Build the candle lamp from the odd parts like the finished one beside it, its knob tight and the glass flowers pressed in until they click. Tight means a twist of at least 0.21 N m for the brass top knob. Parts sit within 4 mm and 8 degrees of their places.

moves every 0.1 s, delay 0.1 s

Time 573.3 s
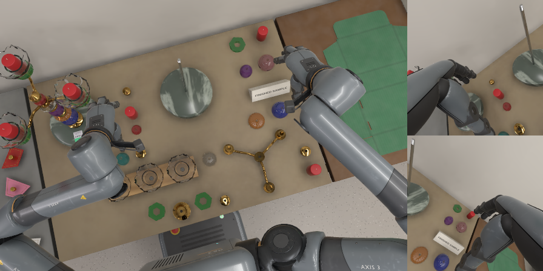C579 R547695325499600500472500596096t517487622i529606624m506607625r482607621e601650224 L437706298500600500527500404096t517513622i529394623m506393625r482393621e372694230

hold
L507502499
L517505498500501500500
L518503497500504500500
L511496497500507500500
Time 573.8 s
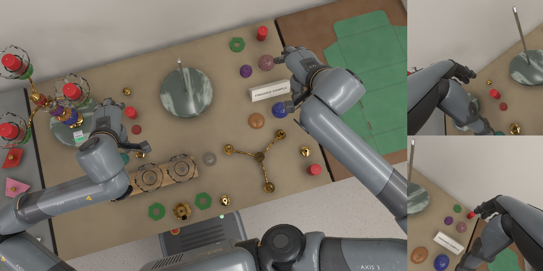C579 R547695325500600500472500596096t517487622i529606624m506607625r482607621e601650225 L441707297500600500526500403096t517513622i529394623m506393625r482393621e373694232

L502483494500510500500
L494466491500513500500
L488456489500514500500e490477485
L486453488500515500500e488471479
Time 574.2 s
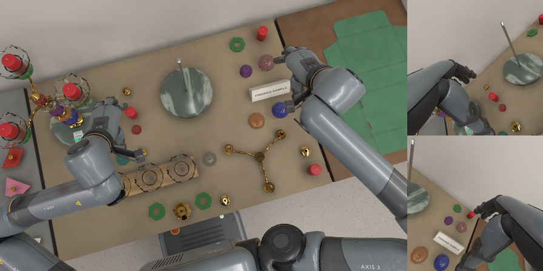C579 R547696325499600500472500596096t517487622i529606624m506607625r482607621e601650225 L441697294499600500509500400096t517513622i529394623m506393625r482393621e373692231

L482456486500515500500
L477460484500516500500
L476467486500514500500
L479475489500511500500
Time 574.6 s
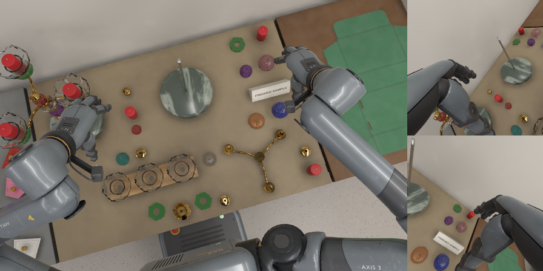C579 R547696325499600500472500596096t517487622i529606624m506607625r482607621e601650225 L432678288499600500486500401096t517513622i529394623m506393625r482393621e368683223

L486485493500507500500
hold
hold
hold
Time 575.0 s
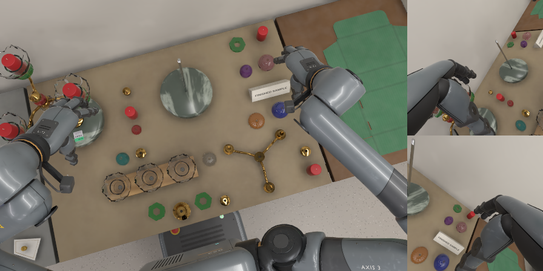C579 R547695325499600500472500596096t517487622i529606624m506607625r482607621e601650225 L428673286499600500477500403096t517513622i529394623m506393625r482393621e367682219

hold
R500499499 L499499500
R500496499 L500496500
R500490500e500492500 L500490500e500490500
R500483501e500483501 L500483500e500482499
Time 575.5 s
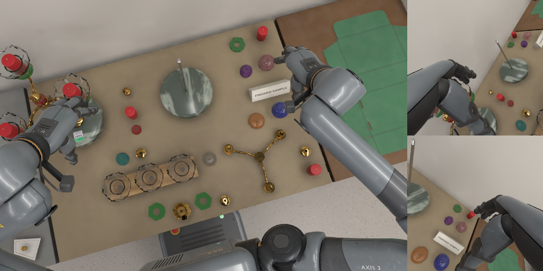C579 R547695325499600500472500596096t517487622i529606624m506607625r482607621e601650224 L427672286499600500478500403096t517513622i529394623m506393625r482393621e367682219

R500477500e500479501 L500478499e500478500
R500474499e501480501 L500474499e501477502
R500474500e500479500 L500475500e501476502
R500478500e500480500 L500479500e500478500
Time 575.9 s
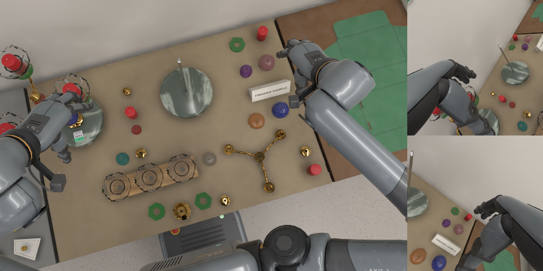C579 R547685325499600500472500596096t517487622i529606624m506607625r482607621e601642225 L427662286499600500478500403096t517513622i529394623m506393625r482393621e367673219

R500481500e500481500 L500480500e500480500
R500482500e500481500 L500481500e500481500
R500481500e500480500 L500482500e500481500
R500481500e500479500 L500481500e500481499
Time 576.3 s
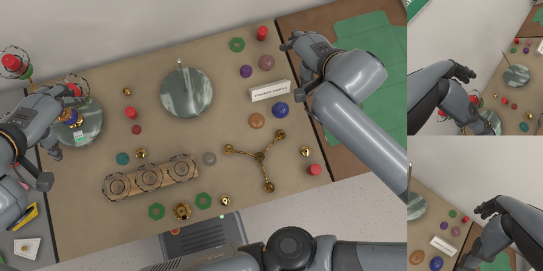C579 R547676325499600500472500596096t517487622i529606624m506607625r482607621e601633225 L428653286499600500478500403096t517513622i529394623m506393625r482393621e367663220

R500480500e500479500 L500480500e500480500
R500479500e500479500 L500480500e500480500
R500479500e500479500 L500480499e500479500
R500480500e500479500 L500479499e500479500
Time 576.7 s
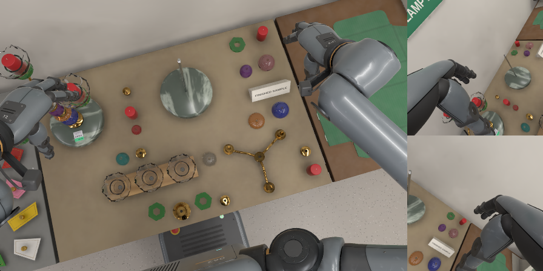C579 R547667325499600500472500596096t517487622i529606624m506607625r482607621e601624225 L427644286499600500478500403096t517513622i529394623m506393625r482393621e367655220

R500482499e500479499 L500481500e499480499
R500488499e500481499 L500487500e499484497
R500494500e500490500 L500495500
Re500498500
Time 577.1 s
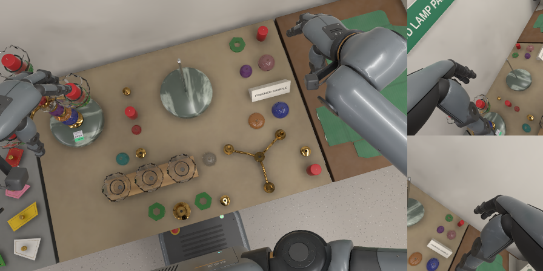C579 R547659325499600500472500596096t517487622i529606623m506607625r482607621e601615224 L428637286499600500478500403096t517513622i529394623m506393625r482393621e367646219

hold
hold
hold
hold
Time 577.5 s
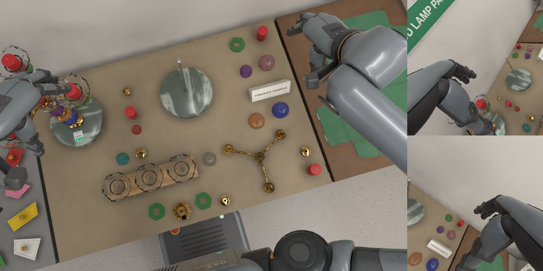C579 R547659325499600500472500596096t517487622i529606623m506607625r482607621e601614225 L428637286499600500478500403096t517513622i529394623m506393625r482393621e367646219

Rm500496500
Rm500476498r501485501
Rm500450481r504457493
Ri500499500m500444457r505438466
Rm500464457r503450449
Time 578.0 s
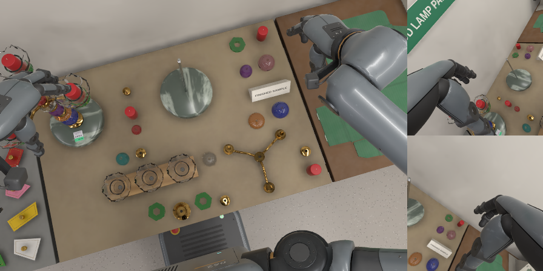C579 R547659325499600500472500596084t517487622i529606624m506569615r485577619e601614224 L428636286499600500478500403096t517513622i529394623m506393625r482393621e367646219

Rm500486472r501476457
Rm500497491
Rm500499495r500499493
Rt500501500i499496501r500501496
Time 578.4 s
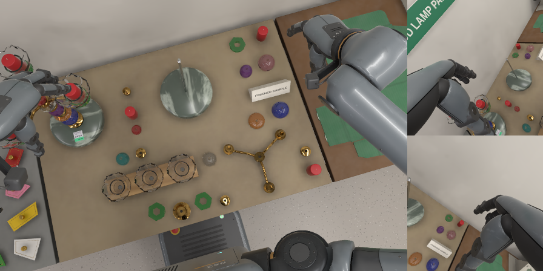C579 R547659325499600500472500596071t517487622i529605624m506544579r487539571e601614224 L428636286499600500478500403096t517513622i529394623m506393625r482393621e367646219

R497503499499498501500t500507502i499488502m500500497r500501497
R492507498498496503500t500512502i498484499
R484513495497493504500t500514501i499487496
R477518492497491504500i500496499
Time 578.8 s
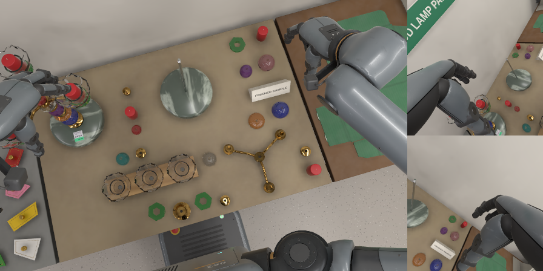C579 R544661325497600498468501595056t517494623i528590624m506544575r487540567e602615225 L428636286499600500478500403096t517513622i529394623m506393625r482393621e367646219

R469523489496489504500t500506500i500499498
R462527487496487504500i500499499
R459529485496486504500t500501496
R459530485496486504500
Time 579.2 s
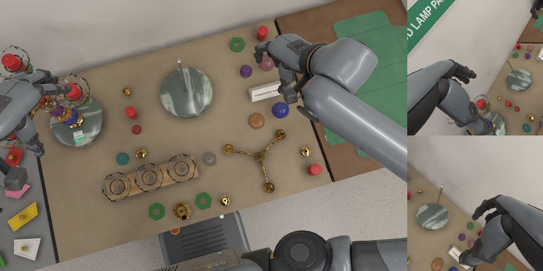C579 R529672319492599491452504587046t517503624i527587621m506544575r487540567e603619232 L428636286499600500478500403096t517513622i529394623m506393625r482393621e367646219

R460530485496486504500t500503499i500498500
R460530484496486504500t500499501i500501500
R460530484497487504500t500501498i500501500
R460531484497488504500t500500498i500501500
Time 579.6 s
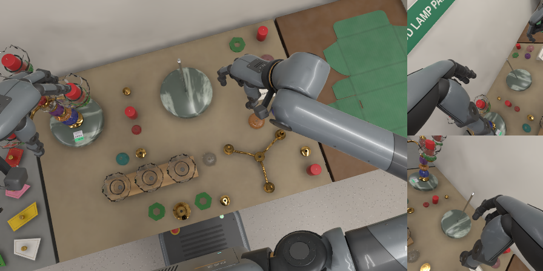C579 R511685313489598483434505575044t517505623i527586621m506544575r487540567e605630246 L428636286499600500478500403096t517513622i529394623m506393625r482393621e367646219

R460531483497488504500t500501497
R461531483498488505500
R462531482499490505500
R462531482499491504500
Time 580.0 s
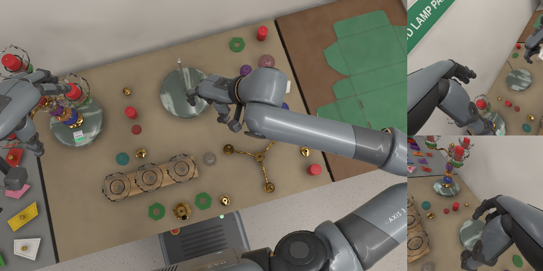C579 R493699305487597478421503561043t517506620i527587621m506544575r487540567e602647260 L428636286499600500478500403096t517513622i529394623m506393625r482393621e367646219

R463532480498493504500
R464533479498495504500
R468534477499498504500e483533511
R472535474499500504500e487534504
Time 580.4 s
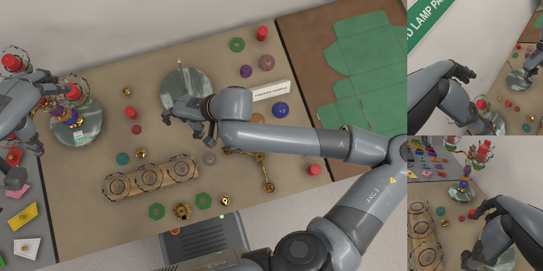C579 R477713297484595474415500553043t517506619i527587621m506544575r487540567e594664270 L427636286499600500478500403096t517513622i529394623m506393625r482393621e367646219

R478536469499503504500
R484537466499505505500
R492536462498508505500
R498535459498510504500
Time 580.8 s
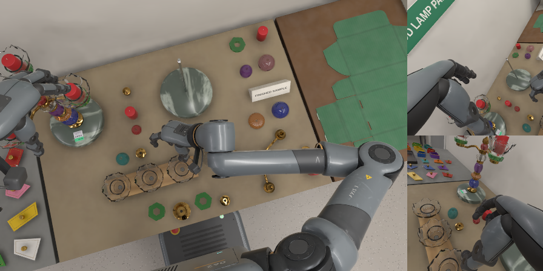C579 R467729283476593472418496557043t517506619i527587621m506544575r487540567e589681269 L427636286499600500478500403096t517513622i529394623m506393625r482393621e367646219

R504532458498510503500
R510530457498509502500
R516529458498508500500
R520528460498508498500
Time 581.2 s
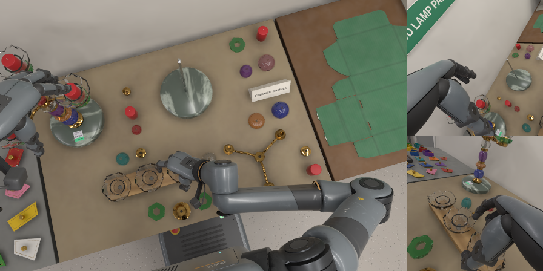C579 R469743265468591473428495569043t517506619i527587621m506544575r487540567e592698251 L427636286499600500478500403096t517513622i529394623m506393625r482393621e367646219

R521527465498506497500
R519524471498504496500
R514518479498502495500
R508513486499501496500
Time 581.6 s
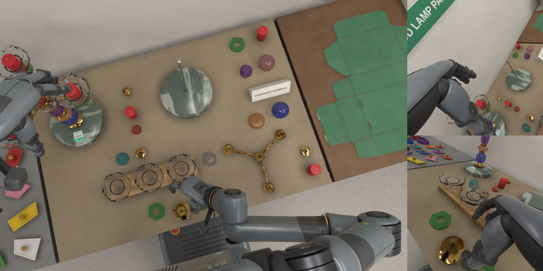C579 R477754250470591473434501575043t517506619i527587621m506544575r487540567e597701231 L428636286499600500478500403096t517513622i529394623m506393625r482393621e367646219

R506510490499500497500e501499496
R506509491498500497500e502499498
R504506494e501500498
Re500500499
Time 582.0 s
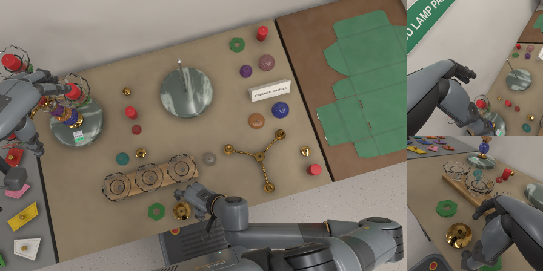C579 R480759246474592471435505575043t517506619i527587621m506544575r487540567e598701228 L427637286499600500478500403096t517513622i529394623m506393625r482393621e367646219

hold
hold
R491503496
R484506492
R484511491
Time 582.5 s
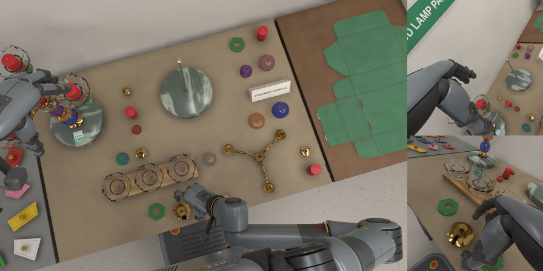C579 R479759245474592471434506575043t517506619i527587621m506544575r487540567e596703227 L428636286499600500478500403096t517513622i529394623m506393625r482393621e367646219

R488515491
R493510494
hold
hold
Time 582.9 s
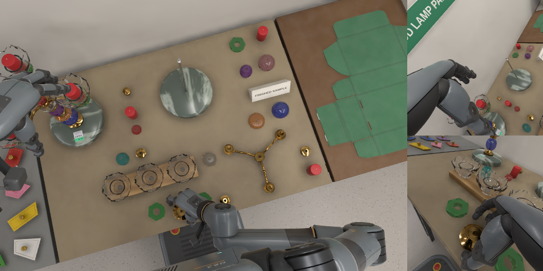C579 R473764242474592471434506575043t517506619i527587621m506544575r487540567e591709225 L427636286499600500478500403096t517513622i529394623m506393625r482393621e367646219

hold
R500501500
R500502500
R500504500
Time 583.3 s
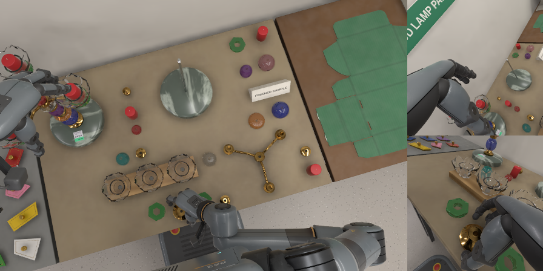C579 R473764242474592471434506575043t517506619i527587621m506544575r487540567e591709225 L428636286499600500478500403096t517513622i529394623m506393625r482393621e367646219

R501505500
R501505500
R500505500
R500505500
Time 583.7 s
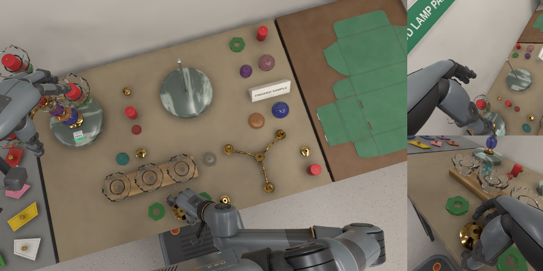C579 R473766242474592471434505575043t517506619i527587621m506544575r487540567e591709224 L428636286499600500478500403096t517513622i529394623m506393625r482393621e367646219

R501500500
R501499499
hold
hold
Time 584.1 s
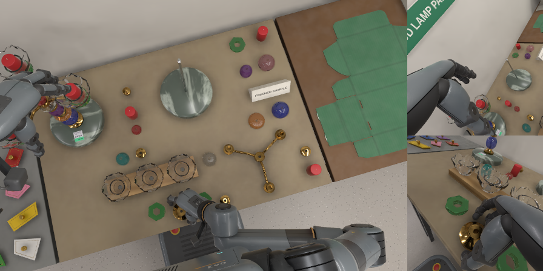C579 R473766242474592471434505575043t517506619i527587621m506544575r487540567e591709224 L428636286499600500478500403096t517513622i529394623m506393625r482393621e367646219

R500500500
hold
R500501500t500504494i500495493
R500502500t500505493
R500503500t500505493i500496493
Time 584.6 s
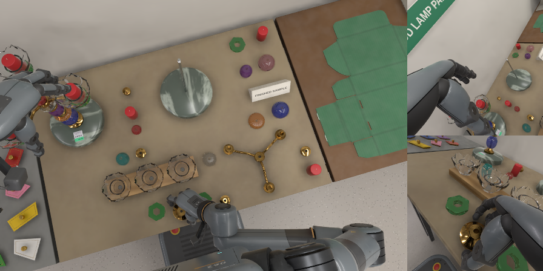C579 R473767242474592471434505575039t517508617i527583618m506544575r487540567e591709224 L428636286499600500478500403096t517513622i529394623m506393625r482393621e367646219

R500504500t500505493i500496493
R500503500t500505495i500495495
Rt500505496i500495496
Rt500499500i500499499
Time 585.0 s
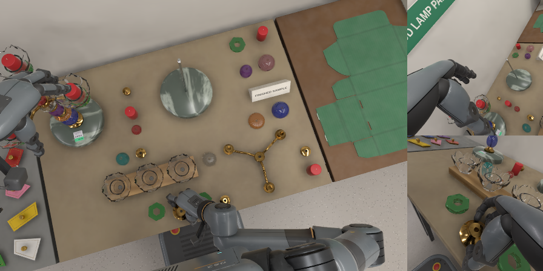C579 R473768242474592471434505575031t517514609i527579610m506544575r487540567e591709224 L428636286499600500478500403096t517513622i529394623m506393625r482393621e367646219

Rt500505500i500495499m500500499r500500499
Rt500510499i499489498m500500497r500500497
Rt501516497i499485496
Rm500500497r500500497
Rm500500497r500500497
R500501500m500500497r500500497
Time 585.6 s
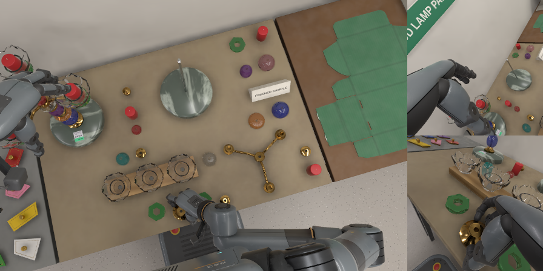C579 R473768242474592471434505575031t517514609i527578610m506544572r487540564e590709224 L428636286499600500478500403096t517513622i529394623m506393625r482393621e367646219

R500500500m500500497r500500497
R500497500501501500500m500500497r500500497
R500494500
R500492500m500500497r500501497
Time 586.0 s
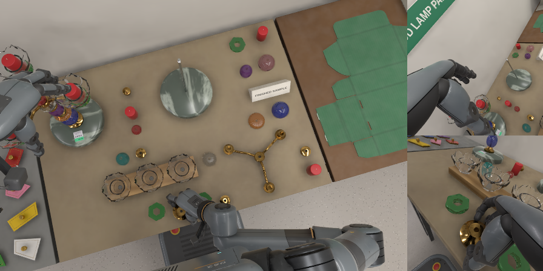C579 R473768242474592471435505576031t516514609i527578610m506544568r487540560e591709223 L427636286499600500478500403096t517513622i529394623m506393625r482393621e367646219

R499484501500500501500
R496467505499499503500
R491457513498499504500t503516497m500501498r500501499
R483458523498500503500e491501531
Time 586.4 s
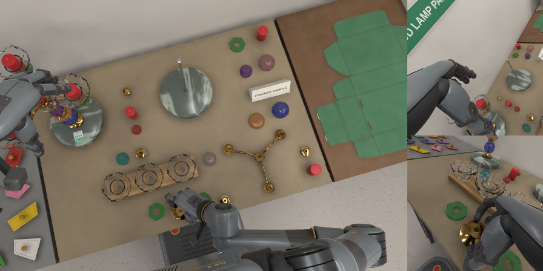C579 R473759243472592471435504576031t516514610i527578610m506544565r487541558e592708225 L428636286499600500478500403096t517513622i529394623m506393625r482393621e367646219

R477463532499500502500e482506537
R474468537500501502500e475509537
R473471539e472507537
R474472540501502500500e470503538
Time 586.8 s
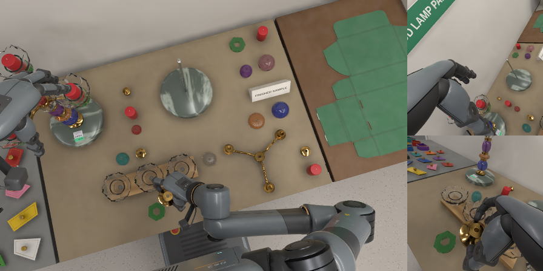C579 R464743255469590470435503576031t516514610i527578610m506545564r487542557e585710239 L428636286499600500478500403096t517513622i529394623m506393625r482393621e367646219

R476472542
R479471542501501499500
R482469543501501499500
R486468543501501499500
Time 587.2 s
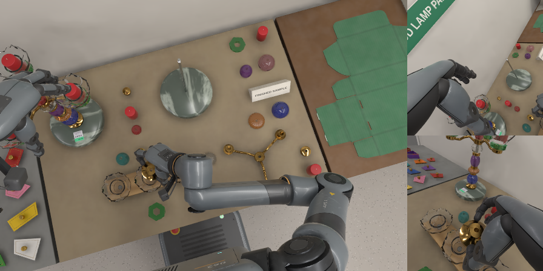C579 R454730273469591471436503577031t516514610i527578610m506545564r487542557e573710256 L428636286499600500478500403096t517513622i529394623m506393625r482393621e367646219

R489467543501501499500
R493466543501500499500
R498466543501499499500
R503467544501499499500
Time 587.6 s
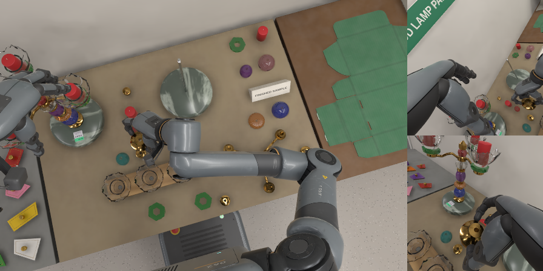C579 R449716292471591472436503577031t517514610i527578610m506545564r487542557e564703270 L427636286499600500478500403096t517513622i529394623m506393625r482393621e367646219

R507468545501498499500
R512471545500497499500
R517474545500496500500
R523477544500495500500
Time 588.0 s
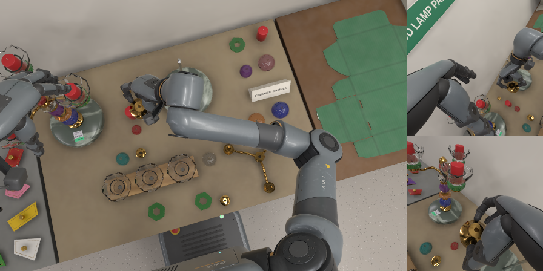C579 R452703312474592471434504575031t517514610i527578610m506545564r487542557e562693279 L427636286499600500478500403096t517513622i529394623m506393625r482393621e367646219

R528481543500495500500
R533486541501494500500
R537491539501494499500
R540493537500495499500
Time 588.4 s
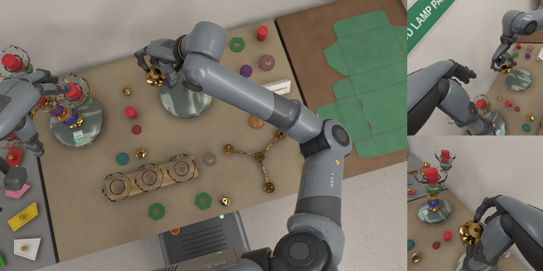C579 R464694331476592469427504569031t517514610i527578610m506545564r487542557e564685283 L427636286499600500478500403096t517513622i529394623m506393625r482393621e367646219

R537494533500495500500
R529495526500496500500
R520495519
R512495514501499499500
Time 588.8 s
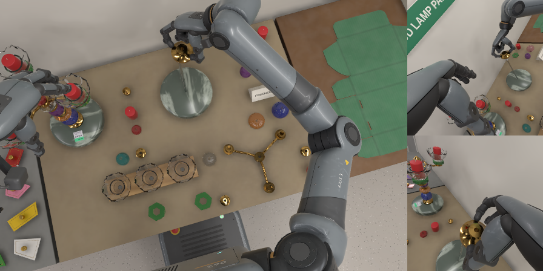C579 R480692345479592467422505563031t517514610i527578610m506545564r487542557e567680284 L428636286499600500478500403096t517513622i529394623m506393625r482393621e367646219

R507495510501499499500
R503497504500499500500
hold
hold
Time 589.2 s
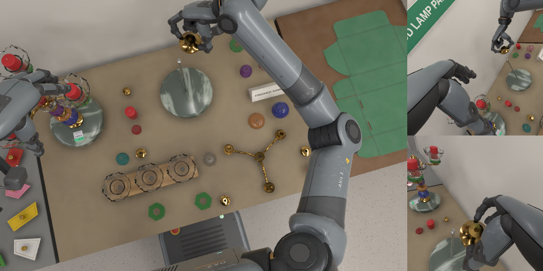C579 R484690349480592467421505562031t517514610i527578610m506545564r487542557e566678285 L427636286499600500478500403096t517513622i529394623m506393625r482393621e367646219

hold
R492500492t504516496r500501499
R485502483
R483506480
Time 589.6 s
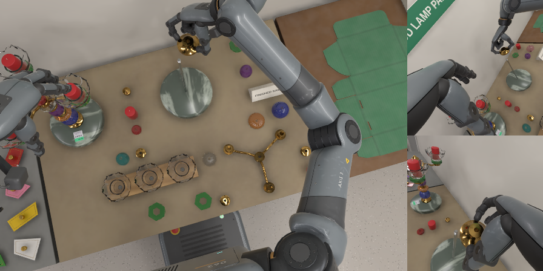C579 R482690347480592467421505562031t517514610i527578610m506545564r486543556e566678285 L428636286499600500478500403096t517513622i529394623m506393625r482393621e367646219

R484509482
R490511488
R497512495
R500511499
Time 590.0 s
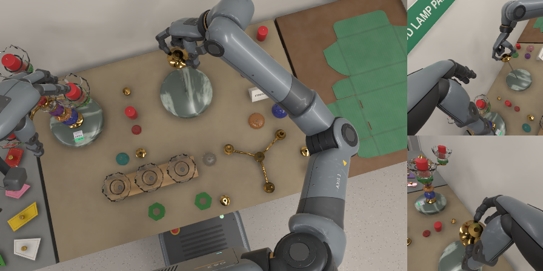C579 R476695341480593468421505562031t518514610i527578610m506545564r486543556e567682284 L427636286499600500478500403096t517513622i529394623m506393625r482393621e367646219

R500508500
R500504500
hold
hold
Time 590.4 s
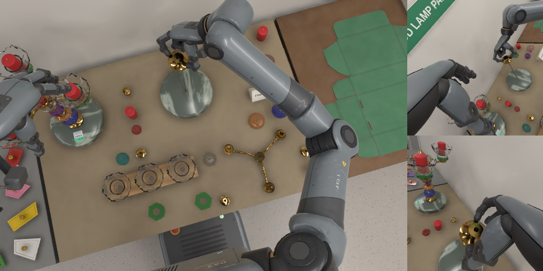C579 R476698341480592467421505562031t518514610i527578610m506545564r486543556e567683283 L428636286499600500478500403096t517513622i529394623m506393625r482393621e367646219

hold
R500501500t500516496
R500513500
R500526499
R501536499
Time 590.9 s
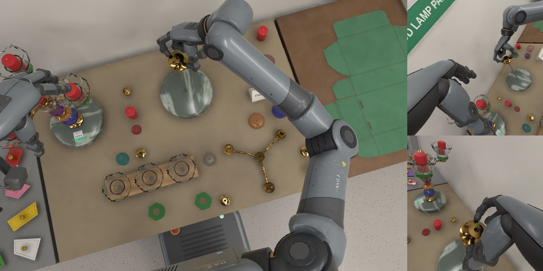C579 R476700341480592468421505562031t516514610i527578610m506545564r486543556e567684282 L428636286499600500478500403096t517513622i529394623m506393625r482393621e367646219

R501539500
R501541499
R500542499
R500542499
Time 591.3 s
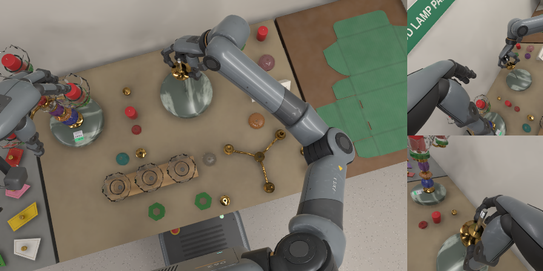C579 R476717341480592467421505562031t516514610i527578610m506545564r486543556e567691278 L428636286499600500478500403096t517513622i529394623m506393625r482393621e367646219

R501542499500500500500
R501541499
R501542499
R500542499
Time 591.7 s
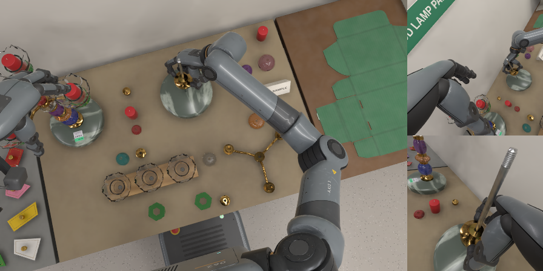C579 R476736341480592467421505561031t516514610i527578610m506545564r486543556e565697275 L427636286499600500478500403096t517513622i529394623m506393625r482393621e367646219

R500541499500500499500
R500536499
R499530499
R499521500500500500500
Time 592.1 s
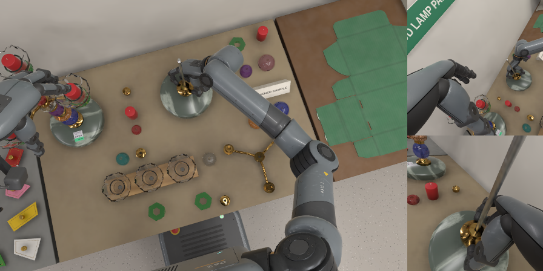C579 R476753341481592467421506561031t515515610i527579610m506545564r486543556e561701273 L428636286499600500478500403096t517513622i529394623m506393625r482393621e367646219

R499512500
R500505500
hold
hold
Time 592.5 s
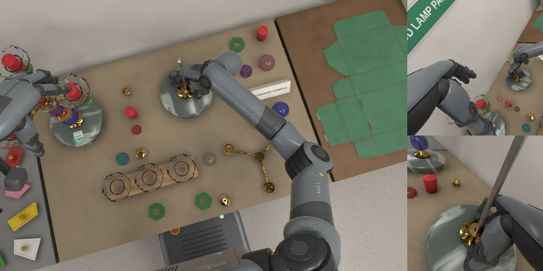C579 R475759341480592467421505561031t515514609i527578610m506545564r486543556e559703272 L428636286499600500478500403096t517513622i529394623m506393625r482393621e367646219

hold
R500503499t501508499i499492498
R500502499t500501500i500500501
Rt500499501i500501501
R500501499t500498503i500502503
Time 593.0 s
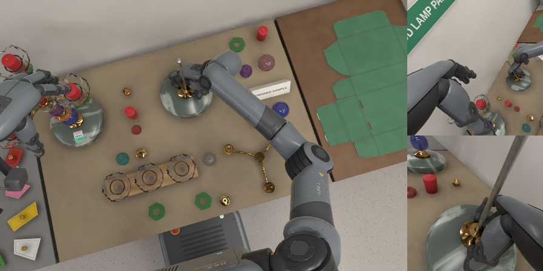C579 R475759341481592467421505561031t515514609i527578610m506545564r486543556e559703272 L428636286499600500478500403096t517513622i529394623m506393625r482393621e367646219

R500500500i500503504
R501498501t500498504i500503505
R506497507t500492510i500508511m500499504r500498504
R511496514t501491510i500506509m500500506r500497506
R514495518t501496505i500506505m500500506r500498507
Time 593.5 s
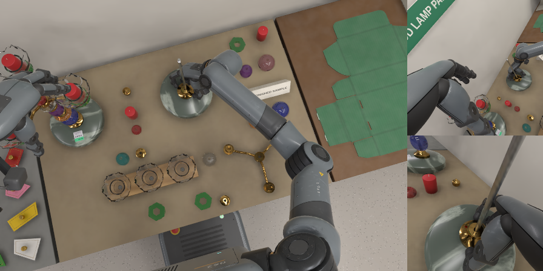C579 R476759342481592467421505561037t515510615i527583618m506545564r486543557e559702273 L427636286499600500478500403096t517513622i529394623m506393625r482393621e367646219

R516495520t501499501i500504501m500500506r500499506
R513493519m500499505r500500505
R510492515t501499500i500500499m500499504
R505495507i500499499
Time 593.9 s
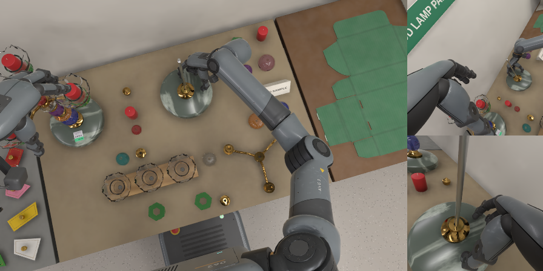C579 R482756350481592466421506561045t516505621i527589623m506544572r487540565e558699276 L427637286499600500478500403096t517513622i529394623m506393625r482393621e367646219

R502498501
Rm500500501
hold
hold
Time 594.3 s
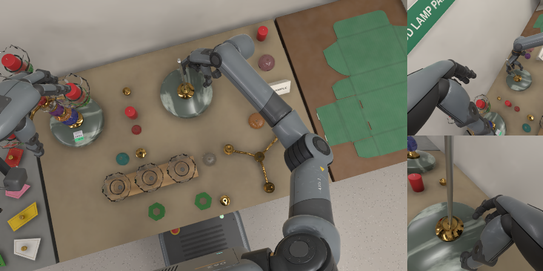C579 R484755352481592467421506561045t517504621i527588622m506544574r487540566e557698277 L427636286499600500478500403096t517513622i529394623m506393625r482393621e367646219

Rt500498500i500502501
Rt500493502i501508503
Rt500487502i501513502
Rt500487501i501512501
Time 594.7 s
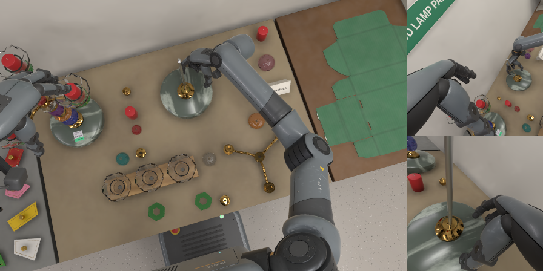C579 R484755352481592467421506561052t517500622i528594624m506544575r487540566e557698277 L428636286499600500478500403096t517513622i529394623m506393625r482393621e367646219

Rt500490499i501508499
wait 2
Ri500501500
hold
Rt500509501i499493501
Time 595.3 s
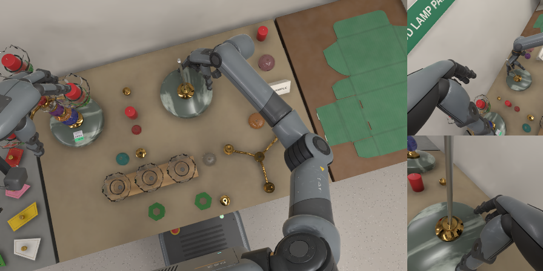C579 R484755352481592467421506561070t517488622i529605624m506544575r487540566e557698277 L428636286499600500478500403096t517513622i529394623m506393625r482393621e367646219

R501499501500503500500t500515501i499488501
R502498502500506500500t500516501i499489500
R503498502501506500500t500507500i499492499
R504499500501507500500t500503501i500499500
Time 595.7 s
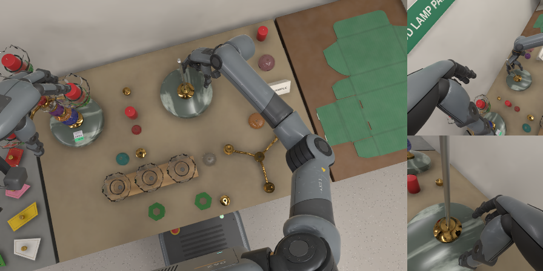C579 R484754352479592468425506566049t517502623i528592625m506544575r487540566e559698276 L427636286499600500478500403096t517513622i529394623m506393625r482393621e367646219

R511498497500510500500t500510501i499494501m500500499r500500499
R519496493500513501500t500502500i500497500m500501500r500500501
R530495488500515501500i500498499m500501500
R538495483500516501500i500499499m500500501r500500501
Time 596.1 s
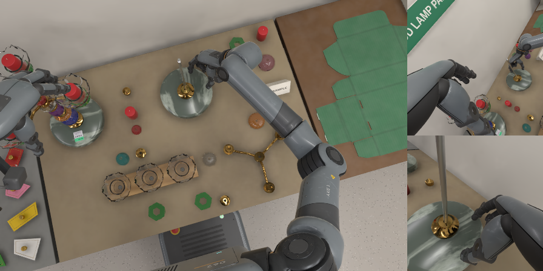C579 R490753350473592472437505577041t517508624i527587626m506544574r487540567e566700271 L427637286499600500478500403096t517513622i529394623m506393625r482393621e367646219

R542495481500517501500t501506500i500495500m500499499r500500499
R544495481499517501500t500499500i500499500m500499500r500500499
R544495481499517501500t500499500
R543496481499517501500
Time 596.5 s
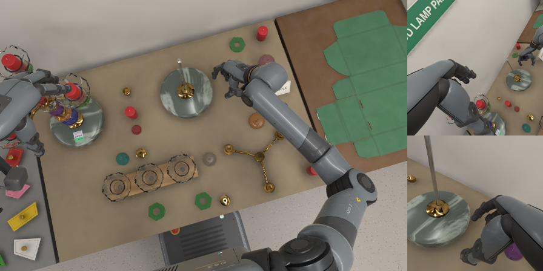C579 R509751342465592480459504591040t517508624i527585625m506543574r487540566e583702256 L428636286499600500478500403096t517513622i529394623m506393625r482393621e367646219

R542497482499517501500
R542498482499517501500
R541498483499517500500
R539499484500517500500
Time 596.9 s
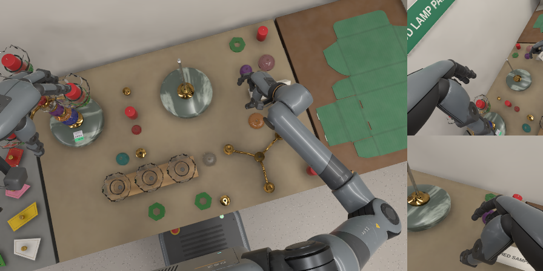C579 R527749334459591489485505599043t517506624i527587625m506543575r487540566e595701238 L428636286499600500478500403096t517513622i529394623m506393625r482393621e367646219

R539500485500517500500
R539502484499517500500
R539503484499517500500
R538503485500517500500
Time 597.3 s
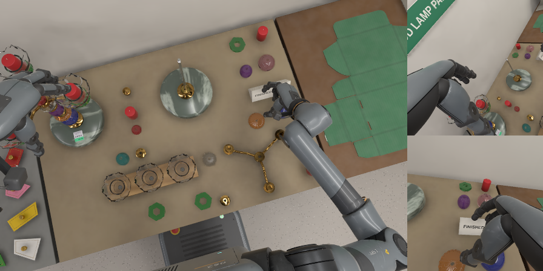C579 R544749328457590500511505599043t517506624i527587625m506543575r487540566e599700221 L428636286499600500478500403096t517513622i529394623m506393625r482393621e367646219

R535504486500516500500
R531504487500514500500
R523503490500510500500
R515502494500507500500e499499488
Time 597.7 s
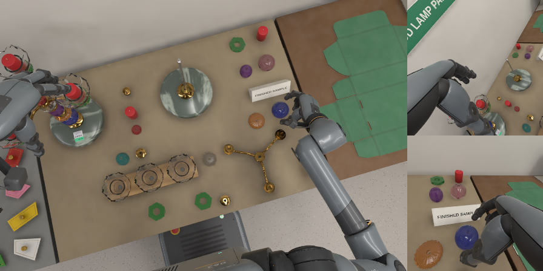C579 R559751322458590510533505594043t517506624i527587625m506543575r487540566e597702207 L428636286499600500478500403096t517513622i529394623m506393625r482393621e367646219

R512501495500505500500
R511501496500504499500
R506500497
R501500499500501500500
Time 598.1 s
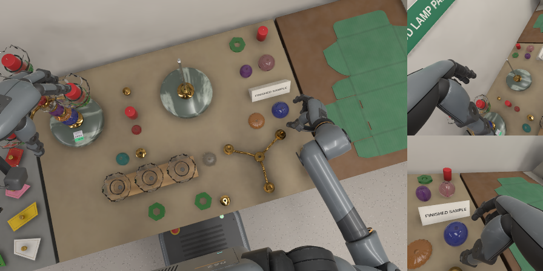C579 R564751320459590513540505591043t517506624i527587625m506543575r487540566e597701202 L428636286499600500478500403096t517513622i529394623m506393625r482393621e367646219

hold
hold
R494505505
R487511509
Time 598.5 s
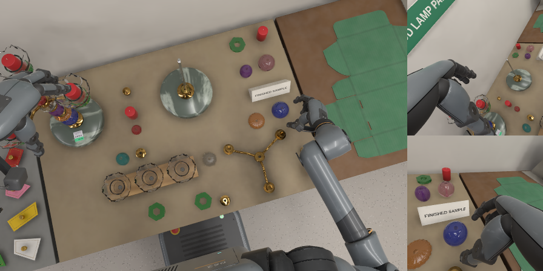C579 R564752320459590513541505591043t517506624i527587625m506543575r487540566e596701202 L428636286499600500478500403096t517513622i529394623m506393625r482393621e367646219

R484516511
R486519510
R489518506
R492515503
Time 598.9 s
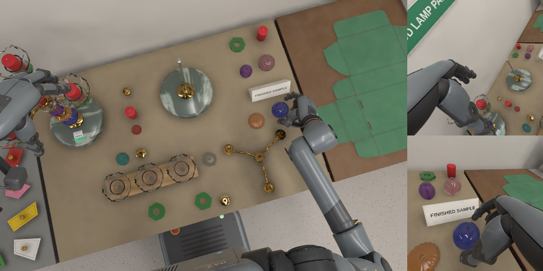C579 R558759325459590513541505591043t517506624i527587625m506543575r487540566e592707207 L427636286499600500478500403096t517513622i529394623m506393625r482393621e367646219

R496509501
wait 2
Rt500502500i500497500
Rt500504500i499495500
Ri499495500
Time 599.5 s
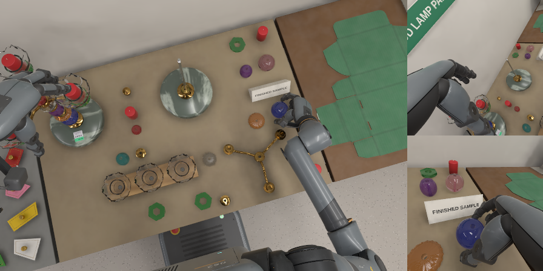C579 R556762325459590513541505591042t517506624i527586625m506543575r487540566e590709208 L428636286499600500478500403096t517513622i529394623m506393625r482393621e367646219

Rt500503500i499495500
Rt500503500i499495500
Ri500500501
Rt500503500i500501500
Rt500504500i499493499m500500499
Rt501511500i499486498m500500497r500500497
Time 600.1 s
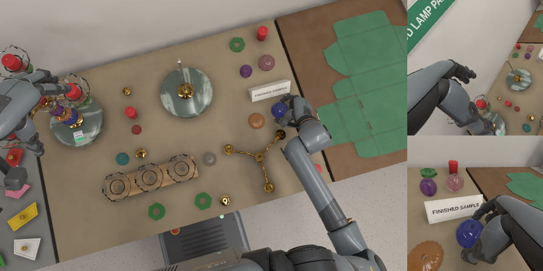C579 R556762325459590513541505591035t517510624i527581626m506543575r487540566e590709208 L428636286499600500478500403096t517513622i529394623m506393625r482393621e367646219

R500500500t501517498i498480496
Rt502518498i499483497m500500497r500500497
Rt502520498i499481497m500500497r500500497
Rm500500497r500500497
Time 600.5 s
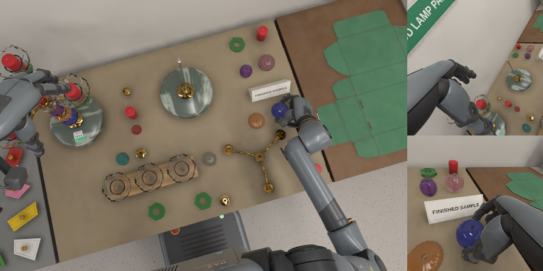C579 R556762325459590513541505591032t516512624i526578625m506543572r487540563e590709208 L428636286499600500478500403096t517513622i529394623m506393625r482393621e367646219

Rm500500497r500500497
Rt503519497m500500497r500500497
R500499500
R500490500500498500500m500500497r500501498
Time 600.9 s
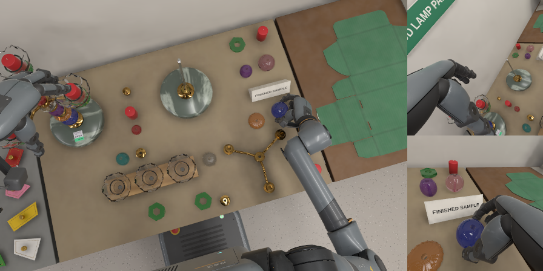C579 R556762325459590513541505591032t515512624i526578625m506543568r487540560e590709208 L428636286499600500478500403096t517513622i529394623m506393625r482393621e367646219

R498480501500496500500
R491469504499492500500
R482461507499488500500m500501498r500501499
R472459510500487500500
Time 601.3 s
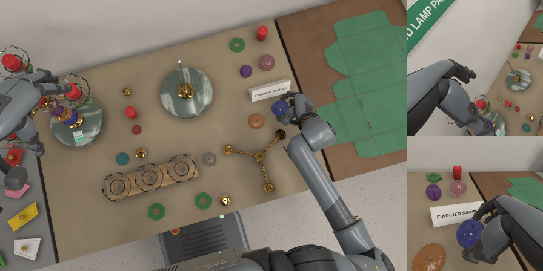C579 R555755326458590510535506594032t515512623i526579625m506543565r487541558e594706210 L428636286499600500478500403096t517513622i529394623m506393625r482393621e367646219

R465461512500488500500e510488531
R462461513500489500500e506490535
R462461512500489501500
R463462511500490501500
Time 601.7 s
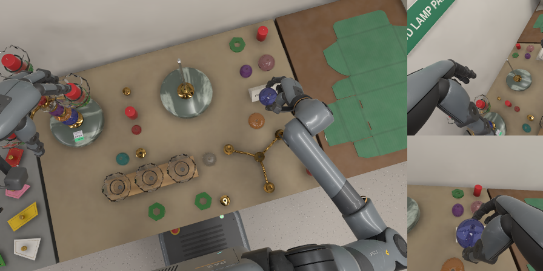C579 R541737330458591502517506598033t515512623i526579625m506544564r487542557e599700223 L428636286499600500478500403096t517513622i529394623m506393625r482393621e367646219

R463461511500491501500
R464461511500491501500t504519498r500501499
R464461511500491501500
R463460510500492500500
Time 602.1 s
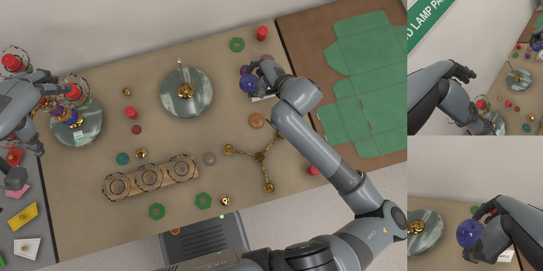C579 R524720335457590496502506600033t515512623i526579625m506544564r486542557e597698240 L428636286499600500478500403096t517513622i529394623m506393625r482393621e367646219

R463460510500492500500
R463461510500492501500
R462462510500492501500
R462464510500493501500
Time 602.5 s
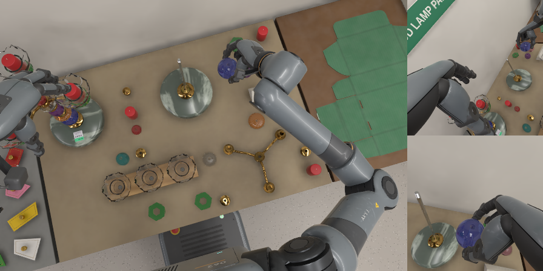C579 R508703339458590490489506599033t516512624i526578625m506544564r486543556e590693258 L428636286499600500478500403096t517513622i529394623m506393625r482393621e367646219

R464467509500494501500
R472474507501495501500
R481480505501496501500t505519498
R486485503
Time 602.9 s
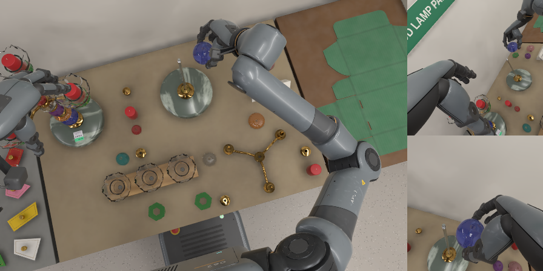C579 R493690343459590486480506598033t516512624i526578625m506544564r486543556e580688272 L427637286499600500478500403096t517513622i529394623m506393625r482393621e367646219

R490488502500498500500
R495493501
R498497501
hold
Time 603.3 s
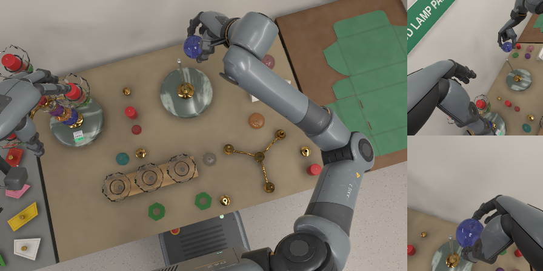C579 R489685344460590485476506597033t517512624i526578625m506544564r486543556e576686276 L428636286499600500478500403096t517513622i529394623m506393625r482393621e367646219

hold
R490500496
R479501493
R475505493
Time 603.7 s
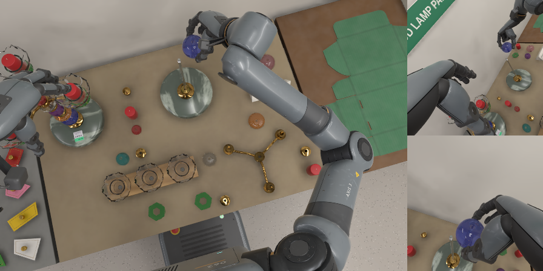C579 R487685344459590485476506597033t517512624i526578625m506545564r486543556e575686277 L428636286499600500478500403096t517513622i529394623m506393625r482393621e367646219

R477508494
R487510496
R496510498
R500509498t502519497i498481496
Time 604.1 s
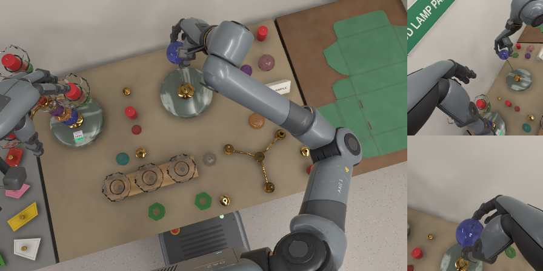C579 R477688342460590485476506597033t517512624i526578625m506544564r486543556e570688279 L427637286499600500478500403096t517513622i529394623m506393625r482393621e367646219

R501507499
R501507499
hold
hold
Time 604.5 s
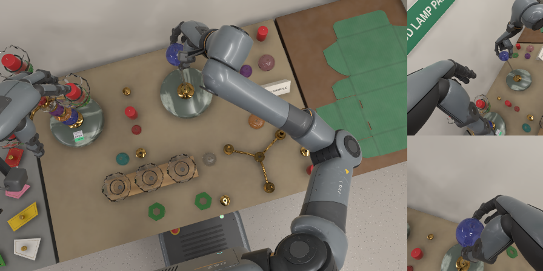C579 R477690342459590486477505597032t518513623i526579625m506544564r486543556e571689278 L428636286499600500478500403096t517513622i529394623m506393625r482393621e367646219

hold
hold
R500498500
R500506500t502518498
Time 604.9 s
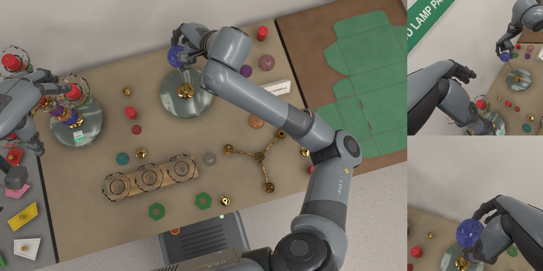C579 R478692342459590485476506597033t516512623i526579625m506545564r486543556e571690277 L428636286499600500478500403096t517513622i529394623m506393625r482393621e367646219

R500520500
R500534500
R500540500
R500544499
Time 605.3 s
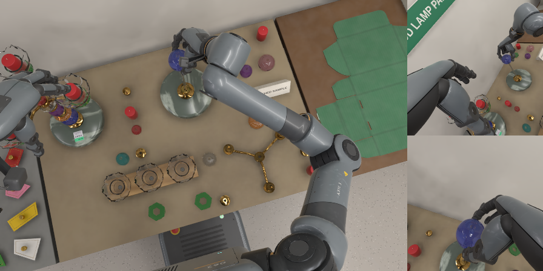C579 R477700342459590485476506597033t515512623i526578625m506544564r486543556e571693275 L427636286499600500478500403096t517513622i529394623m506393625r482393621e367646219

R500545499
R500544499
R501544499
R501544499
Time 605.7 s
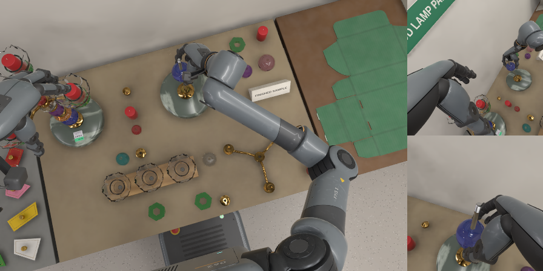C579 R477720342459590485476506597033t515512623i526578625m506544564r486543556e572700269 L427636286499600500478500403096t517513622i529394623m506393625r482393621e367646219

R501544500
R500540500
R500536500
R500528500
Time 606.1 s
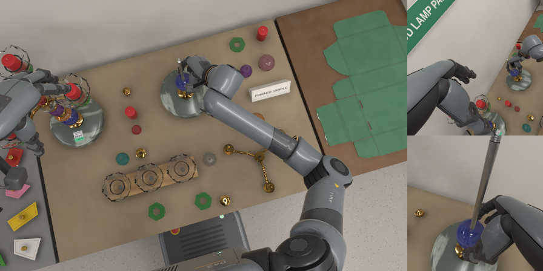C579 R477739342459590485476506597033t515512623i526578625m506544564r486543556e570705264 L428636286499600500478500403096t517513622i529394623m506393625r482393621e367646219

R501518500
R500509500
hold
hold
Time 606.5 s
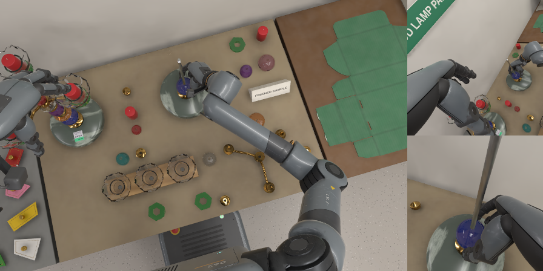C579 R477748342459590485476506597033t515512623i526578625m506544564r486543556e569708262 L428636286499600500478500403096t517513622i529394623m506393625r482393621e367646219

hold
Rt502514499i499486498
Rt501505500i500495500
Rt500499500i500501500
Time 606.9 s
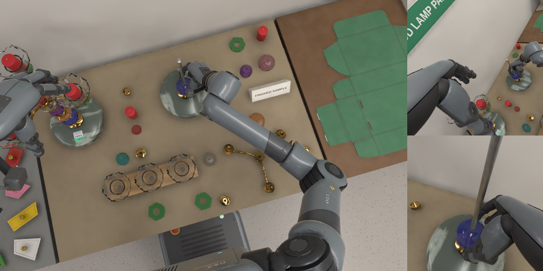C579 R477748342459590485477506597034t516511623i526579625m506544564r486543556e569708262 L428636286499600500478500403096t517513622i529394623m506393625r482393621e367646219

Rt500499500i500501500
Rt500498500i500501500
Rt500498500i500502500
Rt500495500i500506500m500500502r500499502
Rt501494500i501508500m500500506r500499505
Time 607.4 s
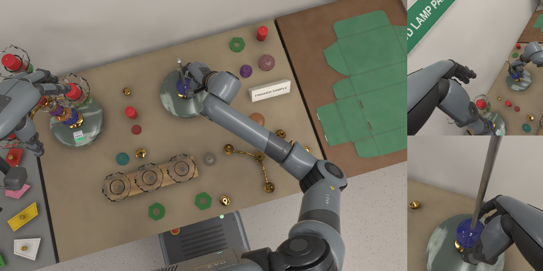C579 R477749342459590485477506597037t516509623i527581625m506544564r486543556e569708262 L427636286499600500478500403096t517513622i529394623m506393625r482393621e367646219

Rt501496500r500499505
Ri500503500m500500506r500499505
R502499501m500500505r500499505
R509496502m500499505r500499504
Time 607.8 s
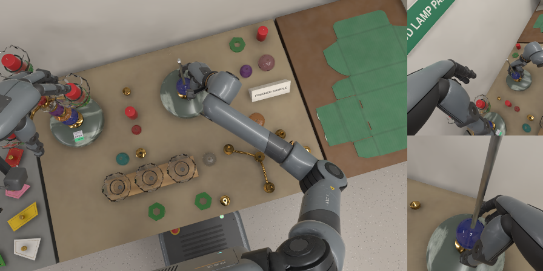C579 R477749342459590485477506597045t516504623i527588625m506544570r487542562e569708262 L428636286499600500478500403096t517513622i529394623m506393625r482393621e367646219

R517493504r500499503
R522491506m500500502r500499502
R523490506
R521491505
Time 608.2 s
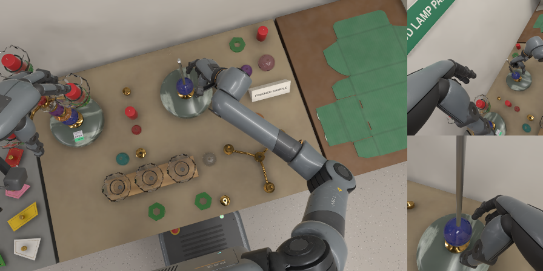C579 R485745344459590485477505597045t516504623i527588625m506544575r487540566e573706261 L428636286499600500478500403096t517513622i529394623m506393625r482393621e367646219

R516493504
R508496503
R503499501
hold
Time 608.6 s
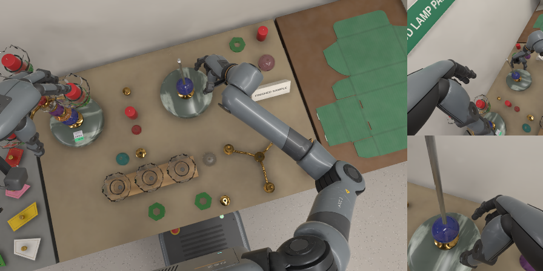C579 R491743346459590485476505597045t516504623i527588625m506544575r487540566e577703261 L428636286499600500478500403096t517513622i529394623m506393625r482393621e367646219

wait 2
Rt500498500i500502500
Rt501493501i501508501
Rt500487500i501514500
Rt500486498i501514498
Rt500490498
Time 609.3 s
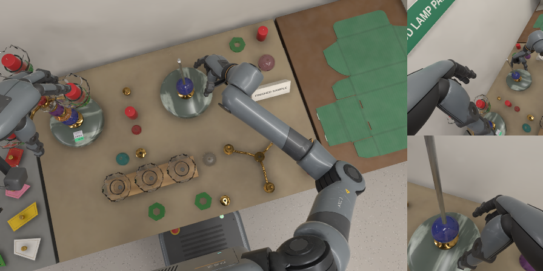C579 R491743346459590485477506597061t516494624i528599625m506544575r487540566e578703261 L428636286499600500478500403096t517513622i529394623m506393625r482393621e367646219

hold
hold
hold
R502499500500503500500t500502501i499493502
R504498499500506499500t500507502i499487502
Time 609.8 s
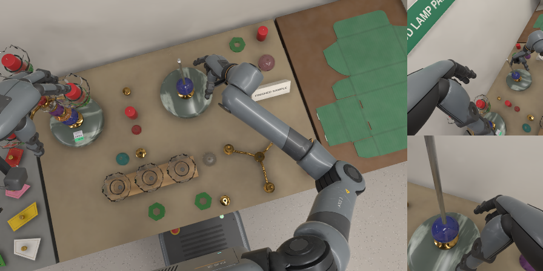C579 R491743346459590485477506597071t517487622i529605624m506544575r487540566e577703261 L428636286499600500478500403096t517513622i529394623m506393625r482393621e367646219

R504498494501508499500t500511501i498484499
R503499485501509499500t500513501i499489497
R505502469500511499500i499491490
R506503456500512499500i499489485
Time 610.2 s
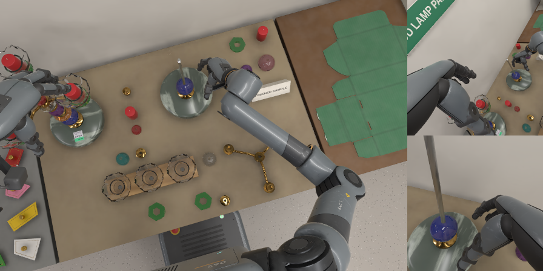C579 R492743343459591490488505599053t517497624i527588624m506544575r487540566e578706256 L427636286499600500478500403096t517513622i529394623m506393625r482393621e367646219

R508503449500512499500t500503496i499489487e514511462
R509503447500510499500t500506491i500497493
R509506448500508499500t501512484i500497498
R509508449499507499500t500511486i500498500
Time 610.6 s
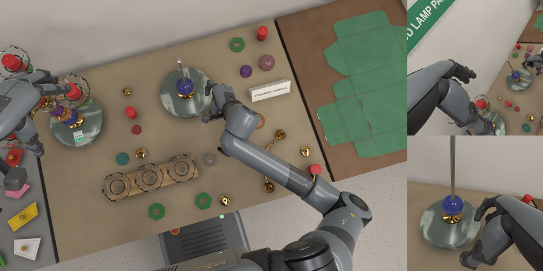C579 R496744322459591498506505600038t517506621i527576609m506544575r487540566e584711239 L428636286499600500478500403096t517513622i529394623m506393625r482393621e367646219

R510509449499506498500t500506495i500499500
R511510449500504498500t500500503i500495499m500500499r500500499e513494457
R512512449500503499500t500503499i500499500m500499500r500500501e515489457
R513513450499502499500t500504497i500498500m500500499r500500499
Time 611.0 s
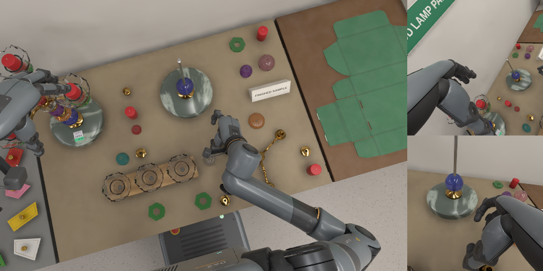C579 R500748300460592502516505599027t517516611i527575609m506544575r487540566e588711220 L427636286499600500478500403096t517513622i529394623m506393625r482393621e367646219

R513513451499500499500t501508495i500496499m500500497r500500497
R514512452499498499500t501512496i499490497m500500497r500500497
R515512452499497499500t500499500i500502501m500500501r500500501e517470463
R516512452500496498500e517465467
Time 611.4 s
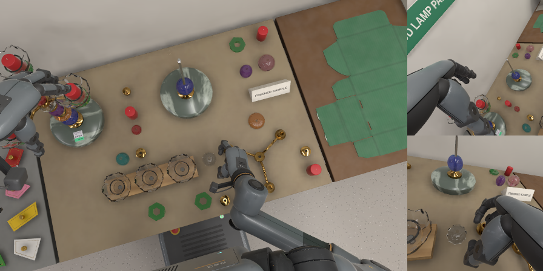C579 R506753278461592502517505598017t518523607i526569607m506544572r487540564e594703200 L428636286499600500478500403096t517513622i529394623m506393625r482393621e367646219

R517509454500495499500e516462471
R517506458499494499500
R513504468499495499500i500501500
R508502478
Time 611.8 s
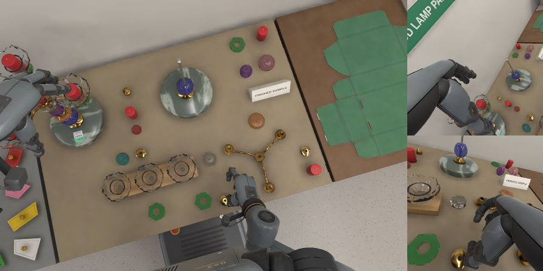C579 R513757258463593499510505599023t517519608i526574609m506544574r487540566e601687187 L428636286499600500478500403096t517513622i529394623m506393625r482393621e367646219

R506501484499499500500
R505501487
R503500493
hold
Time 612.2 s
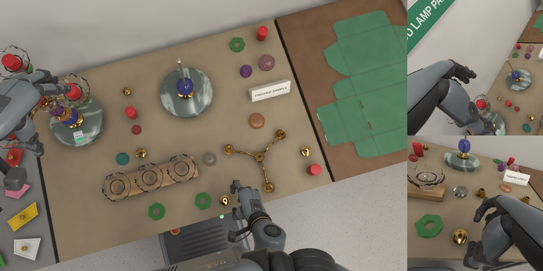C579 R515758250464593497507506600023t517519608i526574609m506544575r487540566e602680181 L427636286499600500478500403096t517513622i529394623m506393625r482393621e367646219

R500500500
hold
R500501500
R496505501
R492511502500499499500
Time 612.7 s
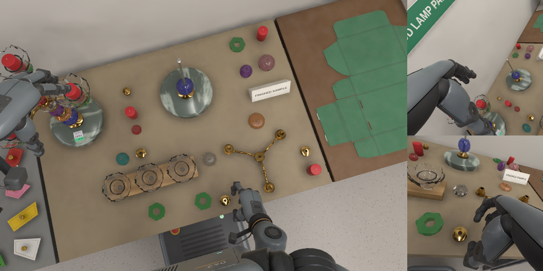C579 R516758250464593497507506600023t517519608i526574609m506544575r487540566e602679181 L428636286499600500478500403096t517513622i529394623m506393625r482393621e367646219

R487517503
R485521503500500500500e488526505
R488521502e489521504
R493518501e491514502
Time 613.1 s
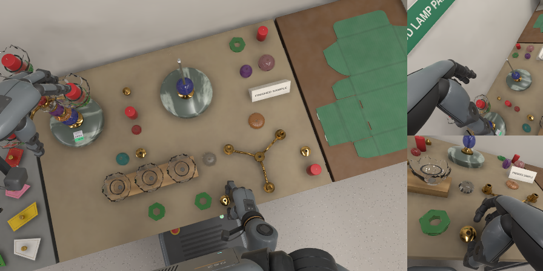C579 R511765251465593497507506600023t517519608i526574609m506544575r487540566e598688182 L428636286499600500478500403096t517513622i529394623m506393625r482393621e367646219

R496511500
hold
hold
Rt500503500i500498501
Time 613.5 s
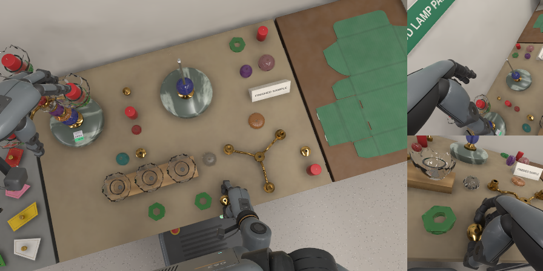C579 R508770251464593497507505600023t517519608i526574608m506544575r487540566e595692182 L428636286499600500478500403096t517513622i529394623m506393625r482393621e367646219

Rt500505500i500496501
Ri500496501
Ri500495501
Ri500495500
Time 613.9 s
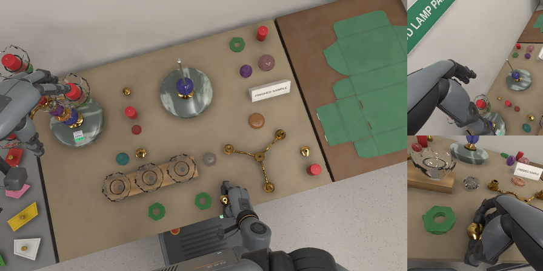C579 R508770251464593497507505600018t518523608i526570609m506544575r487540566e595692182 L427636286499600500478500403096t517513622i529394623m506393625r482393621e367646219

Rt500499499i500499499
Rt500502499i500497499m500500498r500500498
Rt501506498i500495498m500500497r500500497
hold
Rt500507498i499493498m500500497r500500497
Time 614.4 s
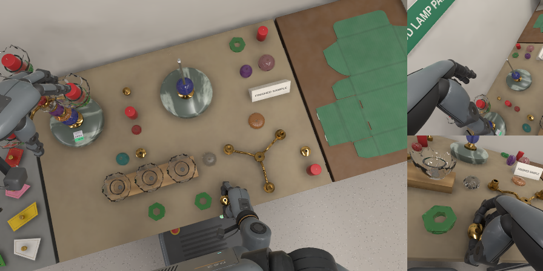C579 R508770251464593497507506600016t518524607i526568608m506544572r487540564e595692183 L427636286499600500478500403096t517513622i529394623m506393625r482393621e367646219

Rm500500497r500500497
Rm500500497
Ri499493498m500500497r500500497
R501499500
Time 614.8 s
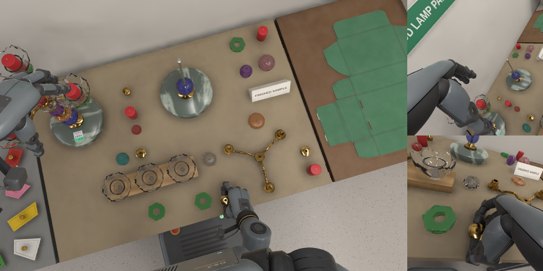C579 R508770251464593497507506600015t517525607i526568608m506544569r487540561e595692182 L427636286499600500478500403096t517513622i529394623m506393625r482393621e367646219

R501491500t502506499m500500497r500501497
R500482503500499500500t502505499m500500497
R500480514500498500500t502502500i500496499m500500497r500501498
R502482527500497500500m500501498r500501499
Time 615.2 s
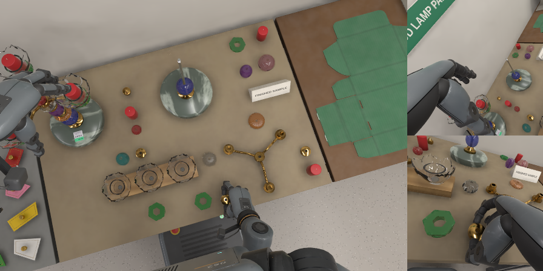C579 R509765252464593496506506600015t517524607i526568609m506544565r487541558e596691183 L428636286499600500478500403096t517513622i529394623m506393625r482393621e367646219

R503483541500496500500t501503499i500495498r500502499e514505539
R504484550500496500500t500504499i499494498e513506549
R501484553500496500500t500505498e510505550
R499482553500496500500t501506498i500493497e506504550
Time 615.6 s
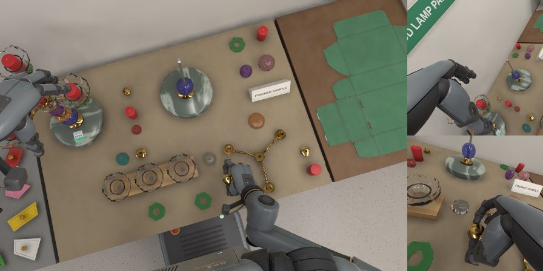C579 R510758270465593494500506600016t517524608i526568609m506545564r486543557e602693198 L428636286499600500478500403096t517513622i529394623m506393625r482393621e367646219

R496479551501496500500t501507498i499492497e503502549
R492477549501496500500e500501548
R489474547500496500500e496500547
R487472545500497500500t502508498e493500545
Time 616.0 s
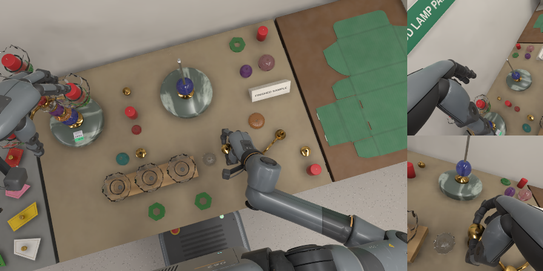C579 R508749292465593492493506600016t516524608i526567609m506545564r486543557e604694220 L428636286499600500478500403096t517513622i529394623m506393625r482393621e367646219

R484469542500498500500e490500544
R482466539500498500500e488499543
R481463536501498500500e485498541
R480462534501498500500e483497539
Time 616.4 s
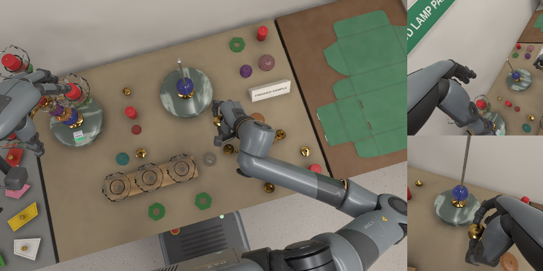C579 R501735310466594491489506599015t517524608i526567609m506545564r486543557e600693240 L428636286499600500478500403096t517513622i529394623m506393625r482393621e367646219

R479460532e481496538
R480459530500499501500
R480459529
R481458529500499500500
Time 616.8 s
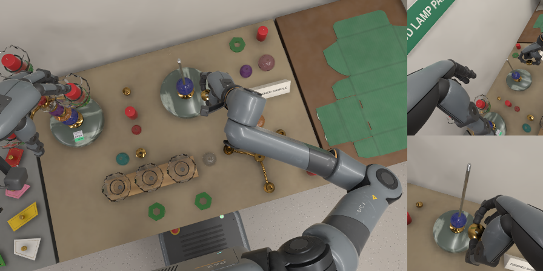C579 R493717324466593490487506599015t517524608i526567609m506545564r486543557e592692257 L428636286499600500478500403096t517513622i529394623m506393625r482393621e367646219

R483458529
R484460528500499500500
R488468523
R492477517
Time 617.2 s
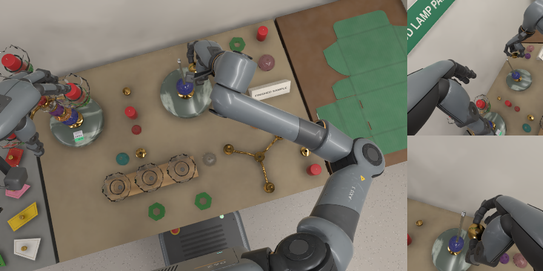C579 R485699337466594489485506599015t517524608i526567609m506545564r486543557e581686272 L427636286499600500478500403096t517513622i529394623m506393625r482393621e367646219

R495484513
R497488510500499501500
R498493506
hold
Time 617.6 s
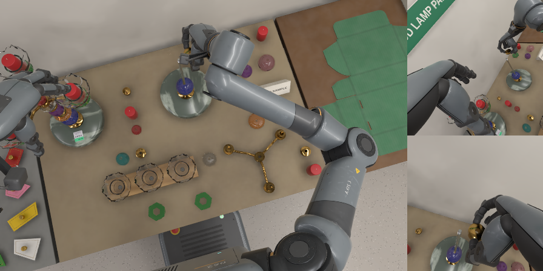C579 R483693342466593488484506598015t517524608i526567609m506545564r486543557e576683278 L428636286499600500478500403096t517513622i529394623m506393625r482393621e367646219

hold
hold
R491501497
R483503495
R482508495
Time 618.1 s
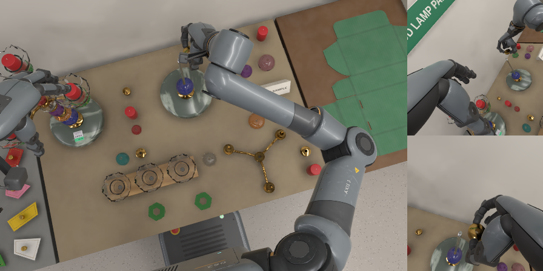C579 R482693342466593489484506599015t517524608i526567609m506545564r486543557e575683278 L428636286499600500478500403096t517513622i529394623m506393625r482393621e367646219

R486512497
R492511498
R498509499
R501508500
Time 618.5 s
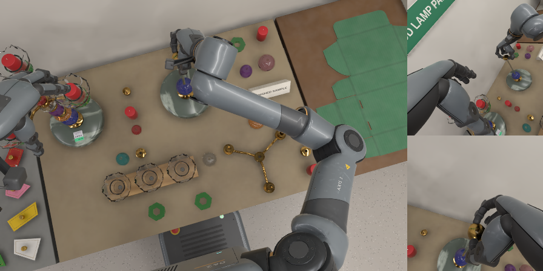C579 R475697340466593489484506599015t517524608i526567609m506545564r486543557e571685279 L427637286499600500478500403096t517513622i529394623m506393625r482393621e367646219

R501507500
hold
hold
hold
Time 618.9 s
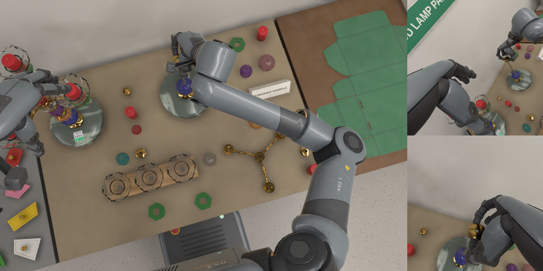C579 R476700340466593489484506599015t517524608i526567609m506545564r486543557e572687279 L428636286499600500478500403096t517513622i529394623m506393625r482393621e367646219

hold
R500502499
R500513499
R500526500
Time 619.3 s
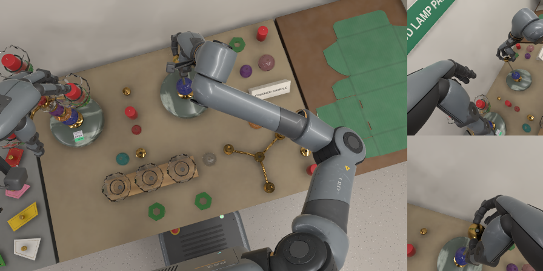C579 R475701340466593489484506599015t517524608i526567609m506545564r486543557e572687279 L428636286499600500478500403096t517513622i529394623m506393625r482393621e367646219

R501536500
R501540499
R501542499
R500542499
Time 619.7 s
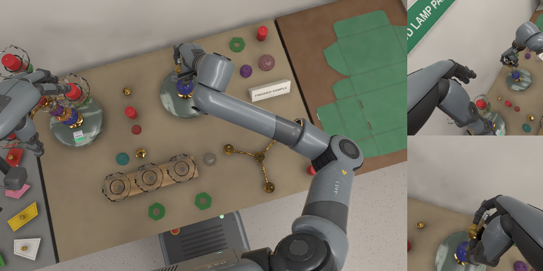C579 R476717340466593488484506598015t517524608i526567609m506545564r486543557e572692275 L428636286499600500478500403096t517513622i529394623m506393625r482393621e367646219

R501542499
R501541499
R501537499
R501531499
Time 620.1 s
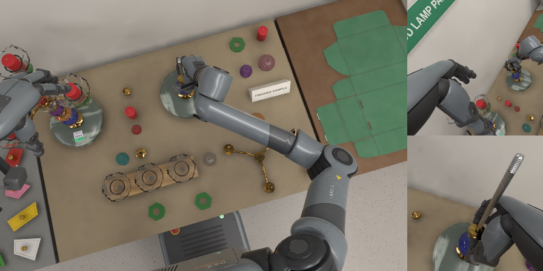C579 R475735341466593488484506598015t517524608i526568609m506545564r486543557e572699270 L427636286499600500478500403096t517513622i529394623m506393625r482393621e367646219

R501522499
R501513500
R500506500500500499500
hold
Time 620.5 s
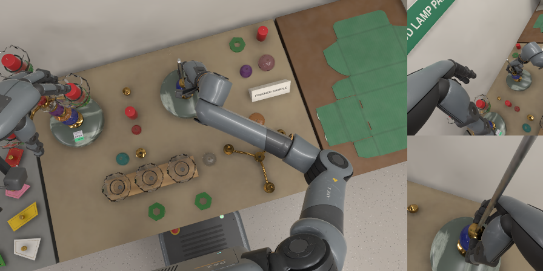C579 R475743341466593489484506598015t517525607i526568608m506545564r486543557e570702267 L427636286499600500478500403096t517513622i529394623m506393625r482393621e367646219

hold
hold
R500500501500500500500
hold
hold
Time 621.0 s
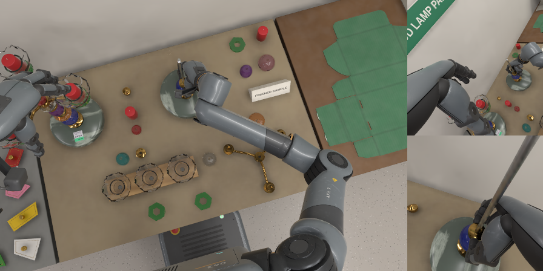C579 R475743341466593489484506598015t517524607i526568609m506545564r486543557e570702268 L428636286499600500478500403096t517513622i529394623m506393625r482393621e367646219

hold
R500500500
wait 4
R500500500
hold
hold
Rt501506498i500493498
R501502499t500502499i500497499
R501504498t500499500i500501500
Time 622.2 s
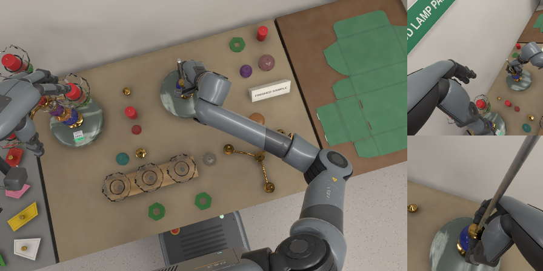C579 R475743341466593489484506598015t517524607i526568609m506545564r486543557e570702268 L428636286499600500478500403096t517513622i529394623m506393625r482393621e367646219

Rt500498500i500501500
Rt500497500i500501500
Rt500497500i500502500
Rt500495500i500505500m500500501r500500501
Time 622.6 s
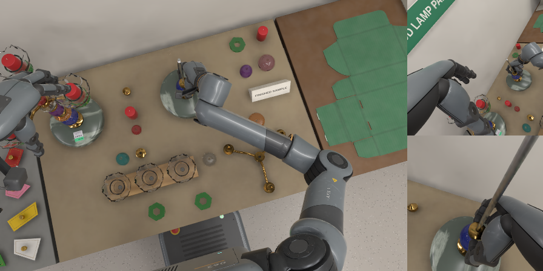C579 R475743341466593489484506598019t517522607i526570609m506545564r486543557e570702267 L427636286499600500478500403096t517513622i529394623m506393625r482393621e367646219

Ri500506500m500499505r500499505
Rm500498507
Ri500502500m500499507r500499505
R501499501m500500506r500499505
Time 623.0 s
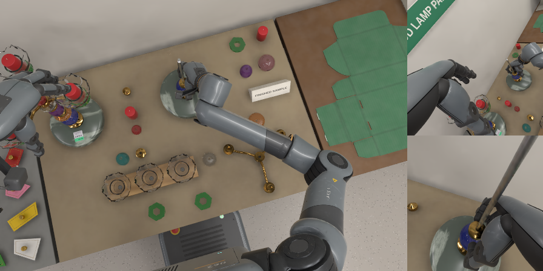C579 R475744341466593489484506598025t517518607i527576609m506543569r487542561e570702267 L428636286499600500478500403096t517513622i529394623m506393625r482393621e367646219

R508496502i500499500m500500503
R516493503m500500503r500499503
R522491503r500499502
R524490504m500501501
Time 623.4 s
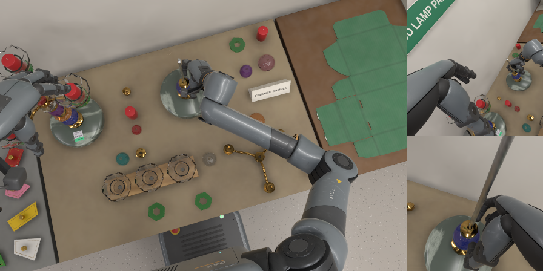C579 R480742341466593489484506598025t517518607i527575609m506543574r487541566e573701267 L427636286499600500478500403096t517513622i529394623m506393625r482393621e367646219

R522491504
R517493504
R509496502
hold
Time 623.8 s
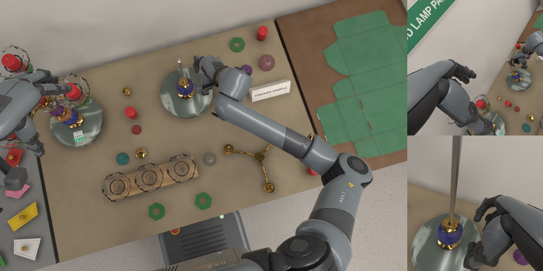C579 R489738343466593489484506599025t517518607i527575609m506544575r487540567e579698265 L428636286499600500478500403096t517513622i529394623m506393625r482393621e367646219

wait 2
Rt500498503i500503505
R501500500t500492511i501512513
Rt500481515i502522515
Rt500473511i502524509
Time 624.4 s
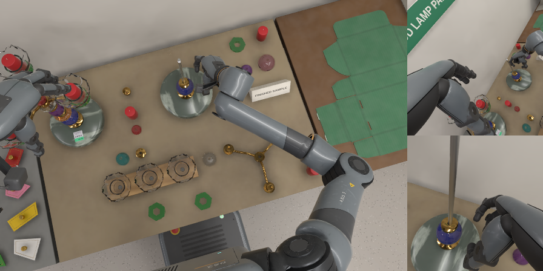C579 R489738343466593489484506598030t517515611i527580615m506544575r487540567e580697265 L428636286499600500478500403096t517513622i529394623m506393625r482393621e367646219

Ri501514503
Ri501508499
Rt500496499
hold
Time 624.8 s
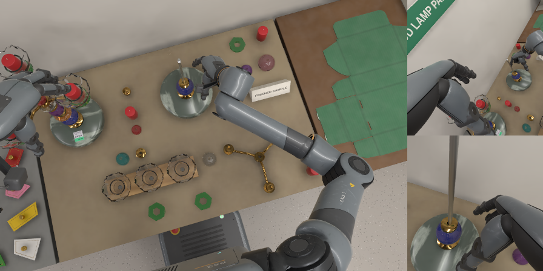C579 R489738343466593489484506598068t517489622i529603624m506544575r487540567e580697265 L428636286499600500478500403096t517513622i529394623m506393625r482393621e367646219

hold
R506498501500498501500t500504501i499490501
R514497500499495501500t500510502i498485502
R524502495499492502500t500511501i498485501
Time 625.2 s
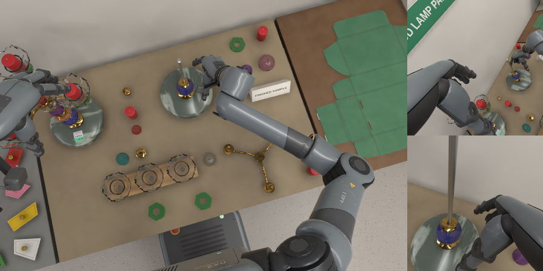C579 R490738343466593488482506598069t516488622i529603624m506544575r487540567e581697264 L427636286499600500478500403096t517513622i529394623m506393625r482393621e367646219

R532508490500489502500t500513500i499494500
R537513485499488502500t500509500i499496500
R540515482499489502500t500504500i500498500
R542515481499490502500t500503500i499496500e529475481
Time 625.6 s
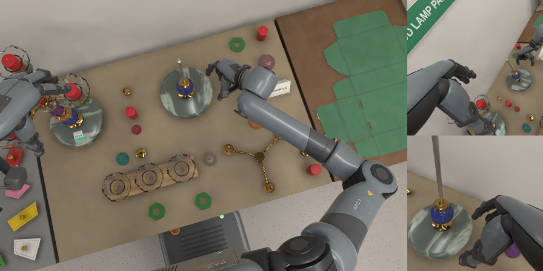C579 R503741339466592482468506594047t517503623i527589625m506544575r487540567e591691259 L428636286499600500478500403096t517513622i529394623m506393625r482393621e367646219

R543513482499491502500t500506500i499493500m500500498r500500498
R543512483499493502500t500502500i500498500m500499500r500501500
R543512483499495502500t500499500i500502500m500500501r500500501
R542513484499496501500r500500501
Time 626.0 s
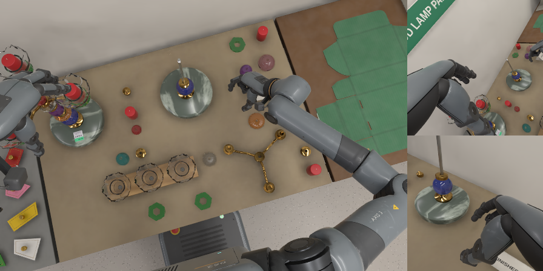C579 R522747330466591477455506589039t517508624i527583625m506544574r487540566e603680250 L428636286499600500478500403096t517513622i529394623m506393625r482393621e367646219

R540514486499497501500
R532512489500497501500
R523509492
R517507493499499500500
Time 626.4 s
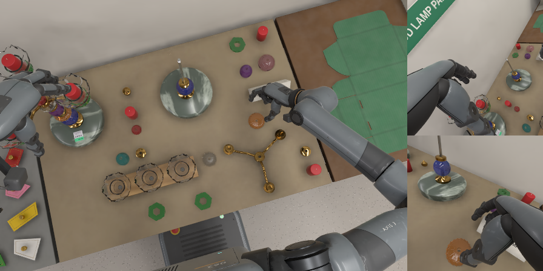C579 R538753324465590475451505587044t517505624i527587625m506544575r487540567e608673243 L428636286499600500478500403096t517513622i529394623m506393625r482393621e367646219

R513505495499499500500
R507503497
hold
hold
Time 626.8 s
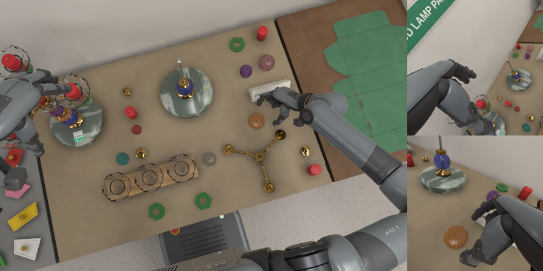C579 R544756321465590474449505586044t517505624i527587625m506544575r487540567e609672241 L428636286499600500478500403096t517513622i529394623m506393625r482393621e367646219

hold
R494505497500499500500
R488510494
R486515493
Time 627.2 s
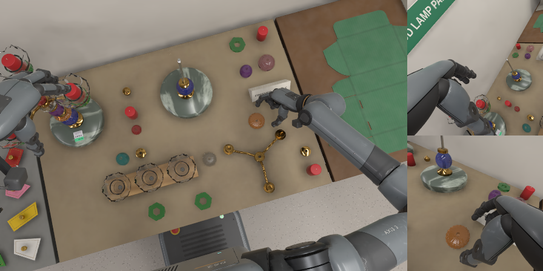C579 R542757321465590474449505586044t517505624i527587625m506544575r487540567e609673241 L428636286499600500478500403096t517513622i529394623m506393625r482393621e367646219

R487519493
R490519493
R494515495
R498509497
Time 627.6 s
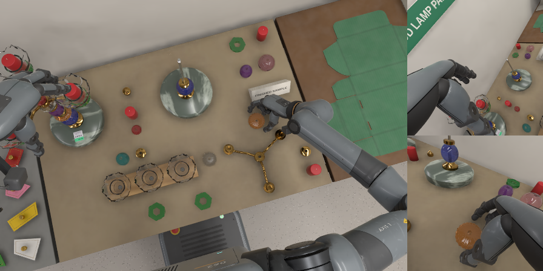C579 R537765318465590474449505586044t517505624i527587625m506544575r487540567e607678241 L427636286499600500478500403096t517513622i529394623m506393625r482393621e367646219

hold
hold
R500501500t500502500i500497500
Rt500504500i499495500
Rt500504500
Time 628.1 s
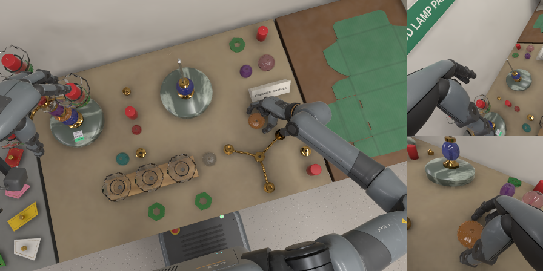C579 R537766318465590474449505586044t517505624i527587625m506544575r487540567e607680241 L428636286499600500478500403096t517513622i529394623m506393625r482393621e367646219

Ri499495500
Rt500503500i500495500
Rt500503500i500495500
Ri500495500
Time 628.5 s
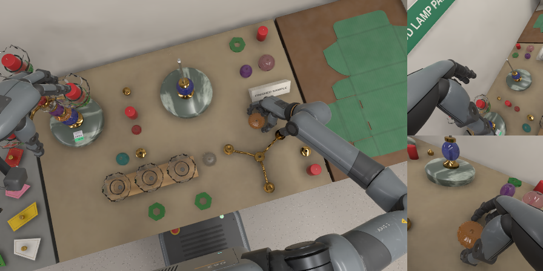C579 R537766318465590474449505586038t517509624i527583625m506544575r487540567e606680241 L427636286499600500478500403096t517513622i529394623m506393625r482393621e367646219

Rt500503500i500495500
Rt500503500i500495500
Rt500502500i500497500
Rt500508500i499491499m500500497r500500498
Rt501514499i499486498r500500497
Rt501515499i499484498m500500497
Rt501517498i499484497m500500497r500500497
Rm500500497r500500497
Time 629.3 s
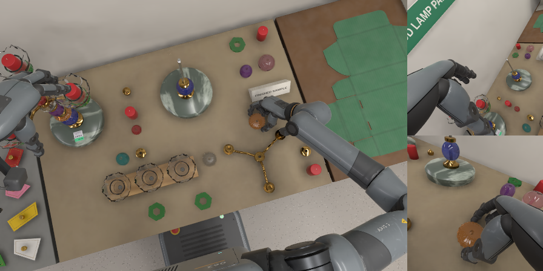C579 R537766318465590474449505586034t517511624i526579625m506544572r487540564e606680241 L427636286499600500478500403096t517513622i529394623m506393625r482393621e367646219

Rt501517498m500500497
Rm500500497r500500497
R501500500
R501492500m500500497r500500497
R499482501
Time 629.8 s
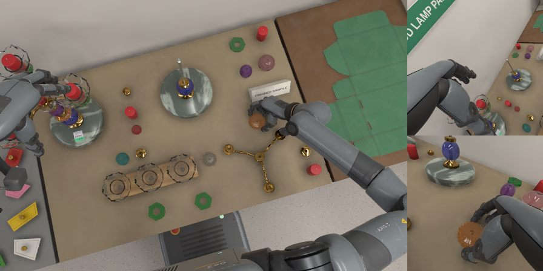C579 R537766318465590474449505586033t516512624i526579625m506544568r487540560e607680241 L427636286499600500478500403096t517513622i529394623m506393625r482393621e367646219

R493469504m500500497r500501498
R487461508e503479508
R480460512
R474461515t504516498m500501499r500501499
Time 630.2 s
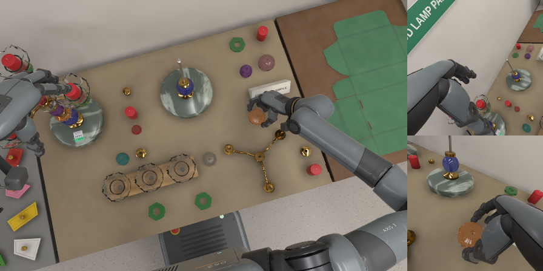C579 R534754319465590474449505586033t515512623i526579625m506544565r487541557e608673242 L428636286499600500478500403096t517513622i529394623m506393625r482393621e367646219

R471462517
R470463518
R470463517
R471462516
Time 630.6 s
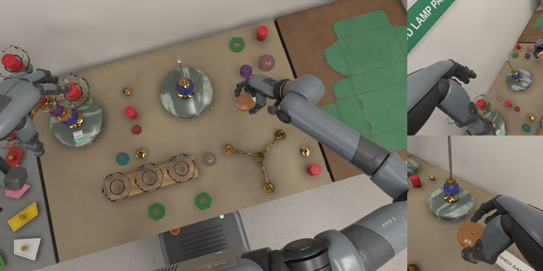C579 R522737326466590474449506586034t516512623i526579625m506545564r487542557e606671249 L428636286499600500478500403096t517513622i529394623m506393625r482393621e367646219

R472461516500500501500
R472461516
R472461516
R472461516
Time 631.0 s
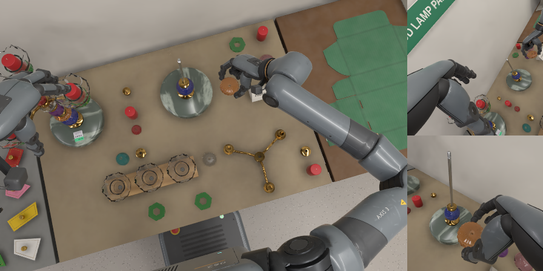C579 R510720334465590474449505586034t517512623i526579625m506545564r487542557e601672258 L428636286499600500478500403096t517513622i529394623m506393625r482393621e367646219

R472461516
R472462516
R473464516
R475466515
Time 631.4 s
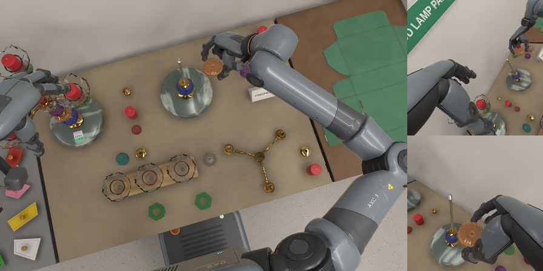C579 R498703341465590473449505586034t517512623i526579625m506545564r487542557e592672269 L428636286499600500478500403096t517513622i529394623m506393625r482393621e367646219

R480474512
R486481509
R490486506
R492489504
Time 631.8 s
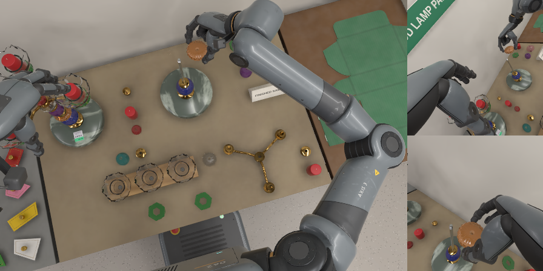C579 R489691347466590474449505586034t517512623i526579625m506545564r487542557e583671278 L427636286499600500478500403096t517513622i529394623m506393625r482393621e367646219

R496494503500501500500
R499498501
hold
hold
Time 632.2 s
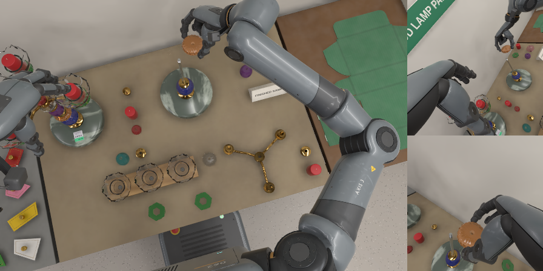C579 R486688348465590474449506586034t517512623i526579625m506545564r487542557e581670280 L427636286499600500478500403096t517513622i529394623m506393625r482393621e367646219

R491500493
R482501487
R478505485e495502503
R480509487
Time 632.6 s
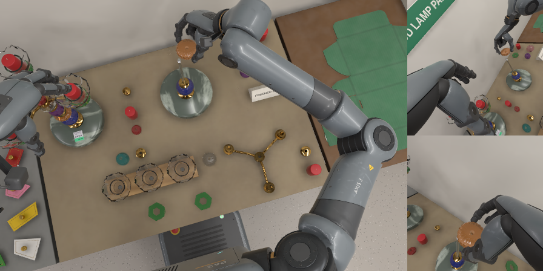C579 R482689344465590474449505586034t517512623i526579625m506545564r487542557e580670280 L428636286499600500478500403096t517513622i529394623m506393625r482393621e367646219

R488511492
R495511496
R500510499
R501508500
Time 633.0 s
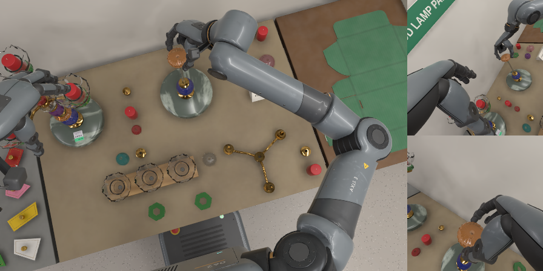C579 R477694341465590474449505586034t517512623i526579625m506545564r487542557e578672281 L427636286499600500478500403096t517513622i529394623m506393625r482393621e367646219

R500504500
R499501499
hold
hold
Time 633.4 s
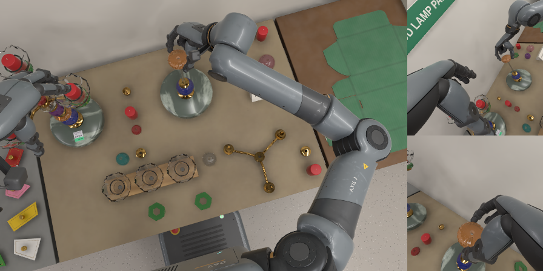C579 R477696341465590474449505586034t516512623i526579625m506545564r487542557e579673281 L427636286499600500478500403096t517513622i529394623m506393625r482393621e367646219

R501502500t501516498i499484497r500501500
R500512500
R500524500
R500533500
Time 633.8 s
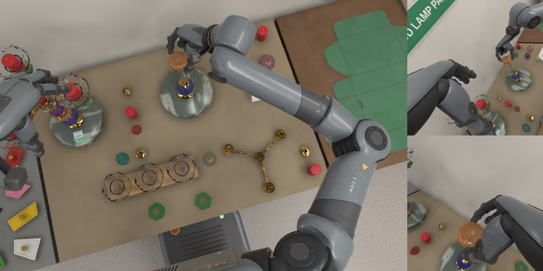C579 R477699341465590474449505586034t515512623i526578625m506545564r486543557e579674280 L428636286499600500478500403096t517513622i529394623m506393625r482393621e367646219

R500537500
R501540499
R501540499
R500540499
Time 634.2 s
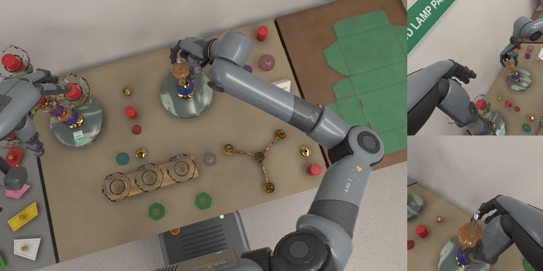C579 R477716342465590474449505586033t515512623i526578625m506545564r486543557e578681278 L428636286499600500478500403096t517513622i529394623m506393625r482393621e367646219

R500538499
R500534499
R500527499
R501519499
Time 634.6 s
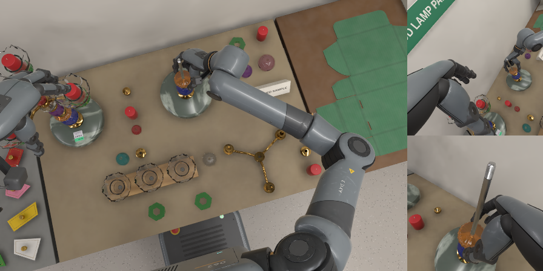C579 R477732342465590474449506586033t515512623i526578625m506545564r486543557e577687275 L427636286499600500478500403096t517513622i529394623m506393625r482393621e367646219

R501511499
R500505499
hold
hold
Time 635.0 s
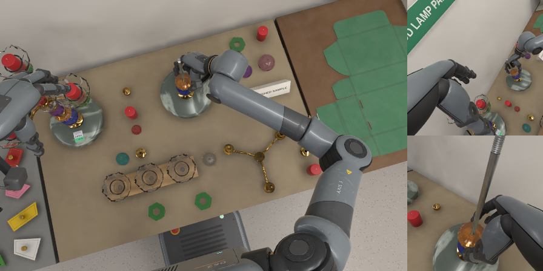C579 R477736342465590474449505586033t515512623i526579625m506545564r486543557e576690274 L428636286499600500478500403096t517513622i529394623m506393625r482393621e367646219

hold
Rt501508499i499492499
Rt500501500i500500501
Rt500499500i500501500
Rt500498500i500501500
Rt500498500i500501499
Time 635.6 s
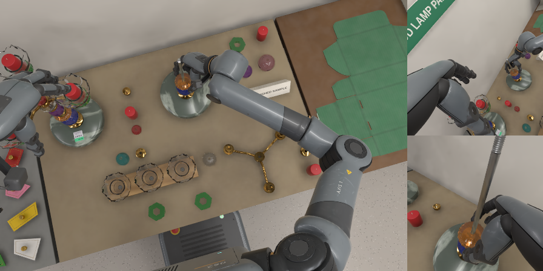C579 R477736341465590474449505586036t515511623i527581625m506545564r486543557e576690274 L428636286499600500478500403096t517513622i529394623m506393625r482393621e367646219

Rt500497500i500502500
Rt501494500i501507500m500499504r500499504
Rm500500506r500499505
Rt502497500m500500506r500499505
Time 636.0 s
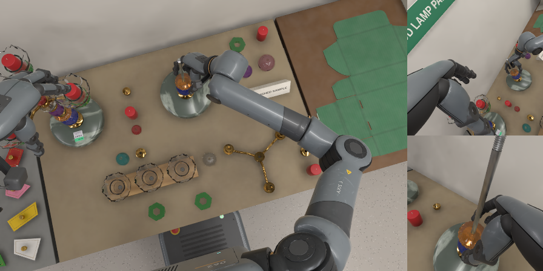C579 R477736341465590474449505586042t515506623i527585625m506545566r487542558e576690274 L427636286499600500478500403096t517513622i529394623m506393625r482393621e367646219

Rm500500506r500499505
R504498503m500499505r500499505
R512494508m500499504r500499504
R518491511
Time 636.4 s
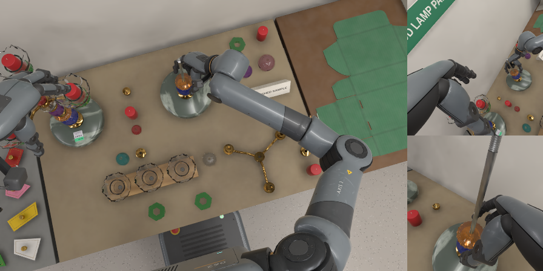C579 R478736342465590474449505586045t517504623i527588625m506544573r487541565e576690274 L427636286499600500478500403096t517513622i529394623m506393625r482393621e367646219

R520491512
R519491512
R516491510
R511495507
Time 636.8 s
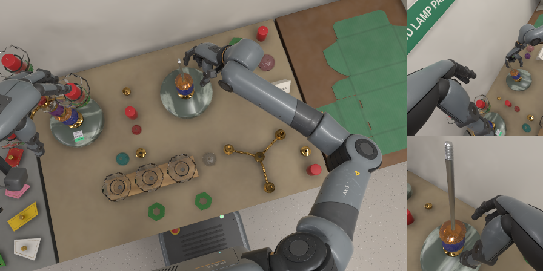C579 R486732347465590474449505586045t517504623i527588625m506544574r487541566e580686274 L428636286499600500478500403096t517513622i529394623m506393625r482393621e367646219

R505498503
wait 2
R500500500
Ri500501500
Rt500496501i500505501
Rt500490500i501511500
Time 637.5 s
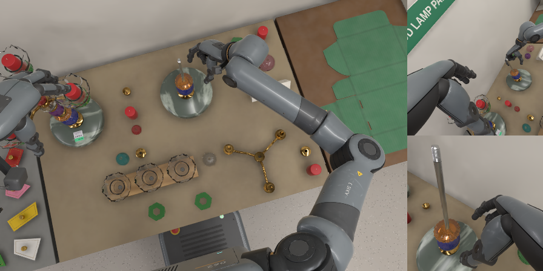C579 R488731349465590474449505586045t517504623i527588625m506544574r487541566e581685274 L428636286499600500478500403096t517513622i529394623m506393625r482393621e367646219

Rt500486499i501512499
Rt500487498i501512498
hold
hold
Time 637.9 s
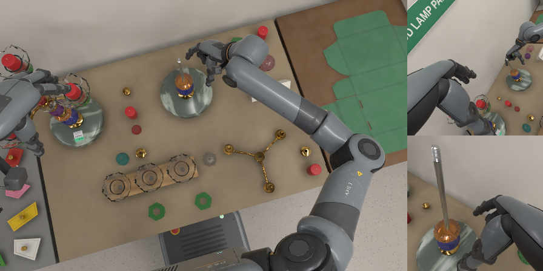C579 R488731349465590474449505586065t516491623i529602624m506544574r487541566e581685274 L428636286499600500478500403096t517513622i529394623m506393625r482393621e367646219

hold
hold
R508498502500498501500t500507502i499495502
R518498502499497502500t501514502i499488502
R530502495499497502500t501516498i499484500
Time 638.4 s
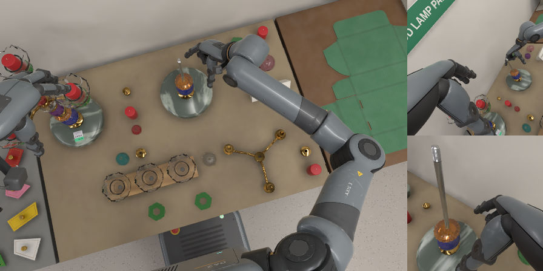C579 R490730349465590473448505585069t516488622i529605624m506544574r487541566e581684274 L427636286499600500478500403096t517513622i529394623m506393625r482393621e367646219

R538507486499497501500t500513495
R542511480t500511489i499491492
R543512478500498501500t500512486i499490486e529488475
R543513477499497500500t500511489i499489486e527485475
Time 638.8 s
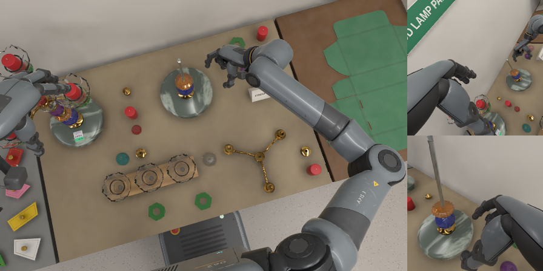C579 R505733344464589471445505583042t517507618i527588623m506544574r487541566e591682266 L428636286499600500478500403096t517513622i529394623m506393625r482393621e367646219

R543514477t500504494i499491491e524485475
R543515476499498500500t500503498i500496497
R543514476500497499500t500503499i500500499
R542514476t500506499i500499499m500500499r500500499
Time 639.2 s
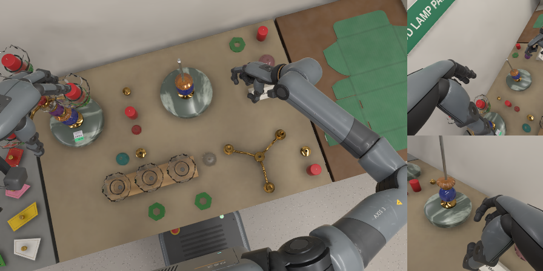C579 R524740333465589470442505582026t517517608i527575609m506544574r487541566e602675254 L427636286499600500478500403096t517513622i529394623m506393625r482393621e367646219

R542514476500498499500t500499500i500499500m500500501r500500501
R543514476499497499500t500501500i500496499m500500499r500500499
R543514475499497498500t500503500i499493499m500500497r500500497
R542513475500498498500t500499500i500500501m500500501r500500501
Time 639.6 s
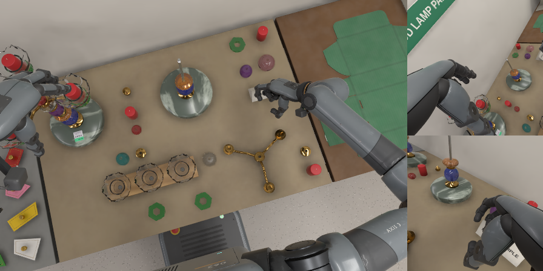C579 R543746322467589469440506579023t517519607i526574609m506544574r487541566e609668243 L428636286499600500478500403096t517513622i529394623m506393625r482393621e367646219

R542513475500498498500i500502501m500500502r500500502e508485482
R542513474500497498500e506488484
R541512473500497499500
R540512474500498499500
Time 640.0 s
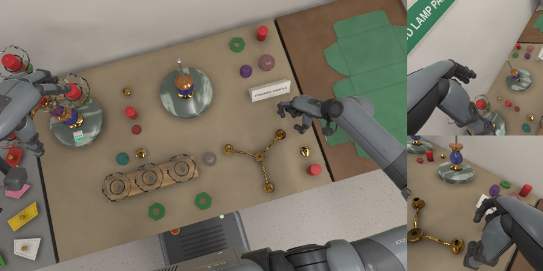C579 R561752311471590468437507577023t517519607i526573609m506544575r487541567e612662235 L428636286499600500478500403096t517513622i529394623m506393625r482393621e367646219

R537511475500498498500
R528507481
R519505487499499499500
R513504490500499499500
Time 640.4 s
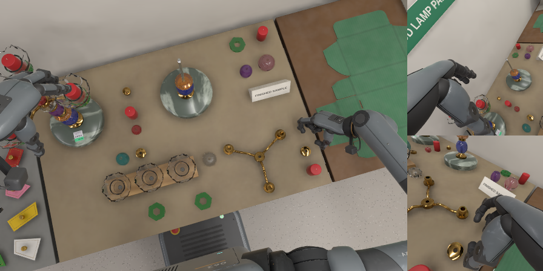C579 R577757300473591468435507576024t517518607i526574609m506544575r487541567e614660227 L428636286499600500478500403096t517513622i529394623m506393625r482393621e367646219

R511503492500499499500
R507501496e500498501
R502501498
hold
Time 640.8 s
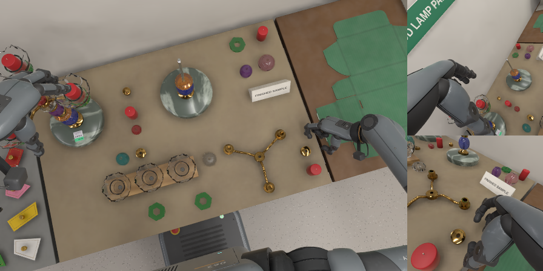C579 R582758297474591468435508575024t517518607i526574609m506544575r487541567e614660225 L428636286499600500478500403096t517513622i529394623m506393625r482393621e367646219

hold
R496505497
R493511493
R490516489
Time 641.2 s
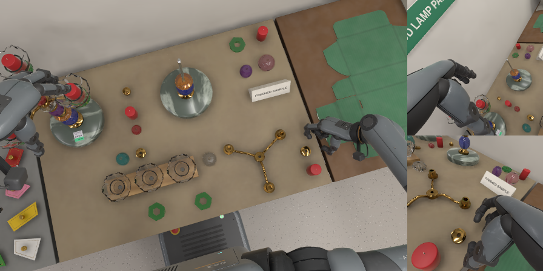C579 R581759296474591468434508575024t517518607i526574609m506544575r487541567e614660225 L428636286499600500478500403096t517513622i529394623m506393625r482393621e367646218

R488520488
R489521489
R493518493
R497510496
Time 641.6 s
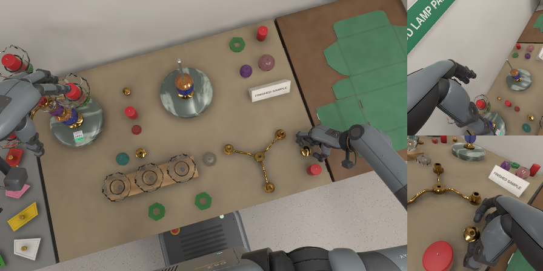C579 R576767291474591468434508575024t517518607i526574609m506544575r487541567e614665223 L428636286499600500478500403096t517513622i529394623m506393625r482393621e367646218

R499503499
hold
Rt500502500i500497500
Rt500505500i499495500
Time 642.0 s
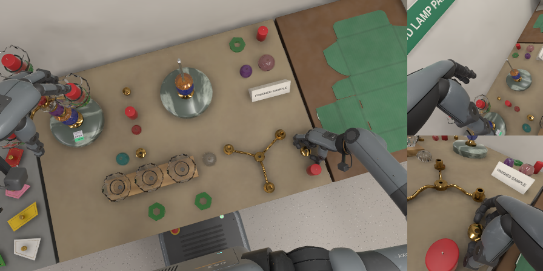C579 R575770291474591468434508575024t517518607i526574609m506544575r487541567e614667223 L428636286499600500478500403096t517513622i529394623m506393625r482393621e367646219

hold
Ri500495500
Rt500502500i500498500
Rt500499500i500498499m500500499r500500499
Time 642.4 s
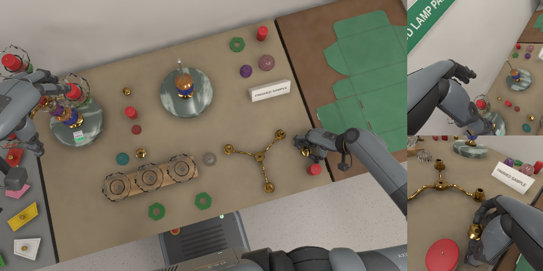C579 R575770291474591468434508575017t517522607i526569609m506544575r487541567e614667223 L428636286499600500478500403096t517513622i529394623m506393625r482393621e367646219

Rt501503499i500496498m500500497r500500497
Rt501506498i500493497
Rm500500497r500500497
Rt500507499i499492498m500500497r500500497
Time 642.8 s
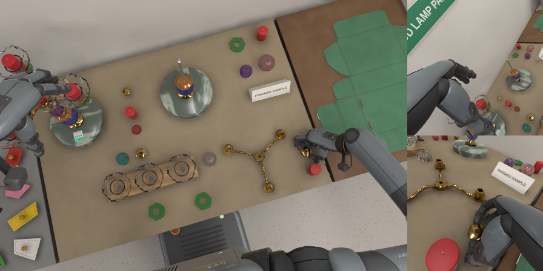C579 R575770291474591468434508575016t517523607i526567608m506544572r487541564e614667223 L428636286499600500478500403096t517513622i529394623m506393625r482393621e367646219

Rm500500497r500500497
Rm500500497r500500497
Rt501507498m500500497r500500497
R501499500
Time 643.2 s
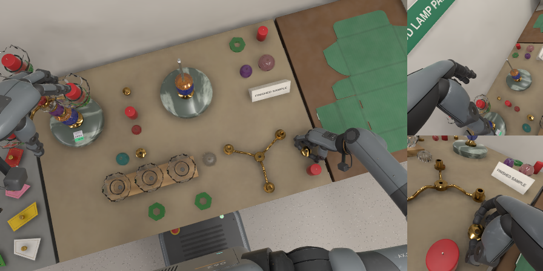C579 R575770291474591468435508575015t517524608i526567609m506544569r487541561e614666223 L427636286499600500478500403096t517513622i529394623m506393625r482393621e367646219

R501491500m500500497r500501497
R498482502499500499500e502481506
R490476507498499499500m500500497r500501498e501477512
R480473513497499499500t502508498i499491497m500501498r500501499
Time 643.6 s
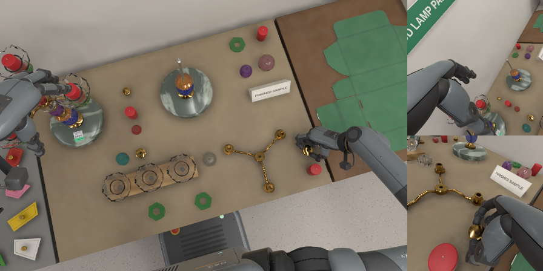C579 R575765291475591467434510575014t516524608i526566609m506544566r487542558e614662224 L428636286499600500478500403096t517513622i529394623m506393625r482393621e367646219

R471473519497499500500
R464474524
R461474525499499501500
R461474525
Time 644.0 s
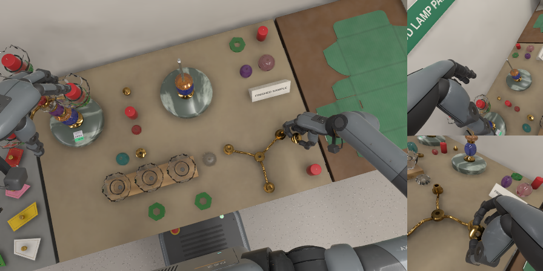C579 R562753300476590463433512574014t516524609i526565609m506545564r486542557e613655232 L428636286499600500478500403096t517513622i529394623m506393625r482393621e367646219

R462474524t503509496m500500499
R461473523501500501500
R461472523
R462472523501500501500
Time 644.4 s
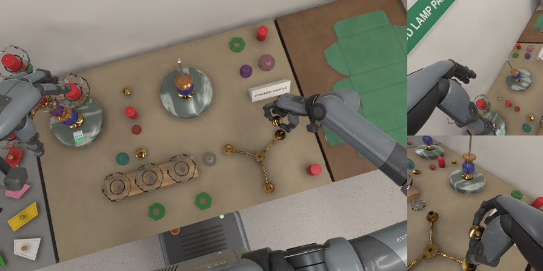C579 R545741311476590463433512573014t516525609i526565609m506545563r486542557e611656239 L428636286499600500478500403096t517513622i529394623m506393625r482393621e367646219

R462472522
R462471521501500501500
R462470521501501501500
R462470521501501501500
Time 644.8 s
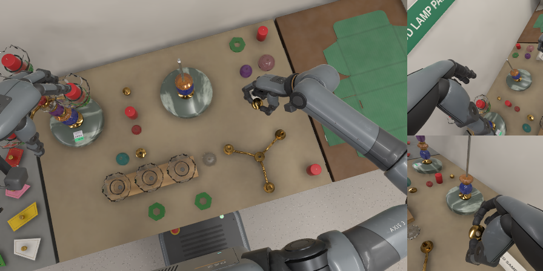C579 R528728320475590464432511573014t516525609i526565609m506545563r486542557e608662248 L428636286499600500478500403096t517513622i529394623m506393625r482393621e367646219

R462470521
R463470521501501501500
R462470520
R462471520501501500500
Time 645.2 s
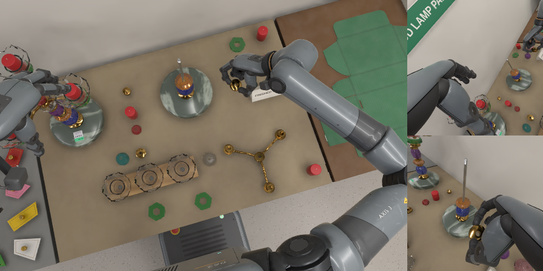C579 R512715330474590465433510574014t516525609i526565609m506545563r486542557e601668259 L428636286499600500478500403096t517513622i529394623m506393625r482393621e367646219

R462471520
R462471520501501500500
R463472519502502500500
R465474518
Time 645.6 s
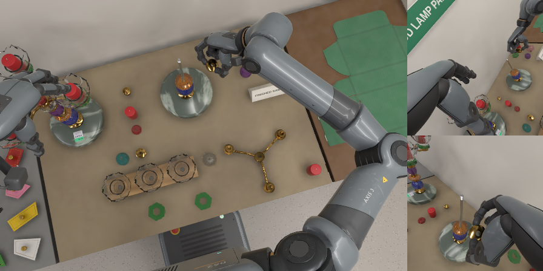C579 R495702339474590466434509575014t516525609i526565609m506545563r486542557e589671273 L428636286499600500478500403096t517513622i529394623m506393625r482393621e367646219

R473480514501501500500
R482486509
R487489506501501500500
R490491505
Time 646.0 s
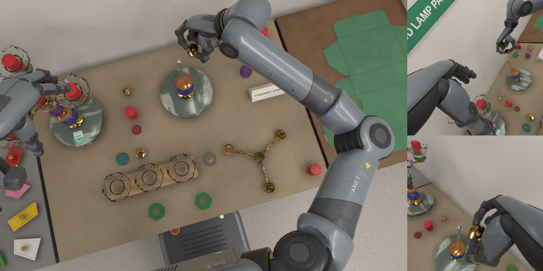C579 R484694345474591467435509576014t516525609i526565609m506545563r486542557e579670281 L427637286499600500478500403096t517513622i529394623m506393625r482393621e367646219

R494495503
hold
hold
hold
hold
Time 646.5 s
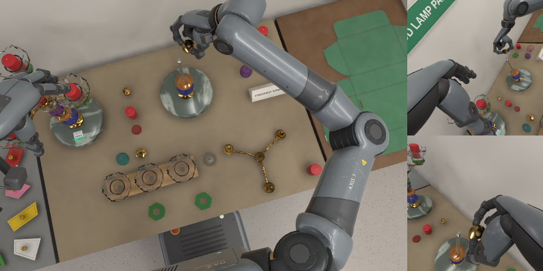C579 R482692346474591468436508576014t516525609i526565609m506545563r486542557e576670283 L427636286499600500478500403096t517513622i529394623m506393625r482393621e367646219

hold
R492500493
R485502486e499499501
R484507485
R487510487
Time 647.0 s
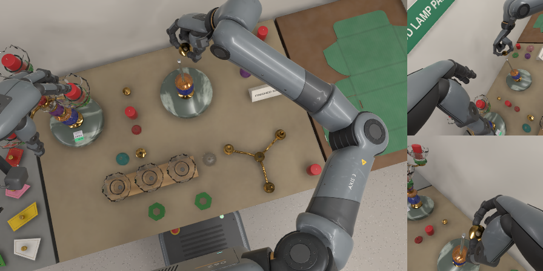C579 R479693343474591468436508576014t516525609i526565609m506545563r486542557e576670284 L428636286499600500478500403096t517513622i529394623m506393625r482393621e367646219

R492511492
R497510497
R500509500
R501511501
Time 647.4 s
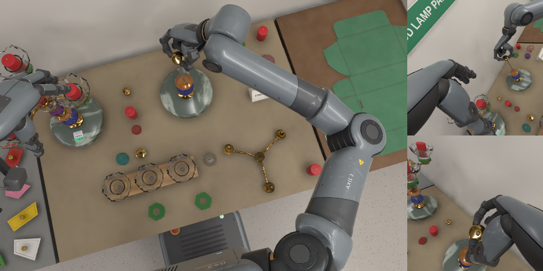C579 R475697340474591468436508576014t517525608i526565609m506545563r486542557e575671283 L428636286499600500478500403096t517513622i529394623m506393625r482393621e367646219

R500508502
Ri499494499
hold
hold
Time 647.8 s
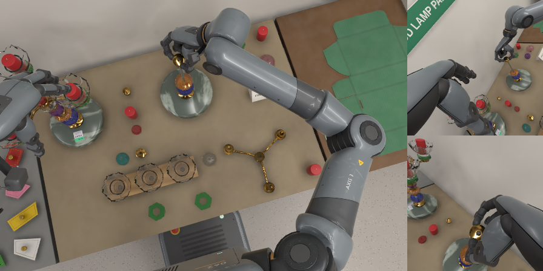C579 R475699339474591468436508576013t518525609i526564609m506545563r486542557e575672283 L428636286499600500478500403096t517513622i529394623m506393625r482393621e367646219

R500503501t501508497i500493497
R500515501
R500530501
R501547501
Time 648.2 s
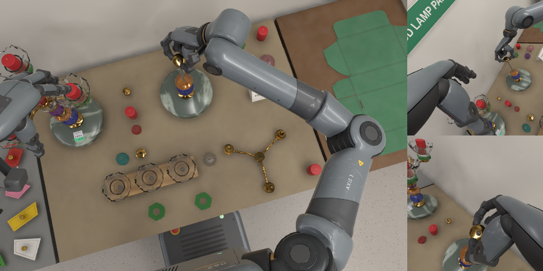C579 R475700339473591469436507576014t518524608i526564608m506545563r486542557e575673283 L428636286499600500478500403096t517513622i529394623m506393625r482393621e367646219

R501563502
R500564504498500499500
R501547503
R501546501500500499500
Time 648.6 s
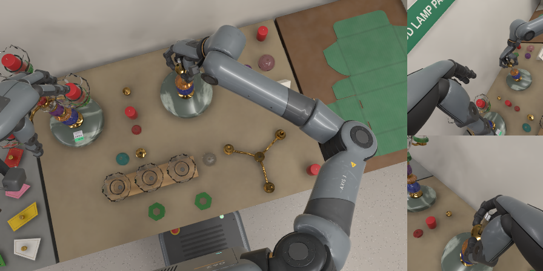C579 R474718340474591468435508576013t521525607i525563608m506545563r486542557e575680280 L427637286499600500478500402096t517513622i529394623m506393625r482393621e367646219

R501541501
R500533501
R500522501
R501512501
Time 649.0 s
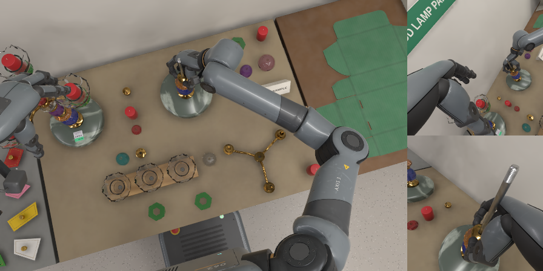C579 R474733340475591468435509576012t519526607i526564609m506545563r486542557e572686279 L427636286499600500478500403096t517513622i529394623m506393625r482393621e367646219

hold
hold
hold
R500501502500500500500
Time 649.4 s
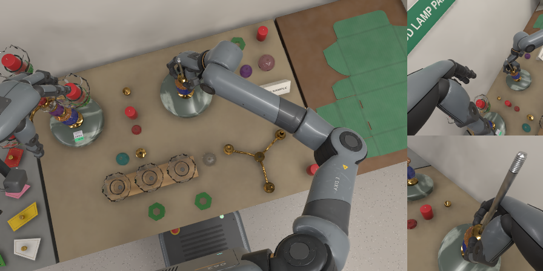C579 R474734340475591468435508576012t519526607i526564609m506545563r486542557e572686278 L428636285499600500478500403096t517513622i529394623m506393625r482393621e367646219

hold
hold
hold
R500500501
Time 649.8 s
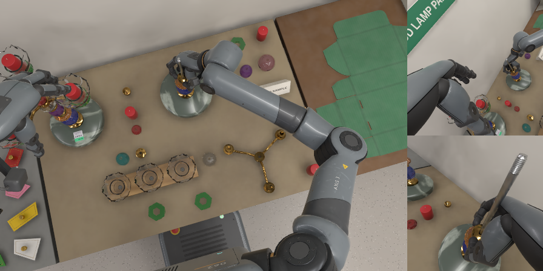C579 R474734340475591468435508576011t519526607i525563609m506545563r486542557e572686278 L428636286499600500478500403096t517513622i529394623m506393625r482393621e367646219

hold
Rt500508498i500493497
hold
R500500500
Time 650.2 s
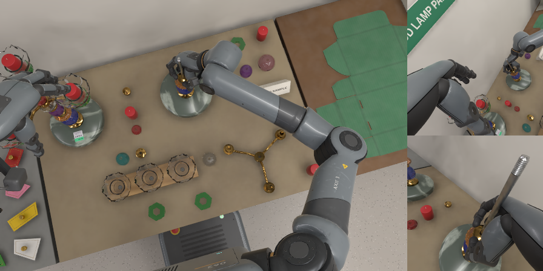C579 R474733339475591468435508576010t518527607i525562608m506545563r486542557e572686278 L427636286499600500478500403096t517513622i529394623m506393625r482393621e367646219

hold
hold
hold
hold
R501503501t500504499i500496499
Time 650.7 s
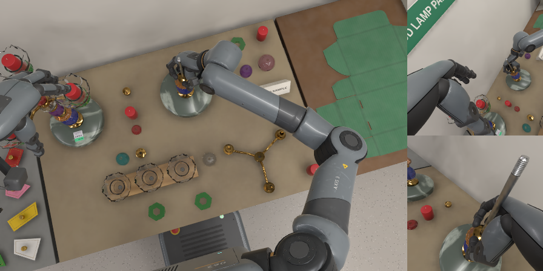C579 R474733339475591468435508576009t518528608i525562608m506545563r486542557e572686278 L428636286499600500478500403096t517513622i529394623m506393625r482393621e367646219

R502506501499500500500t500501500i500499500
R503509501t500499500i500501500
Rt500498500i500501500
Rt499497500i500502499
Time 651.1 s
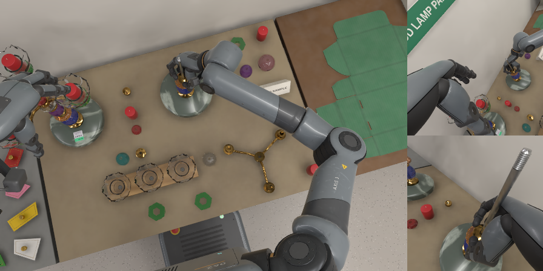C579 R474735339475591467435509576011t519527608i525564609m506545563r486542557e572687278 L427636286499600500478500403096t517513622i529394623m506393625r482393621e367646219

Rt499496501i500502500
Rt499491500i501510500m500499504r500499503
Rt499489500i501513500m500500506r500498506
Rt499489500i501514500m500500506r500498507
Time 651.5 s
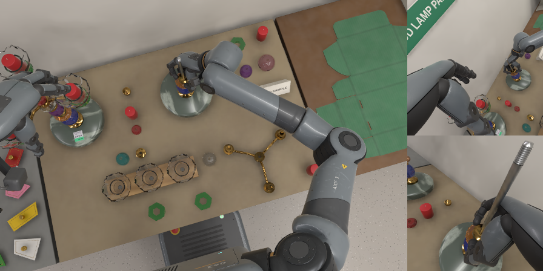C579 R474735340475591467435509576019t518521608i526569608m506544565r487542558e572687278 L428636286499600500478500403096t517513622i529394623m506393625r482393621e367646219

Rt500498500i501510501m500500504r500499506
R504498504t500502500i500501501m500500504r500500504
R512494511i500497501m500500504
R519490517i500495500m500500506
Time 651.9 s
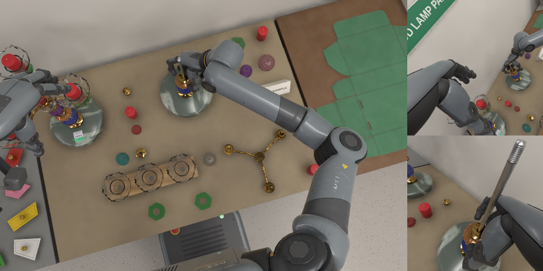C579 R476735341475591467435509576029t518516608i527579609m506544571r487540566e572687278 L427636286499600500478500403096t517513622i529394623m506393625r482393621e367646219

R523488520m500500504r500500501
R522485518500501500500
R515482510500503500500
R510480501500504499500
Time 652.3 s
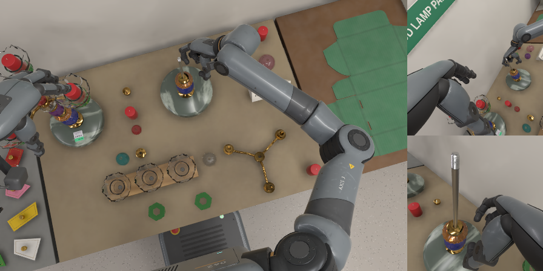C579 R485729349474591468436509577026t518517608i527575609m506544575r487540567e575683279 L428636286499600500478500403096t517513622i529394623m506393625r482393621e367646219

R509480497500505499500
R507484496500505500500
R503492498
hold
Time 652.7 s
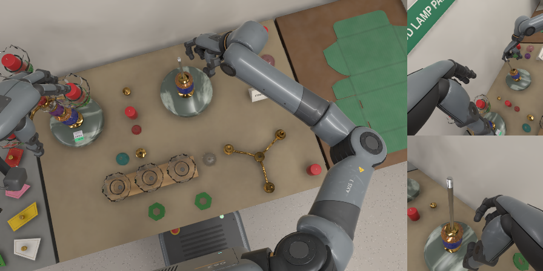C579 R488722348473591470442509581026t518517608i527575609m506544575r487540567e579680277 L428636286499600500478500403096t517513622i529394623m506393625r482393621e367646219

hold
hold
R500500499
hold
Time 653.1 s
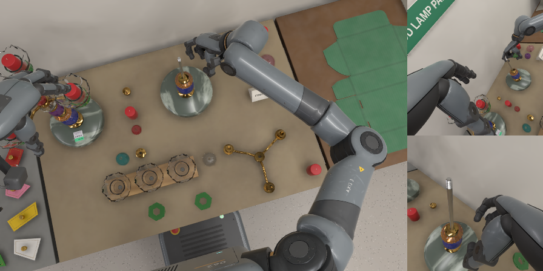C579 R488722348473591469442510581026t518517608i527575609m506544575r487540567e579680277 L427636286499600500478500403096t517513622i529394623m506393625r482393621e367646219

R501503499e501501500 L500503500e500503500
R500509500e501507500 L500509500e500509500
R500515500e500515500 L500515500e500516500
R500521501e500520500 L500521500e500520499
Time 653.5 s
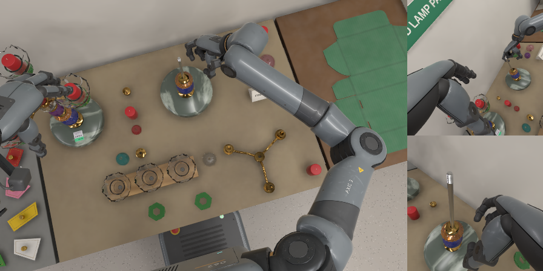C579 R488724348473591469442510581026t518517608i527575609m506544575r487540567e580681277 L428639286499600500478500403096t517513622i529394623m506393625r482393621e367648219

R500526500e500522500 L500525500e499523498
R500525500e500523500 L500525500e499523499
R500522500e500523500 L500523500e500522500
R500522500e500523500 L500523500e500522500
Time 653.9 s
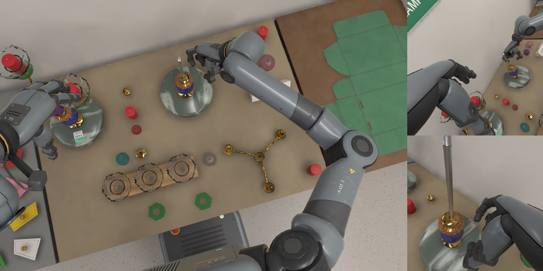C579 R488735348473591469442510581026t518517608i527575609m506544575r487540567e580690277 L428650286499600500478500403096t517513622i529394623m506393625r482393621e366657218

R500521500e500522500 L500521500e500522500
R500522500e500522500 L500521500e500522500
R500522500e500522500 L500522499e500522500
R500522499e500522500 L500522499e500522500
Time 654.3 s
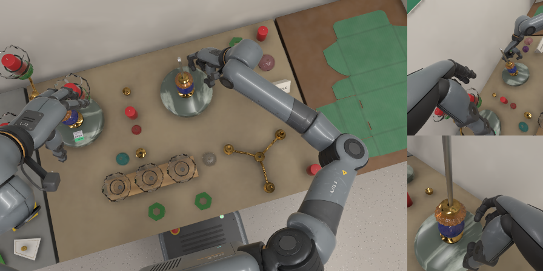C579 R488745348473591469442510581026t518517608i527575609m506544575r487540567e580700277 L428660286499600500478500403096t517513622i529394623m506393625r482393621e366667218

R500521500e500521500 L500521500e500521500
R500520500e500520500 L500520500e500521501
R500518500e500520500 L500519500e500520501
R500515500e501519500 L500516500e501518502
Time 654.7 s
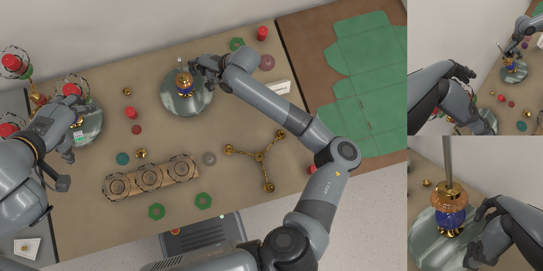C579 R488755348473591469442510581026t518517608i527575609m506544575r487540567e580710277 L428669286499600500478500403096t517513622i529394623m506393625r482393621e366677218

R500510499e501514501 L500509500e501513503
hold
R500500500
L500501499
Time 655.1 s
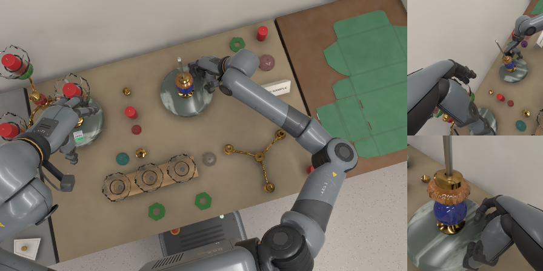C579 R488758348472591469442510581026t518517608i527575609m506544575r487540567e580716277 L427672286499600500478500403096t517513622i529394623m506393625r482393621e367682219

hold
hold
Ri500500501
Rt499498505i500505507
Rt499489512i501515514
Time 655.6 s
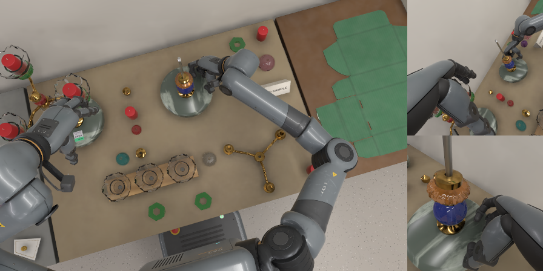C579 R488758348473591469442510581026t518517608i527575610m506544575r487540567e580716277 L427673286499600500478500403096t517513622i529394623m506393625r482393621e367682219

Rt499477515i502525514
Rt500473509i502523507
hold
Ri501508498
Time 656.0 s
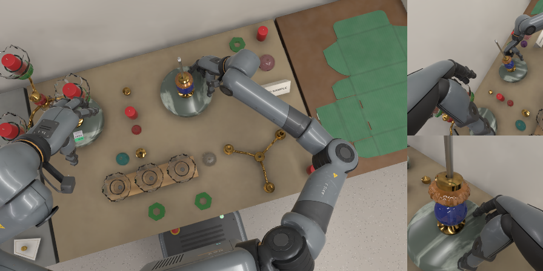C579 R489757347472591470442509581064t516493623i529601625m506544575r487540567e580715277 L428673286499600500478500403096t517513622i529394623m506393625r482393621e367682219

Ri500505498
Ri501507498
R502501501t500503501i500497500
R508499505t500508502i499488501
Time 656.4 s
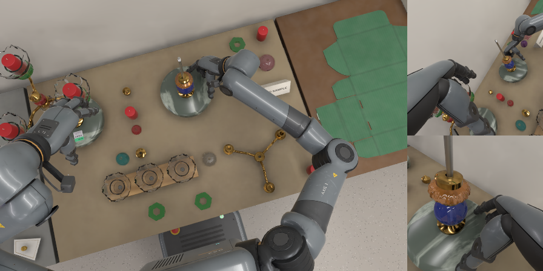C579 R489758347472591470442509581071t517488622i529606624m506544575r487540567e580716277 L428673286499600500478500403096t517513622i529394623m506393625r482393621e367682219

R516496510499499500500t500511501
R526493514499497500500t500511501i499490500
R534489518499497500500t500511500i499491500
R538486519500497500500t500511500i499489500
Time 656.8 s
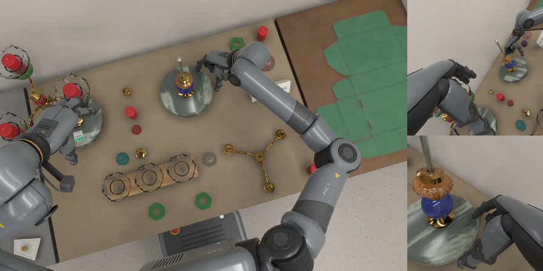C579 R497755352473591468439510579052t517500624i528591625m506544575r487540567e581714277 L427673286499600500478500403096t517513622i529394623m506393625r482393621e367682219

R541486519500496501500t500511500i499490500
R543488519500496501500t500502500i500499500m500500499
R543490517500496501500i500500499
R544492515500495501500t500502500i500498500
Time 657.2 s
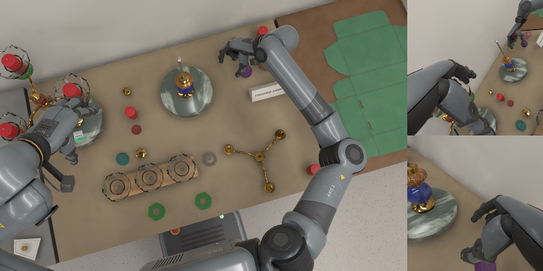C579 R516750360474591467435509575038t517509624i527583625m506544575r487540567e583710277 L427673286499600500478500403096t517513622i529394623m506393625r482393621e367682219

R542493513501495501500t500502500
R536495510501496501500i500498500
R529497508500497501500t500499500i500499500
R521499506500498501500t500504499i499494499r500500499
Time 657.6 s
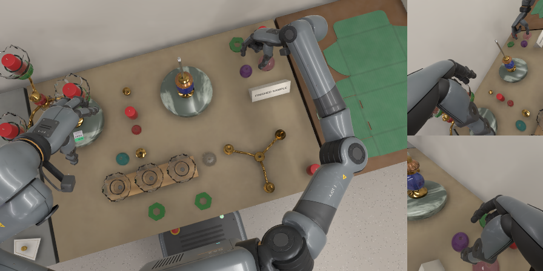C579 R533747365474590466430507571036t517510624i527580625m506544574r487540567e583708278 L428673286499600500478500403096t517513622i529394623m506393625r482393621e367682219

R513499504t500501500i500500499r500499500
R505499501500499500500t500502500i500498500r500499500
R501499500i500503500r500500501
hold
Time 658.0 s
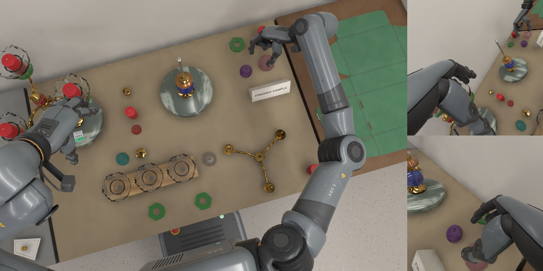C579 R538747367474590465428506569033t517512624i526578625m506544574r487540567e581707280 L428673286499600500478500403096t517513622i529394623m506393625r482393621e367682219

Ri500502500
R497503498e502499499
R490510494e505502496
R484517490
R481523489
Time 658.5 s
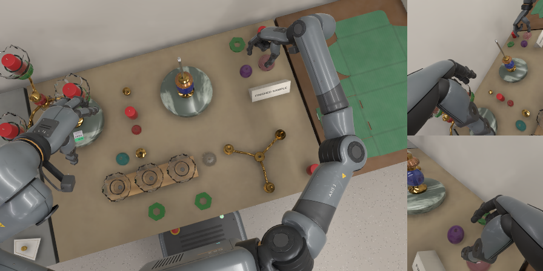C579 R536749366474590465428506569034t517512624i527580625m506544574r487540567e582707279 L428673286499600500478500403096t517513622i529394623m506393625r482393621e367682219

R483526490
R488527493
R494523496
R498512498
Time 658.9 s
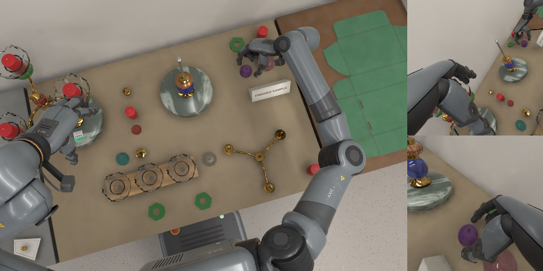C579 R529760362474590465428506569034t517512624i527580625m506544574r487540567e583712277 L427673286499600500478500403096t517513622i529394623m506393625r482393621e367682219

R500503499
hold
Rt500504500i500496500
Rt500505500i500495500
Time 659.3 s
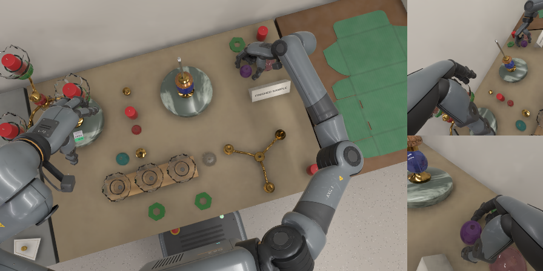C579 R528763361474590465428506569034t517512624i527580625m506544574r487540567e583714276 L427673286499600500478500403096t517513622i529394623m506393625r482393621e367682219

hold
Rt500504500i500496500
Rt500504500i500496500
Rt500504500i500496500
Rt500501500i500499500
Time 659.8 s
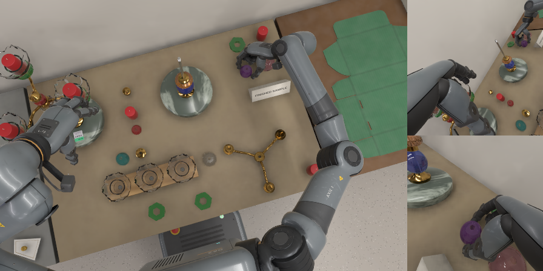C579 R528763361474590465428506569025t517518624i526574625m506544574r487540567e583714276 L427673286499600500478500403096t517513622i529394623m506393625r482393621e367682219

Rt500507499i499494499m500499499r500500498
Rt501513498i499488498m500500497r500500497
Rt501516497i499485497
Rm500500497r500500497
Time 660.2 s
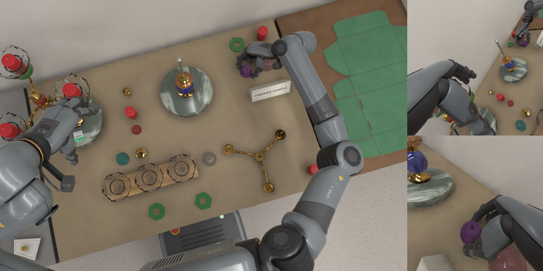C579 R528763361474590465428506569023t516519624i526573625m506544573r487540566e583714276 L427673286499600500478500403096t517513622i529394623m506393625r482393621e367682219

Rt503516497i499483496m500500497r500500497
Rm500500497r500500497
Rm500500497r500500497
hold
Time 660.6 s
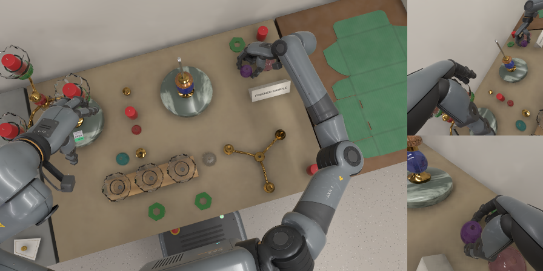C579 R528763361474590465428506570022t516520624i526573625m506544569r487540562e583714276 L427673286499600500478500403096t517513622i529394623m506393625r482393621e367682219

R500497500t503516497m500500497r500500497
R499488500
R497477500
R491466498500501499500m500500497r500501498
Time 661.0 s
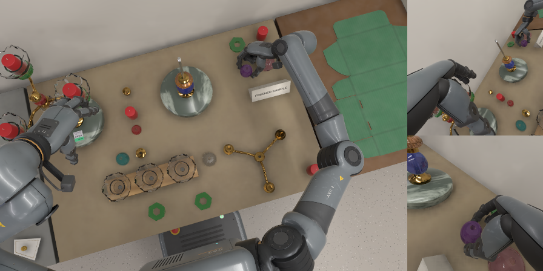C579 R528761361474590465428506570022t516520624i526572625m506544566r487540559e583713276 L427673286499600500478500403096t517513622i529394623m506393625r482393621e367682219

R483459496
R475457494e502484503
R471457493t504516497m500501499r500502499
R470458493
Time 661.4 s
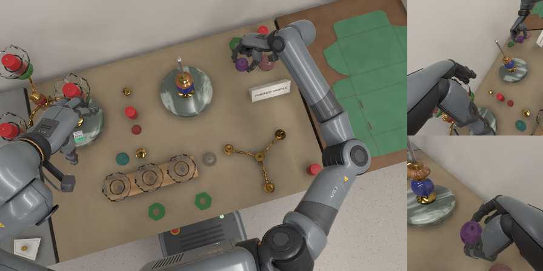C579 R521744360474590466429507570022t516520624i526572625m506544563r487541557e585707277 L428673286499600500478500403096t517513622i529394623m506393625r482393621e367682219

R470458493
R470457492
R472457492
R473456492500500501500
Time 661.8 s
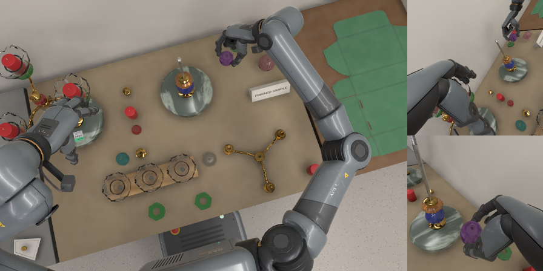C579 R508726356475590465429507570023t516520624i526572625m506545563r486543556e582702280 L427673286499600500478500403096t517513622i529394623m506393625r482393621e367682219

R473456492
R474456492500501501500e487483510
R475456493e486480510
R475457492
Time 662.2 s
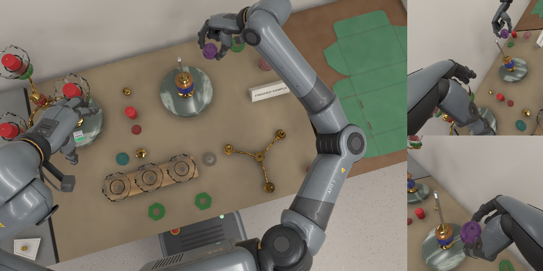C579 R496707353474590466430506571023t516520624i526572625m506545563r486543556e577695285 L427673286499600500478500403096t517513622i529394623m506393625r482393621e367682219

R477462493500501500500
R483472495
R488480496
R491485497
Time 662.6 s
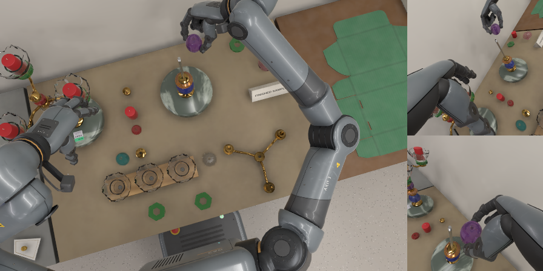C579 R487691350474590466430507572023t516520624i526572625m506545563r486543556e570688289 L427673286499600500478500403096t517513622i529394623m506393625r482393621e367682219

R494488498500501501500
hold
R499498499
hold
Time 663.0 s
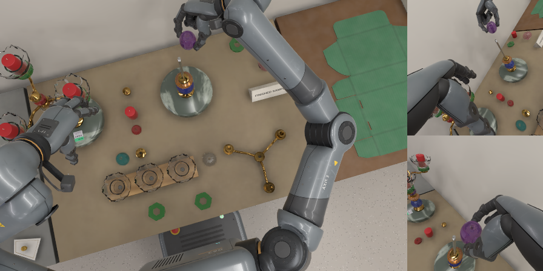C579 R484686349473590466431506572023t516520624i526572625m506545563r486543556e568686290 L427673286499600500478500403096t517513622i529394623m506393625r482393621e367682219

hold
R493500492
R487502485
R486507484
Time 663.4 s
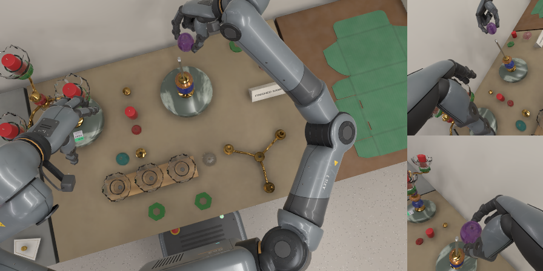C579 R482686347473590466431506572023t517520624i526572625m506545563r486543556e568686290 L428673286499600500478500403096t517513622i529394623m506393625r482393621e367682219

R488511487
R493511492
R498509497
R501508500
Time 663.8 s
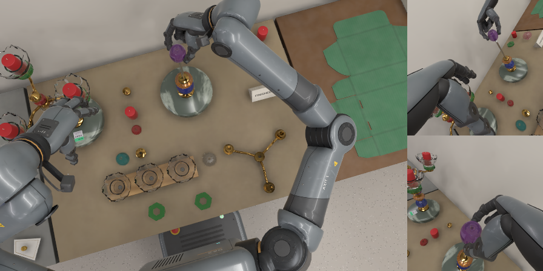C579 R477691342473590466431506572023t517520624i526572625m506545563r486543556e569689289 L427673286499600500478500403096t517513622i529394623m506393625r482393621e367682219

R500507500
hold
hold
hold
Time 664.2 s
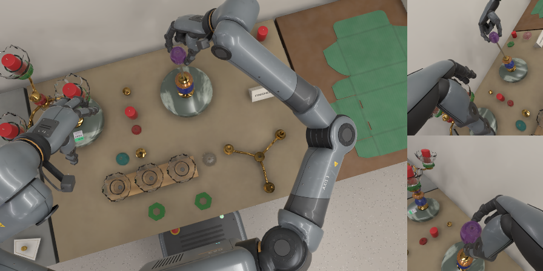C579 R477693343473590466431506572023t516520624i526572625m506545563r486543556e570691289 L427673286499600500478500403096t517513622i529394623m506393625r482393621e367682219

hold
R501502500t502517496
R501513500
R501525499
R501534499
R500538500
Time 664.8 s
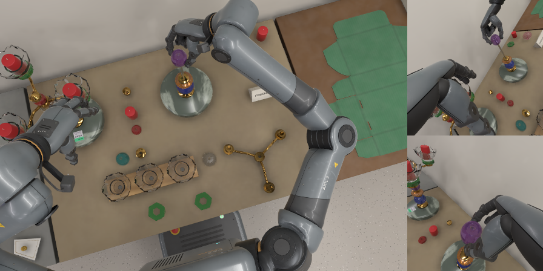C579 R477699342473590466431506572022t515520623i526573625m506545563r486543556e571693288 L427673286499600500478500403096t517513622i529394623m506393625r482393621e367682219

R500541500500500499500
R501541500
R501535499
R501529499
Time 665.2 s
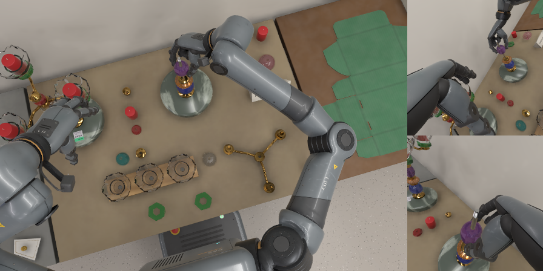C579 R477716343473590466431507572022t515520623i526573625m506545563r486543556e574701286 L427673286499600500478500403096t517513622i529394623m506393625r482393621e367682219

R501520500
R500512500
hold
hold
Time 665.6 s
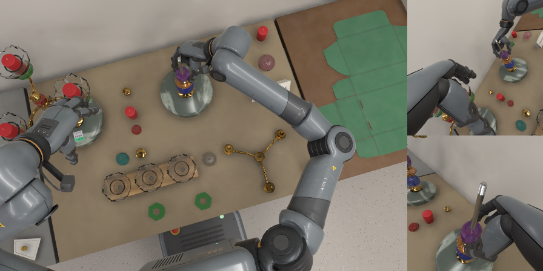C579 R477726343473590466431507572022t515520623i526573625m506545563r486543556e575705284 L427673286499600500478500403096t517513622i529394623m506393625r482393621e367682219

R501500500
hold
Rt502512498i499488497
Rt501504499i500496499
Rt500499500i500501500
Rt500498500i500501500
R500500500t500498500i500501500
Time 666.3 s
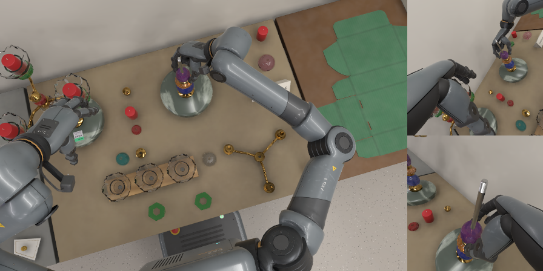C579 R478726343473590466431506572024t515519623i526575625m506545563r486543556e575705284 L427673286499600500478500403096t517513622i529394623m506393625r482393621e367682219

Rt500498500i500502500
Rt500495500i500505500m500499502r500499502
Rt501494500i501506500m500499506r500499505
Ri500504500r500499505
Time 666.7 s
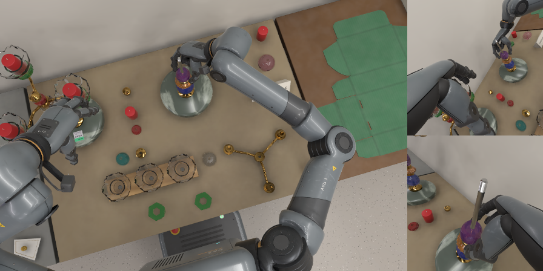C579 R478726343473590466431507572029t515516623i526578625m506545564r486542557e575705284 L427673286499600500478500403096t517513622i529394623m506393625r482393621e367682219

Rm500500506r500499505
R501499501m500500506r500499505
R506497506m500500505r500499505
R512493512m500500504
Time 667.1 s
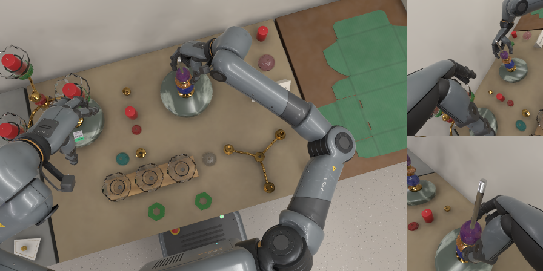C579 R478726343473590466431507572034t516512623i527581625m506544572r487541564e575705284 L427673286499600500478500403096t517513622i529394623m506393625r482393621e367682219

R516491515
R518491516
R516491515
R512492512
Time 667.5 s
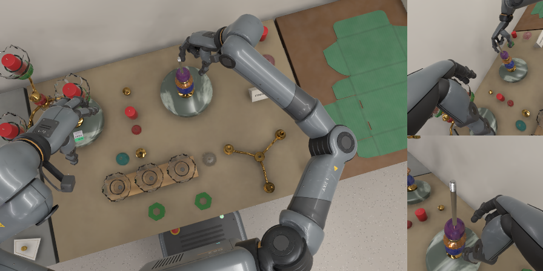C579 R485722350473590466431507572034t516512623i527581625m506544575r487541566e575703285 L427673286499600500478500403096t517513622i529394623m506393625r482393621e367682219

R506496506
R502499502
hold
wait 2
R500497500e502495499 L500496500e500496500
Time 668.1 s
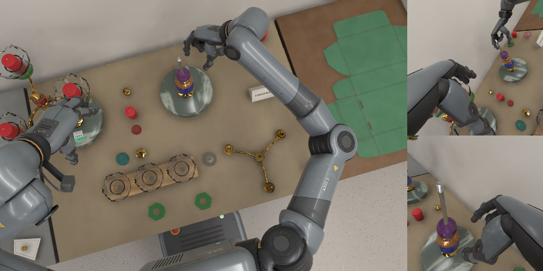C579 R488721352473590466431507572034t516512623i527581625m506544575r487541566e574702285 L427673286499600500478500403096t517513622i529394623m506393625r482393621e367682219

R500491500e502489499 L500490500e500490500
R500484500e501484500 L500484499e500484501
R500478499e500482500 L501479499e501481502
R500477499e500482500 L501478499e501480502
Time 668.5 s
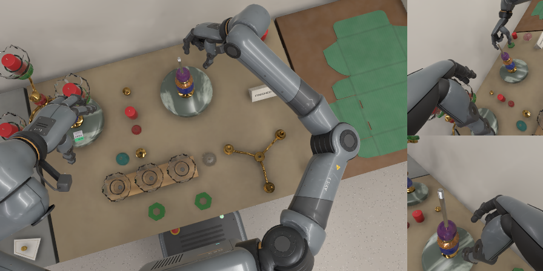C579 R487717352473590466431506572034t516512623i527581625m506544575r487541566e575698285 L427669286499600500478500403096t517513622i529394623m506393625r482393621e367678219

R500481500e500483500 L500482500e500483501
R500485500e500484499 L499485500e500484500
R500482500e501481499 L500482500e500481500
R500481500e501480500 L500480500e500480500
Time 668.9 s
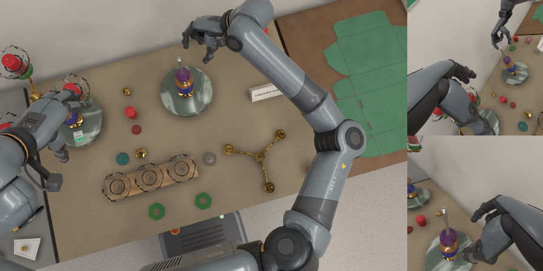C579 R488708352473590466431507572034t516512623i527581625m506544575r487541566e574690285 L427660286499600500478500403096t517513622i529394623m506393625r482393621e367670219

R500482500e500483500 L500482499e500482500
R500483500e500484499 L500483500e500483500
R500480500e500481499 L500481500e500481500
R500479500e501479500 L500479500e500478501
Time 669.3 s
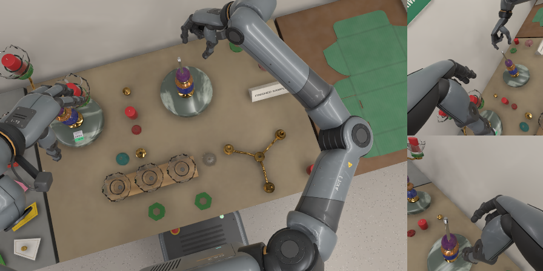C579 R488700352473590466431506572034t516512623i527581625m506544575r487541566e574682285 L427652286499600500478500403096t517513622i529394623m506393625r482393621e367662219

R500481499e501481500 L500481500e500481500
R500483500e501484500 L500483499e499483500
R500484500e500485499 L500484500e500484500
R500483500e500482499 L500482500e500482500
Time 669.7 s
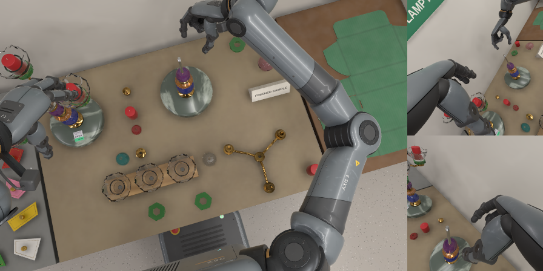C579 R488691352473590466431506572034t516512623i527581625m506544575r487541566e574673285 L427643286499600500478500403096t517513622i529394623m506393625r482393621e367654219

R500483500e501480499 L500483500e499481498
R500487500e501483499 L500488499e499484497
L500494499
R500499500
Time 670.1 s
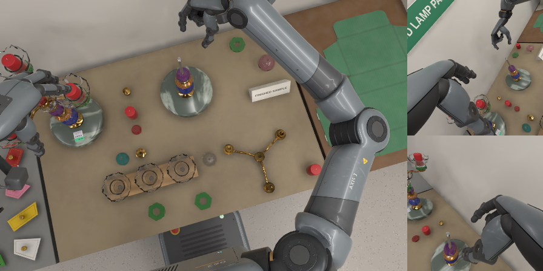C579 R488684352473590466431506572034t516512623i527581625m506544575r487541566e575665285 L427637286499600500478500403096t517513622i529394623m506393625r482393621e367646219

R500500500 L500500501
hold
hold
hold
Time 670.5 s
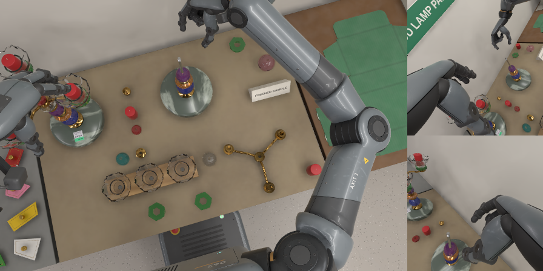C579 R487684352473590466431507572034t516512623i527581625m506544575r487541566e575665285 L427637286499600500478500403096t517513622i529394623m506393625r482393621e367646219

Rt500498501i500503501
Rt501491501i501510501
Rt501483500i502517500
Rt501479499i502518499
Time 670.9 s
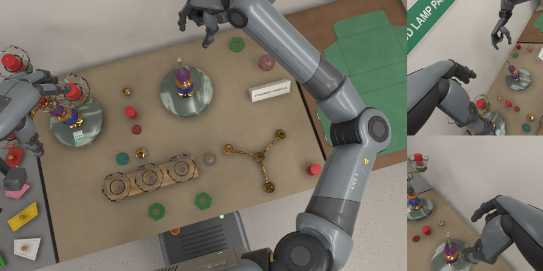C579 R487684352473590466431507572039t516509624i527585626m506544575r487541566e575665285 L427636286499600500478500403096t517513622i529394623m506393625r482393621e367646219

Rt500483498i501515498
hold
hold
hold
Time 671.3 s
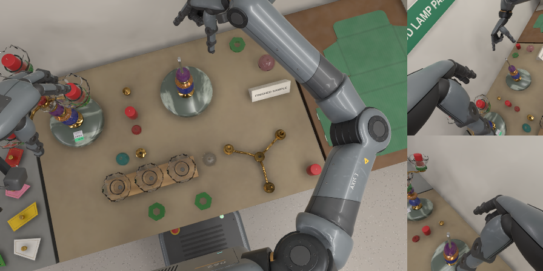C579 R487684352473590466431507572069t517488622i529604624m506544575r487541566e575665285 L427636286499600500478500403096t517513622i529394623m506393625r482393621e367646219

hold
R494504495501499500500t500509502i500497501
R487508489t500514502i499492501
R479510481500498499500t500516498i499489500
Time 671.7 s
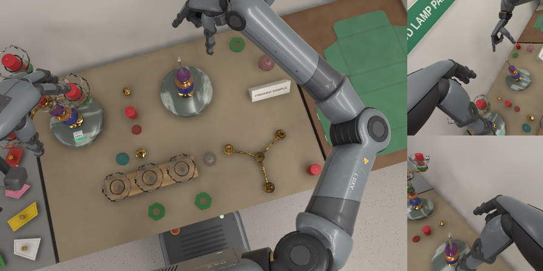C579 R486685351474591467430506572065t517491623i529602625m506544575r487541566e575666285 L428636286499600500478500403096t517513622i529394623m506393625r482393621e367646219

R472510474500497499500t500512495i499490500
R467514467501496499500t500511489
R467520463501496499500t500512486i499494492
R470525462501497500500t500511489i499491487
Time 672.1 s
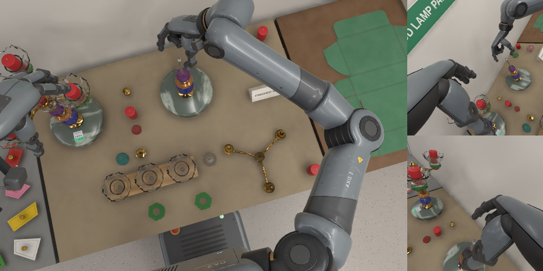C579 R473691338477591466427507568041t517509616i527590625m506544575r487541566e573669285 L427636286499600500478500403096t517513622i529394623m506393625r482393621e367646219

R473530463500498500500t500503494i499489484
R476534465500498500500t500502498i499490490
R478537467501498500500t500503499i500501502
R480540469t501507499i500500504m500500498r500500499
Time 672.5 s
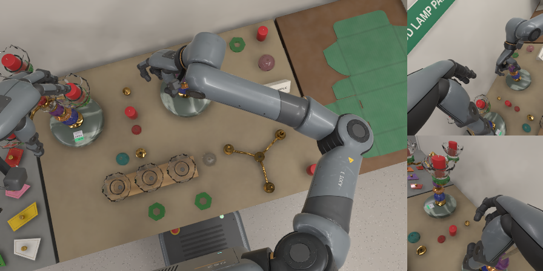C579 R461705323478592466425507566027t517516608i527576610m506544575r487541566e571676284 L428636286499600500478500403096t517513622i529394623m506393625r482393621e367646219

R482543470500499499500t500501500i500497498m500499500r500499500e494519494
R484545472500499499500t500502500i499491494m500500499r500500499
R485546474500499500500t500504499i499489493m500500497r500500497
R486547475500499500500t500498500i500501499m500500501r500500501
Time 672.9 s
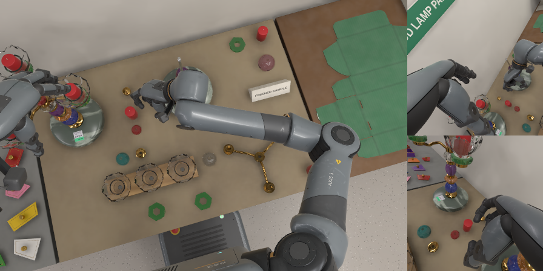C579 R453725310480592466424507565021t517520607i526572609m506544574r487540566e568685281 L427636286499600500478500403096t517513622i529394623m506393625r482393621e367646219

R487548477501499500500
R488548479501499500500t500496501
R490545480
R492537484
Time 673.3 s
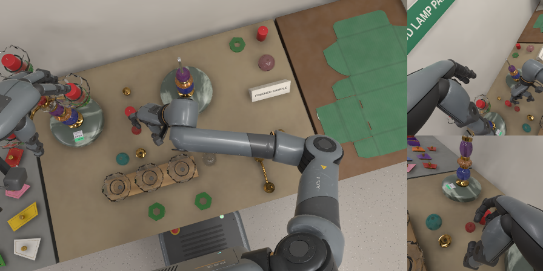C579 R447746301481592466423507563024t517519607i526574609m506543575r487540567e564697276 L427636286499600500478500403096t517513622i529394623m506393625r482393621e367646219

R493527488
R495519492
R496514494501499499500
R498508496
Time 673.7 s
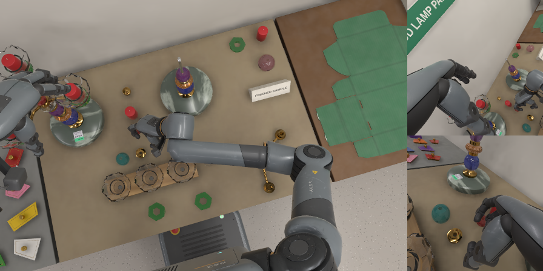C579 R444757296481592467423507563024t517518608i526574609m506543575r487540567e560703271 L427636286499600500478500403096t517513622i529394623m506393625r482393621e367646219

R500502499500500500500
hold
R500499500
hold
hold
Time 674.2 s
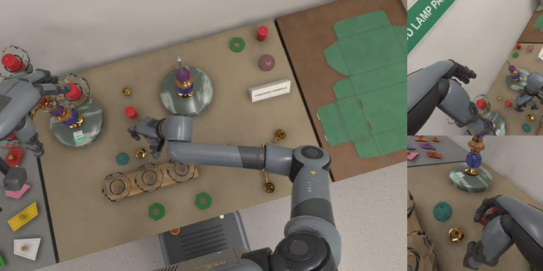C579 R444758296481592467423507563024t517518608i526574609m506543575r487540567e559704271 L428636286499600500478500403096t517513622i529394623m506393625r482393621e367646219

R497505496
R493511492
R490517487
R488520485
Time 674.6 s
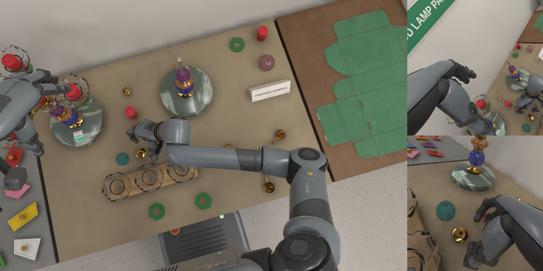C579 R442761293481592467423507563024t517518608i526574609m506543575r487540567e558705270 L428636286499600500478500403096t517513622i529394623m506393625r482393621e367646219

R490521487
R494519491e493506494
R498511495
hold
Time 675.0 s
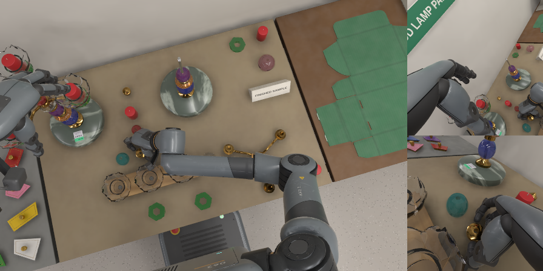C579 R438769289481592467423507563024t517518608i526574608m506543575r487540567e553710266 L427636286499600500478500403096t517513622i529394623m506393625r482393621e367646219

hold
Rt500503500i500498501
Rt500505500i500496501
hold
Ri500496501
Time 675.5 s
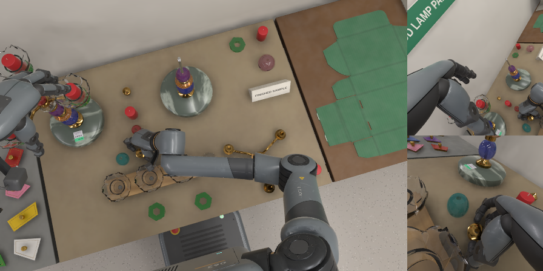C579 R438769288481592467423506563021t518521607i526572608m506543575r487540567e553710266 L427636286499600500478500403096t517513622i529394623m506393625r482393621e367646219

Rt500497500i500496501
Ri500498501
Rt500501500i500499500m500500499r500500499
Rt500505499i500497499m500500497r500500497
R501502500t500508499i499495498
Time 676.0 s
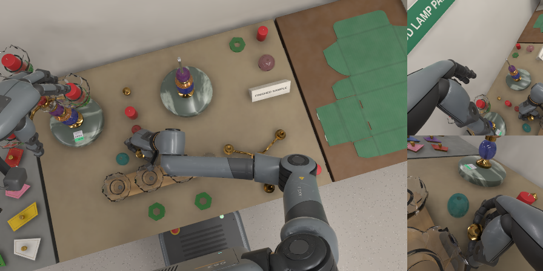C579 R438769288481592467423506563019t518520607i526568608m506543575r487540567e553710266 L427636286499600500478500403096t517513622i529394623m506393625r482393621e367646219

Rm500500497r500500497
Rt500507499i499493498m500500497r500500497
Rm500500497r500500497
Rm500500497r500500497
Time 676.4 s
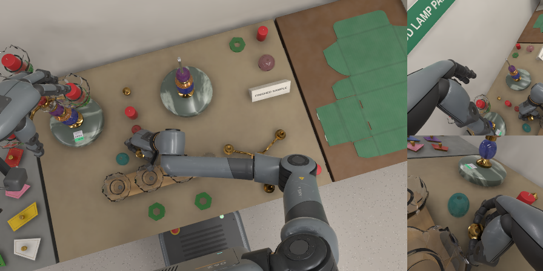C579 R438770288481592467423507563016t517523607i526567608m506544571r487540563e553710266 L428636286499600500478500403096t517513622i529394623m506393625r482393621e367646219

R501500501t501507499i500493498m500500497r500500497
R501492501
R501481502m500500497r500501497
R502466504500501500500t501504498i500494498m500500497
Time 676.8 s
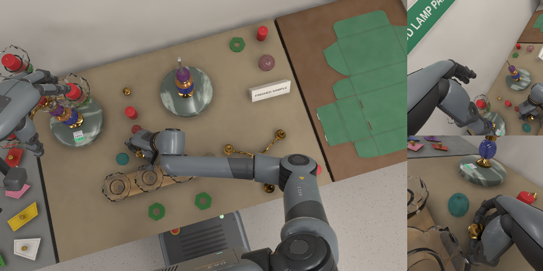C579 R438769288481592467423507563015t517524608i526567609m506544568r487540559e554709266 L427636286499600500478500403096t517513622i529394623m506393625r482393621e367646219

R505456508t501502499i500496499
R510452513500501500500t501503499m500501498r500502499
R512453518499501500500i500494498
R514455521499501500500t501504498e513477517
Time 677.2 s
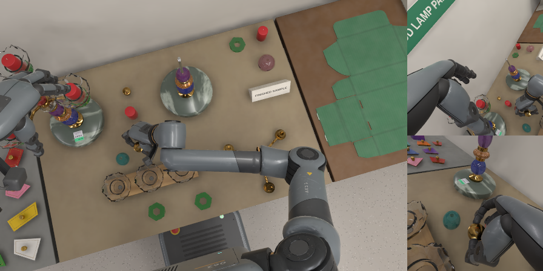C579 R441751292480592467424507564015t517524608i526568609m506544564r487542557e558704271 L427636286499600500478500403096t517513622i529394623m506393625r482393621e367646219

R515456523500501500500t501505498i500493497e513476516
R516457525500502500500t501506498i499492497e513476513
R516458526
R517459526500501500500
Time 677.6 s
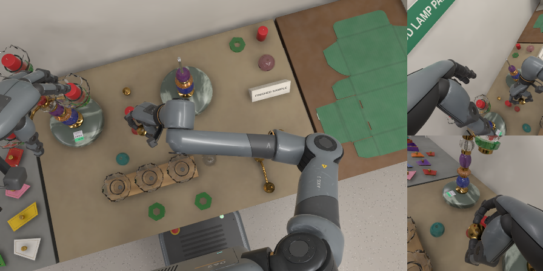C579 R447732301479592467425507566016t517524607i526568609m506545564r486543557e564694277 L427636286499600500478500403096t517513622i529394623m506393625r482393621e367646219

R518459527500501500500
R519461529500501500500
R519462530500502500500
R520464531
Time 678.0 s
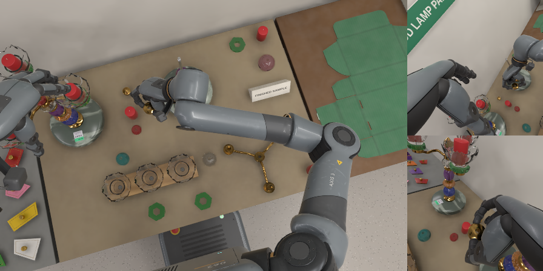C579 R456714313479592468426507567015t517524607i526567609m506545564r486543557e569684281 L427636286499600500478500403096t517513622i529394623m506393625r482393621e367646219

R522466531
R523469533
R524473536500501500500
R527481537
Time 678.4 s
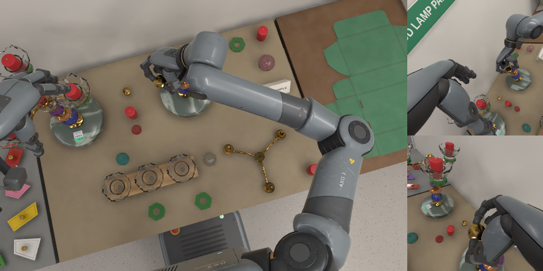C579 R465699327478592468427506568015t517524607i526567609m506545564r486543557e572676283 L427636286499600500478500403096t517513622i529394623m506393625r482393621e367646219

R528488536500500500500
R524495529500499500500
R519498521
R514499514
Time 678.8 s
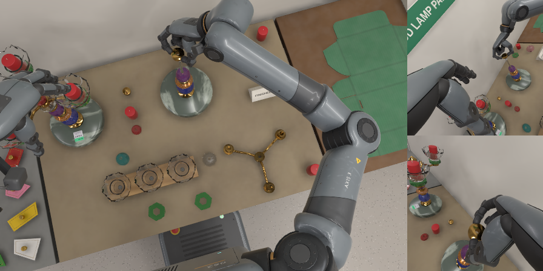C579 R477693342478592468427506568015t517524607i526567609m506545564r486543557e573672284 L428636286499600500478500403096t517513622i529394623m506393625r482393621e367646219

R510498510
R505498505
R502499502
hold
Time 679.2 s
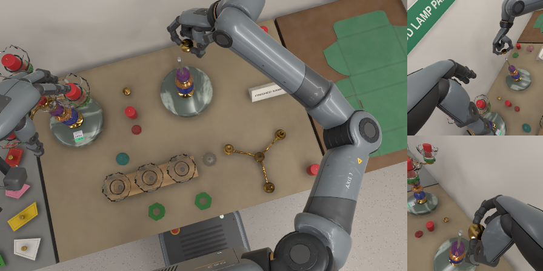C579 R481692347478592468427507568015t517524607i526567609m506545564r486543557e573671285 L427636286499600500478500403096t517513622i529394623m506393625r482393621e367646219

hold
R493501493
R486503486
R486508486500499500500
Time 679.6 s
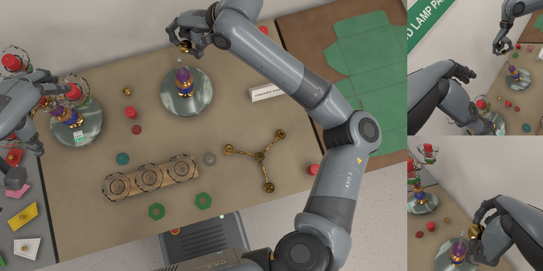C579 R480693345478592468427507568015t517524607i526567609m506545564r486543557e573671285 L428636286499600500478500403096t517513622i529394623m506393625r482393621e367646219

R489512489
R494512494
R498509498
R500508500
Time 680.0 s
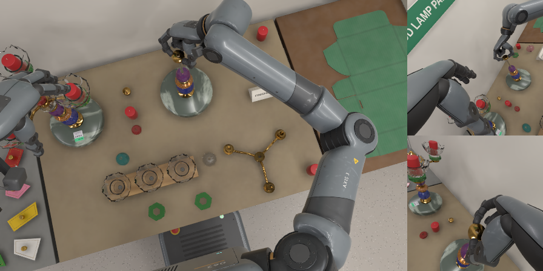C579 R475697341479592468427507568015t517524607i526567609m506545564r486543557e572674284 L427636286499600500478500403096t517513622i529394623m506393625r482393621e367646219

R501507500
R501504500
hold
hold
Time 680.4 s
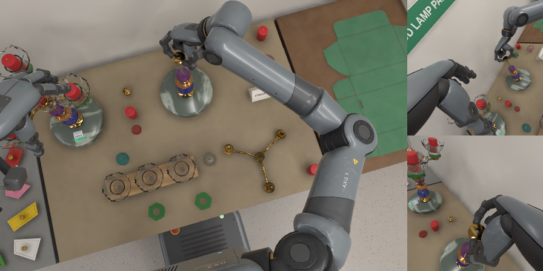C579 R476700341479592468427507568015t517524607i526567609m506545564r486543557e572675284 L427636286499600500478500403096t517513622i529394623m506393625r482393621e367646219

R500501499
R500511499
R500523499
R500532500
R501536500
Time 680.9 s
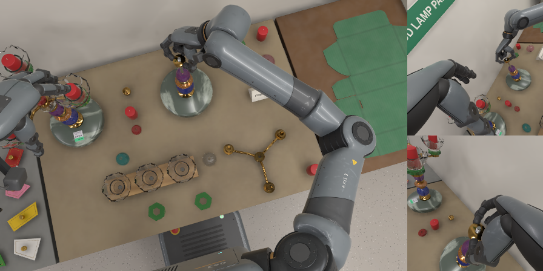C579 R476705341479592468427507568015t517524607i526567609m506545564r486543557e572677283 L427636286499600500478500403096t517513622i529394623m506393625r482393621e367646219

R501532499
R500526499
R500518499500500499500
R500510500
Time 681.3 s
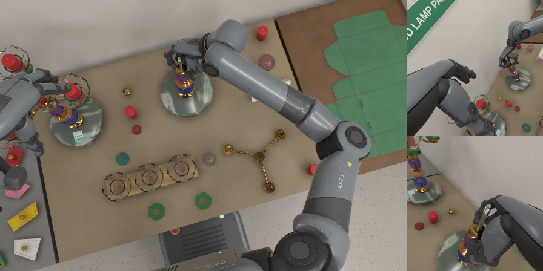C579 R476719341479592467427507568015t517524607i526567609m506545564r486543557e572682280 L428636286499600500478500403096t517513622i529394623m506393625r482393621e367646219

R500504500
Ri500494498
R501502499i500493497
Rt501507498
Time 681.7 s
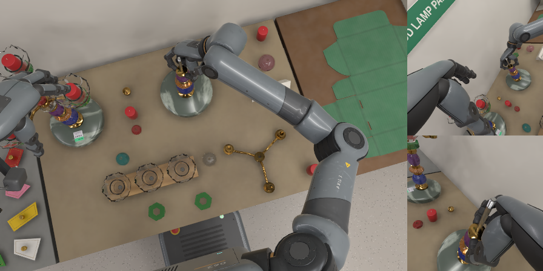C579 R476721341479592468427507568015t517524607i526567609m506545564r486543557e571683280 L427636286499600500478500403096t517513622i529394623m506393625r482393621e367646219

Rt501505499i500494498
Rt500502500i500498500
Rt500499500i500500501
Rt500498500i500501500
Rt500497500i500502500
Rt500497500i500502499
Rt500494500i500506500m500500502r500499502
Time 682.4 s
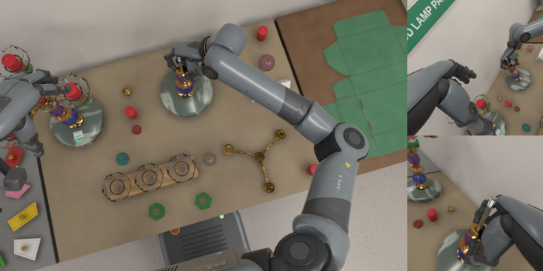C579 R476722341479592468427507568018t517522607i526569609m506545564r486543557e572683280 L427636286499600500478500403096t517513622i529394623m506393625r482393621e367646219

Rt500496500m500499505r500499505
Rm500500506r500497507
Rm500500506r500498506
R501499501m500500506r500499505
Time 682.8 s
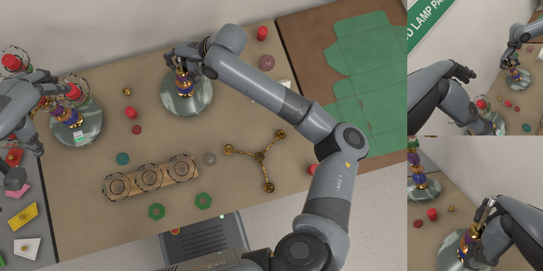C579 R476722341479592467427507568025t517517607i527575609m506544568r487541561e572683280 L427636286499600500478500403096t517513622i529394623m506393625r482393621e367646219

R506496507
R511493513m500500503r500500502
R515491517
R516490518
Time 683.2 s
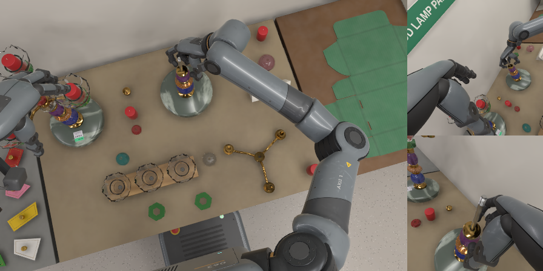C579 R478720344479592467427507568026t517517607i527575609m506544574r487540566e572682281 L427636286499600500478500403096t517513622i529394623m506393625r482393621e367646219

R514491516
R511493512
R506496507
hold
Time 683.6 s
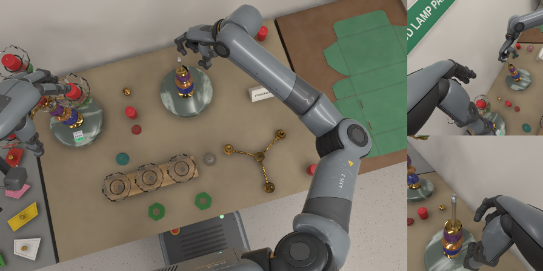C579 R484717350479592467427507567026t517517607i527575609m506544574r487540566e572680282 L428636286499600500478500403096t517513622i529394623m506393625r482393621e367646219

hold
R500500499
hold
Rt500499503i500503505
Rt500491511i501512513
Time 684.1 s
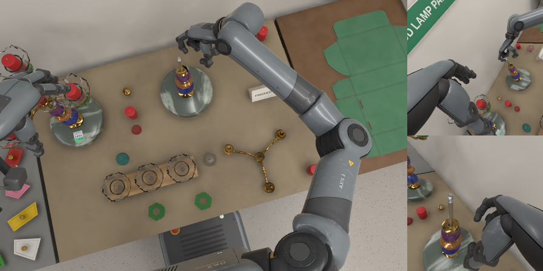C579 R485716351479592467427507568026t517517607i527575609m506544574r487540566e572680282 L427636286499600500478500403096t517513622i529394623m506393625r482393621e367646219

Rt500479515i502523515
Rt500474511i502525508
Rt500479504
Ri501507499
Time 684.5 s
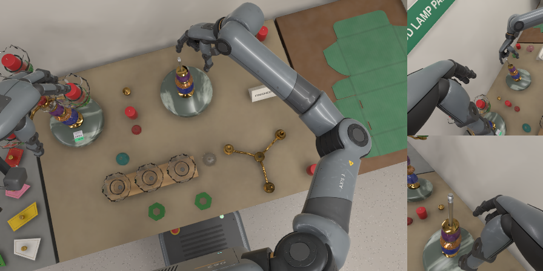C579 R485716351479592467427507568062t516495623i529601624m506544574r487540566e572680282 L427636286499600500478500403096t517513622i529394623m506393625r482393621e367646219

hold
Rt501498499
R501499501t500502501i499492502
R505497505501500500500t500507501i499488501
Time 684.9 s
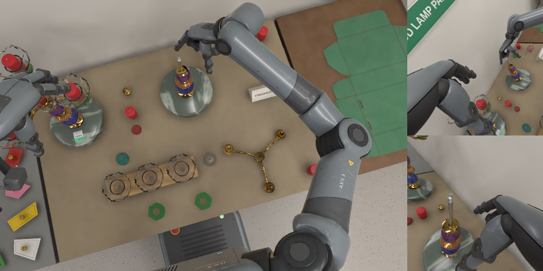C579 R485716351479592467427507568070t517488622i529606624m506544574r487540566e572680282 L427636286499600500478500403096t517513622i529394623m506393625r482393621e367646219

R511496508t500513502i499489501
R517500500501500500500t500516501i499489500
R523507488501499500500t500513500i499489500
R526514475501498500500t500507500i500495500
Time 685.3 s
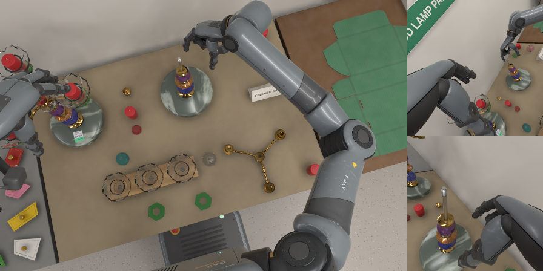C579 R491716352479593469426506567048t517502624i528590625m506544574r487540566e574679281 L427636286499600500478500403096t517513622i529394623m506393625r482393621e367646219

R526519466501499500500t500504500i500495500
R521522462501499500500t500503500i500499500
R516524460501500500500t500503500i500497500e531499472
R510525458t500508500i499493500m500500498r500500498
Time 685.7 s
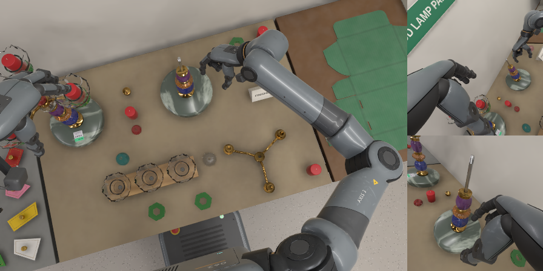C579 R501725337480593471426505567039t517508624i527584625m506544574r487540566e588681270 L428636286499600500478500403096t517513622i529394623m506393625r482393621e367646219

R506526457500500499500t500513499i499488499m500500497r500500497
R503526457t500499500i500499500m500500501r500500501
R501526457501501500500i501505500r500500502
R499525457
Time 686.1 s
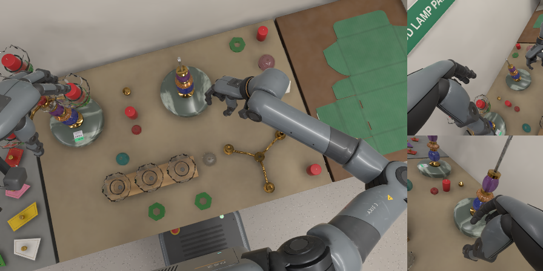C579 R503737318480594472426505567029t517515624i526578625m506544574r487540565e598681258 L427636286499600500478500403096t517513622i529394623m506393625r482393621e367646219

R498525457500501500500
R498525458500502500500
R499522462
R500517471
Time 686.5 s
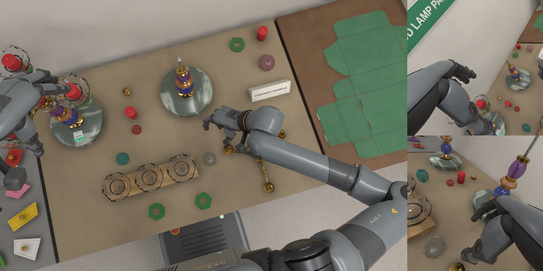C579 R502748300479594473428504569037t517510624i527583625m506544575r487540567e603683247 L427636286499600500478500403096t517513622i529394623m506393625r482393621e367646219

R501512480500500500500
R501509486
R501507489
R501504493
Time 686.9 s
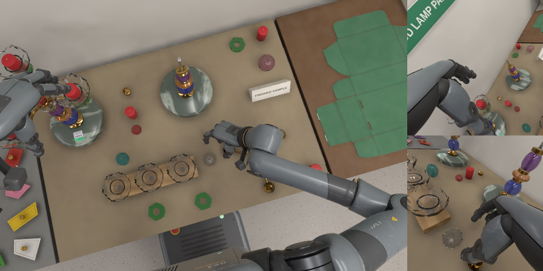C579 R502753291479594473428504570038t517509624i527583625m506544575r487540567e604686240 L428636286499600500478500403096t517513622i529394623m506393625r482393621e367646219

hold
hold
hold
R495506496
R490513491
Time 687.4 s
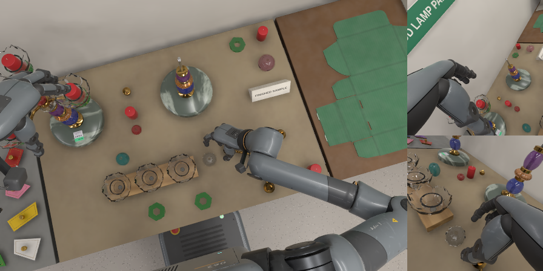C579 R502753290479594473428504569038t517509624i527583625m506544575r487540567e604686239 L427636286499600500478500403096t517513622i529394623m506393625r482393621e367646219

R489518489
R490520490
R493519493
R496515495
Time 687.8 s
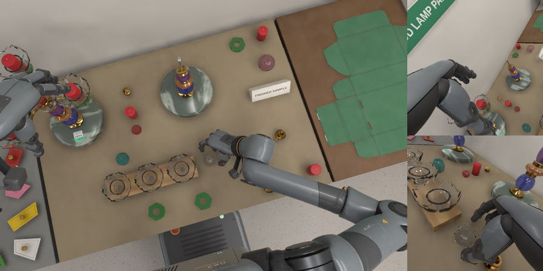C579 R498761286479594473428504570038t517509624i527583625m506544575r487540567e601694237 L427636286499600500478500403096t517513622i529394623m506393625r482393621e367646219

R498509498
hold
hold
Rt500504500i500497500
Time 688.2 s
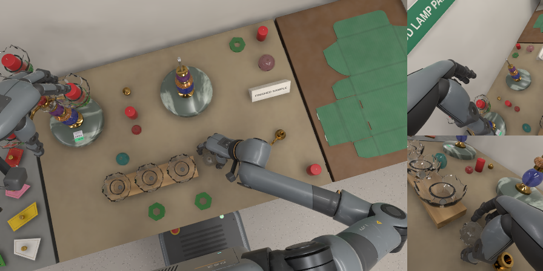C579 R496765285479594473428504569038t517509624i527583625m506544575r487540567e599697235 L427636286499600500478500403096t517513622i529394623m506393625r482393621e367646219

Rt500506500i500495500
hold
Ri500495500
Rt500503500i500495500
Ri500495500
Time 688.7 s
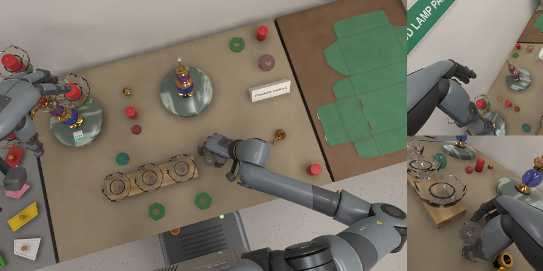C579 R496765285479594473428504570029t517515624i526577625m506544575r487540567e599697235 L427636286499600500478500403096t517513622i529394623m506393625r482393621e367646219

Rt500502500i500497500
Rt501508499i500492499m500500498r500500498
Rt501514498i499486497m500500497r500500497
Rt501515498i499485497
Rt502517497i499483496m500500497r500500497
Rm500500497r500500497
Rm500500497
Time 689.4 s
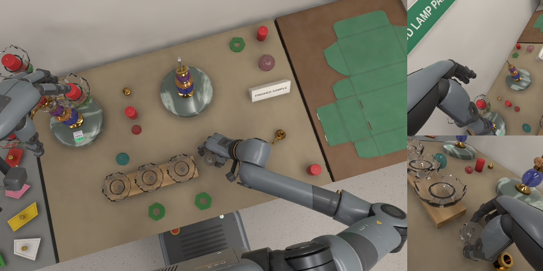C579 R496765285479594473428504570027t516516623i526575625m506544571r487540563e599697235 L427636286499600500478500403096t517513622i529394623m506393625r482393621e367646219

Rm500500497r500500497
hold
R500498500m500500497r500500497
R500490500500501499500
R500481502m500500497r500501498
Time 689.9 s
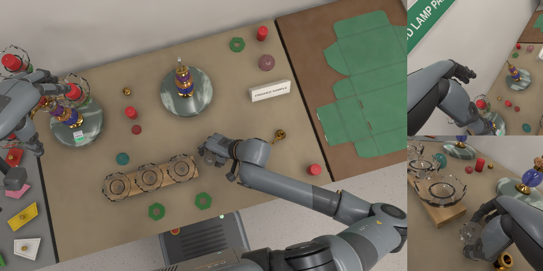C579 R496765285479594473428504570026t516517623i526575625m506544568r487540559e599697235 L427636286499600500478500403096t517513622i529394623m506393625r482393621e367646219

R497471509500501500500
R495463519500502500500
R494461527500502500500m500501498r500501499
R494461533500502500500
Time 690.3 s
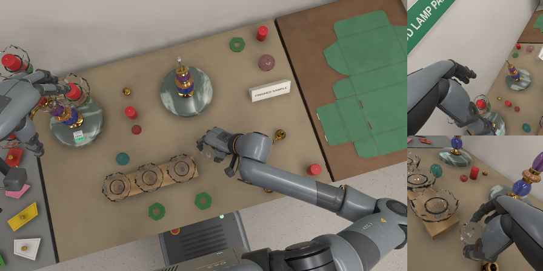C579 R496753289479594474430504571026t516517623i526575625m506544565r487541557e600693239 L428636286499600500478500403096t517513622i529394623m506393625r482393621e367646219

R494461536500502500500
R496461536500502500500
R497461535500502501500
R498460534500502501500
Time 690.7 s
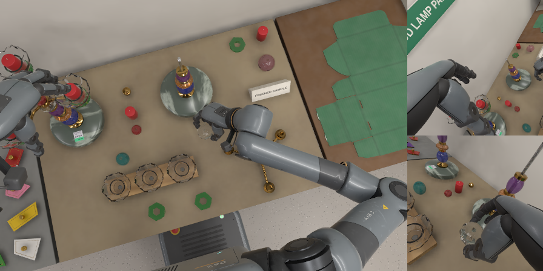C579 R494736304479594474432504573027t516517623i526575625m506545563r487542557e598688251 L427636286499600500478500403096t517513622i529394623m506393625r482393621e367646219

R499459534500502500500
R500459533
R499459533500502500500
R498459534
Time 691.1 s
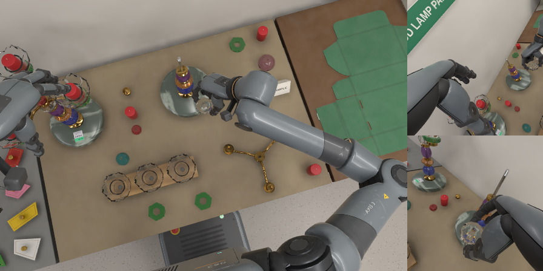C579 R493718319477594475434504575027t516517623i526575625m506545563r487542557e595682261 L428636286499600500478500403096t517513622i529394623m506393625r482393621e367646219

R496460534501502500500
R494462534501503500500
R490466535500503500500
R486470534500502500500t504516497r500501500
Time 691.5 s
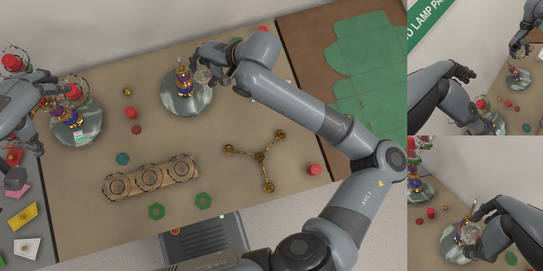C579 R492700334477594476436504577027t516517623i526575625m506545563r487542557e588677271 L428636286499600500478500403096t517513622i529394623m506393625r482393621e367646219

R487478527500502500500
R490484519
R492488513501501500500
R494490510
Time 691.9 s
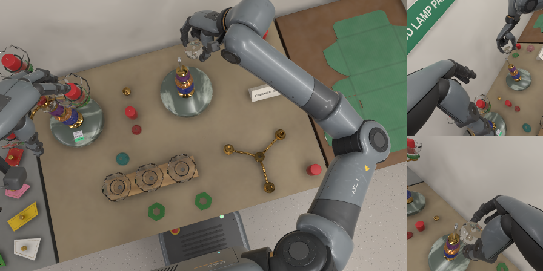C579 R487690346476594476438505579027t517516623i526575625m506545563r486543557e578674281 L427636286499600500478500403096t517513622i529394623m506393625r482393621e367646219

R497494505
hold
R500500500
hold
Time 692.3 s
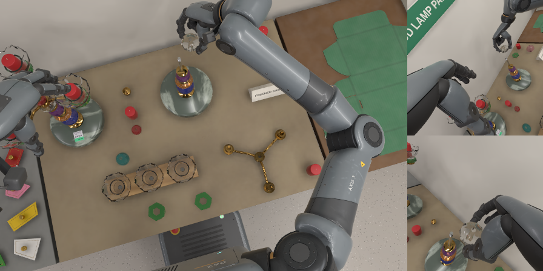C579 R485688349476594477439504579027t517516623i526575625m506545563r486543557e575672283 L427636286499600500478500403096t517513622i529394623m506393625r482393621e367646219

R499500499
R492500493
R484501487
R481505485
R483509486
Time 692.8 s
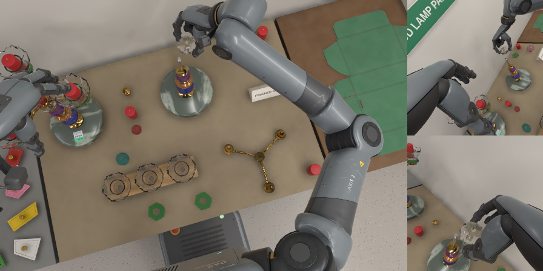C579 R482688346476594477439504579027t517516623i526575625m506545563r486543557e574673283 L428636286499600500478500403096t517513622i529394623m506393625r482393621e367646219

R490511491
R497511496
R500510499
R500508500
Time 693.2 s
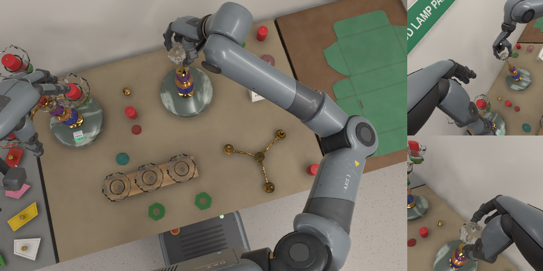C579 R477692342476594477439504579027t517516623i526575625m506545563r486543557e573676283 L427636286499600500478500403096t517513622i529394623m506393625r482393621e367646219

R500504500
hold
hold
hold
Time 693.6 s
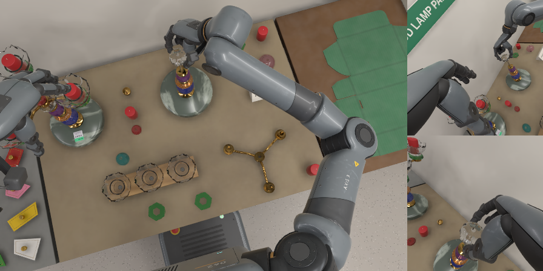C579 R477695342476594477439504579027t517516623i526575625m506545563r486543557e573677282 L427636286499600500478500403096t517513622i529394623m506393625r482393621e367646219

R500501500t501516498
R500510500
R500520499
R500528499
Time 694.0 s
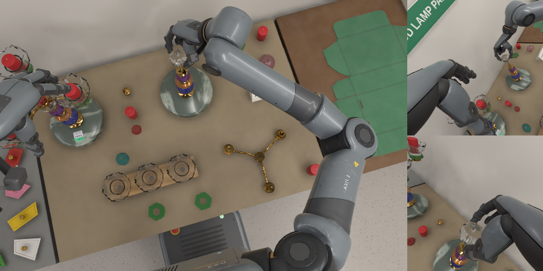C579 R477697343476594477439504579027t516516623i526574625m506545563r486543557e574678282 L427636286499600500478500403096t517513622i529394623m506393625r482393621e367646219

R500531500
R501528499
R500521499
R500514499
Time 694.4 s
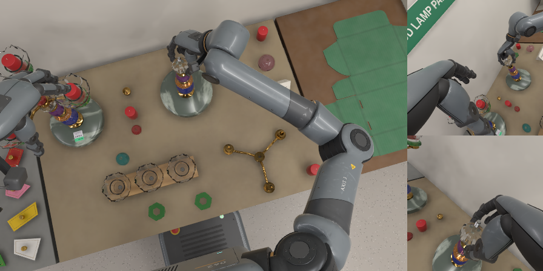C579 R477709342476594477439504579027t515516623i526574625m506545563r486543557e574683279 L427636286499600500478500403096t517513622i529394623m506393625r482393621e367646219

R500509499
hold
R500501500
hold
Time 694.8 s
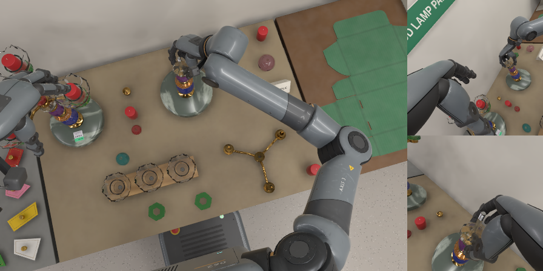C579 R477713342476594477439504579027t515516623i526575625m506545563r486543557e574684278 L428636286499600500478500403096t517513622i529394623m506393625r482393621e367646219

hold
Rt502512499i499488498
Rt501504500i500496500
Rt500499500i500501500
Rt500499500i500501500
Rt500498500i500501500
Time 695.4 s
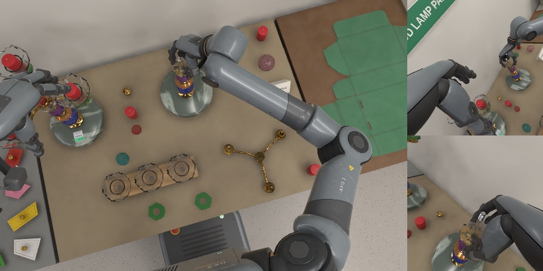C579 R477713342476594477439504579029t515515624i526576625m506545563r486543557e574684279 L428636286499600500478500403096t517513622i529394623m506393625r482393621e367646219

Rt500498500i500502500
Rt501494500i501506500m500499502r500499502
Rt501494500i501507500m500499505r500499505
Rt501496500m500500506r500498506
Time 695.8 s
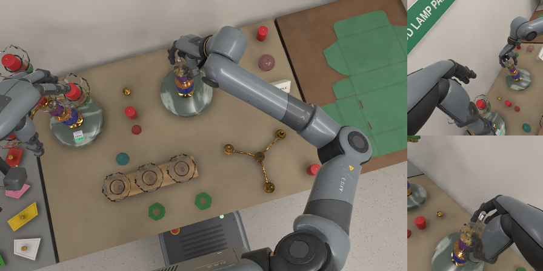C579 R477714342476594477439504579035t515511624i527580625m506545564r487542558e574685278 L427636286499600500478500403096t517513622i529394623m506393625r482393621e367646219

Rt501498500m500500506r500498506
R502499501m500500506r500499505
R510495507t501500500m500499505
R518491514r500500502
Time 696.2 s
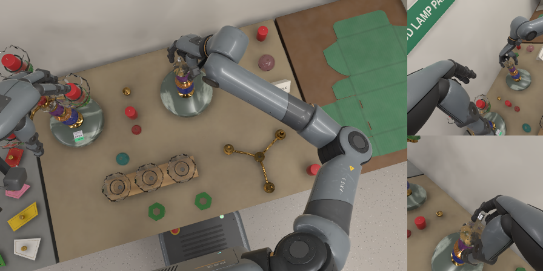C579 R477713343476594477439504579039t516508624i527584625m506544572r487540565e574684278 L427636286499600500478500403096t517513622i529394623m506393625r482393621e367646219

R523488519m500500502
R524488518r500500501
R523495507500501500500
R521504492t500502500i500497500
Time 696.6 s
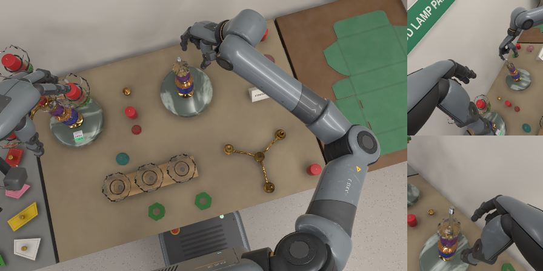C579 R487709350476594477439504579039t517509624i527584625m506544575r487540566e577681279 L428636286499600500478500403096t517513622i529394623m506393625r482393621e367646219

R524512478500501500500t500504500i500495500
R529518468
R532521464500501500500t500504500i500496500
R533522464
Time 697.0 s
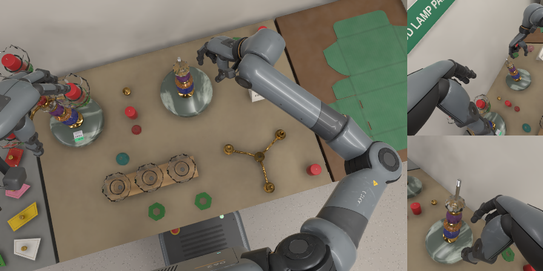C579 R499715339475594477440503580033t517512624i526579625m506544575r487540567e588682269 L427636286499600500478500403096t517513622i529394623m506393625r482393621e367646219

R533524465499501500500t500503500i500498500
R532525466t500501500i500497500e529485465
R532526467t500506500i499492499m500500498r500500498
R533526468t500501500i500499500m500500501r500499500
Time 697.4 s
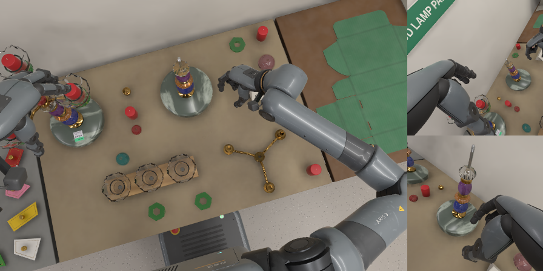C579 R513726324475594478442504581029t517514624i526576625m506544575r487540567e602678252 L428636286499600500478500403096t517513622i529394623m506393625r482393621e367646219

R533527468i500502500m500500501r500500501
R532529468499501499500m500500501r500500501
R532530467
R531529468
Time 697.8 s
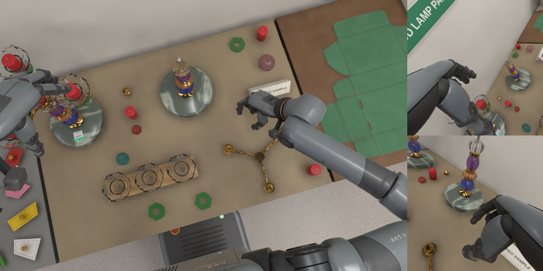C579 R527738310475594477442504582028t517516624i526576625m506544575r487540567e611669237 L428636286499600500478500403096t517513622i529394623m506393625r482393621e367646219

R530528468
R529526469
R523521475
R516515482
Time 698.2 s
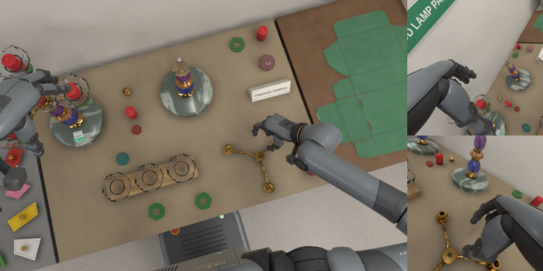C579 R540750296475594477443504582028t517515624i526577625m506544575r487540567e614662226 L428636286499600500478500403096t517513622i529394623m506393625r482393621e367646219

R512511487500501499500
R509508490
R505504494
hold
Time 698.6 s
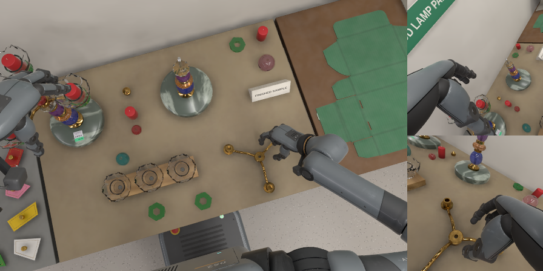C579 R544754291475594478443504582028t517515624i526577625m506544575r487540567e615660221 L427636286499600500478500403096t517513622i529394623m506393625r482393621e367646219

R500500500
hold
R499502499
R493511495
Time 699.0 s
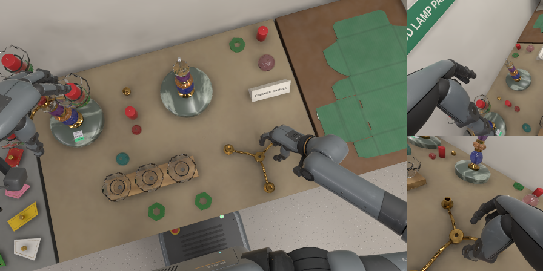C579 R544755291475594478443505582028t517515624i526577625m506544575r487540567e615660220 L427636286499600500478500403096t517513622i529394623m506393625r482393621e367646219

R486521491
R486525491500499500500
R490524493
R495516496
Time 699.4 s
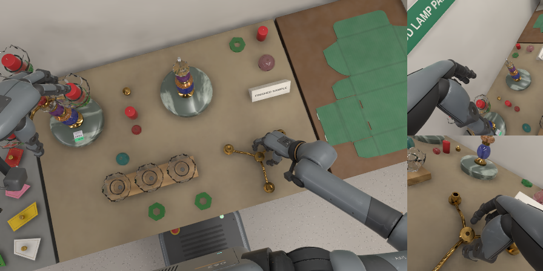C579 R539764287475594477443505582028t517515624i526577625m506544575r487540567e613670218 L428636286499600500478500403096t517513622i529394623m506393625r482393621e367646219

hold
hold
Rt500504500i500498500
Rt500506500i500496500
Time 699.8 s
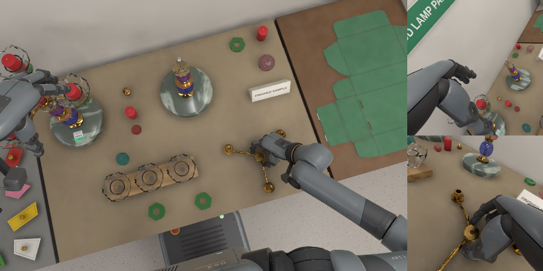C579 R538766287475594478443504582028t517515624i526576625m506544575r487540567e612674217 L428636286499600500478500403096t517513622i529394623m506393625r482393621e367646219

hold
Rt500505500i500496500
Rt500505500i500496500
Ri500496500
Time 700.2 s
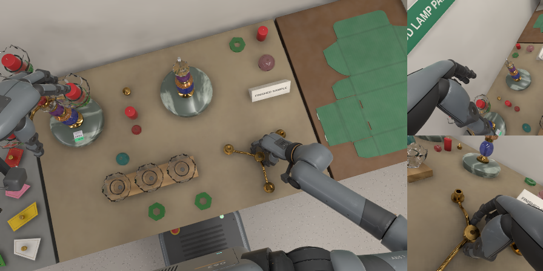C579 R538766287475594477443505582022t517520624i526572625m506544575r487540567e612674217 L427636286499600500478500403096t517513622i529394623m506393625r482393621e367646219

Rt500505500i500496500
Rt500506500i500501500
Ri500501500
Rt500507499
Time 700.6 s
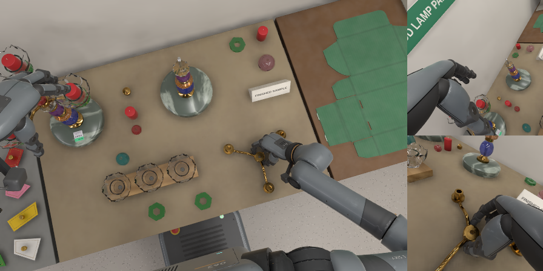C579 R538766287475594477443505582019t517522624i526571625m506544575r487540567e612674217 L427636286499600500478500403096t517513622i529394623m506393625r482393621e367646219

Rt500507499
hold
Rt500504499i500497499 L500500501
Rt500513497i499488497m500500498r500500498
Rt501521494i498480494m500500497r500500497
Rt502524492i498478493m500500497
Rm500500497r500500497
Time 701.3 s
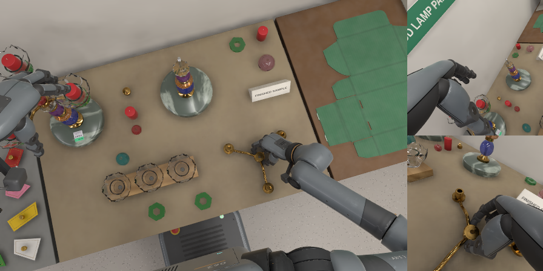C579 R538766287476594477443505582015t517525624i526569624m506544573r487540565e612674217 L427636286499600500478500403096t517513622i529394623m506393625r482393621e367646219

Rm500500497r500500497
Rt503523493m500500497
Rm500500497r500500497
hold
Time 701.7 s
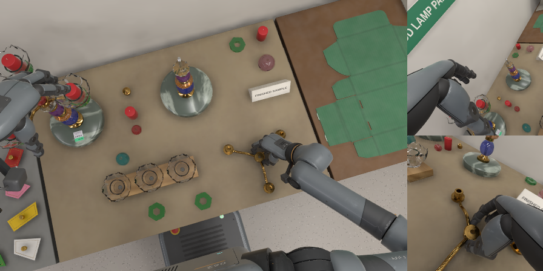C579 R538766287476594477443505582014t516526623i526569624m506544570r487540562e612674217 L427636286499600500478500403096t517513622i529394623m506393625r482393621e367646219

R501499501m500500497r500500497
R501491501
R499479503
R492466507m500500497r500501499
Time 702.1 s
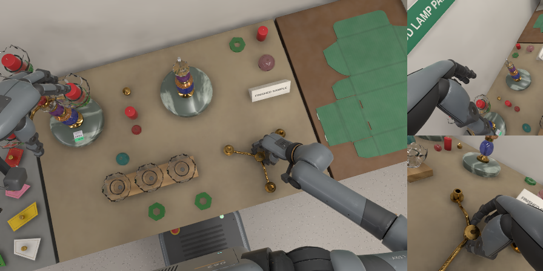C579 R539765287476594477443505582013t515527623i526569624m506544566r487540559e613673217 L428636286499600500478500403096t517513622i529394623m506393625r482393621e367646219

R486457512
R479456519
R475458525t506523493m500501499r500501499
R474459528
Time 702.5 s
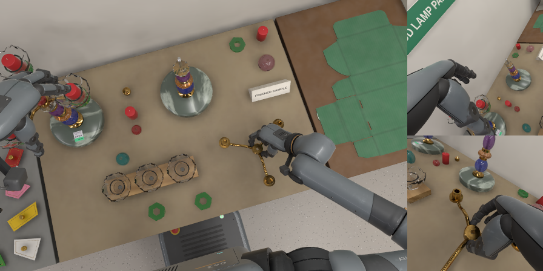C579 R533748292476594477443505582013t514527623i526569624m506544564r487541558e614666221 L428636286499600500478500403096t517513622i529394623m506393625r482393621e367646219

R475460528
R476460527
R476458527500501501500
R477457526t507523493i498479493r500501500
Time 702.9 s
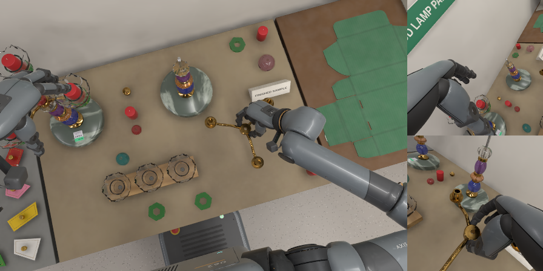C579 R523730304476594477443505582014t515527623i526569624m506545563r487542557e612665234 L428636286499600500478500403096t517513622i529394623m506393625r482393621e367646219

R479457526
R479457526
R479456526
R479456527
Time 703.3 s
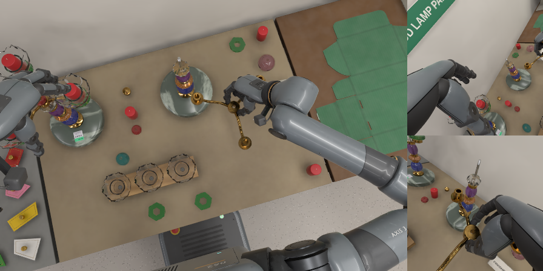C579 R513712316475594477443505582014t516527623i526569624m506545563r486543557e608665247 L428636286499600500478500403096t517513622i529394623m506393625r482393621e367646219

R478458528
R474463530
R471469533501500501500
R466480535
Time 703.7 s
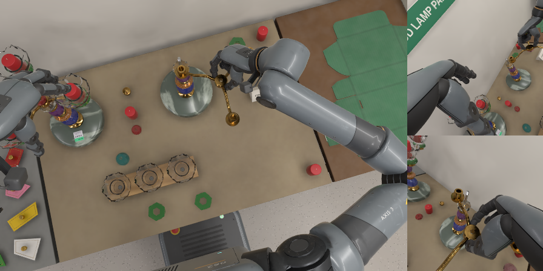C579 R503694328476594477443506582014t516527623i526569624m506545563r486543557e599668263 L428636286499600500478500403096t517513622i529394623m506393625r482393621e367646219

R464491534
R469497527
R477498519
R484497514
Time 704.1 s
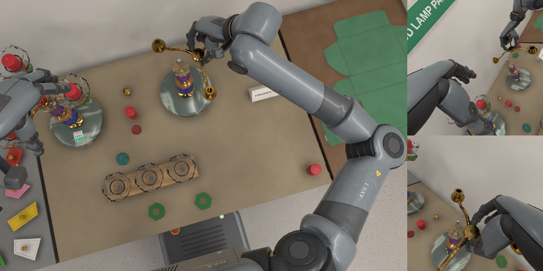C579 R489689342475594476443505582014t516527623i526569624m506545563r486543557e583671278 L427636286499600500478500403096t517513622i529394623m506393625r482393621e367646219

R489496510
R495497505
hold
R500498500500500500500
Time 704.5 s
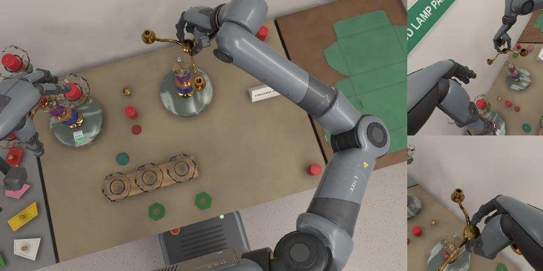C579 R484688347475594477443505582014t516527623i526569624m506545563r486543557e577671282 L427636286499600500478500403096t517513622i529394623m506393625r482393621e367646219

hold
hold
R493500494500499500500
R486502488
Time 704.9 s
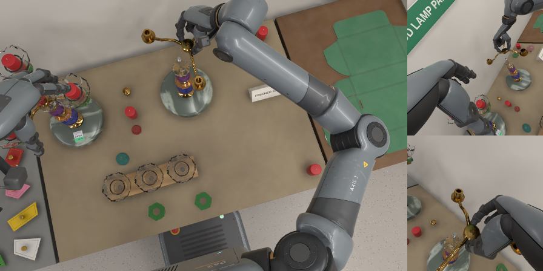C579 R484688347475594477443505582014t516527623i526569624m506545563r486543557e577671282 L428636286499600500478500403096t517513622i529394623m506393625r482393621e367646219

R485507487500499500500
R488511489500498500500
R493510494
R498507498
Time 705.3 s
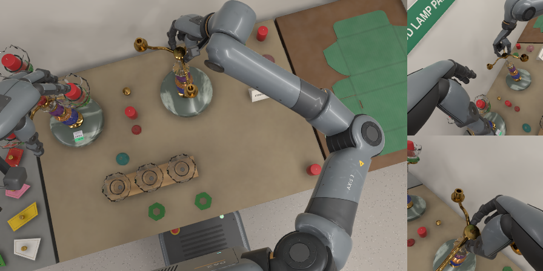C579 R478692343476594476441505581014t517527623i526569624m506545563r486543557e575673283 L427636286499600500478500403096t517513622i529394623m506393625r482393621e367646219

R501507500
R501506499
R500503499
hold
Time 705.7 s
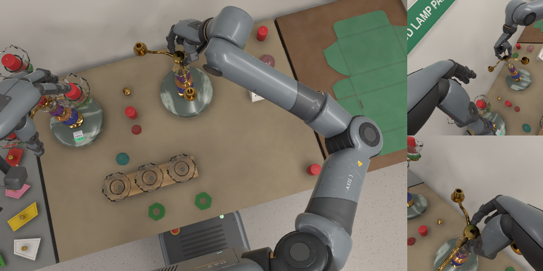C579 R477695342476594476441505580014t517527623i526569624m506545563r486543557e575675282 L428636286499600500478500403096t517513622i529394623m506393625r482393621e367646219

hold
hold
R500501500t502523493
R500509500
R500518499
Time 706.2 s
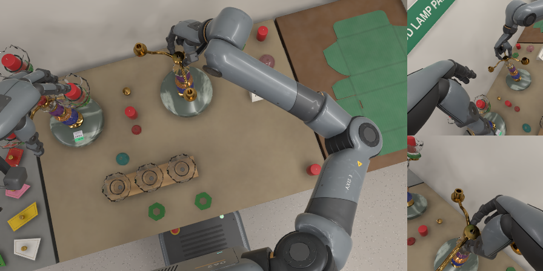C579 R477696342476594476441505580014t516527623i526569624m506545563r486543557e575675282 L428636286499600500478500403096t517513622i529394623m506393625r482393621e367646219

R501521499
R501519500
R501514500
R501509500
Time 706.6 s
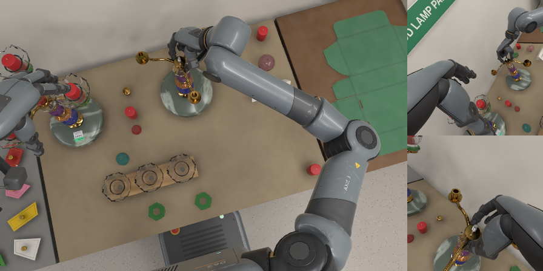C579 R477704342476594476441505580013t513527623i526569624m506545563r486543557e575678281 L427636286499600500478500403096t517513622i529394623m506393625r482393621e367646219

R501505500
hold
hold
hold
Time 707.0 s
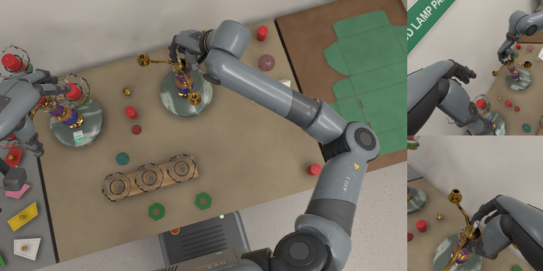C579 R477706342476594476441505580013t513527623i526569624m506545563r486543557e575679280 L427636286499600500478500403096t517513622i529394623m506393625r482393621e367646219

R500500500500503500500
R500500499500505500500
R501500499500506500500
R501500500500505500500
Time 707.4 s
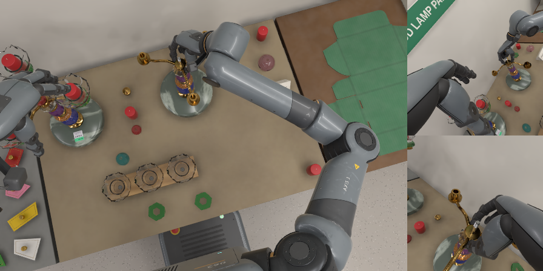C579 R477706342475594477445505583013t513527623i526569624m506545563r486543557e576680280 L427636286499600500478500403096t517513622i529394623m506393625r482393621e367646219

hold
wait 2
R500501500t503511497i499489497
Rt499500500i500499500
Rt500499500i500501500
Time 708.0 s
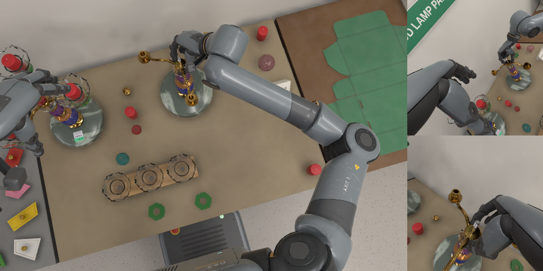C579 R477706342474594478447505585014t513527623i526569624m506545563r486543557e576680279 L427636286499600500478500403096t517513622i529394623m506393625r482393621e367646219

Rt500499500i500501500
Rt500498500i500502500
Rt500498500i500502500
Rt502489500i501509500m500499504r500499504
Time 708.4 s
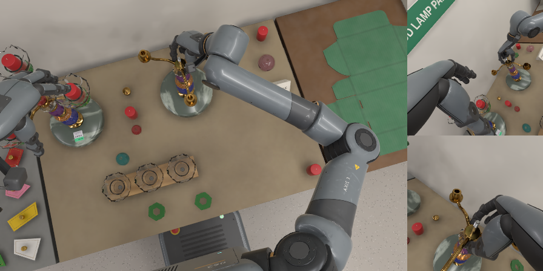C579 R477707342474594478447505585017t513525623i526572624m506545563r486543557e576680279 L428636286499600500478500403096t517513622i529394623m506393625r482393621e367646219

Rt503490500i501507500m500498507r500499505
Ri500504500m500499508r500499505
Rm500500507r500499505
R501493500t501499500m500500505r500499504
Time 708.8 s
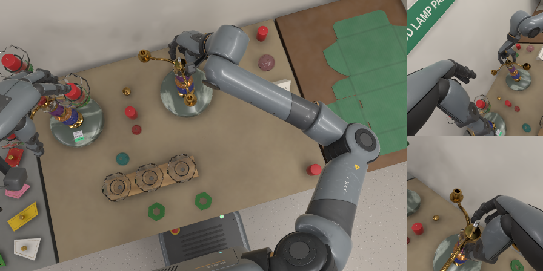C579 R477707342474594478447505585029t515515623i526579625m506543569r487542561e576680279 L428636286499600500478500403096t517513622i529394623m506393625r482393621e367646219

R503481502t501500501m500500503r500499504
R504471502500501500500m500500502
R503468502500502500500
R496476496500504500500
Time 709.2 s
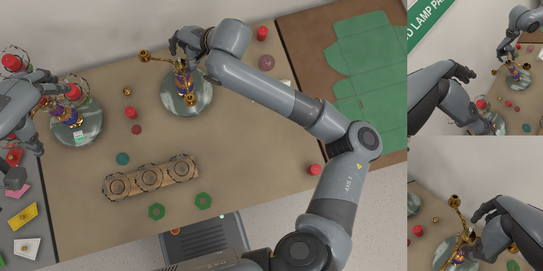C579 R478700343474594479448505585030t516514624i526578625m506543574r487540566e576677280 L428636286499600500478500403096t517513622i529394623m506393625r482393621e367646219

R484490485500506500500
R474503475499507501500t500501500
R467512468499509501500t501507499i500494500m500500499r500500499
R466520467500512500500t500502500i500498501m500501500r500500501
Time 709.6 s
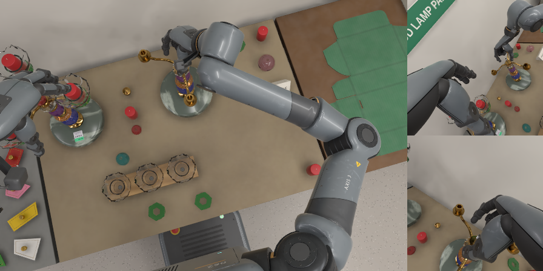C579 R472694337471594480455505589030t517515624i526578625m506544575r487540566e574677282 L428636286499600500478500403096t517513622i529394623m506393625r482393621e367646219

R468528468500514501500t500505499i499496500m500500499r500499500
R472535471499516501500t500499500i500500501m500500501r500500501
R476541475499517501500t500499500i500499500e480525494
R480545478500517501500i500501500e481526491
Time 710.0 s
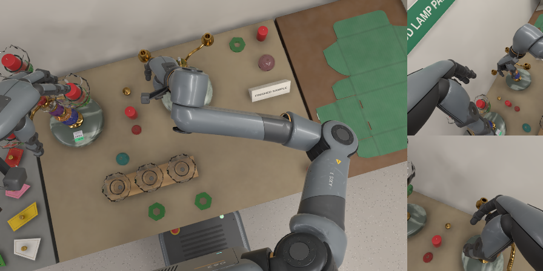C579 R458706324467593486475505597023t517520623i526575625m506544574r487540567e566686282 L427636286499600500478500403096t517513622i529394623m506393625r482393621e367646219

R484548480500517501500e481528487
R487550482500517501500e482528485
R489550483500517501500e482527483
R490550483500516501500e482526482
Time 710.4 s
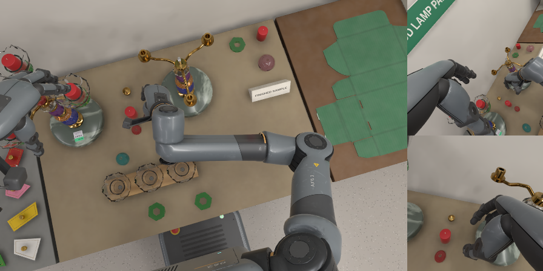C579 R450727315463593495501506600025t517518623i526575625m506544575r487540567e557698277 L427636286499600500478500403096t517513622i529394623m506393625r482393621e367646219

R491548483500515501500e481524481
R492542484500514501500e482519483
R493531487500511501500
R494522490501507500500
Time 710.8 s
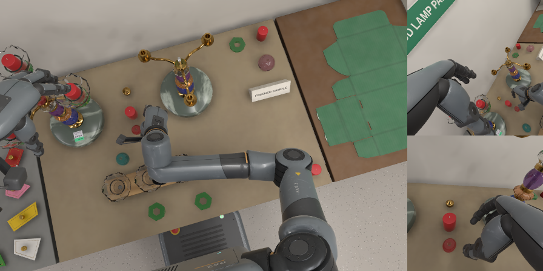C579 R446747309461592504524506597025t517518623i526575625m506544575r487540567e549708269 L427636286499600500478500403096t517513622i529394623m506393625r482393621e367646219

R496516492500505500500
R497511495500504500500
hold
hold
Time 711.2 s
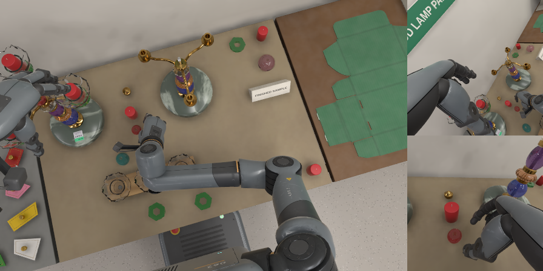C579 R443755306461592508533506594025t517518623i526575625m506544575r487540567e544712265 L427636286499600500478500403096t517513622i529394623m506393625r482393621e367646219

R501500500
hold
R495504502
R485513505
R480520506500500501500
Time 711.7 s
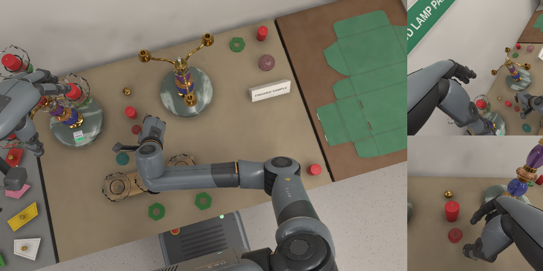C579 R443756306461592508533506594025t517518623i526575625m506544575r487540567e543712265 L428636286499600500478500403096t517513622i529394623m506393625r482393621e367646219

R483524505
R490519503
R497508501e496498502
Re500498503
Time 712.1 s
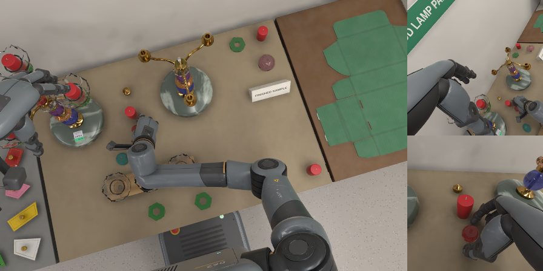C579 R435765308461592508533506594025t517518623i526575625m506544575r487540567e535713264 L427636286499600500478500403096t517513622i529394623m506393625r482393621e367646219

hold
Rt500505500i500495500
hold
Rt500505500
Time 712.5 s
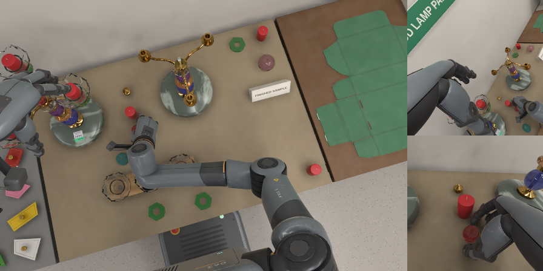C579 R435765308460591509533505594024t517518624i526575625m506544575r487540567e535712265 L428636286499600500478500403096t517513622i529394623m506393625r482393621e367646219

Rt500504500i500495500
Rt500504500i500495500
Rt500504500i500495500
Rt500502499i500497499
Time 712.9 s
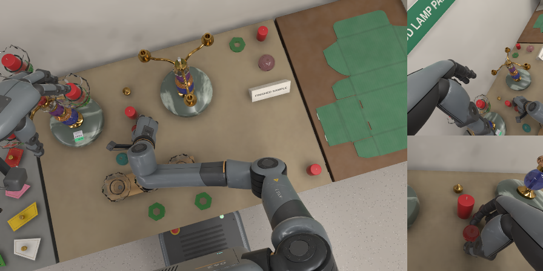C579 R435765308460591508533506594018t517523624i526570625m506544575r487540567e536712265 L428636286499600500478500403096t517513622i529394623m506393625r482393621e367646219

Rt500507499i499493498m500500498r500500498
Rt501511497i499488496m500500497r500500497
Rt501513497i499488497
Rt501513497i499488497m500500497r500500497
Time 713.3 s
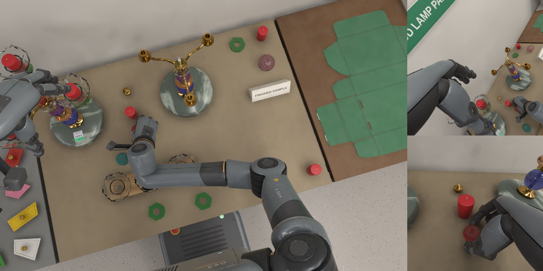C579 R435765308460591508533506594016t517523623i525568625m506544574r487540566e536712265 L428636286499600500478500403096t517513622i529394623m506393625r482393621e367646219

Rm500500497r500500497
Rm500500497r500500497
Rm500500497r500500497
hold
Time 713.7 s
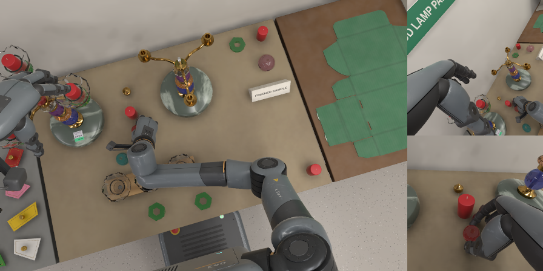C579 R435765308460591508533506594015t517524623i525568625m506544570r487540562e535712265 L427636286499600500478500403096t517513622i529394623m506393625r482393621e367646219

R501496500500499500500m500500497r500500497
R501487500500497500500
R500473502500493500500t502508498i499492498m500500497r500501498
R502459505500487500500t502505499i499495499m500500497
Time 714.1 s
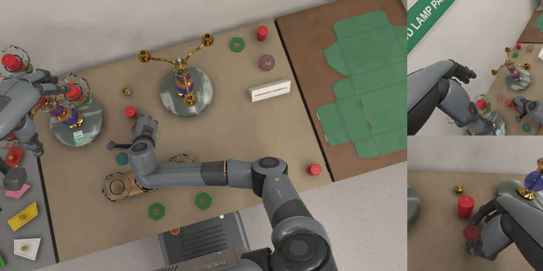C579 R435763308460591507531506595015t516524623i525568625m506544567r487540559e537712265 L427636286499600500478500403096t517513622i529394623m506393625r482393621e367646219

R505451508500483500500m500501498r500502499e522482521
R507449511500482500500t502506499m500501500r500501500e523477524
R509448514500482500500e522476522
R512448516499483500500t502508499i500493498e523475519
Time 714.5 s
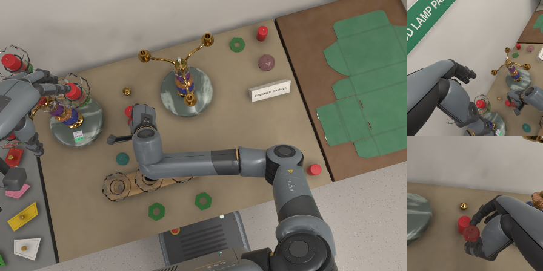C579 R437743311460592498508506599016t516524623i525568625m506545564r487542557e545705273 L428636286499600500478500403096t517513622i529394623m506393625r482393621e367646219

R515450517499483500500t502509499i499492498m500500499r500500499e524474517
R518452518500483501500t502510498i499490497e525472515
R521453520500484501500t502509498i499492498r500501499
R524456522500484500500t502507499i500493499
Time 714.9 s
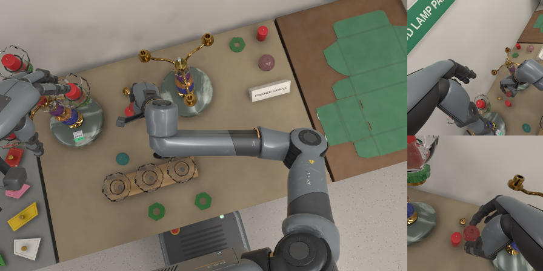C579 R444721317462592487482506598016t517524623i525568625m506545564r487542557e556693280 L427636286499600500478500403096t517513622i529394623m506393625r482393621e367646219

R527459524500484500500t502505499i500495499
R529461526500485500500t502507499i500494499m500500501r500500501
R532465526500485500500t501506499r500499501
R534469527500486500500t501508499i499493498
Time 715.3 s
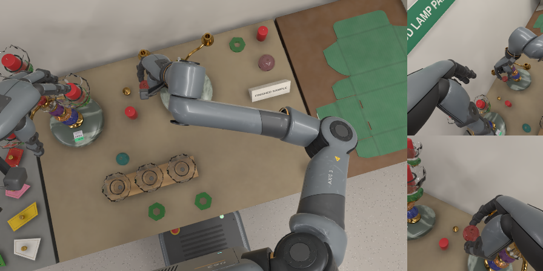C579 R456703327466592479459506591017t517524623i525569625m506545564r486543557e567681284 L428636286499600500478500403096t517513622i529394623m506393625r482393621e367646219

R536474529499488500500t501506499i499494499
R538479529499489500500t501507499i499493498
R536485526500492500500t502509498i499491498m500500499r500500499
R529491522500495500500t502510498i499490497
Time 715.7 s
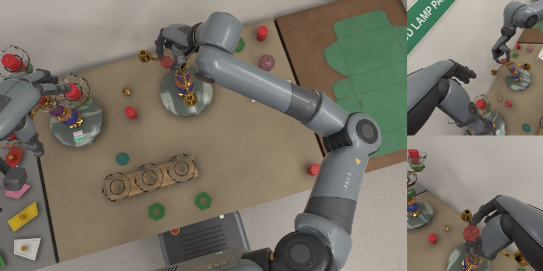C579 R472691339471592472443506582016t517524623i525569625m506545565r487542558e574672284 L428636286499600500478500403096t517513622i529394623m506393625r482393621e367646219

R521495517500497500500t502512497i499489497r500501499
R515497512500498500500t502510498i499490498
R509498508t502509498i499492498
R504499503500499500500t502505499i499495499
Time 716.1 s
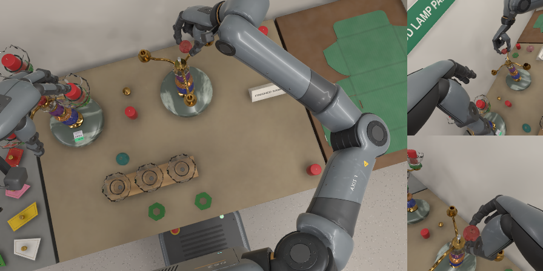C579 R483688347472591471438506578016t516524623i525568625m506545564r486543556e576670283 L428636286499600500478500403096t517513622i529394623m506393625r482393621e367646219

Rm500500501r500499501
hold
Rr500499502
R495500497
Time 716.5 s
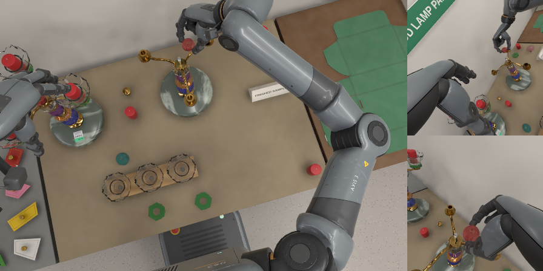C579 R484688348472591471437506578017t517524623i525569625m506545564r487542557e576669283 L428636286499600500478500403096t517513622i529394623m506393625r482393621e367646219

R488501491
R485505488
R486511488
R490513492
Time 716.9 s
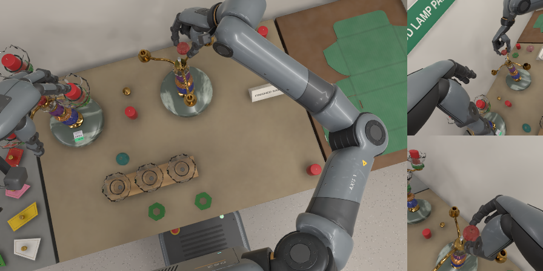C579 R480689345472591471437506578017t517524623i525569625m506545565r487542558e575670283 L428636286499600500478500403096t517513622i529394623m506393625r482393621e367646219

R496511496e501502499
R500509499
R501508500
R500506500
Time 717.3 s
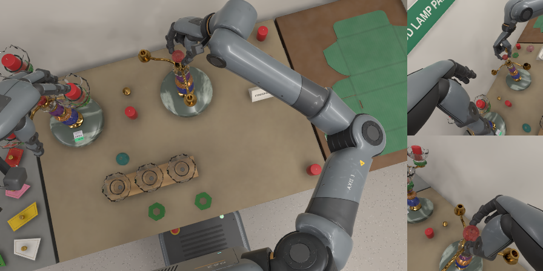C579 R477694343472591471437506578017t517524623i525569625m506545565r487542558e575672283 L427636286499600500478500403096t517513622i529394623m506393625r482393621e367646219

hold
R500500500
hold
hold
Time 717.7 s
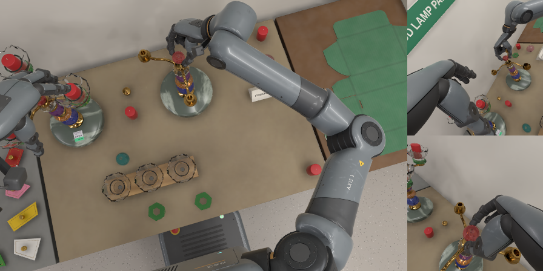C579 R477695343472591471437506578017t517524623i525569625m506545565r487542558e575673283 L427636286499600500478500403096t517513622i529394623m506393625r482393621e367646219

R500505500t500505499m500500501
R500515500
R500519499
R500515499
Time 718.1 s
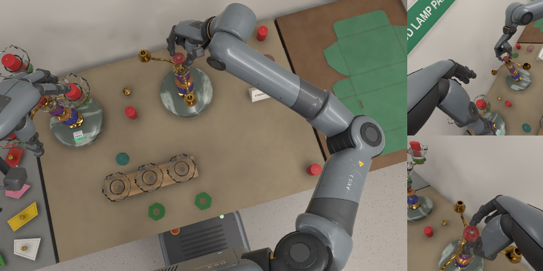C579 R477698343472591471437506578017t516523623i525568625m506545565r487542558e576674282 L428636286499600500478500403096t517513622i529394623m506393625r482393621e367646219

R500508500
R500503500
hold
hold
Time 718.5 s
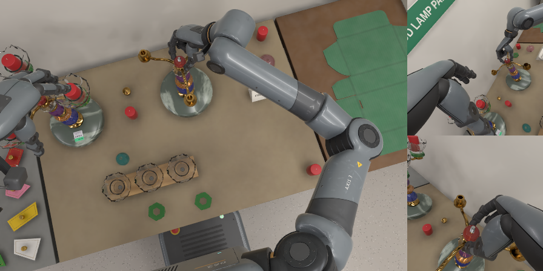C579 R477703343472591471437506578017t516524623i525568625m506545566r487542558e576676281 L428636286499600500478500403096t517513622i529394623m506393625r482393621e367646219

hold
Lr501508501
Lr503537497
Lr505562472
Lr504556453
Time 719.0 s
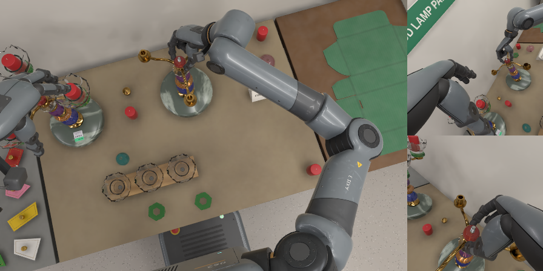C579 R477703343472591471437506578017t516524623i525568625m506545566r487542558e576676281 L428636286499600500478500403096t517513622i529394623m506393625r484417621e367646219

Lr502529451
hold
Lr500500490
Lr500500496
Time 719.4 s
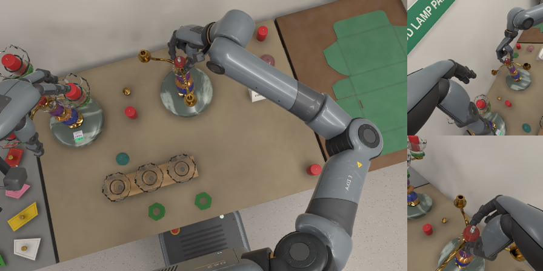C579 R477703343472591471437506578017t516524623i525568625m506545566r487542558e576676281 L428636286499600500478500403096t517513622i529394623m506393625r487460569e367646219

Rt501503500i500497500 L500503502500499500500t500495501i499505501m500506500r500500498
Rt500499500i500499500 L500510506500498500500t500489502i499511501m500511500
Ri500501500 L500518512500497500500t500487502i499511501m500512500
Rt500498500i500502500 L500524517500494500500t500488501i499512500m500512500
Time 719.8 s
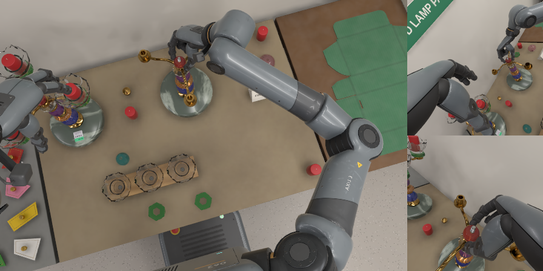C579 R477703343472591471437506578018t516523623i526569625m506545566r487542558e576676281 L428639288499600500480500402089t517507623i528402625m506401625r487460567e367646219

Rt500498500i500503500 L502530522500491500500i499512500m500512500
Rt500497500i500503500 L504536527500487500500i499511500m500512500
Rt500496500i500505500m500499503r500499503 L507539530501485500500t500497498i499511500m500512500
Rm500500505r500499505 L509541530501484500500t500492499i499511500m500512500
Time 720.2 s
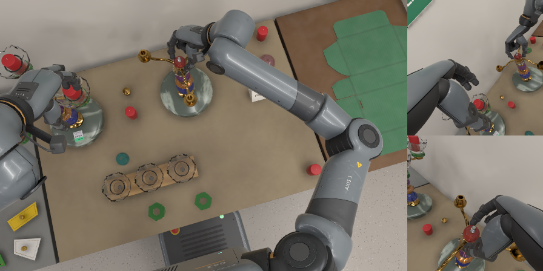C579 R477703343472591471437506578022t516520623i526572625m506545566r487542559e576676281 L429653298499600500496500400064t517497624i527416625m506415625r487460567e368650222

Rt500497500m500499507r500499506 L511542528500484500500t500489500i500505500m500505500
Rt501498500r500499505 L512542527500484499500t500488500i500505500m500505500
R503493502m500500504 L513542525501484500500t500499500i500501500m500501500
R508483506r500500502 L513544524501485500500t500492499i499507499m500507499r500500499
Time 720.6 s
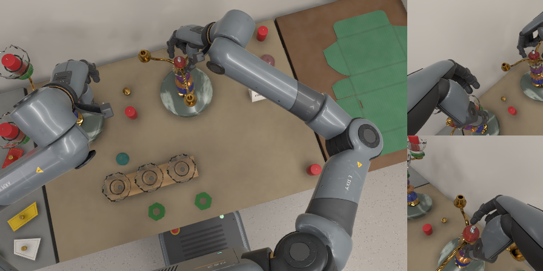C579 R477703343472591470437506578026t516517623i526576625m506544573r487540565e576676281 L434672310500600499520499402044t517485624i526425625m506424625r487460567e372657230

R511475509 L512545523501486500500t500499500i500501500m500502500r500499500
R512471509m500500501 L511545521500486500500t500495500r500500501
R518471507500502500500 L509546520500486500500t500494500i500502500m500502500r500500501
R528472503500503500500 L506547519501486500500t501483497i499508498m500507498r500500497
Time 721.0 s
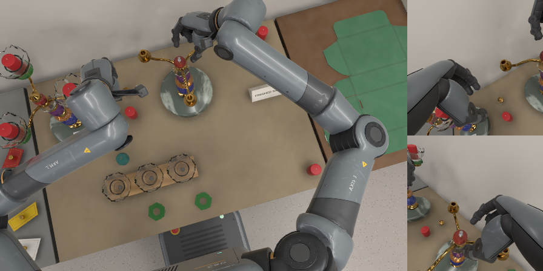C579 R482691346472591471438506578027t517517623i526576625m506544575r487540567e576672282 L439692320500600500540500409038t517482624i526427625m506427625r487460567e380665239

R538477504500504500500 L504548516501487500500t500499500i500499500m500499500r500500499e515517510
R545485510500505500500 L501548514500488500500
R549491517500506499500 L496548514500488499500r500500502
R549494522500507499500 L492549513501488499500
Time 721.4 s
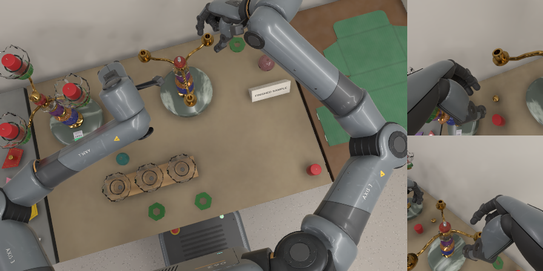C579 R500683349470592473443505582027t517517623i526576625m506544575r487540567e585667278 L440713327500600500557500418034t517478623i526427625m506428624r487460566e388673244

R547492523500507500500e513489491 L488549511501489500500
R545486521500508500500 L484548510500489500500
R539483516500507500500 L481546509500489500500e509514500
R530483511500506500500 L479544507501489500500e509513500
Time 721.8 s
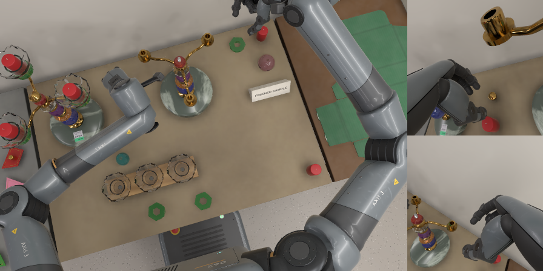C579 R520678359467591477453505588027t517517623i526576625m506544575r487540567e590662274 L435735333500600499571499430036t517480623i526426625m506427624r487460567e393682245

R519487506 L481537507501489500500e510512500
R508493503500502499500 L485528506500491500500
L490521505500494500500
L494515504500495500500
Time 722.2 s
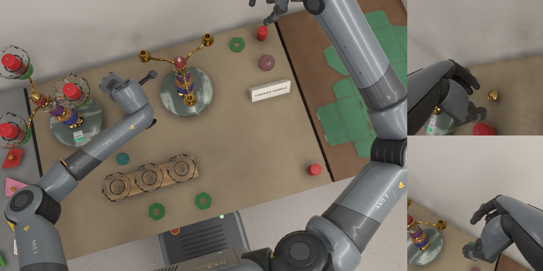C579 R527674361466592478458506590027t517517623i526576625m506544575r487540567e592659273 L427749336500600500580500441036t517480624i526426625m506427624r487460567e397687245

R499500499 L496510503500496500500
hold
L500500500
hold
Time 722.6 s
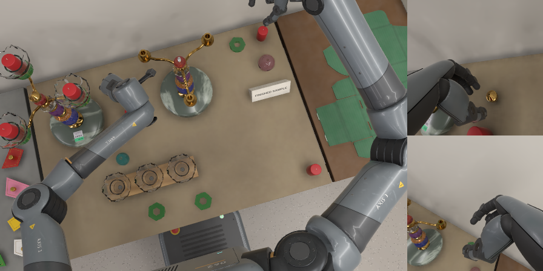C579 R527674361466592478458506590027t517517623i526576625m506544575r487540567e592659273 L426753337500600500583500444036t517480624i526426625m506427624r487460567e400689246

hold
L498507506
L497515511500501501500
L498521511
L498523509501500500500
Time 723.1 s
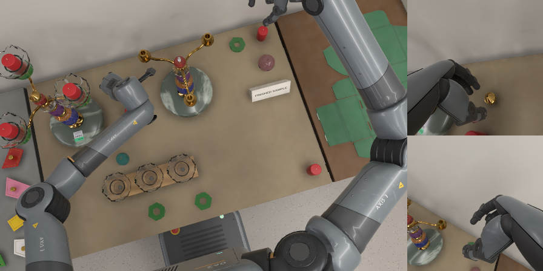C579 R527674361466592478458506590027t517517623i526576625m506544575r487540567e592659273 L425756339500600500583500444037t517480624i526426625m506427624r487460567e403689247

L499522505
L499517502
L500509500
L500503500
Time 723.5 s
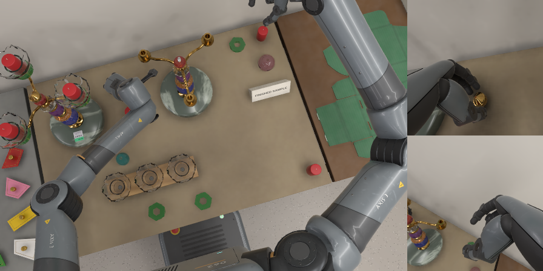C579 R527674361466592478458506590027t517517623i526576625m506544575r487540567e592659273 L425765342500600500583500444037t517480624i526426625m506427624r487460567e409692248

hold
Lt500497500i500503500m500503500
Lt500495500i500505500m500505500
Lt500495500i500505500
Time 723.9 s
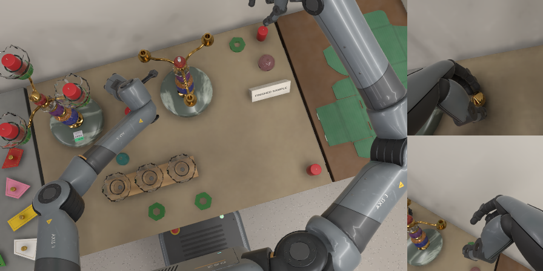C579 R527674361466592478458506590027t517517623i526576625m506544575r487540567e592659273 L425766342500600501583500444036t517479624i526427625m506427624r487460567e409692248

Lt500496500i500505500m500505500
Lt500496500i500505500m500505500
Lt500496500i500505500m500505500
Lt500501500i500501500m500505500
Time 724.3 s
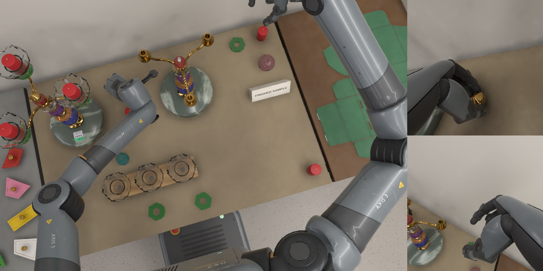C579 R527674361466592478458506590027t517517623i526576625m506544575r487540567e592659273 L425766342500600501583500444025t517474624i525432625m506434624r487460567e409692248

Lt500499500i500502500m500501500
Lt500494499i500504499m500501499r500500499
Lt501488497i500506498m500503498r500500497
hold
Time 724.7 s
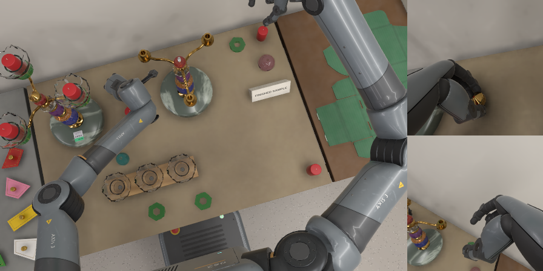C579 R527674361466592478458506590027t517517623i526576625m506544575r487540567e592659273 L425766342500600501583500444024t517475624i525434625m506436625r487460567e409692248

Li499506499m500504499r500500497
Lt501490498r500500497
Li499507499r500500497
Lr500500497
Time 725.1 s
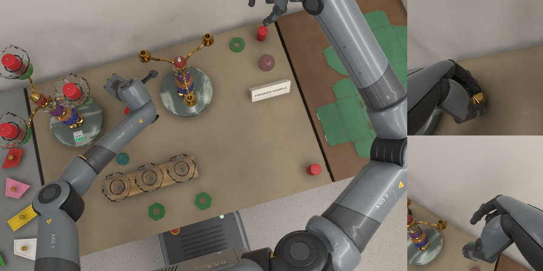C579 R527674361466592478458506590027t517517623i526576625m506544575r487540567e592659273 L425766342500600501583500444022t517473623i525434625m506436624r487460563e409692248

L500498500
L500490500500501500500r500500497e493494501
L501479498501502501500e486491499
L506466492502504501500e477490493
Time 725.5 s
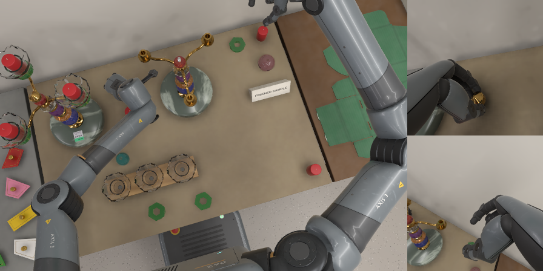C579 R527674361466592478458506590027t517517623i526576625m506544575r487540567e592659273 L425765342500600501582500443022t517473624i525434625m506436625r487460560e408691248

L512457485502507500500t501489498r500499498e472490490
L516453480501507500500t501488497i499508498m500505498e474488490
L520453480500507500500t502487497r500499499e480487494
L521452483499507500500t502486497m500506498r500498499e486486498
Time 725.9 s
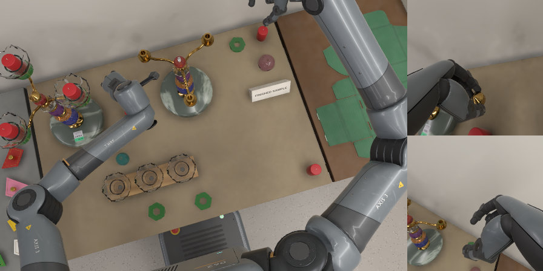C579 R527674361466592478458506590027t517517623i526576625m506544575r487540567e592659273 L429747336499600504577503437021t517473624i525434625m506436625r487459557e397687245

L522451486499507500500e491485502
L522450491498508500500i499509497
L522449495498509500500
L523449499499509500500
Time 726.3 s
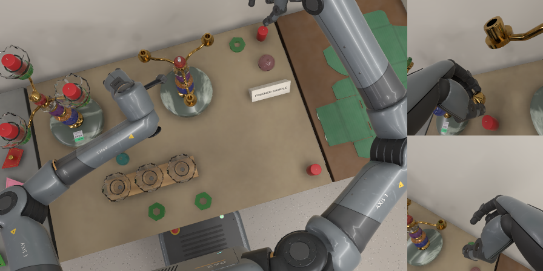C579 R527674361466592478458506590027t517517623i526576625m506544575r487540567e592659273 L439726330499600503570502428021t517473624i525434625m506437625r486457556e392680245

L525451502499509500500e508479515
L529454505499508500500e513478518
L532457508499507500500e519479520
L536464512499506500500
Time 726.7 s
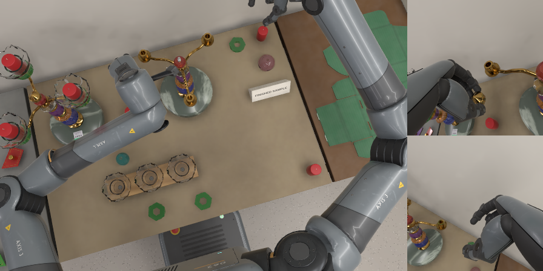C579 R527674361466592478458506590027t517517623i526576625m506544575r487540567e592659273 L450705331499600502560502420021t517473624i525434625m506437624r486457556e396672251

L538471515499504500500
L532481512
L524487508500501499500
L517490505500502499500
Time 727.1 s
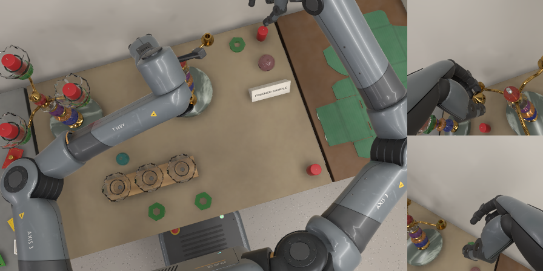C579 R527674361466592478458506590027t517517623i526576625m506544575r487540567e592659273 L465692336499600500555501416021t517473624i525434625m506437624r486457556e409665260

L512491503
L506494501501501500500
hold
hold
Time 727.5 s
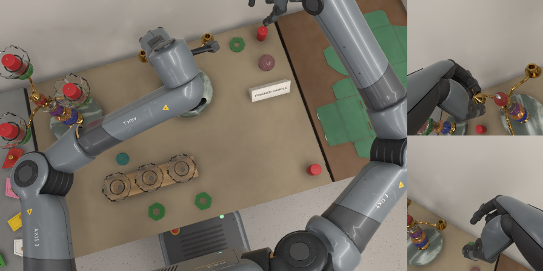C579 R527674361466592478458506590027t517517623i526576625m506544575r487540567e592659273 L471689337500600500553500415021t517473624i525434625m506437624r486457556e414662262

hold
hold
L507501505
L515503510
L516508511
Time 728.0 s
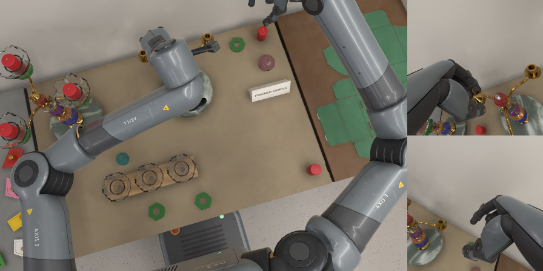C579 R527674361466592478458506590027t517517623i526576625m506544575r487540567e592659273 L472689338500600500553500415021t517473624i525434625m506437624r486457556e415662262

L512512508
L505511504
L500508500
L499507499e498499500
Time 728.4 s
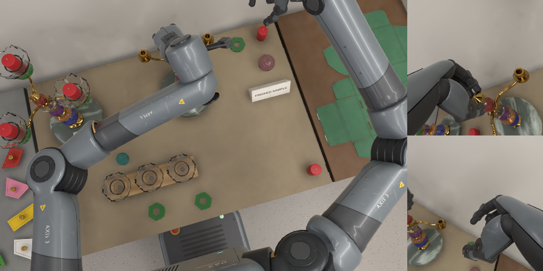C579 R527674361466592478458506590027t517517623i526576625m506544575r487540567e592659273 L477693342499600500553501415021t517473624i525434625m506437624r486457556e421663263

L500506500e499500500
L500504500e500502500
hold
hold
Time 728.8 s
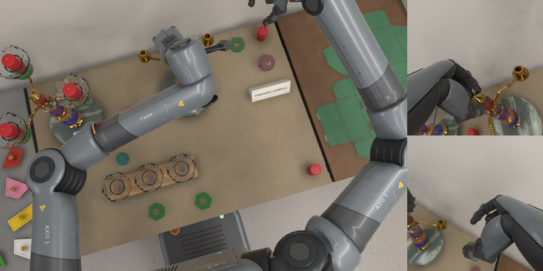C579 R527674361466592478458506590027t517517623i526576625m506544575r487540567e592659273 L477696342500600500553501415021t517473624i525434625m506437624r486457556e420663263

hold
hold
hold
L500500500500503500500t502484496
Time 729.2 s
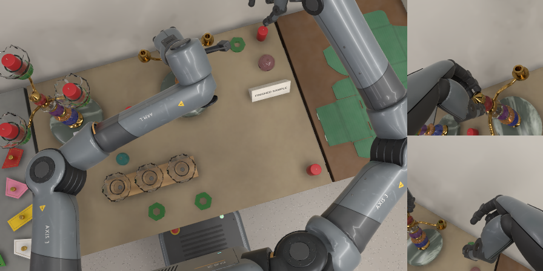C579 R527674361466592478458506590027t517517623i526576625m506544575r487540567e592659273 L477696342500600500553501415021t517473624i525434625m506437624r486457556e420664263

L500501500500508500500t502483495
L500502500500520500500
L499502500500536500500
L499501501500546500500
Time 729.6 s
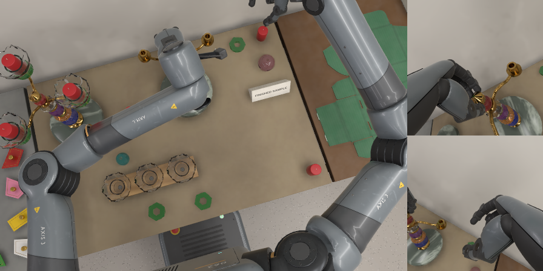C579 R527674361466592478458506590027t517517623i526576625m506544575r487540567e592659273 L477697342499600500532500405021t517473624i525434625m506437624r486457556e416664262

L499500501500549500500
L499500501500550499500
L500501501500549499500
L500501501500549500500
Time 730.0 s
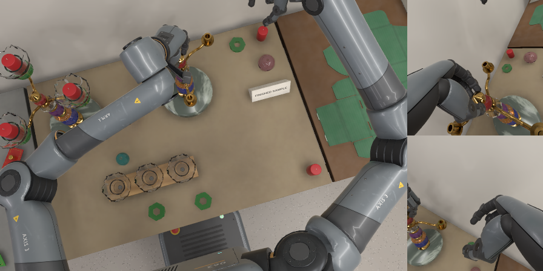C579 R527674361466592478458506590027t517517623i526576625m506544575r487540567e592659273 L477697342499600500459499409021t518472624i525434625m506437625r486457556e404665257

L500502502500550500500
L500502502500549499500
L500501501500535499500
L501501501500515499500
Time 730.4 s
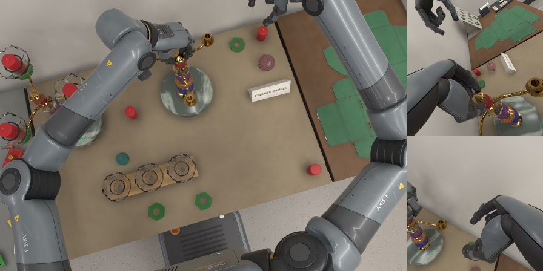C579 R527674361466592478458506590027t517517623i526576625m506544575r487540567e592659273 L477697342499600501409500458020t518472624i525434625m506437624r486457556e407663259

hold
hold
Lt500486496
L500502500499501500500t500494498i500504499m500502499
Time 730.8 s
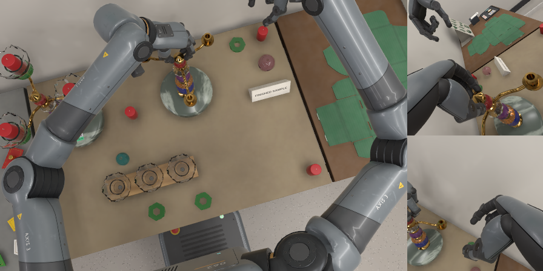C579 R527674361466592478458506590027t517517623i526576625m506544575r487540567e592659273 L477697342500600501407500464020t518472624i525434625m506437624r486457556e409663260

Lt500501500i500499500m500499500
L500502500500498500500
L500501500500480501500t500501500i500498500m500498500
L500501500499461501500t500502500i500498500m500497500e484513490
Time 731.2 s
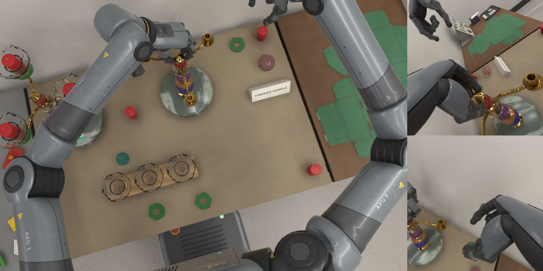C579 R527674361466592478458506590027t517517623i526576625m506544575r487540567e592659273 L477698342500600501408500460024t518475624i525432625m506436624r486457556e409663260

L500500499499451500500t500503500i500496500m500496500e490519491
L501499499500448499500t500505500i500496500m500493500r500502504
L501499499501447500500t499503500r500503506
L501500500500447500500i500499500r500502507
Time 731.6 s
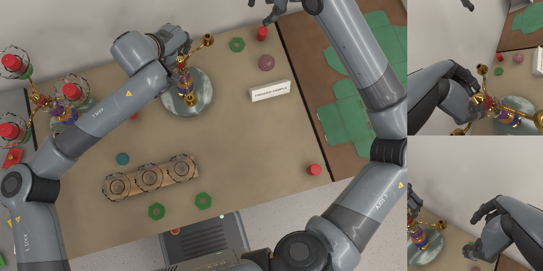C579 R527674361466592478458506590027t517517623i526576625m506544575r487540567e592659273 L477698342500600500459500409032t518478624i526428625m506430624r487458558e404669257

L501500500500446500500t499500500r500501506
L501500500500445501500r500500505e535491515
L502499499499445501500e542485516
L502499499499445501500t500498500i500502500m500501500e544474514
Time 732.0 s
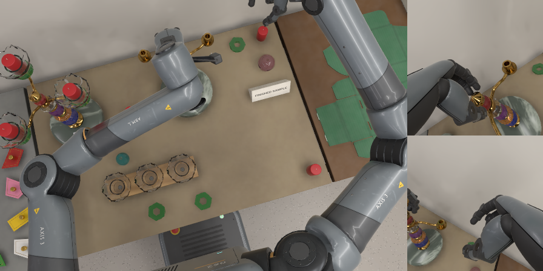C579 R527674361466592478458506590027t517517623i526576625m506544575r487540567e592659273 L477698342501600500539500408035t517479624i526428625m506428624r487460566e415668261

L502500498499445501500t500495500i499506500m500505500e549464513
L500499499499446501500t500495500e554460508
L500498499500463501500t500495500i499506500m500505500e541472503
L500497499501485501500t500496500i500501500m500505500e518486501
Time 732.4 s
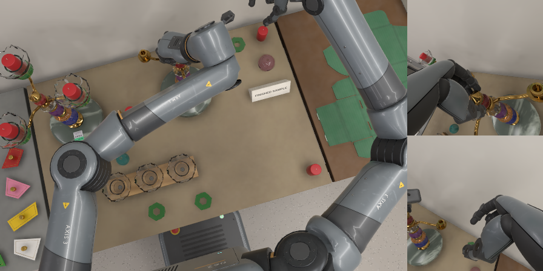C579 R527674361466592478458506590027t517517623i526576625m506544575r487540567e592659273 L477698342500600500593500463026t517475624i525432625m506432625r487460566e436655266

L500499499500498500500t500496500m500501500
L500499499500502500500t499500500i500504499e499492501
Lt500494498i499507498m500504498r500500499
Lt501489497i499509498m500507498r500500497
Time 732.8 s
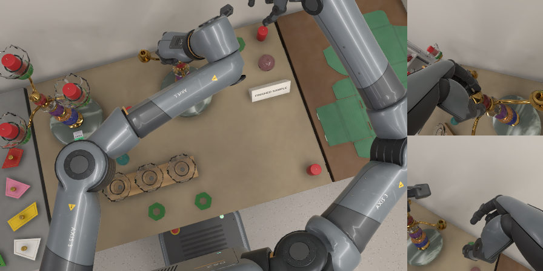C579 R527674361466592478458506590027t517517623i526576625m506544575r487540567e592659273 L477697342500600501595501468024t517473624i525433625m506433625r487460566e440650266

Lt501484495i499510497m500508497
L500499499t501486496m500507498r500500497
L500499499500501500500t501488497i499509498m500506498r500500497
L501498499500516500500e479492500
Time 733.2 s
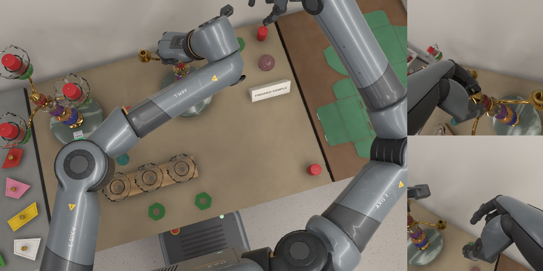C579 R527674361466592478458506590027t517517623i526576625m506544575r487540567e592659273 L477697342500600500595501468021t517472623i525434625m506434624r487459563e440650266

L501498499500536500500t501487497r500500497e456483498
L500498498500549500500t501486496m500507497r500500497
L500498498500553499500i499510497
L500498499501553499500r500499497
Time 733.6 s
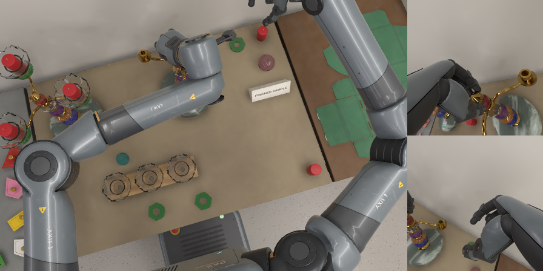C579 R527674361466592478457506590027t517517623i526576625m506544575r487540567e592659273 L477698342499600500563500422021t517472623i525434625m506434625r487459559e425645265

L500498498501553500500
L500497498500553500500
L500497499500554500500r500499499
L499497499500551499500e479502489
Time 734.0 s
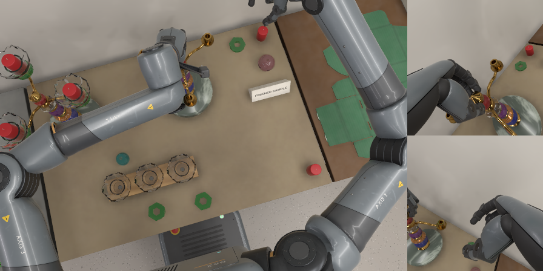C579 R527674361466592478458506590027t517517623i526576625m506544575r487540567e592659273 L477698341499600500487499401021t517472623i525434625m506434624r487458557e405647259

L499497499500546499500
L499497499501543499500
L499497499501543499500
L499497499500543500500
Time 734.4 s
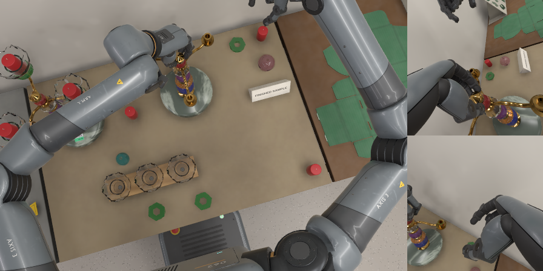C579 R527674361466592478458506590027t517517623i526576625m506544575r487540567e592659273 L477698341500600500426500433021t517472623i525434625m506434624r486458556e400648257

L499498500500543501500
L499498500500544501500
L499498499501540500500t501491498i500506499m500504499
L499498498500524500500t500498500i500501500m500501500
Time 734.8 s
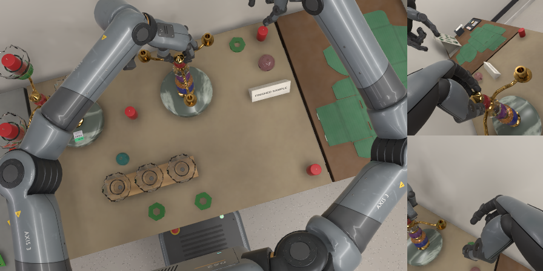C579 R527674361466592478458506590027t517517623i526576625m506544575r487540567e592659273 L477698342499600500400499492021t517472623i525434625m506434624r486458556e412653262

L500498498500508500500t500501500i500499500m500499500
L500498498500502500500t500501500i500498500m500498500
L499499499500495501500t500501500i500498500m500498500
L499499501500477501500t500502500i500497500m500498500e470500491
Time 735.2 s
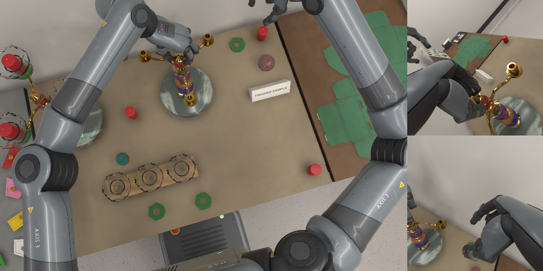C579 R527674361466592478458506590027t517517623i526576625m506544575r487540567e592659273 L477697341500600500400500505025t517474624i525432625m506432625r486458556e420652264

L499500501500462501500t500504500i500495500m500495500r500501502
L499500499500457500500t500504500m500497500r500501505e458491484
L500500498501456499500r500502508
L501500499501457499500
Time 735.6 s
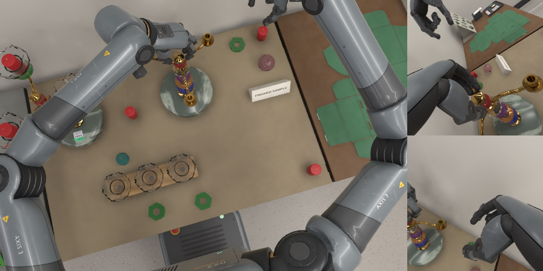C579 R527674361466592478457506590027t517517623i526576625m506544575r487540567e592659273 L476697342499600500412499452033t517477624i526428625m506428625r487459560e405651260

L502500500500457499500r500501505
L502500500500458499500e497497498
L501501500500454499500i500501500r500500502
L500501500499449499500
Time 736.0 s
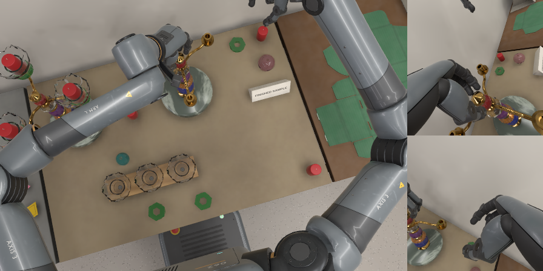C579 R527674361466592478457506590027t517517623i526576625m506544575r487540567e592659273 L477698341499600500460500408034t517478624i526427625m506428625r487460566e400646257

L500499501500446500500e529495514
L501500501500445500500
L501500500500445500500e545497516
L501501500499445501500t500499500i500504500m500502500
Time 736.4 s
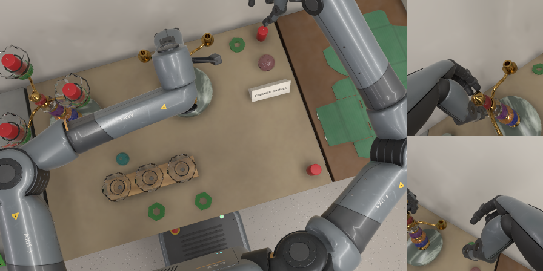C579 R527674361466592478458506590027t517517623i526576625m506544575r487540567e592659273 L477698342501600500539500408034t517478624i526428625m506428625r487460567e411645262

L500501500499445501500t500495500i499507500m500506500
L500502498499446500500i499508500e563496507
L500501498499462500500t500495500i499508499m500506500e547489501
L501498499t501500500i500503499m500506500
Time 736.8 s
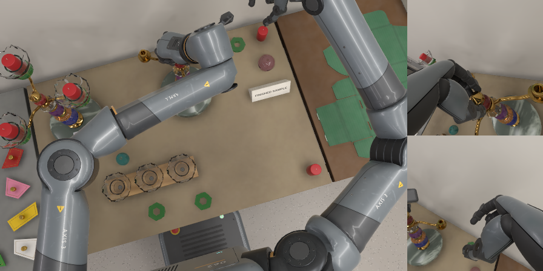C579 R527674361466592478458506590027t517517623i526576625m506544575r487540567e592659273 L477698342500600501593500463025t516475624i525434626m506433625r487460567e434645266

L500499498t500501500m500506500e506494500
L499499498500502500500t501495499i499506499m500503499
L501499499500518500500t501488497i499509498m500504497r500500498
L501499500500539500500t501483496i499510498m500504497r500500497
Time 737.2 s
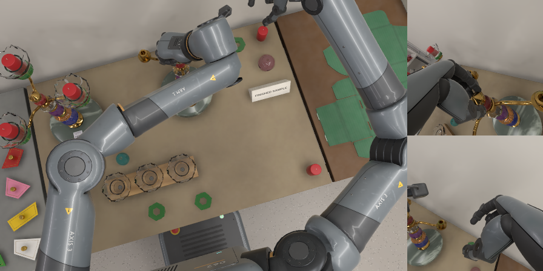C579 R527674361466592478458506590027t517517623i526576625m506544575r487540567e592659273 L476698342500600501594501465023t517475624i525435625m506437625r487460567e440642265

L500499499500550500500i499510497m500505497
L500498499500553500500t501484496i499511497m500507497r500500497
L500498500500553500500r500500497
L500498499500554500500
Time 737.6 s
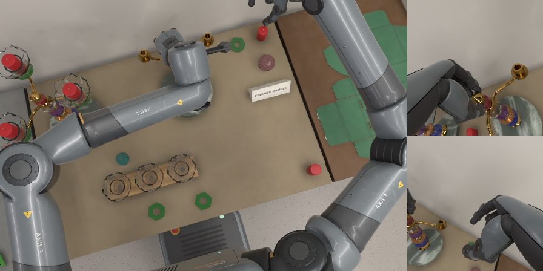C579 R527674361466592478458506590027t517517623i526576625m506544575r487540567e592659273 L477698342499600500544500410021t516473624i525435625m506436625r487460563e419640263

L500498499500554499500r500500497e461502484
L500498499500553499500
L500497499501549499500
L500497500501545499500t502485496r500499498
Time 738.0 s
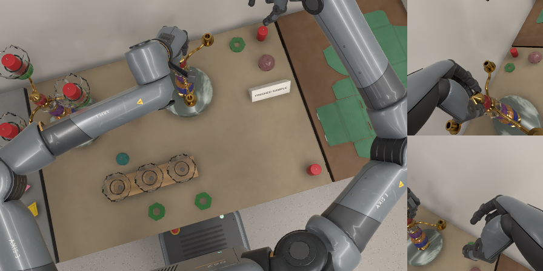C579 R527674361466592478458506590027t517517623i526576625m506544575r487540567e592659273 L477698342499600500466499406021t516473623i525435626m506436625r487460560e403641258

L500497500500542500500
L499497500500541500500
L500497500500541500500r500499498
L499498500500542500500e526522513
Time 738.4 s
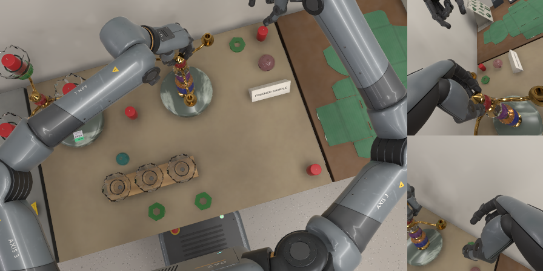C579 R527674361466592478458506590027t517517623i526576625m506544575r487540567e592659273 L477698342499600501416499445021t517473624i525435626m506436625r487459558e402646258

L499498500499543500500
L499499499499540500500
L500499499499524499500
L500499499499508500500
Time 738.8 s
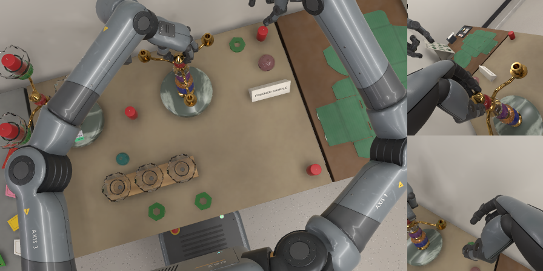C579 R527674361466592478458506590027t517517623i526576625m506544575r487540567e592660273 L477698342500600501400500502021t517473624i525435626m506437624r487458556e417652264

hold
hold
L499499499500500500500t501489497i499508497m500504498r500499500
L499499499500501500500t500497499i500502499m500501499r500499500
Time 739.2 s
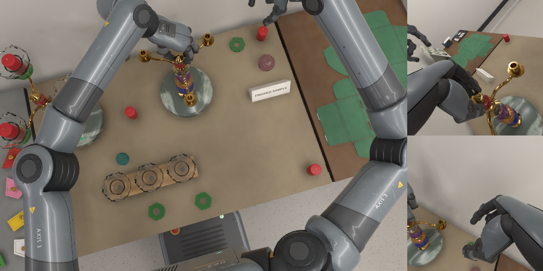C579 R527674361466592478458506590027t517517623i526576625m506544575r487540567e592660273 L477698342500600500400499505021t517473624i525435626m506437624r487458556e421652264

Lt500501500i500499500m500499500r500501500
L499498499500498500500t500502500i500499500m500499500r500501500
L499498500500483500500t500502500i500498500m500498500
L499498500500466500500t500502500i500498500m500498500
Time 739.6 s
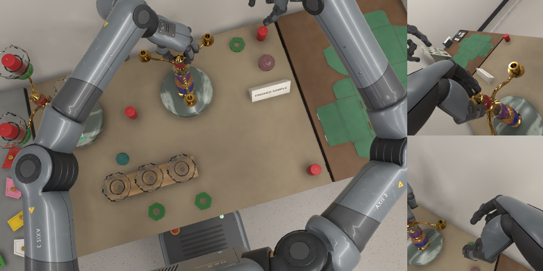C579 R527674361466592478458506590027t517517623i526576625m506544575r487540567e592660273 L477698342499600500400499501025t517475624i525433626m506435625r487458556e420652264

L499499499500458500500t500505500i501493500m500494500r500500502e457492484
L500500498500458499500t500504500i501493499r500501505
L501500498500458499500t500502500i500496499m500496500r500501507
L502500499500458499500i500500499m500498500r500501506
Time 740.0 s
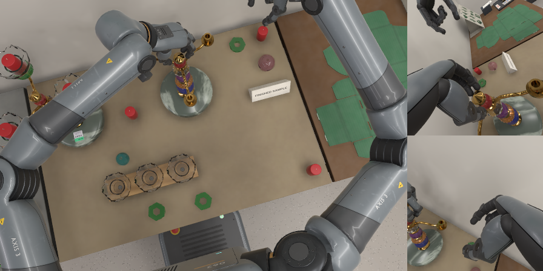C579 R527674361466592478457506590027t517517623i526576625m506544575r487540567e592659273 L476698342499600500418499443035t516479624i526427625m506429625r487459560e404649259

L502500500500458499500t500499500r500500505
L501500500500456499500
L500500500500451500500r500500502
L500500501500447500500
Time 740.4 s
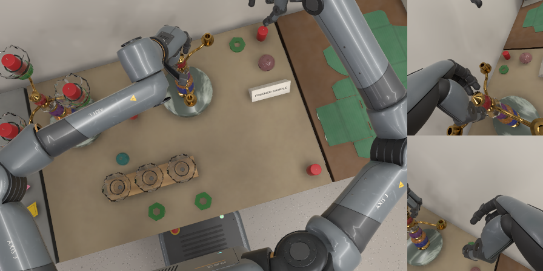C579 R527674361466592478458506590027t517517623i526576625m506544575r487540567e592659273 L477698341500600500471500404034t517479624i526427624m506428625r487459566e401644257

L501500501500445500500r500500501
L501500500500445500500
L500500500499445500500e549500515
L500500500499445500500t500496500i500504500m500504500
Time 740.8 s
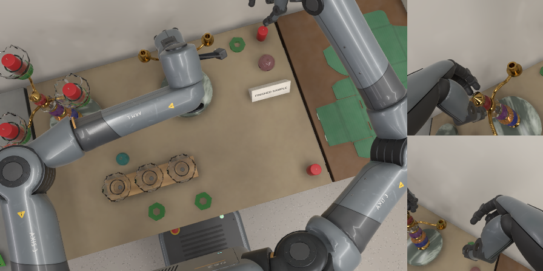C579 R527674361466592478458506590027t517517623i526576625m506544575r487540567e592659273 L477698342500600501550500413034t517479624i526427624m506428625r487460567e414644263

L500501499499445500500t500495500m500505500e560501508
L500501498499454500500i500504500m500505500e556498504
L500500498499476501500t500501500i500504500m500505500
Li500504500m500505500
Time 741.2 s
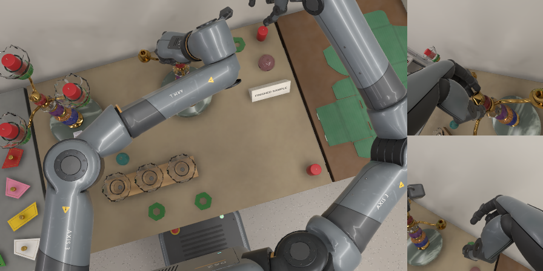C579 R527674361466592478458506590027t517517623i526576625m506544575r487540567e592659273 L477697342500600501595500468026t516475624i525431624m506433625r487459567e437644266

L499500499t500502500i500504500m500501500
L500500499500510500500t500498500i500499500m500501500
L501499500500531500500t501492499i500501500m500502499r500500499
L500499500500547500500t501487498i500504499m500505498r500500497
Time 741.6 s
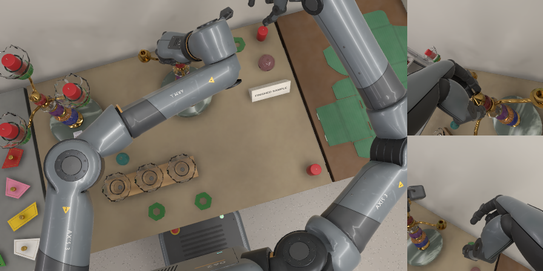C579 R527674361466592478458506590027t517517623i526576625m506544575r487540567e592659273 L477697342499600500591501458025t516476624i525433625m506435625r487459567e438644266

L499499499500553500500t501485496i499507498m500507497
L499499500500553499500r500500497
L499498501500553499500t501485496i499508498m500509497r500500497
L499498501501554500500r500500497e459501484
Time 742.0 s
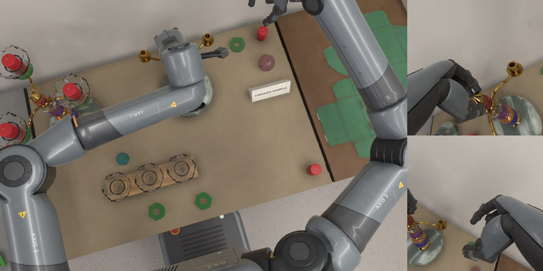C579 R527674361466592478458506590027t517517623i526576625m506544575r487540567e592659273 L477698342499600499533500406021t517473623i525434624m506435624r487459563e415642263

L499498500501554500500r500500497
L499498500500551499500t500485496r500500497
L499498501500546499500
L499498501500543499500r500499497
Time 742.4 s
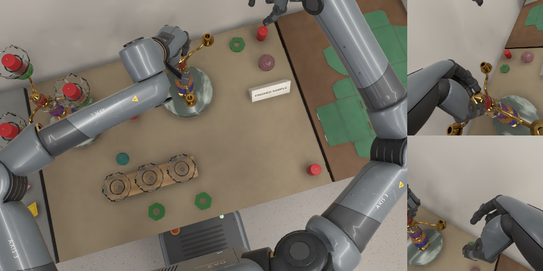C579 R527674361466592478458506590027t517517623i526576625m506544575r487540567e592659273 L477698342499600500456499410021t517472623i525434625m506436625r487459559e401644257

L499498501500541499500
L500498501500541499500
L499498501500541500500r500499499
L499499501500542500500
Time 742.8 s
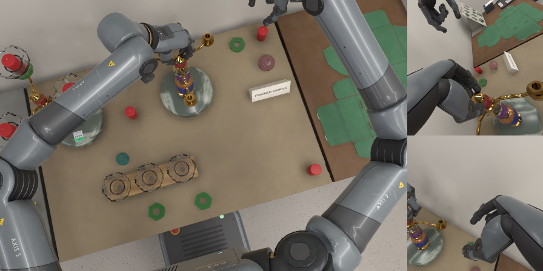C579 R527674361466592478458506590027t517517623i526576625m506544575r487540567e592659273 L477698342499600501411499454021t517472623i525434625m506436625r487458557e403649258

L499499501499542500500t499486496
L500499500499532499500t500494499i500504499m500504499
L500499499499515499500t500501500i500501500m500499500r500501500
L500499499499505500500t500501500i500499500
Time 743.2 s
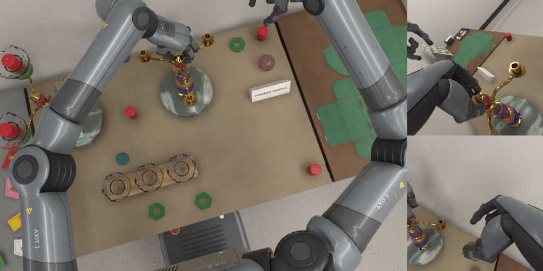C579 R527674361466592478458506590027t517517623i526576625m506544575r487540567e592659273 L477698342500600501400500504022t518473624i525434625m506436625r486458556e419652264

Lt500501500i500498500m500498500
L500499500500489500500t500502500i500498500m500498500
L500499500500472500500t500503500i500497500m500497500
L499499499500462500500t499505500i500496500m500494500r500501504e455494486
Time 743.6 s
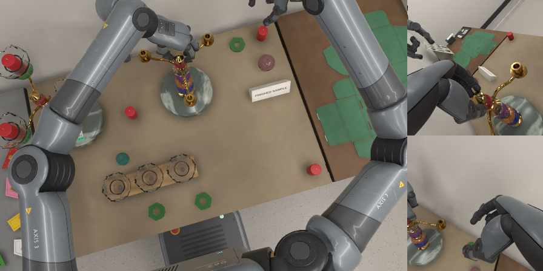C579 R527674361466592478458506590027t517517623i526576625m506544575r487540567e592659273 L477697342499600501400499493026t518475624i526431625m506433625r487459557e418652264

L499499498500459499500t499503500i500497500r500501505
L500500498500458499500i500499500r500502506
L502500499500458499500r500501506
L502500500500458499500r500500505e492489495
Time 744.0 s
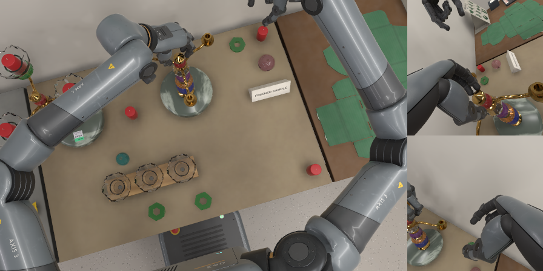C579 R527674361466592478457506590027t517517623i526576625m506544575r487540567e592659273 L476697342499600500423499436034t517479624i526428625m506428625r487460562e402648258

L502500500500458499500
L501500500499454499500
L500499500499448499500
L501500500500446500500
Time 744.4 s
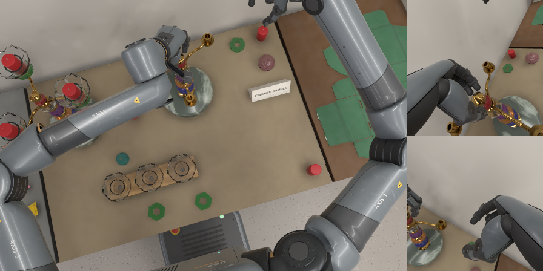C579 R527674361466592478458506590027t517517623i526576625m506544575r487540567e592660273 L477698342500600499480499402034t517479624i526428625m506428625r487460566e402644257

L501500500500445501500
L501501500500445500500
L500501500499445500500t500498500i500502500m500503500e551502514
L500501499499445500500t500495500i499506500m500506500
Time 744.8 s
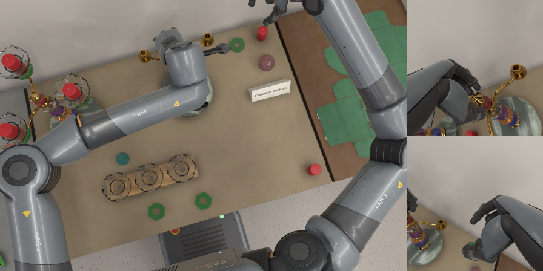C579 R527674361466592478458506590027t517517623i526576625m506544575r487540567e592660273 L477698342501600501559500419034t517479624i526428625m506428625r487460566e416644263

L500501498499447501500t500495500e562502506
L500502497498464501500t500495500i499506500m500506500e546498501
Lt501500500i499506500m500506500
Lt500501500i500502500m500506500
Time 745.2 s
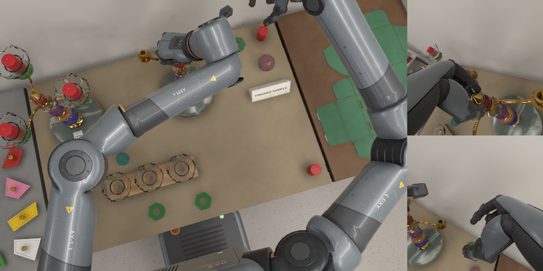C579 R527674361466592478458506590027t517517623i526576625m506544575r487540567e592659273 L477697342499600500595501469024t516474624i525433625m506434625r487460566e439645266

L499500499500503500500t501497499i500504499m500502499
L501500500500519500500t501489498i500505498m500503498r500500499
L501499500500540500500t501483496i499507498m500504497r500500497
L500499500501551499500
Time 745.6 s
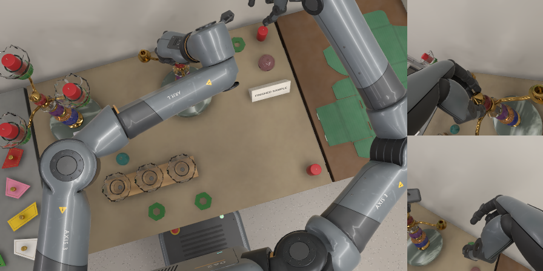C579 R527674361466592478457506590027t517517623i526576625m506544575r487540567e592659273 L477698342499600500587501450022t517474624i525434625m506437625r487460566e436644266

L499499500501553499500t501485496i499509497m500507497r500500497
L500498500500554500500i499510497r500500497
L500498501500554500500t501485496e458499485
L500498500500553500500r500500497
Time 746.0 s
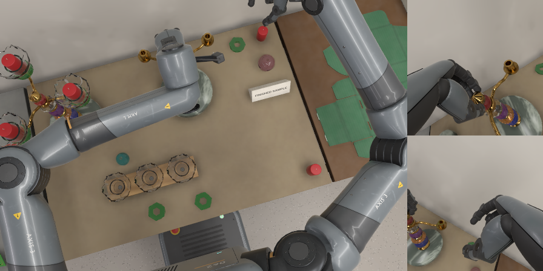C579 R527674361466592478458506590027t517517623i526576625m506544575r487540567e592659273 L477698342499600500523500403021t517473623i525434625m506437625r487460562e413643262

L500498500501553499500
L500498500501549499500r500499497
L500497500500544499500
L500498500500542500500
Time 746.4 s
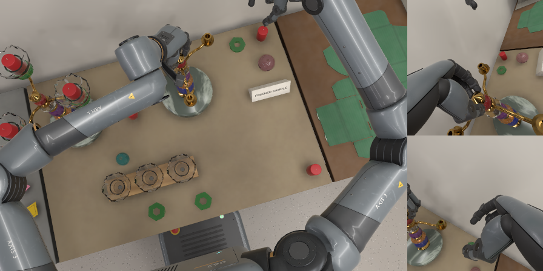C579 R527674361466592478458506590027t517517623i526576625m506544575r487540567e592659273 L477698342499600500449500414021t517473623i525434625m506437625r487459559e400644257

L500498500500541500500r500499499
L499497500500541500500
L499498501500542500500e529523513
L499498500500542500500r500499499
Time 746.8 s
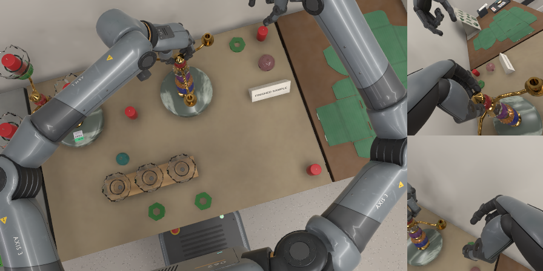C579 R527674361466592478458506590027t517517623i526576625m506544575r487540567e592659273 L477698342499600500408499461021t517473623i525434625m506437625r487458557e404649259

L499499499500539500500
L500499499500524500500
hold
hold
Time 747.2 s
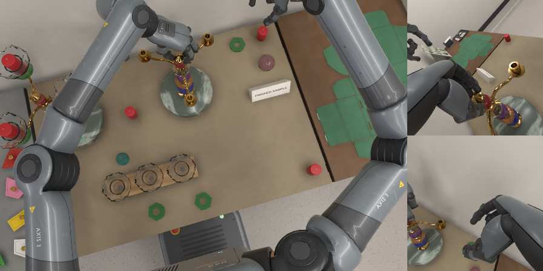C579 R527674361466592478458506590027t517517623i526576625m506544575r487540567e592659273 L477698342500600500400500504021t517473623i525434625m506437625r486457557e420653264

hold
L499499499500500500500t500490497i499507498m500505498
L499499499500501500500t500497499i500502499m500501499
Lt500501500i500499500m500499500
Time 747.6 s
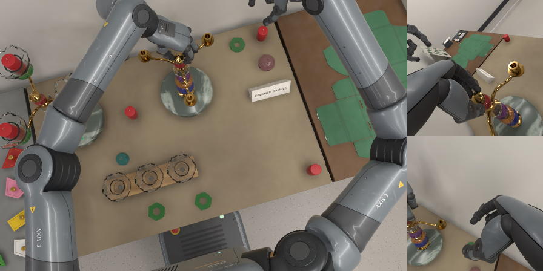C579 R527674361466592478458506590027t517517623i526576625m506544575r487540567e592659273 L477698342500600500400500505021t516473623i525434625m506436625r486457556e421653264

L499499499500499500500t500501500i500499500m500499500
L499498500500484501500t500502500i500498500m500498500
L499498500500466501500t500502500i500498500m500498500
L499499499500459500500t500505500i501495500m500493500r500501502e456496484
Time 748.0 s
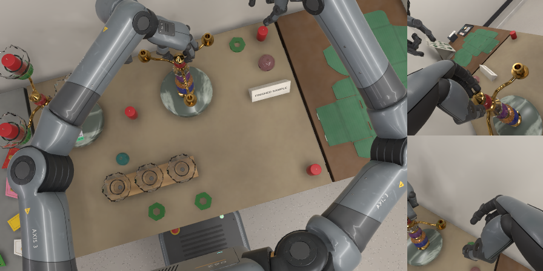C579 R527674361466592478458506590027t517517623i526576625m506544575r487540567e592659273 L477697342499600500401499488026t516475623i525431625m506434625r486457556e417654264

L500500498500458499500t500504500r500501505
L501499499501457499500t500502500r500501505
L502500500500457499500i500500499r500501505e484495492
L502500500500456499500i500501500r500501505
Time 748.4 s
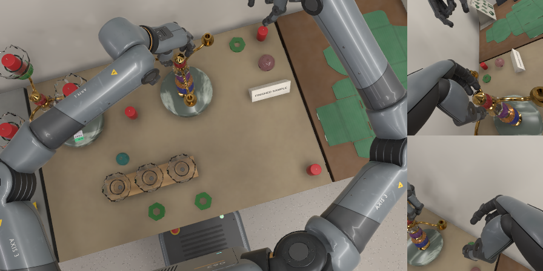C579 R527674361466592478457506590027t517517623i526576625m506544575r487540567e592659273 L476697342499600501428500430035t516479623i526427625m506428625r487459561e401650258

L501501500500454499500r500501505
L500500500500450499500
L500500500499447500500
L501500500500445500500
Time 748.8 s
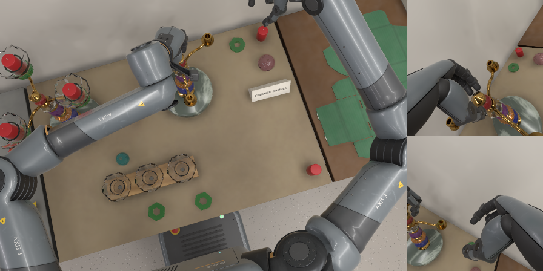C579 R527674361466592478458506590027t517517623i526576625m506544575r487540567e592659273 L477698342500600500492500400034t516478623i526428625m506428625r487460566e402650258

L501500500500445500500e542497517
Re500500500 L501500500499445500500
L500501499499445501500t500496500i499507499m500506499e556498512
L500503498498445501500e562487507
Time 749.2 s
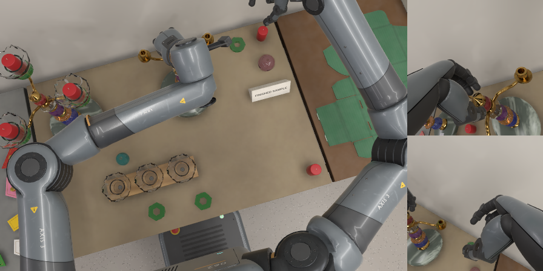C579 R527674361466592478458506590027t517517623i526576625m506544575r487540567e592658273 L477698342501600501568500427034t516478623i526428625m506428625r487460567e419649264

L500499499499456501500t500496500m500505500e555479502
L501498498500478501500t500501500i500504500m500504500
Li500499500m500504500e509493499
Lm500505500
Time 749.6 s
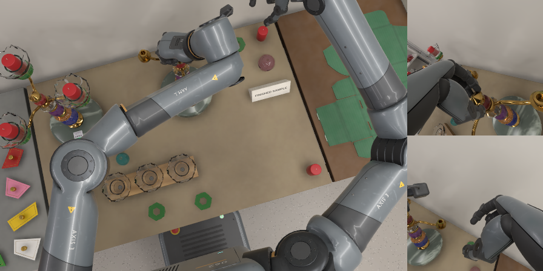C579 R528674361466592478458506590027t517517623i526576625m506544575r487540567e592659273 L477697342499600501595501469025t516476623i525433625m506434625r487460567e440644266

L499499499499512499500t501495499i500503499m500502499
L501499500500533500500t501488498i500506499m500503498r500500497
L501499500500548500500t501487498m500503498
L500499500500553500500t501488498i499506499m500505498r500500497
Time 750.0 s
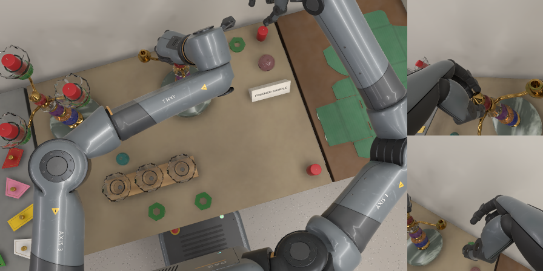C579 R527674361466592478458506590027t517517623i526576625m506544575r487540567e592659273 L477698342499600500580501440022t517473623i525434624m506436624r487460565e432642265

L499499500501553500500t501488497i499508498m500506498r500500497
L500499501501553499500t501487497r500500497e453501485
L500499501500554499500t501486496i499510497m500508497r500500497
L500498500500554500500r500500497e469502486
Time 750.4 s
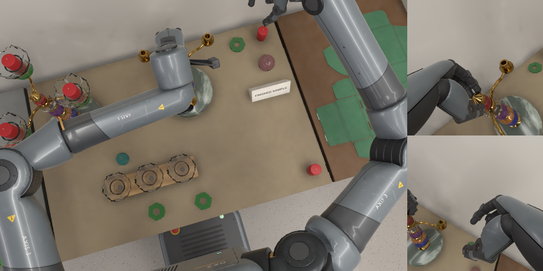C579 R527674361466592478458506590027t517517623i526576625m506544575r487540567e592659273 L477698342499600500511500401021t517473623i525435625m506436624r487460561e410641261

L500498500500551500500
L500498501500546499500r500499497
L499498500500542499500
L499498500501541499500
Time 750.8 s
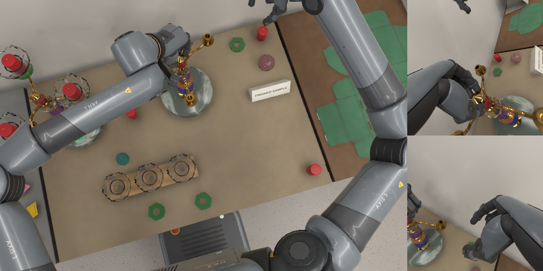C579 R527674361466592478458506590027t517517623i526576625m506544575r487540567e592659273 L477698342499600500441499420021t517473623i525435624m506437624r487459558e401643257

L500498501500541500500r500499499
Re500500500 L499498501500541500500e524522512
L499499500499542500500
L499499500499542500500t500487497i499509498m500506498
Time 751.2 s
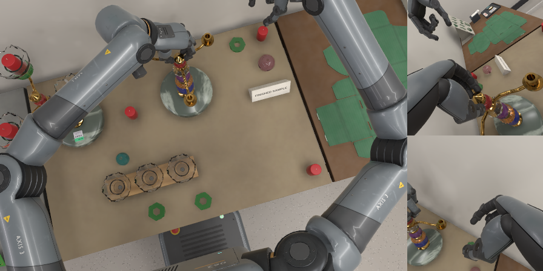C579 R527674361466592478458506590027t517517623i526576625m506544575r487540567e592659273 L477698342499600501405499470020t517473623i525434625m506437624r487458557e406650260

L499499499499530499500t500494499i500504499m500503499
L499499499499513499500t500501500i500501500m500499500
L499500499499504500500t500501500i500499500
Lt500502500i500499500m500498500
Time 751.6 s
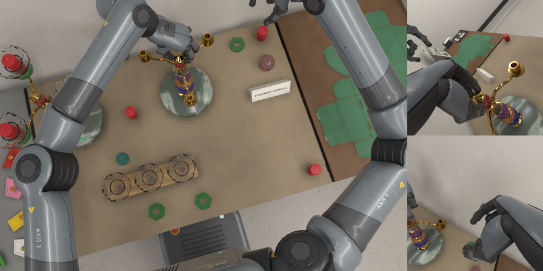C579 R527674361466592478458506590027t517517623i526576625m506544575r487540567e592659273 L477698342500600501400500505023t518474623i525433625m506436625r487458557e420652264

L499499500499488500500t500502500i500498500m500498500
L500499500500470500500t500504500i500497500m500497500
L499499499500461500500i500496500m500494500r500501504e455494485
L500499498500459499500t499502500r500501505e464482485
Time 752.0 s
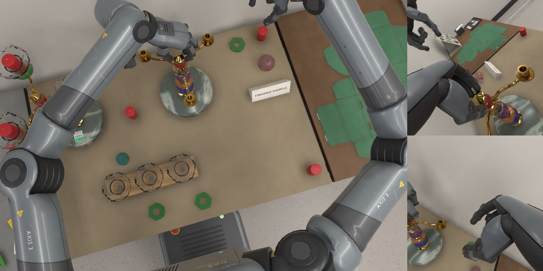C579 R527674361466592478458506590027t517517623i526576625m506544575r487540567e592659273 L477698342499600501403499477029t518477623i526430625m506433625r487458557e413653262

L501500498500458499500t499501500r500501505
L502500499500458499500r500501506
L502500500499458499500r500501505e492493495
L501500500499458499500
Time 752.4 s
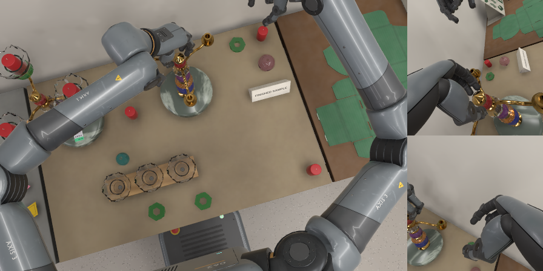C579 R527674361466592478457506590027t517517623i526576625m506544575r487540567e592659273 L476698342499600500435500424033t517478623i526428625m506428625r487460564e401644257

L500501500500453500500
L500499500500448500500
L501500500500446500500
L502500500500445500500
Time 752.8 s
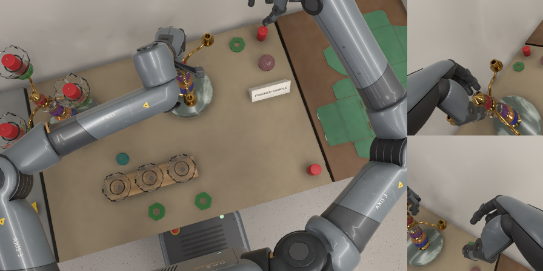C579 R527674361466592478458506590027t517517623i526576625m506544575r487540567e592659273 L476698342500600500503500400034t517478623i526428625m506428625r487460566e404643259

L501500500500445500500
L500500500499445500500t500498500i500504500m500502500e551503513
L499501499499445500500t500496500i499506500m500505500
L500502498499448501500t500496500i499506500e563500506
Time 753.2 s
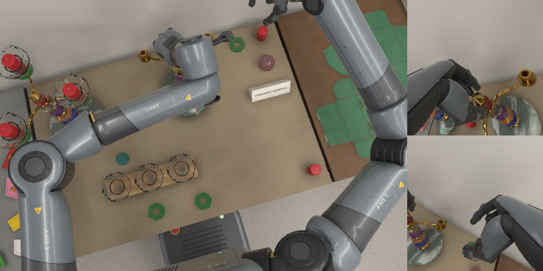C579 R527674361466592478458506590027t517517623i526576625m506544575r487540567e592659273 L477697342501600501575500434031t517477623i526430625m506429625r487460566e423645265

L501501498499466501500t500501500i499507499m500505500
Li499507499m500505500
L499500499499499500500i500502499m500505500
L499500498499504500500t500498500i500502499m500501499
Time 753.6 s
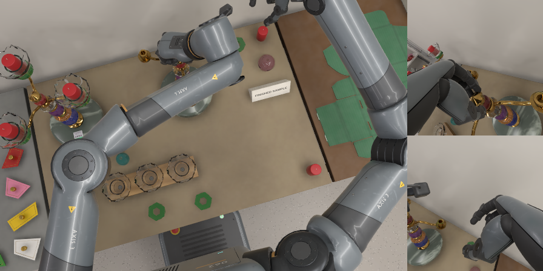C579 R527674361466592478458506590027t517517623i526576625m506544575r487540567e592659273 L477698342499600501595501470025t517477623i525435625m506435625r487460566e440645266

L501499499500522500500t501491499i500504499m500502499r500500499e474491499
L502499500501542500500t501485497i499507498m500504497r500500497
L500499499500552500500t501489497m500504498
L499498499500553499500t501489497m500505498r500500497
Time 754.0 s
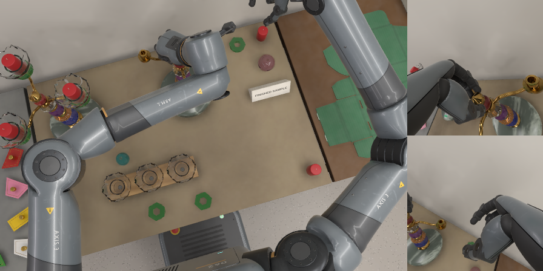C579 R527674361466592478458506590027t517517623i526576625m506544575r487540567e592659273 L477698342499600501574501432022t517474623i525435625m506436624r487460564e429642265

L499498500500553499500t500488497i499508498m500506498r500500497
L500498500500554500500t500487497i499509498
L500498499501554500500r500500497e466502486
L499498499501553499500r500500497
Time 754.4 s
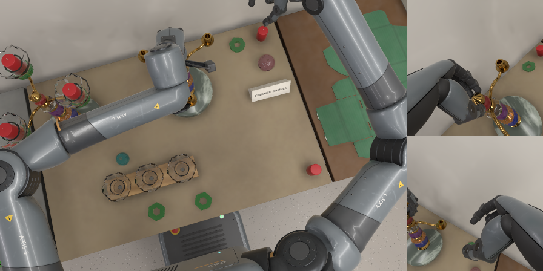C579 R527674361466592478458506590027t517517623i526576625m506544575r487540567e592659273 L477698342499600500501500400021t517474623i525436625m506436624r487460561e408643260

L499498500500548499500
L499498500500543500500
L499498500500542500500r500499498
L498498501500541499500
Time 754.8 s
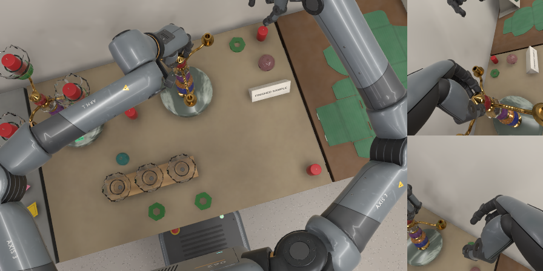C579 R527674361466592478458506590027t517517623i526576625m506544575r487540567e592659273 L477698342499600501435500424021t517473623i525435625m506436624r487460558e400644257

L498498501500541499500e518521511
L498498501499541500500r500498499e530525513
L498499501499542500500
L498500500499538500500
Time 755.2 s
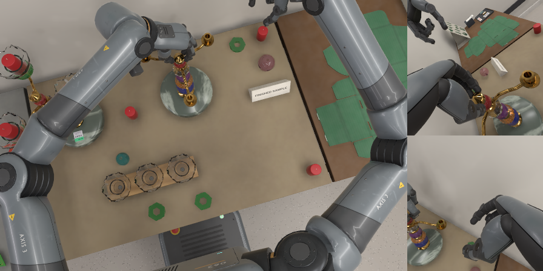C579 R527674361466592478458506590027t517517623i526576625m506544575r487540567e592659273 L477698342499600501403499477021t518473623i525435625m506436624r487458556e408653261

L499499500499522500500
L499499500
hold
hold
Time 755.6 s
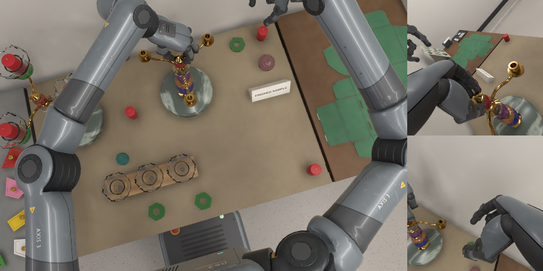C579 R527674361466592478458506590027t517517623i526576625m506544575r487540567e592659273 L477698342500600501400500505021t518473623i525435625m506436624r486457556e421653264

Lt499492498i500506498m500504498
L499499500500500500500t500498500i500502500m500501500
L498499500500501500500t500501500i500499500m500499500
L498499500499498500500t500501500i500499500m500499500
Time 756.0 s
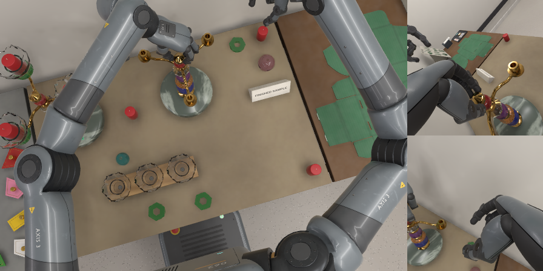C579 R527674361466592478458506590027t517517623i526576625m506544575r487540567e592659273 L477698342500600501400500505023t518474623i525434625m506435625r486457556e420653264

L499500501499483500500t500502500i500499500m500498500
L499500501499466500500t500503500i500498500m500498500
L498500499499459500500t500505500i501494499m500494500r500501502e457497484
L499499498500457499500t500503500i501494499r500502506
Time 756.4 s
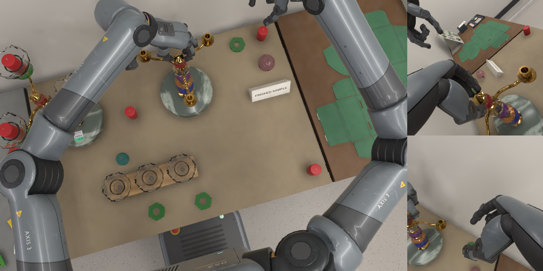C579 R527674361466592478458506590027t517517623i526576625m506544575r487540567e592659273 L476698343499600500404499472028t518476623i525431626m506433625r486457556e412654262

L501499498500457499500t499502500r500503507
L503500498500457499500t499500500i500499500r500502506
L503500499500457499500i500501500r500500505
L502500500500454499500i500502500
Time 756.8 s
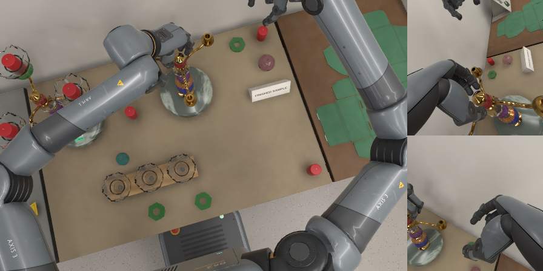C579 R527674361466592478457506590027t517517623i526576625m506544575r487540567e592659273 L476698342499600500441500420035t517479623i526426625m506428625r487460564e400650257

L500500500500450499500
L500500500500447500500r500500501
L501501500499445500500
L501500501499445500500
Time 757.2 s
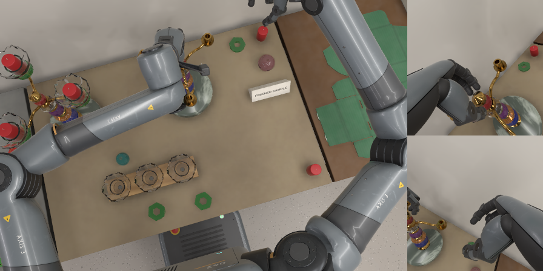C579 R527674361466592478458506590027t517517623i526576625m506544575r487540567e592659273 L476698342500600500513500401034t517479623i526428625m506428625r487460566e405649260

L501500500500445500500
Re500501500 L501501499499445500500t500496500i500505500m500505500e556498512
L501502498498445501500e563485507
L500500498499456501500t500496500i500505500m500505500e556480503
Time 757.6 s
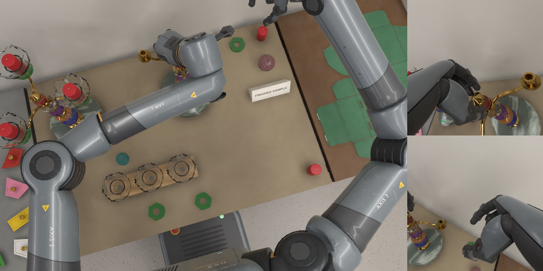C579 R527674361466592478458506590027t517517623i526576625m506544575r487540567e592659273 L477698342501600500582500442030t517477623i526430625m506430625r487460566e426649265

L501498499500478501500t500501500i500505500m500505500
Li500505500m500505500e511492499
Lt500498500i500501500m500501500
L500500499500512499500t501486497i500506498m500506497r500500499
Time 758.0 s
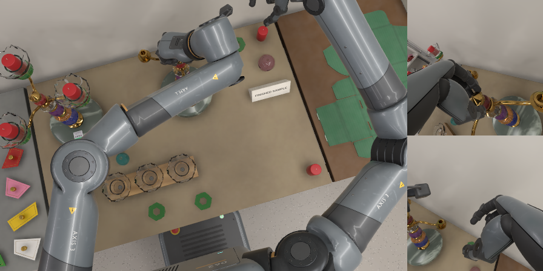C579 R527674361466592478458506590027t517517623i526576625m506544575r487540567e592659273 L477698342499600501595501469025t517477623i525435625m506435625r487460566e440643265

L501499499500533500500t503472491i499512495m500511494r500500497
L500499500500548500500t504464485i498519493m500517492
L499498500500553500500m500517492r500500497
L499497500501553500500t504465486i498520493m500518492r500500497
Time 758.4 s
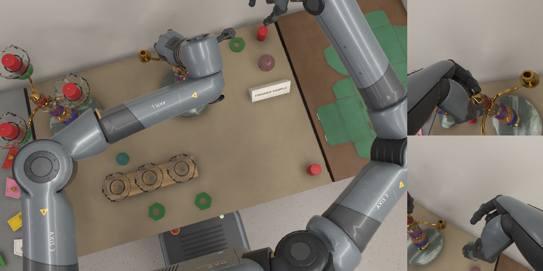C579 R527674361466592478458506590027t517517623i526576625m506544575r487540567e592659273 L477698342499600500566500425020t517472623i525435624m506436624r487460564e426641265

L499497501501553500500
L499497501500553500500r500500497
L499498500500554500500e469502486
L499497501500551499500t505465485r500500497
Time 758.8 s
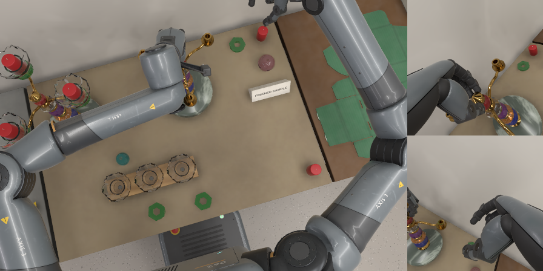C579 R527674361466592478458506590027t517517623i526576625m506544575r487540567e592659273 L477699342499600500491500400019t516472623i525435624m506437624r487460560e406641260

L499497501500546499500
L499497501501542499500
L499497501501541499500r500499499
L499497501500541500500
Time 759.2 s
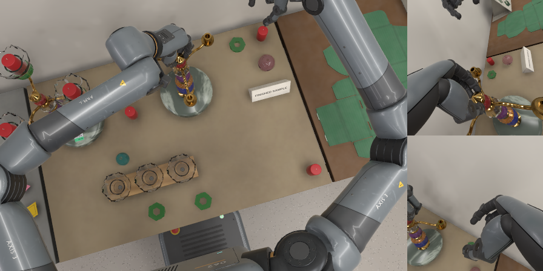C579 R527674361466592478458506590027t517517623i526576625m506544575r487540567e592659273 L477699342499600500429500429019t517472623i525435625m506437624r487460558e401644257

Re500500500 L499497502500541500500e525526513
L499498502500542500500t504466485r500499499e536528515
L499498501499542499500
L499499500499530499500
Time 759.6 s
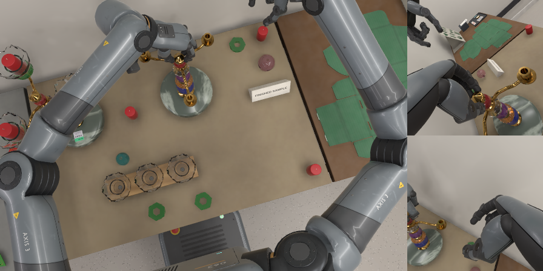C579 R527674361466592478458506590027t517517623i526576625m506544575r487540567e592659273 L477698342499600501401499485019t518472623i525435625m506437624r487458557e410654262

L500499500500513499500
hold
L499498500499500500500
hold
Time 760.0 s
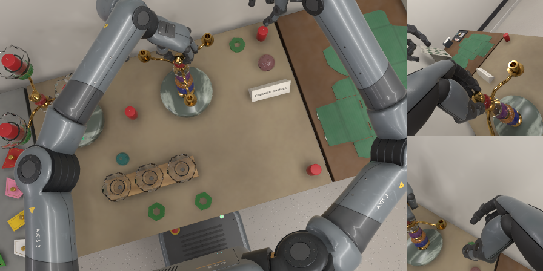C579 R527674361466592478458506590027t517517623i526576625m506544575r487540567e592659273 L477698342500600501400500504019t518471623i525435625m506437624r487458557e420654264

hold
L500500500500500500500
hold
hold
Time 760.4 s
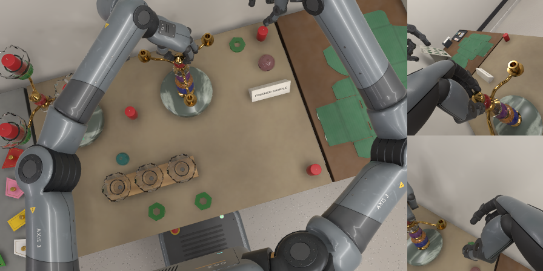C579 R527674361466592478458506590027t517517623i526576625m506544575r487540567e592659273 L477698342499600501400499505019t517471623i525435625m506437624r487458557e421654264

hold
hold
R500500500
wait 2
Lt502466485r500499500
Lt501479493i499513496m500511496
L500499500t500496499i500502499m500502499r500501500
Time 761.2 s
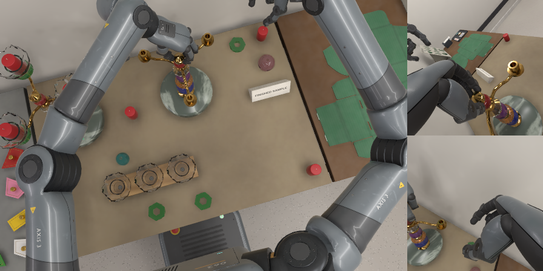C579 R527674361466592478458506590027t517517623i526576625m506544575r487540567e592659273 L477698342499600500400499504019t517471623i525435625m506437624r486458557e421654264

L499499500500501500500t501501500i500499500m500499500r500501500
L499499500t501501500i500498500m500499500
L500499500500502500500t500502500i500498500m500499500
Lt500502500i500498500m500498500
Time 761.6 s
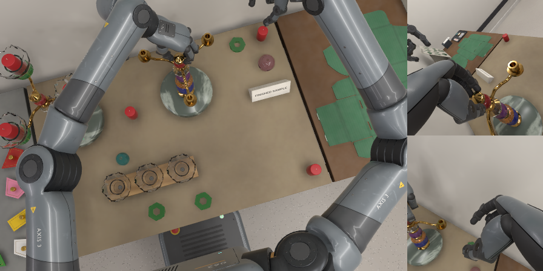C579 R527674361466592478458506590027t517517623i526576625m506544575r487540567e592659273 L477698342500600500400499505024t518474623i525433625m506434625r487458557e421654264

L499499500500494500500t500506500i501494500m500493499r500501503
L499499500500478500500i500496500r500501505
L499499499500464500500t499503500m500496500r500501507
L499500499500457500500r500501506
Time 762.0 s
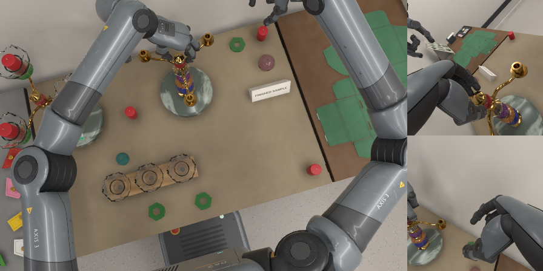C579 R527674361466592478458506590027t517517623i526576625m506544575r487540567e592659273 L477698342499600500400499492033t518478623i526428625m506429624r487459559e416655263

L500500499500455499500r500500505e467491486
Re500500500 L501500499500455499500r500500503e477493489
L502500499500455499500e487504492
L502500499500454499500
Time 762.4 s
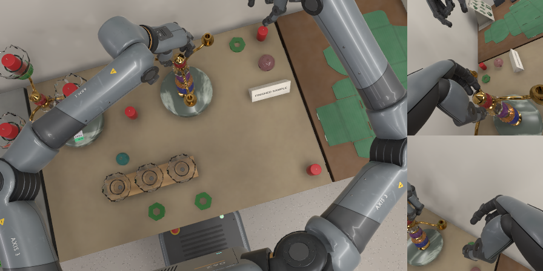C579 R527674361466592478457506590027t517517623i526576625m506544575r487540567e592659273 L476698342499600500427499432035t517479623i526428625m506428625r487460566e401653258

L500499500500453499500
L500500500500452500500
L500500500500452500500
L501500501500452500500
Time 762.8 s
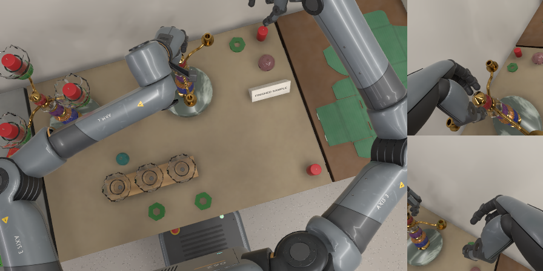C579 R527674361466592478458506590027t517517623i526576625m506544575r487540567e592659273 L477698342500600500489500401035t517479623i526428625m506428625r487460566e403654259

L501501500499451500500e539495515
L500501500499451500500e544492514
L499500500499452501500t500499500i500502500m500502500
L500501498498452501500t500496500i499506500m500505500e552485509
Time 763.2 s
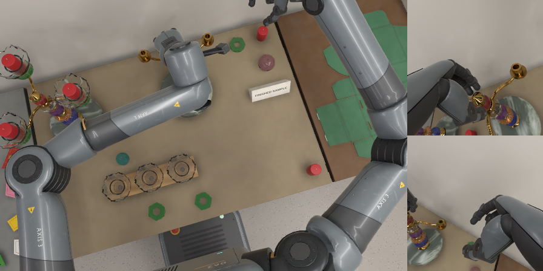C579 R527674361466592478458506590027t517517623i526576625m506544575r487540567e592658273 L477698342501600501558500419035t517479623i526428625m506428625r487460566e419653264

L501502497498453501500m500505500e555474504
L501498499500469501500t500496501i499506500m500505500e541477501
L501497500500489500500t500497501i499506500m500505500
L499499499t500496500i500501500m500505500e502495499
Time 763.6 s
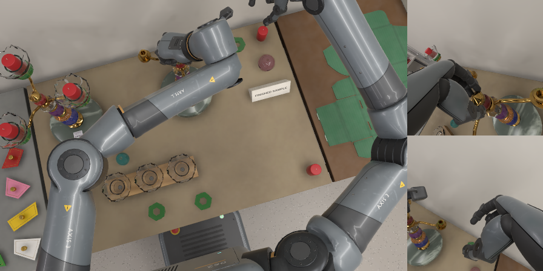C579 R527674361466592478458506590027t517517623i526576625m506544575r487540567e592659273 L477698342499600500595501468026t517475623i525433625m506433625r487460566e439645266

L499499499500503500500t500494499m500500499e497492499
L500499499500520500500t501487497i499508498m500505498r500500499e476489499
L500499500500540500500t502475491i499515495m500510495r500500497
L499499500501551500500t504465485i498522492m500518492
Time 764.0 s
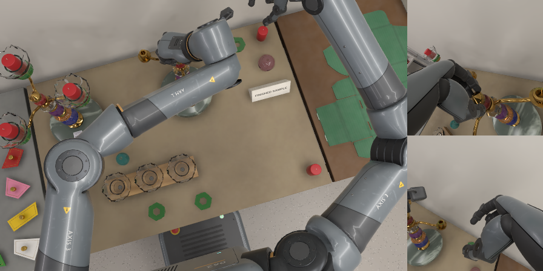C579 R527674361466592478458506590027t517517623i526576625m506544575r487540567e592659273 L477698342500600500591500458022t517473624i525433625m506435625r487460566e436642266

L499498500501553500500t505464484i498522492m500518492r500500497
L499498500500554500500t505464484i498522492m500518492r500500497
L499497501500554500500
L499497501501553499500r500500497e463503485
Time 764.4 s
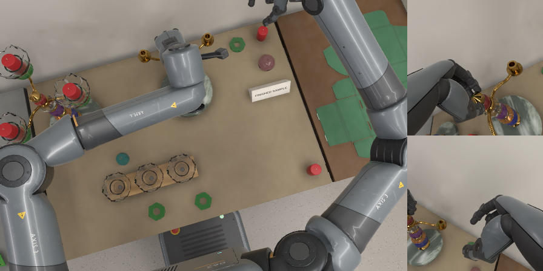C579 R527674361466592478458506590027t517517623i526576625m506544575r487540567e592659273 L477698342499600500533500406019t517471623i525435625m506436624r487460563e413640262

L499497500501553499500r500500497
L499497501500549500500
L499497501500544500500r500499497
L500497501500542499500
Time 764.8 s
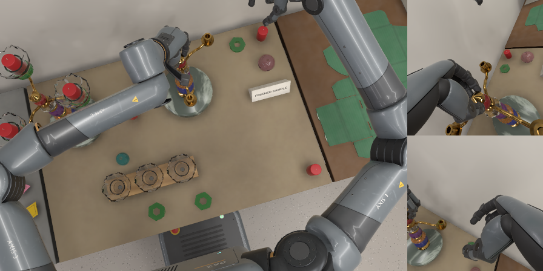C579 R527674361466592478458506590027t517517623i526576625m506544575r487540567e592659273 L477699342499600500456499410019t517471623i525435625m506436624r487460559e401642257

L500497501500541499500
L499497501500541499500r500499499e517523510
L499497501500542500500e528527513
L499498501500544500500
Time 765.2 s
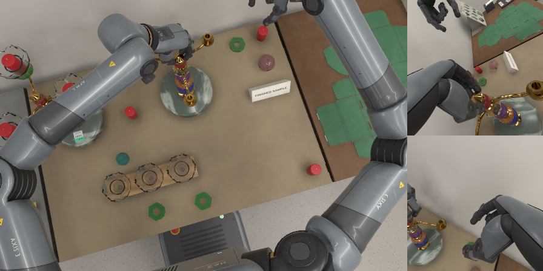C579 R527674361466592478458506590027t517517623i526576625m506544575r487540567e592659273 L477699342499600500412499453019t517471623i525435625m506436624r487458557e404649259

L499498500500539499500
L500498500499522499500
L500499500499507500500
L500498499
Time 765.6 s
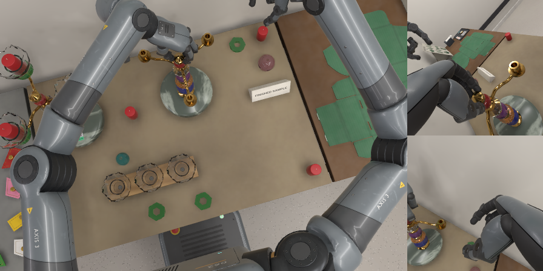C579 R527674361466592478458506590027t517517623i526576625m506544575r487540567e592659273 L477698342500600501400500503019t517471623i525435625m506437624r486458556e420653264

Lt504465485r500499500
Lt504467486i498522492m500517492
Lt502477492i499515495m500511495
L500498499500501500500t500494499i500503499m500503499r500501500
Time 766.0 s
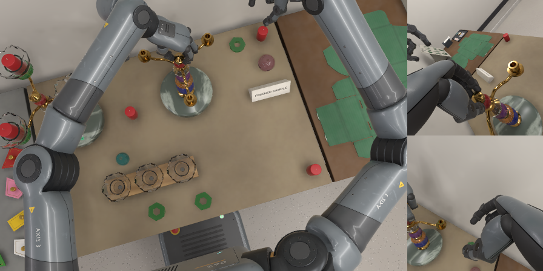C579 R527674361466592478458506590027t517517623i526576625m506544575r487540567e592659273 L477698342499600500400499504019t517471623i525435625m506436624r486457556e420653264

Lt500501500i500499500m500499500
L499499499500501500500t500501500i500499500m500499500
Lt500501500i500498500m500498500
L500499499500502500500t500502500i500498500m500498500
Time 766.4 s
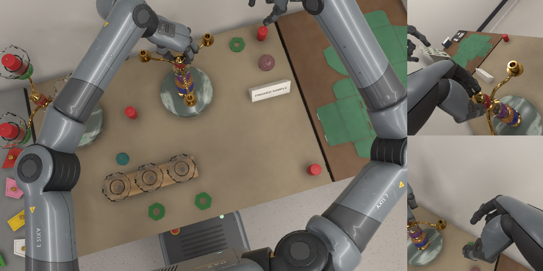C579 R527674361466592478458506590027t517517623i526576625m506544575r487540567e592659273 L477698342499600500400499506024t517473624i525432625m506434625r487458556e421653264

L500499500500497500500t500506499i501495499m500494499r500501502
L500499500500480500500t500506500m500493499r500501505
L499500500500464500500t500504500m500496500r500501505
L499500499500457499500t500501500i500499500r500501506
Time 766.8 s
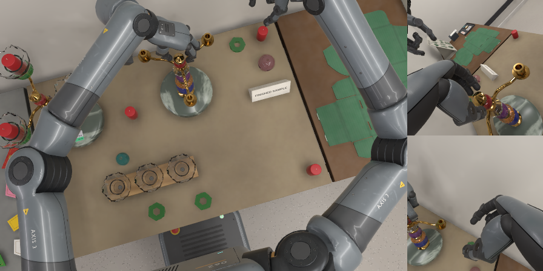C579 R527674361466592478458506590027t517517623i526576625m506544575r487540567e592659273 L477698342499600500401499486034t517479623i526428625m506428624r487459560e416653263

L500500498500456499500i500501500r500501505
L501500498500456499500r500500504
Re500501500 L502500499500456499500r500500503e487498493
L502500500500455500500
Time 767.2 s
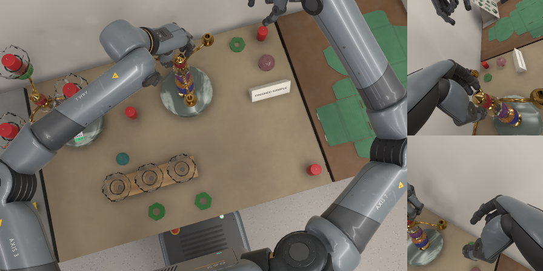C579 R527674361466592478457506590027t517517623i526576625m506544575r487540567e592659273 L476698342499600500431500428034t517479623i526428625m506428625r487460565e401651258

L501500501500454500500
L501500500500452499500
L501500500500452499500
L501500500500452500500
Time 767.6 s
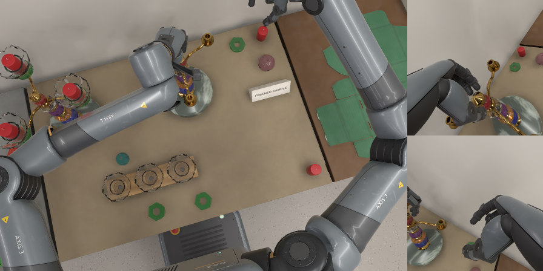C579 R527674361466592478458506590027t517517623i526576625m506544575r487540567e592659273 L477698342500600500494500400034t517479623i526428625m506428625r487460567e403652258

L501501500499452500500
L501501500499452500500e542495513
L500500500499451501500m500501500
L500501499499451501500t500496500i500505500m500505500e552488509
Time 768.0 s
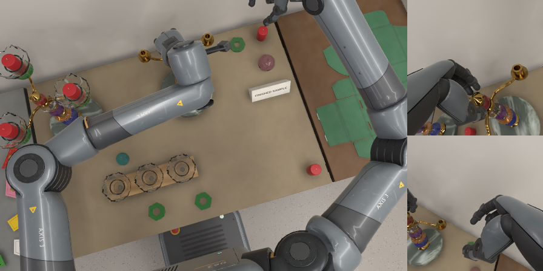C579 R527674361466592478458506590027t517517623i526576625m506544575r487540567e592659273 L477698342501600501562500421034t517479623i526428625m506428625r487460567e418652264

Re501501500 L501502498498452501500m500505500e557478505
L501499499499465501500m500506500e546480500
L501498499500485500500t500497500i500505500m500506500
L499499499500498500500t500497500i500501500m500501499
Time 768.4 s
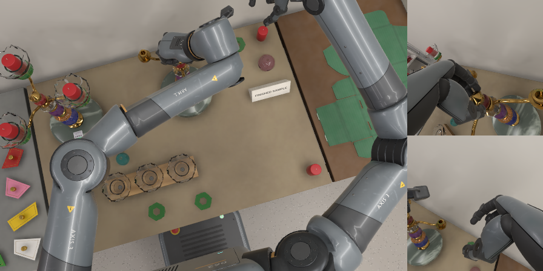C579 R527674361466592478458506590027t517517623i526576625m506544575r487540567e592659273 L477698342499600500595501469026t517475623i525432625m506432625r487460567e440645266

L499500498500502500500t500497500i500500499
L500499499500516500500t500501500i500502499m500502499
L501499500500537500500t501486497i499510498m500509498r500500498
L500499500500550500500t503473490i499517495m500516494r500500497
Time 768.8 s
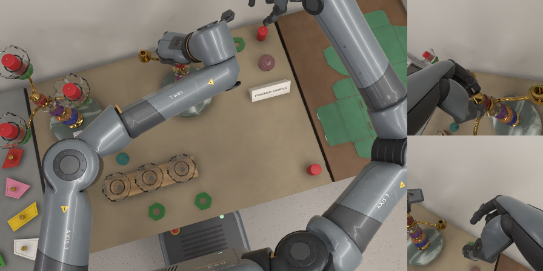C579 R527674361466592478458506590027t517517623i526576625m506544575r487540567e592659273 L477698342499600500588501453024t517474623i525433624m506433625r487460567e437644266

L499499499500553499500t504464484i498520493m500520491
L500499500500553499500t504465485r500500497
L500499500501553500500r500500497e456498485
L500498500501554500500
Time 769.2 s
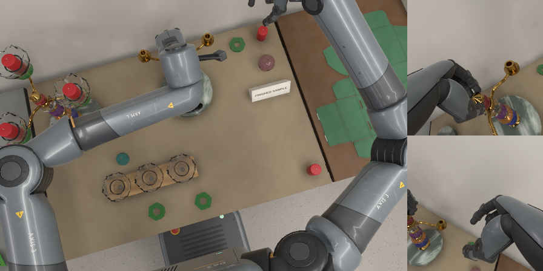C579 R527674361466592478458506590027t517517623i526576625m506544575r487540567e592659273 L477698342499600500527500404019t518471623i525435624m506436624r487460563e414643263

L500498501500554500500r500500497
L500498501500550499500
L500498501501545499500
L500498501501542499500r500499497
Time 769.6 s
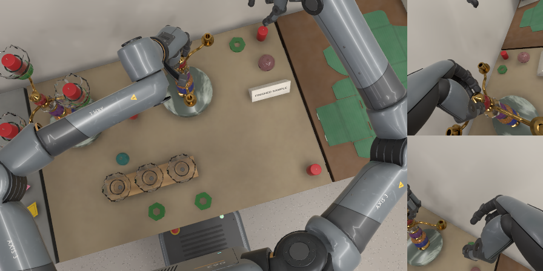C579 R527674361466592478458506590027t517517623i526576625m506544575r487540567e592659273 L477698341499600500452499412019t518471623i525435624m506436624r487460560e401644257

L500498501500541500500
L500498502500541500500e516520509
L500499501500541500500
L500499501500542500500t500465484i498519493m500517492r500498499
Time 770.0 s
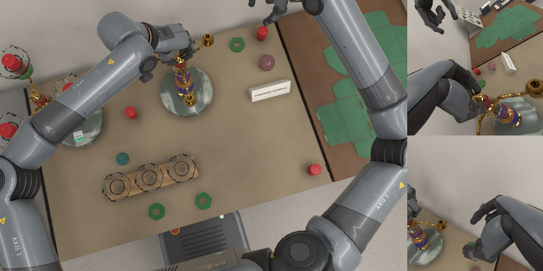C579 R527674361466592478458506590027t517517623i526576625m506544575r487540567e592659273 L477698342499600501410500457019t520471623i525435624m506437624r487459557e404649259

L501499501499542500500
L501499500499528499500
hold
hold
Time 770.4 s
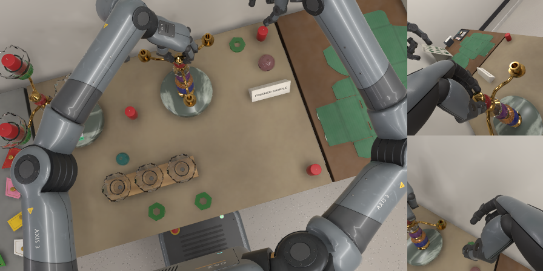C579 R527674361466592478458506590027t517517623i526576625m506544575r487540567e592659273 L477698342500600500400500503019t521471623i525435624m506437624r486457556e420652264

L501499499t498466485
hold
Lt498472490i499516495m500514494
L501500499500501500500t499489497i500506499m500505498
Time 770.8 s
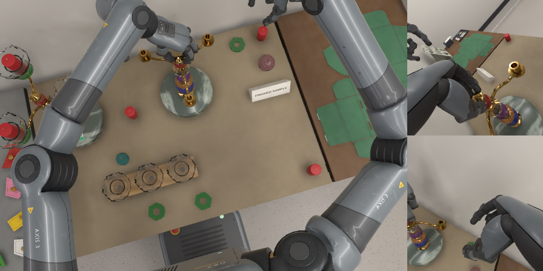C579 R527674361466592478458506590027t517517623i526576625m506544575r487540567e592659273 L477698342500600500400500503019t521471623i525435624m506437624r486457556e420652264

L501500499500502500500t500501500i500499500m500499500
Li500499500
L501500499499502500500t500501500i500498500m500498500
Lt499501500i500498500m500498500
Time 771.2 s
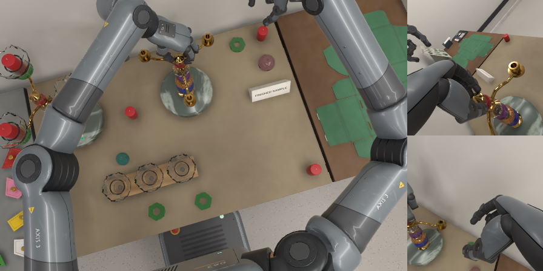C579 R527674361466592478458506590027t517517623i526576625m506544575r487540567e592659273 L477698342500600501400500505023t521474624i525433625m506435625r486457556e421652264

L500500500500500500500t499504500i500495500m500494500r500500501
L500499501500486501500t497505500m500493500r500501505
L500499501500469501500t496505500r500503506
L499500499500461500500t496502500m500498500r500502507e455496484
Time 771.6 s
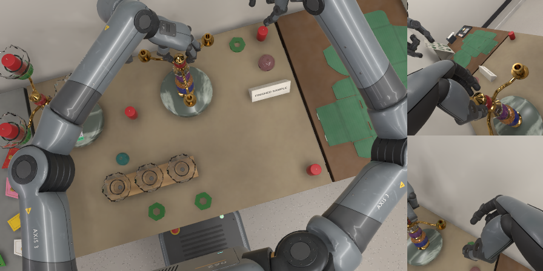C579 R527674361466592478458506590027t517517623i526576625m506544575r487540567e592659273 L477698342499600500400499491033t520478624i526428625m506429625r487458559e418652264

L499500498500458499500t498500500r500501505
L500499498500458499500r500500504
L502500499500458499500
Re500500500 L502500500500458499500t500499500i500501500m500501500r500500502e492507496
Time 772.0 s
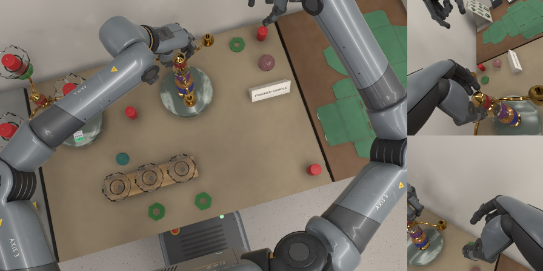C579 R527674361466592478458506590027t517517623i526576625m506544575r487540567e592659273 L477698342499600500425499434034t517479624i526428625m506428625r487459566e402649258

Re500499500 L501500500500455500500t500495500i500505500m500505500e500519500
L499500500500451500500m500505500
L500499501501463499500t500495500i500505500m500505500
L500499501501484500500t500496500i500505500m500506500
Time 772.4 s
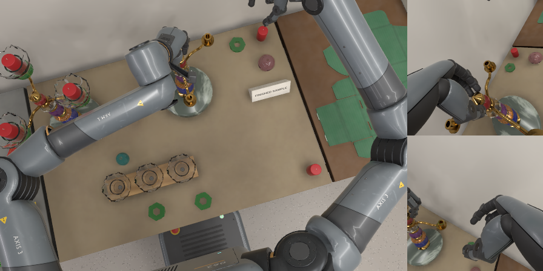C579 R527674361466592478457506590027t517517623i526576625m506544575r487540567e592659273 L477698342500600500482500402026t517475624i525432625m506432625r487459567e402652258

Lt500501500i500505500m500505500
Li499505500m500500499
L499500500499501500500t501490498i500504499m500505498r500500499
Lt503474492i499510496m500511495r500500497
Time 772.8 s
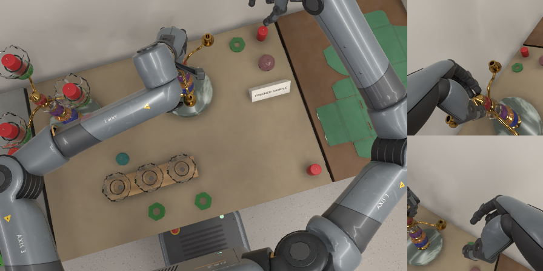C579 R527674361466592478458506590027t517517623i526576625m506544575r487540567e592659273 L477698342500600501489501401024t517476624i525436625m506435625r487459567e404652259

L500500499t503470490i499512495m500513495
Lt503472490r500500497
Lt503472490i499514495m500513494r500500497
Lr500500497
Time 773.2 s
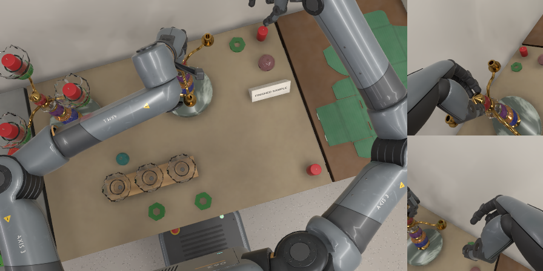C579 R527674361466592478458506590027t517517623i526576625m506544575r487540567e592659273 L477698342500600500489500401020t516473623i525436624m506436624r487459564e404652259

Lt504471489i499515495m500514494r500500497
Lt504470489r500500497
hold
Lt504469488i499516495m500515494r500499497
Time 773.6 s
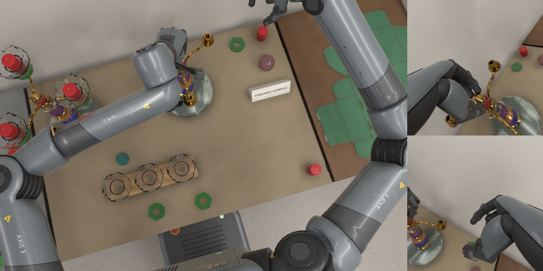C579 R527674361466592478458506590027t517517623i526576625m506544575r487540567e592659273 L477698342500600500489500401020t516472623i525436624m506436624r487459560e404652259

Lt504468488
Lt504467487i499516494
Li499517494m500516493r500499499
Lt505466486
L500500500500510500500t505465485r500499499
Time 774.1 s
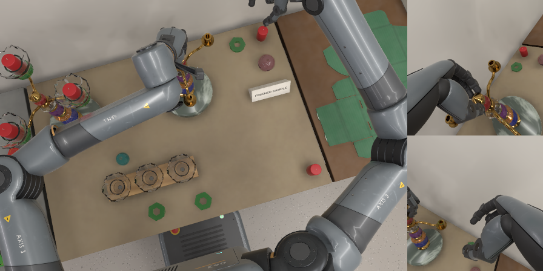C579 R527674361466592478458506590027t517517623i526576625m506544575r487540567e592659273 L477698342500600500489500401020t516473623i525436624m506436624r487458557e404652259

L499500500500525500500t505464485i499518494m500517493
L499500500500534500500t505463484i498519493m500517492
L500500500501536500500t502463483
L501500499501530500500e497499498
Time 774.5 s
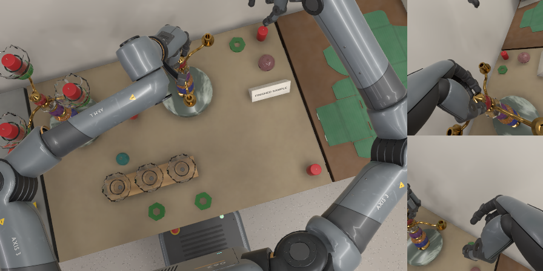C579 R527674361466592478458506590027t517517623i526576625m506544575r487540567e592659273 L477698342499600500453500412019t521472623i525435625m506438624r486457556e401653257

L501499499500521500500
L501499500500515500500t499464484i498521492
L501499499500513500500
L501500499500513500500
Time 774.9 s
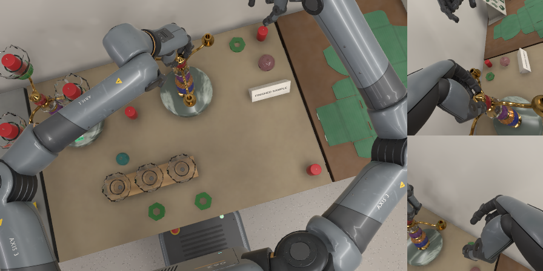C579 R527674361466592478458506590027t517517623i526576625m506544575r487540567e592658273 L477698342500600500429500430019t521472623i525435625m506437624r486457556e400653257

L501500499500513500500
L500500499500513500500
L501500500500496500500t497464484
hold
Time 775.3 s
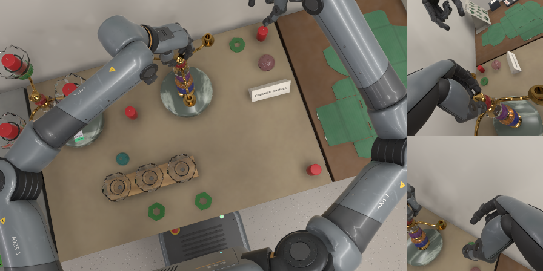C579 R527674361466592478458506590027t517517623i526576625m506544575r487540567e592658273 L477698342500600500419500441019t521472623i525435625m506438624r486457556e402654258

hold
L500500500
hold
L500500500500504500500
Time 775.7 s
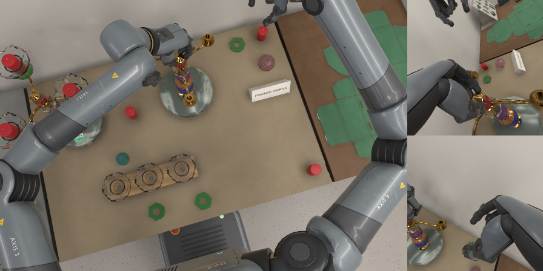C579 R527674361466592478458506590027t517517623i526576625m506544575r487540567e592658273 L477698342500600501424500435019t519472623i525435625m506437624r486457556e401654258

L500500500500511500500
L500500500500517500500
L500500500500519500500
L500500500500518501500
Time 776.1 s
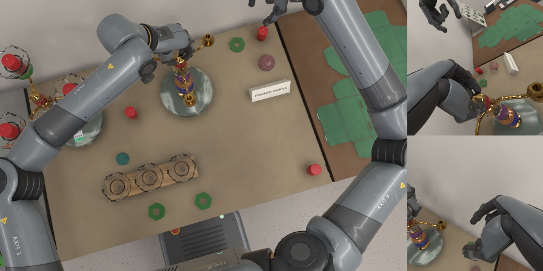C579 R527674361466592478458506590027t517517623i526576625m506544575r487540567e592658273 L477698342500600500414501449019t519472623i525435625m506437624r486457556e403654258

L499500500500518501500t498464484
L499500500500517500500
L499500500500512500500
L499500500500508500500
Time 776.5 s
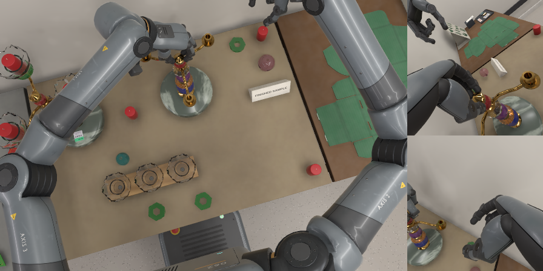C579 R527674361466592478458506590027t517517623i526576625m506544575r487540567e592658273 L477698342500600500404500471019t519472623i525435625m506437624r486457556e408656261

L500500500500497500500
hold
Lt497464484m500516493
hold
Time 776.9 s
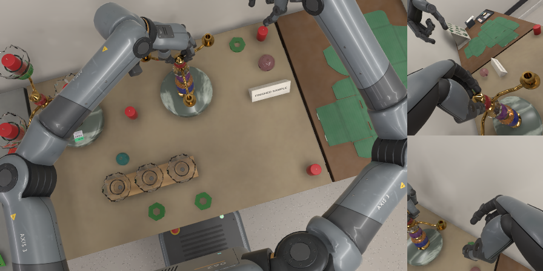C579 R527674361466592478458506590027t517517623i526576625m506544575r487540567e592658273 L477698342500600500405500469019t518472623i525435625m506437624r486457556e408656261

hold
Lt498481494i499511497m500509497
Lt501500500i500501500m500501500
Lt500501500i500499500m500499500
Lt500501500i500499500m500498500
Lt499501500i500498500m500498500
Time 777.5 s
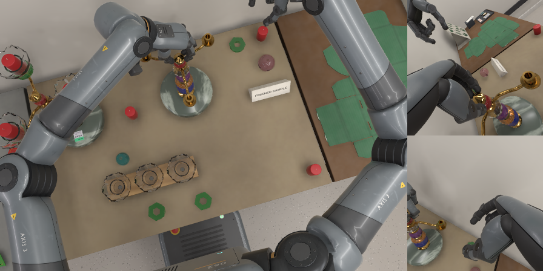C579 R527674361466592478458506590027t517517623i526576625m506544575r487540567e592658273 L477698342500600500405500470023t519474624i525433625m506435625r486457556e408656261

Lt499502500i500498500m500497500
Lt499507499i501492499m500492499r500501504
Lt499506500i501494500r500501505
Lt499504500i500496500m500495500r500501505
Lt499500500r500501505
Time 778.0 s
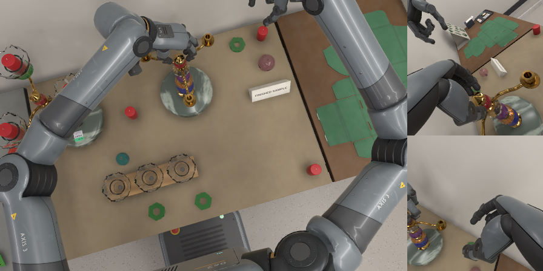C579 R527674361466592478458506590027t517517623i526576625m506544575r487540567e592658273 L477698342500600500405500470035t517479623i526427625m506428624r487458559e408656261

Lt500499500r500501505
Lr500501504
hold
Lr500500501
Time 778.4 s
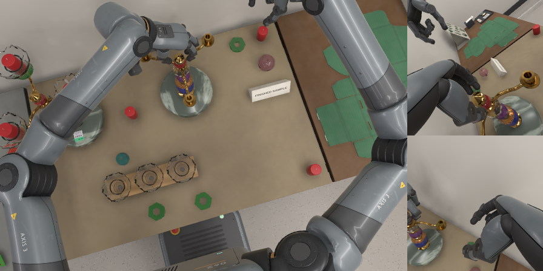C579 R527674361466592478458506590027t517517623i526576625m506544575r487540567e592658273 L477698342500600500405500470037t517480623i526426625m506426625r487460566e408656261

Lr500500501
L499493501t500501500i500499500m500499500
L498480502
L499472503
L499472504t500501500
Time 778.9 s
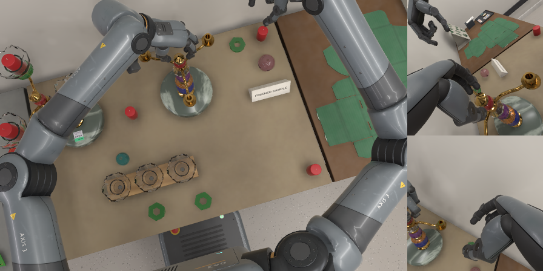C579 R527674361466592478458506590027t517517623i526576625m506544575r487540567e592658273 L476694342500600500405500470038t517480623i526426625m506426625r487460567e409654261

L499480503
L500490501
hold
hold
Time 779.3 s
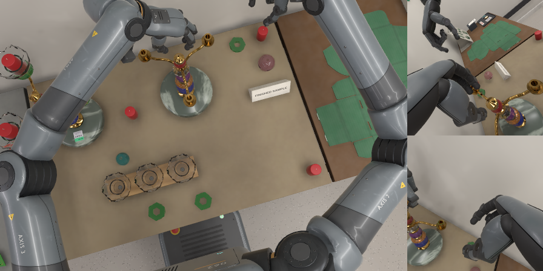C579 R527674361466592478458506590027t517517623i526576625m506544575r487540567e592658273 L476686344500600500405500470039t517481623i526425625m506426625r487460567e411650262

hold
Lt500501500i500498500m500501500
Lt500508501i501491501m500510495
Lt500519501i502480501m500522480
Lt500526500i502477500m500528462
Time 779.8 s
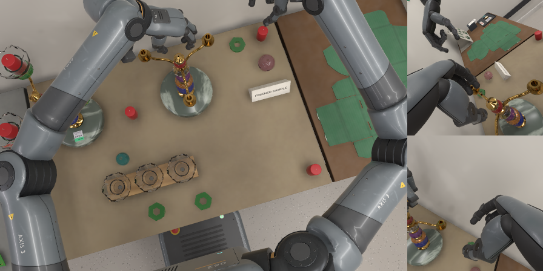C579 R527674361466592478458506590027t517517623i526576625m506544575r487540567e592658273 L476686344500600500405500470042t517485624i527420626m506432622r487460567e411650262

Lt500525497i502479497m500520457
Lt500515497m500508472
hold
Lm500500496
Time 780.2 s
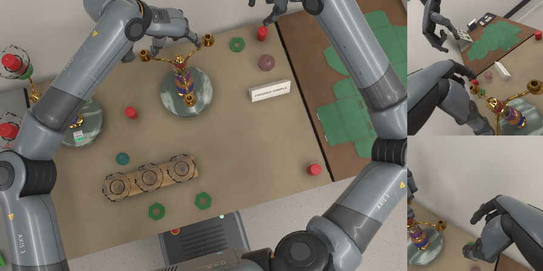C579 R527674361466592478458506590027t517517623i526576625m506544575r487540567e592658273 L476686344500600500405500470069t517512622i529396624m506456577r487460567e411650262

Li500499500
Lt500495501i500503501
L499503497499502499500t500488502i499512502
L498508492498504499500t500484501i498517501
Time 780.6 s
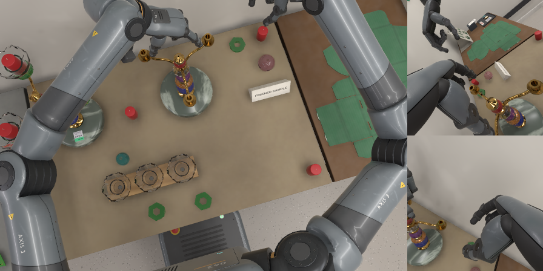C579 R527674361466592478458506590027t517517623i526576625m506544575r487540567e592658273 L476686343500600500404500470067t517510623i529396624m506456575r487460567e411650262

L494512480497505499500t500489501i499512501
L490513467497506499500t500488501i499510501m500500499r500500499e470508486
L486513457498505499500t500498500i500502500m500500501r500501500
L485513452498505499500t500490500i499509500m500500499r500500499
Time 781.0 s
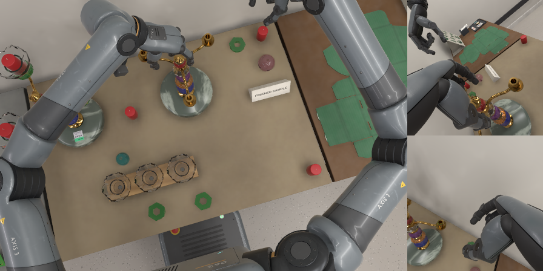C579 R527674361466592478458506590027t517517623i526576625m506544575r487540567e592658273 L473691333501600496402501478043t517494624i527413626m506456574r487460566e403653259

L485514451497505499500t500503499i500497499m500501500r500500501
L486514452497504499500t500502500i500498500m500500501
L487516453497503499500m500500501
L487518454497504500500t500502500i500499500e473504471
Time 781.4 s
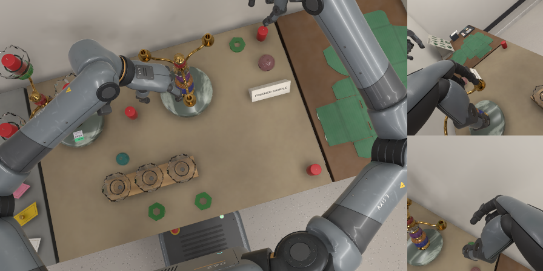C579 R527674361466592478457506590027t517517623i526576625m506544575r487540567e592658273 L466697312503600493401502484043t517494624i527413625m506457575r487460567e387659247

L488521454497504500500
L488523455498503500500
L489526457498503500500
L490529459497503500500
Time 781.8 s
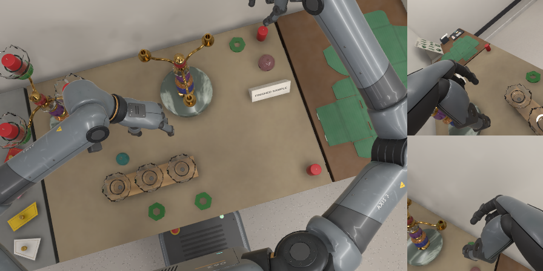C579 R527674361466592478457506590027t517517623i526576625m506544575r487540567e592659273 L461707291502600490401501489044t517495624i527412625m506456575r487460567e375661234

L491532461497503500500
L492534462498503500500
L494537464498502500500
L495539466498502500500e493506478
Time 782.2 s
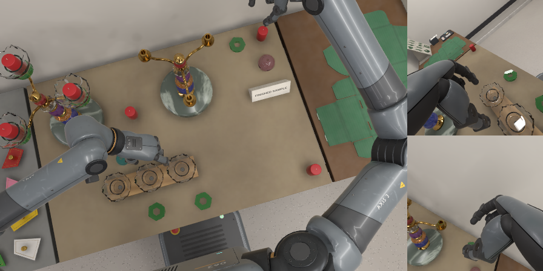C579 R527674361466592478458506590027t517517623i526576625m506544575r487540567e592659273 L457721274502599487400501493044t517495624i527412625m506456575r487460567e369665221

L495539467498502501500
L496540468499502501500
L498541470499502501500
L499539472498502501500
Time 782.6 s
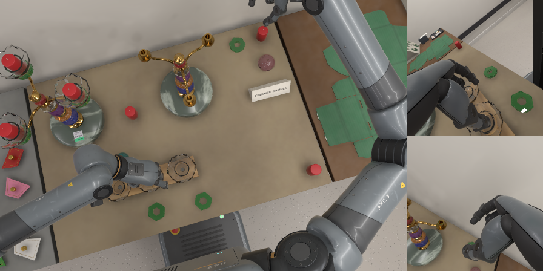C579 R527674361466592478458506590027t517517623i526576625m506544575r487540567e592658273 L454739259501599485400500496044t517495624i527412625m506456575r487460567e366669212

L500532476
L500523482
L500516486500501501500
L500512489
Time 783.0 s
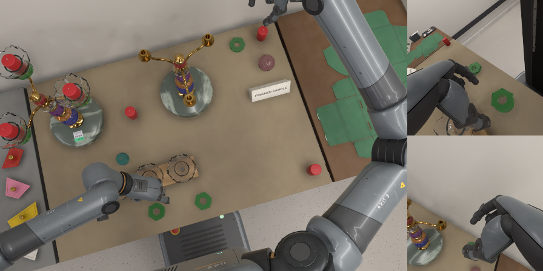C579 R527674361466592478458506590027t517517623i526576625m506544575r487540567e592658273 L454752250500599483400500498044t517495624i527412625m506456575r487460567e366674207

L500507493
L500502498
hold
L500500500
hold
L501506494499500500500
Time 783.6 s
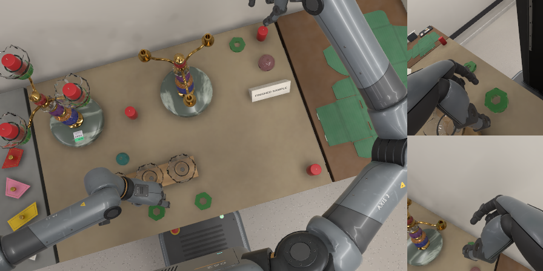C579 R527674361466592478458506590027t517517623i526576625m506544575r487540567e592658273 L454754247499599483400499499044t517495624i527412625m506456575r487460567e366675205

L503515487
L503522485
L501524488
L500518493
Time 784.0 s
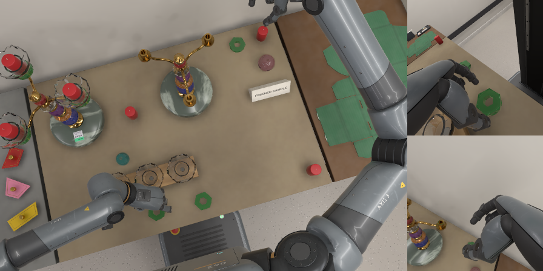C579 R527674361466592478458506590027t517517623i526576625m506544575r487540567e592658273 L455760243499598482400499499044t517495624i527412625m506456575r487460567e367678203

hold
hold
L500500500
hold
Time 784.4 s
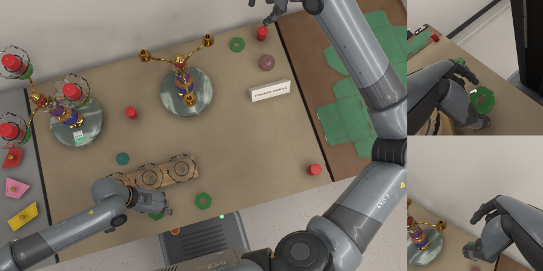C579 R527674361466592478458506590027t517517623i526576625m506544575r487540567e592658273 L455765241499598482400499499044t517495624i527412625m506456575r487460567e368680203

L500501500
L500503500
L500505500
L500505500
L500505500
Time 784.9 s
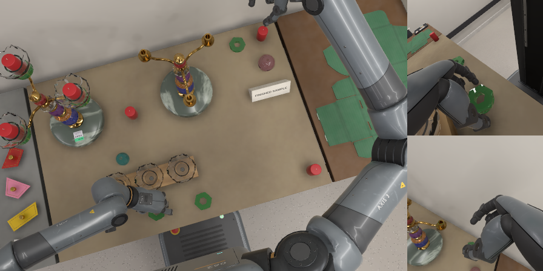C579 R527674361466592478458506590027t517517623i526576625m506544575r487540567e592658273 L455766241499598482400499499044t517495624i527412625m506456575r487460567e368681203

L500505500
L500500500
hold
hold
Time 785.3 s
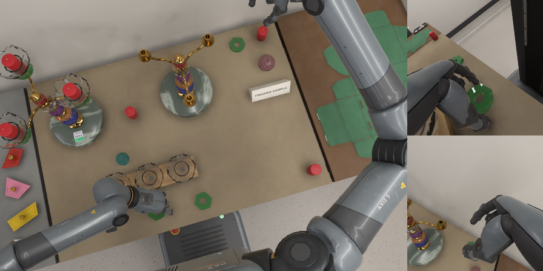C579 R527674361466592478458506590027t517517623i526576625m506544575r487540567e592658273 L455767241499598482400499499044t517495624i527412625m506456575r487460567e368682203

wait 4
Lt500497500i500504500
hold
Lt500497500i500504500
Lt500497500i500504500
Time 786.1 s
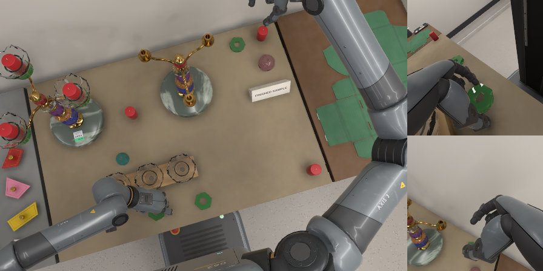C579 R527674361466592478458506590027t517517623i526576625m506544575r487540567e592658273 L455767241499598482400499499042t517494624i527415625m506456575r487460567e368682203

Lt500497500i500504500
Li500505500
Lt500497500i500505500
Lt500497500i500500499
Lt500498500i500503499m500500499r500500499
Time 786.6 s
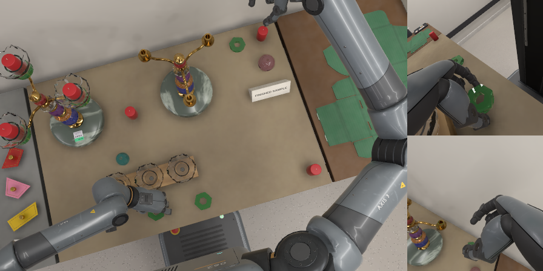C579 R527674361466592478458506590027t517517623i526576625m506544575r487540567e592658273 L455767241499598482400499499037t517492624i527420625m506456575r487460567e368681203

Lt500493500i499508499m500500497r500500497
Lt500488500i499513499
Lm500500497r500500497
Lt501485499i499513498m500500497r500500497
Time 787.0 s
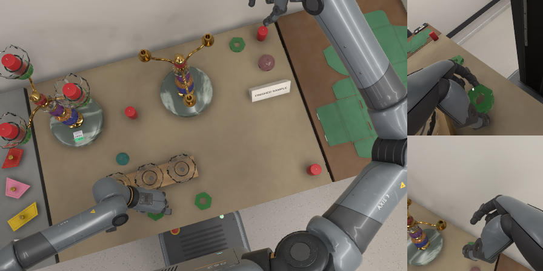C579 R527674361466592478458506590027t517517623i526576625m506544575r487540567e592658273 L455767241499598482400499499036t517492624i526422625m506456573r487460565e368681203

Lm500500497r500500497
Lm500500497r500500497
Lt502487499m500500497r500500497
L500500500
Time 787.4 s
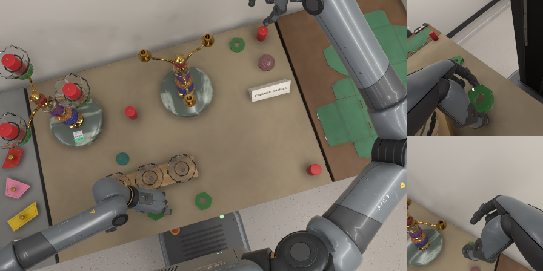C579 R527674361466592478458506590027t517517623i526576625m506544575r487540567e592658273 L455767241499598482400499499035t516491624i526422625m506456569r487460561e368681203

L500493500m500500497r500499497
L500483500500501501500
L504473505499501502500t502486499m500500497
L509465513498501504500m500499498r500499499
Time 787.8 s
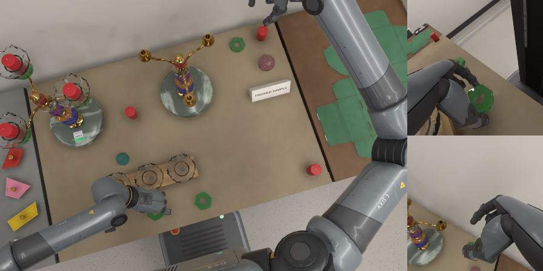C579 R527674361466592478458506590027t517517623i526576625m506544575r487540567e592658273 L455763242498598483400498499035t516491624i526422625m506456566r487459558e368680203

L514462523499499504500
L518464531499496503500
L519468536499493501500
L518470538500492500500
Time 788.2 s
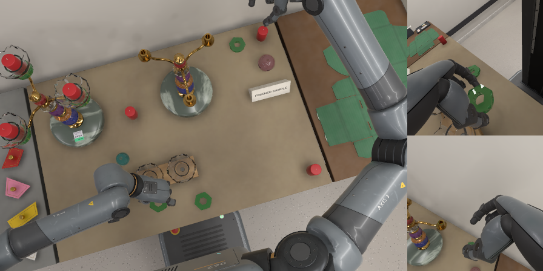C579 R527674361466592478458506590027t517517623i526576625m506544575r487540567e592658273 L460748251493598481400493497035t516491624i526422625m506455564r487458557e369678212

L515470540501491500500
L512470541501489500500
L507470542502488500500
L502470542502488499500
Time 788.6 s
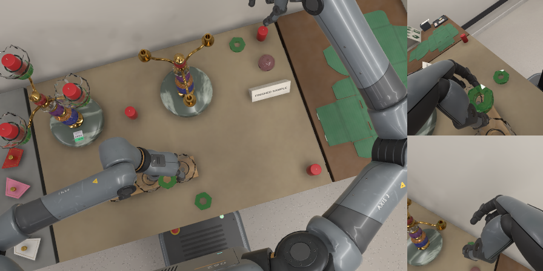C579 R527674361466592478458506590027t517517623i526576625m506544575r487540567e592658273 L468735268496598480402492483035t516491624i526422625m506455564r487458557e374677224

L497471542502487499500
L492471541502487499500
L487471541501487499500e501486510
L485471541501487499500e501485510
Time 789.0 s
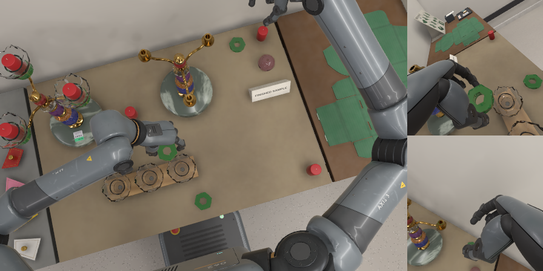C579 R527674361466592478458506590027t517517623i526576625m506544575r487540567e592658273 L467722287500598482407494464035t516491624i526422625m506455564r487458557e376673230

L483472540501487499500e502487509
L482473541501487499500e503489509
L481476541501488499500e505489511
L480477542501488499500
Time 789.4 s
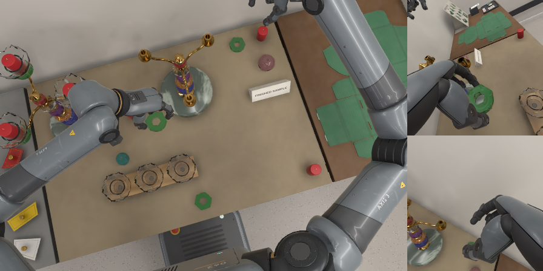C579 R527674361466592478458506590027t517517623i526576625m506544575r487540567e592658273 L460710306505599484416496446035t516491624i526422625m506455564r487458557e378667235

L480479543501489499500
L480482544501489500500
L479486545501489500500t504486499m500500499r500499499
L479489546501489500500
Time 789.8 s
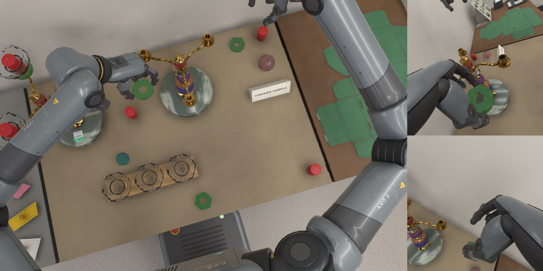C579 R527674361466592478458506590027t517517623i526576625m506544575r487540567e592658273 L452701325509599486427497432035t516491624i526422625m506455564r487458557e382663242

L480493545501490499500
L480496544501491499500
L484497537501493500500t501486499
L489497527501495500500
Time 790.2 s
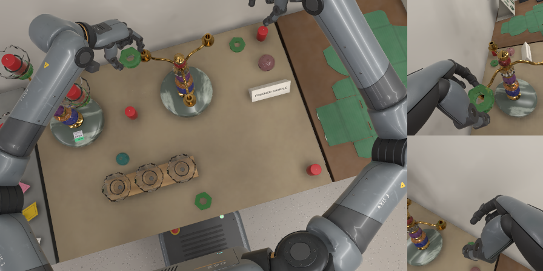C579 R527674361466592478458506590027t517517623i526576625m506544575r487540567e592658273 L444697346512598488438498422035t518491624i526422625m506455563r486457556e391661250

L493498520501496500500
L496498515501497500500
L498498509501498500500
L499499504500499500500
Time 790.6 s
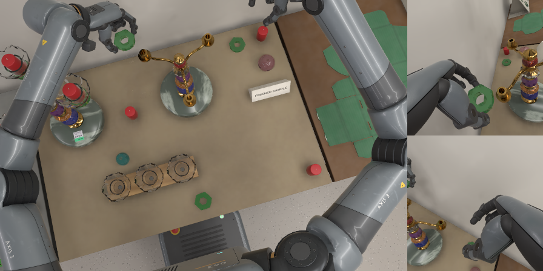C579 R527674361466592478458506590027t517517623i526576625m506544575r487540567e592658273 L440696356513598489443499418035t517491624i526422625m506455563r486457556e399658256

hold
hold
L509500493e493498497
L519501487
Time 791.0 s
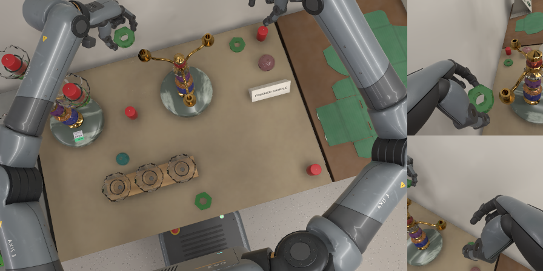C579 R527674361466592478458506590027t517517623i526576625m506544575r487540567e592658273 L440696357514598489444499417035t517491624i526422625m506455563r486457556e400658257

L524504485
L522508486
L515511491
L506511497
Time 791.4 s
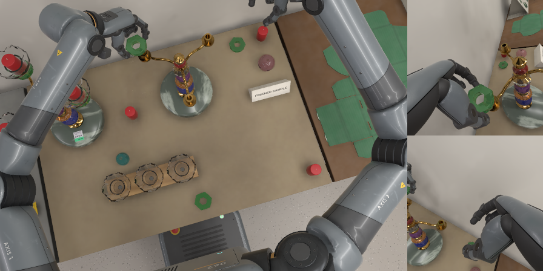C579 R527674361466592478458506590027t517517623i526576625m506544575r487540567e592658273 L449698351513599489444499417035t517491624i526422625m506455563r486457556e396660254

L501511499
L500509500
hold
L500501499
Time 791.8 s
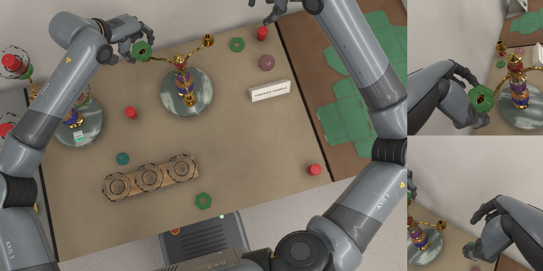C579 R527674361466592478458506590027t517517623i526576625m506544575r487540567e592658273 L451703350514598489444499417035t517491624i526422625m506455563r486457556e396662254

hold
hold
L500500500t500487499
L500502500
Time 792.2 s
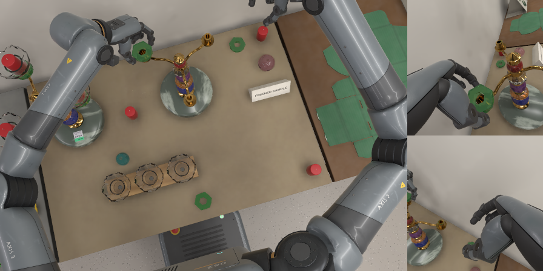C579 R527674361466592478458506590027t517517623i526576625m506544575r487540567e592658273 L451703350514598489443499418035t517491624i526422625m506455563r486457556e396662253

L500505500
L500506500
L499506500
hold
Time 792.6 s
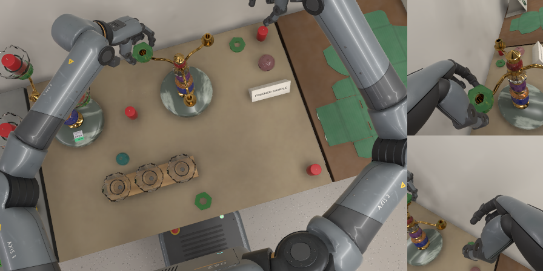C579 R527674361466592478458506590027t517517623i526576625m506544575r487540567e592658273 L451705350514598489443499418035t515491624i526422625m506455563r486457556e396663253

hold
hold
R499508503t500495500i501505499 Lt501493500i500507499
R499517506501501499500t500489500i501511499 Lt501500500i500501500
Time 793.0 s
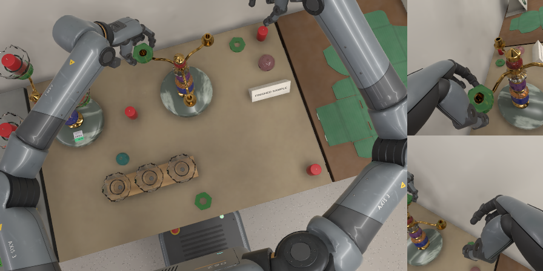C579 R527674361466592478458506590027t517517623i526576625m506544575r487540567e592658273 L451706350514598489443499418035t516491624i526422625m506455563r486457556e396663253

R499528510501502498500t500489500i501511500 Lt500501500i500499500
R500537513501502497500 L500500500t500502500i500499500
R499544516502502496500 Lt499502500i500498500
R499549517503503496500 Lt499503500i500498500
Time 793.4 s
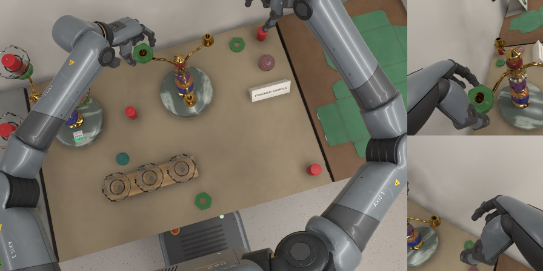C579 R527685366468593480460506591043t517506623i527587625m506544575r487540567e590663274 L451706350513598489444499417038t516492624i527420625m506455563r486457556e396663253

R499551517503503496500 Lt500506500i501492500m500501504r500502504
R500552517503503496500 Lt501503500m500500506r500503506
R499552517503503496500 Lt501501500m500499507r500502507
R499552517503503496500 Lt501499500m500500506r500501506
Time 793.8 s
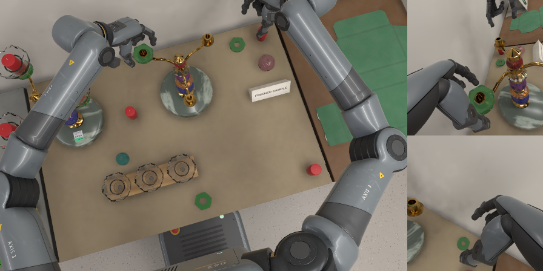C579 R527707374473595484464505593044t517505623i527588625m506544575r487540567e585671276 L451706350514598489444499417046t516497624i527414625m506456566r487459559e396663253

R499552516503503496500e482516506 Lm500500505r500500505
R500552515503503496500e481515506 L499498500m500501504
R500551515503503496500 L498487500
R500549513503503496500 L497475501
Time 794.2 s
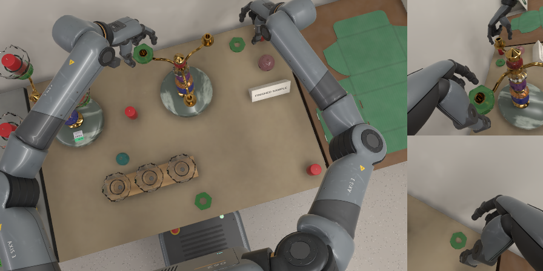C579 R527731381478597488468504595044t517505623i527588625m506544575r487540567e577678279 L451706350514598489443499418046t517496624i527412625m506456573r487460566e396663253

R500540510503503496500 L496470501m500500501
R500530507503502497500 L495470499
R500522505503502498500 L492471487500498500500
R500516503 L489471473500496500500
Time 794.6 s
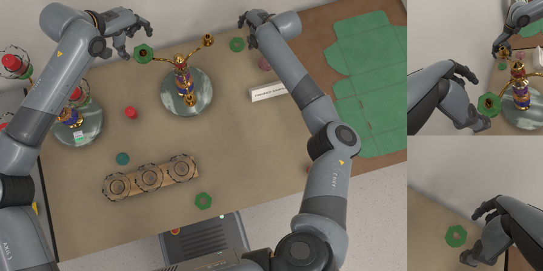C579 R527749386483598492471502596044t517505623i527588625m506544575r487540567e567684281 L449694351514598489444499417045t517496624i527412625m506456575r487460566e396658254

R500508501 L486473462500496500500e466491472
L483475456500496500500e465491467
L482476454500496500500e467490464
L483476454499497500500
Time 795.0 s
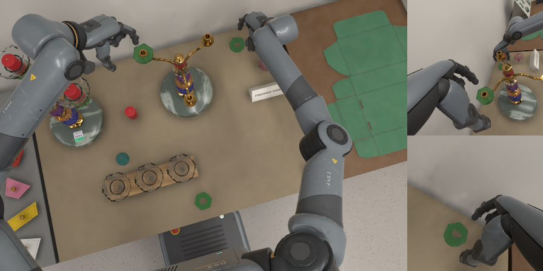C579 R527753388484598494472501596044t517505623i527588625m506544575r487540567e564686282 L443682336514599491449499414045t517496624i527412625m506456575r487460566e382655243

L485475454499497500500
L485475454499497500500
L486473454499498500500
L488471455499499499500
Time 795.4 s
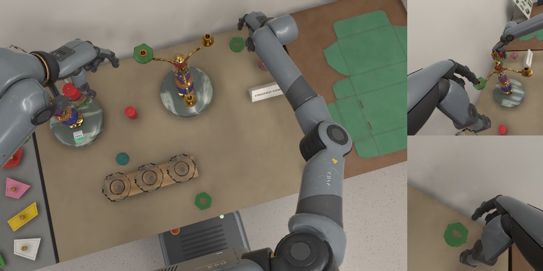C579 R527753388483598494472501596044t517505623i527588625m506544575r487540567e564686282 L435671316514599492454500411045t517496624i527412625m506456575r487460566e370650226

L491469456499499499500
L493467458499499500500e493476464
R500500500 L495465460
L497465462499499500500
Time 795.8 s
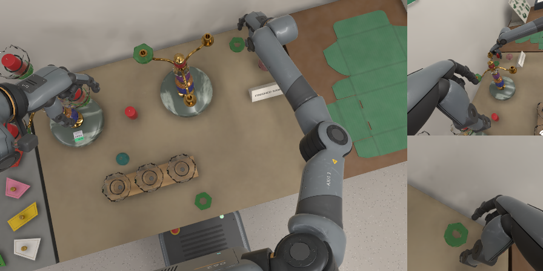C579 R527753387483598494472501596044t517505623i527588625m506544575r487540567e564686282 L431658297515599492456500410045t517496624i527412625m506456575r487460566e364641209

L498471468
L499478477
L499488488
hold
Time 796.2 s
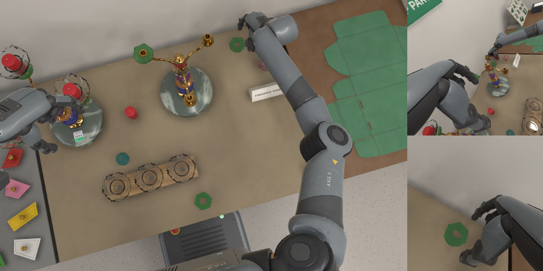C579 R527753387483598494472501596044t517505623i527588625m506544575r487540567e564686282 L429645283515599492457499410045t517496624i527412625m506456575r487460566e364634198

hold
hold
R495506500
R490513500500500499500
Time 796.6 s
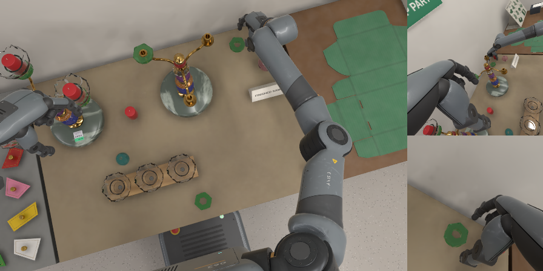C579 R527753388484598494472501596044t517505623i527588625m506544575r487540567e564686282 L429644283515599492457499410045t517496624i527412625m506456575r487460566e364634197

R488520500
R489522500
R492521500
R496517500
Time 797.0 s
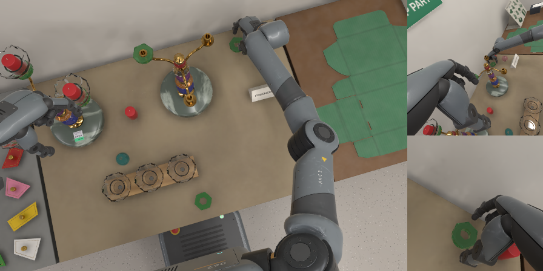C579 R522761388484599494472501596044t517505623i527588625m506544575r487540567e556688283 L429644283515599492457499410045t517496624i527412625m506456575r487460566e364634197

R499509499
hold
hold
Rt500505500i500497500
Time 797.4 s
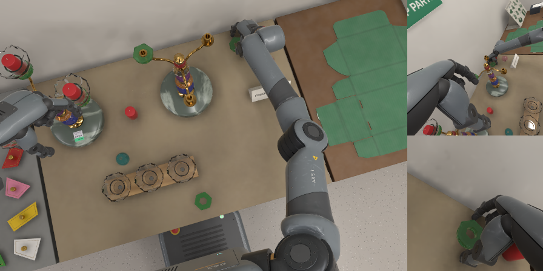C579 R521765388484599495472500596044t517505623i527588625m506544575r487540567e552689284 L429644282515599492457499410045t517496624i527412625m506456575r487460566e364634197

Rt500507500i500495500
hold
Ri500495500
Rt500504500i500495500
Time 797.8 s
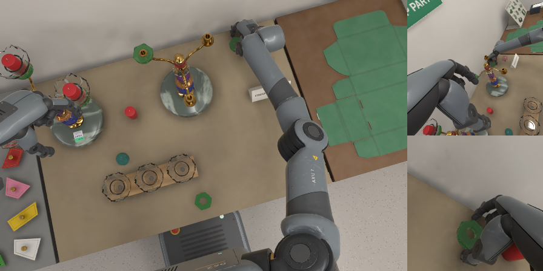C579 R521765388484599495472501596039t517509623i527585625m506544575r487540567e552689284 L429644282515599492457499410045t517496624i527412625m506456575r487460566e364634197

Ri500495500
Ri500495500
Ri500495500
Rt500499500i500499500
Rt500504500i499495500m500500499r500500499
Rt500509500i499490499m500500497r500500497
Rt501513500i499487499
Rt501512499m500500497r500500497
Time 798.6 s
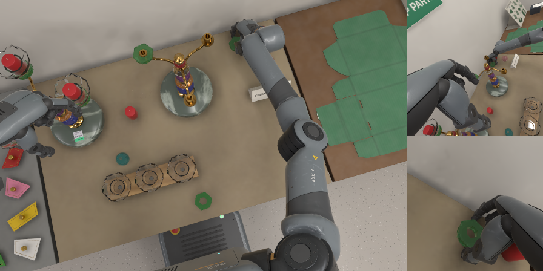C579 R521765388484599495472501596035t517511623i527582625m506544574r487541565e552689284 L429644282515599492457499410045t517496624i527412625m506456575r487460566e364634197

Rt501514499i499487499m500500497r500500497
Rm500500497
Ri499486498m500500497r500500497
hold
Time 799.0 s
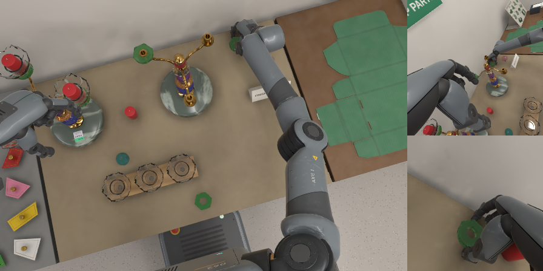C579 R521765388484599495472501596034t516512624i527581625m506544570r487541562e552689284 L429644282515599492457499410045t517496624i527412625m506456575r487460566e364634197

R500502499m500500497r500500497
R500494499
R500484499
R499468498m500500497r500501498
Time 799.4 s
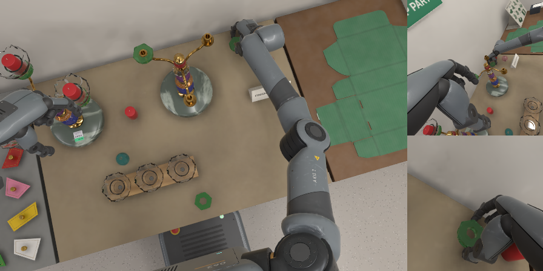C579 R521763388484599494473501596034t516512624i527580625m506544566r487541558e553689283 L429644283515598492457499410045t517496624i527412625m506456575r487460566e364634197

R497456494e535490495
R494452490e534487495
R491453487t503514499m500501499r500502499
R490453485499500501500
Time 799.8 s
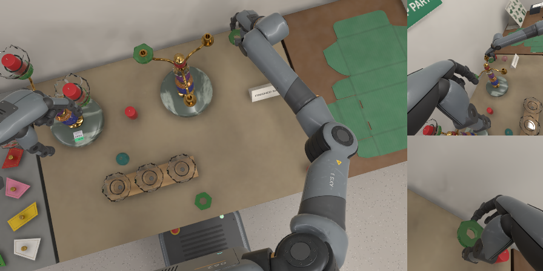C579 R519745384485599495473501596034t515512624i527580625m506544564r487542557e567685281 L429644282515599492457499410045t517496624i527412625m506456575r487460566e364634197

R490453484
R490454484
R490453484499499500500
R491453483
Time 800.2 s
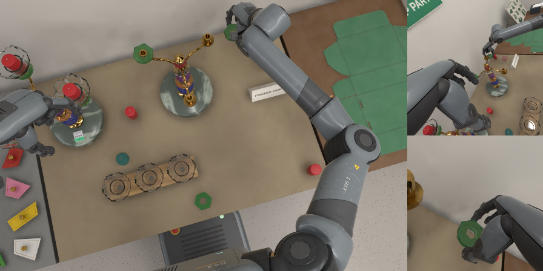C579 R515725377484599494473501596034t516512624i527580625m506545563r486543556e576680279 L429644283515598492457499410045t517496624i527412625m506456575r487460566e364634197

R491453483e512482500
R491455484e510482500
R491457485500500500500
R493466488
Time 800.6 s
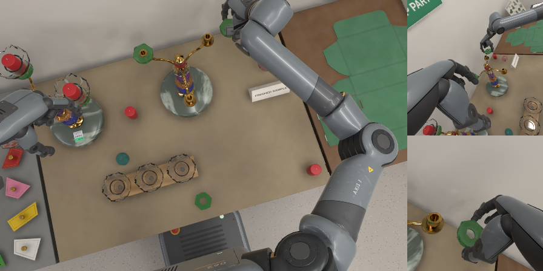C579 R511705370485599494472502596034t516512624i527580625m506545563r486543556e581673278 L429644283515599492457499410045t517496624i527412625m506456575r487460566e364634197

R495476491
R496483493
R497486495
R498492497500500501500
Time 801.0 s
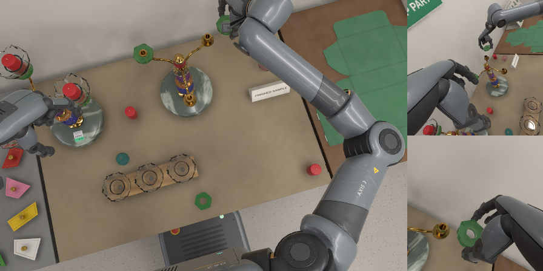C579 R509695365485599494473502596034t516512624i527580625m506545563r486543556e583669278 L429644283515599492457499410045t517496624i527412625m506456575r487460566e364634197

hold
hold
hold
R491500497
R482501494
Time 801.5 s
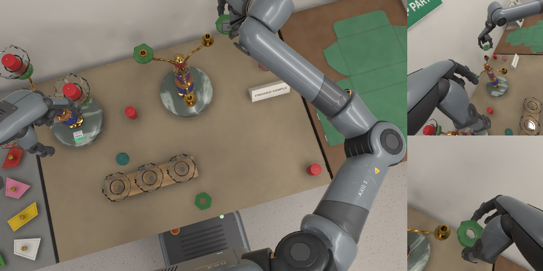C579 R508693365484599494473501596034t516512624i527580625m506545563r486543556e583669278 L429644283515599492457499410045t517496624i527412625m506456575r487460566e364634197

R478502492
R479504491
R482508493
R487511495
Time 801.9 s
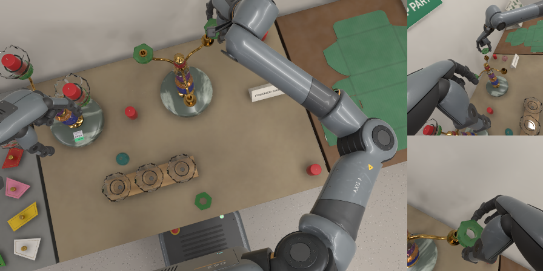C579 R500695362484599494473501596034t516512624i527580625m506545563r486543556e580671280 L429644283515599492457499410045t517496624i527412625m506456575r487460566e364634197

R493511497
R498509499
R500508500
R500507499
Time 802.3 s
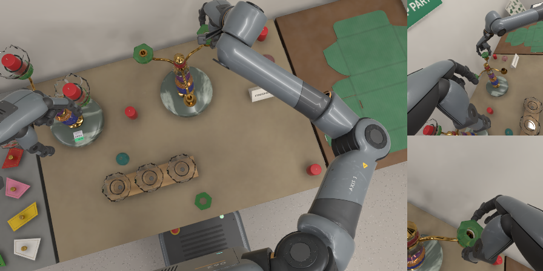C579 R496699361484599494473501596034t516512624i527580625m506545563r486543556e578673281 L429644283515599492457499410045t517496624i527412625m506456575r487460566e364634197

R500504499
R500501500
Rt504514498
hold
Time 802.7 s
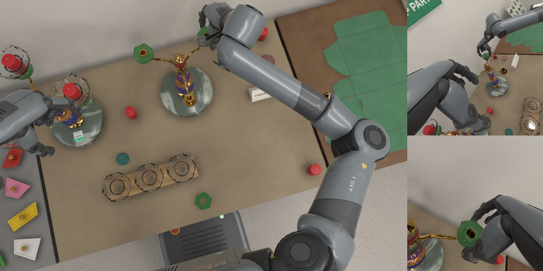C579 R496701361484599494473501596034t516512624i527580625m506545563r486543556e578674280 L429644283515599492457499410045t517496624i527412625m506456575r487460566e364634197

Rt501514498
R500502500
R500505500
R500506499
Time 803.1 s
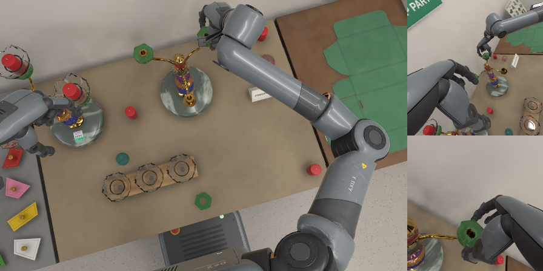C579 R496702361484599494473501596034t516512623i527580625m506545563r486543556e578674280 L429644283515599492457499410045t517496624i527412625m506456575r487460566e364634197

R500505499
R500503500
hold
hold
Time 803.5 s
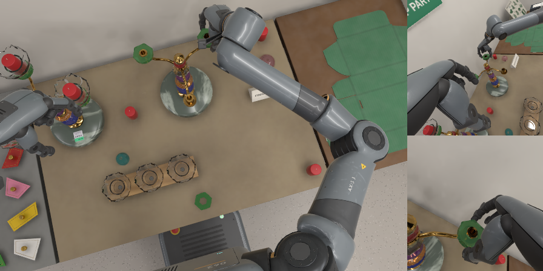C579 R496704361484598494473501596034t515512623i527580625m506545563r486543556e578675280 L429644283515599492457499410045t517496624i527412625m506456575r487460566e364634197

hold
Rt501507500i499493500
Rt499500500i500499500
Rt500499500i500501500
Rt500499500i500501500
Rt501498500i500502500
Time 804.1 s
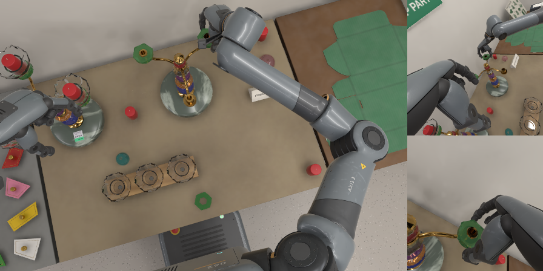C579 R496704361484599494473501596037t515510623i527582625m506545563r486543556e578675280 L429644283515599492457499410045t517496624i527412625m506456575r487460566e364634197

Rt500497500i500503500
Rt501493500i501507500m500499504r500498504
Rt501495500i500505500m500498507r500499505
Rm500499508r500499505
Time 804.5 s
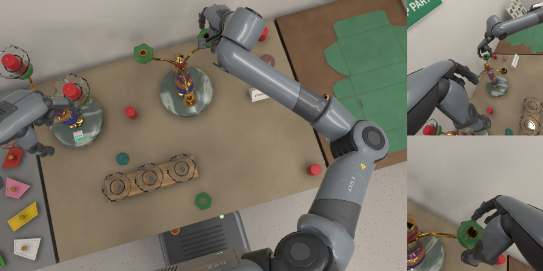C579 R496704361484599494473501596043t515506623i527587625m506544565r487542558e578675280 L429644283515599492457499410045t517496624i527412625m506456575r487460566e364634197

Rt501499500m500500506r500499506
R501493500m500500505
R503482501m500500503r500499504
R504473501m500500502
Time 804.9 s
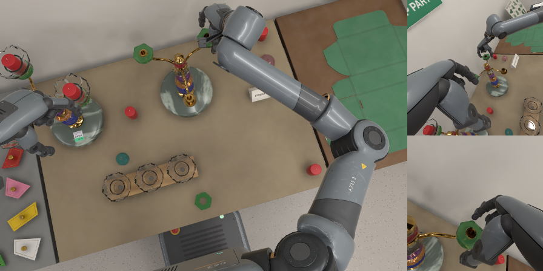C579 R496702361484599494473501596045t516504623i527588625m506543573r487541565e578675280 L429644283515599492457499410045t517496624i527412625m506456575r487460566e364634197

R504469501500498500500r500500502
R504473499500494500500r500500501
R502480497500489500500
R500488490499486501500t501502500i500498500
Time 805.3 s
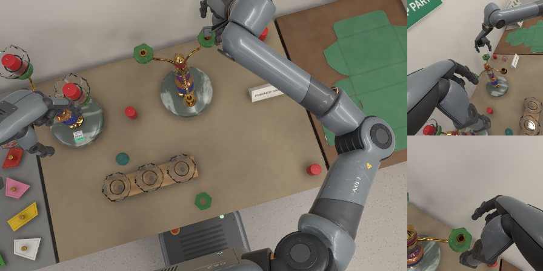C579 R498690361484599493466501594046t516504623i527588625m506544575r487541567e579670281 L429644282515599492457499410045t517496624i527412625m506456575r487460566e364634197

R498492482499484501500t501507500i500494500m500500498r500500498
R497496473500483501500t500502500i500498500m500501500r500499500
R495498465499483501500t500499500i500502500m500500501r500500501
R495500460499483501500i500503500r500500501
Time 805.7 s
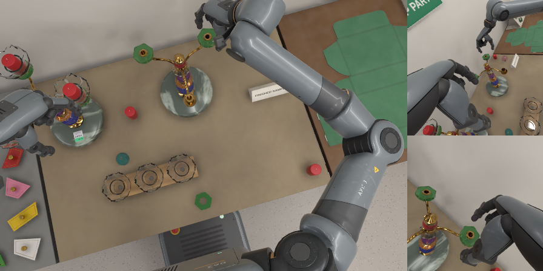C579 R497687351485598489444501583040t517508623i527585625m506544574r487540566e582668279 L429644283515599492457499410045t517496624i527412625m506456575r487460566e364634197

R494503456499482501500e515500488
R494506454498482501500e515498488
R494508452498482500500
R494511452498482500500
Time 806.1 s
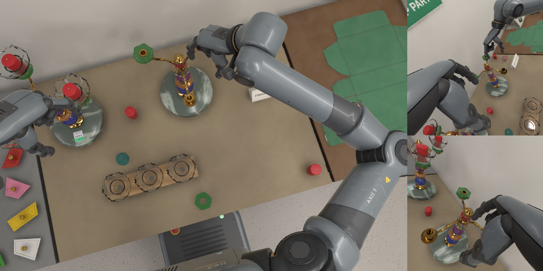C579 R494689331488598484424501565044t517505623i527587625m506544575r487540567e589668274 L429644283515599492457499410045t517496624i527412625m506456575r487460566e364634197

R494514452498482501500
R495517453498482501500
R496518454498482500500
R496521456498482500500
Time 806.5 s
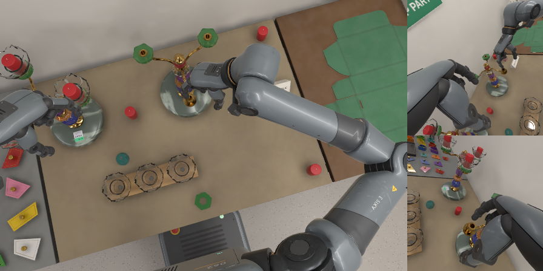C579 R492696310493598480409502542044t517505623i527587625m506544575r487540567e594670268 L429644282515598492457499410045t517496624i527412625m506456575r487460566e364634197

R496524458498482500500
R496527459498482500500
R497529461498482500500
R498531463498483500500
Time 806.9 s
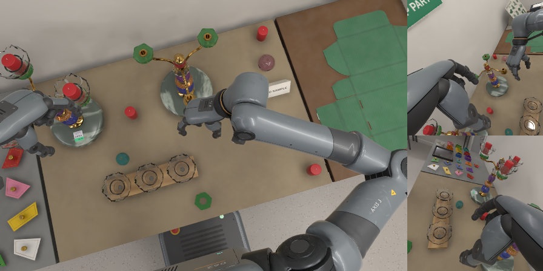C579 R490707292499597477401503515044t517505623i527587625m506544575r487540567e595674264 L429644283515599492457499410045t517496624i527412625m506456575r487460566e364634197

R498534465498483500500
R498536468498482500500
R499538470499482500500
R499539472499482500500
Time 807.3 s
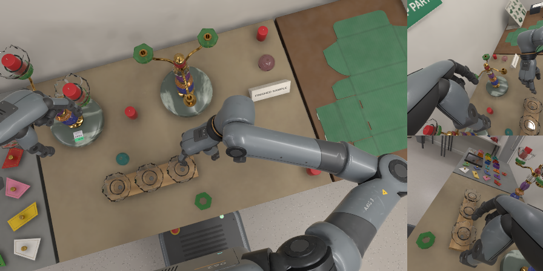C579 R489722277506597475401503488044t517505623i527587625m506544575r487540567e594681262 L429644282515599492457499410045t517496624i527412625m506456575r487460566e364634197

R498540474499482500500
R499538476499483499500
R499535479499485499500
R499527484499488500500
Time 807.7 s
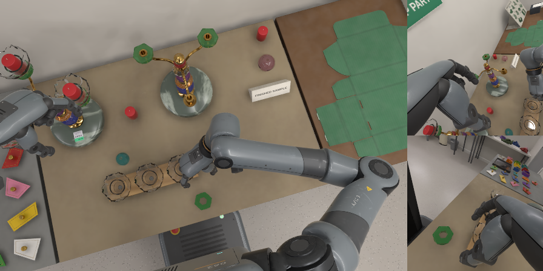C579 R489739266513596476407503462044t517505623i527587625m506544575r487540567e589689262 L429644283515599492457499410045t517496624i527412625m506456575r487460566e364634197

R500517489499492500500
R500510492500494500500
R499508493500495500500
R499506494500496500500
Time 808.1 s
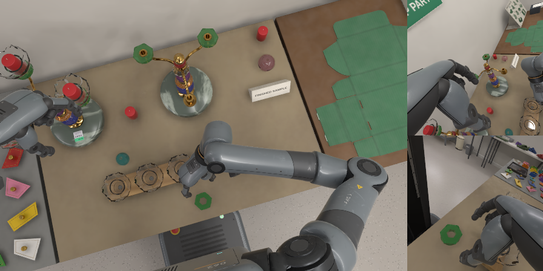C579 R488747261516596477413503451044t517505623i527587625m506544575r487540567e586693262 L429644283515599492457499410045t517496624i527412625m506456575r487460566e364634197

hold
hold
hold
R503510492
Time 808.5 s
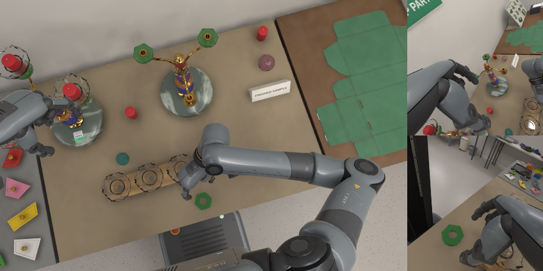C579 R488748260517596477414503448044t517505623i527587625m506544575r487540567e585694262 L429644283515599492457499410045t517496624i527412625m506456575r487460566e364634197

R505520485
R506526482500501500500
R505529483
R504529487
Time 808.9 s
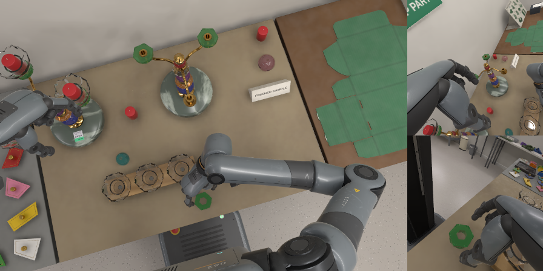C579 R490757254517596477414503449044t517505623i527587625m506544575r487540567e586696258 L429644282515599492457499410045t517496624i527412625m506456575r487460566e364634197

R502525493
R501514497
R501504499
hold
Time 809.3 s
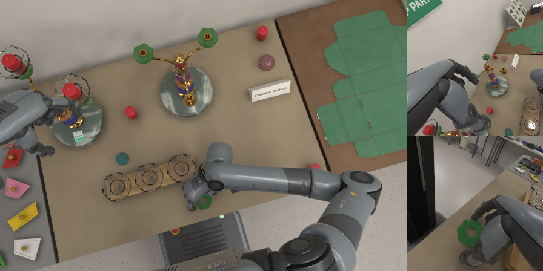C579 R491766251517596477414503449044t517505623i527587625m506544575r487540567e586699255 L429644283515599492457499410045t517496624i527412625m506456575r487460566e364634197

Rt500503500i500498500
Rt500505500i500495500
hold
Rt500504500i500495500
Rt500503500i500495500
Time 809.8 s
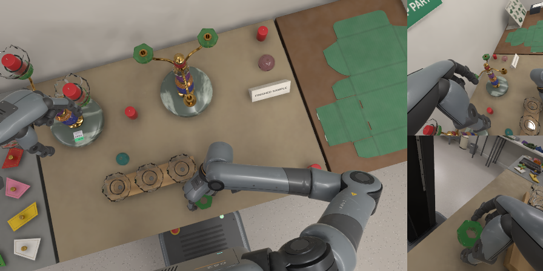C579 R491766251517596477414503449038t517509623i527583625m506544575r487540567e586699255 L429644283515599492457499410045t517496624i527412625m506456575r487460566e364634197

Rt500503500i500499500
Rt500502500i500497500m500500499
Rt500507500i499492499m500500497r500500498
Rt501511499i499487498r500500497
Rt501512499m500500497
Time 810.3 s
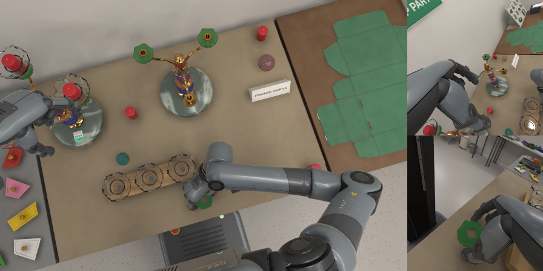C579 R491766251517596477414503449036t517510623i527581625m506544574r487540566e586699255 L429644282515599492457499410045t517496624i527412625m506456575r487460566e364634197

Rt502514499i499487498m500500497r500500497
Rt502514499m500500497r500500497
Rm500500497
Rm500500497r500500497
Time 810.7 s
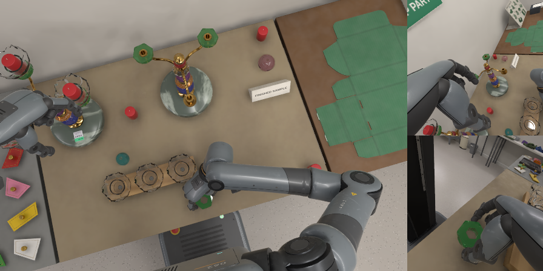C579 R491766251517596477414503449034t516511623i527580625m506544570r487540562e586699255 L429644283515599492457499410045t517496624i527412625m506456575r487460566e364634197

hold
R500498500m500500497r500500497
R500490500500501500500
R499480502500502500500m500500497r500501498
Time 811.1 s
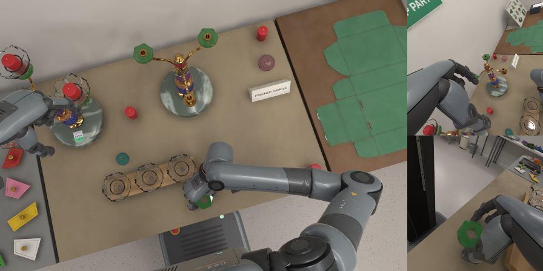C579 R491765251517596477414503450034t516511623i527580625m506544566r487540559e586699255 L429644283515599492457499410045t517496624i527412625m506456575r487460566e364634197

R498468508500505500500
R496458516500507500500
R495456524500507500500i499487499m500501499r500501499
R494458530499507500500
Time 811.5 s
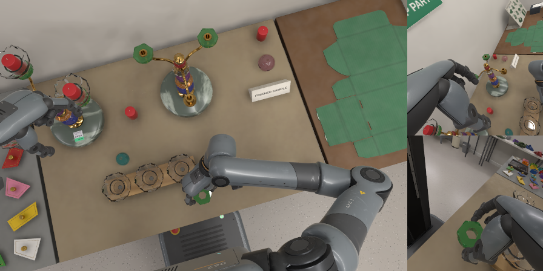C579 R490750256514596476410503457034t516511623i527580625m506544564r487541557e589695257 L429644282515599492457499410045t517496624i527412625m506456575r487460566e364634197

R493460533499506500500
R493461534500506499500
R494462535500506500500
R494462535500506500500
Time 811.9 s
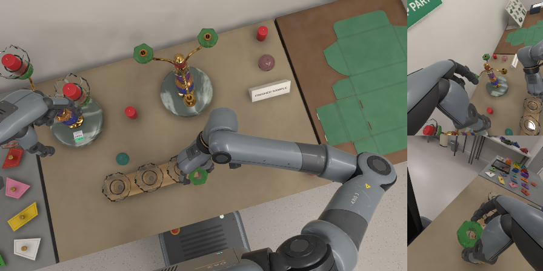C579 R487732270513596475406503466035t516511623i527580625m506545563r487542557e588688264 L429644283515599492457499410045t517496624i527412625m506456575r487460566e364634197

R494462535500506500500
R494462536500506500500
R495462536500506500500
R496463537500507500500
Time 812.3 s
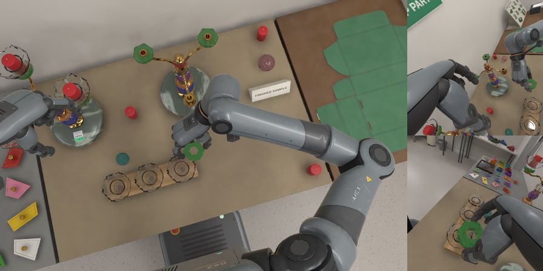C579 R485715286510596474403503474035t516511623i527580625m506545563r487542557e585683271 L429644283515599492457499410045t517496624i527412625m506456575r487460566e364634197

R497465538500508500500
R497467539500509500500
R498471542500510500500t504514499r500501500
R499477545500511500500
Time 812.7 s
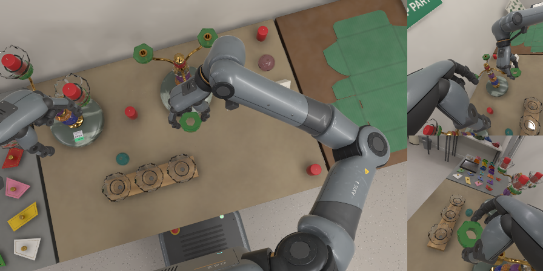C579 R484700303506596472401503487035t516511623i527580625m506545563r486542557e580677278 L429644282515599492457499410045t517496624i527412625m506456575r487460566e364634197

R500487547500511500500
R501496546500511500500
R501501537501508500500
R500501527501506500500
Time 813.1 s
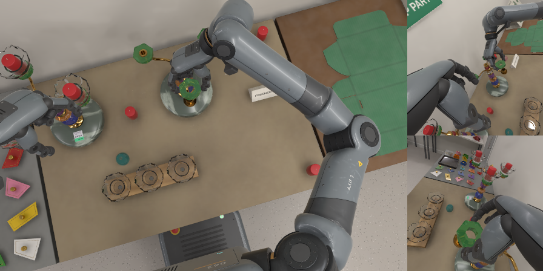C579 R484695323502596471400503503035t517511623i527580625m506545563r486543557e574674283 L429644283515599492457499410045t517496624i527412625m506456575r487460566e364634197

R500500519501504499500
R500499514501503499500
R499498508
hold
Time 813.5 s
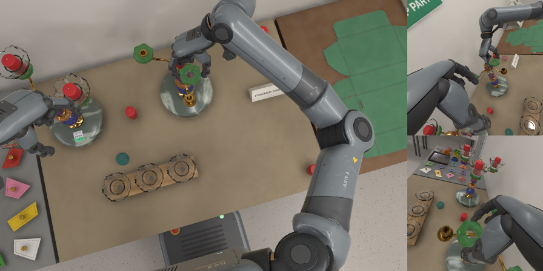C579 R484694331501596471400503509035t517511623i527580625m506545563r486543557e570672285 L429644283515599492457499410045t517496624i527412625m506456575r487460566e364634197

Rt501514499
hold
R501500498
R500500490
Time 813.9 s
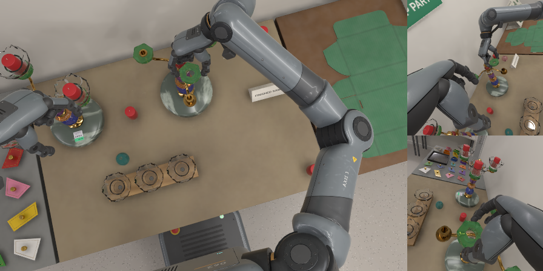C579 R484694331501596472400503509035t516511623i527580625m506545563r486543557e570672285 L429644283515599492457499410045t517496624i527412625m506456575r487460566e364634197

R499500482
R500501477e514500493
R500503476
R500507479
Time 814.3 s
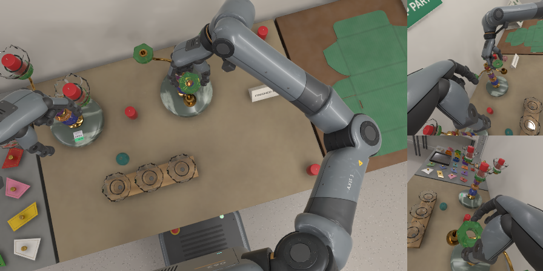C579 R483695324501596472400503509035t516511623i527580625m506545563r486543557e574673283 L429644283515598492457499410045t517496624i527412625m506456575r487460566e364634197

R500510484
R500510491
R500509497
R500508500
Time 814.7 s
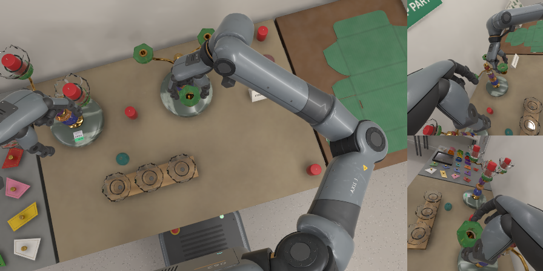C579 R483699318501596472400503509035t516511623i527580625m506545563r486543557e578675280 L429644283515599492457499410045t517496624i527412625m506456575r487460566e364634197

R500507500
R500504500
hold
hold
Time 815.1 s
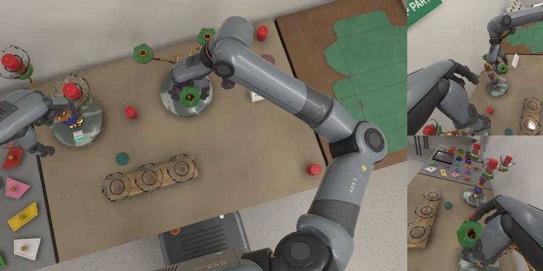C579 R483702318501596472400503509035t516511623i527580625m506545563r486543557e578676280 L429644283515599492457499410045t517496624i527412625m506456575r487460566e364634197

R500500500
R500502500
R500505500
R500506499
R500505499
R500503500
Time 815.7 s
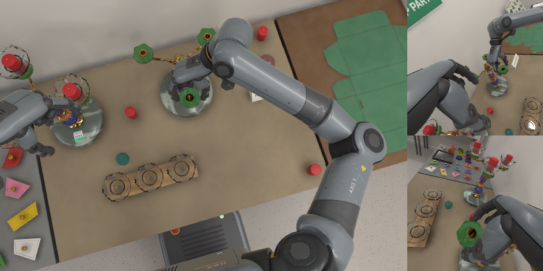C579 R483703318501596472400503509035t516511623i527580625m506545563r486543557e578677279 L429644283515599492457499410045t517496624i527412625m506456575r487460566e364634197

hold
hold
Rt501510500i499490499 L499508499500502500500t500503500i500497500
Rt500503500i500496500 L498518498500504500500t500509500i501491500
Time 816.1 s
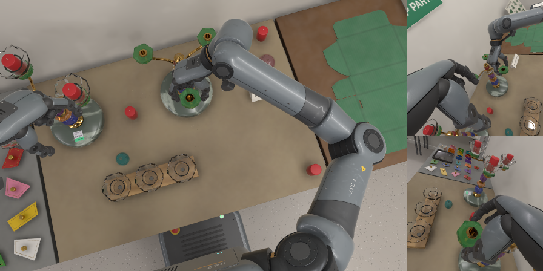C579 R483704318501596472400503509035t516511623i527580625m506545563r486543557e578677279 L429644282515599492457499410045t517496624i527412625m506456575r487460566e364634197

Rt500499500i500501500 L496529500500505499500t500513499i501489500
Rt500499500i500501500 L494538502500506499500t500511499i501491500
Rt500498500i500502500 L492545502500506500500i501494499
Rt500498500i500502500 L492550501500505500500i500497500
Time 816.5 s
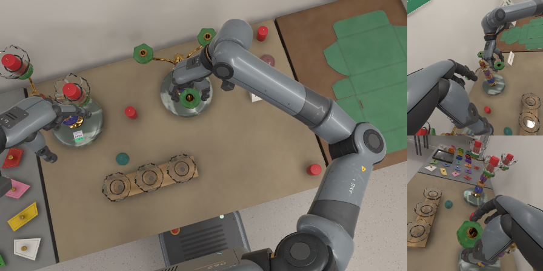C579 R483704318501596472400503509037t516509624i527582625m506545563r486543557e578677279 L427656282515598490450499413063t516508623i528401625m506456575r487460566e363635193

Rt501495500i501506500m500500502r500499501 L493552498500504500500i500498500
Ri501506500m500499506r500499505 L494551496500503500500e501500488
Rm500500506 L494551494500503500500
R500497500m500500506r500499505 L495551492500503500500
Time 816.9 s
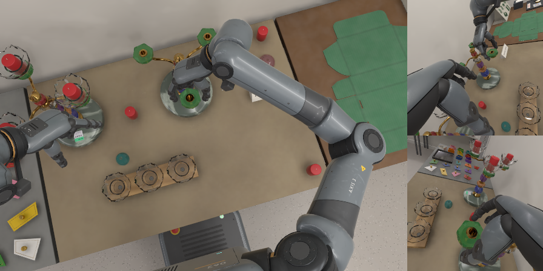C579 R483704318501596472400503509044t517505624i527587625m506544566r487542558e578677279 L424679282515598489444499417067t516510623i529397625m506456575r487460566e363637187

R500487502m500500506r500499505 L494551491500502501500
R500477504 L495551490500502501500
R500471505r500499504 L495550488500502500500
R502472505m500500501 L496550486501502500500
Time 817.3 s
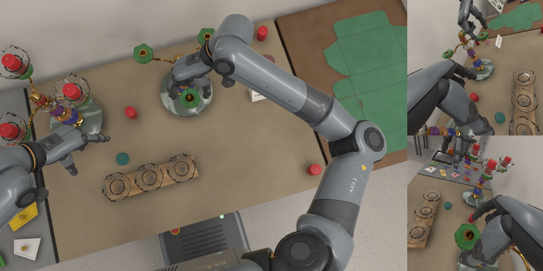C579 R483699319501596472400503509046t517504624i527588625m506544573r487541565e577675280 L422702278514598488441499419067t516510623i529397625m506456575r487460566e363640185

R512482507m500500501 L496550484
R524493509 L497549483500501501500
R538500508 L498547483500502501500
R548502506 L498543483
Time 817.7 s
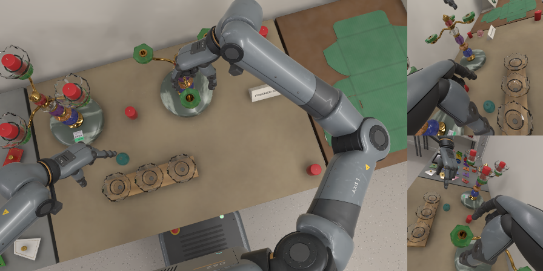C579 R488691322501596472400503509046t517504624i527588625m506544575r487540567e578671281 L420724271514598488439499421067t516510623i529397625m506456575r487460566e362645182

R552502501500501500500 L498534485
R552500497500502500500e533488474 L499525489
R551498495500504500500 L499518493
R548496495499505500500 L499514495
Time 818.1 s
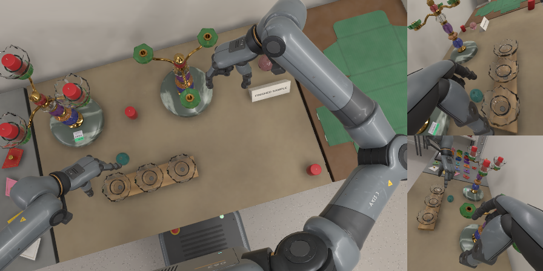C579 R510692322500596472401503511046t517504624i527588625m506544575r487540567e592668271 L419739265513598488438499422067t516510623i529397625m506456575r487460566e362651181

R540496497499505499500 L500508497
R530497500500504499500
R516499501
hold
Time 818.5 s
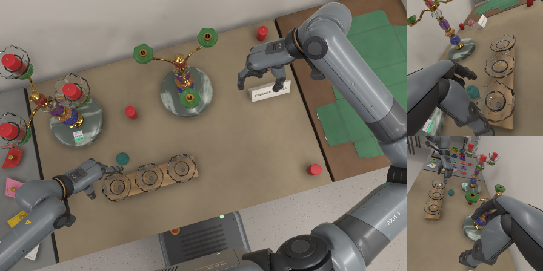C579 R528690321497596472402503518046t517504624i527588625m506544575r487540567e602663260 L419743263513598488438499422067t516510623i529397625m506456575r487460566e362653181

hold
R499500500
L501501499
L505506497500501501500
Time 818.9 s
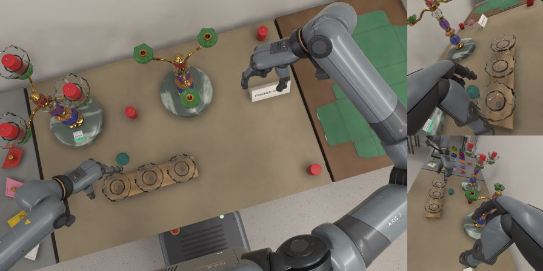C579 R529690321498596472402503518046t517504624i527588625m506544575r487540567e602662259 L419743263513598488438499422067t516510623i529397625m506456575r487460566e362653181

L508513495
L509519495
L508522496
L505521496
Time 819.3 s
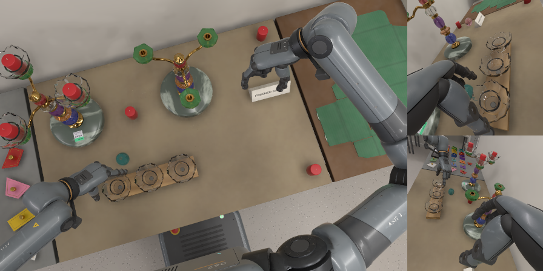C579 R529690321498596472402503518046t517504624i527588625m506544575r487540567e602662259 L422749261512599488437498422067t516510623i529397625m506456575r487460566e362658181

L503516498
L501509499
hold
L500500500
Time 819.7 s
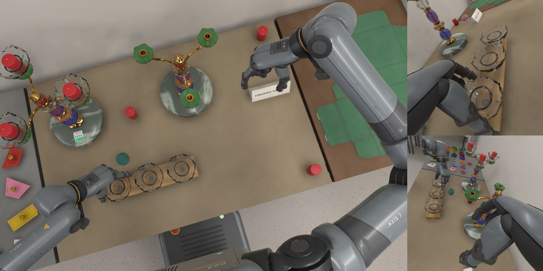C579 R529690321498596472402503518046t517504624i527588625m506544575r487540567e602662259 L423756260512599488437498422067t516510623i529397625m506456575r487460566e363664180

Lt501494501i500502500
Lt500492501i499505500
Li499505500
Lt500495500i500505500
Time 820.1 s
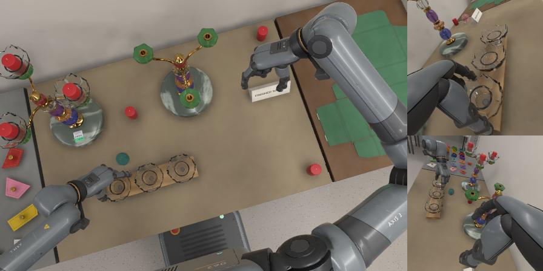C579 R529690321498596472402503518046t517504624i527588625m506544575r487540567e602662259 L423756260512599488437499422059t517504624i528402625m506456575r487460566e363664180

Lt500496500i499505500
Lt501500500i500501500
Lt500494501i499506501m500500499r500500499
Lt500488502i499512502m500500497r500500497
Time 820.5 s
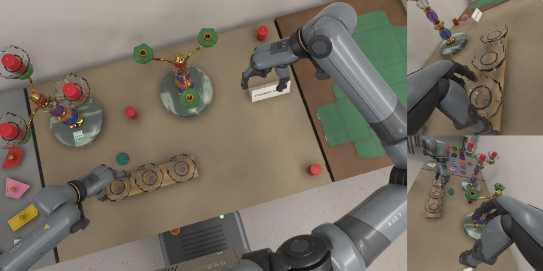C579 R529690321498596472402503518046t517504624i527588625m506544575r487540567e602662259 L423756260512599488437499422056t517503623i528404625m506456575r487460566e363664180

Lt500482501i499517501
Li499516501m500500497r500500497
Lt502484501m500500497r500500497
Lm500500497
Lm500500497r500500497
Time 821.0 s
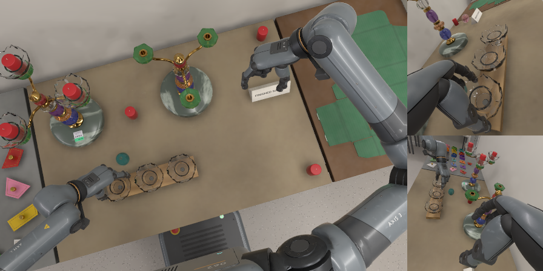C579 R529690321498596472402503518046t517504624i527588625m506544575r487540567e602662259 L423756260512599488437499422053t515500624i528406625m506456571r487460563e363664180

L500498500t503484501m500500497r500500497
L500492500
L501485500m500500497r500499498
L501481499
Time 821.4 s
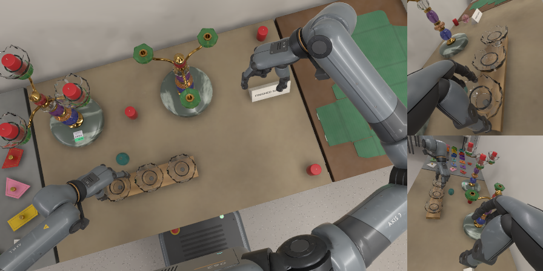C579 R529690321498596472402503518046t517504624i527588625m506544575r487540567e602662259 L423754260512599488437499422053t516501624i528406625m506456567r487460559e363663180

L501479501m500500497r500499498
L505474511498498501500
L511470521497497502500
L515467531499497503500m500499499r500499499
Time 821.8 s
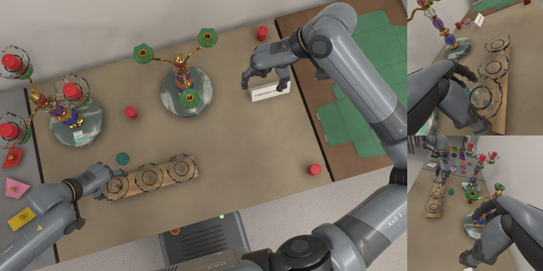C579 R529690321498596472402503518046t517504624i527588625m506544575r487540567e602662260 L424745262512598487438497421053t516501624i528406625m506456564r487458557e362658181

L517466537500497502500e499514527
L517465540501497501500
L516465540502496501500
L515465539502496502500
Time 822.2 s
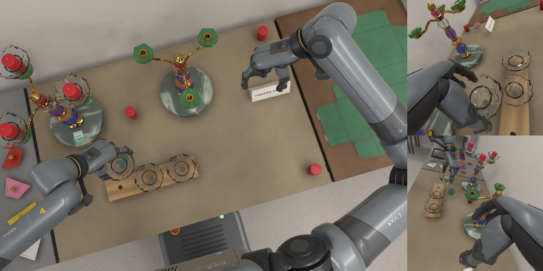C579 R529690321498596472402503518046t517504624i527588625m506544575r487540567e602663260 L432730278509599487442495419053t516501624i528406625m506455563r486458556e362664192

L515465539502496501500
L514465540502495501500
L513466541502495500500
L510467542502495500500
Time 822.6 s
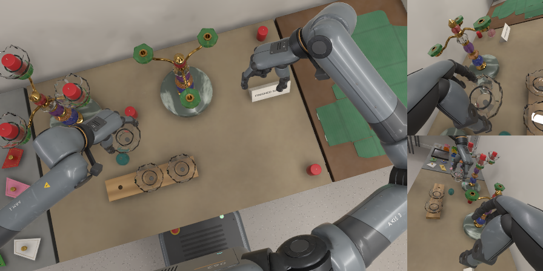C579 R529690321498596472402503518046t517504624i527588625m506544575r487540567e602662260 L438715295508599490448496415053t516501624i528406625m506455563r486457556e365669209

L508468543502495500500
L506469544502494499500
L503471545502493498500
L500474547501492498500
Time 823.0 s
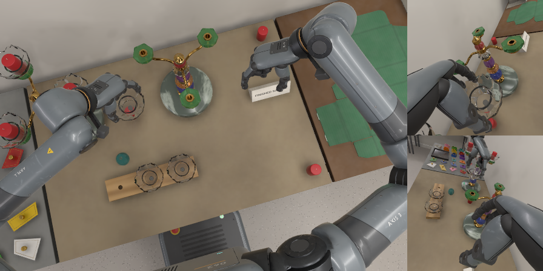C579 R529690321498596472402503518046t517504624i527588625m506544575r487540567e602662260 L443701315509599493455498411053t516501624i528406625m506455563r486457556e372668226

L497477548501492498500
L491482549500491498500
L486487547500489497500e519487526
L486491537500490498500e515490518
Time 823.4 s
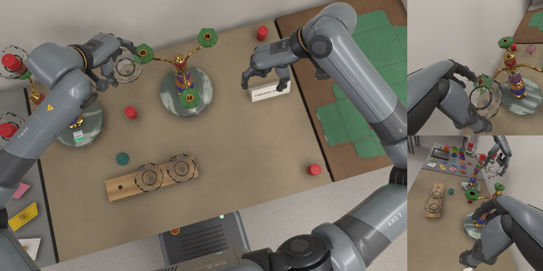C579 R529690321498596472402503518046t517504624i527588625m506544575r487540567e602662260 L442691336512599494466499406053t516501624i528406625m506455563r486457556e382664241

L488492526500493499500
L493493518501495499500
L496493513501497499500
L498495507
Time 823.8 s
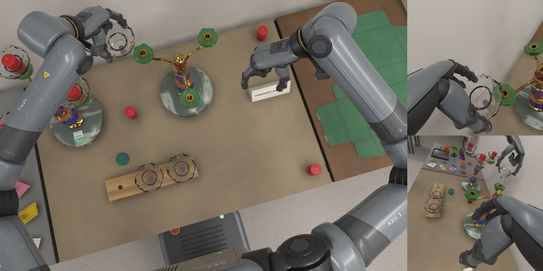C579 R529690321498596472402503518046t517504624i527588625m506544575r487540567e602663260 L438687349516599495477499403053t516501624i528406625m506455563r486457556e388661248

hold
hold
L499500499500499500500
hold
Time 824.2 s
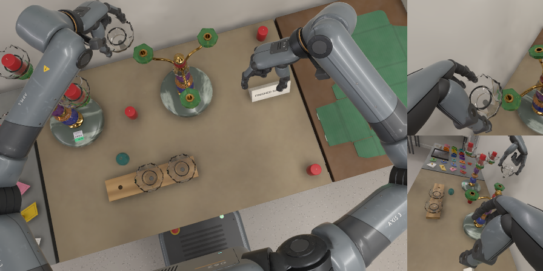C579 R529690321498596472402503518046t517504624i527588625m506544575r487540567e602663260 L437686351516599496478499402053t516501624i528406625m506455563r486457556e389660249

hold
L512500498
L523501495
L528504494
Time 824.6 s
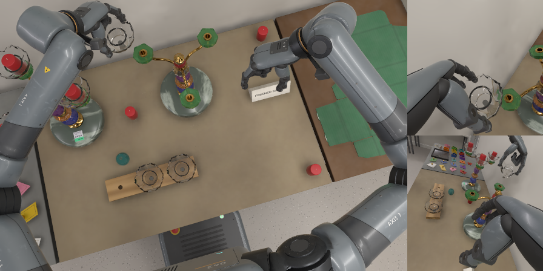C579 R529690321498596472402503518046t517504624i527588625m506544575r487540567e602663260 L439686351516599496479499402053t516501624i528406625m506455563r486457556e389660249

L526507494
L517510496
L507512498
L502511499
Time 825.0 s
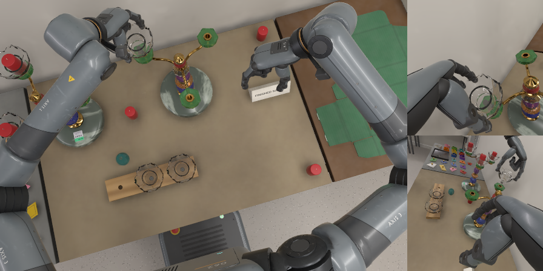C579 R529690321498596472402503518046t517504624i527588625m506544575r487540567e602663260 L449689349516599496479499402053t516501624i528406625m506455563r486457556e392663250

L500508500
L500504500
hold
hold
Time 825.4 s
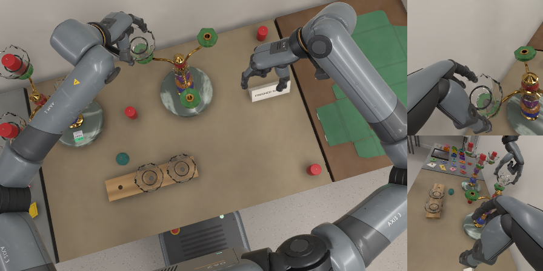C579 R529690321498596472402503518046t517504624i527588625m506544575r487540567e602663260 L450693349516599496479499402053t516501624i528406625m506455563r486457556e392664250

hold
Lt503479501i498520501r500500501
L500502500t504466499i497533498m500500501
L500504500t504459496i496540495
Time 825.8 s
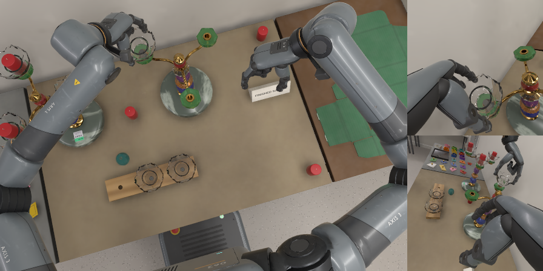C579 R529690321498596472402503518046t517504624i527588625m506544575r487540567e602663260 L450694349516599496479499402053t516500624i528406625m506455563r486457556e392665250

L500505499t504458496i496541495
L500505499
L500505500t506459496m500500499
L500505500r500500499
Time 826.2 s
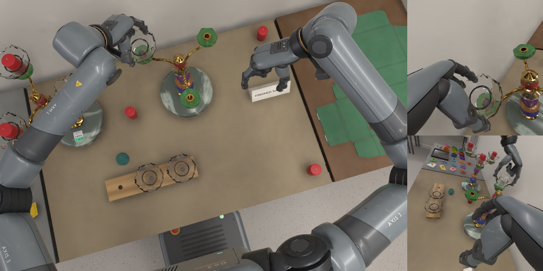C579 R529690321498596472402503518046t517504624i527588625m506544575r487540567e602663260 L450696348516599496479499402052t514499624i528407625m506455564r486457557e392666250

L499507500
L499509500
L500511500
L500513500
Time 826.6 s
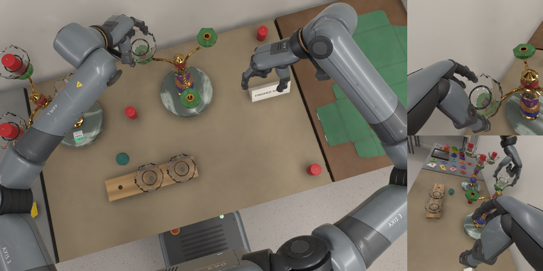C579 R529690321498596472402503518046t517504624i527588625m506544575r487540567e602663260 L450696348516599496479500402051t515499624i528406625m506455563r486457556e392666250

L500515500t507459496
L500517501
L500519501t504460496
L500520501
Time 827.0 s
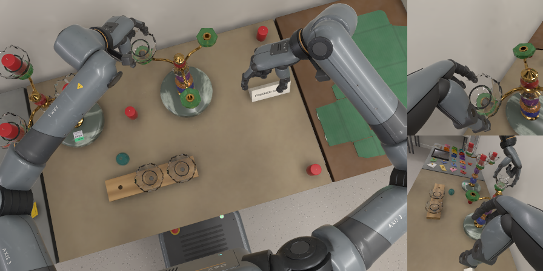C579 R529690320498596472402503518046t517504624i527588625m506544575r487540567e602663260 L450697348517599497479501402051t515499624i528407625m506455563r486457556e392667250

L500501502499500500500
L499501501
hold
hold
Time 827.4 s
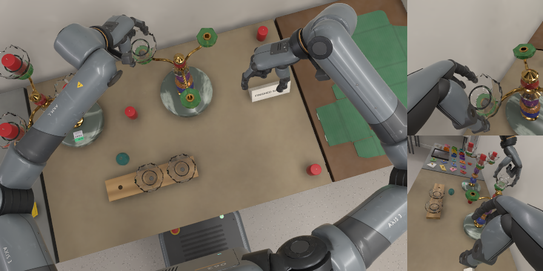C579 R529690321498596472402503518046t517504624i527588625m506544575r487540567e602663260 L450697349517598497479500402051t514499624i528408625m506455563r486457556e392667249

R500500500
hold
L500500501500500500500
hold
hold
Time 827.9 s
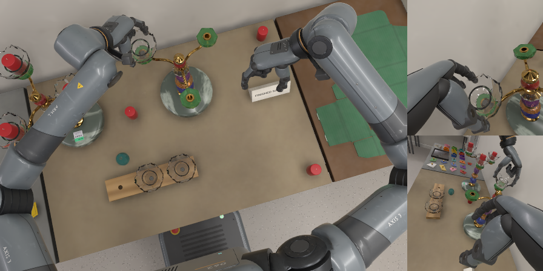C579 R529690321498596472402503518046t517504624i527588625m506544575r487540567e602663259 L450697349517598497480501402051t513499624i528407625m506455563r486457556e392667249

hold
L499501501t505465498i497534497
L499501500t502485501i499514501
L499502499498501501500t500501500i500499500
hold
Lt500502500i500499500
Lt500502500
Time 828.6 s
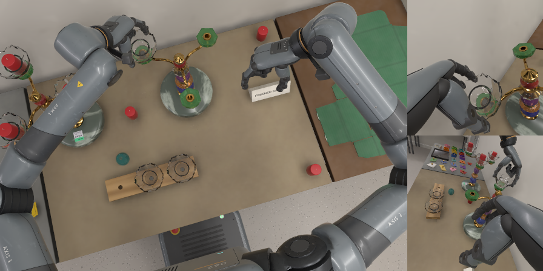C579 R529690321498596472402503518046t517504624i527588625m506544575r487540567e602663259 L450697349516599496479499402054t513501624i528404625m506455563r486457556e392666250

Lt500504500i500497500m500500501r500500501
Lt502510498i501492499m500501505r500501505
Lt503510498i501490498m500502507r500503506
Li501494499m500502508r500502507
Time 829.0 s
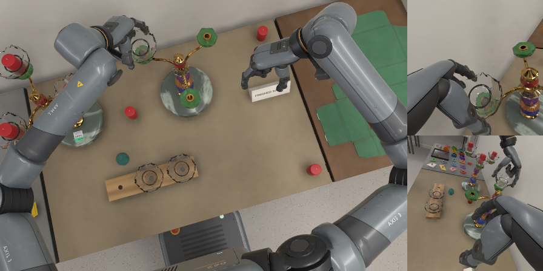C579 R529690321498596472402503518046t517504624i527588625m506544575r487540567e602663260 L450697348516599495479499402061t513506623i528400625m506455565r487458557e392667250

Lt502503500m500500506r500501505
Lt501501500m500499504r500500504
Lm500499503
Li500501500r500500502
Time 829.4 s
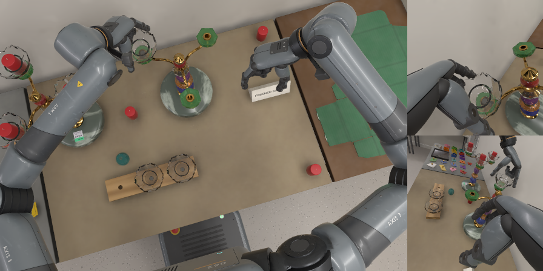C579 R529690321498596472402503518046t517504624i527588625m506544575r487540567e602663260 L450697348516599495479499402071t516513622i529394623m506457573r487460565e392667250

hold
hold
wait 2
L500499500
L498490500
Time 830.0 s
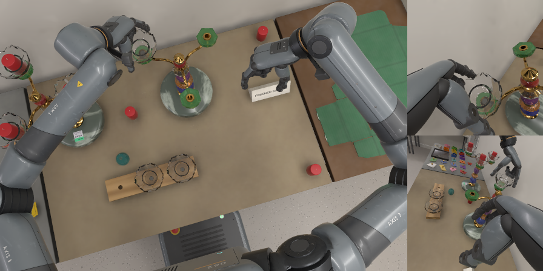C579 R529690321498596472402503518046t517504624i527588625m506544575r487540567e602663260 L450697348516599495479499402070t516513622i529395623m506456575r487460567e392667250

L497478501
L496470501500501500500
L495469500500503500500
L498475494500507499500
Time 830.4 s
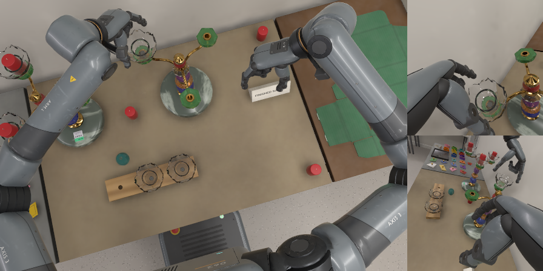C579 R529690321498596472402503518046t517504624i527588625m506544575r487540567e602663260 L449689349516599495478499402071t516513622i529395623m506456575r487460567e392663251

L502484486500511499500t500496501i499504501
L505493471500513500500t501498501i500502501
L507501457500514500500
L507509450499513499500e475510473
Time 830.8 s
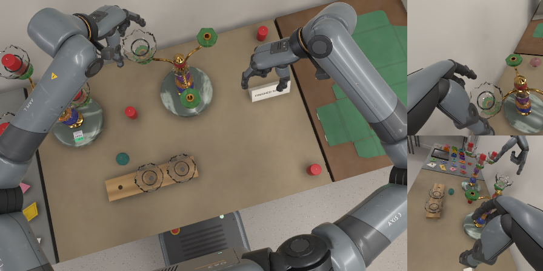C579 R529690321498596472402503518046t517504624i527588625m506544575r487540567e602663259 L449681342516599493464499407067t517510622i529397624m506456575r487460567e389661248

L505516450499511499500
L502523452499509500500t500499500
L501528454499507500500
L499532457499506500500
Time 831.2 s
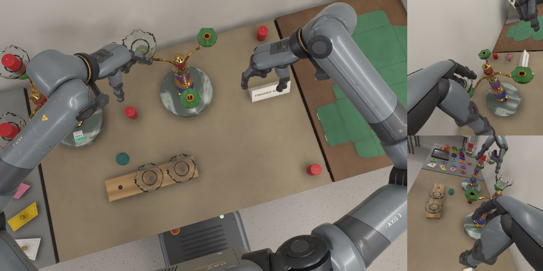C579 R529690321498596472402503518046t517504624i527588625m506544575r487540567e602663260 L451688321515598490449499414067t517510623i529397624m506456575r487460567e378666236

L497535459499505499500
L496538461499504499500
L495540464499503500500
L494541466499503501500
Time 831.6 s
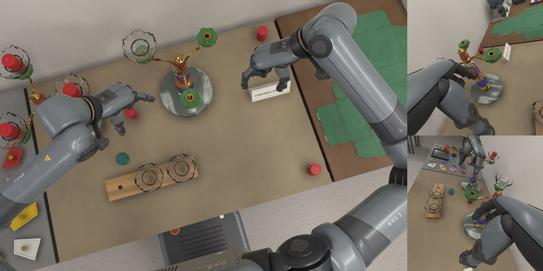C579 R529690321498596472402503518046t517504624i527588625m506544575r487540567e602663260 L449703302515598489442499418067t517510623i529397624m506456575r487460567e371673220

L493541466e491504465
L493542467500502500500
L493542468500502500500
L494541469499502501500
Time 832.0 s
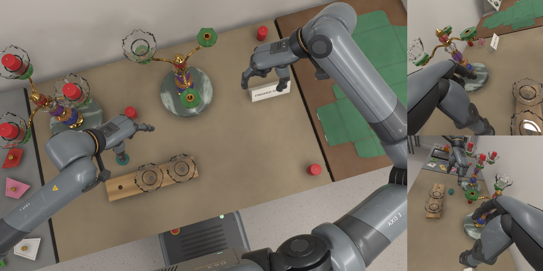C579 R529690321498596472402503518046t517504624i527588625m506544575r487540567e602663260 L446721287514598488440499420067t517510623i529397624m506456575r487460567e366676205

L495540470
L496532476
L498522483500501501500
L499515488
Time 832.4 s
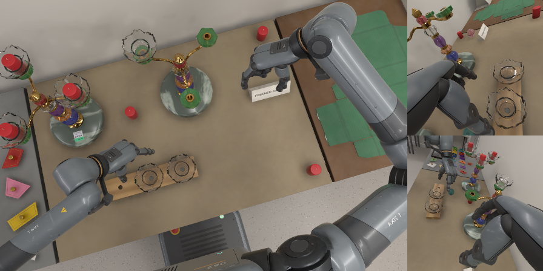C579 R529690321498596472402503518046t517504624i527588625m506544575r487540567e602663260 L444737274513598487438498421067t517510623i529397624m506456575r487460567e366678193

L499512489
L499508493
hold
L500500500
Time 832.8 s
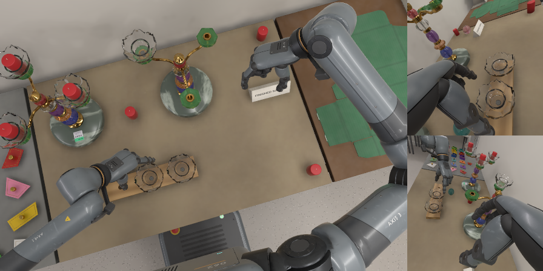C579 R529690321498596472402503518046t517504624i527588625m506544575r487540567e602663260 L443743270512598487437498422067t517510623i529397624m506456575r487460567e366678189

hold
hold
L505505498501500500500
L510512496
L511519496
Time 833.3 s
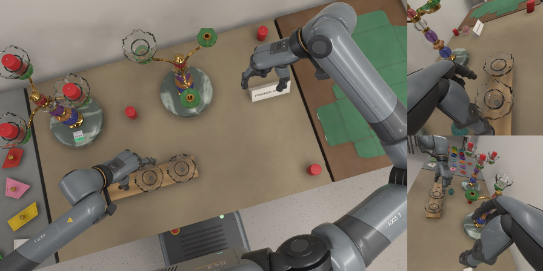C579 R529690321498596472402503518046t517504624i527588625m506544575r487540567e602663260 L445745269512598488437498422067t517510623i529397624m506456575r487460567e366679189

L511523496
L508522496
L504519497
L502511499
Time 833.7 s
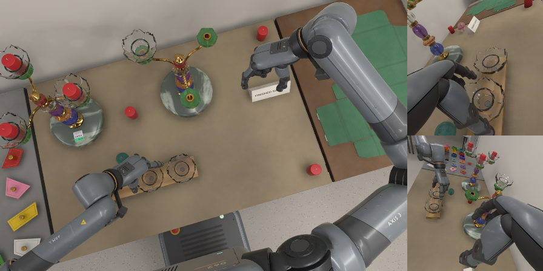C579 R529690321498596472402503518046t517504624i527588625m506544575r487540567e602663260 L449754268512598488437498422067t517510623i529397624m506456575r487460567e370687188

L501503500
hold
Lt500493501i500505501
Lt499491501i499507501
hold
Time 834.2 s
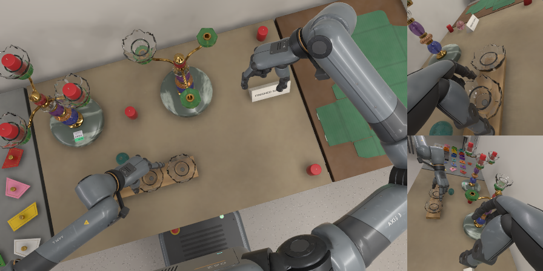C579 R529690321498596472402503518046t517504624i527588625m506544575r487540567e602663260 L449756267512599488437498422065t517509623i529398625m506456575r487460567e371689188

Lt500495500i500504500
Lt500498500i500501500
Lt501492501i500507501m500500498r500500498
Lt501486502i499513502m500500497r500500497
Lt501484502i499516502
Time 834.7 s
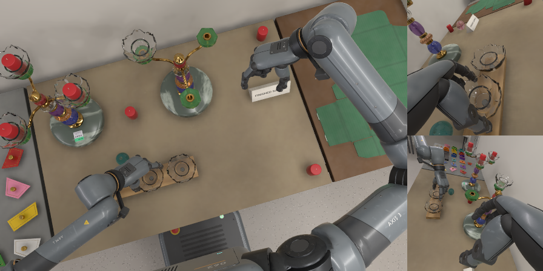C579 R529690321498596472402503518046t517504624i527588625m506544575r487540567e602663260 L449756267512599488437498422054t517501624i528404625m506456574r487460566e371689188

Lt501483501i499516501m500500497r500500497
Li499516501m500500497r500500497
Lm500500497r500500497
Lm500500497r500500497
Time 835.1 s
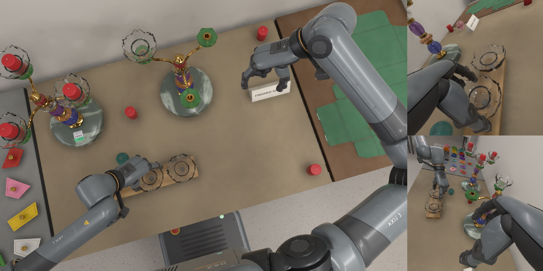C579 R529690321498596472402503518046t517504624i527588625m506544575r487540567e602663260 L449756267512599488437498422053t516500624i528405626m506456570r487460562e371689188

hold
L500498500m500500497r500499497
L500492500
L500485500m500500497r500499498
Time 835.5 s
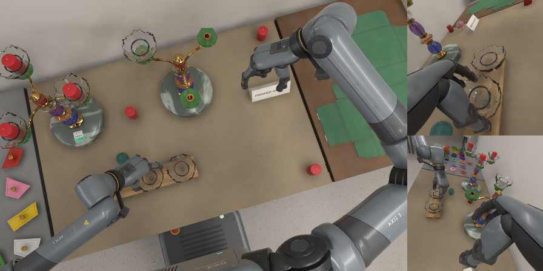C579 R529690321498596472402503518046t517504624i527588625m506544575r487540567e602663260 L449755267512599488437498422053t516500624i528405626m506456567r487459559e371689188

L500481500
L501478502
L503469509499498500500t503484501m500499498r500499499
L506461517499496500500
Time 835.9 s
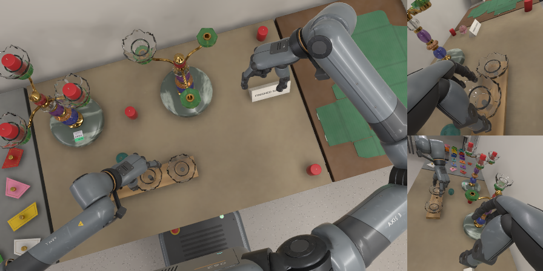C579 R529690321498596472402503518046t517504624i527588625m506544575r487540567e602663260 L449746268512599488438498422053t516500624i528405626m506456564r487459557e369685189

L509459526500496500500
L511460533500496500500
L511460536501496501500
L511461537501497501500
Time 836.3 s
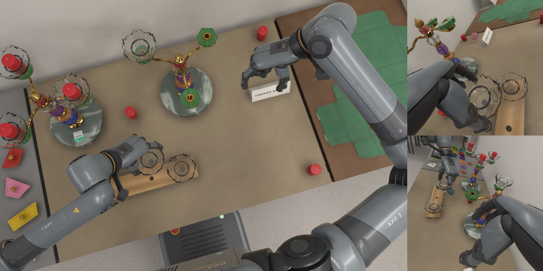C579 R529690321498596472402503518046t517504624i527588625m506544575r487540567e602663260 L453728281512599489443498418053t516500624i528405626m506455563r487458557e369684200

L511462537501497500500
L512462537501496499500
L511463538501496500500
L511463539501496500500
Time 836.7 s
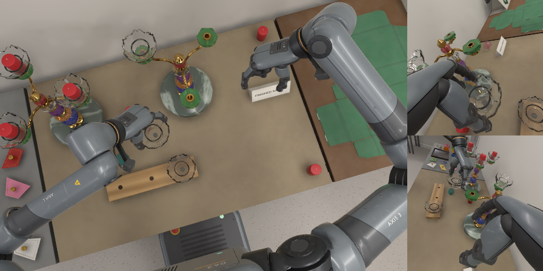C579 R529690321498596472402503518046t517504624i527588625m506544575r487540567e602663260 L459712297513599490447498415053t516500624i528405626m506455563r487458557e374683218

L512464540501496499500
L512466541501496500500
L512468541501496500500
L512469542500496499500
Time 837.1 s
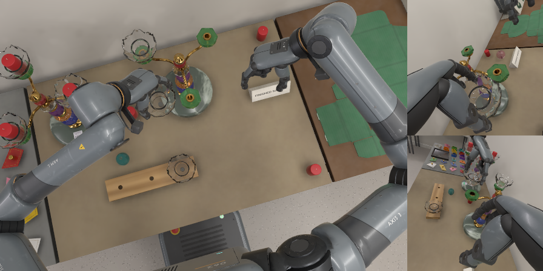C579 R529690321498596472402503518046t517504624i527588625m506544575r487540567e602663260 L464697315513599492453499412053t516500624i528405626m506455563r487458557e382677236

L513472544500496499500
L514475546501496500500
L516479547501495500500
L516484548501494499500
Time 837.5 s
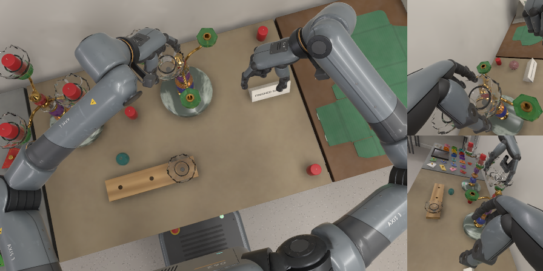C579 R529690321498596472402503518046t517504624i527588625m506544575r487540567e602663260 L471685335514599492458498409053t516500624i528405626m506455563r487458557e395669251

L517494549501494499500
L516504547500494499500
L513511538501494500500
L509512529501495500500
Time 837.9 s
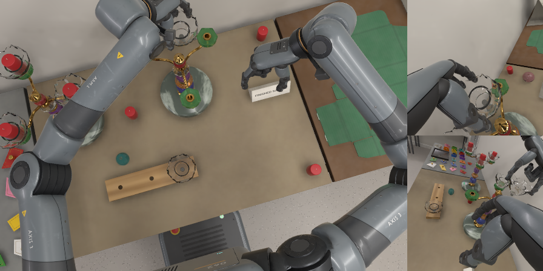C579 R529690321498596472402503518046t517504624i527588625m506544575r487540567e602663260 L478683356516598492466498406053t516500624i528405626m506455563r487458557e414660262

L505508521501496500500
L503503515501497500500
L501501508
hold
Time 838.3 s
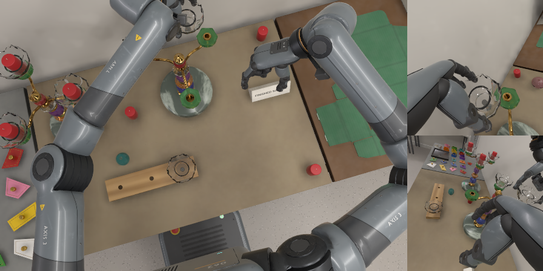C579 R529690321498596472402503518046t517504624i527588625m506544575r487540567e602663260 L481686364516599493471498404053t516500624i528405626m506455563r487458557e426657265

hold
hold
L509500497
L518501495
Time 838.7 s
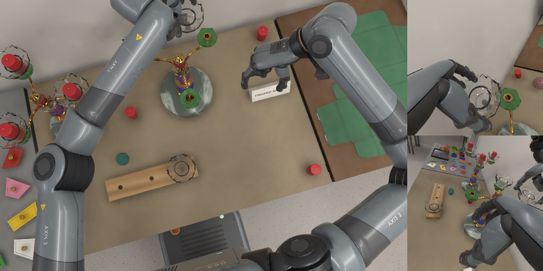C579 R529690321498596472402503518046t517504624i527588625m506544575r487540567e602663260 L481686365516599494471499404053t516500624i528405626m506455563r487458557e427657265

L522502494
L521503494
L519507494e505502500
L514510495e503503500
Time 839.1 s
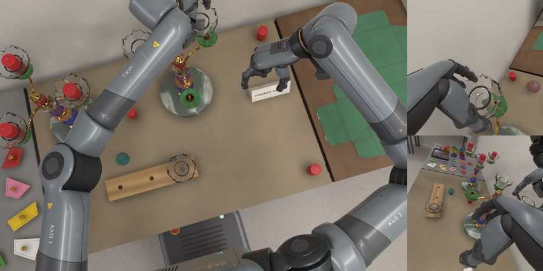C579 R529690321498596472402503518046t517504624i527588625m506544575r487540567e602663260 L491688362516599494471499404053t516500624i528405626m506455563r487458557e430658265

L507509498e501503499
L502508499
L499507500
L499507500
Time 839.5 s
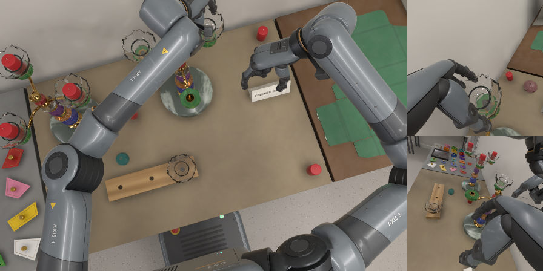C579 R529690321498596472402503518046t517504624i527588625m506544575r487540567e602663260 L494692361516599494471499404053t516500624i528405626m506455563r487458557e430659265

hold
hold
hold
hold
hold
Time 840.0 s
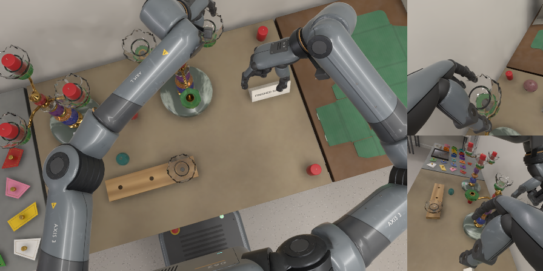C579 R529690321498596472402503518046t517504624i527588625m506544575r487540567e602663260 L494694361516599494471499404053t516500624i528405626m506455563r487458557e430660265

hold
L500499499
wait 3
Lt504477500i498523500m500500501
L500502500t505463497i497537497r500500501
L500504500t504458495i496541496
L500505500r500499500
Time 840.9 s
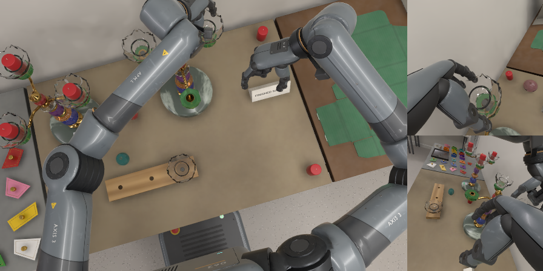C579 R529690321498596472402503518046t517504624i527588625m506544575r487540567e602663260 L494694361516599494471499404053t517500624i528406625m506455564r487458557e430660265

L500505500t505459495
L499505499
L499506499
L499508500
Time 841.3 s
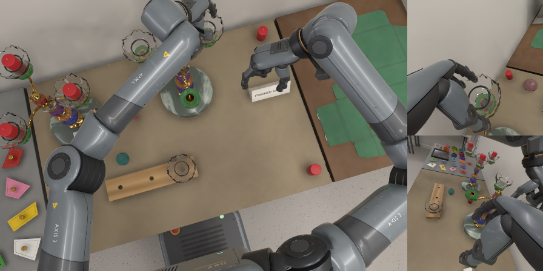C579 R529690321498596472402503518046t517504624i527588625m506544575r487540567e602663260 L494696361516599494471499404051t515498624i528406625m506455564r486457557e430661265

L499510500
L499512500
L499514500
L499516501
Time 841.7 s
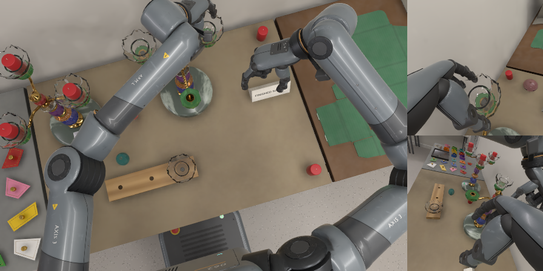C579 R529690320498596472402503518046t517504624i527588625m506544575r487540567e602663260 L494696361516599495471499404051t516498624i528406625m506455564r486457557e431661265

L499518501t504459495m500500499
L499519501
L500502503500500500500
L499501502499500500500
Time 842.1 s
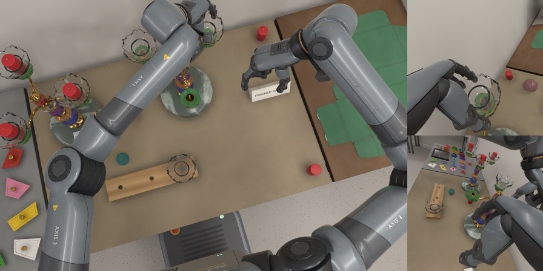C579 R529690320498596472402503518046t517504624i527588625m506544575r487540567e602663260 L494697361517598495471500404051t516497624i528405625m506455563r486457557e431662265

hold
hold
hold
hold
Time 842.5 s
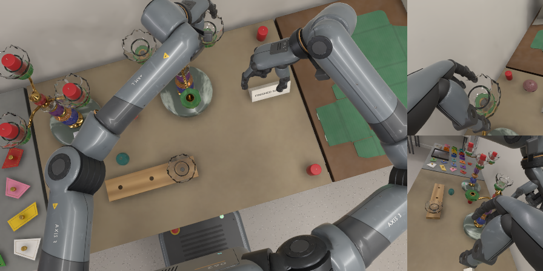C579 R529690321498596472402503518046t517504624i527588625m506544575r487540567e602663260 L494696361517598494471500404051t515498624i528406625m506455563r486457557e430662265

L499500501
hold
hold
hold
L500500500
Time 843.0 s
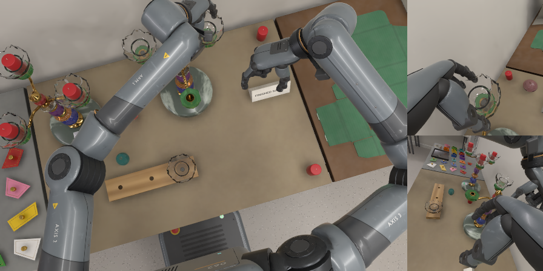C579 R529690321498596472402503518046t517504624i527588625m506544575r487540567e602663260 L494696361517598494471499404051t515498623i528406625m506455563r486457557e430662265

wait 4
L499501500t502477500i498523501
L498502500t500498500i500502500
L498503500499500501500t500501500i500499500
Lt500502500i500499500
Lt500502500i500499501
L499501500t500502500i500499501
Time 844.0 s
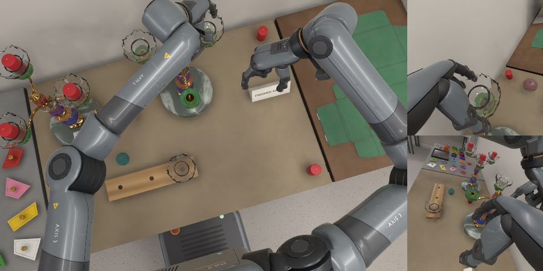C579 R529690321498596472402503518046t517504624i527588625m506544575r487540567e602663260 L494697361516599494471499404055t515501623i528402625m506455563r486457557e431662265

Lt501510499i501494499m500501504r500501503
Lt502512498i501494498m500500506r500501505
Li501494498m500500506r500501505
Lt501504499m500500506r500501505
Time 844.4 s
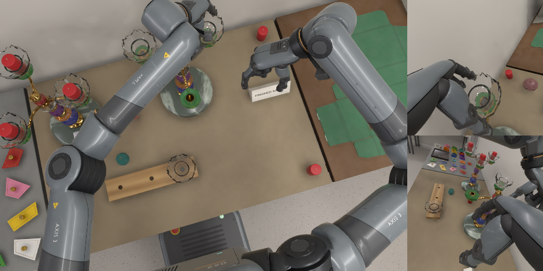C579 R529690321498596472402503518046t517504624i527588625m506544575r487540567e602663260 L494697361516599494471499404066t515509623i529396624m506456566r487458559e431662265

Lm500500505r500501504
Li500499500m500501505r500501504
Li500502501r500501503
hold
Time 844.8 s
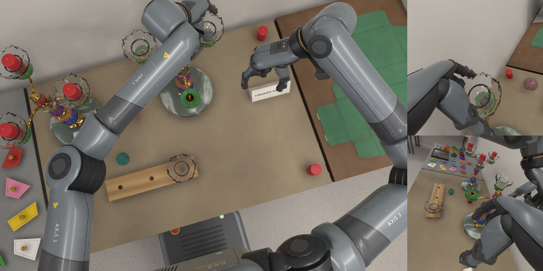C579 R529690321498596472402503518046t517504624i527588625m506544575r487540567e602663260 L494697361516599494471498404072t516513622i529393623m506456573r487459565e431662265

Lt501500500
hold
hold
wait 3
L499494500
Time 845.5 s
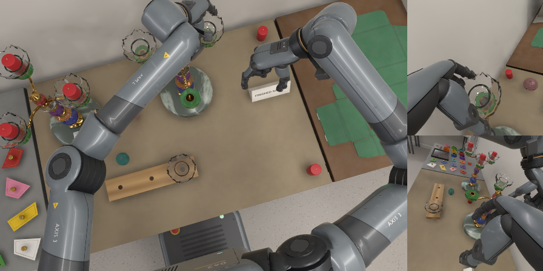C579 R529690321498596472402503518046t517504624i527588625m506544575r487540567e602663260 L494697361516599494471498404071t517513622i529395624m506457575r487460567e431662265

L497482501
L496473501
L496469500500502500500
L492474495500503500500
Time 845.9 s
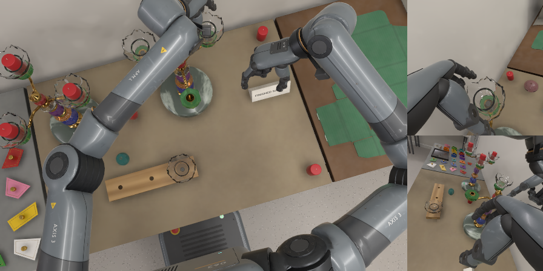C579 R529690321498596472402503518046t517504624i527588625m506544575r487540567e602663260 L493690361516599494471498404071t517513622i529395624m506457575r487460567e431659265

L487486486500505500500
L480497475501506500500t500497501i500502500
L474501464501506500500
L471502457500506501500e449517481
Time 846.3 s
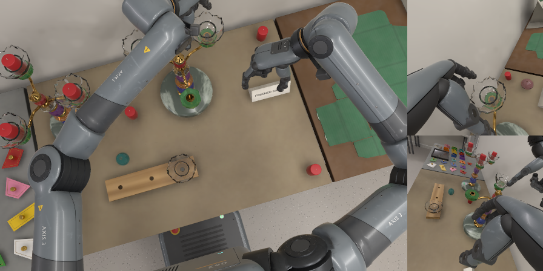C579 R530690321498596472402503518046t517504624i527588625m506544575r487540567e602663260 L488683355515599493465499406070t517513622i529396624m506457575r487460567e421659264

L471504454499506501500
L473507453499506501500
L476510453500505501500
L477512453500505501500
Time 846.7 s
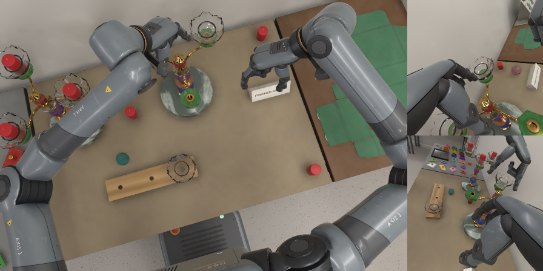C579 R529690321498596472402503518046t517504624i527588625m506544575r487540567e602663260 L475685336513599493457500410065t517511622i528401626m506457575r487460567e400667254

L479515452500505501500
L481519452500504501500
L485523453499504501500
L489527455499504501500
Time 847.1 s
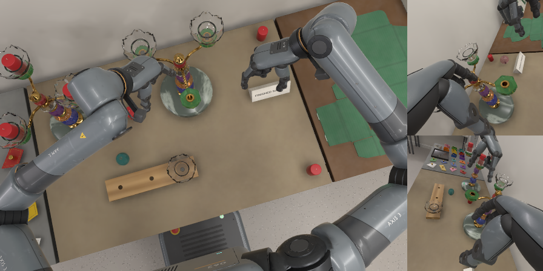C579 R529690321498596472402503518046t517504624i527588625m506544575r487540567e602663260 L465692316512599494451500413065t517510622i528401626m506457575r487460567e384675240

L494533458500504501500
L499537461501504502500e486512466
L503540465501504502500
L506543469500504502500
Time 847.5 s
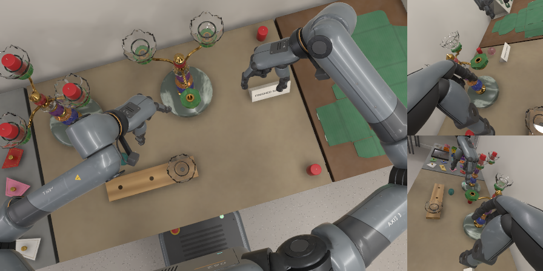C579 R529690321498596472402503518046t517504624i527588625m506544575r487540567e602663260 L461705297509599494446500416065t517510622i528401626m506457575r487460567e376681224

L509546473500503501500
L512547477501503501500
L514546480501503502500
L513541484501503502500
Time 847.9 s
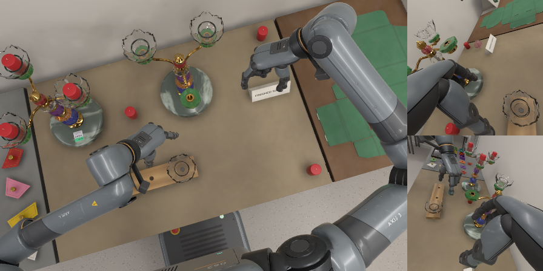C579 R529690321498596472402503518046t517504624i527588625m506544575r487540567e602663260 L465725284507600495442500419065t517510622i528401626m506457575r487460567e375690213

L511532487501503501500
L507523490500502501500
L505517491500501501500
L502512494
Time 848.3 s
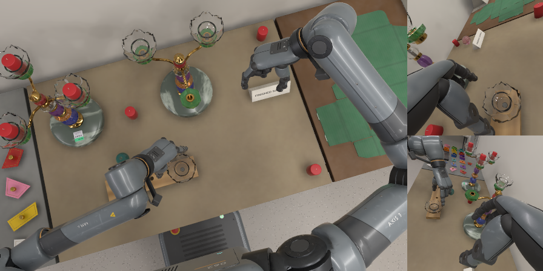C579 R529690321498596472402503518046t517504624i527588625m506544575r487540567e602663260 L470740278505600496438500421065t517510622i528401626m506457575r487460567e379697209

hold
L500501499
hold
hold
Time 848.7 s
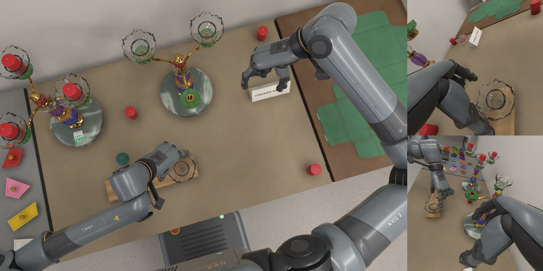C579 R529690321498596472402503518046t517504624i527588625m506544575r487540567e602663260 L470743276504600496438499421065t517510622i528401626m506457575r487460567e379698207

L504505499500501500500
L508512497501501500500
L510519496
L508524496
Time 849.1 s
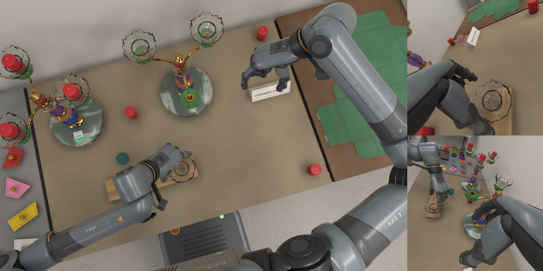C579 R529690321498596472402503518046t517504624i527588625m506544575r487540567e602663260 L472746276504600497437500422065t517510622i528401626m506457575r487460567e381700207

L505522498
L503518498
L501510499
hold
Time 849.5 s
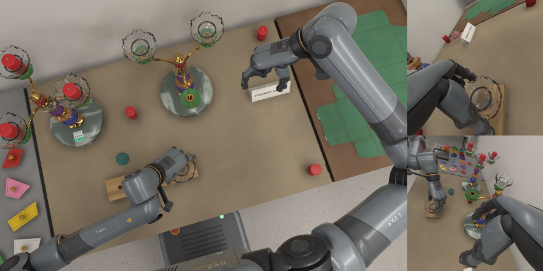C579 R529690321498596472402503518046t517504624i527588625m506544575r487540567e602663260 L475755275504600497437500422065t517510622i528401626m506457575r487460567e384704205

hold
Lt499493501i500500499
Lt500491501i500502499
Lt500492501
Lt500498500i500496499
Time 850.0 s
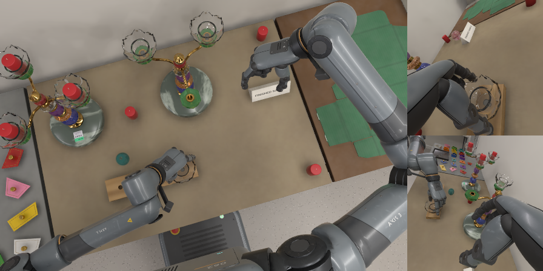C579 R529690321498596472402503518046t517504624i527588625m506544575r487540567e602663260 L474755275504600497437500422057t517504623i528403626m506457575r487460567e384704204

Lt500495501i500501501m500500499r500500499
Lt500489502i499509503m500500497r500500497
Lt501482501i499518502
Lt501483501m500500497r500500497
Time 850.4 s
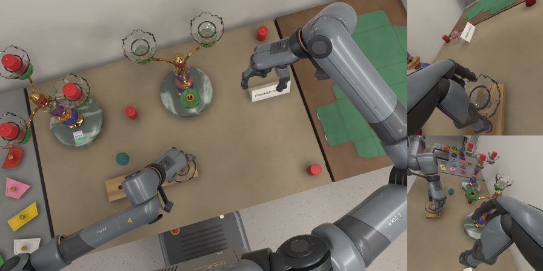C579 R529690321498596472402503518046t517504624i527588625m506544575r487540567e602663260 L474755274504600497437500422054t517501624i528403626m506457573r487460565e384704204

Li499514501m500500497r500500497
Lm500500497r500500497
Lm500500497r500500497
Lm500500497r500500497
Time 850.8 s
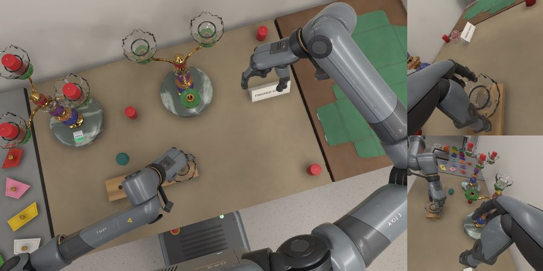C579 R529690321498596472402503518046t517504624i527588625m506544575r487540567e602663260 L474755274504600497437500422053t516499624i528404626m506456569r487460561e384704204

hold
L500498500m500500497r500499497
L500492500
L500485500
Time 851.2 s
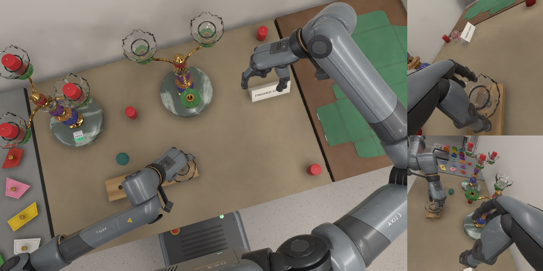C579 R529690321498596472402503518046t517504624i527588625m506544575r487540567e602663260 L474755274504600497437500422053t516499624i528404626m506456566r487459558e384704204

L500481500m500499498r500499499
L499479501
L494472502500496500500
L487464505499493501500e490488506
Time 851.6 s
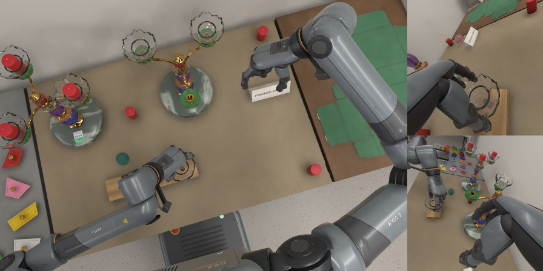C579 R529690321498596472402503518046t517504624i527588625m506544575r487540567e602663260 L474746275504600497438500422053t516499624i528404626m506455564r487458557e383702206

L482459512500493501500e488483511
L479457519500493500500
L481457525500494500500
L484458528500496500500
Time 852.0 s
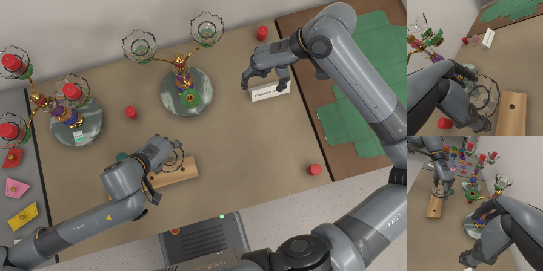C579 R529690321498596472402503518046t517504624i527588625m506544575r487540567e602663260 L466728281504600497447500415053t516499624i528404626m506455563r487458557e378696210

L489458530
L492458532
L497459534500502500500
L502461535500503500500t503485501r500499500
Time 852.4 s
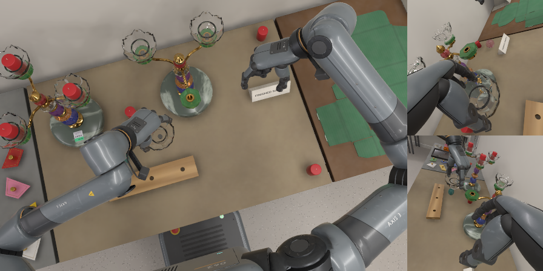C579 R529690321498596472402503518046t517504624i527588625m506544575r487540567e602663260 L462710295504600497449500414053t516499624i528404626m506455563r487458557e377687221

L508463537500504500500
L512466538501505499500
L516471538501506499500
L518475536500506500500
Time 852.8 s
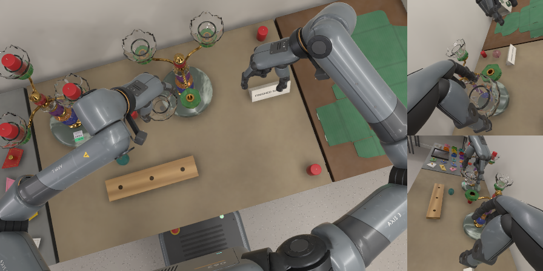C579 R529690321498596472402503518046t517504624i527588625m506544575r487540567e602663260 L466695312504600497443500418053t517500624i528404626m506455563r486457557e384679237

L515481528500504500500
L510487519501502499500
L507490514
L505491511501501500500
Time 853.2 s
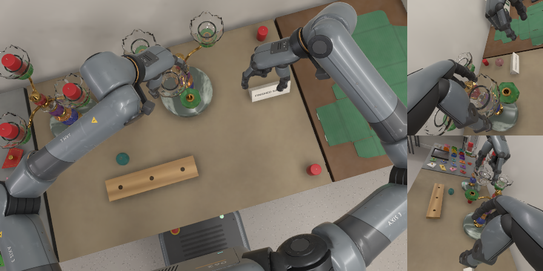C579 R529690321498596472402503518046t517504624i527588625m506544575r487540567e602663260 L472688323505600496438500421053t517500624i528404626m506455563r486457557e393673248

hold
L501499502
L500500500
hold
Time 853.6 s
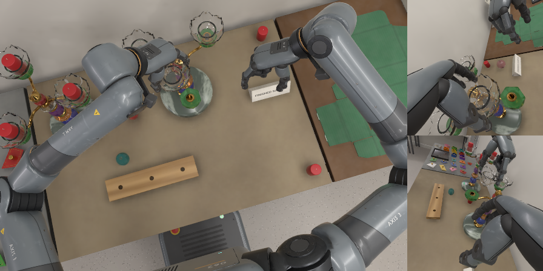C579 R529690321498596472402503518046t517504624i527588625m506544575r487540567e602663260 L473686326504600497438500422053t517500624i528404626m506455563r486457557e395671251

hold
hold
L506500493
L514500487
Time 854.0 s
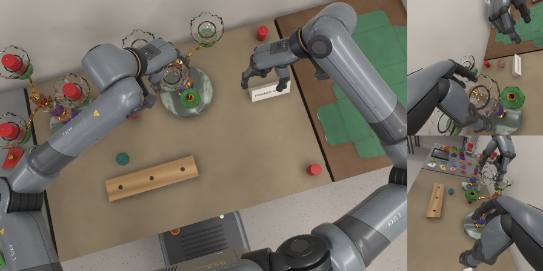C579 R529690321498596472402503518046t517504624i527588625m506544575r487540567e602663260 L473686325504600497438500422053t517500624i528404626m506455563r486457557e395671250

L517501485
L517503484
L515508486
L512511489
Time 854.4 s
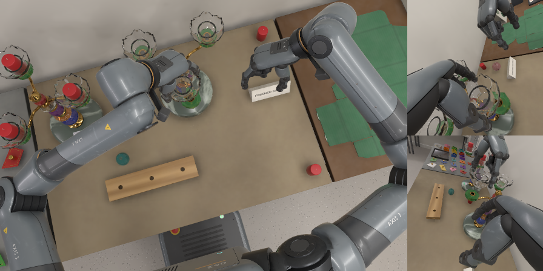C579 R529690321498596472402503518046t517504624i527588625m506544575r487540567e602663260 L480687319504600497438500422053t517500624i528404626m506455563r486457557e396673250

L506510494
L502509498
L500507500
L500506500
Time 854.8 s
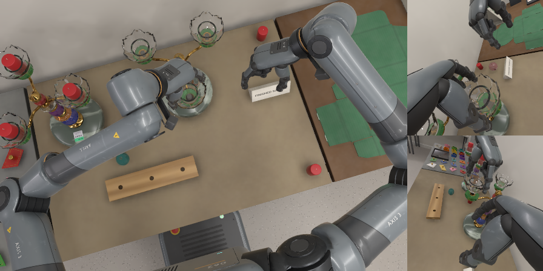C579 R529690321498596472402503518046t517504624i527588625m506544575r487540567e602663260 L483692316504600497438500422053t517500624i528404626m506455563r486457557e396675250

L500504500
hold
hold
hold
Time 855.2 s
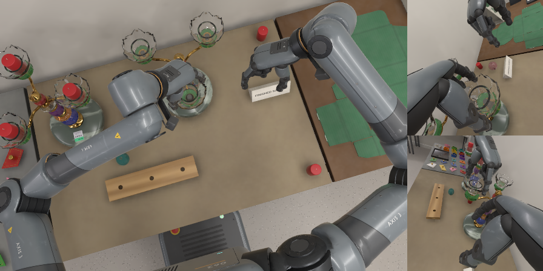C579 R529690321498596472402503518046t517504624i527588625m506544575r487540567e602663260 L483693316504600497438500422053t517499624i528404626m506455563r486457557e396676249

Lt502483501i499517502
L500501499t502470499i497530501m500500501
L500503499t503460496i496540498
L499505500
L499505500t506460496i497540497m500500499
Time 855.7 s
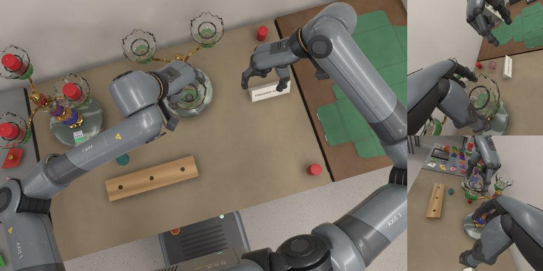C579 R529690321498596472402503518046t517504624i527588625m506544575r487540567e602663260 L483694316504600497438500422052t515498624i528405626m506455564r486457557e396677249

L500505500
L500505500
L500506500
L500508500
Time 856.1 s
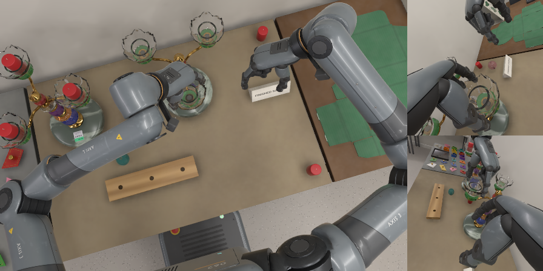C579 R529690321498596472402503518046t517504624i527588625m506544575r487540567e602663260 L483696316504600497438501422051t515498624i528405626m506455563r486457557e396677249

L500511500
L500513500
L499514500t504460495i497539497
L499516500
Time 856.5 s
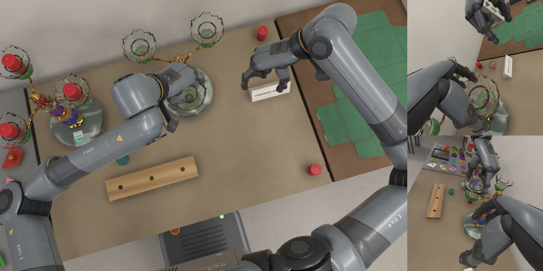C579 R529690320498596472402503518046t517504624i527588625m506544575r487540567e602663260 L483696316505600498438501422051t515498624i528406626m506455563r486457557e396678249

L499518500
L499519501
L499500502
L499499501
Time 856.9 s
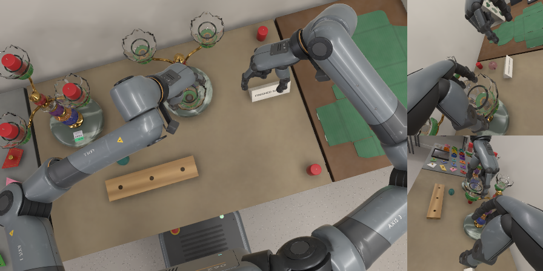C579 R529690320498596472402503518046t517504624i527588625m506544575r487540567e602663260 L483697316505600498438502421049t513496623i528405626m506455563r486457557e396679248

hold
hold
hold
hold
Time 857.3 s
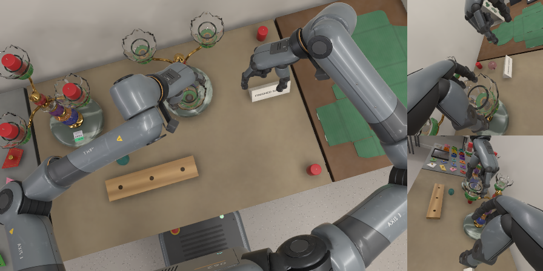C579 R529690321498596472402503518046t517504624i527588625m506544575r487540567e602663260 L483697316505600498438502422050t513497623i528405626m506455563r486457557e396679248

L499501500t503479500i499522501
Lt500498500i500502500
Lt500501500i500499500
Lt500501500i500499500
Lt500502500i500499501
Lt500502500i500499501
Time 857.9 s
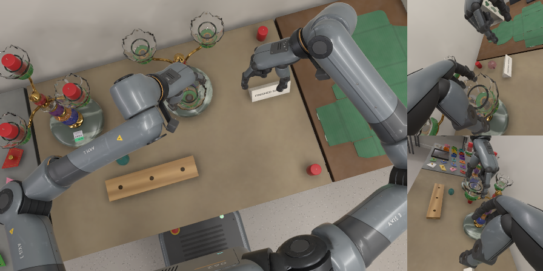C579 R529690321498596472402503518046t517504624i527588625m506544575r487540567e602663260 L483697316505600497438501422054t513500623i528402625m506455563r486457557e396678248

L500500500t501509500i500495499m500501504r500501503
Lt503514498i501495498m500500506r500501505
Lt503511498i501494498m500500506r500501505
Lt502505499i500495498m500500506r500501505
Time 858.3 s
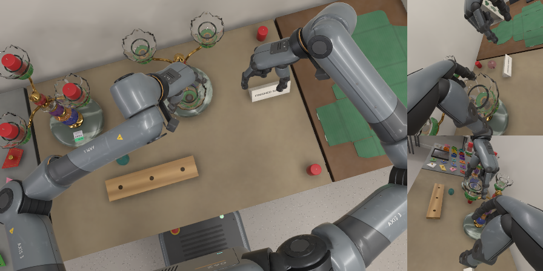C579 R529690321498596472402503518046t517504624i527588625m506544575r487540567e602663260 L483697316504600497438500422067t515510622i529397625m506456568r487458560e396678248

Lt501501500i500495498m500500505r500501505
Li500499499m500500505r500501504
L500494500i500499500r500501503
L498482501
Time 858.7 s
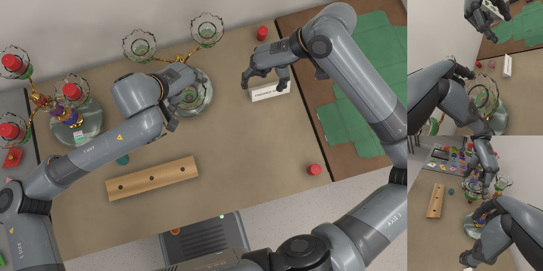C579 R529690321498596472402503518046t517504624i527588625m506544575r487540567e602663260 L483697316504600497438500422070t516513622i529396624m506456574r487459566e396678248

L496473503500499500500
L496470503499498499500
L496471503499494498500
L495476502498488497500
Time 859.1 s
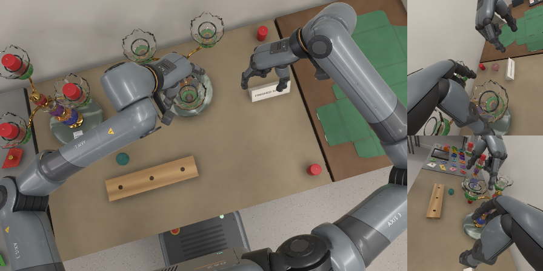C579 R529690321498596472402503518046t517504624i527588625m506544575r487540567e602663260 L481685318505600496440500420071t517513622i529395624m506456575r487460567e397673251

L492481500497484497500t500495501i499509501
L488484499497482496500t500490502i498515502
L485488498497482495500t500490502i498515501
L482494497497483496500t500488501i499512500
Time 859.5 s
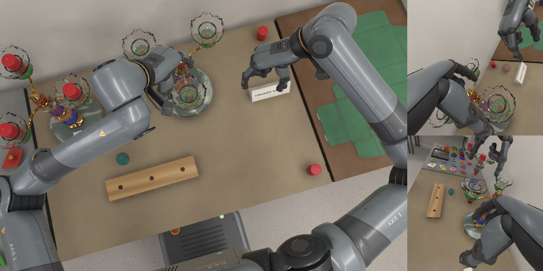C579 R529690321498596472402503518046t517504624i527588625m506544575r487540567e602663260 L478677318512599494461500408059t517506623i528406625m506456575r487460567e396670251

L481500497498483496500t500488500i499510500
L481504497498482496500i499510500
L481507497499482497500t500491500i499510500
L481510498499482497500t500490500i500504500
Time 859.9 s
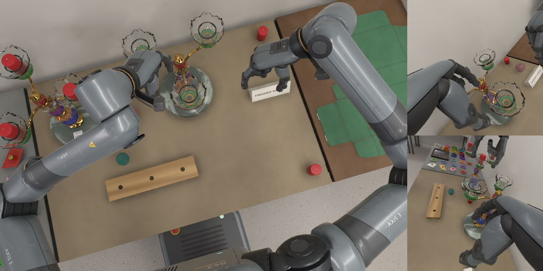C579 R529690321498596472402503518046t517504624i527588625m506544575r487540567e602663260 L469677317520598496488498401039t517493624i527419625m506456575r487460567e392673248

L482514497499482497500t500499500i500503500
L482517497499482497500t501488499i499514497m500500498r500500498
L482519497500482497500t500501500i500502500m500501500r500499500
L482520497500482498500t500497500m500500501r500500501
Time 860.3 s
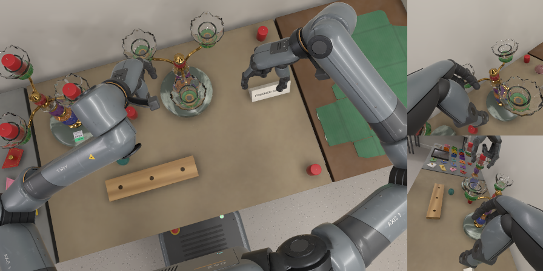C579 R529690321498596472402503518046t517504624i527588625m506544575r487540567e602663260 L462683316526597501515497401025t517484624i526430624m506456574r487460566e388678242

L483522497500482498500t499500500m500500501r500500501
L483524498500482498500t500498500e495511487
L484526497501482498500e496511487
L485528496501482498500
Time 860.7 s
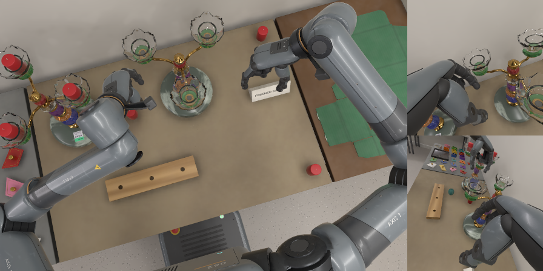C579 R529690321498596472402503518046t517504624i527588625m506544575r487540567e602663260 L454693315528596509542496409027t517484624i526425625m506456575r487460567e386683236

L485530496501482498500
L485532496501482498500
L485534496501482499500
L485536496501482499500
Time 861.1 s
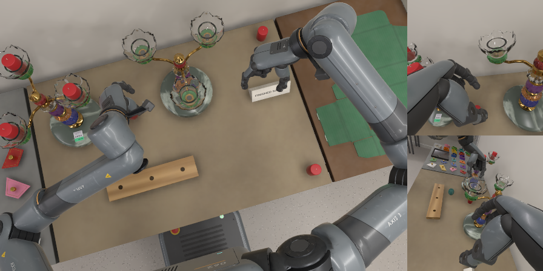C579 R529690321498596472402503518046t517504624i527588625m506544575r487540567e602663260 L447707314527594518565496424026t517483624i526425625m506456575r487460567e385690230

L485538496501482498500e503515486
L485540495502482498500e503514486
L484542495502482499500e505516486
L482545495502482499500e507517485
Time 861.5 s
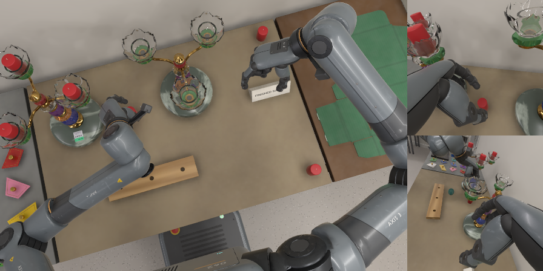C579 R529690321498596472402503518046t517504624i527588625m506544575r487540567e602663260 L440724313523593528583496445026t517483624i526425625m506456575r487460567e386697224

R500500500 L481543496502483499500e507514486
L483538496501485499500e506511489
L485530497501489499500
L489521498501492499500
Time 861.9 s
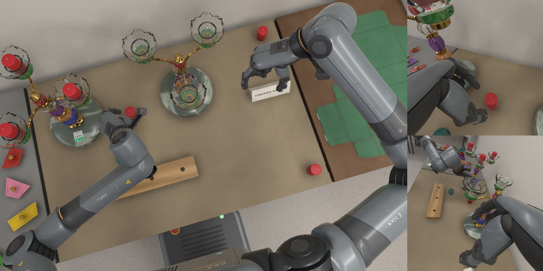C579 R529690321498596472402503518046t517504624i527588625m506544575r487540567e602663260 L432742311517592534594495466026t517483624i526425625m506456575r487460567e389703218

L492514499501494500500
L492512499501495500500
L494510499500496500500
L497505500500498500500
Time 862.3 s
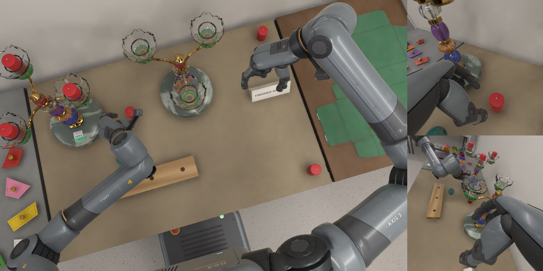C579 R529690321498596472402503518046t517504624i527588625m506544575r487540567e602663260 L428748311515592537597495475026t517483624i526425625m506456575r487460567e391706215

hold
hold
L502503506501500499500
L504508513
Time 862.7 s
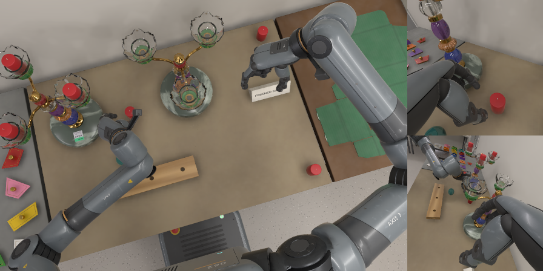C579 R529690321498596472402503518046t517504624i527588625m506544575r487540567e602663260 L428749311515591538597495476026t517483624i526425625m506456575r487460567e391706215

L505514517
L505519517
L505519514e508501511
L504516509
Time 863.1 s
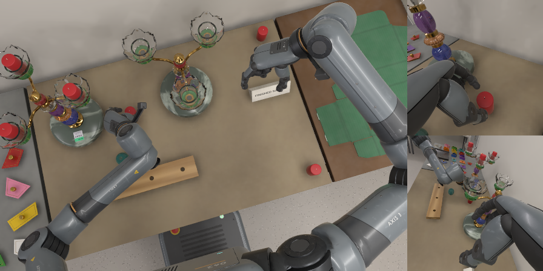C579 R529690321498596472402503518046t517504624i527588625m506544575r487540567e602663260 L431756318515591538597494476026t517483624i526425625m506456575r487460567e395707219

L501509504
hold
L500500499
Lt500497500i500504500
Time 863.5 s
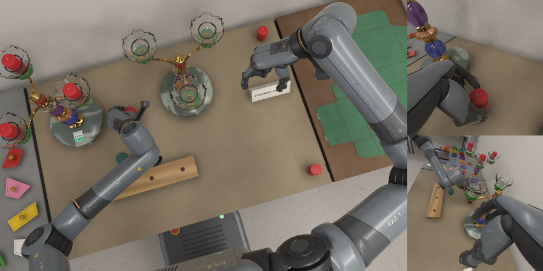C579 R529690321498596472402503518046t517504624i527588625m506544575r487540567e602663260 L431760320515591538597494476026t517483624i526425625m506456575r487460567e397708222

Lt500494500i500506500
Li500506500
Lt500495500i500506500
Lt500500499i500502500
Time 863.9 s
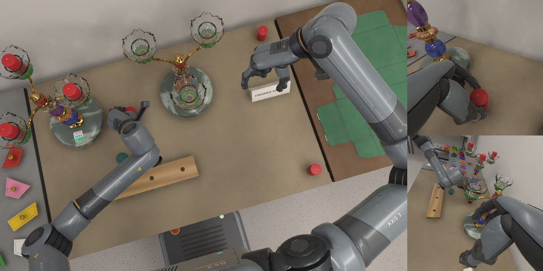C579 R529690321498596472402503518046t517504624i527588625m506544575r487540567e602663260 L431760320515591538597494476019t517479624i526430625m506456575r487460567e397708222

Lt500496499i499505499m500500499r500500499
Lt501491498i500509497m500500497r500500497
Lt501488498i499511497
Lm500500497r500500497
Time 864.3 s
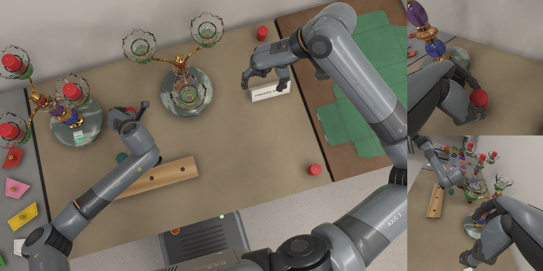C579 R529690321498596472402503518046t517504624i527588625m506544575r487540567e602663260 L431760320515591538597494476018t516478623i525432625m506456573r487460565e397708222

Lm500500497r500500497
Lm500500497r500500497
Lm500500497r500500497
hold
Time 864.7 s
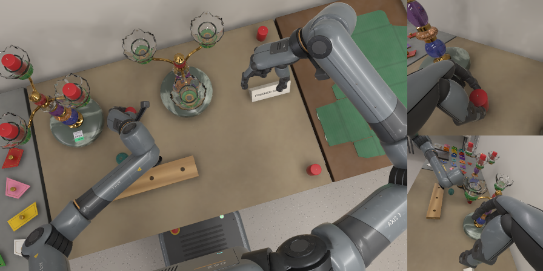C579 R529690321498596472402503518046t517504624i527588625m506544575r487540567e602663260 L431760320515591538597494476017t516478623i525432625m506456569r487460561e397708222

L500499500t503489498m500500497r500500497
L500492500500501499500
L500482500500503499500
L504471499500507500500m500500497r500499498
L510462498500511500500e487489501
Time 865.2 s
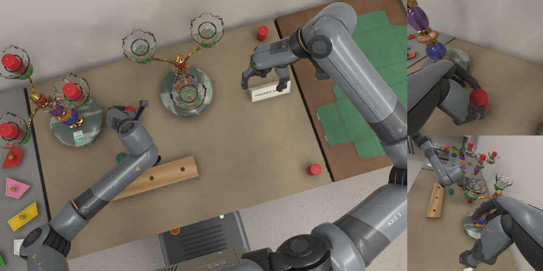C579 R529690321498596472402503518046t517504624i527588625m506544575r487540567e602663260 L431756320517591538596493474017t516478623i525432625m506456566r487460558e396707221

L516457498500511500500e488488505
L519454498500509500500m500499499r500498499e494489509
L520453499500508500500e497490511
L518452501500508500500e499489514
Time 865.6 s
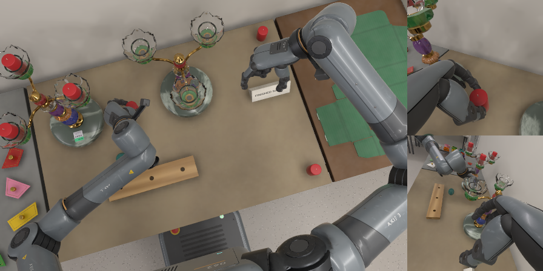C579 R529690321498596472402503518046t517504624i527588625m506544575r487540567e602663260 L438738319522591535591493459017t516478623i525432625m506456564r487458556e392702223

L515451502500508500500e500488516
L512451504500507500500e500486518
L509450506500507500500e500484519
L506450508500507500500e501483519
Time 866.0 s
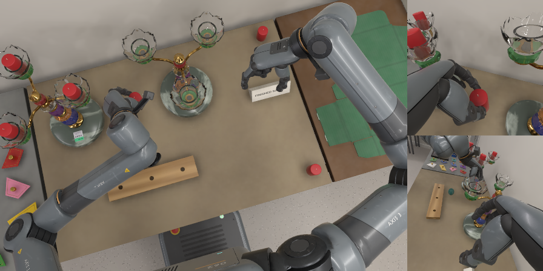C579 R529690321498596472402503518046t517504624i527588625m506544575r487540567e602663260 L445716320526591533586494449018t516478623i525432625m506455563r486457556e391697230

L502450511500507500500e501481519
L498451513500506500500e500479519
L493452516500505500500
L489455520500505500500
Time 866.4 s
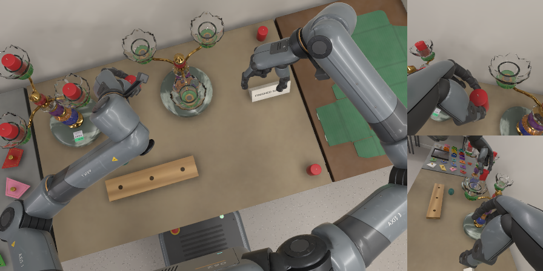C579 R529690321498596472402503518046t517504624i527588625m506544575r487540567e602663260 L446694324529591530580494441018t516478623i525432625m506455563r486457556e392689239

L487464525
L489475528
L498487521
L507495510501499499500
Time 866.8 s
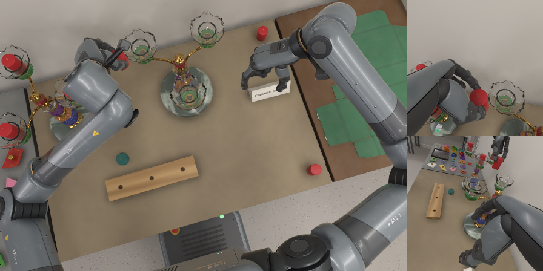C579 R529690321498596472402503518046t517504624i527588625m506544575r487540567e602663260 L441679335530591528577494437018t516478623i525432625m506455563r486457556e394679246

L508499503
hold
hold
hold
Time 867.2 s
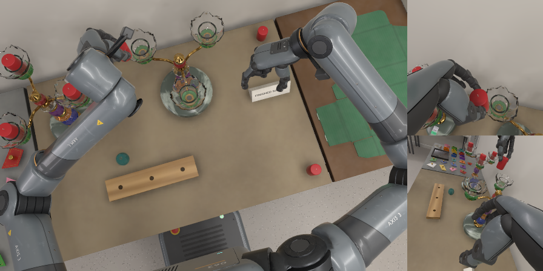C579 R529690321498596472402503518046t517504624i527588625m506544575r487540567e602663260 L444677338531591529578493438017t516478623i525432625m506455563r486457556e396678249

hold
hold
hold
L500501499
hold
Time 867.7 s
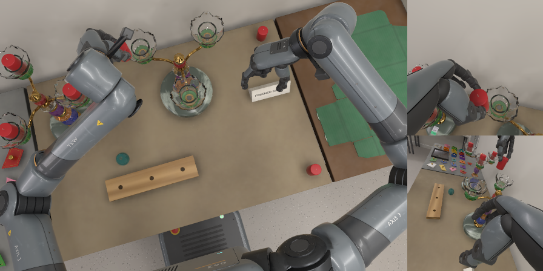C579 R529690321498596472402503518046t517504624i527588625m506544575r487540567e602663260 L444677338531591529578494438017t516478623i525432625m506455563r486457556e396678248

hold
hold
L505500508
L511501515
L514504518
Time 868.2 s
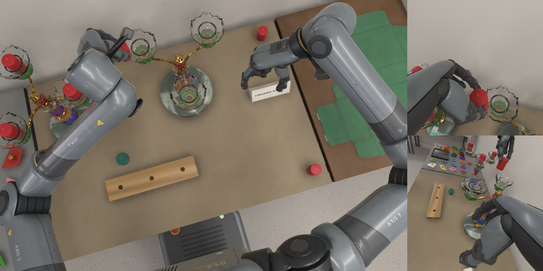C579 R529690321498596472402503518046t517504624i527588625m506544575r487540567e602663260 L444678339531591529578494438017t516478623i525432625m506455563r486457556e397678249

L513507518e512493510
L510512514e508497506
L507515509
L503514504
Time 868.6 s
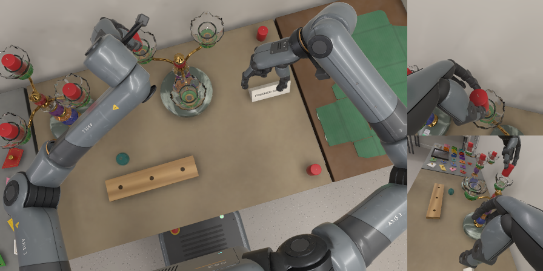C579 R529690321498596472402503518046t517504624i527588625m506544575r487540567e602663260 L450681346530591529578494438017t516478623i525432625m506455563r486457556e402676253

L500510501
L500508500
L500506500
L500504499
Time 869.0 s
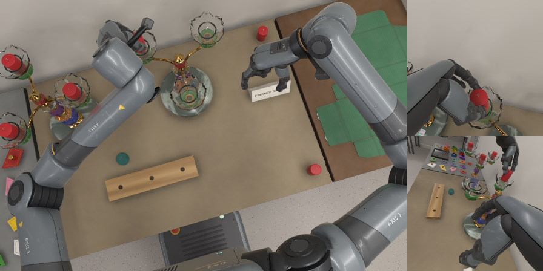C579 R529690321498596472402503518046t517504624i527588625m506544575r487540567e602663260 L451686347531591529578494438017t516478623i525432625m506455563r486457556e403678253

hold
hold
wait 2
L500500500
L500505500
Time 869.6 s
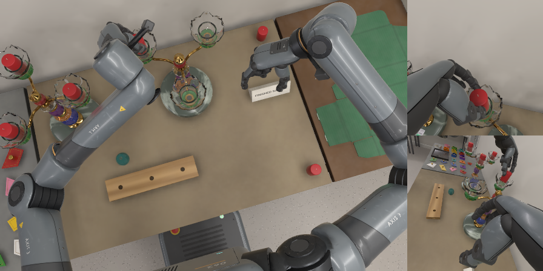C579 R529690321498596472402503518046t517504624i527588625m506544575r487540567e602663260 L451687347531591529578494438017t516478623i525432625m506455563r486457556e403678252

L500511500
L499511500
L500508500
hold
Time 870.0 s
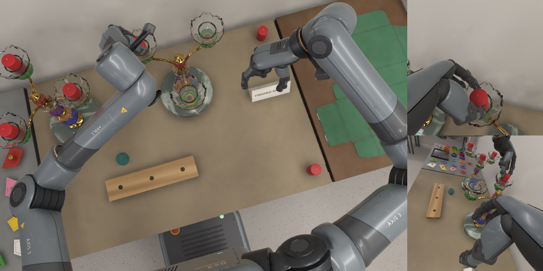C579 R529690321498596472402503518046t517504624i527588625m506544575r487540567e602663260 L451691347531591529578494438017t516478623i525432625m506455563r486457556e403680251

hold
hold
R502504507501502500500t500505500i500496500 Lt501495499i500505499
R504508514501504500500t500510500i499490500 Lt500499500i500501500
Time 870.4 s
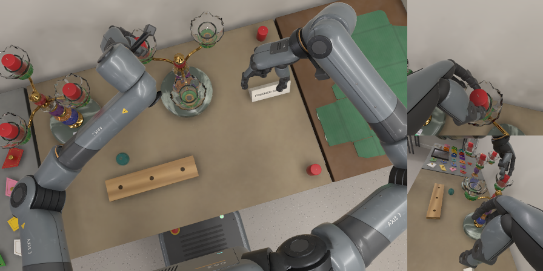C579 R529690321498596472402503518046t517504624i527588625m506544575r487540567e602663260 L451692347531591529578494438017t516478623i525432625m506455563r486457556e403681251

R506510521501507500500t500511500i499489500 Lt500501500i500499500
R507513527502510499500t500501500i500499500 Lt500502500i500498500
R507518533504513499500t500504500i500497499m500500499r500500499 Lt500502500i500498500
R507521537505516499500t500498500i500497500m500499500r500500499 Lt500503500i500497500
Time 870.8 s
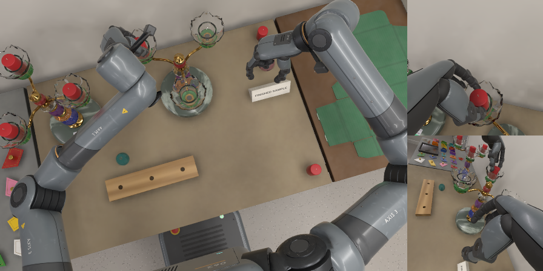C579 R532695330495596474404503528032t517513624i526579625m506544575r487540567e600665262 L451692347531591529578494438020t516479623i526430625m506455563r486457556e403681251

R507524540505518499500t500502500m500500501r500499500 Lt501505500i501494500m500501504r500502504
R507527541505518498500t500503500m500500501r500500501 Lt501504500m500500506r500503506
R507529541505517498500i500497500m500501500r500500501 Lm500500506r500502507
R507530540505517498500t500509499i499491498m500500497r500501498 L499498500m500500506r500501506
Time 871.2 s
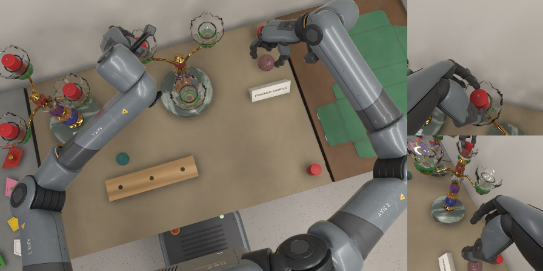C579 R535705348491598482415502552030t517514624i526576625m506544575r487540567e597670265 L451692347531591529578494438027t517484623i526425625m506456567r487459559e403681251

R507531540505517497500t500499500i500499500m500500499r500500499 L498488498m500500505r500500505
R507532539505517497500t500501500i500502500 L498476496m500501504
R507532538505518497500t500498500m500500501r500500501 L497470496m500500503
R508533538504518497500m500500501 L495470495500502501500
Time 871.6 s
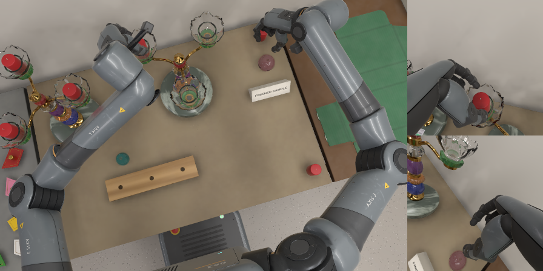C579 R538719366491599490430501572025t517517624i526573625m506544574r487540566e590675270 L450687347531591529578494438028t517484623i526423625m506456573r487460566e403679252

R509533537504517496500i500501500 L486473494499507500500m500500501
R509533536505517496500 L477475491500512500500e478491490
R509531533505517496500 L474477480500515500500e471495482
R508527528504516496500 L475478468500517500500
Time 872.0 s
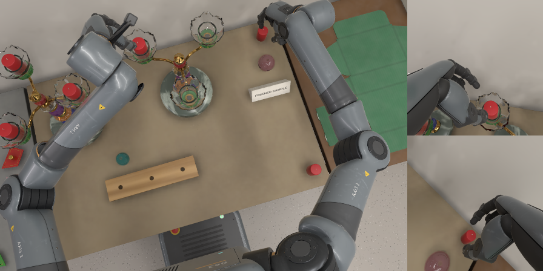C579 R542733383494600496451500587026t517517623i526575625m506544575r487540567e579681276 L445675344533591526572494430028t517484623i526423625m506456575r487460566e398674251

R506520520503512497500 L481479460500517500500
R505513514502508498500 L486480455500516500500
R505510511502506498500 L487481453499515500500
R503508508502505498500 L486482453499514500500
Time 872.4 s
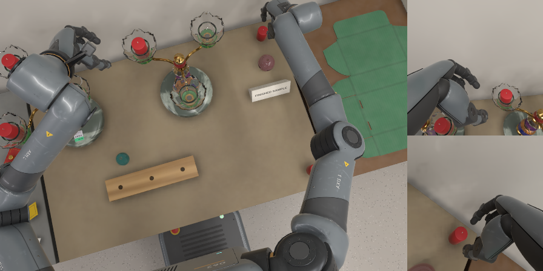C579 R545742392498600500468499595026t517517623i526575625m506544575r487540567e569683282 L436665328538591517552494415028t517484623i526423625m506456575r487460566e385676240

R501505505 L483483455499513500500e480501473
L481484459499512500500e476491469
L482485467499509500500e480489473
R500500499 L485488476500507500500
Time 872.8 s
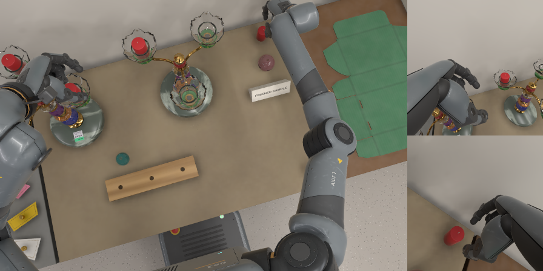C579 R546745395499600502472498596026t517517623i526575625m506544575r487540567e565683283 L428658308540591509534494406028t517484623i526423625m506456575r487460566e375675228

L492494487
hold
hold
hold
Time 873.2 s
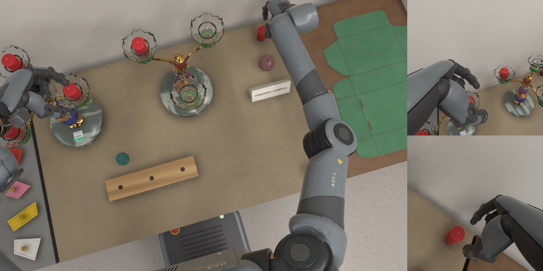C579 R546744395499600502472498596026t517517623i526575625m506544575r487540567e565683283 L424655301541591507529494404028t517484623i526423625m506456575r487460566e372675223

R494512501
R489525502500501501500
R490530502
R495527502
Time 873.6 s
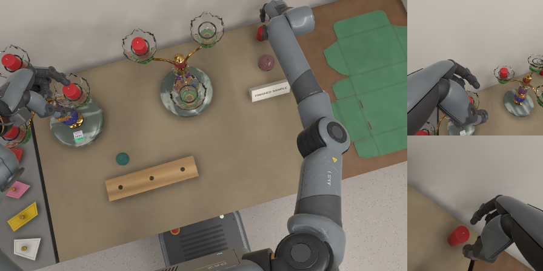C579 R544750395498600502473498596026t517517623i526575625m506544575r487540567e560684284 L424655301541591507529494404028t517484623i526423625m506456575r487460566e372675223

R498516501
R500504500
hold
Rt500503500i500497500
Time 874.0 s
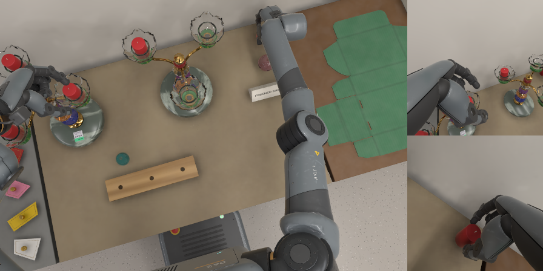C579 R542757396498600502473498596026t517517623i526575625m506544575r487540567e550683287 L424655302541591506529494404028t517484623i526423625m506456575r487460566e372675223

R500500500t500505500i500495500
hold
Rt500504500i500495500
Rt500503500i500495500
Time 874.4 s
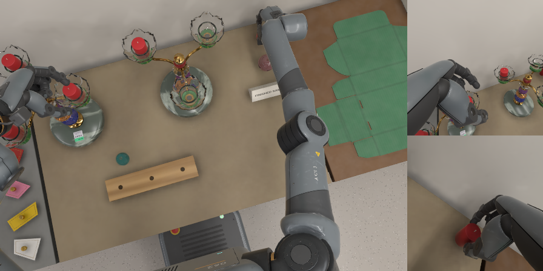C579 R542757396498600502473498596020t517521623i526571625m506544575r487540567e550683287 L424655302541591506529494404028t517484623i526423625m506456575r487460566e372675223

Rt500499500i500499500
Rt501503500i500496499m500500499r500500499
Rt501508499i500493498m500500497r500500497
Rt501511498i499491497
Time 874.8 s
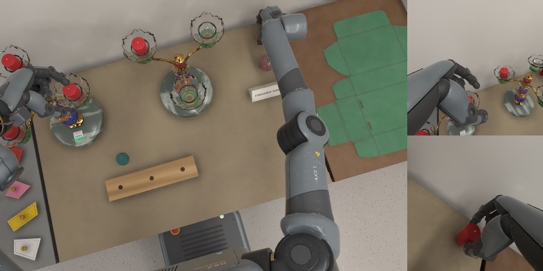C579 R542757396498600502473498596020t517521624i526569625m506544575r487541566e550683287 L424655302541591506529494404028t517484623i526423625m506456575r487460566e372675223

Rm500500497r500500497
Rt501511498i499490498m500500497r500500497
Rm500500497
Rm500500497r500500497
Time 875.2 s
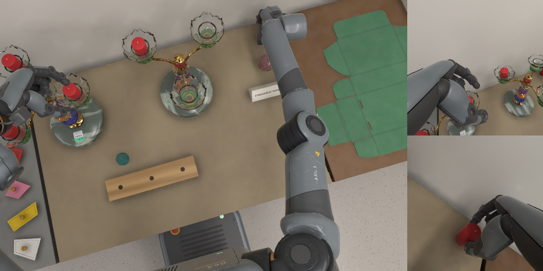C579 R542757396498600502473498596017t516523623i526569624m506544571r487541563e550683287 L424655302541591506529494404028t517484623i526423625m506456575r487460566e372675223

R499499500m500500497r500500497
R499491500499499500500e507503497
R500479500t503510498m500500497r500501497e519506493
R499465497500499500500e534507489
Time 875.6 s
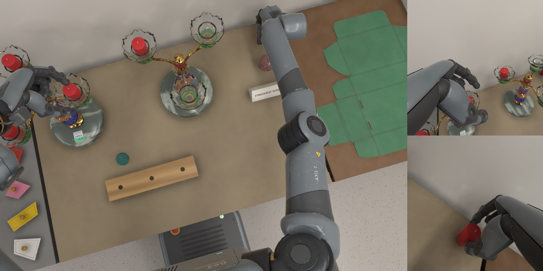C579 R542756396498600502473498596017t516523623i525568625m506544567r487541559e552684287 L424655302541591506529494404028t517484623i526423625m506456575r487460566e372675223

R495454493501498500500e538502488
R490451489500497500500m500501498r500501499e532498488
R485451486500496500500e526496492
R481453484499496500500e520495494
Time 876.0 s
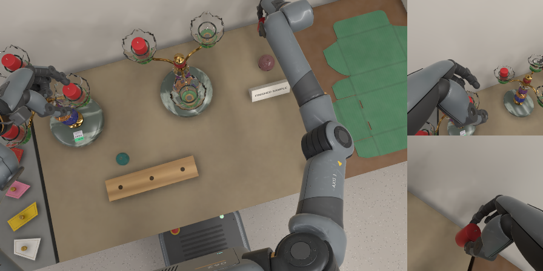C579 R540738393499600502470498595017t516523623i525569625m506544565r487542557e566685281 L424655302541591506529494404028t517484623i526423625m506456575r487460566e372674223

R480454484499496501500e513496496
R479455484499496501500
R479455483499495500500
R478454484500495500500
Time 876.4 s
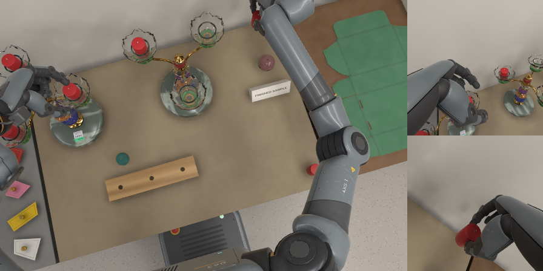C579 R532718386499600502465498594018t516523623i525569625m506545564r486542557e573684279 L424655302541591506529494404028t517484623i526423625m506456575r487460566e372675223

R477455484499496501500
R476455484499496501500
R475455484499495500500
R475457484500495500500
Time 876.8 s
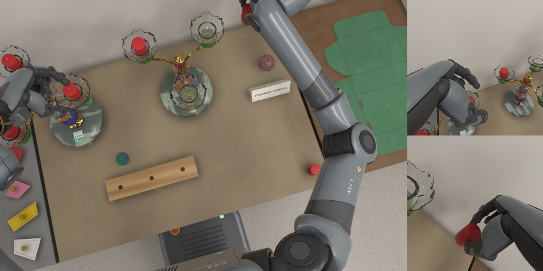C579 R522698379498600502459498591018t516523623i525569625m506545564r486542557e575679280 L424655302541591506529494404028t517484623i526423625m506456575r487460566e372675223

R474458485500495501500
R474463486499496501500
R475470486499496500500
R481483488500496500500
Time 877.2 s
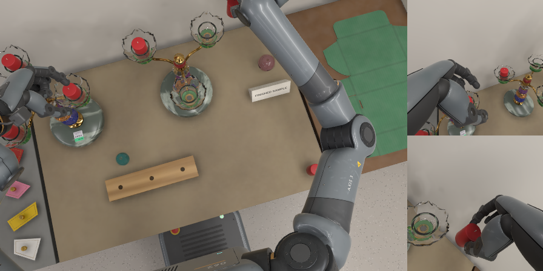C579 R511680372498600502453498588018t516523623i525569625m506545564r486542557e571673284 L424655302541591506529494404028t517484623i526423625m506456575r487460566e372675223

R487493491500496500500
R494498495
hold
hold
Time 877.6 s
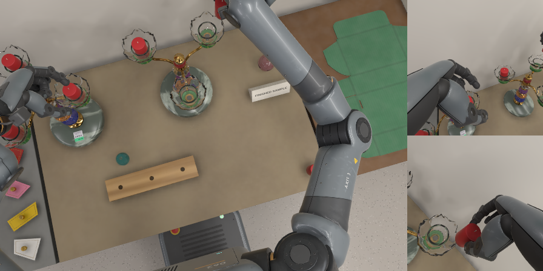C579 R505675368499600501448498585018t516523623i525569625m506545564r486542557e569672286 L424655302541591506529494404028t517484623i526423625m506456575r487460566e372675223

R500500500
R498500499
R492501494
R486502489
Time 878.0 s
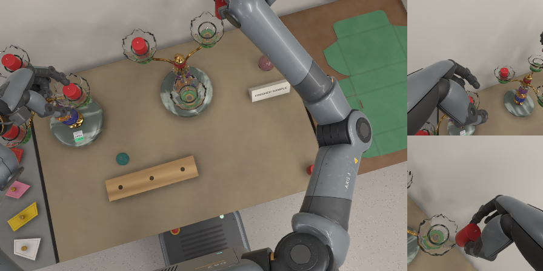C579 R504675368498600501448498586018t516523623i525569625m506545564r486542557e569672286 L424655302541591506529494404028t517484623i526423625m506456575r487460566e372675223

R483505487
R483509487
R487514489
R492516493
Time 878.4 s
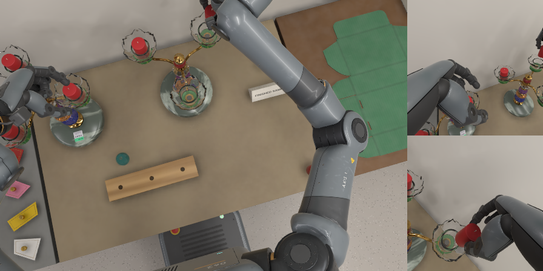C579 R498678363498600501448498586018t516523623i525569625m506545564r486542557e568674286 L424655302541591506529494404028t517484623i526423625m506456575r487460566e372675223

R496514497
R499510499e503502498
R500508500
R500507500
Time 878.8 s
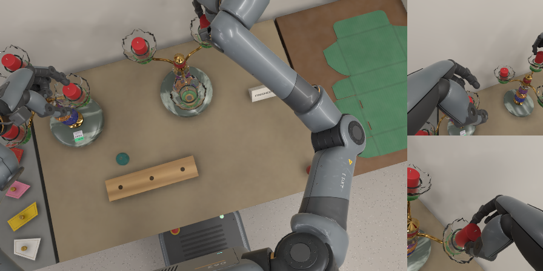C579 R495684361498600501448498585018t516523623i525569625m506545564r486542557e569677284 L424655302541591506529494404028t517484623i526423625m506456575r487460566e372675223

hold
hold
hold
R500503499
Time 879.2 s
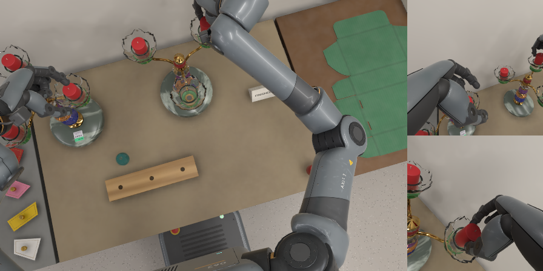C579 R495686361498600501448498586018t516523623i525569625m506545564r486542557e569678284 L424655302541591506529494404028t517484623i526423625m506456575r487460566e372675223

R500509499
R500511500
R500509500
R500506500
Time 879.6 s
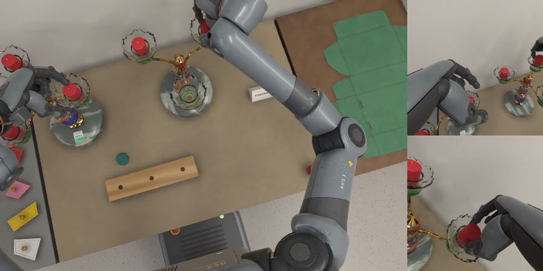C579 R495689361498600501448498585018t516523623i525569625m506545564r486542557e569679283 L424655302541591506529494404028t517484623i526423625m506456575r487460566e372675223

R500503500
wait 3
Rt501505499i500495499
Rt500501500i500500501
Rt500499500i500501500
Rt500498500i500502500
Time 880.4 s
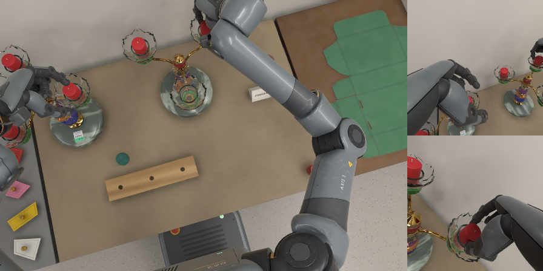C579 R495690361498600501448498585018t516522623i526569625m506545564r486542557e569680283 L424655302541591506529494404028t517484623i526423625m506456575r487460566e372675223

Rt500498500i500502499
R500500500t500497500i500503500
Rt500495500i500506500m500499504r500499504
Rm500500506r500499505
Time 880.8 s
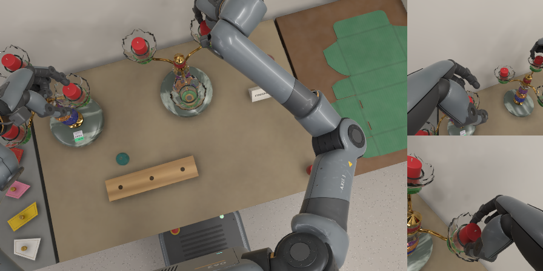C579 R495691361498600501448498585022t516520623i526572625m506545564r486542557e569680283 L424655302541591506529494404028t517484623i526423625m506456575r487460566e372675223

Rm500500506r500500506
Rt501499500m500500506r500499506
R501493500m500500505r500499505
R503481501m500499504
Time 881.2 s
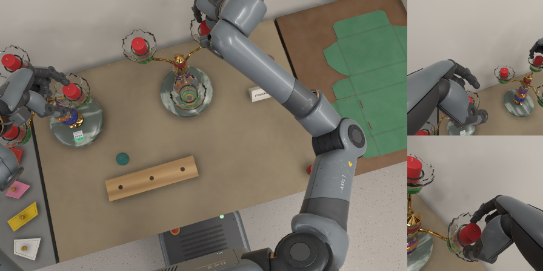C579 R495690361498600501448498585028t516516623i526577625m506544570r487541563e569680283 L424655302541591506529494404028t517484623i526423625m506456575r487460566e372675223

R504472502
R504469503500499501500m500500501r500500501
R508476499499499502500
R515489490498498504500
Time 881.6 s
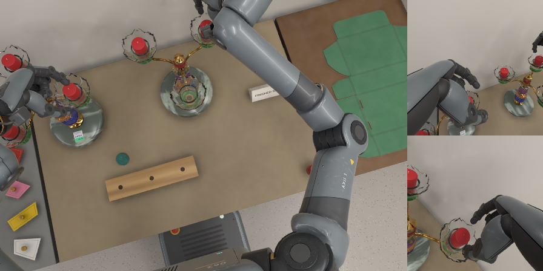C579 R497680362498600501448498585028t517516623i526577625m506544574r487540566e569675285 L424655302541591506529494404028t517484623i526423625m506456575r487460566e372675223

R525502481497497504500t500503500i500497499
R533509473497497504500t500507500i499493499m500500498r500500498
R538512468497497503500t500502500i500498500m500500501r500499500
R539515467496498502500t500499500i500502500m500500501r500500501
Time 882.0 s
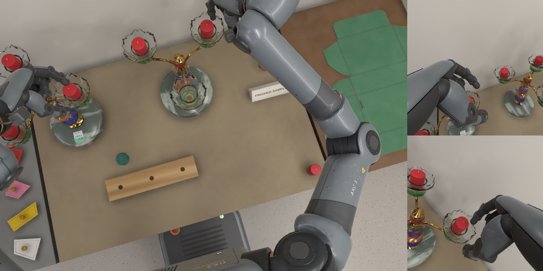C579 R506679354492600498445497583024t517518623i526574624m506544574r487540566e578678278 L424655302541591506529494404028t517484623i526423625m506456575r487460566e372675223

R538518467496498502500r500500501
R537520468496497502500i500502500
R536522469496497502500
R536525470496498502500
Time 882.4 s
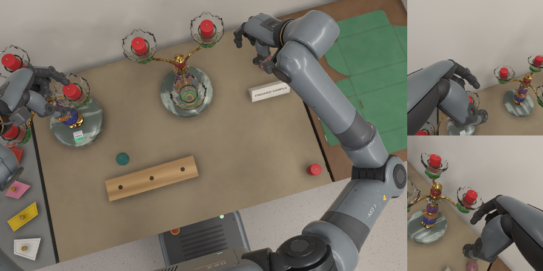C579 R523687339489599493442499581026t517517623i526576625m506544575r487540567e593684262 L424655302541591506529494404028t517484623i526423625m506456575r487460566e372675223

R536527470496498502500
R535529471496497502500
R534530472496497502500
R533532472495498502500
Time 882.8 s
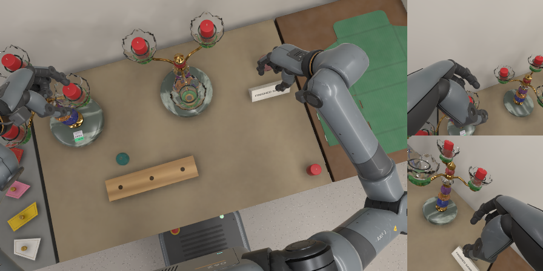C579 R538698326485598488439501579026t517517623i526576625m506544575r487540567e600690242 L424655302541591506529494404028t517484623i526423625m506456575r487460566e372675223

R533533472495497502500
R533533473496497502500
R532533474496498502500
R532533473495498502500
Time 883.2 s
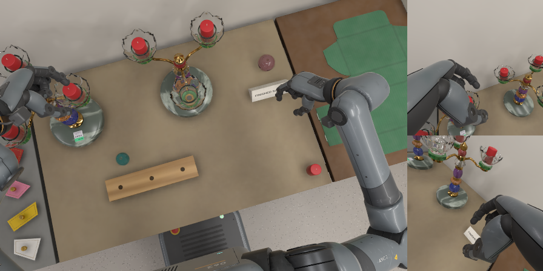C579 R552713314482597482436503576026t517517623i526576625m506544575r487540567e601696224 L424655302541591506529494404028t517484623i526423625m506456575r487460566e372675223

R532532473496497502500
R532531473496497502500
R533531473496498502500
R533531472496498502500
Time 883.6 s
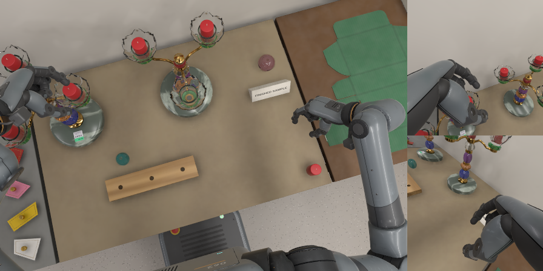C579 R566727301479595475433505574026t517517623i526576625m506544575r487540567e600698210 L424655302541591506529494404028t517484623i526423625m506456575r487460566e372675223

R532530472496498502500
R531529474497498502500
R526525478497498502500
R518518483498498501500
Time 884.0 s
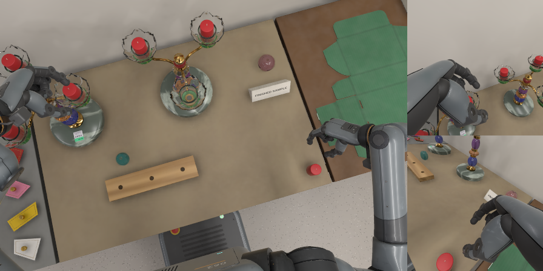C579 R580741289476592470430505571026t517517623i526576625m506544575r487540567e598698200 L424655302541591506529494404028t517484623i526423625m506456575r487460566e372675223

R513512488498499501500
R510509490
R507506493499499500500
hold
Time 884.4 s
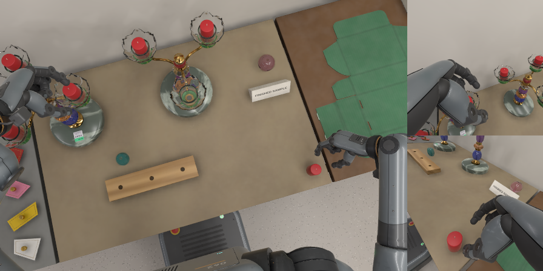C579 R586747283475591467429506570026t517517623i526576625m506544575r487540567e597698197 L424655302541591506529494404028t517484623i526423625m506456575r487460566e372675223

hold
R500500501
hold
R496505496
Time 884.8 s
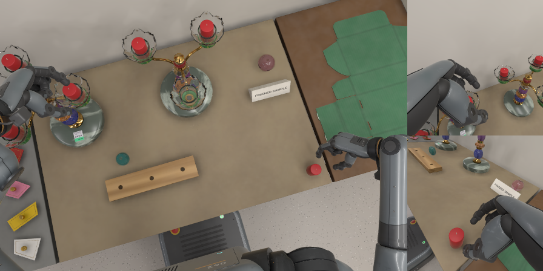C579 R587748282475591466428506570026t517517623i526576625m506544575r487540567e597698197 L424655302541591506529494404028t517484623i526423625m506456575r487460566e372675223

R488514489
R486521486
R489524488
R493519493
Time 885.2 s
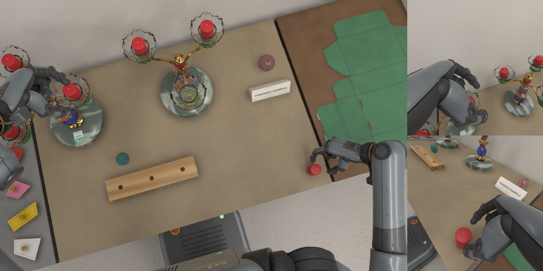C579 R583753279475591466428506570026t517517623i526576625m506544575r487540567e595699194 L424655302541591506529494404028t517484623i526423625m506456575r487460566e372675223

R497509497
hold
hold
Rt500505500i500496500
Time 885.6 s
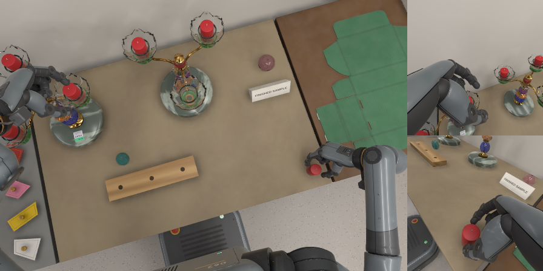C579 R581758277475591466428506570026t517517623i526576625m506544575r487540567e593700192 L424655302541591506529494404028t517484623i526423625m506456575r487460566e372675223

hold
Rt500505500i500496500
Rt500504500i500496500
Rt500504500i500496500
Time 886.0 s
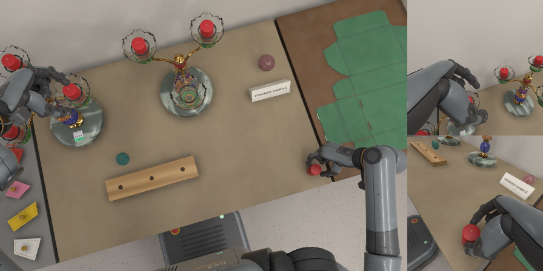C579 R581758277475591466428506570019t517522623i526572625m506544575r487540567e593700192 L424655302541591506529494404028t517484623i526423625m506456575r487460566e372675223

Rt500499500i500500501
Rt501503499i500497499m500500499r500500499
Rt501507498i500492498m500500497r500500497
Rt501510498i499490497
Rm500500497r500500497
R500500500t501510498i499491498m500500497r500500497
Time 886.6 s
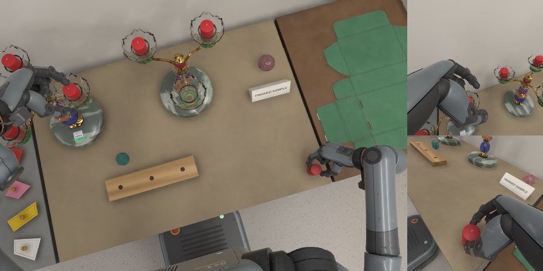C579 R581758277475591466428506570017t517523623i526570625m506544573r487540564e593700192 L424655302541591506529494404028t517484623i526423625m506456575r487460566e372675223

Rm500500497r500500497
Rm500500497r500500497
Rt502509499m500500497r500500497
hold
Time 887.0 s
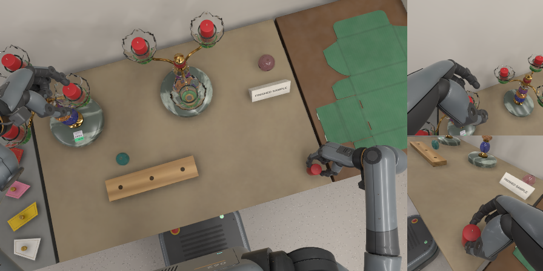C579 R581758277475591466428506570016t516524623i526570625m506544569r487540561e593700192 L424655302541591506529494404028t517484623i526423625m506456575r487460566e372675223

R500495500m500500497r500501497
R500487500
R496478503m500500497
R488471507r500501499
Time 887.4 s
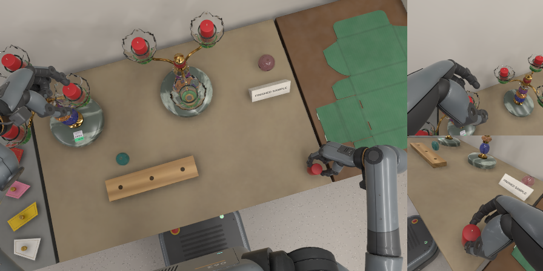C579 R581756277475591466428506570017t516524623i526570625m506544566r487541558e594699192 L424655302541591506529494404028t517484623i526423625m506456575r487460566e372675223

R478468512
R470468517
R466469520499500500500
R464470521
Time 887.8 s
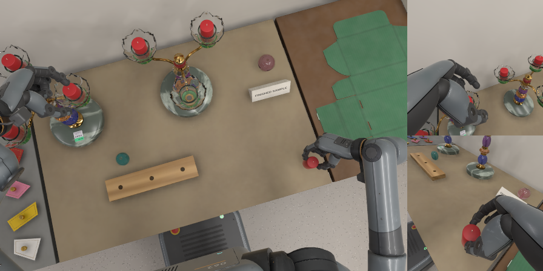C579 R573742282476591467428506570017t516524623i526570625m506544564r487542557e596698194 L424655301541591506529494404028t517484623i526423625m506456575r487460566e372675223

R464470522
R464470521
R464470520
R464469520
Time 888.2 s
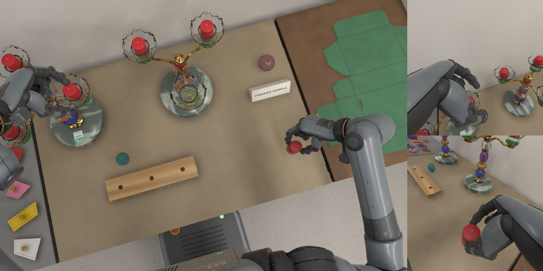C579 R557729291476591465428508569017t516524623i526570625m506544564r487542557e598699205 L424655302541591506529494404028t517484623i526423625m506456575r487460566e372675223

R465469521
R466468520501501501500
R466467519
R465467519
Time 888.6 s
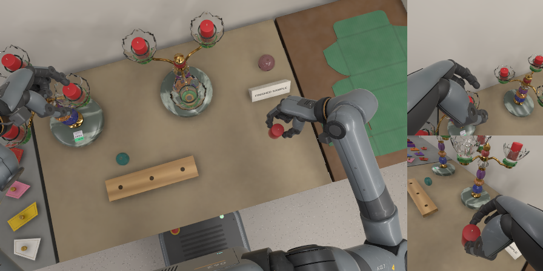C579 R542715300476591466429507570017t516524623i526570625m506544564r487542557e600698220 L424655302541591506529494404028t517484623i526423625m506456575r487460566e372675223

R466466519
R467466518500501501500
R467466518
R467466518501501501500
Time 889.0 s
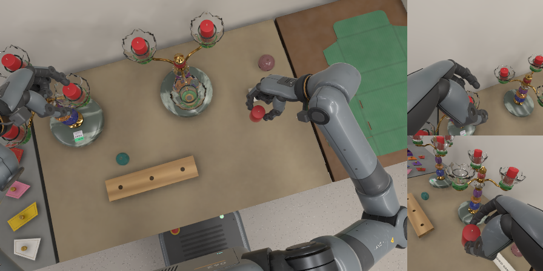C579 R527700309475591466429507570017t516524623i526570625m506544564r487542557e599694239 L424655302541591506529494404028t517484623i526423625m506456575r487460566e372675223

R466466518501502501500
R465467518e482486541
R463470518e478486540
R461476519501502500500e476487537
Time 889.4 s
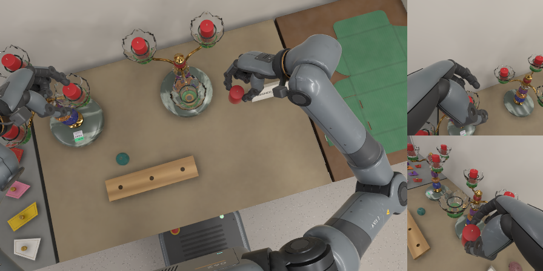C579 R512685317475591467430507571017t516524623i526570625m506544564r487542557e594687258 L424655302541591507529494404028t517484623i526423625m506456575r487460566e372675223

R463484517
R469492512t503509498m500501499r500501500
R477497509500501501500
R483498507500502501500
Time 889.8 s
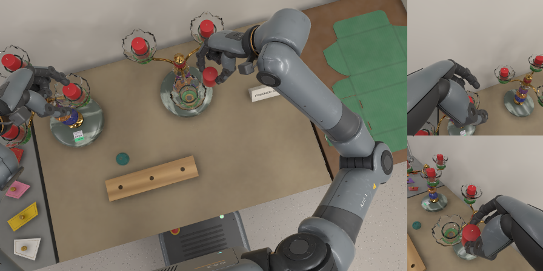C579 R496677324475591468431507572017t516524623i526570625m506544564r486542557e584682272 L424655302541591506529494404028t517484623i526423625m506456575r487460566e372675223

R490498504
R496499501
R499499500
hold
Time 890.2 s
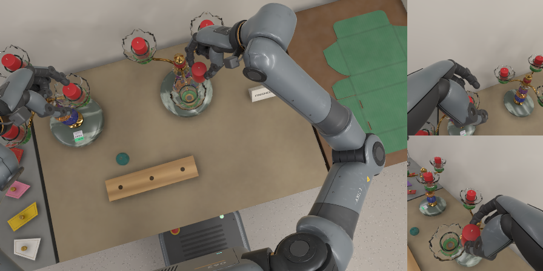C579 R491677326474591468433507574017t517524623i526570625m506545563r486543557e580681275 L424655302541591506529494404028t517484623i526423625m506456575r487460566e372675223

hold
R493501491
R486503482
R484508479
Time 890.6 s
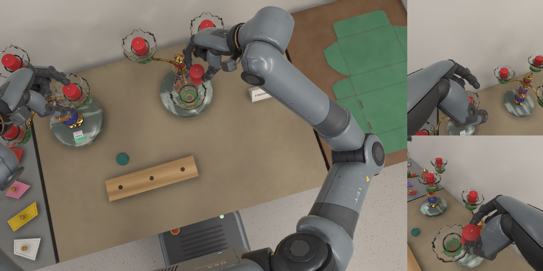C579 R489677324473591468433506574017t517524623i526570625m506545563r486543557e580682275 L424655302541591506529494404028t517484623i526423625m506456575r487460566e372675223

R486513481
R492515488
R498514496
R500512499
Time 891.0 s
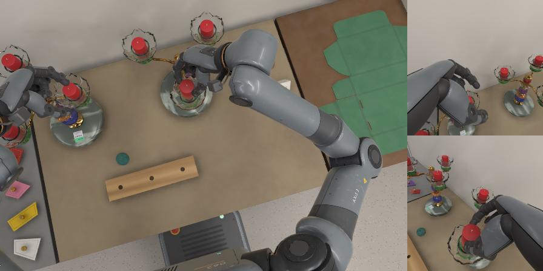C579 R484682317473591468433506574017t517524623i526570625m506545563r486543557e580685273 L424655302541591506529494404028t517484623i526423625m506456575r487460566e372675223

R500509500
R500505500
hold
hold
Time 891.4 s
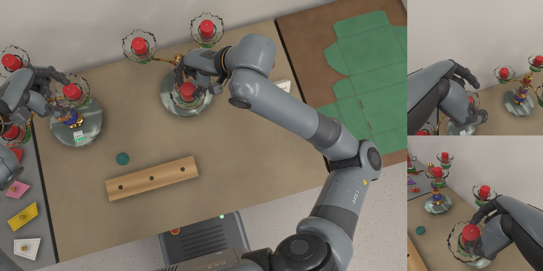C579 R484686317473591468433506574017t517524623i526570625m506545563r486543557e581687272 L424655302541591506529494404028t517484623i526423625m506456575r487460566e372675223

hold
R500503500t500509498
R500509500
R500511500
R500509500
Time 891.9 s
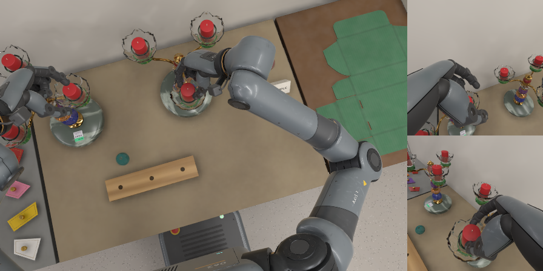C579 R484688317473591468432506574017t516524623i526570625m506545563r486543557e581687271 L424655302541591506529494404028t517484623i526423625m506456575r487460566e372675223

R500506500
hold
hold
Rt501504499i500495499
Rt500500501i500499500
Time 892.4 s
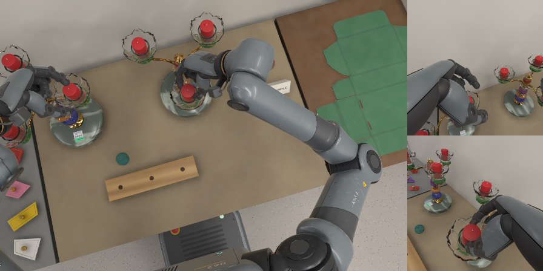C579 R484690317473591468433506574017t516524623i526570625m506545563r486543557e581688270 L424655302541591506529494404028t517484623i526423625m506456575r487460566e372675223

Rt500499500i500501500
Rt500499500i500502500
Rt500498500i500502500
Rt500497500i500503500
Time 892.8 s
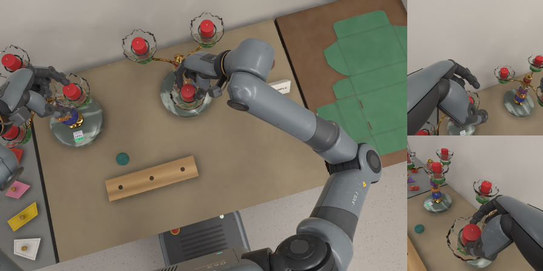C579 R484690317473591468433506574020t516522623i526572625m506545563r486543557e581689270 L424655302541591506529494404028t517484623i526423625m506456575r487460566e372675223

Rt500494500i500504500m500499504r500499504
Rt501495500m500498507r500499505
Rm500499508r500499505
Rt501498500m500500507r500499505
R501494500m500500505r500499504
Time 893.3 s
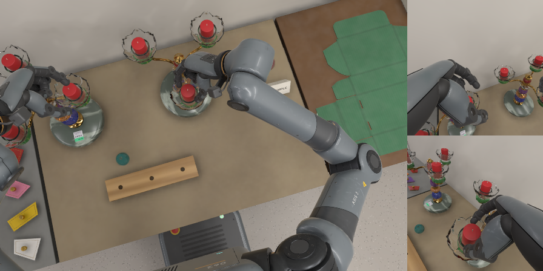C579 R484690317473591468433506574026t516517623i526576625m506543569r487542561e581689270 L424655302541591506529494404028t517484623i526423625m506456575r487460566e372675223

R502482501m500500503r500499504
R503474503
R503471504
R508474505m500500501
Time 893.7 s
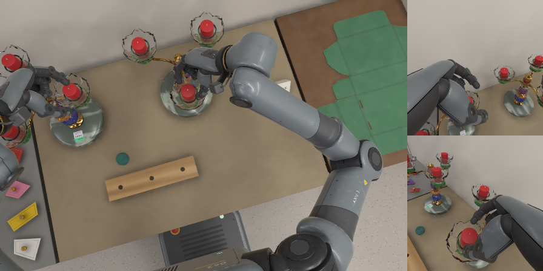C579 R485684318473591468433506574027t517516623i526576625m506543574r487541566e581686272 L424655302541591506529494404028t517484623i526423625m506456575r487460566e372675223

R517479508500501500500
R528485513500502500500
R539490517500503500500
R544493520500503500500
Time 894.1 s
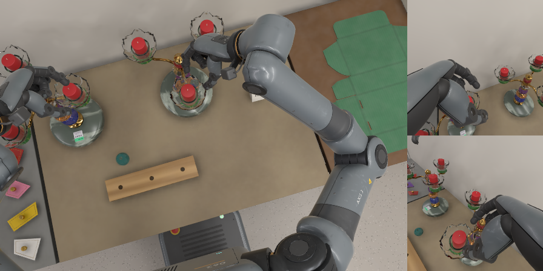C579 R492674322473591469434506575027t517516623i526576625m506543575r487541566e583681274 L424655302541591506529494404028t517484623i526423625m506456575r487460566e372675223

R545496522500503499500
R544497523500504499500
R544498523500506500500
R544499522500508500500
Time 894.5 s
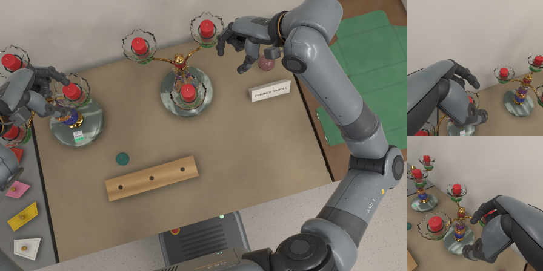C579 R512672331471591470438506578027t517516623i526576625m506543575r487541566e589679269 L424655302541591506529494404028t517484623i526423625m506456575r487460566e372675223

R544497523500509499500
R543494522500511499500
R541490521501514499500
R535488518501514499500
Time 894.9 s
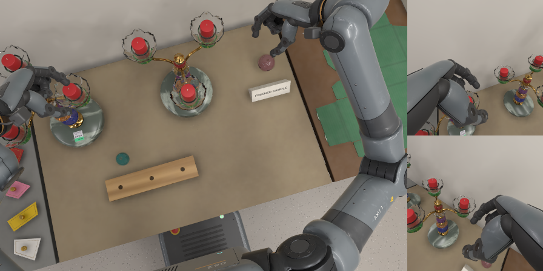C579 R531670341467591474450506586027t517516623i526576625m506543575r487541566e593677265 L424655302541591506529494404028t517484623i526423625m506456575r487460566e372675223

R527488513500510500500
R517492508500506500500
R507496503
hold
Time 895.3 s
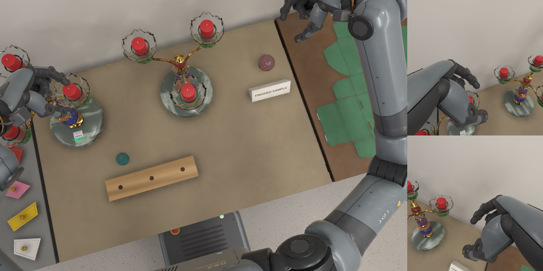C579 R544666347464591480464506593027t517516623i526576625m506543575r487541566e596673264 L424655302541591506529494404028t517484623i526423625m506456575r487460566e372675223

R499500500
hold
hold
hold
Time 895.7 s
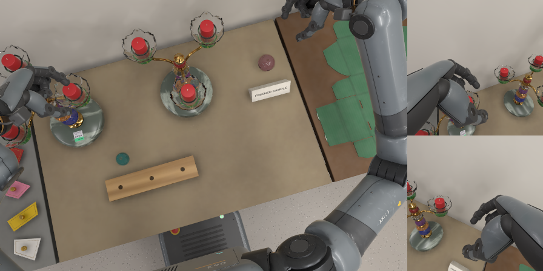C579 R544666347464591480464506593027t517516623i526576625m506543575r487541566e596673264 L424655302541591506529494404028t517484623i526423625m506456575r487460566e372675223

hold
hold
hold
hold
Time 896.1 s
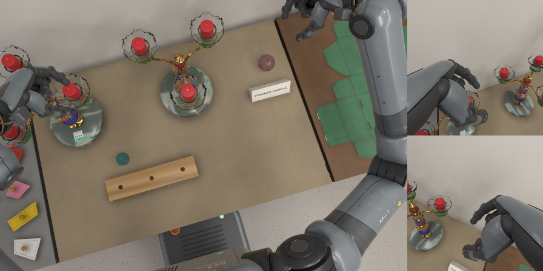C579 R544666347464591480464506593027t517516623i526576625m506543575r487541566e596673264 L424655302541591506529494404028t517484623i526423625m506456575r487460566e372675223

hold
hold
hold
hold
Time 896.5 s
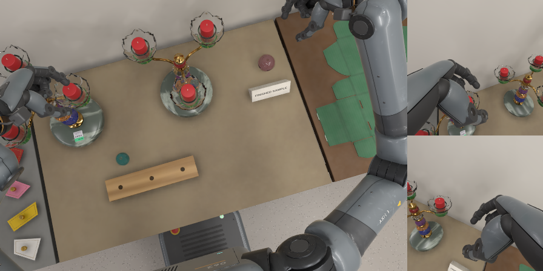C579 R544666347464591480464506593027t517516623i526576625m506543575r487541566e596673264 L424655302541591506529494404028t517484623i526423625m506456575r487460566e372675223

done
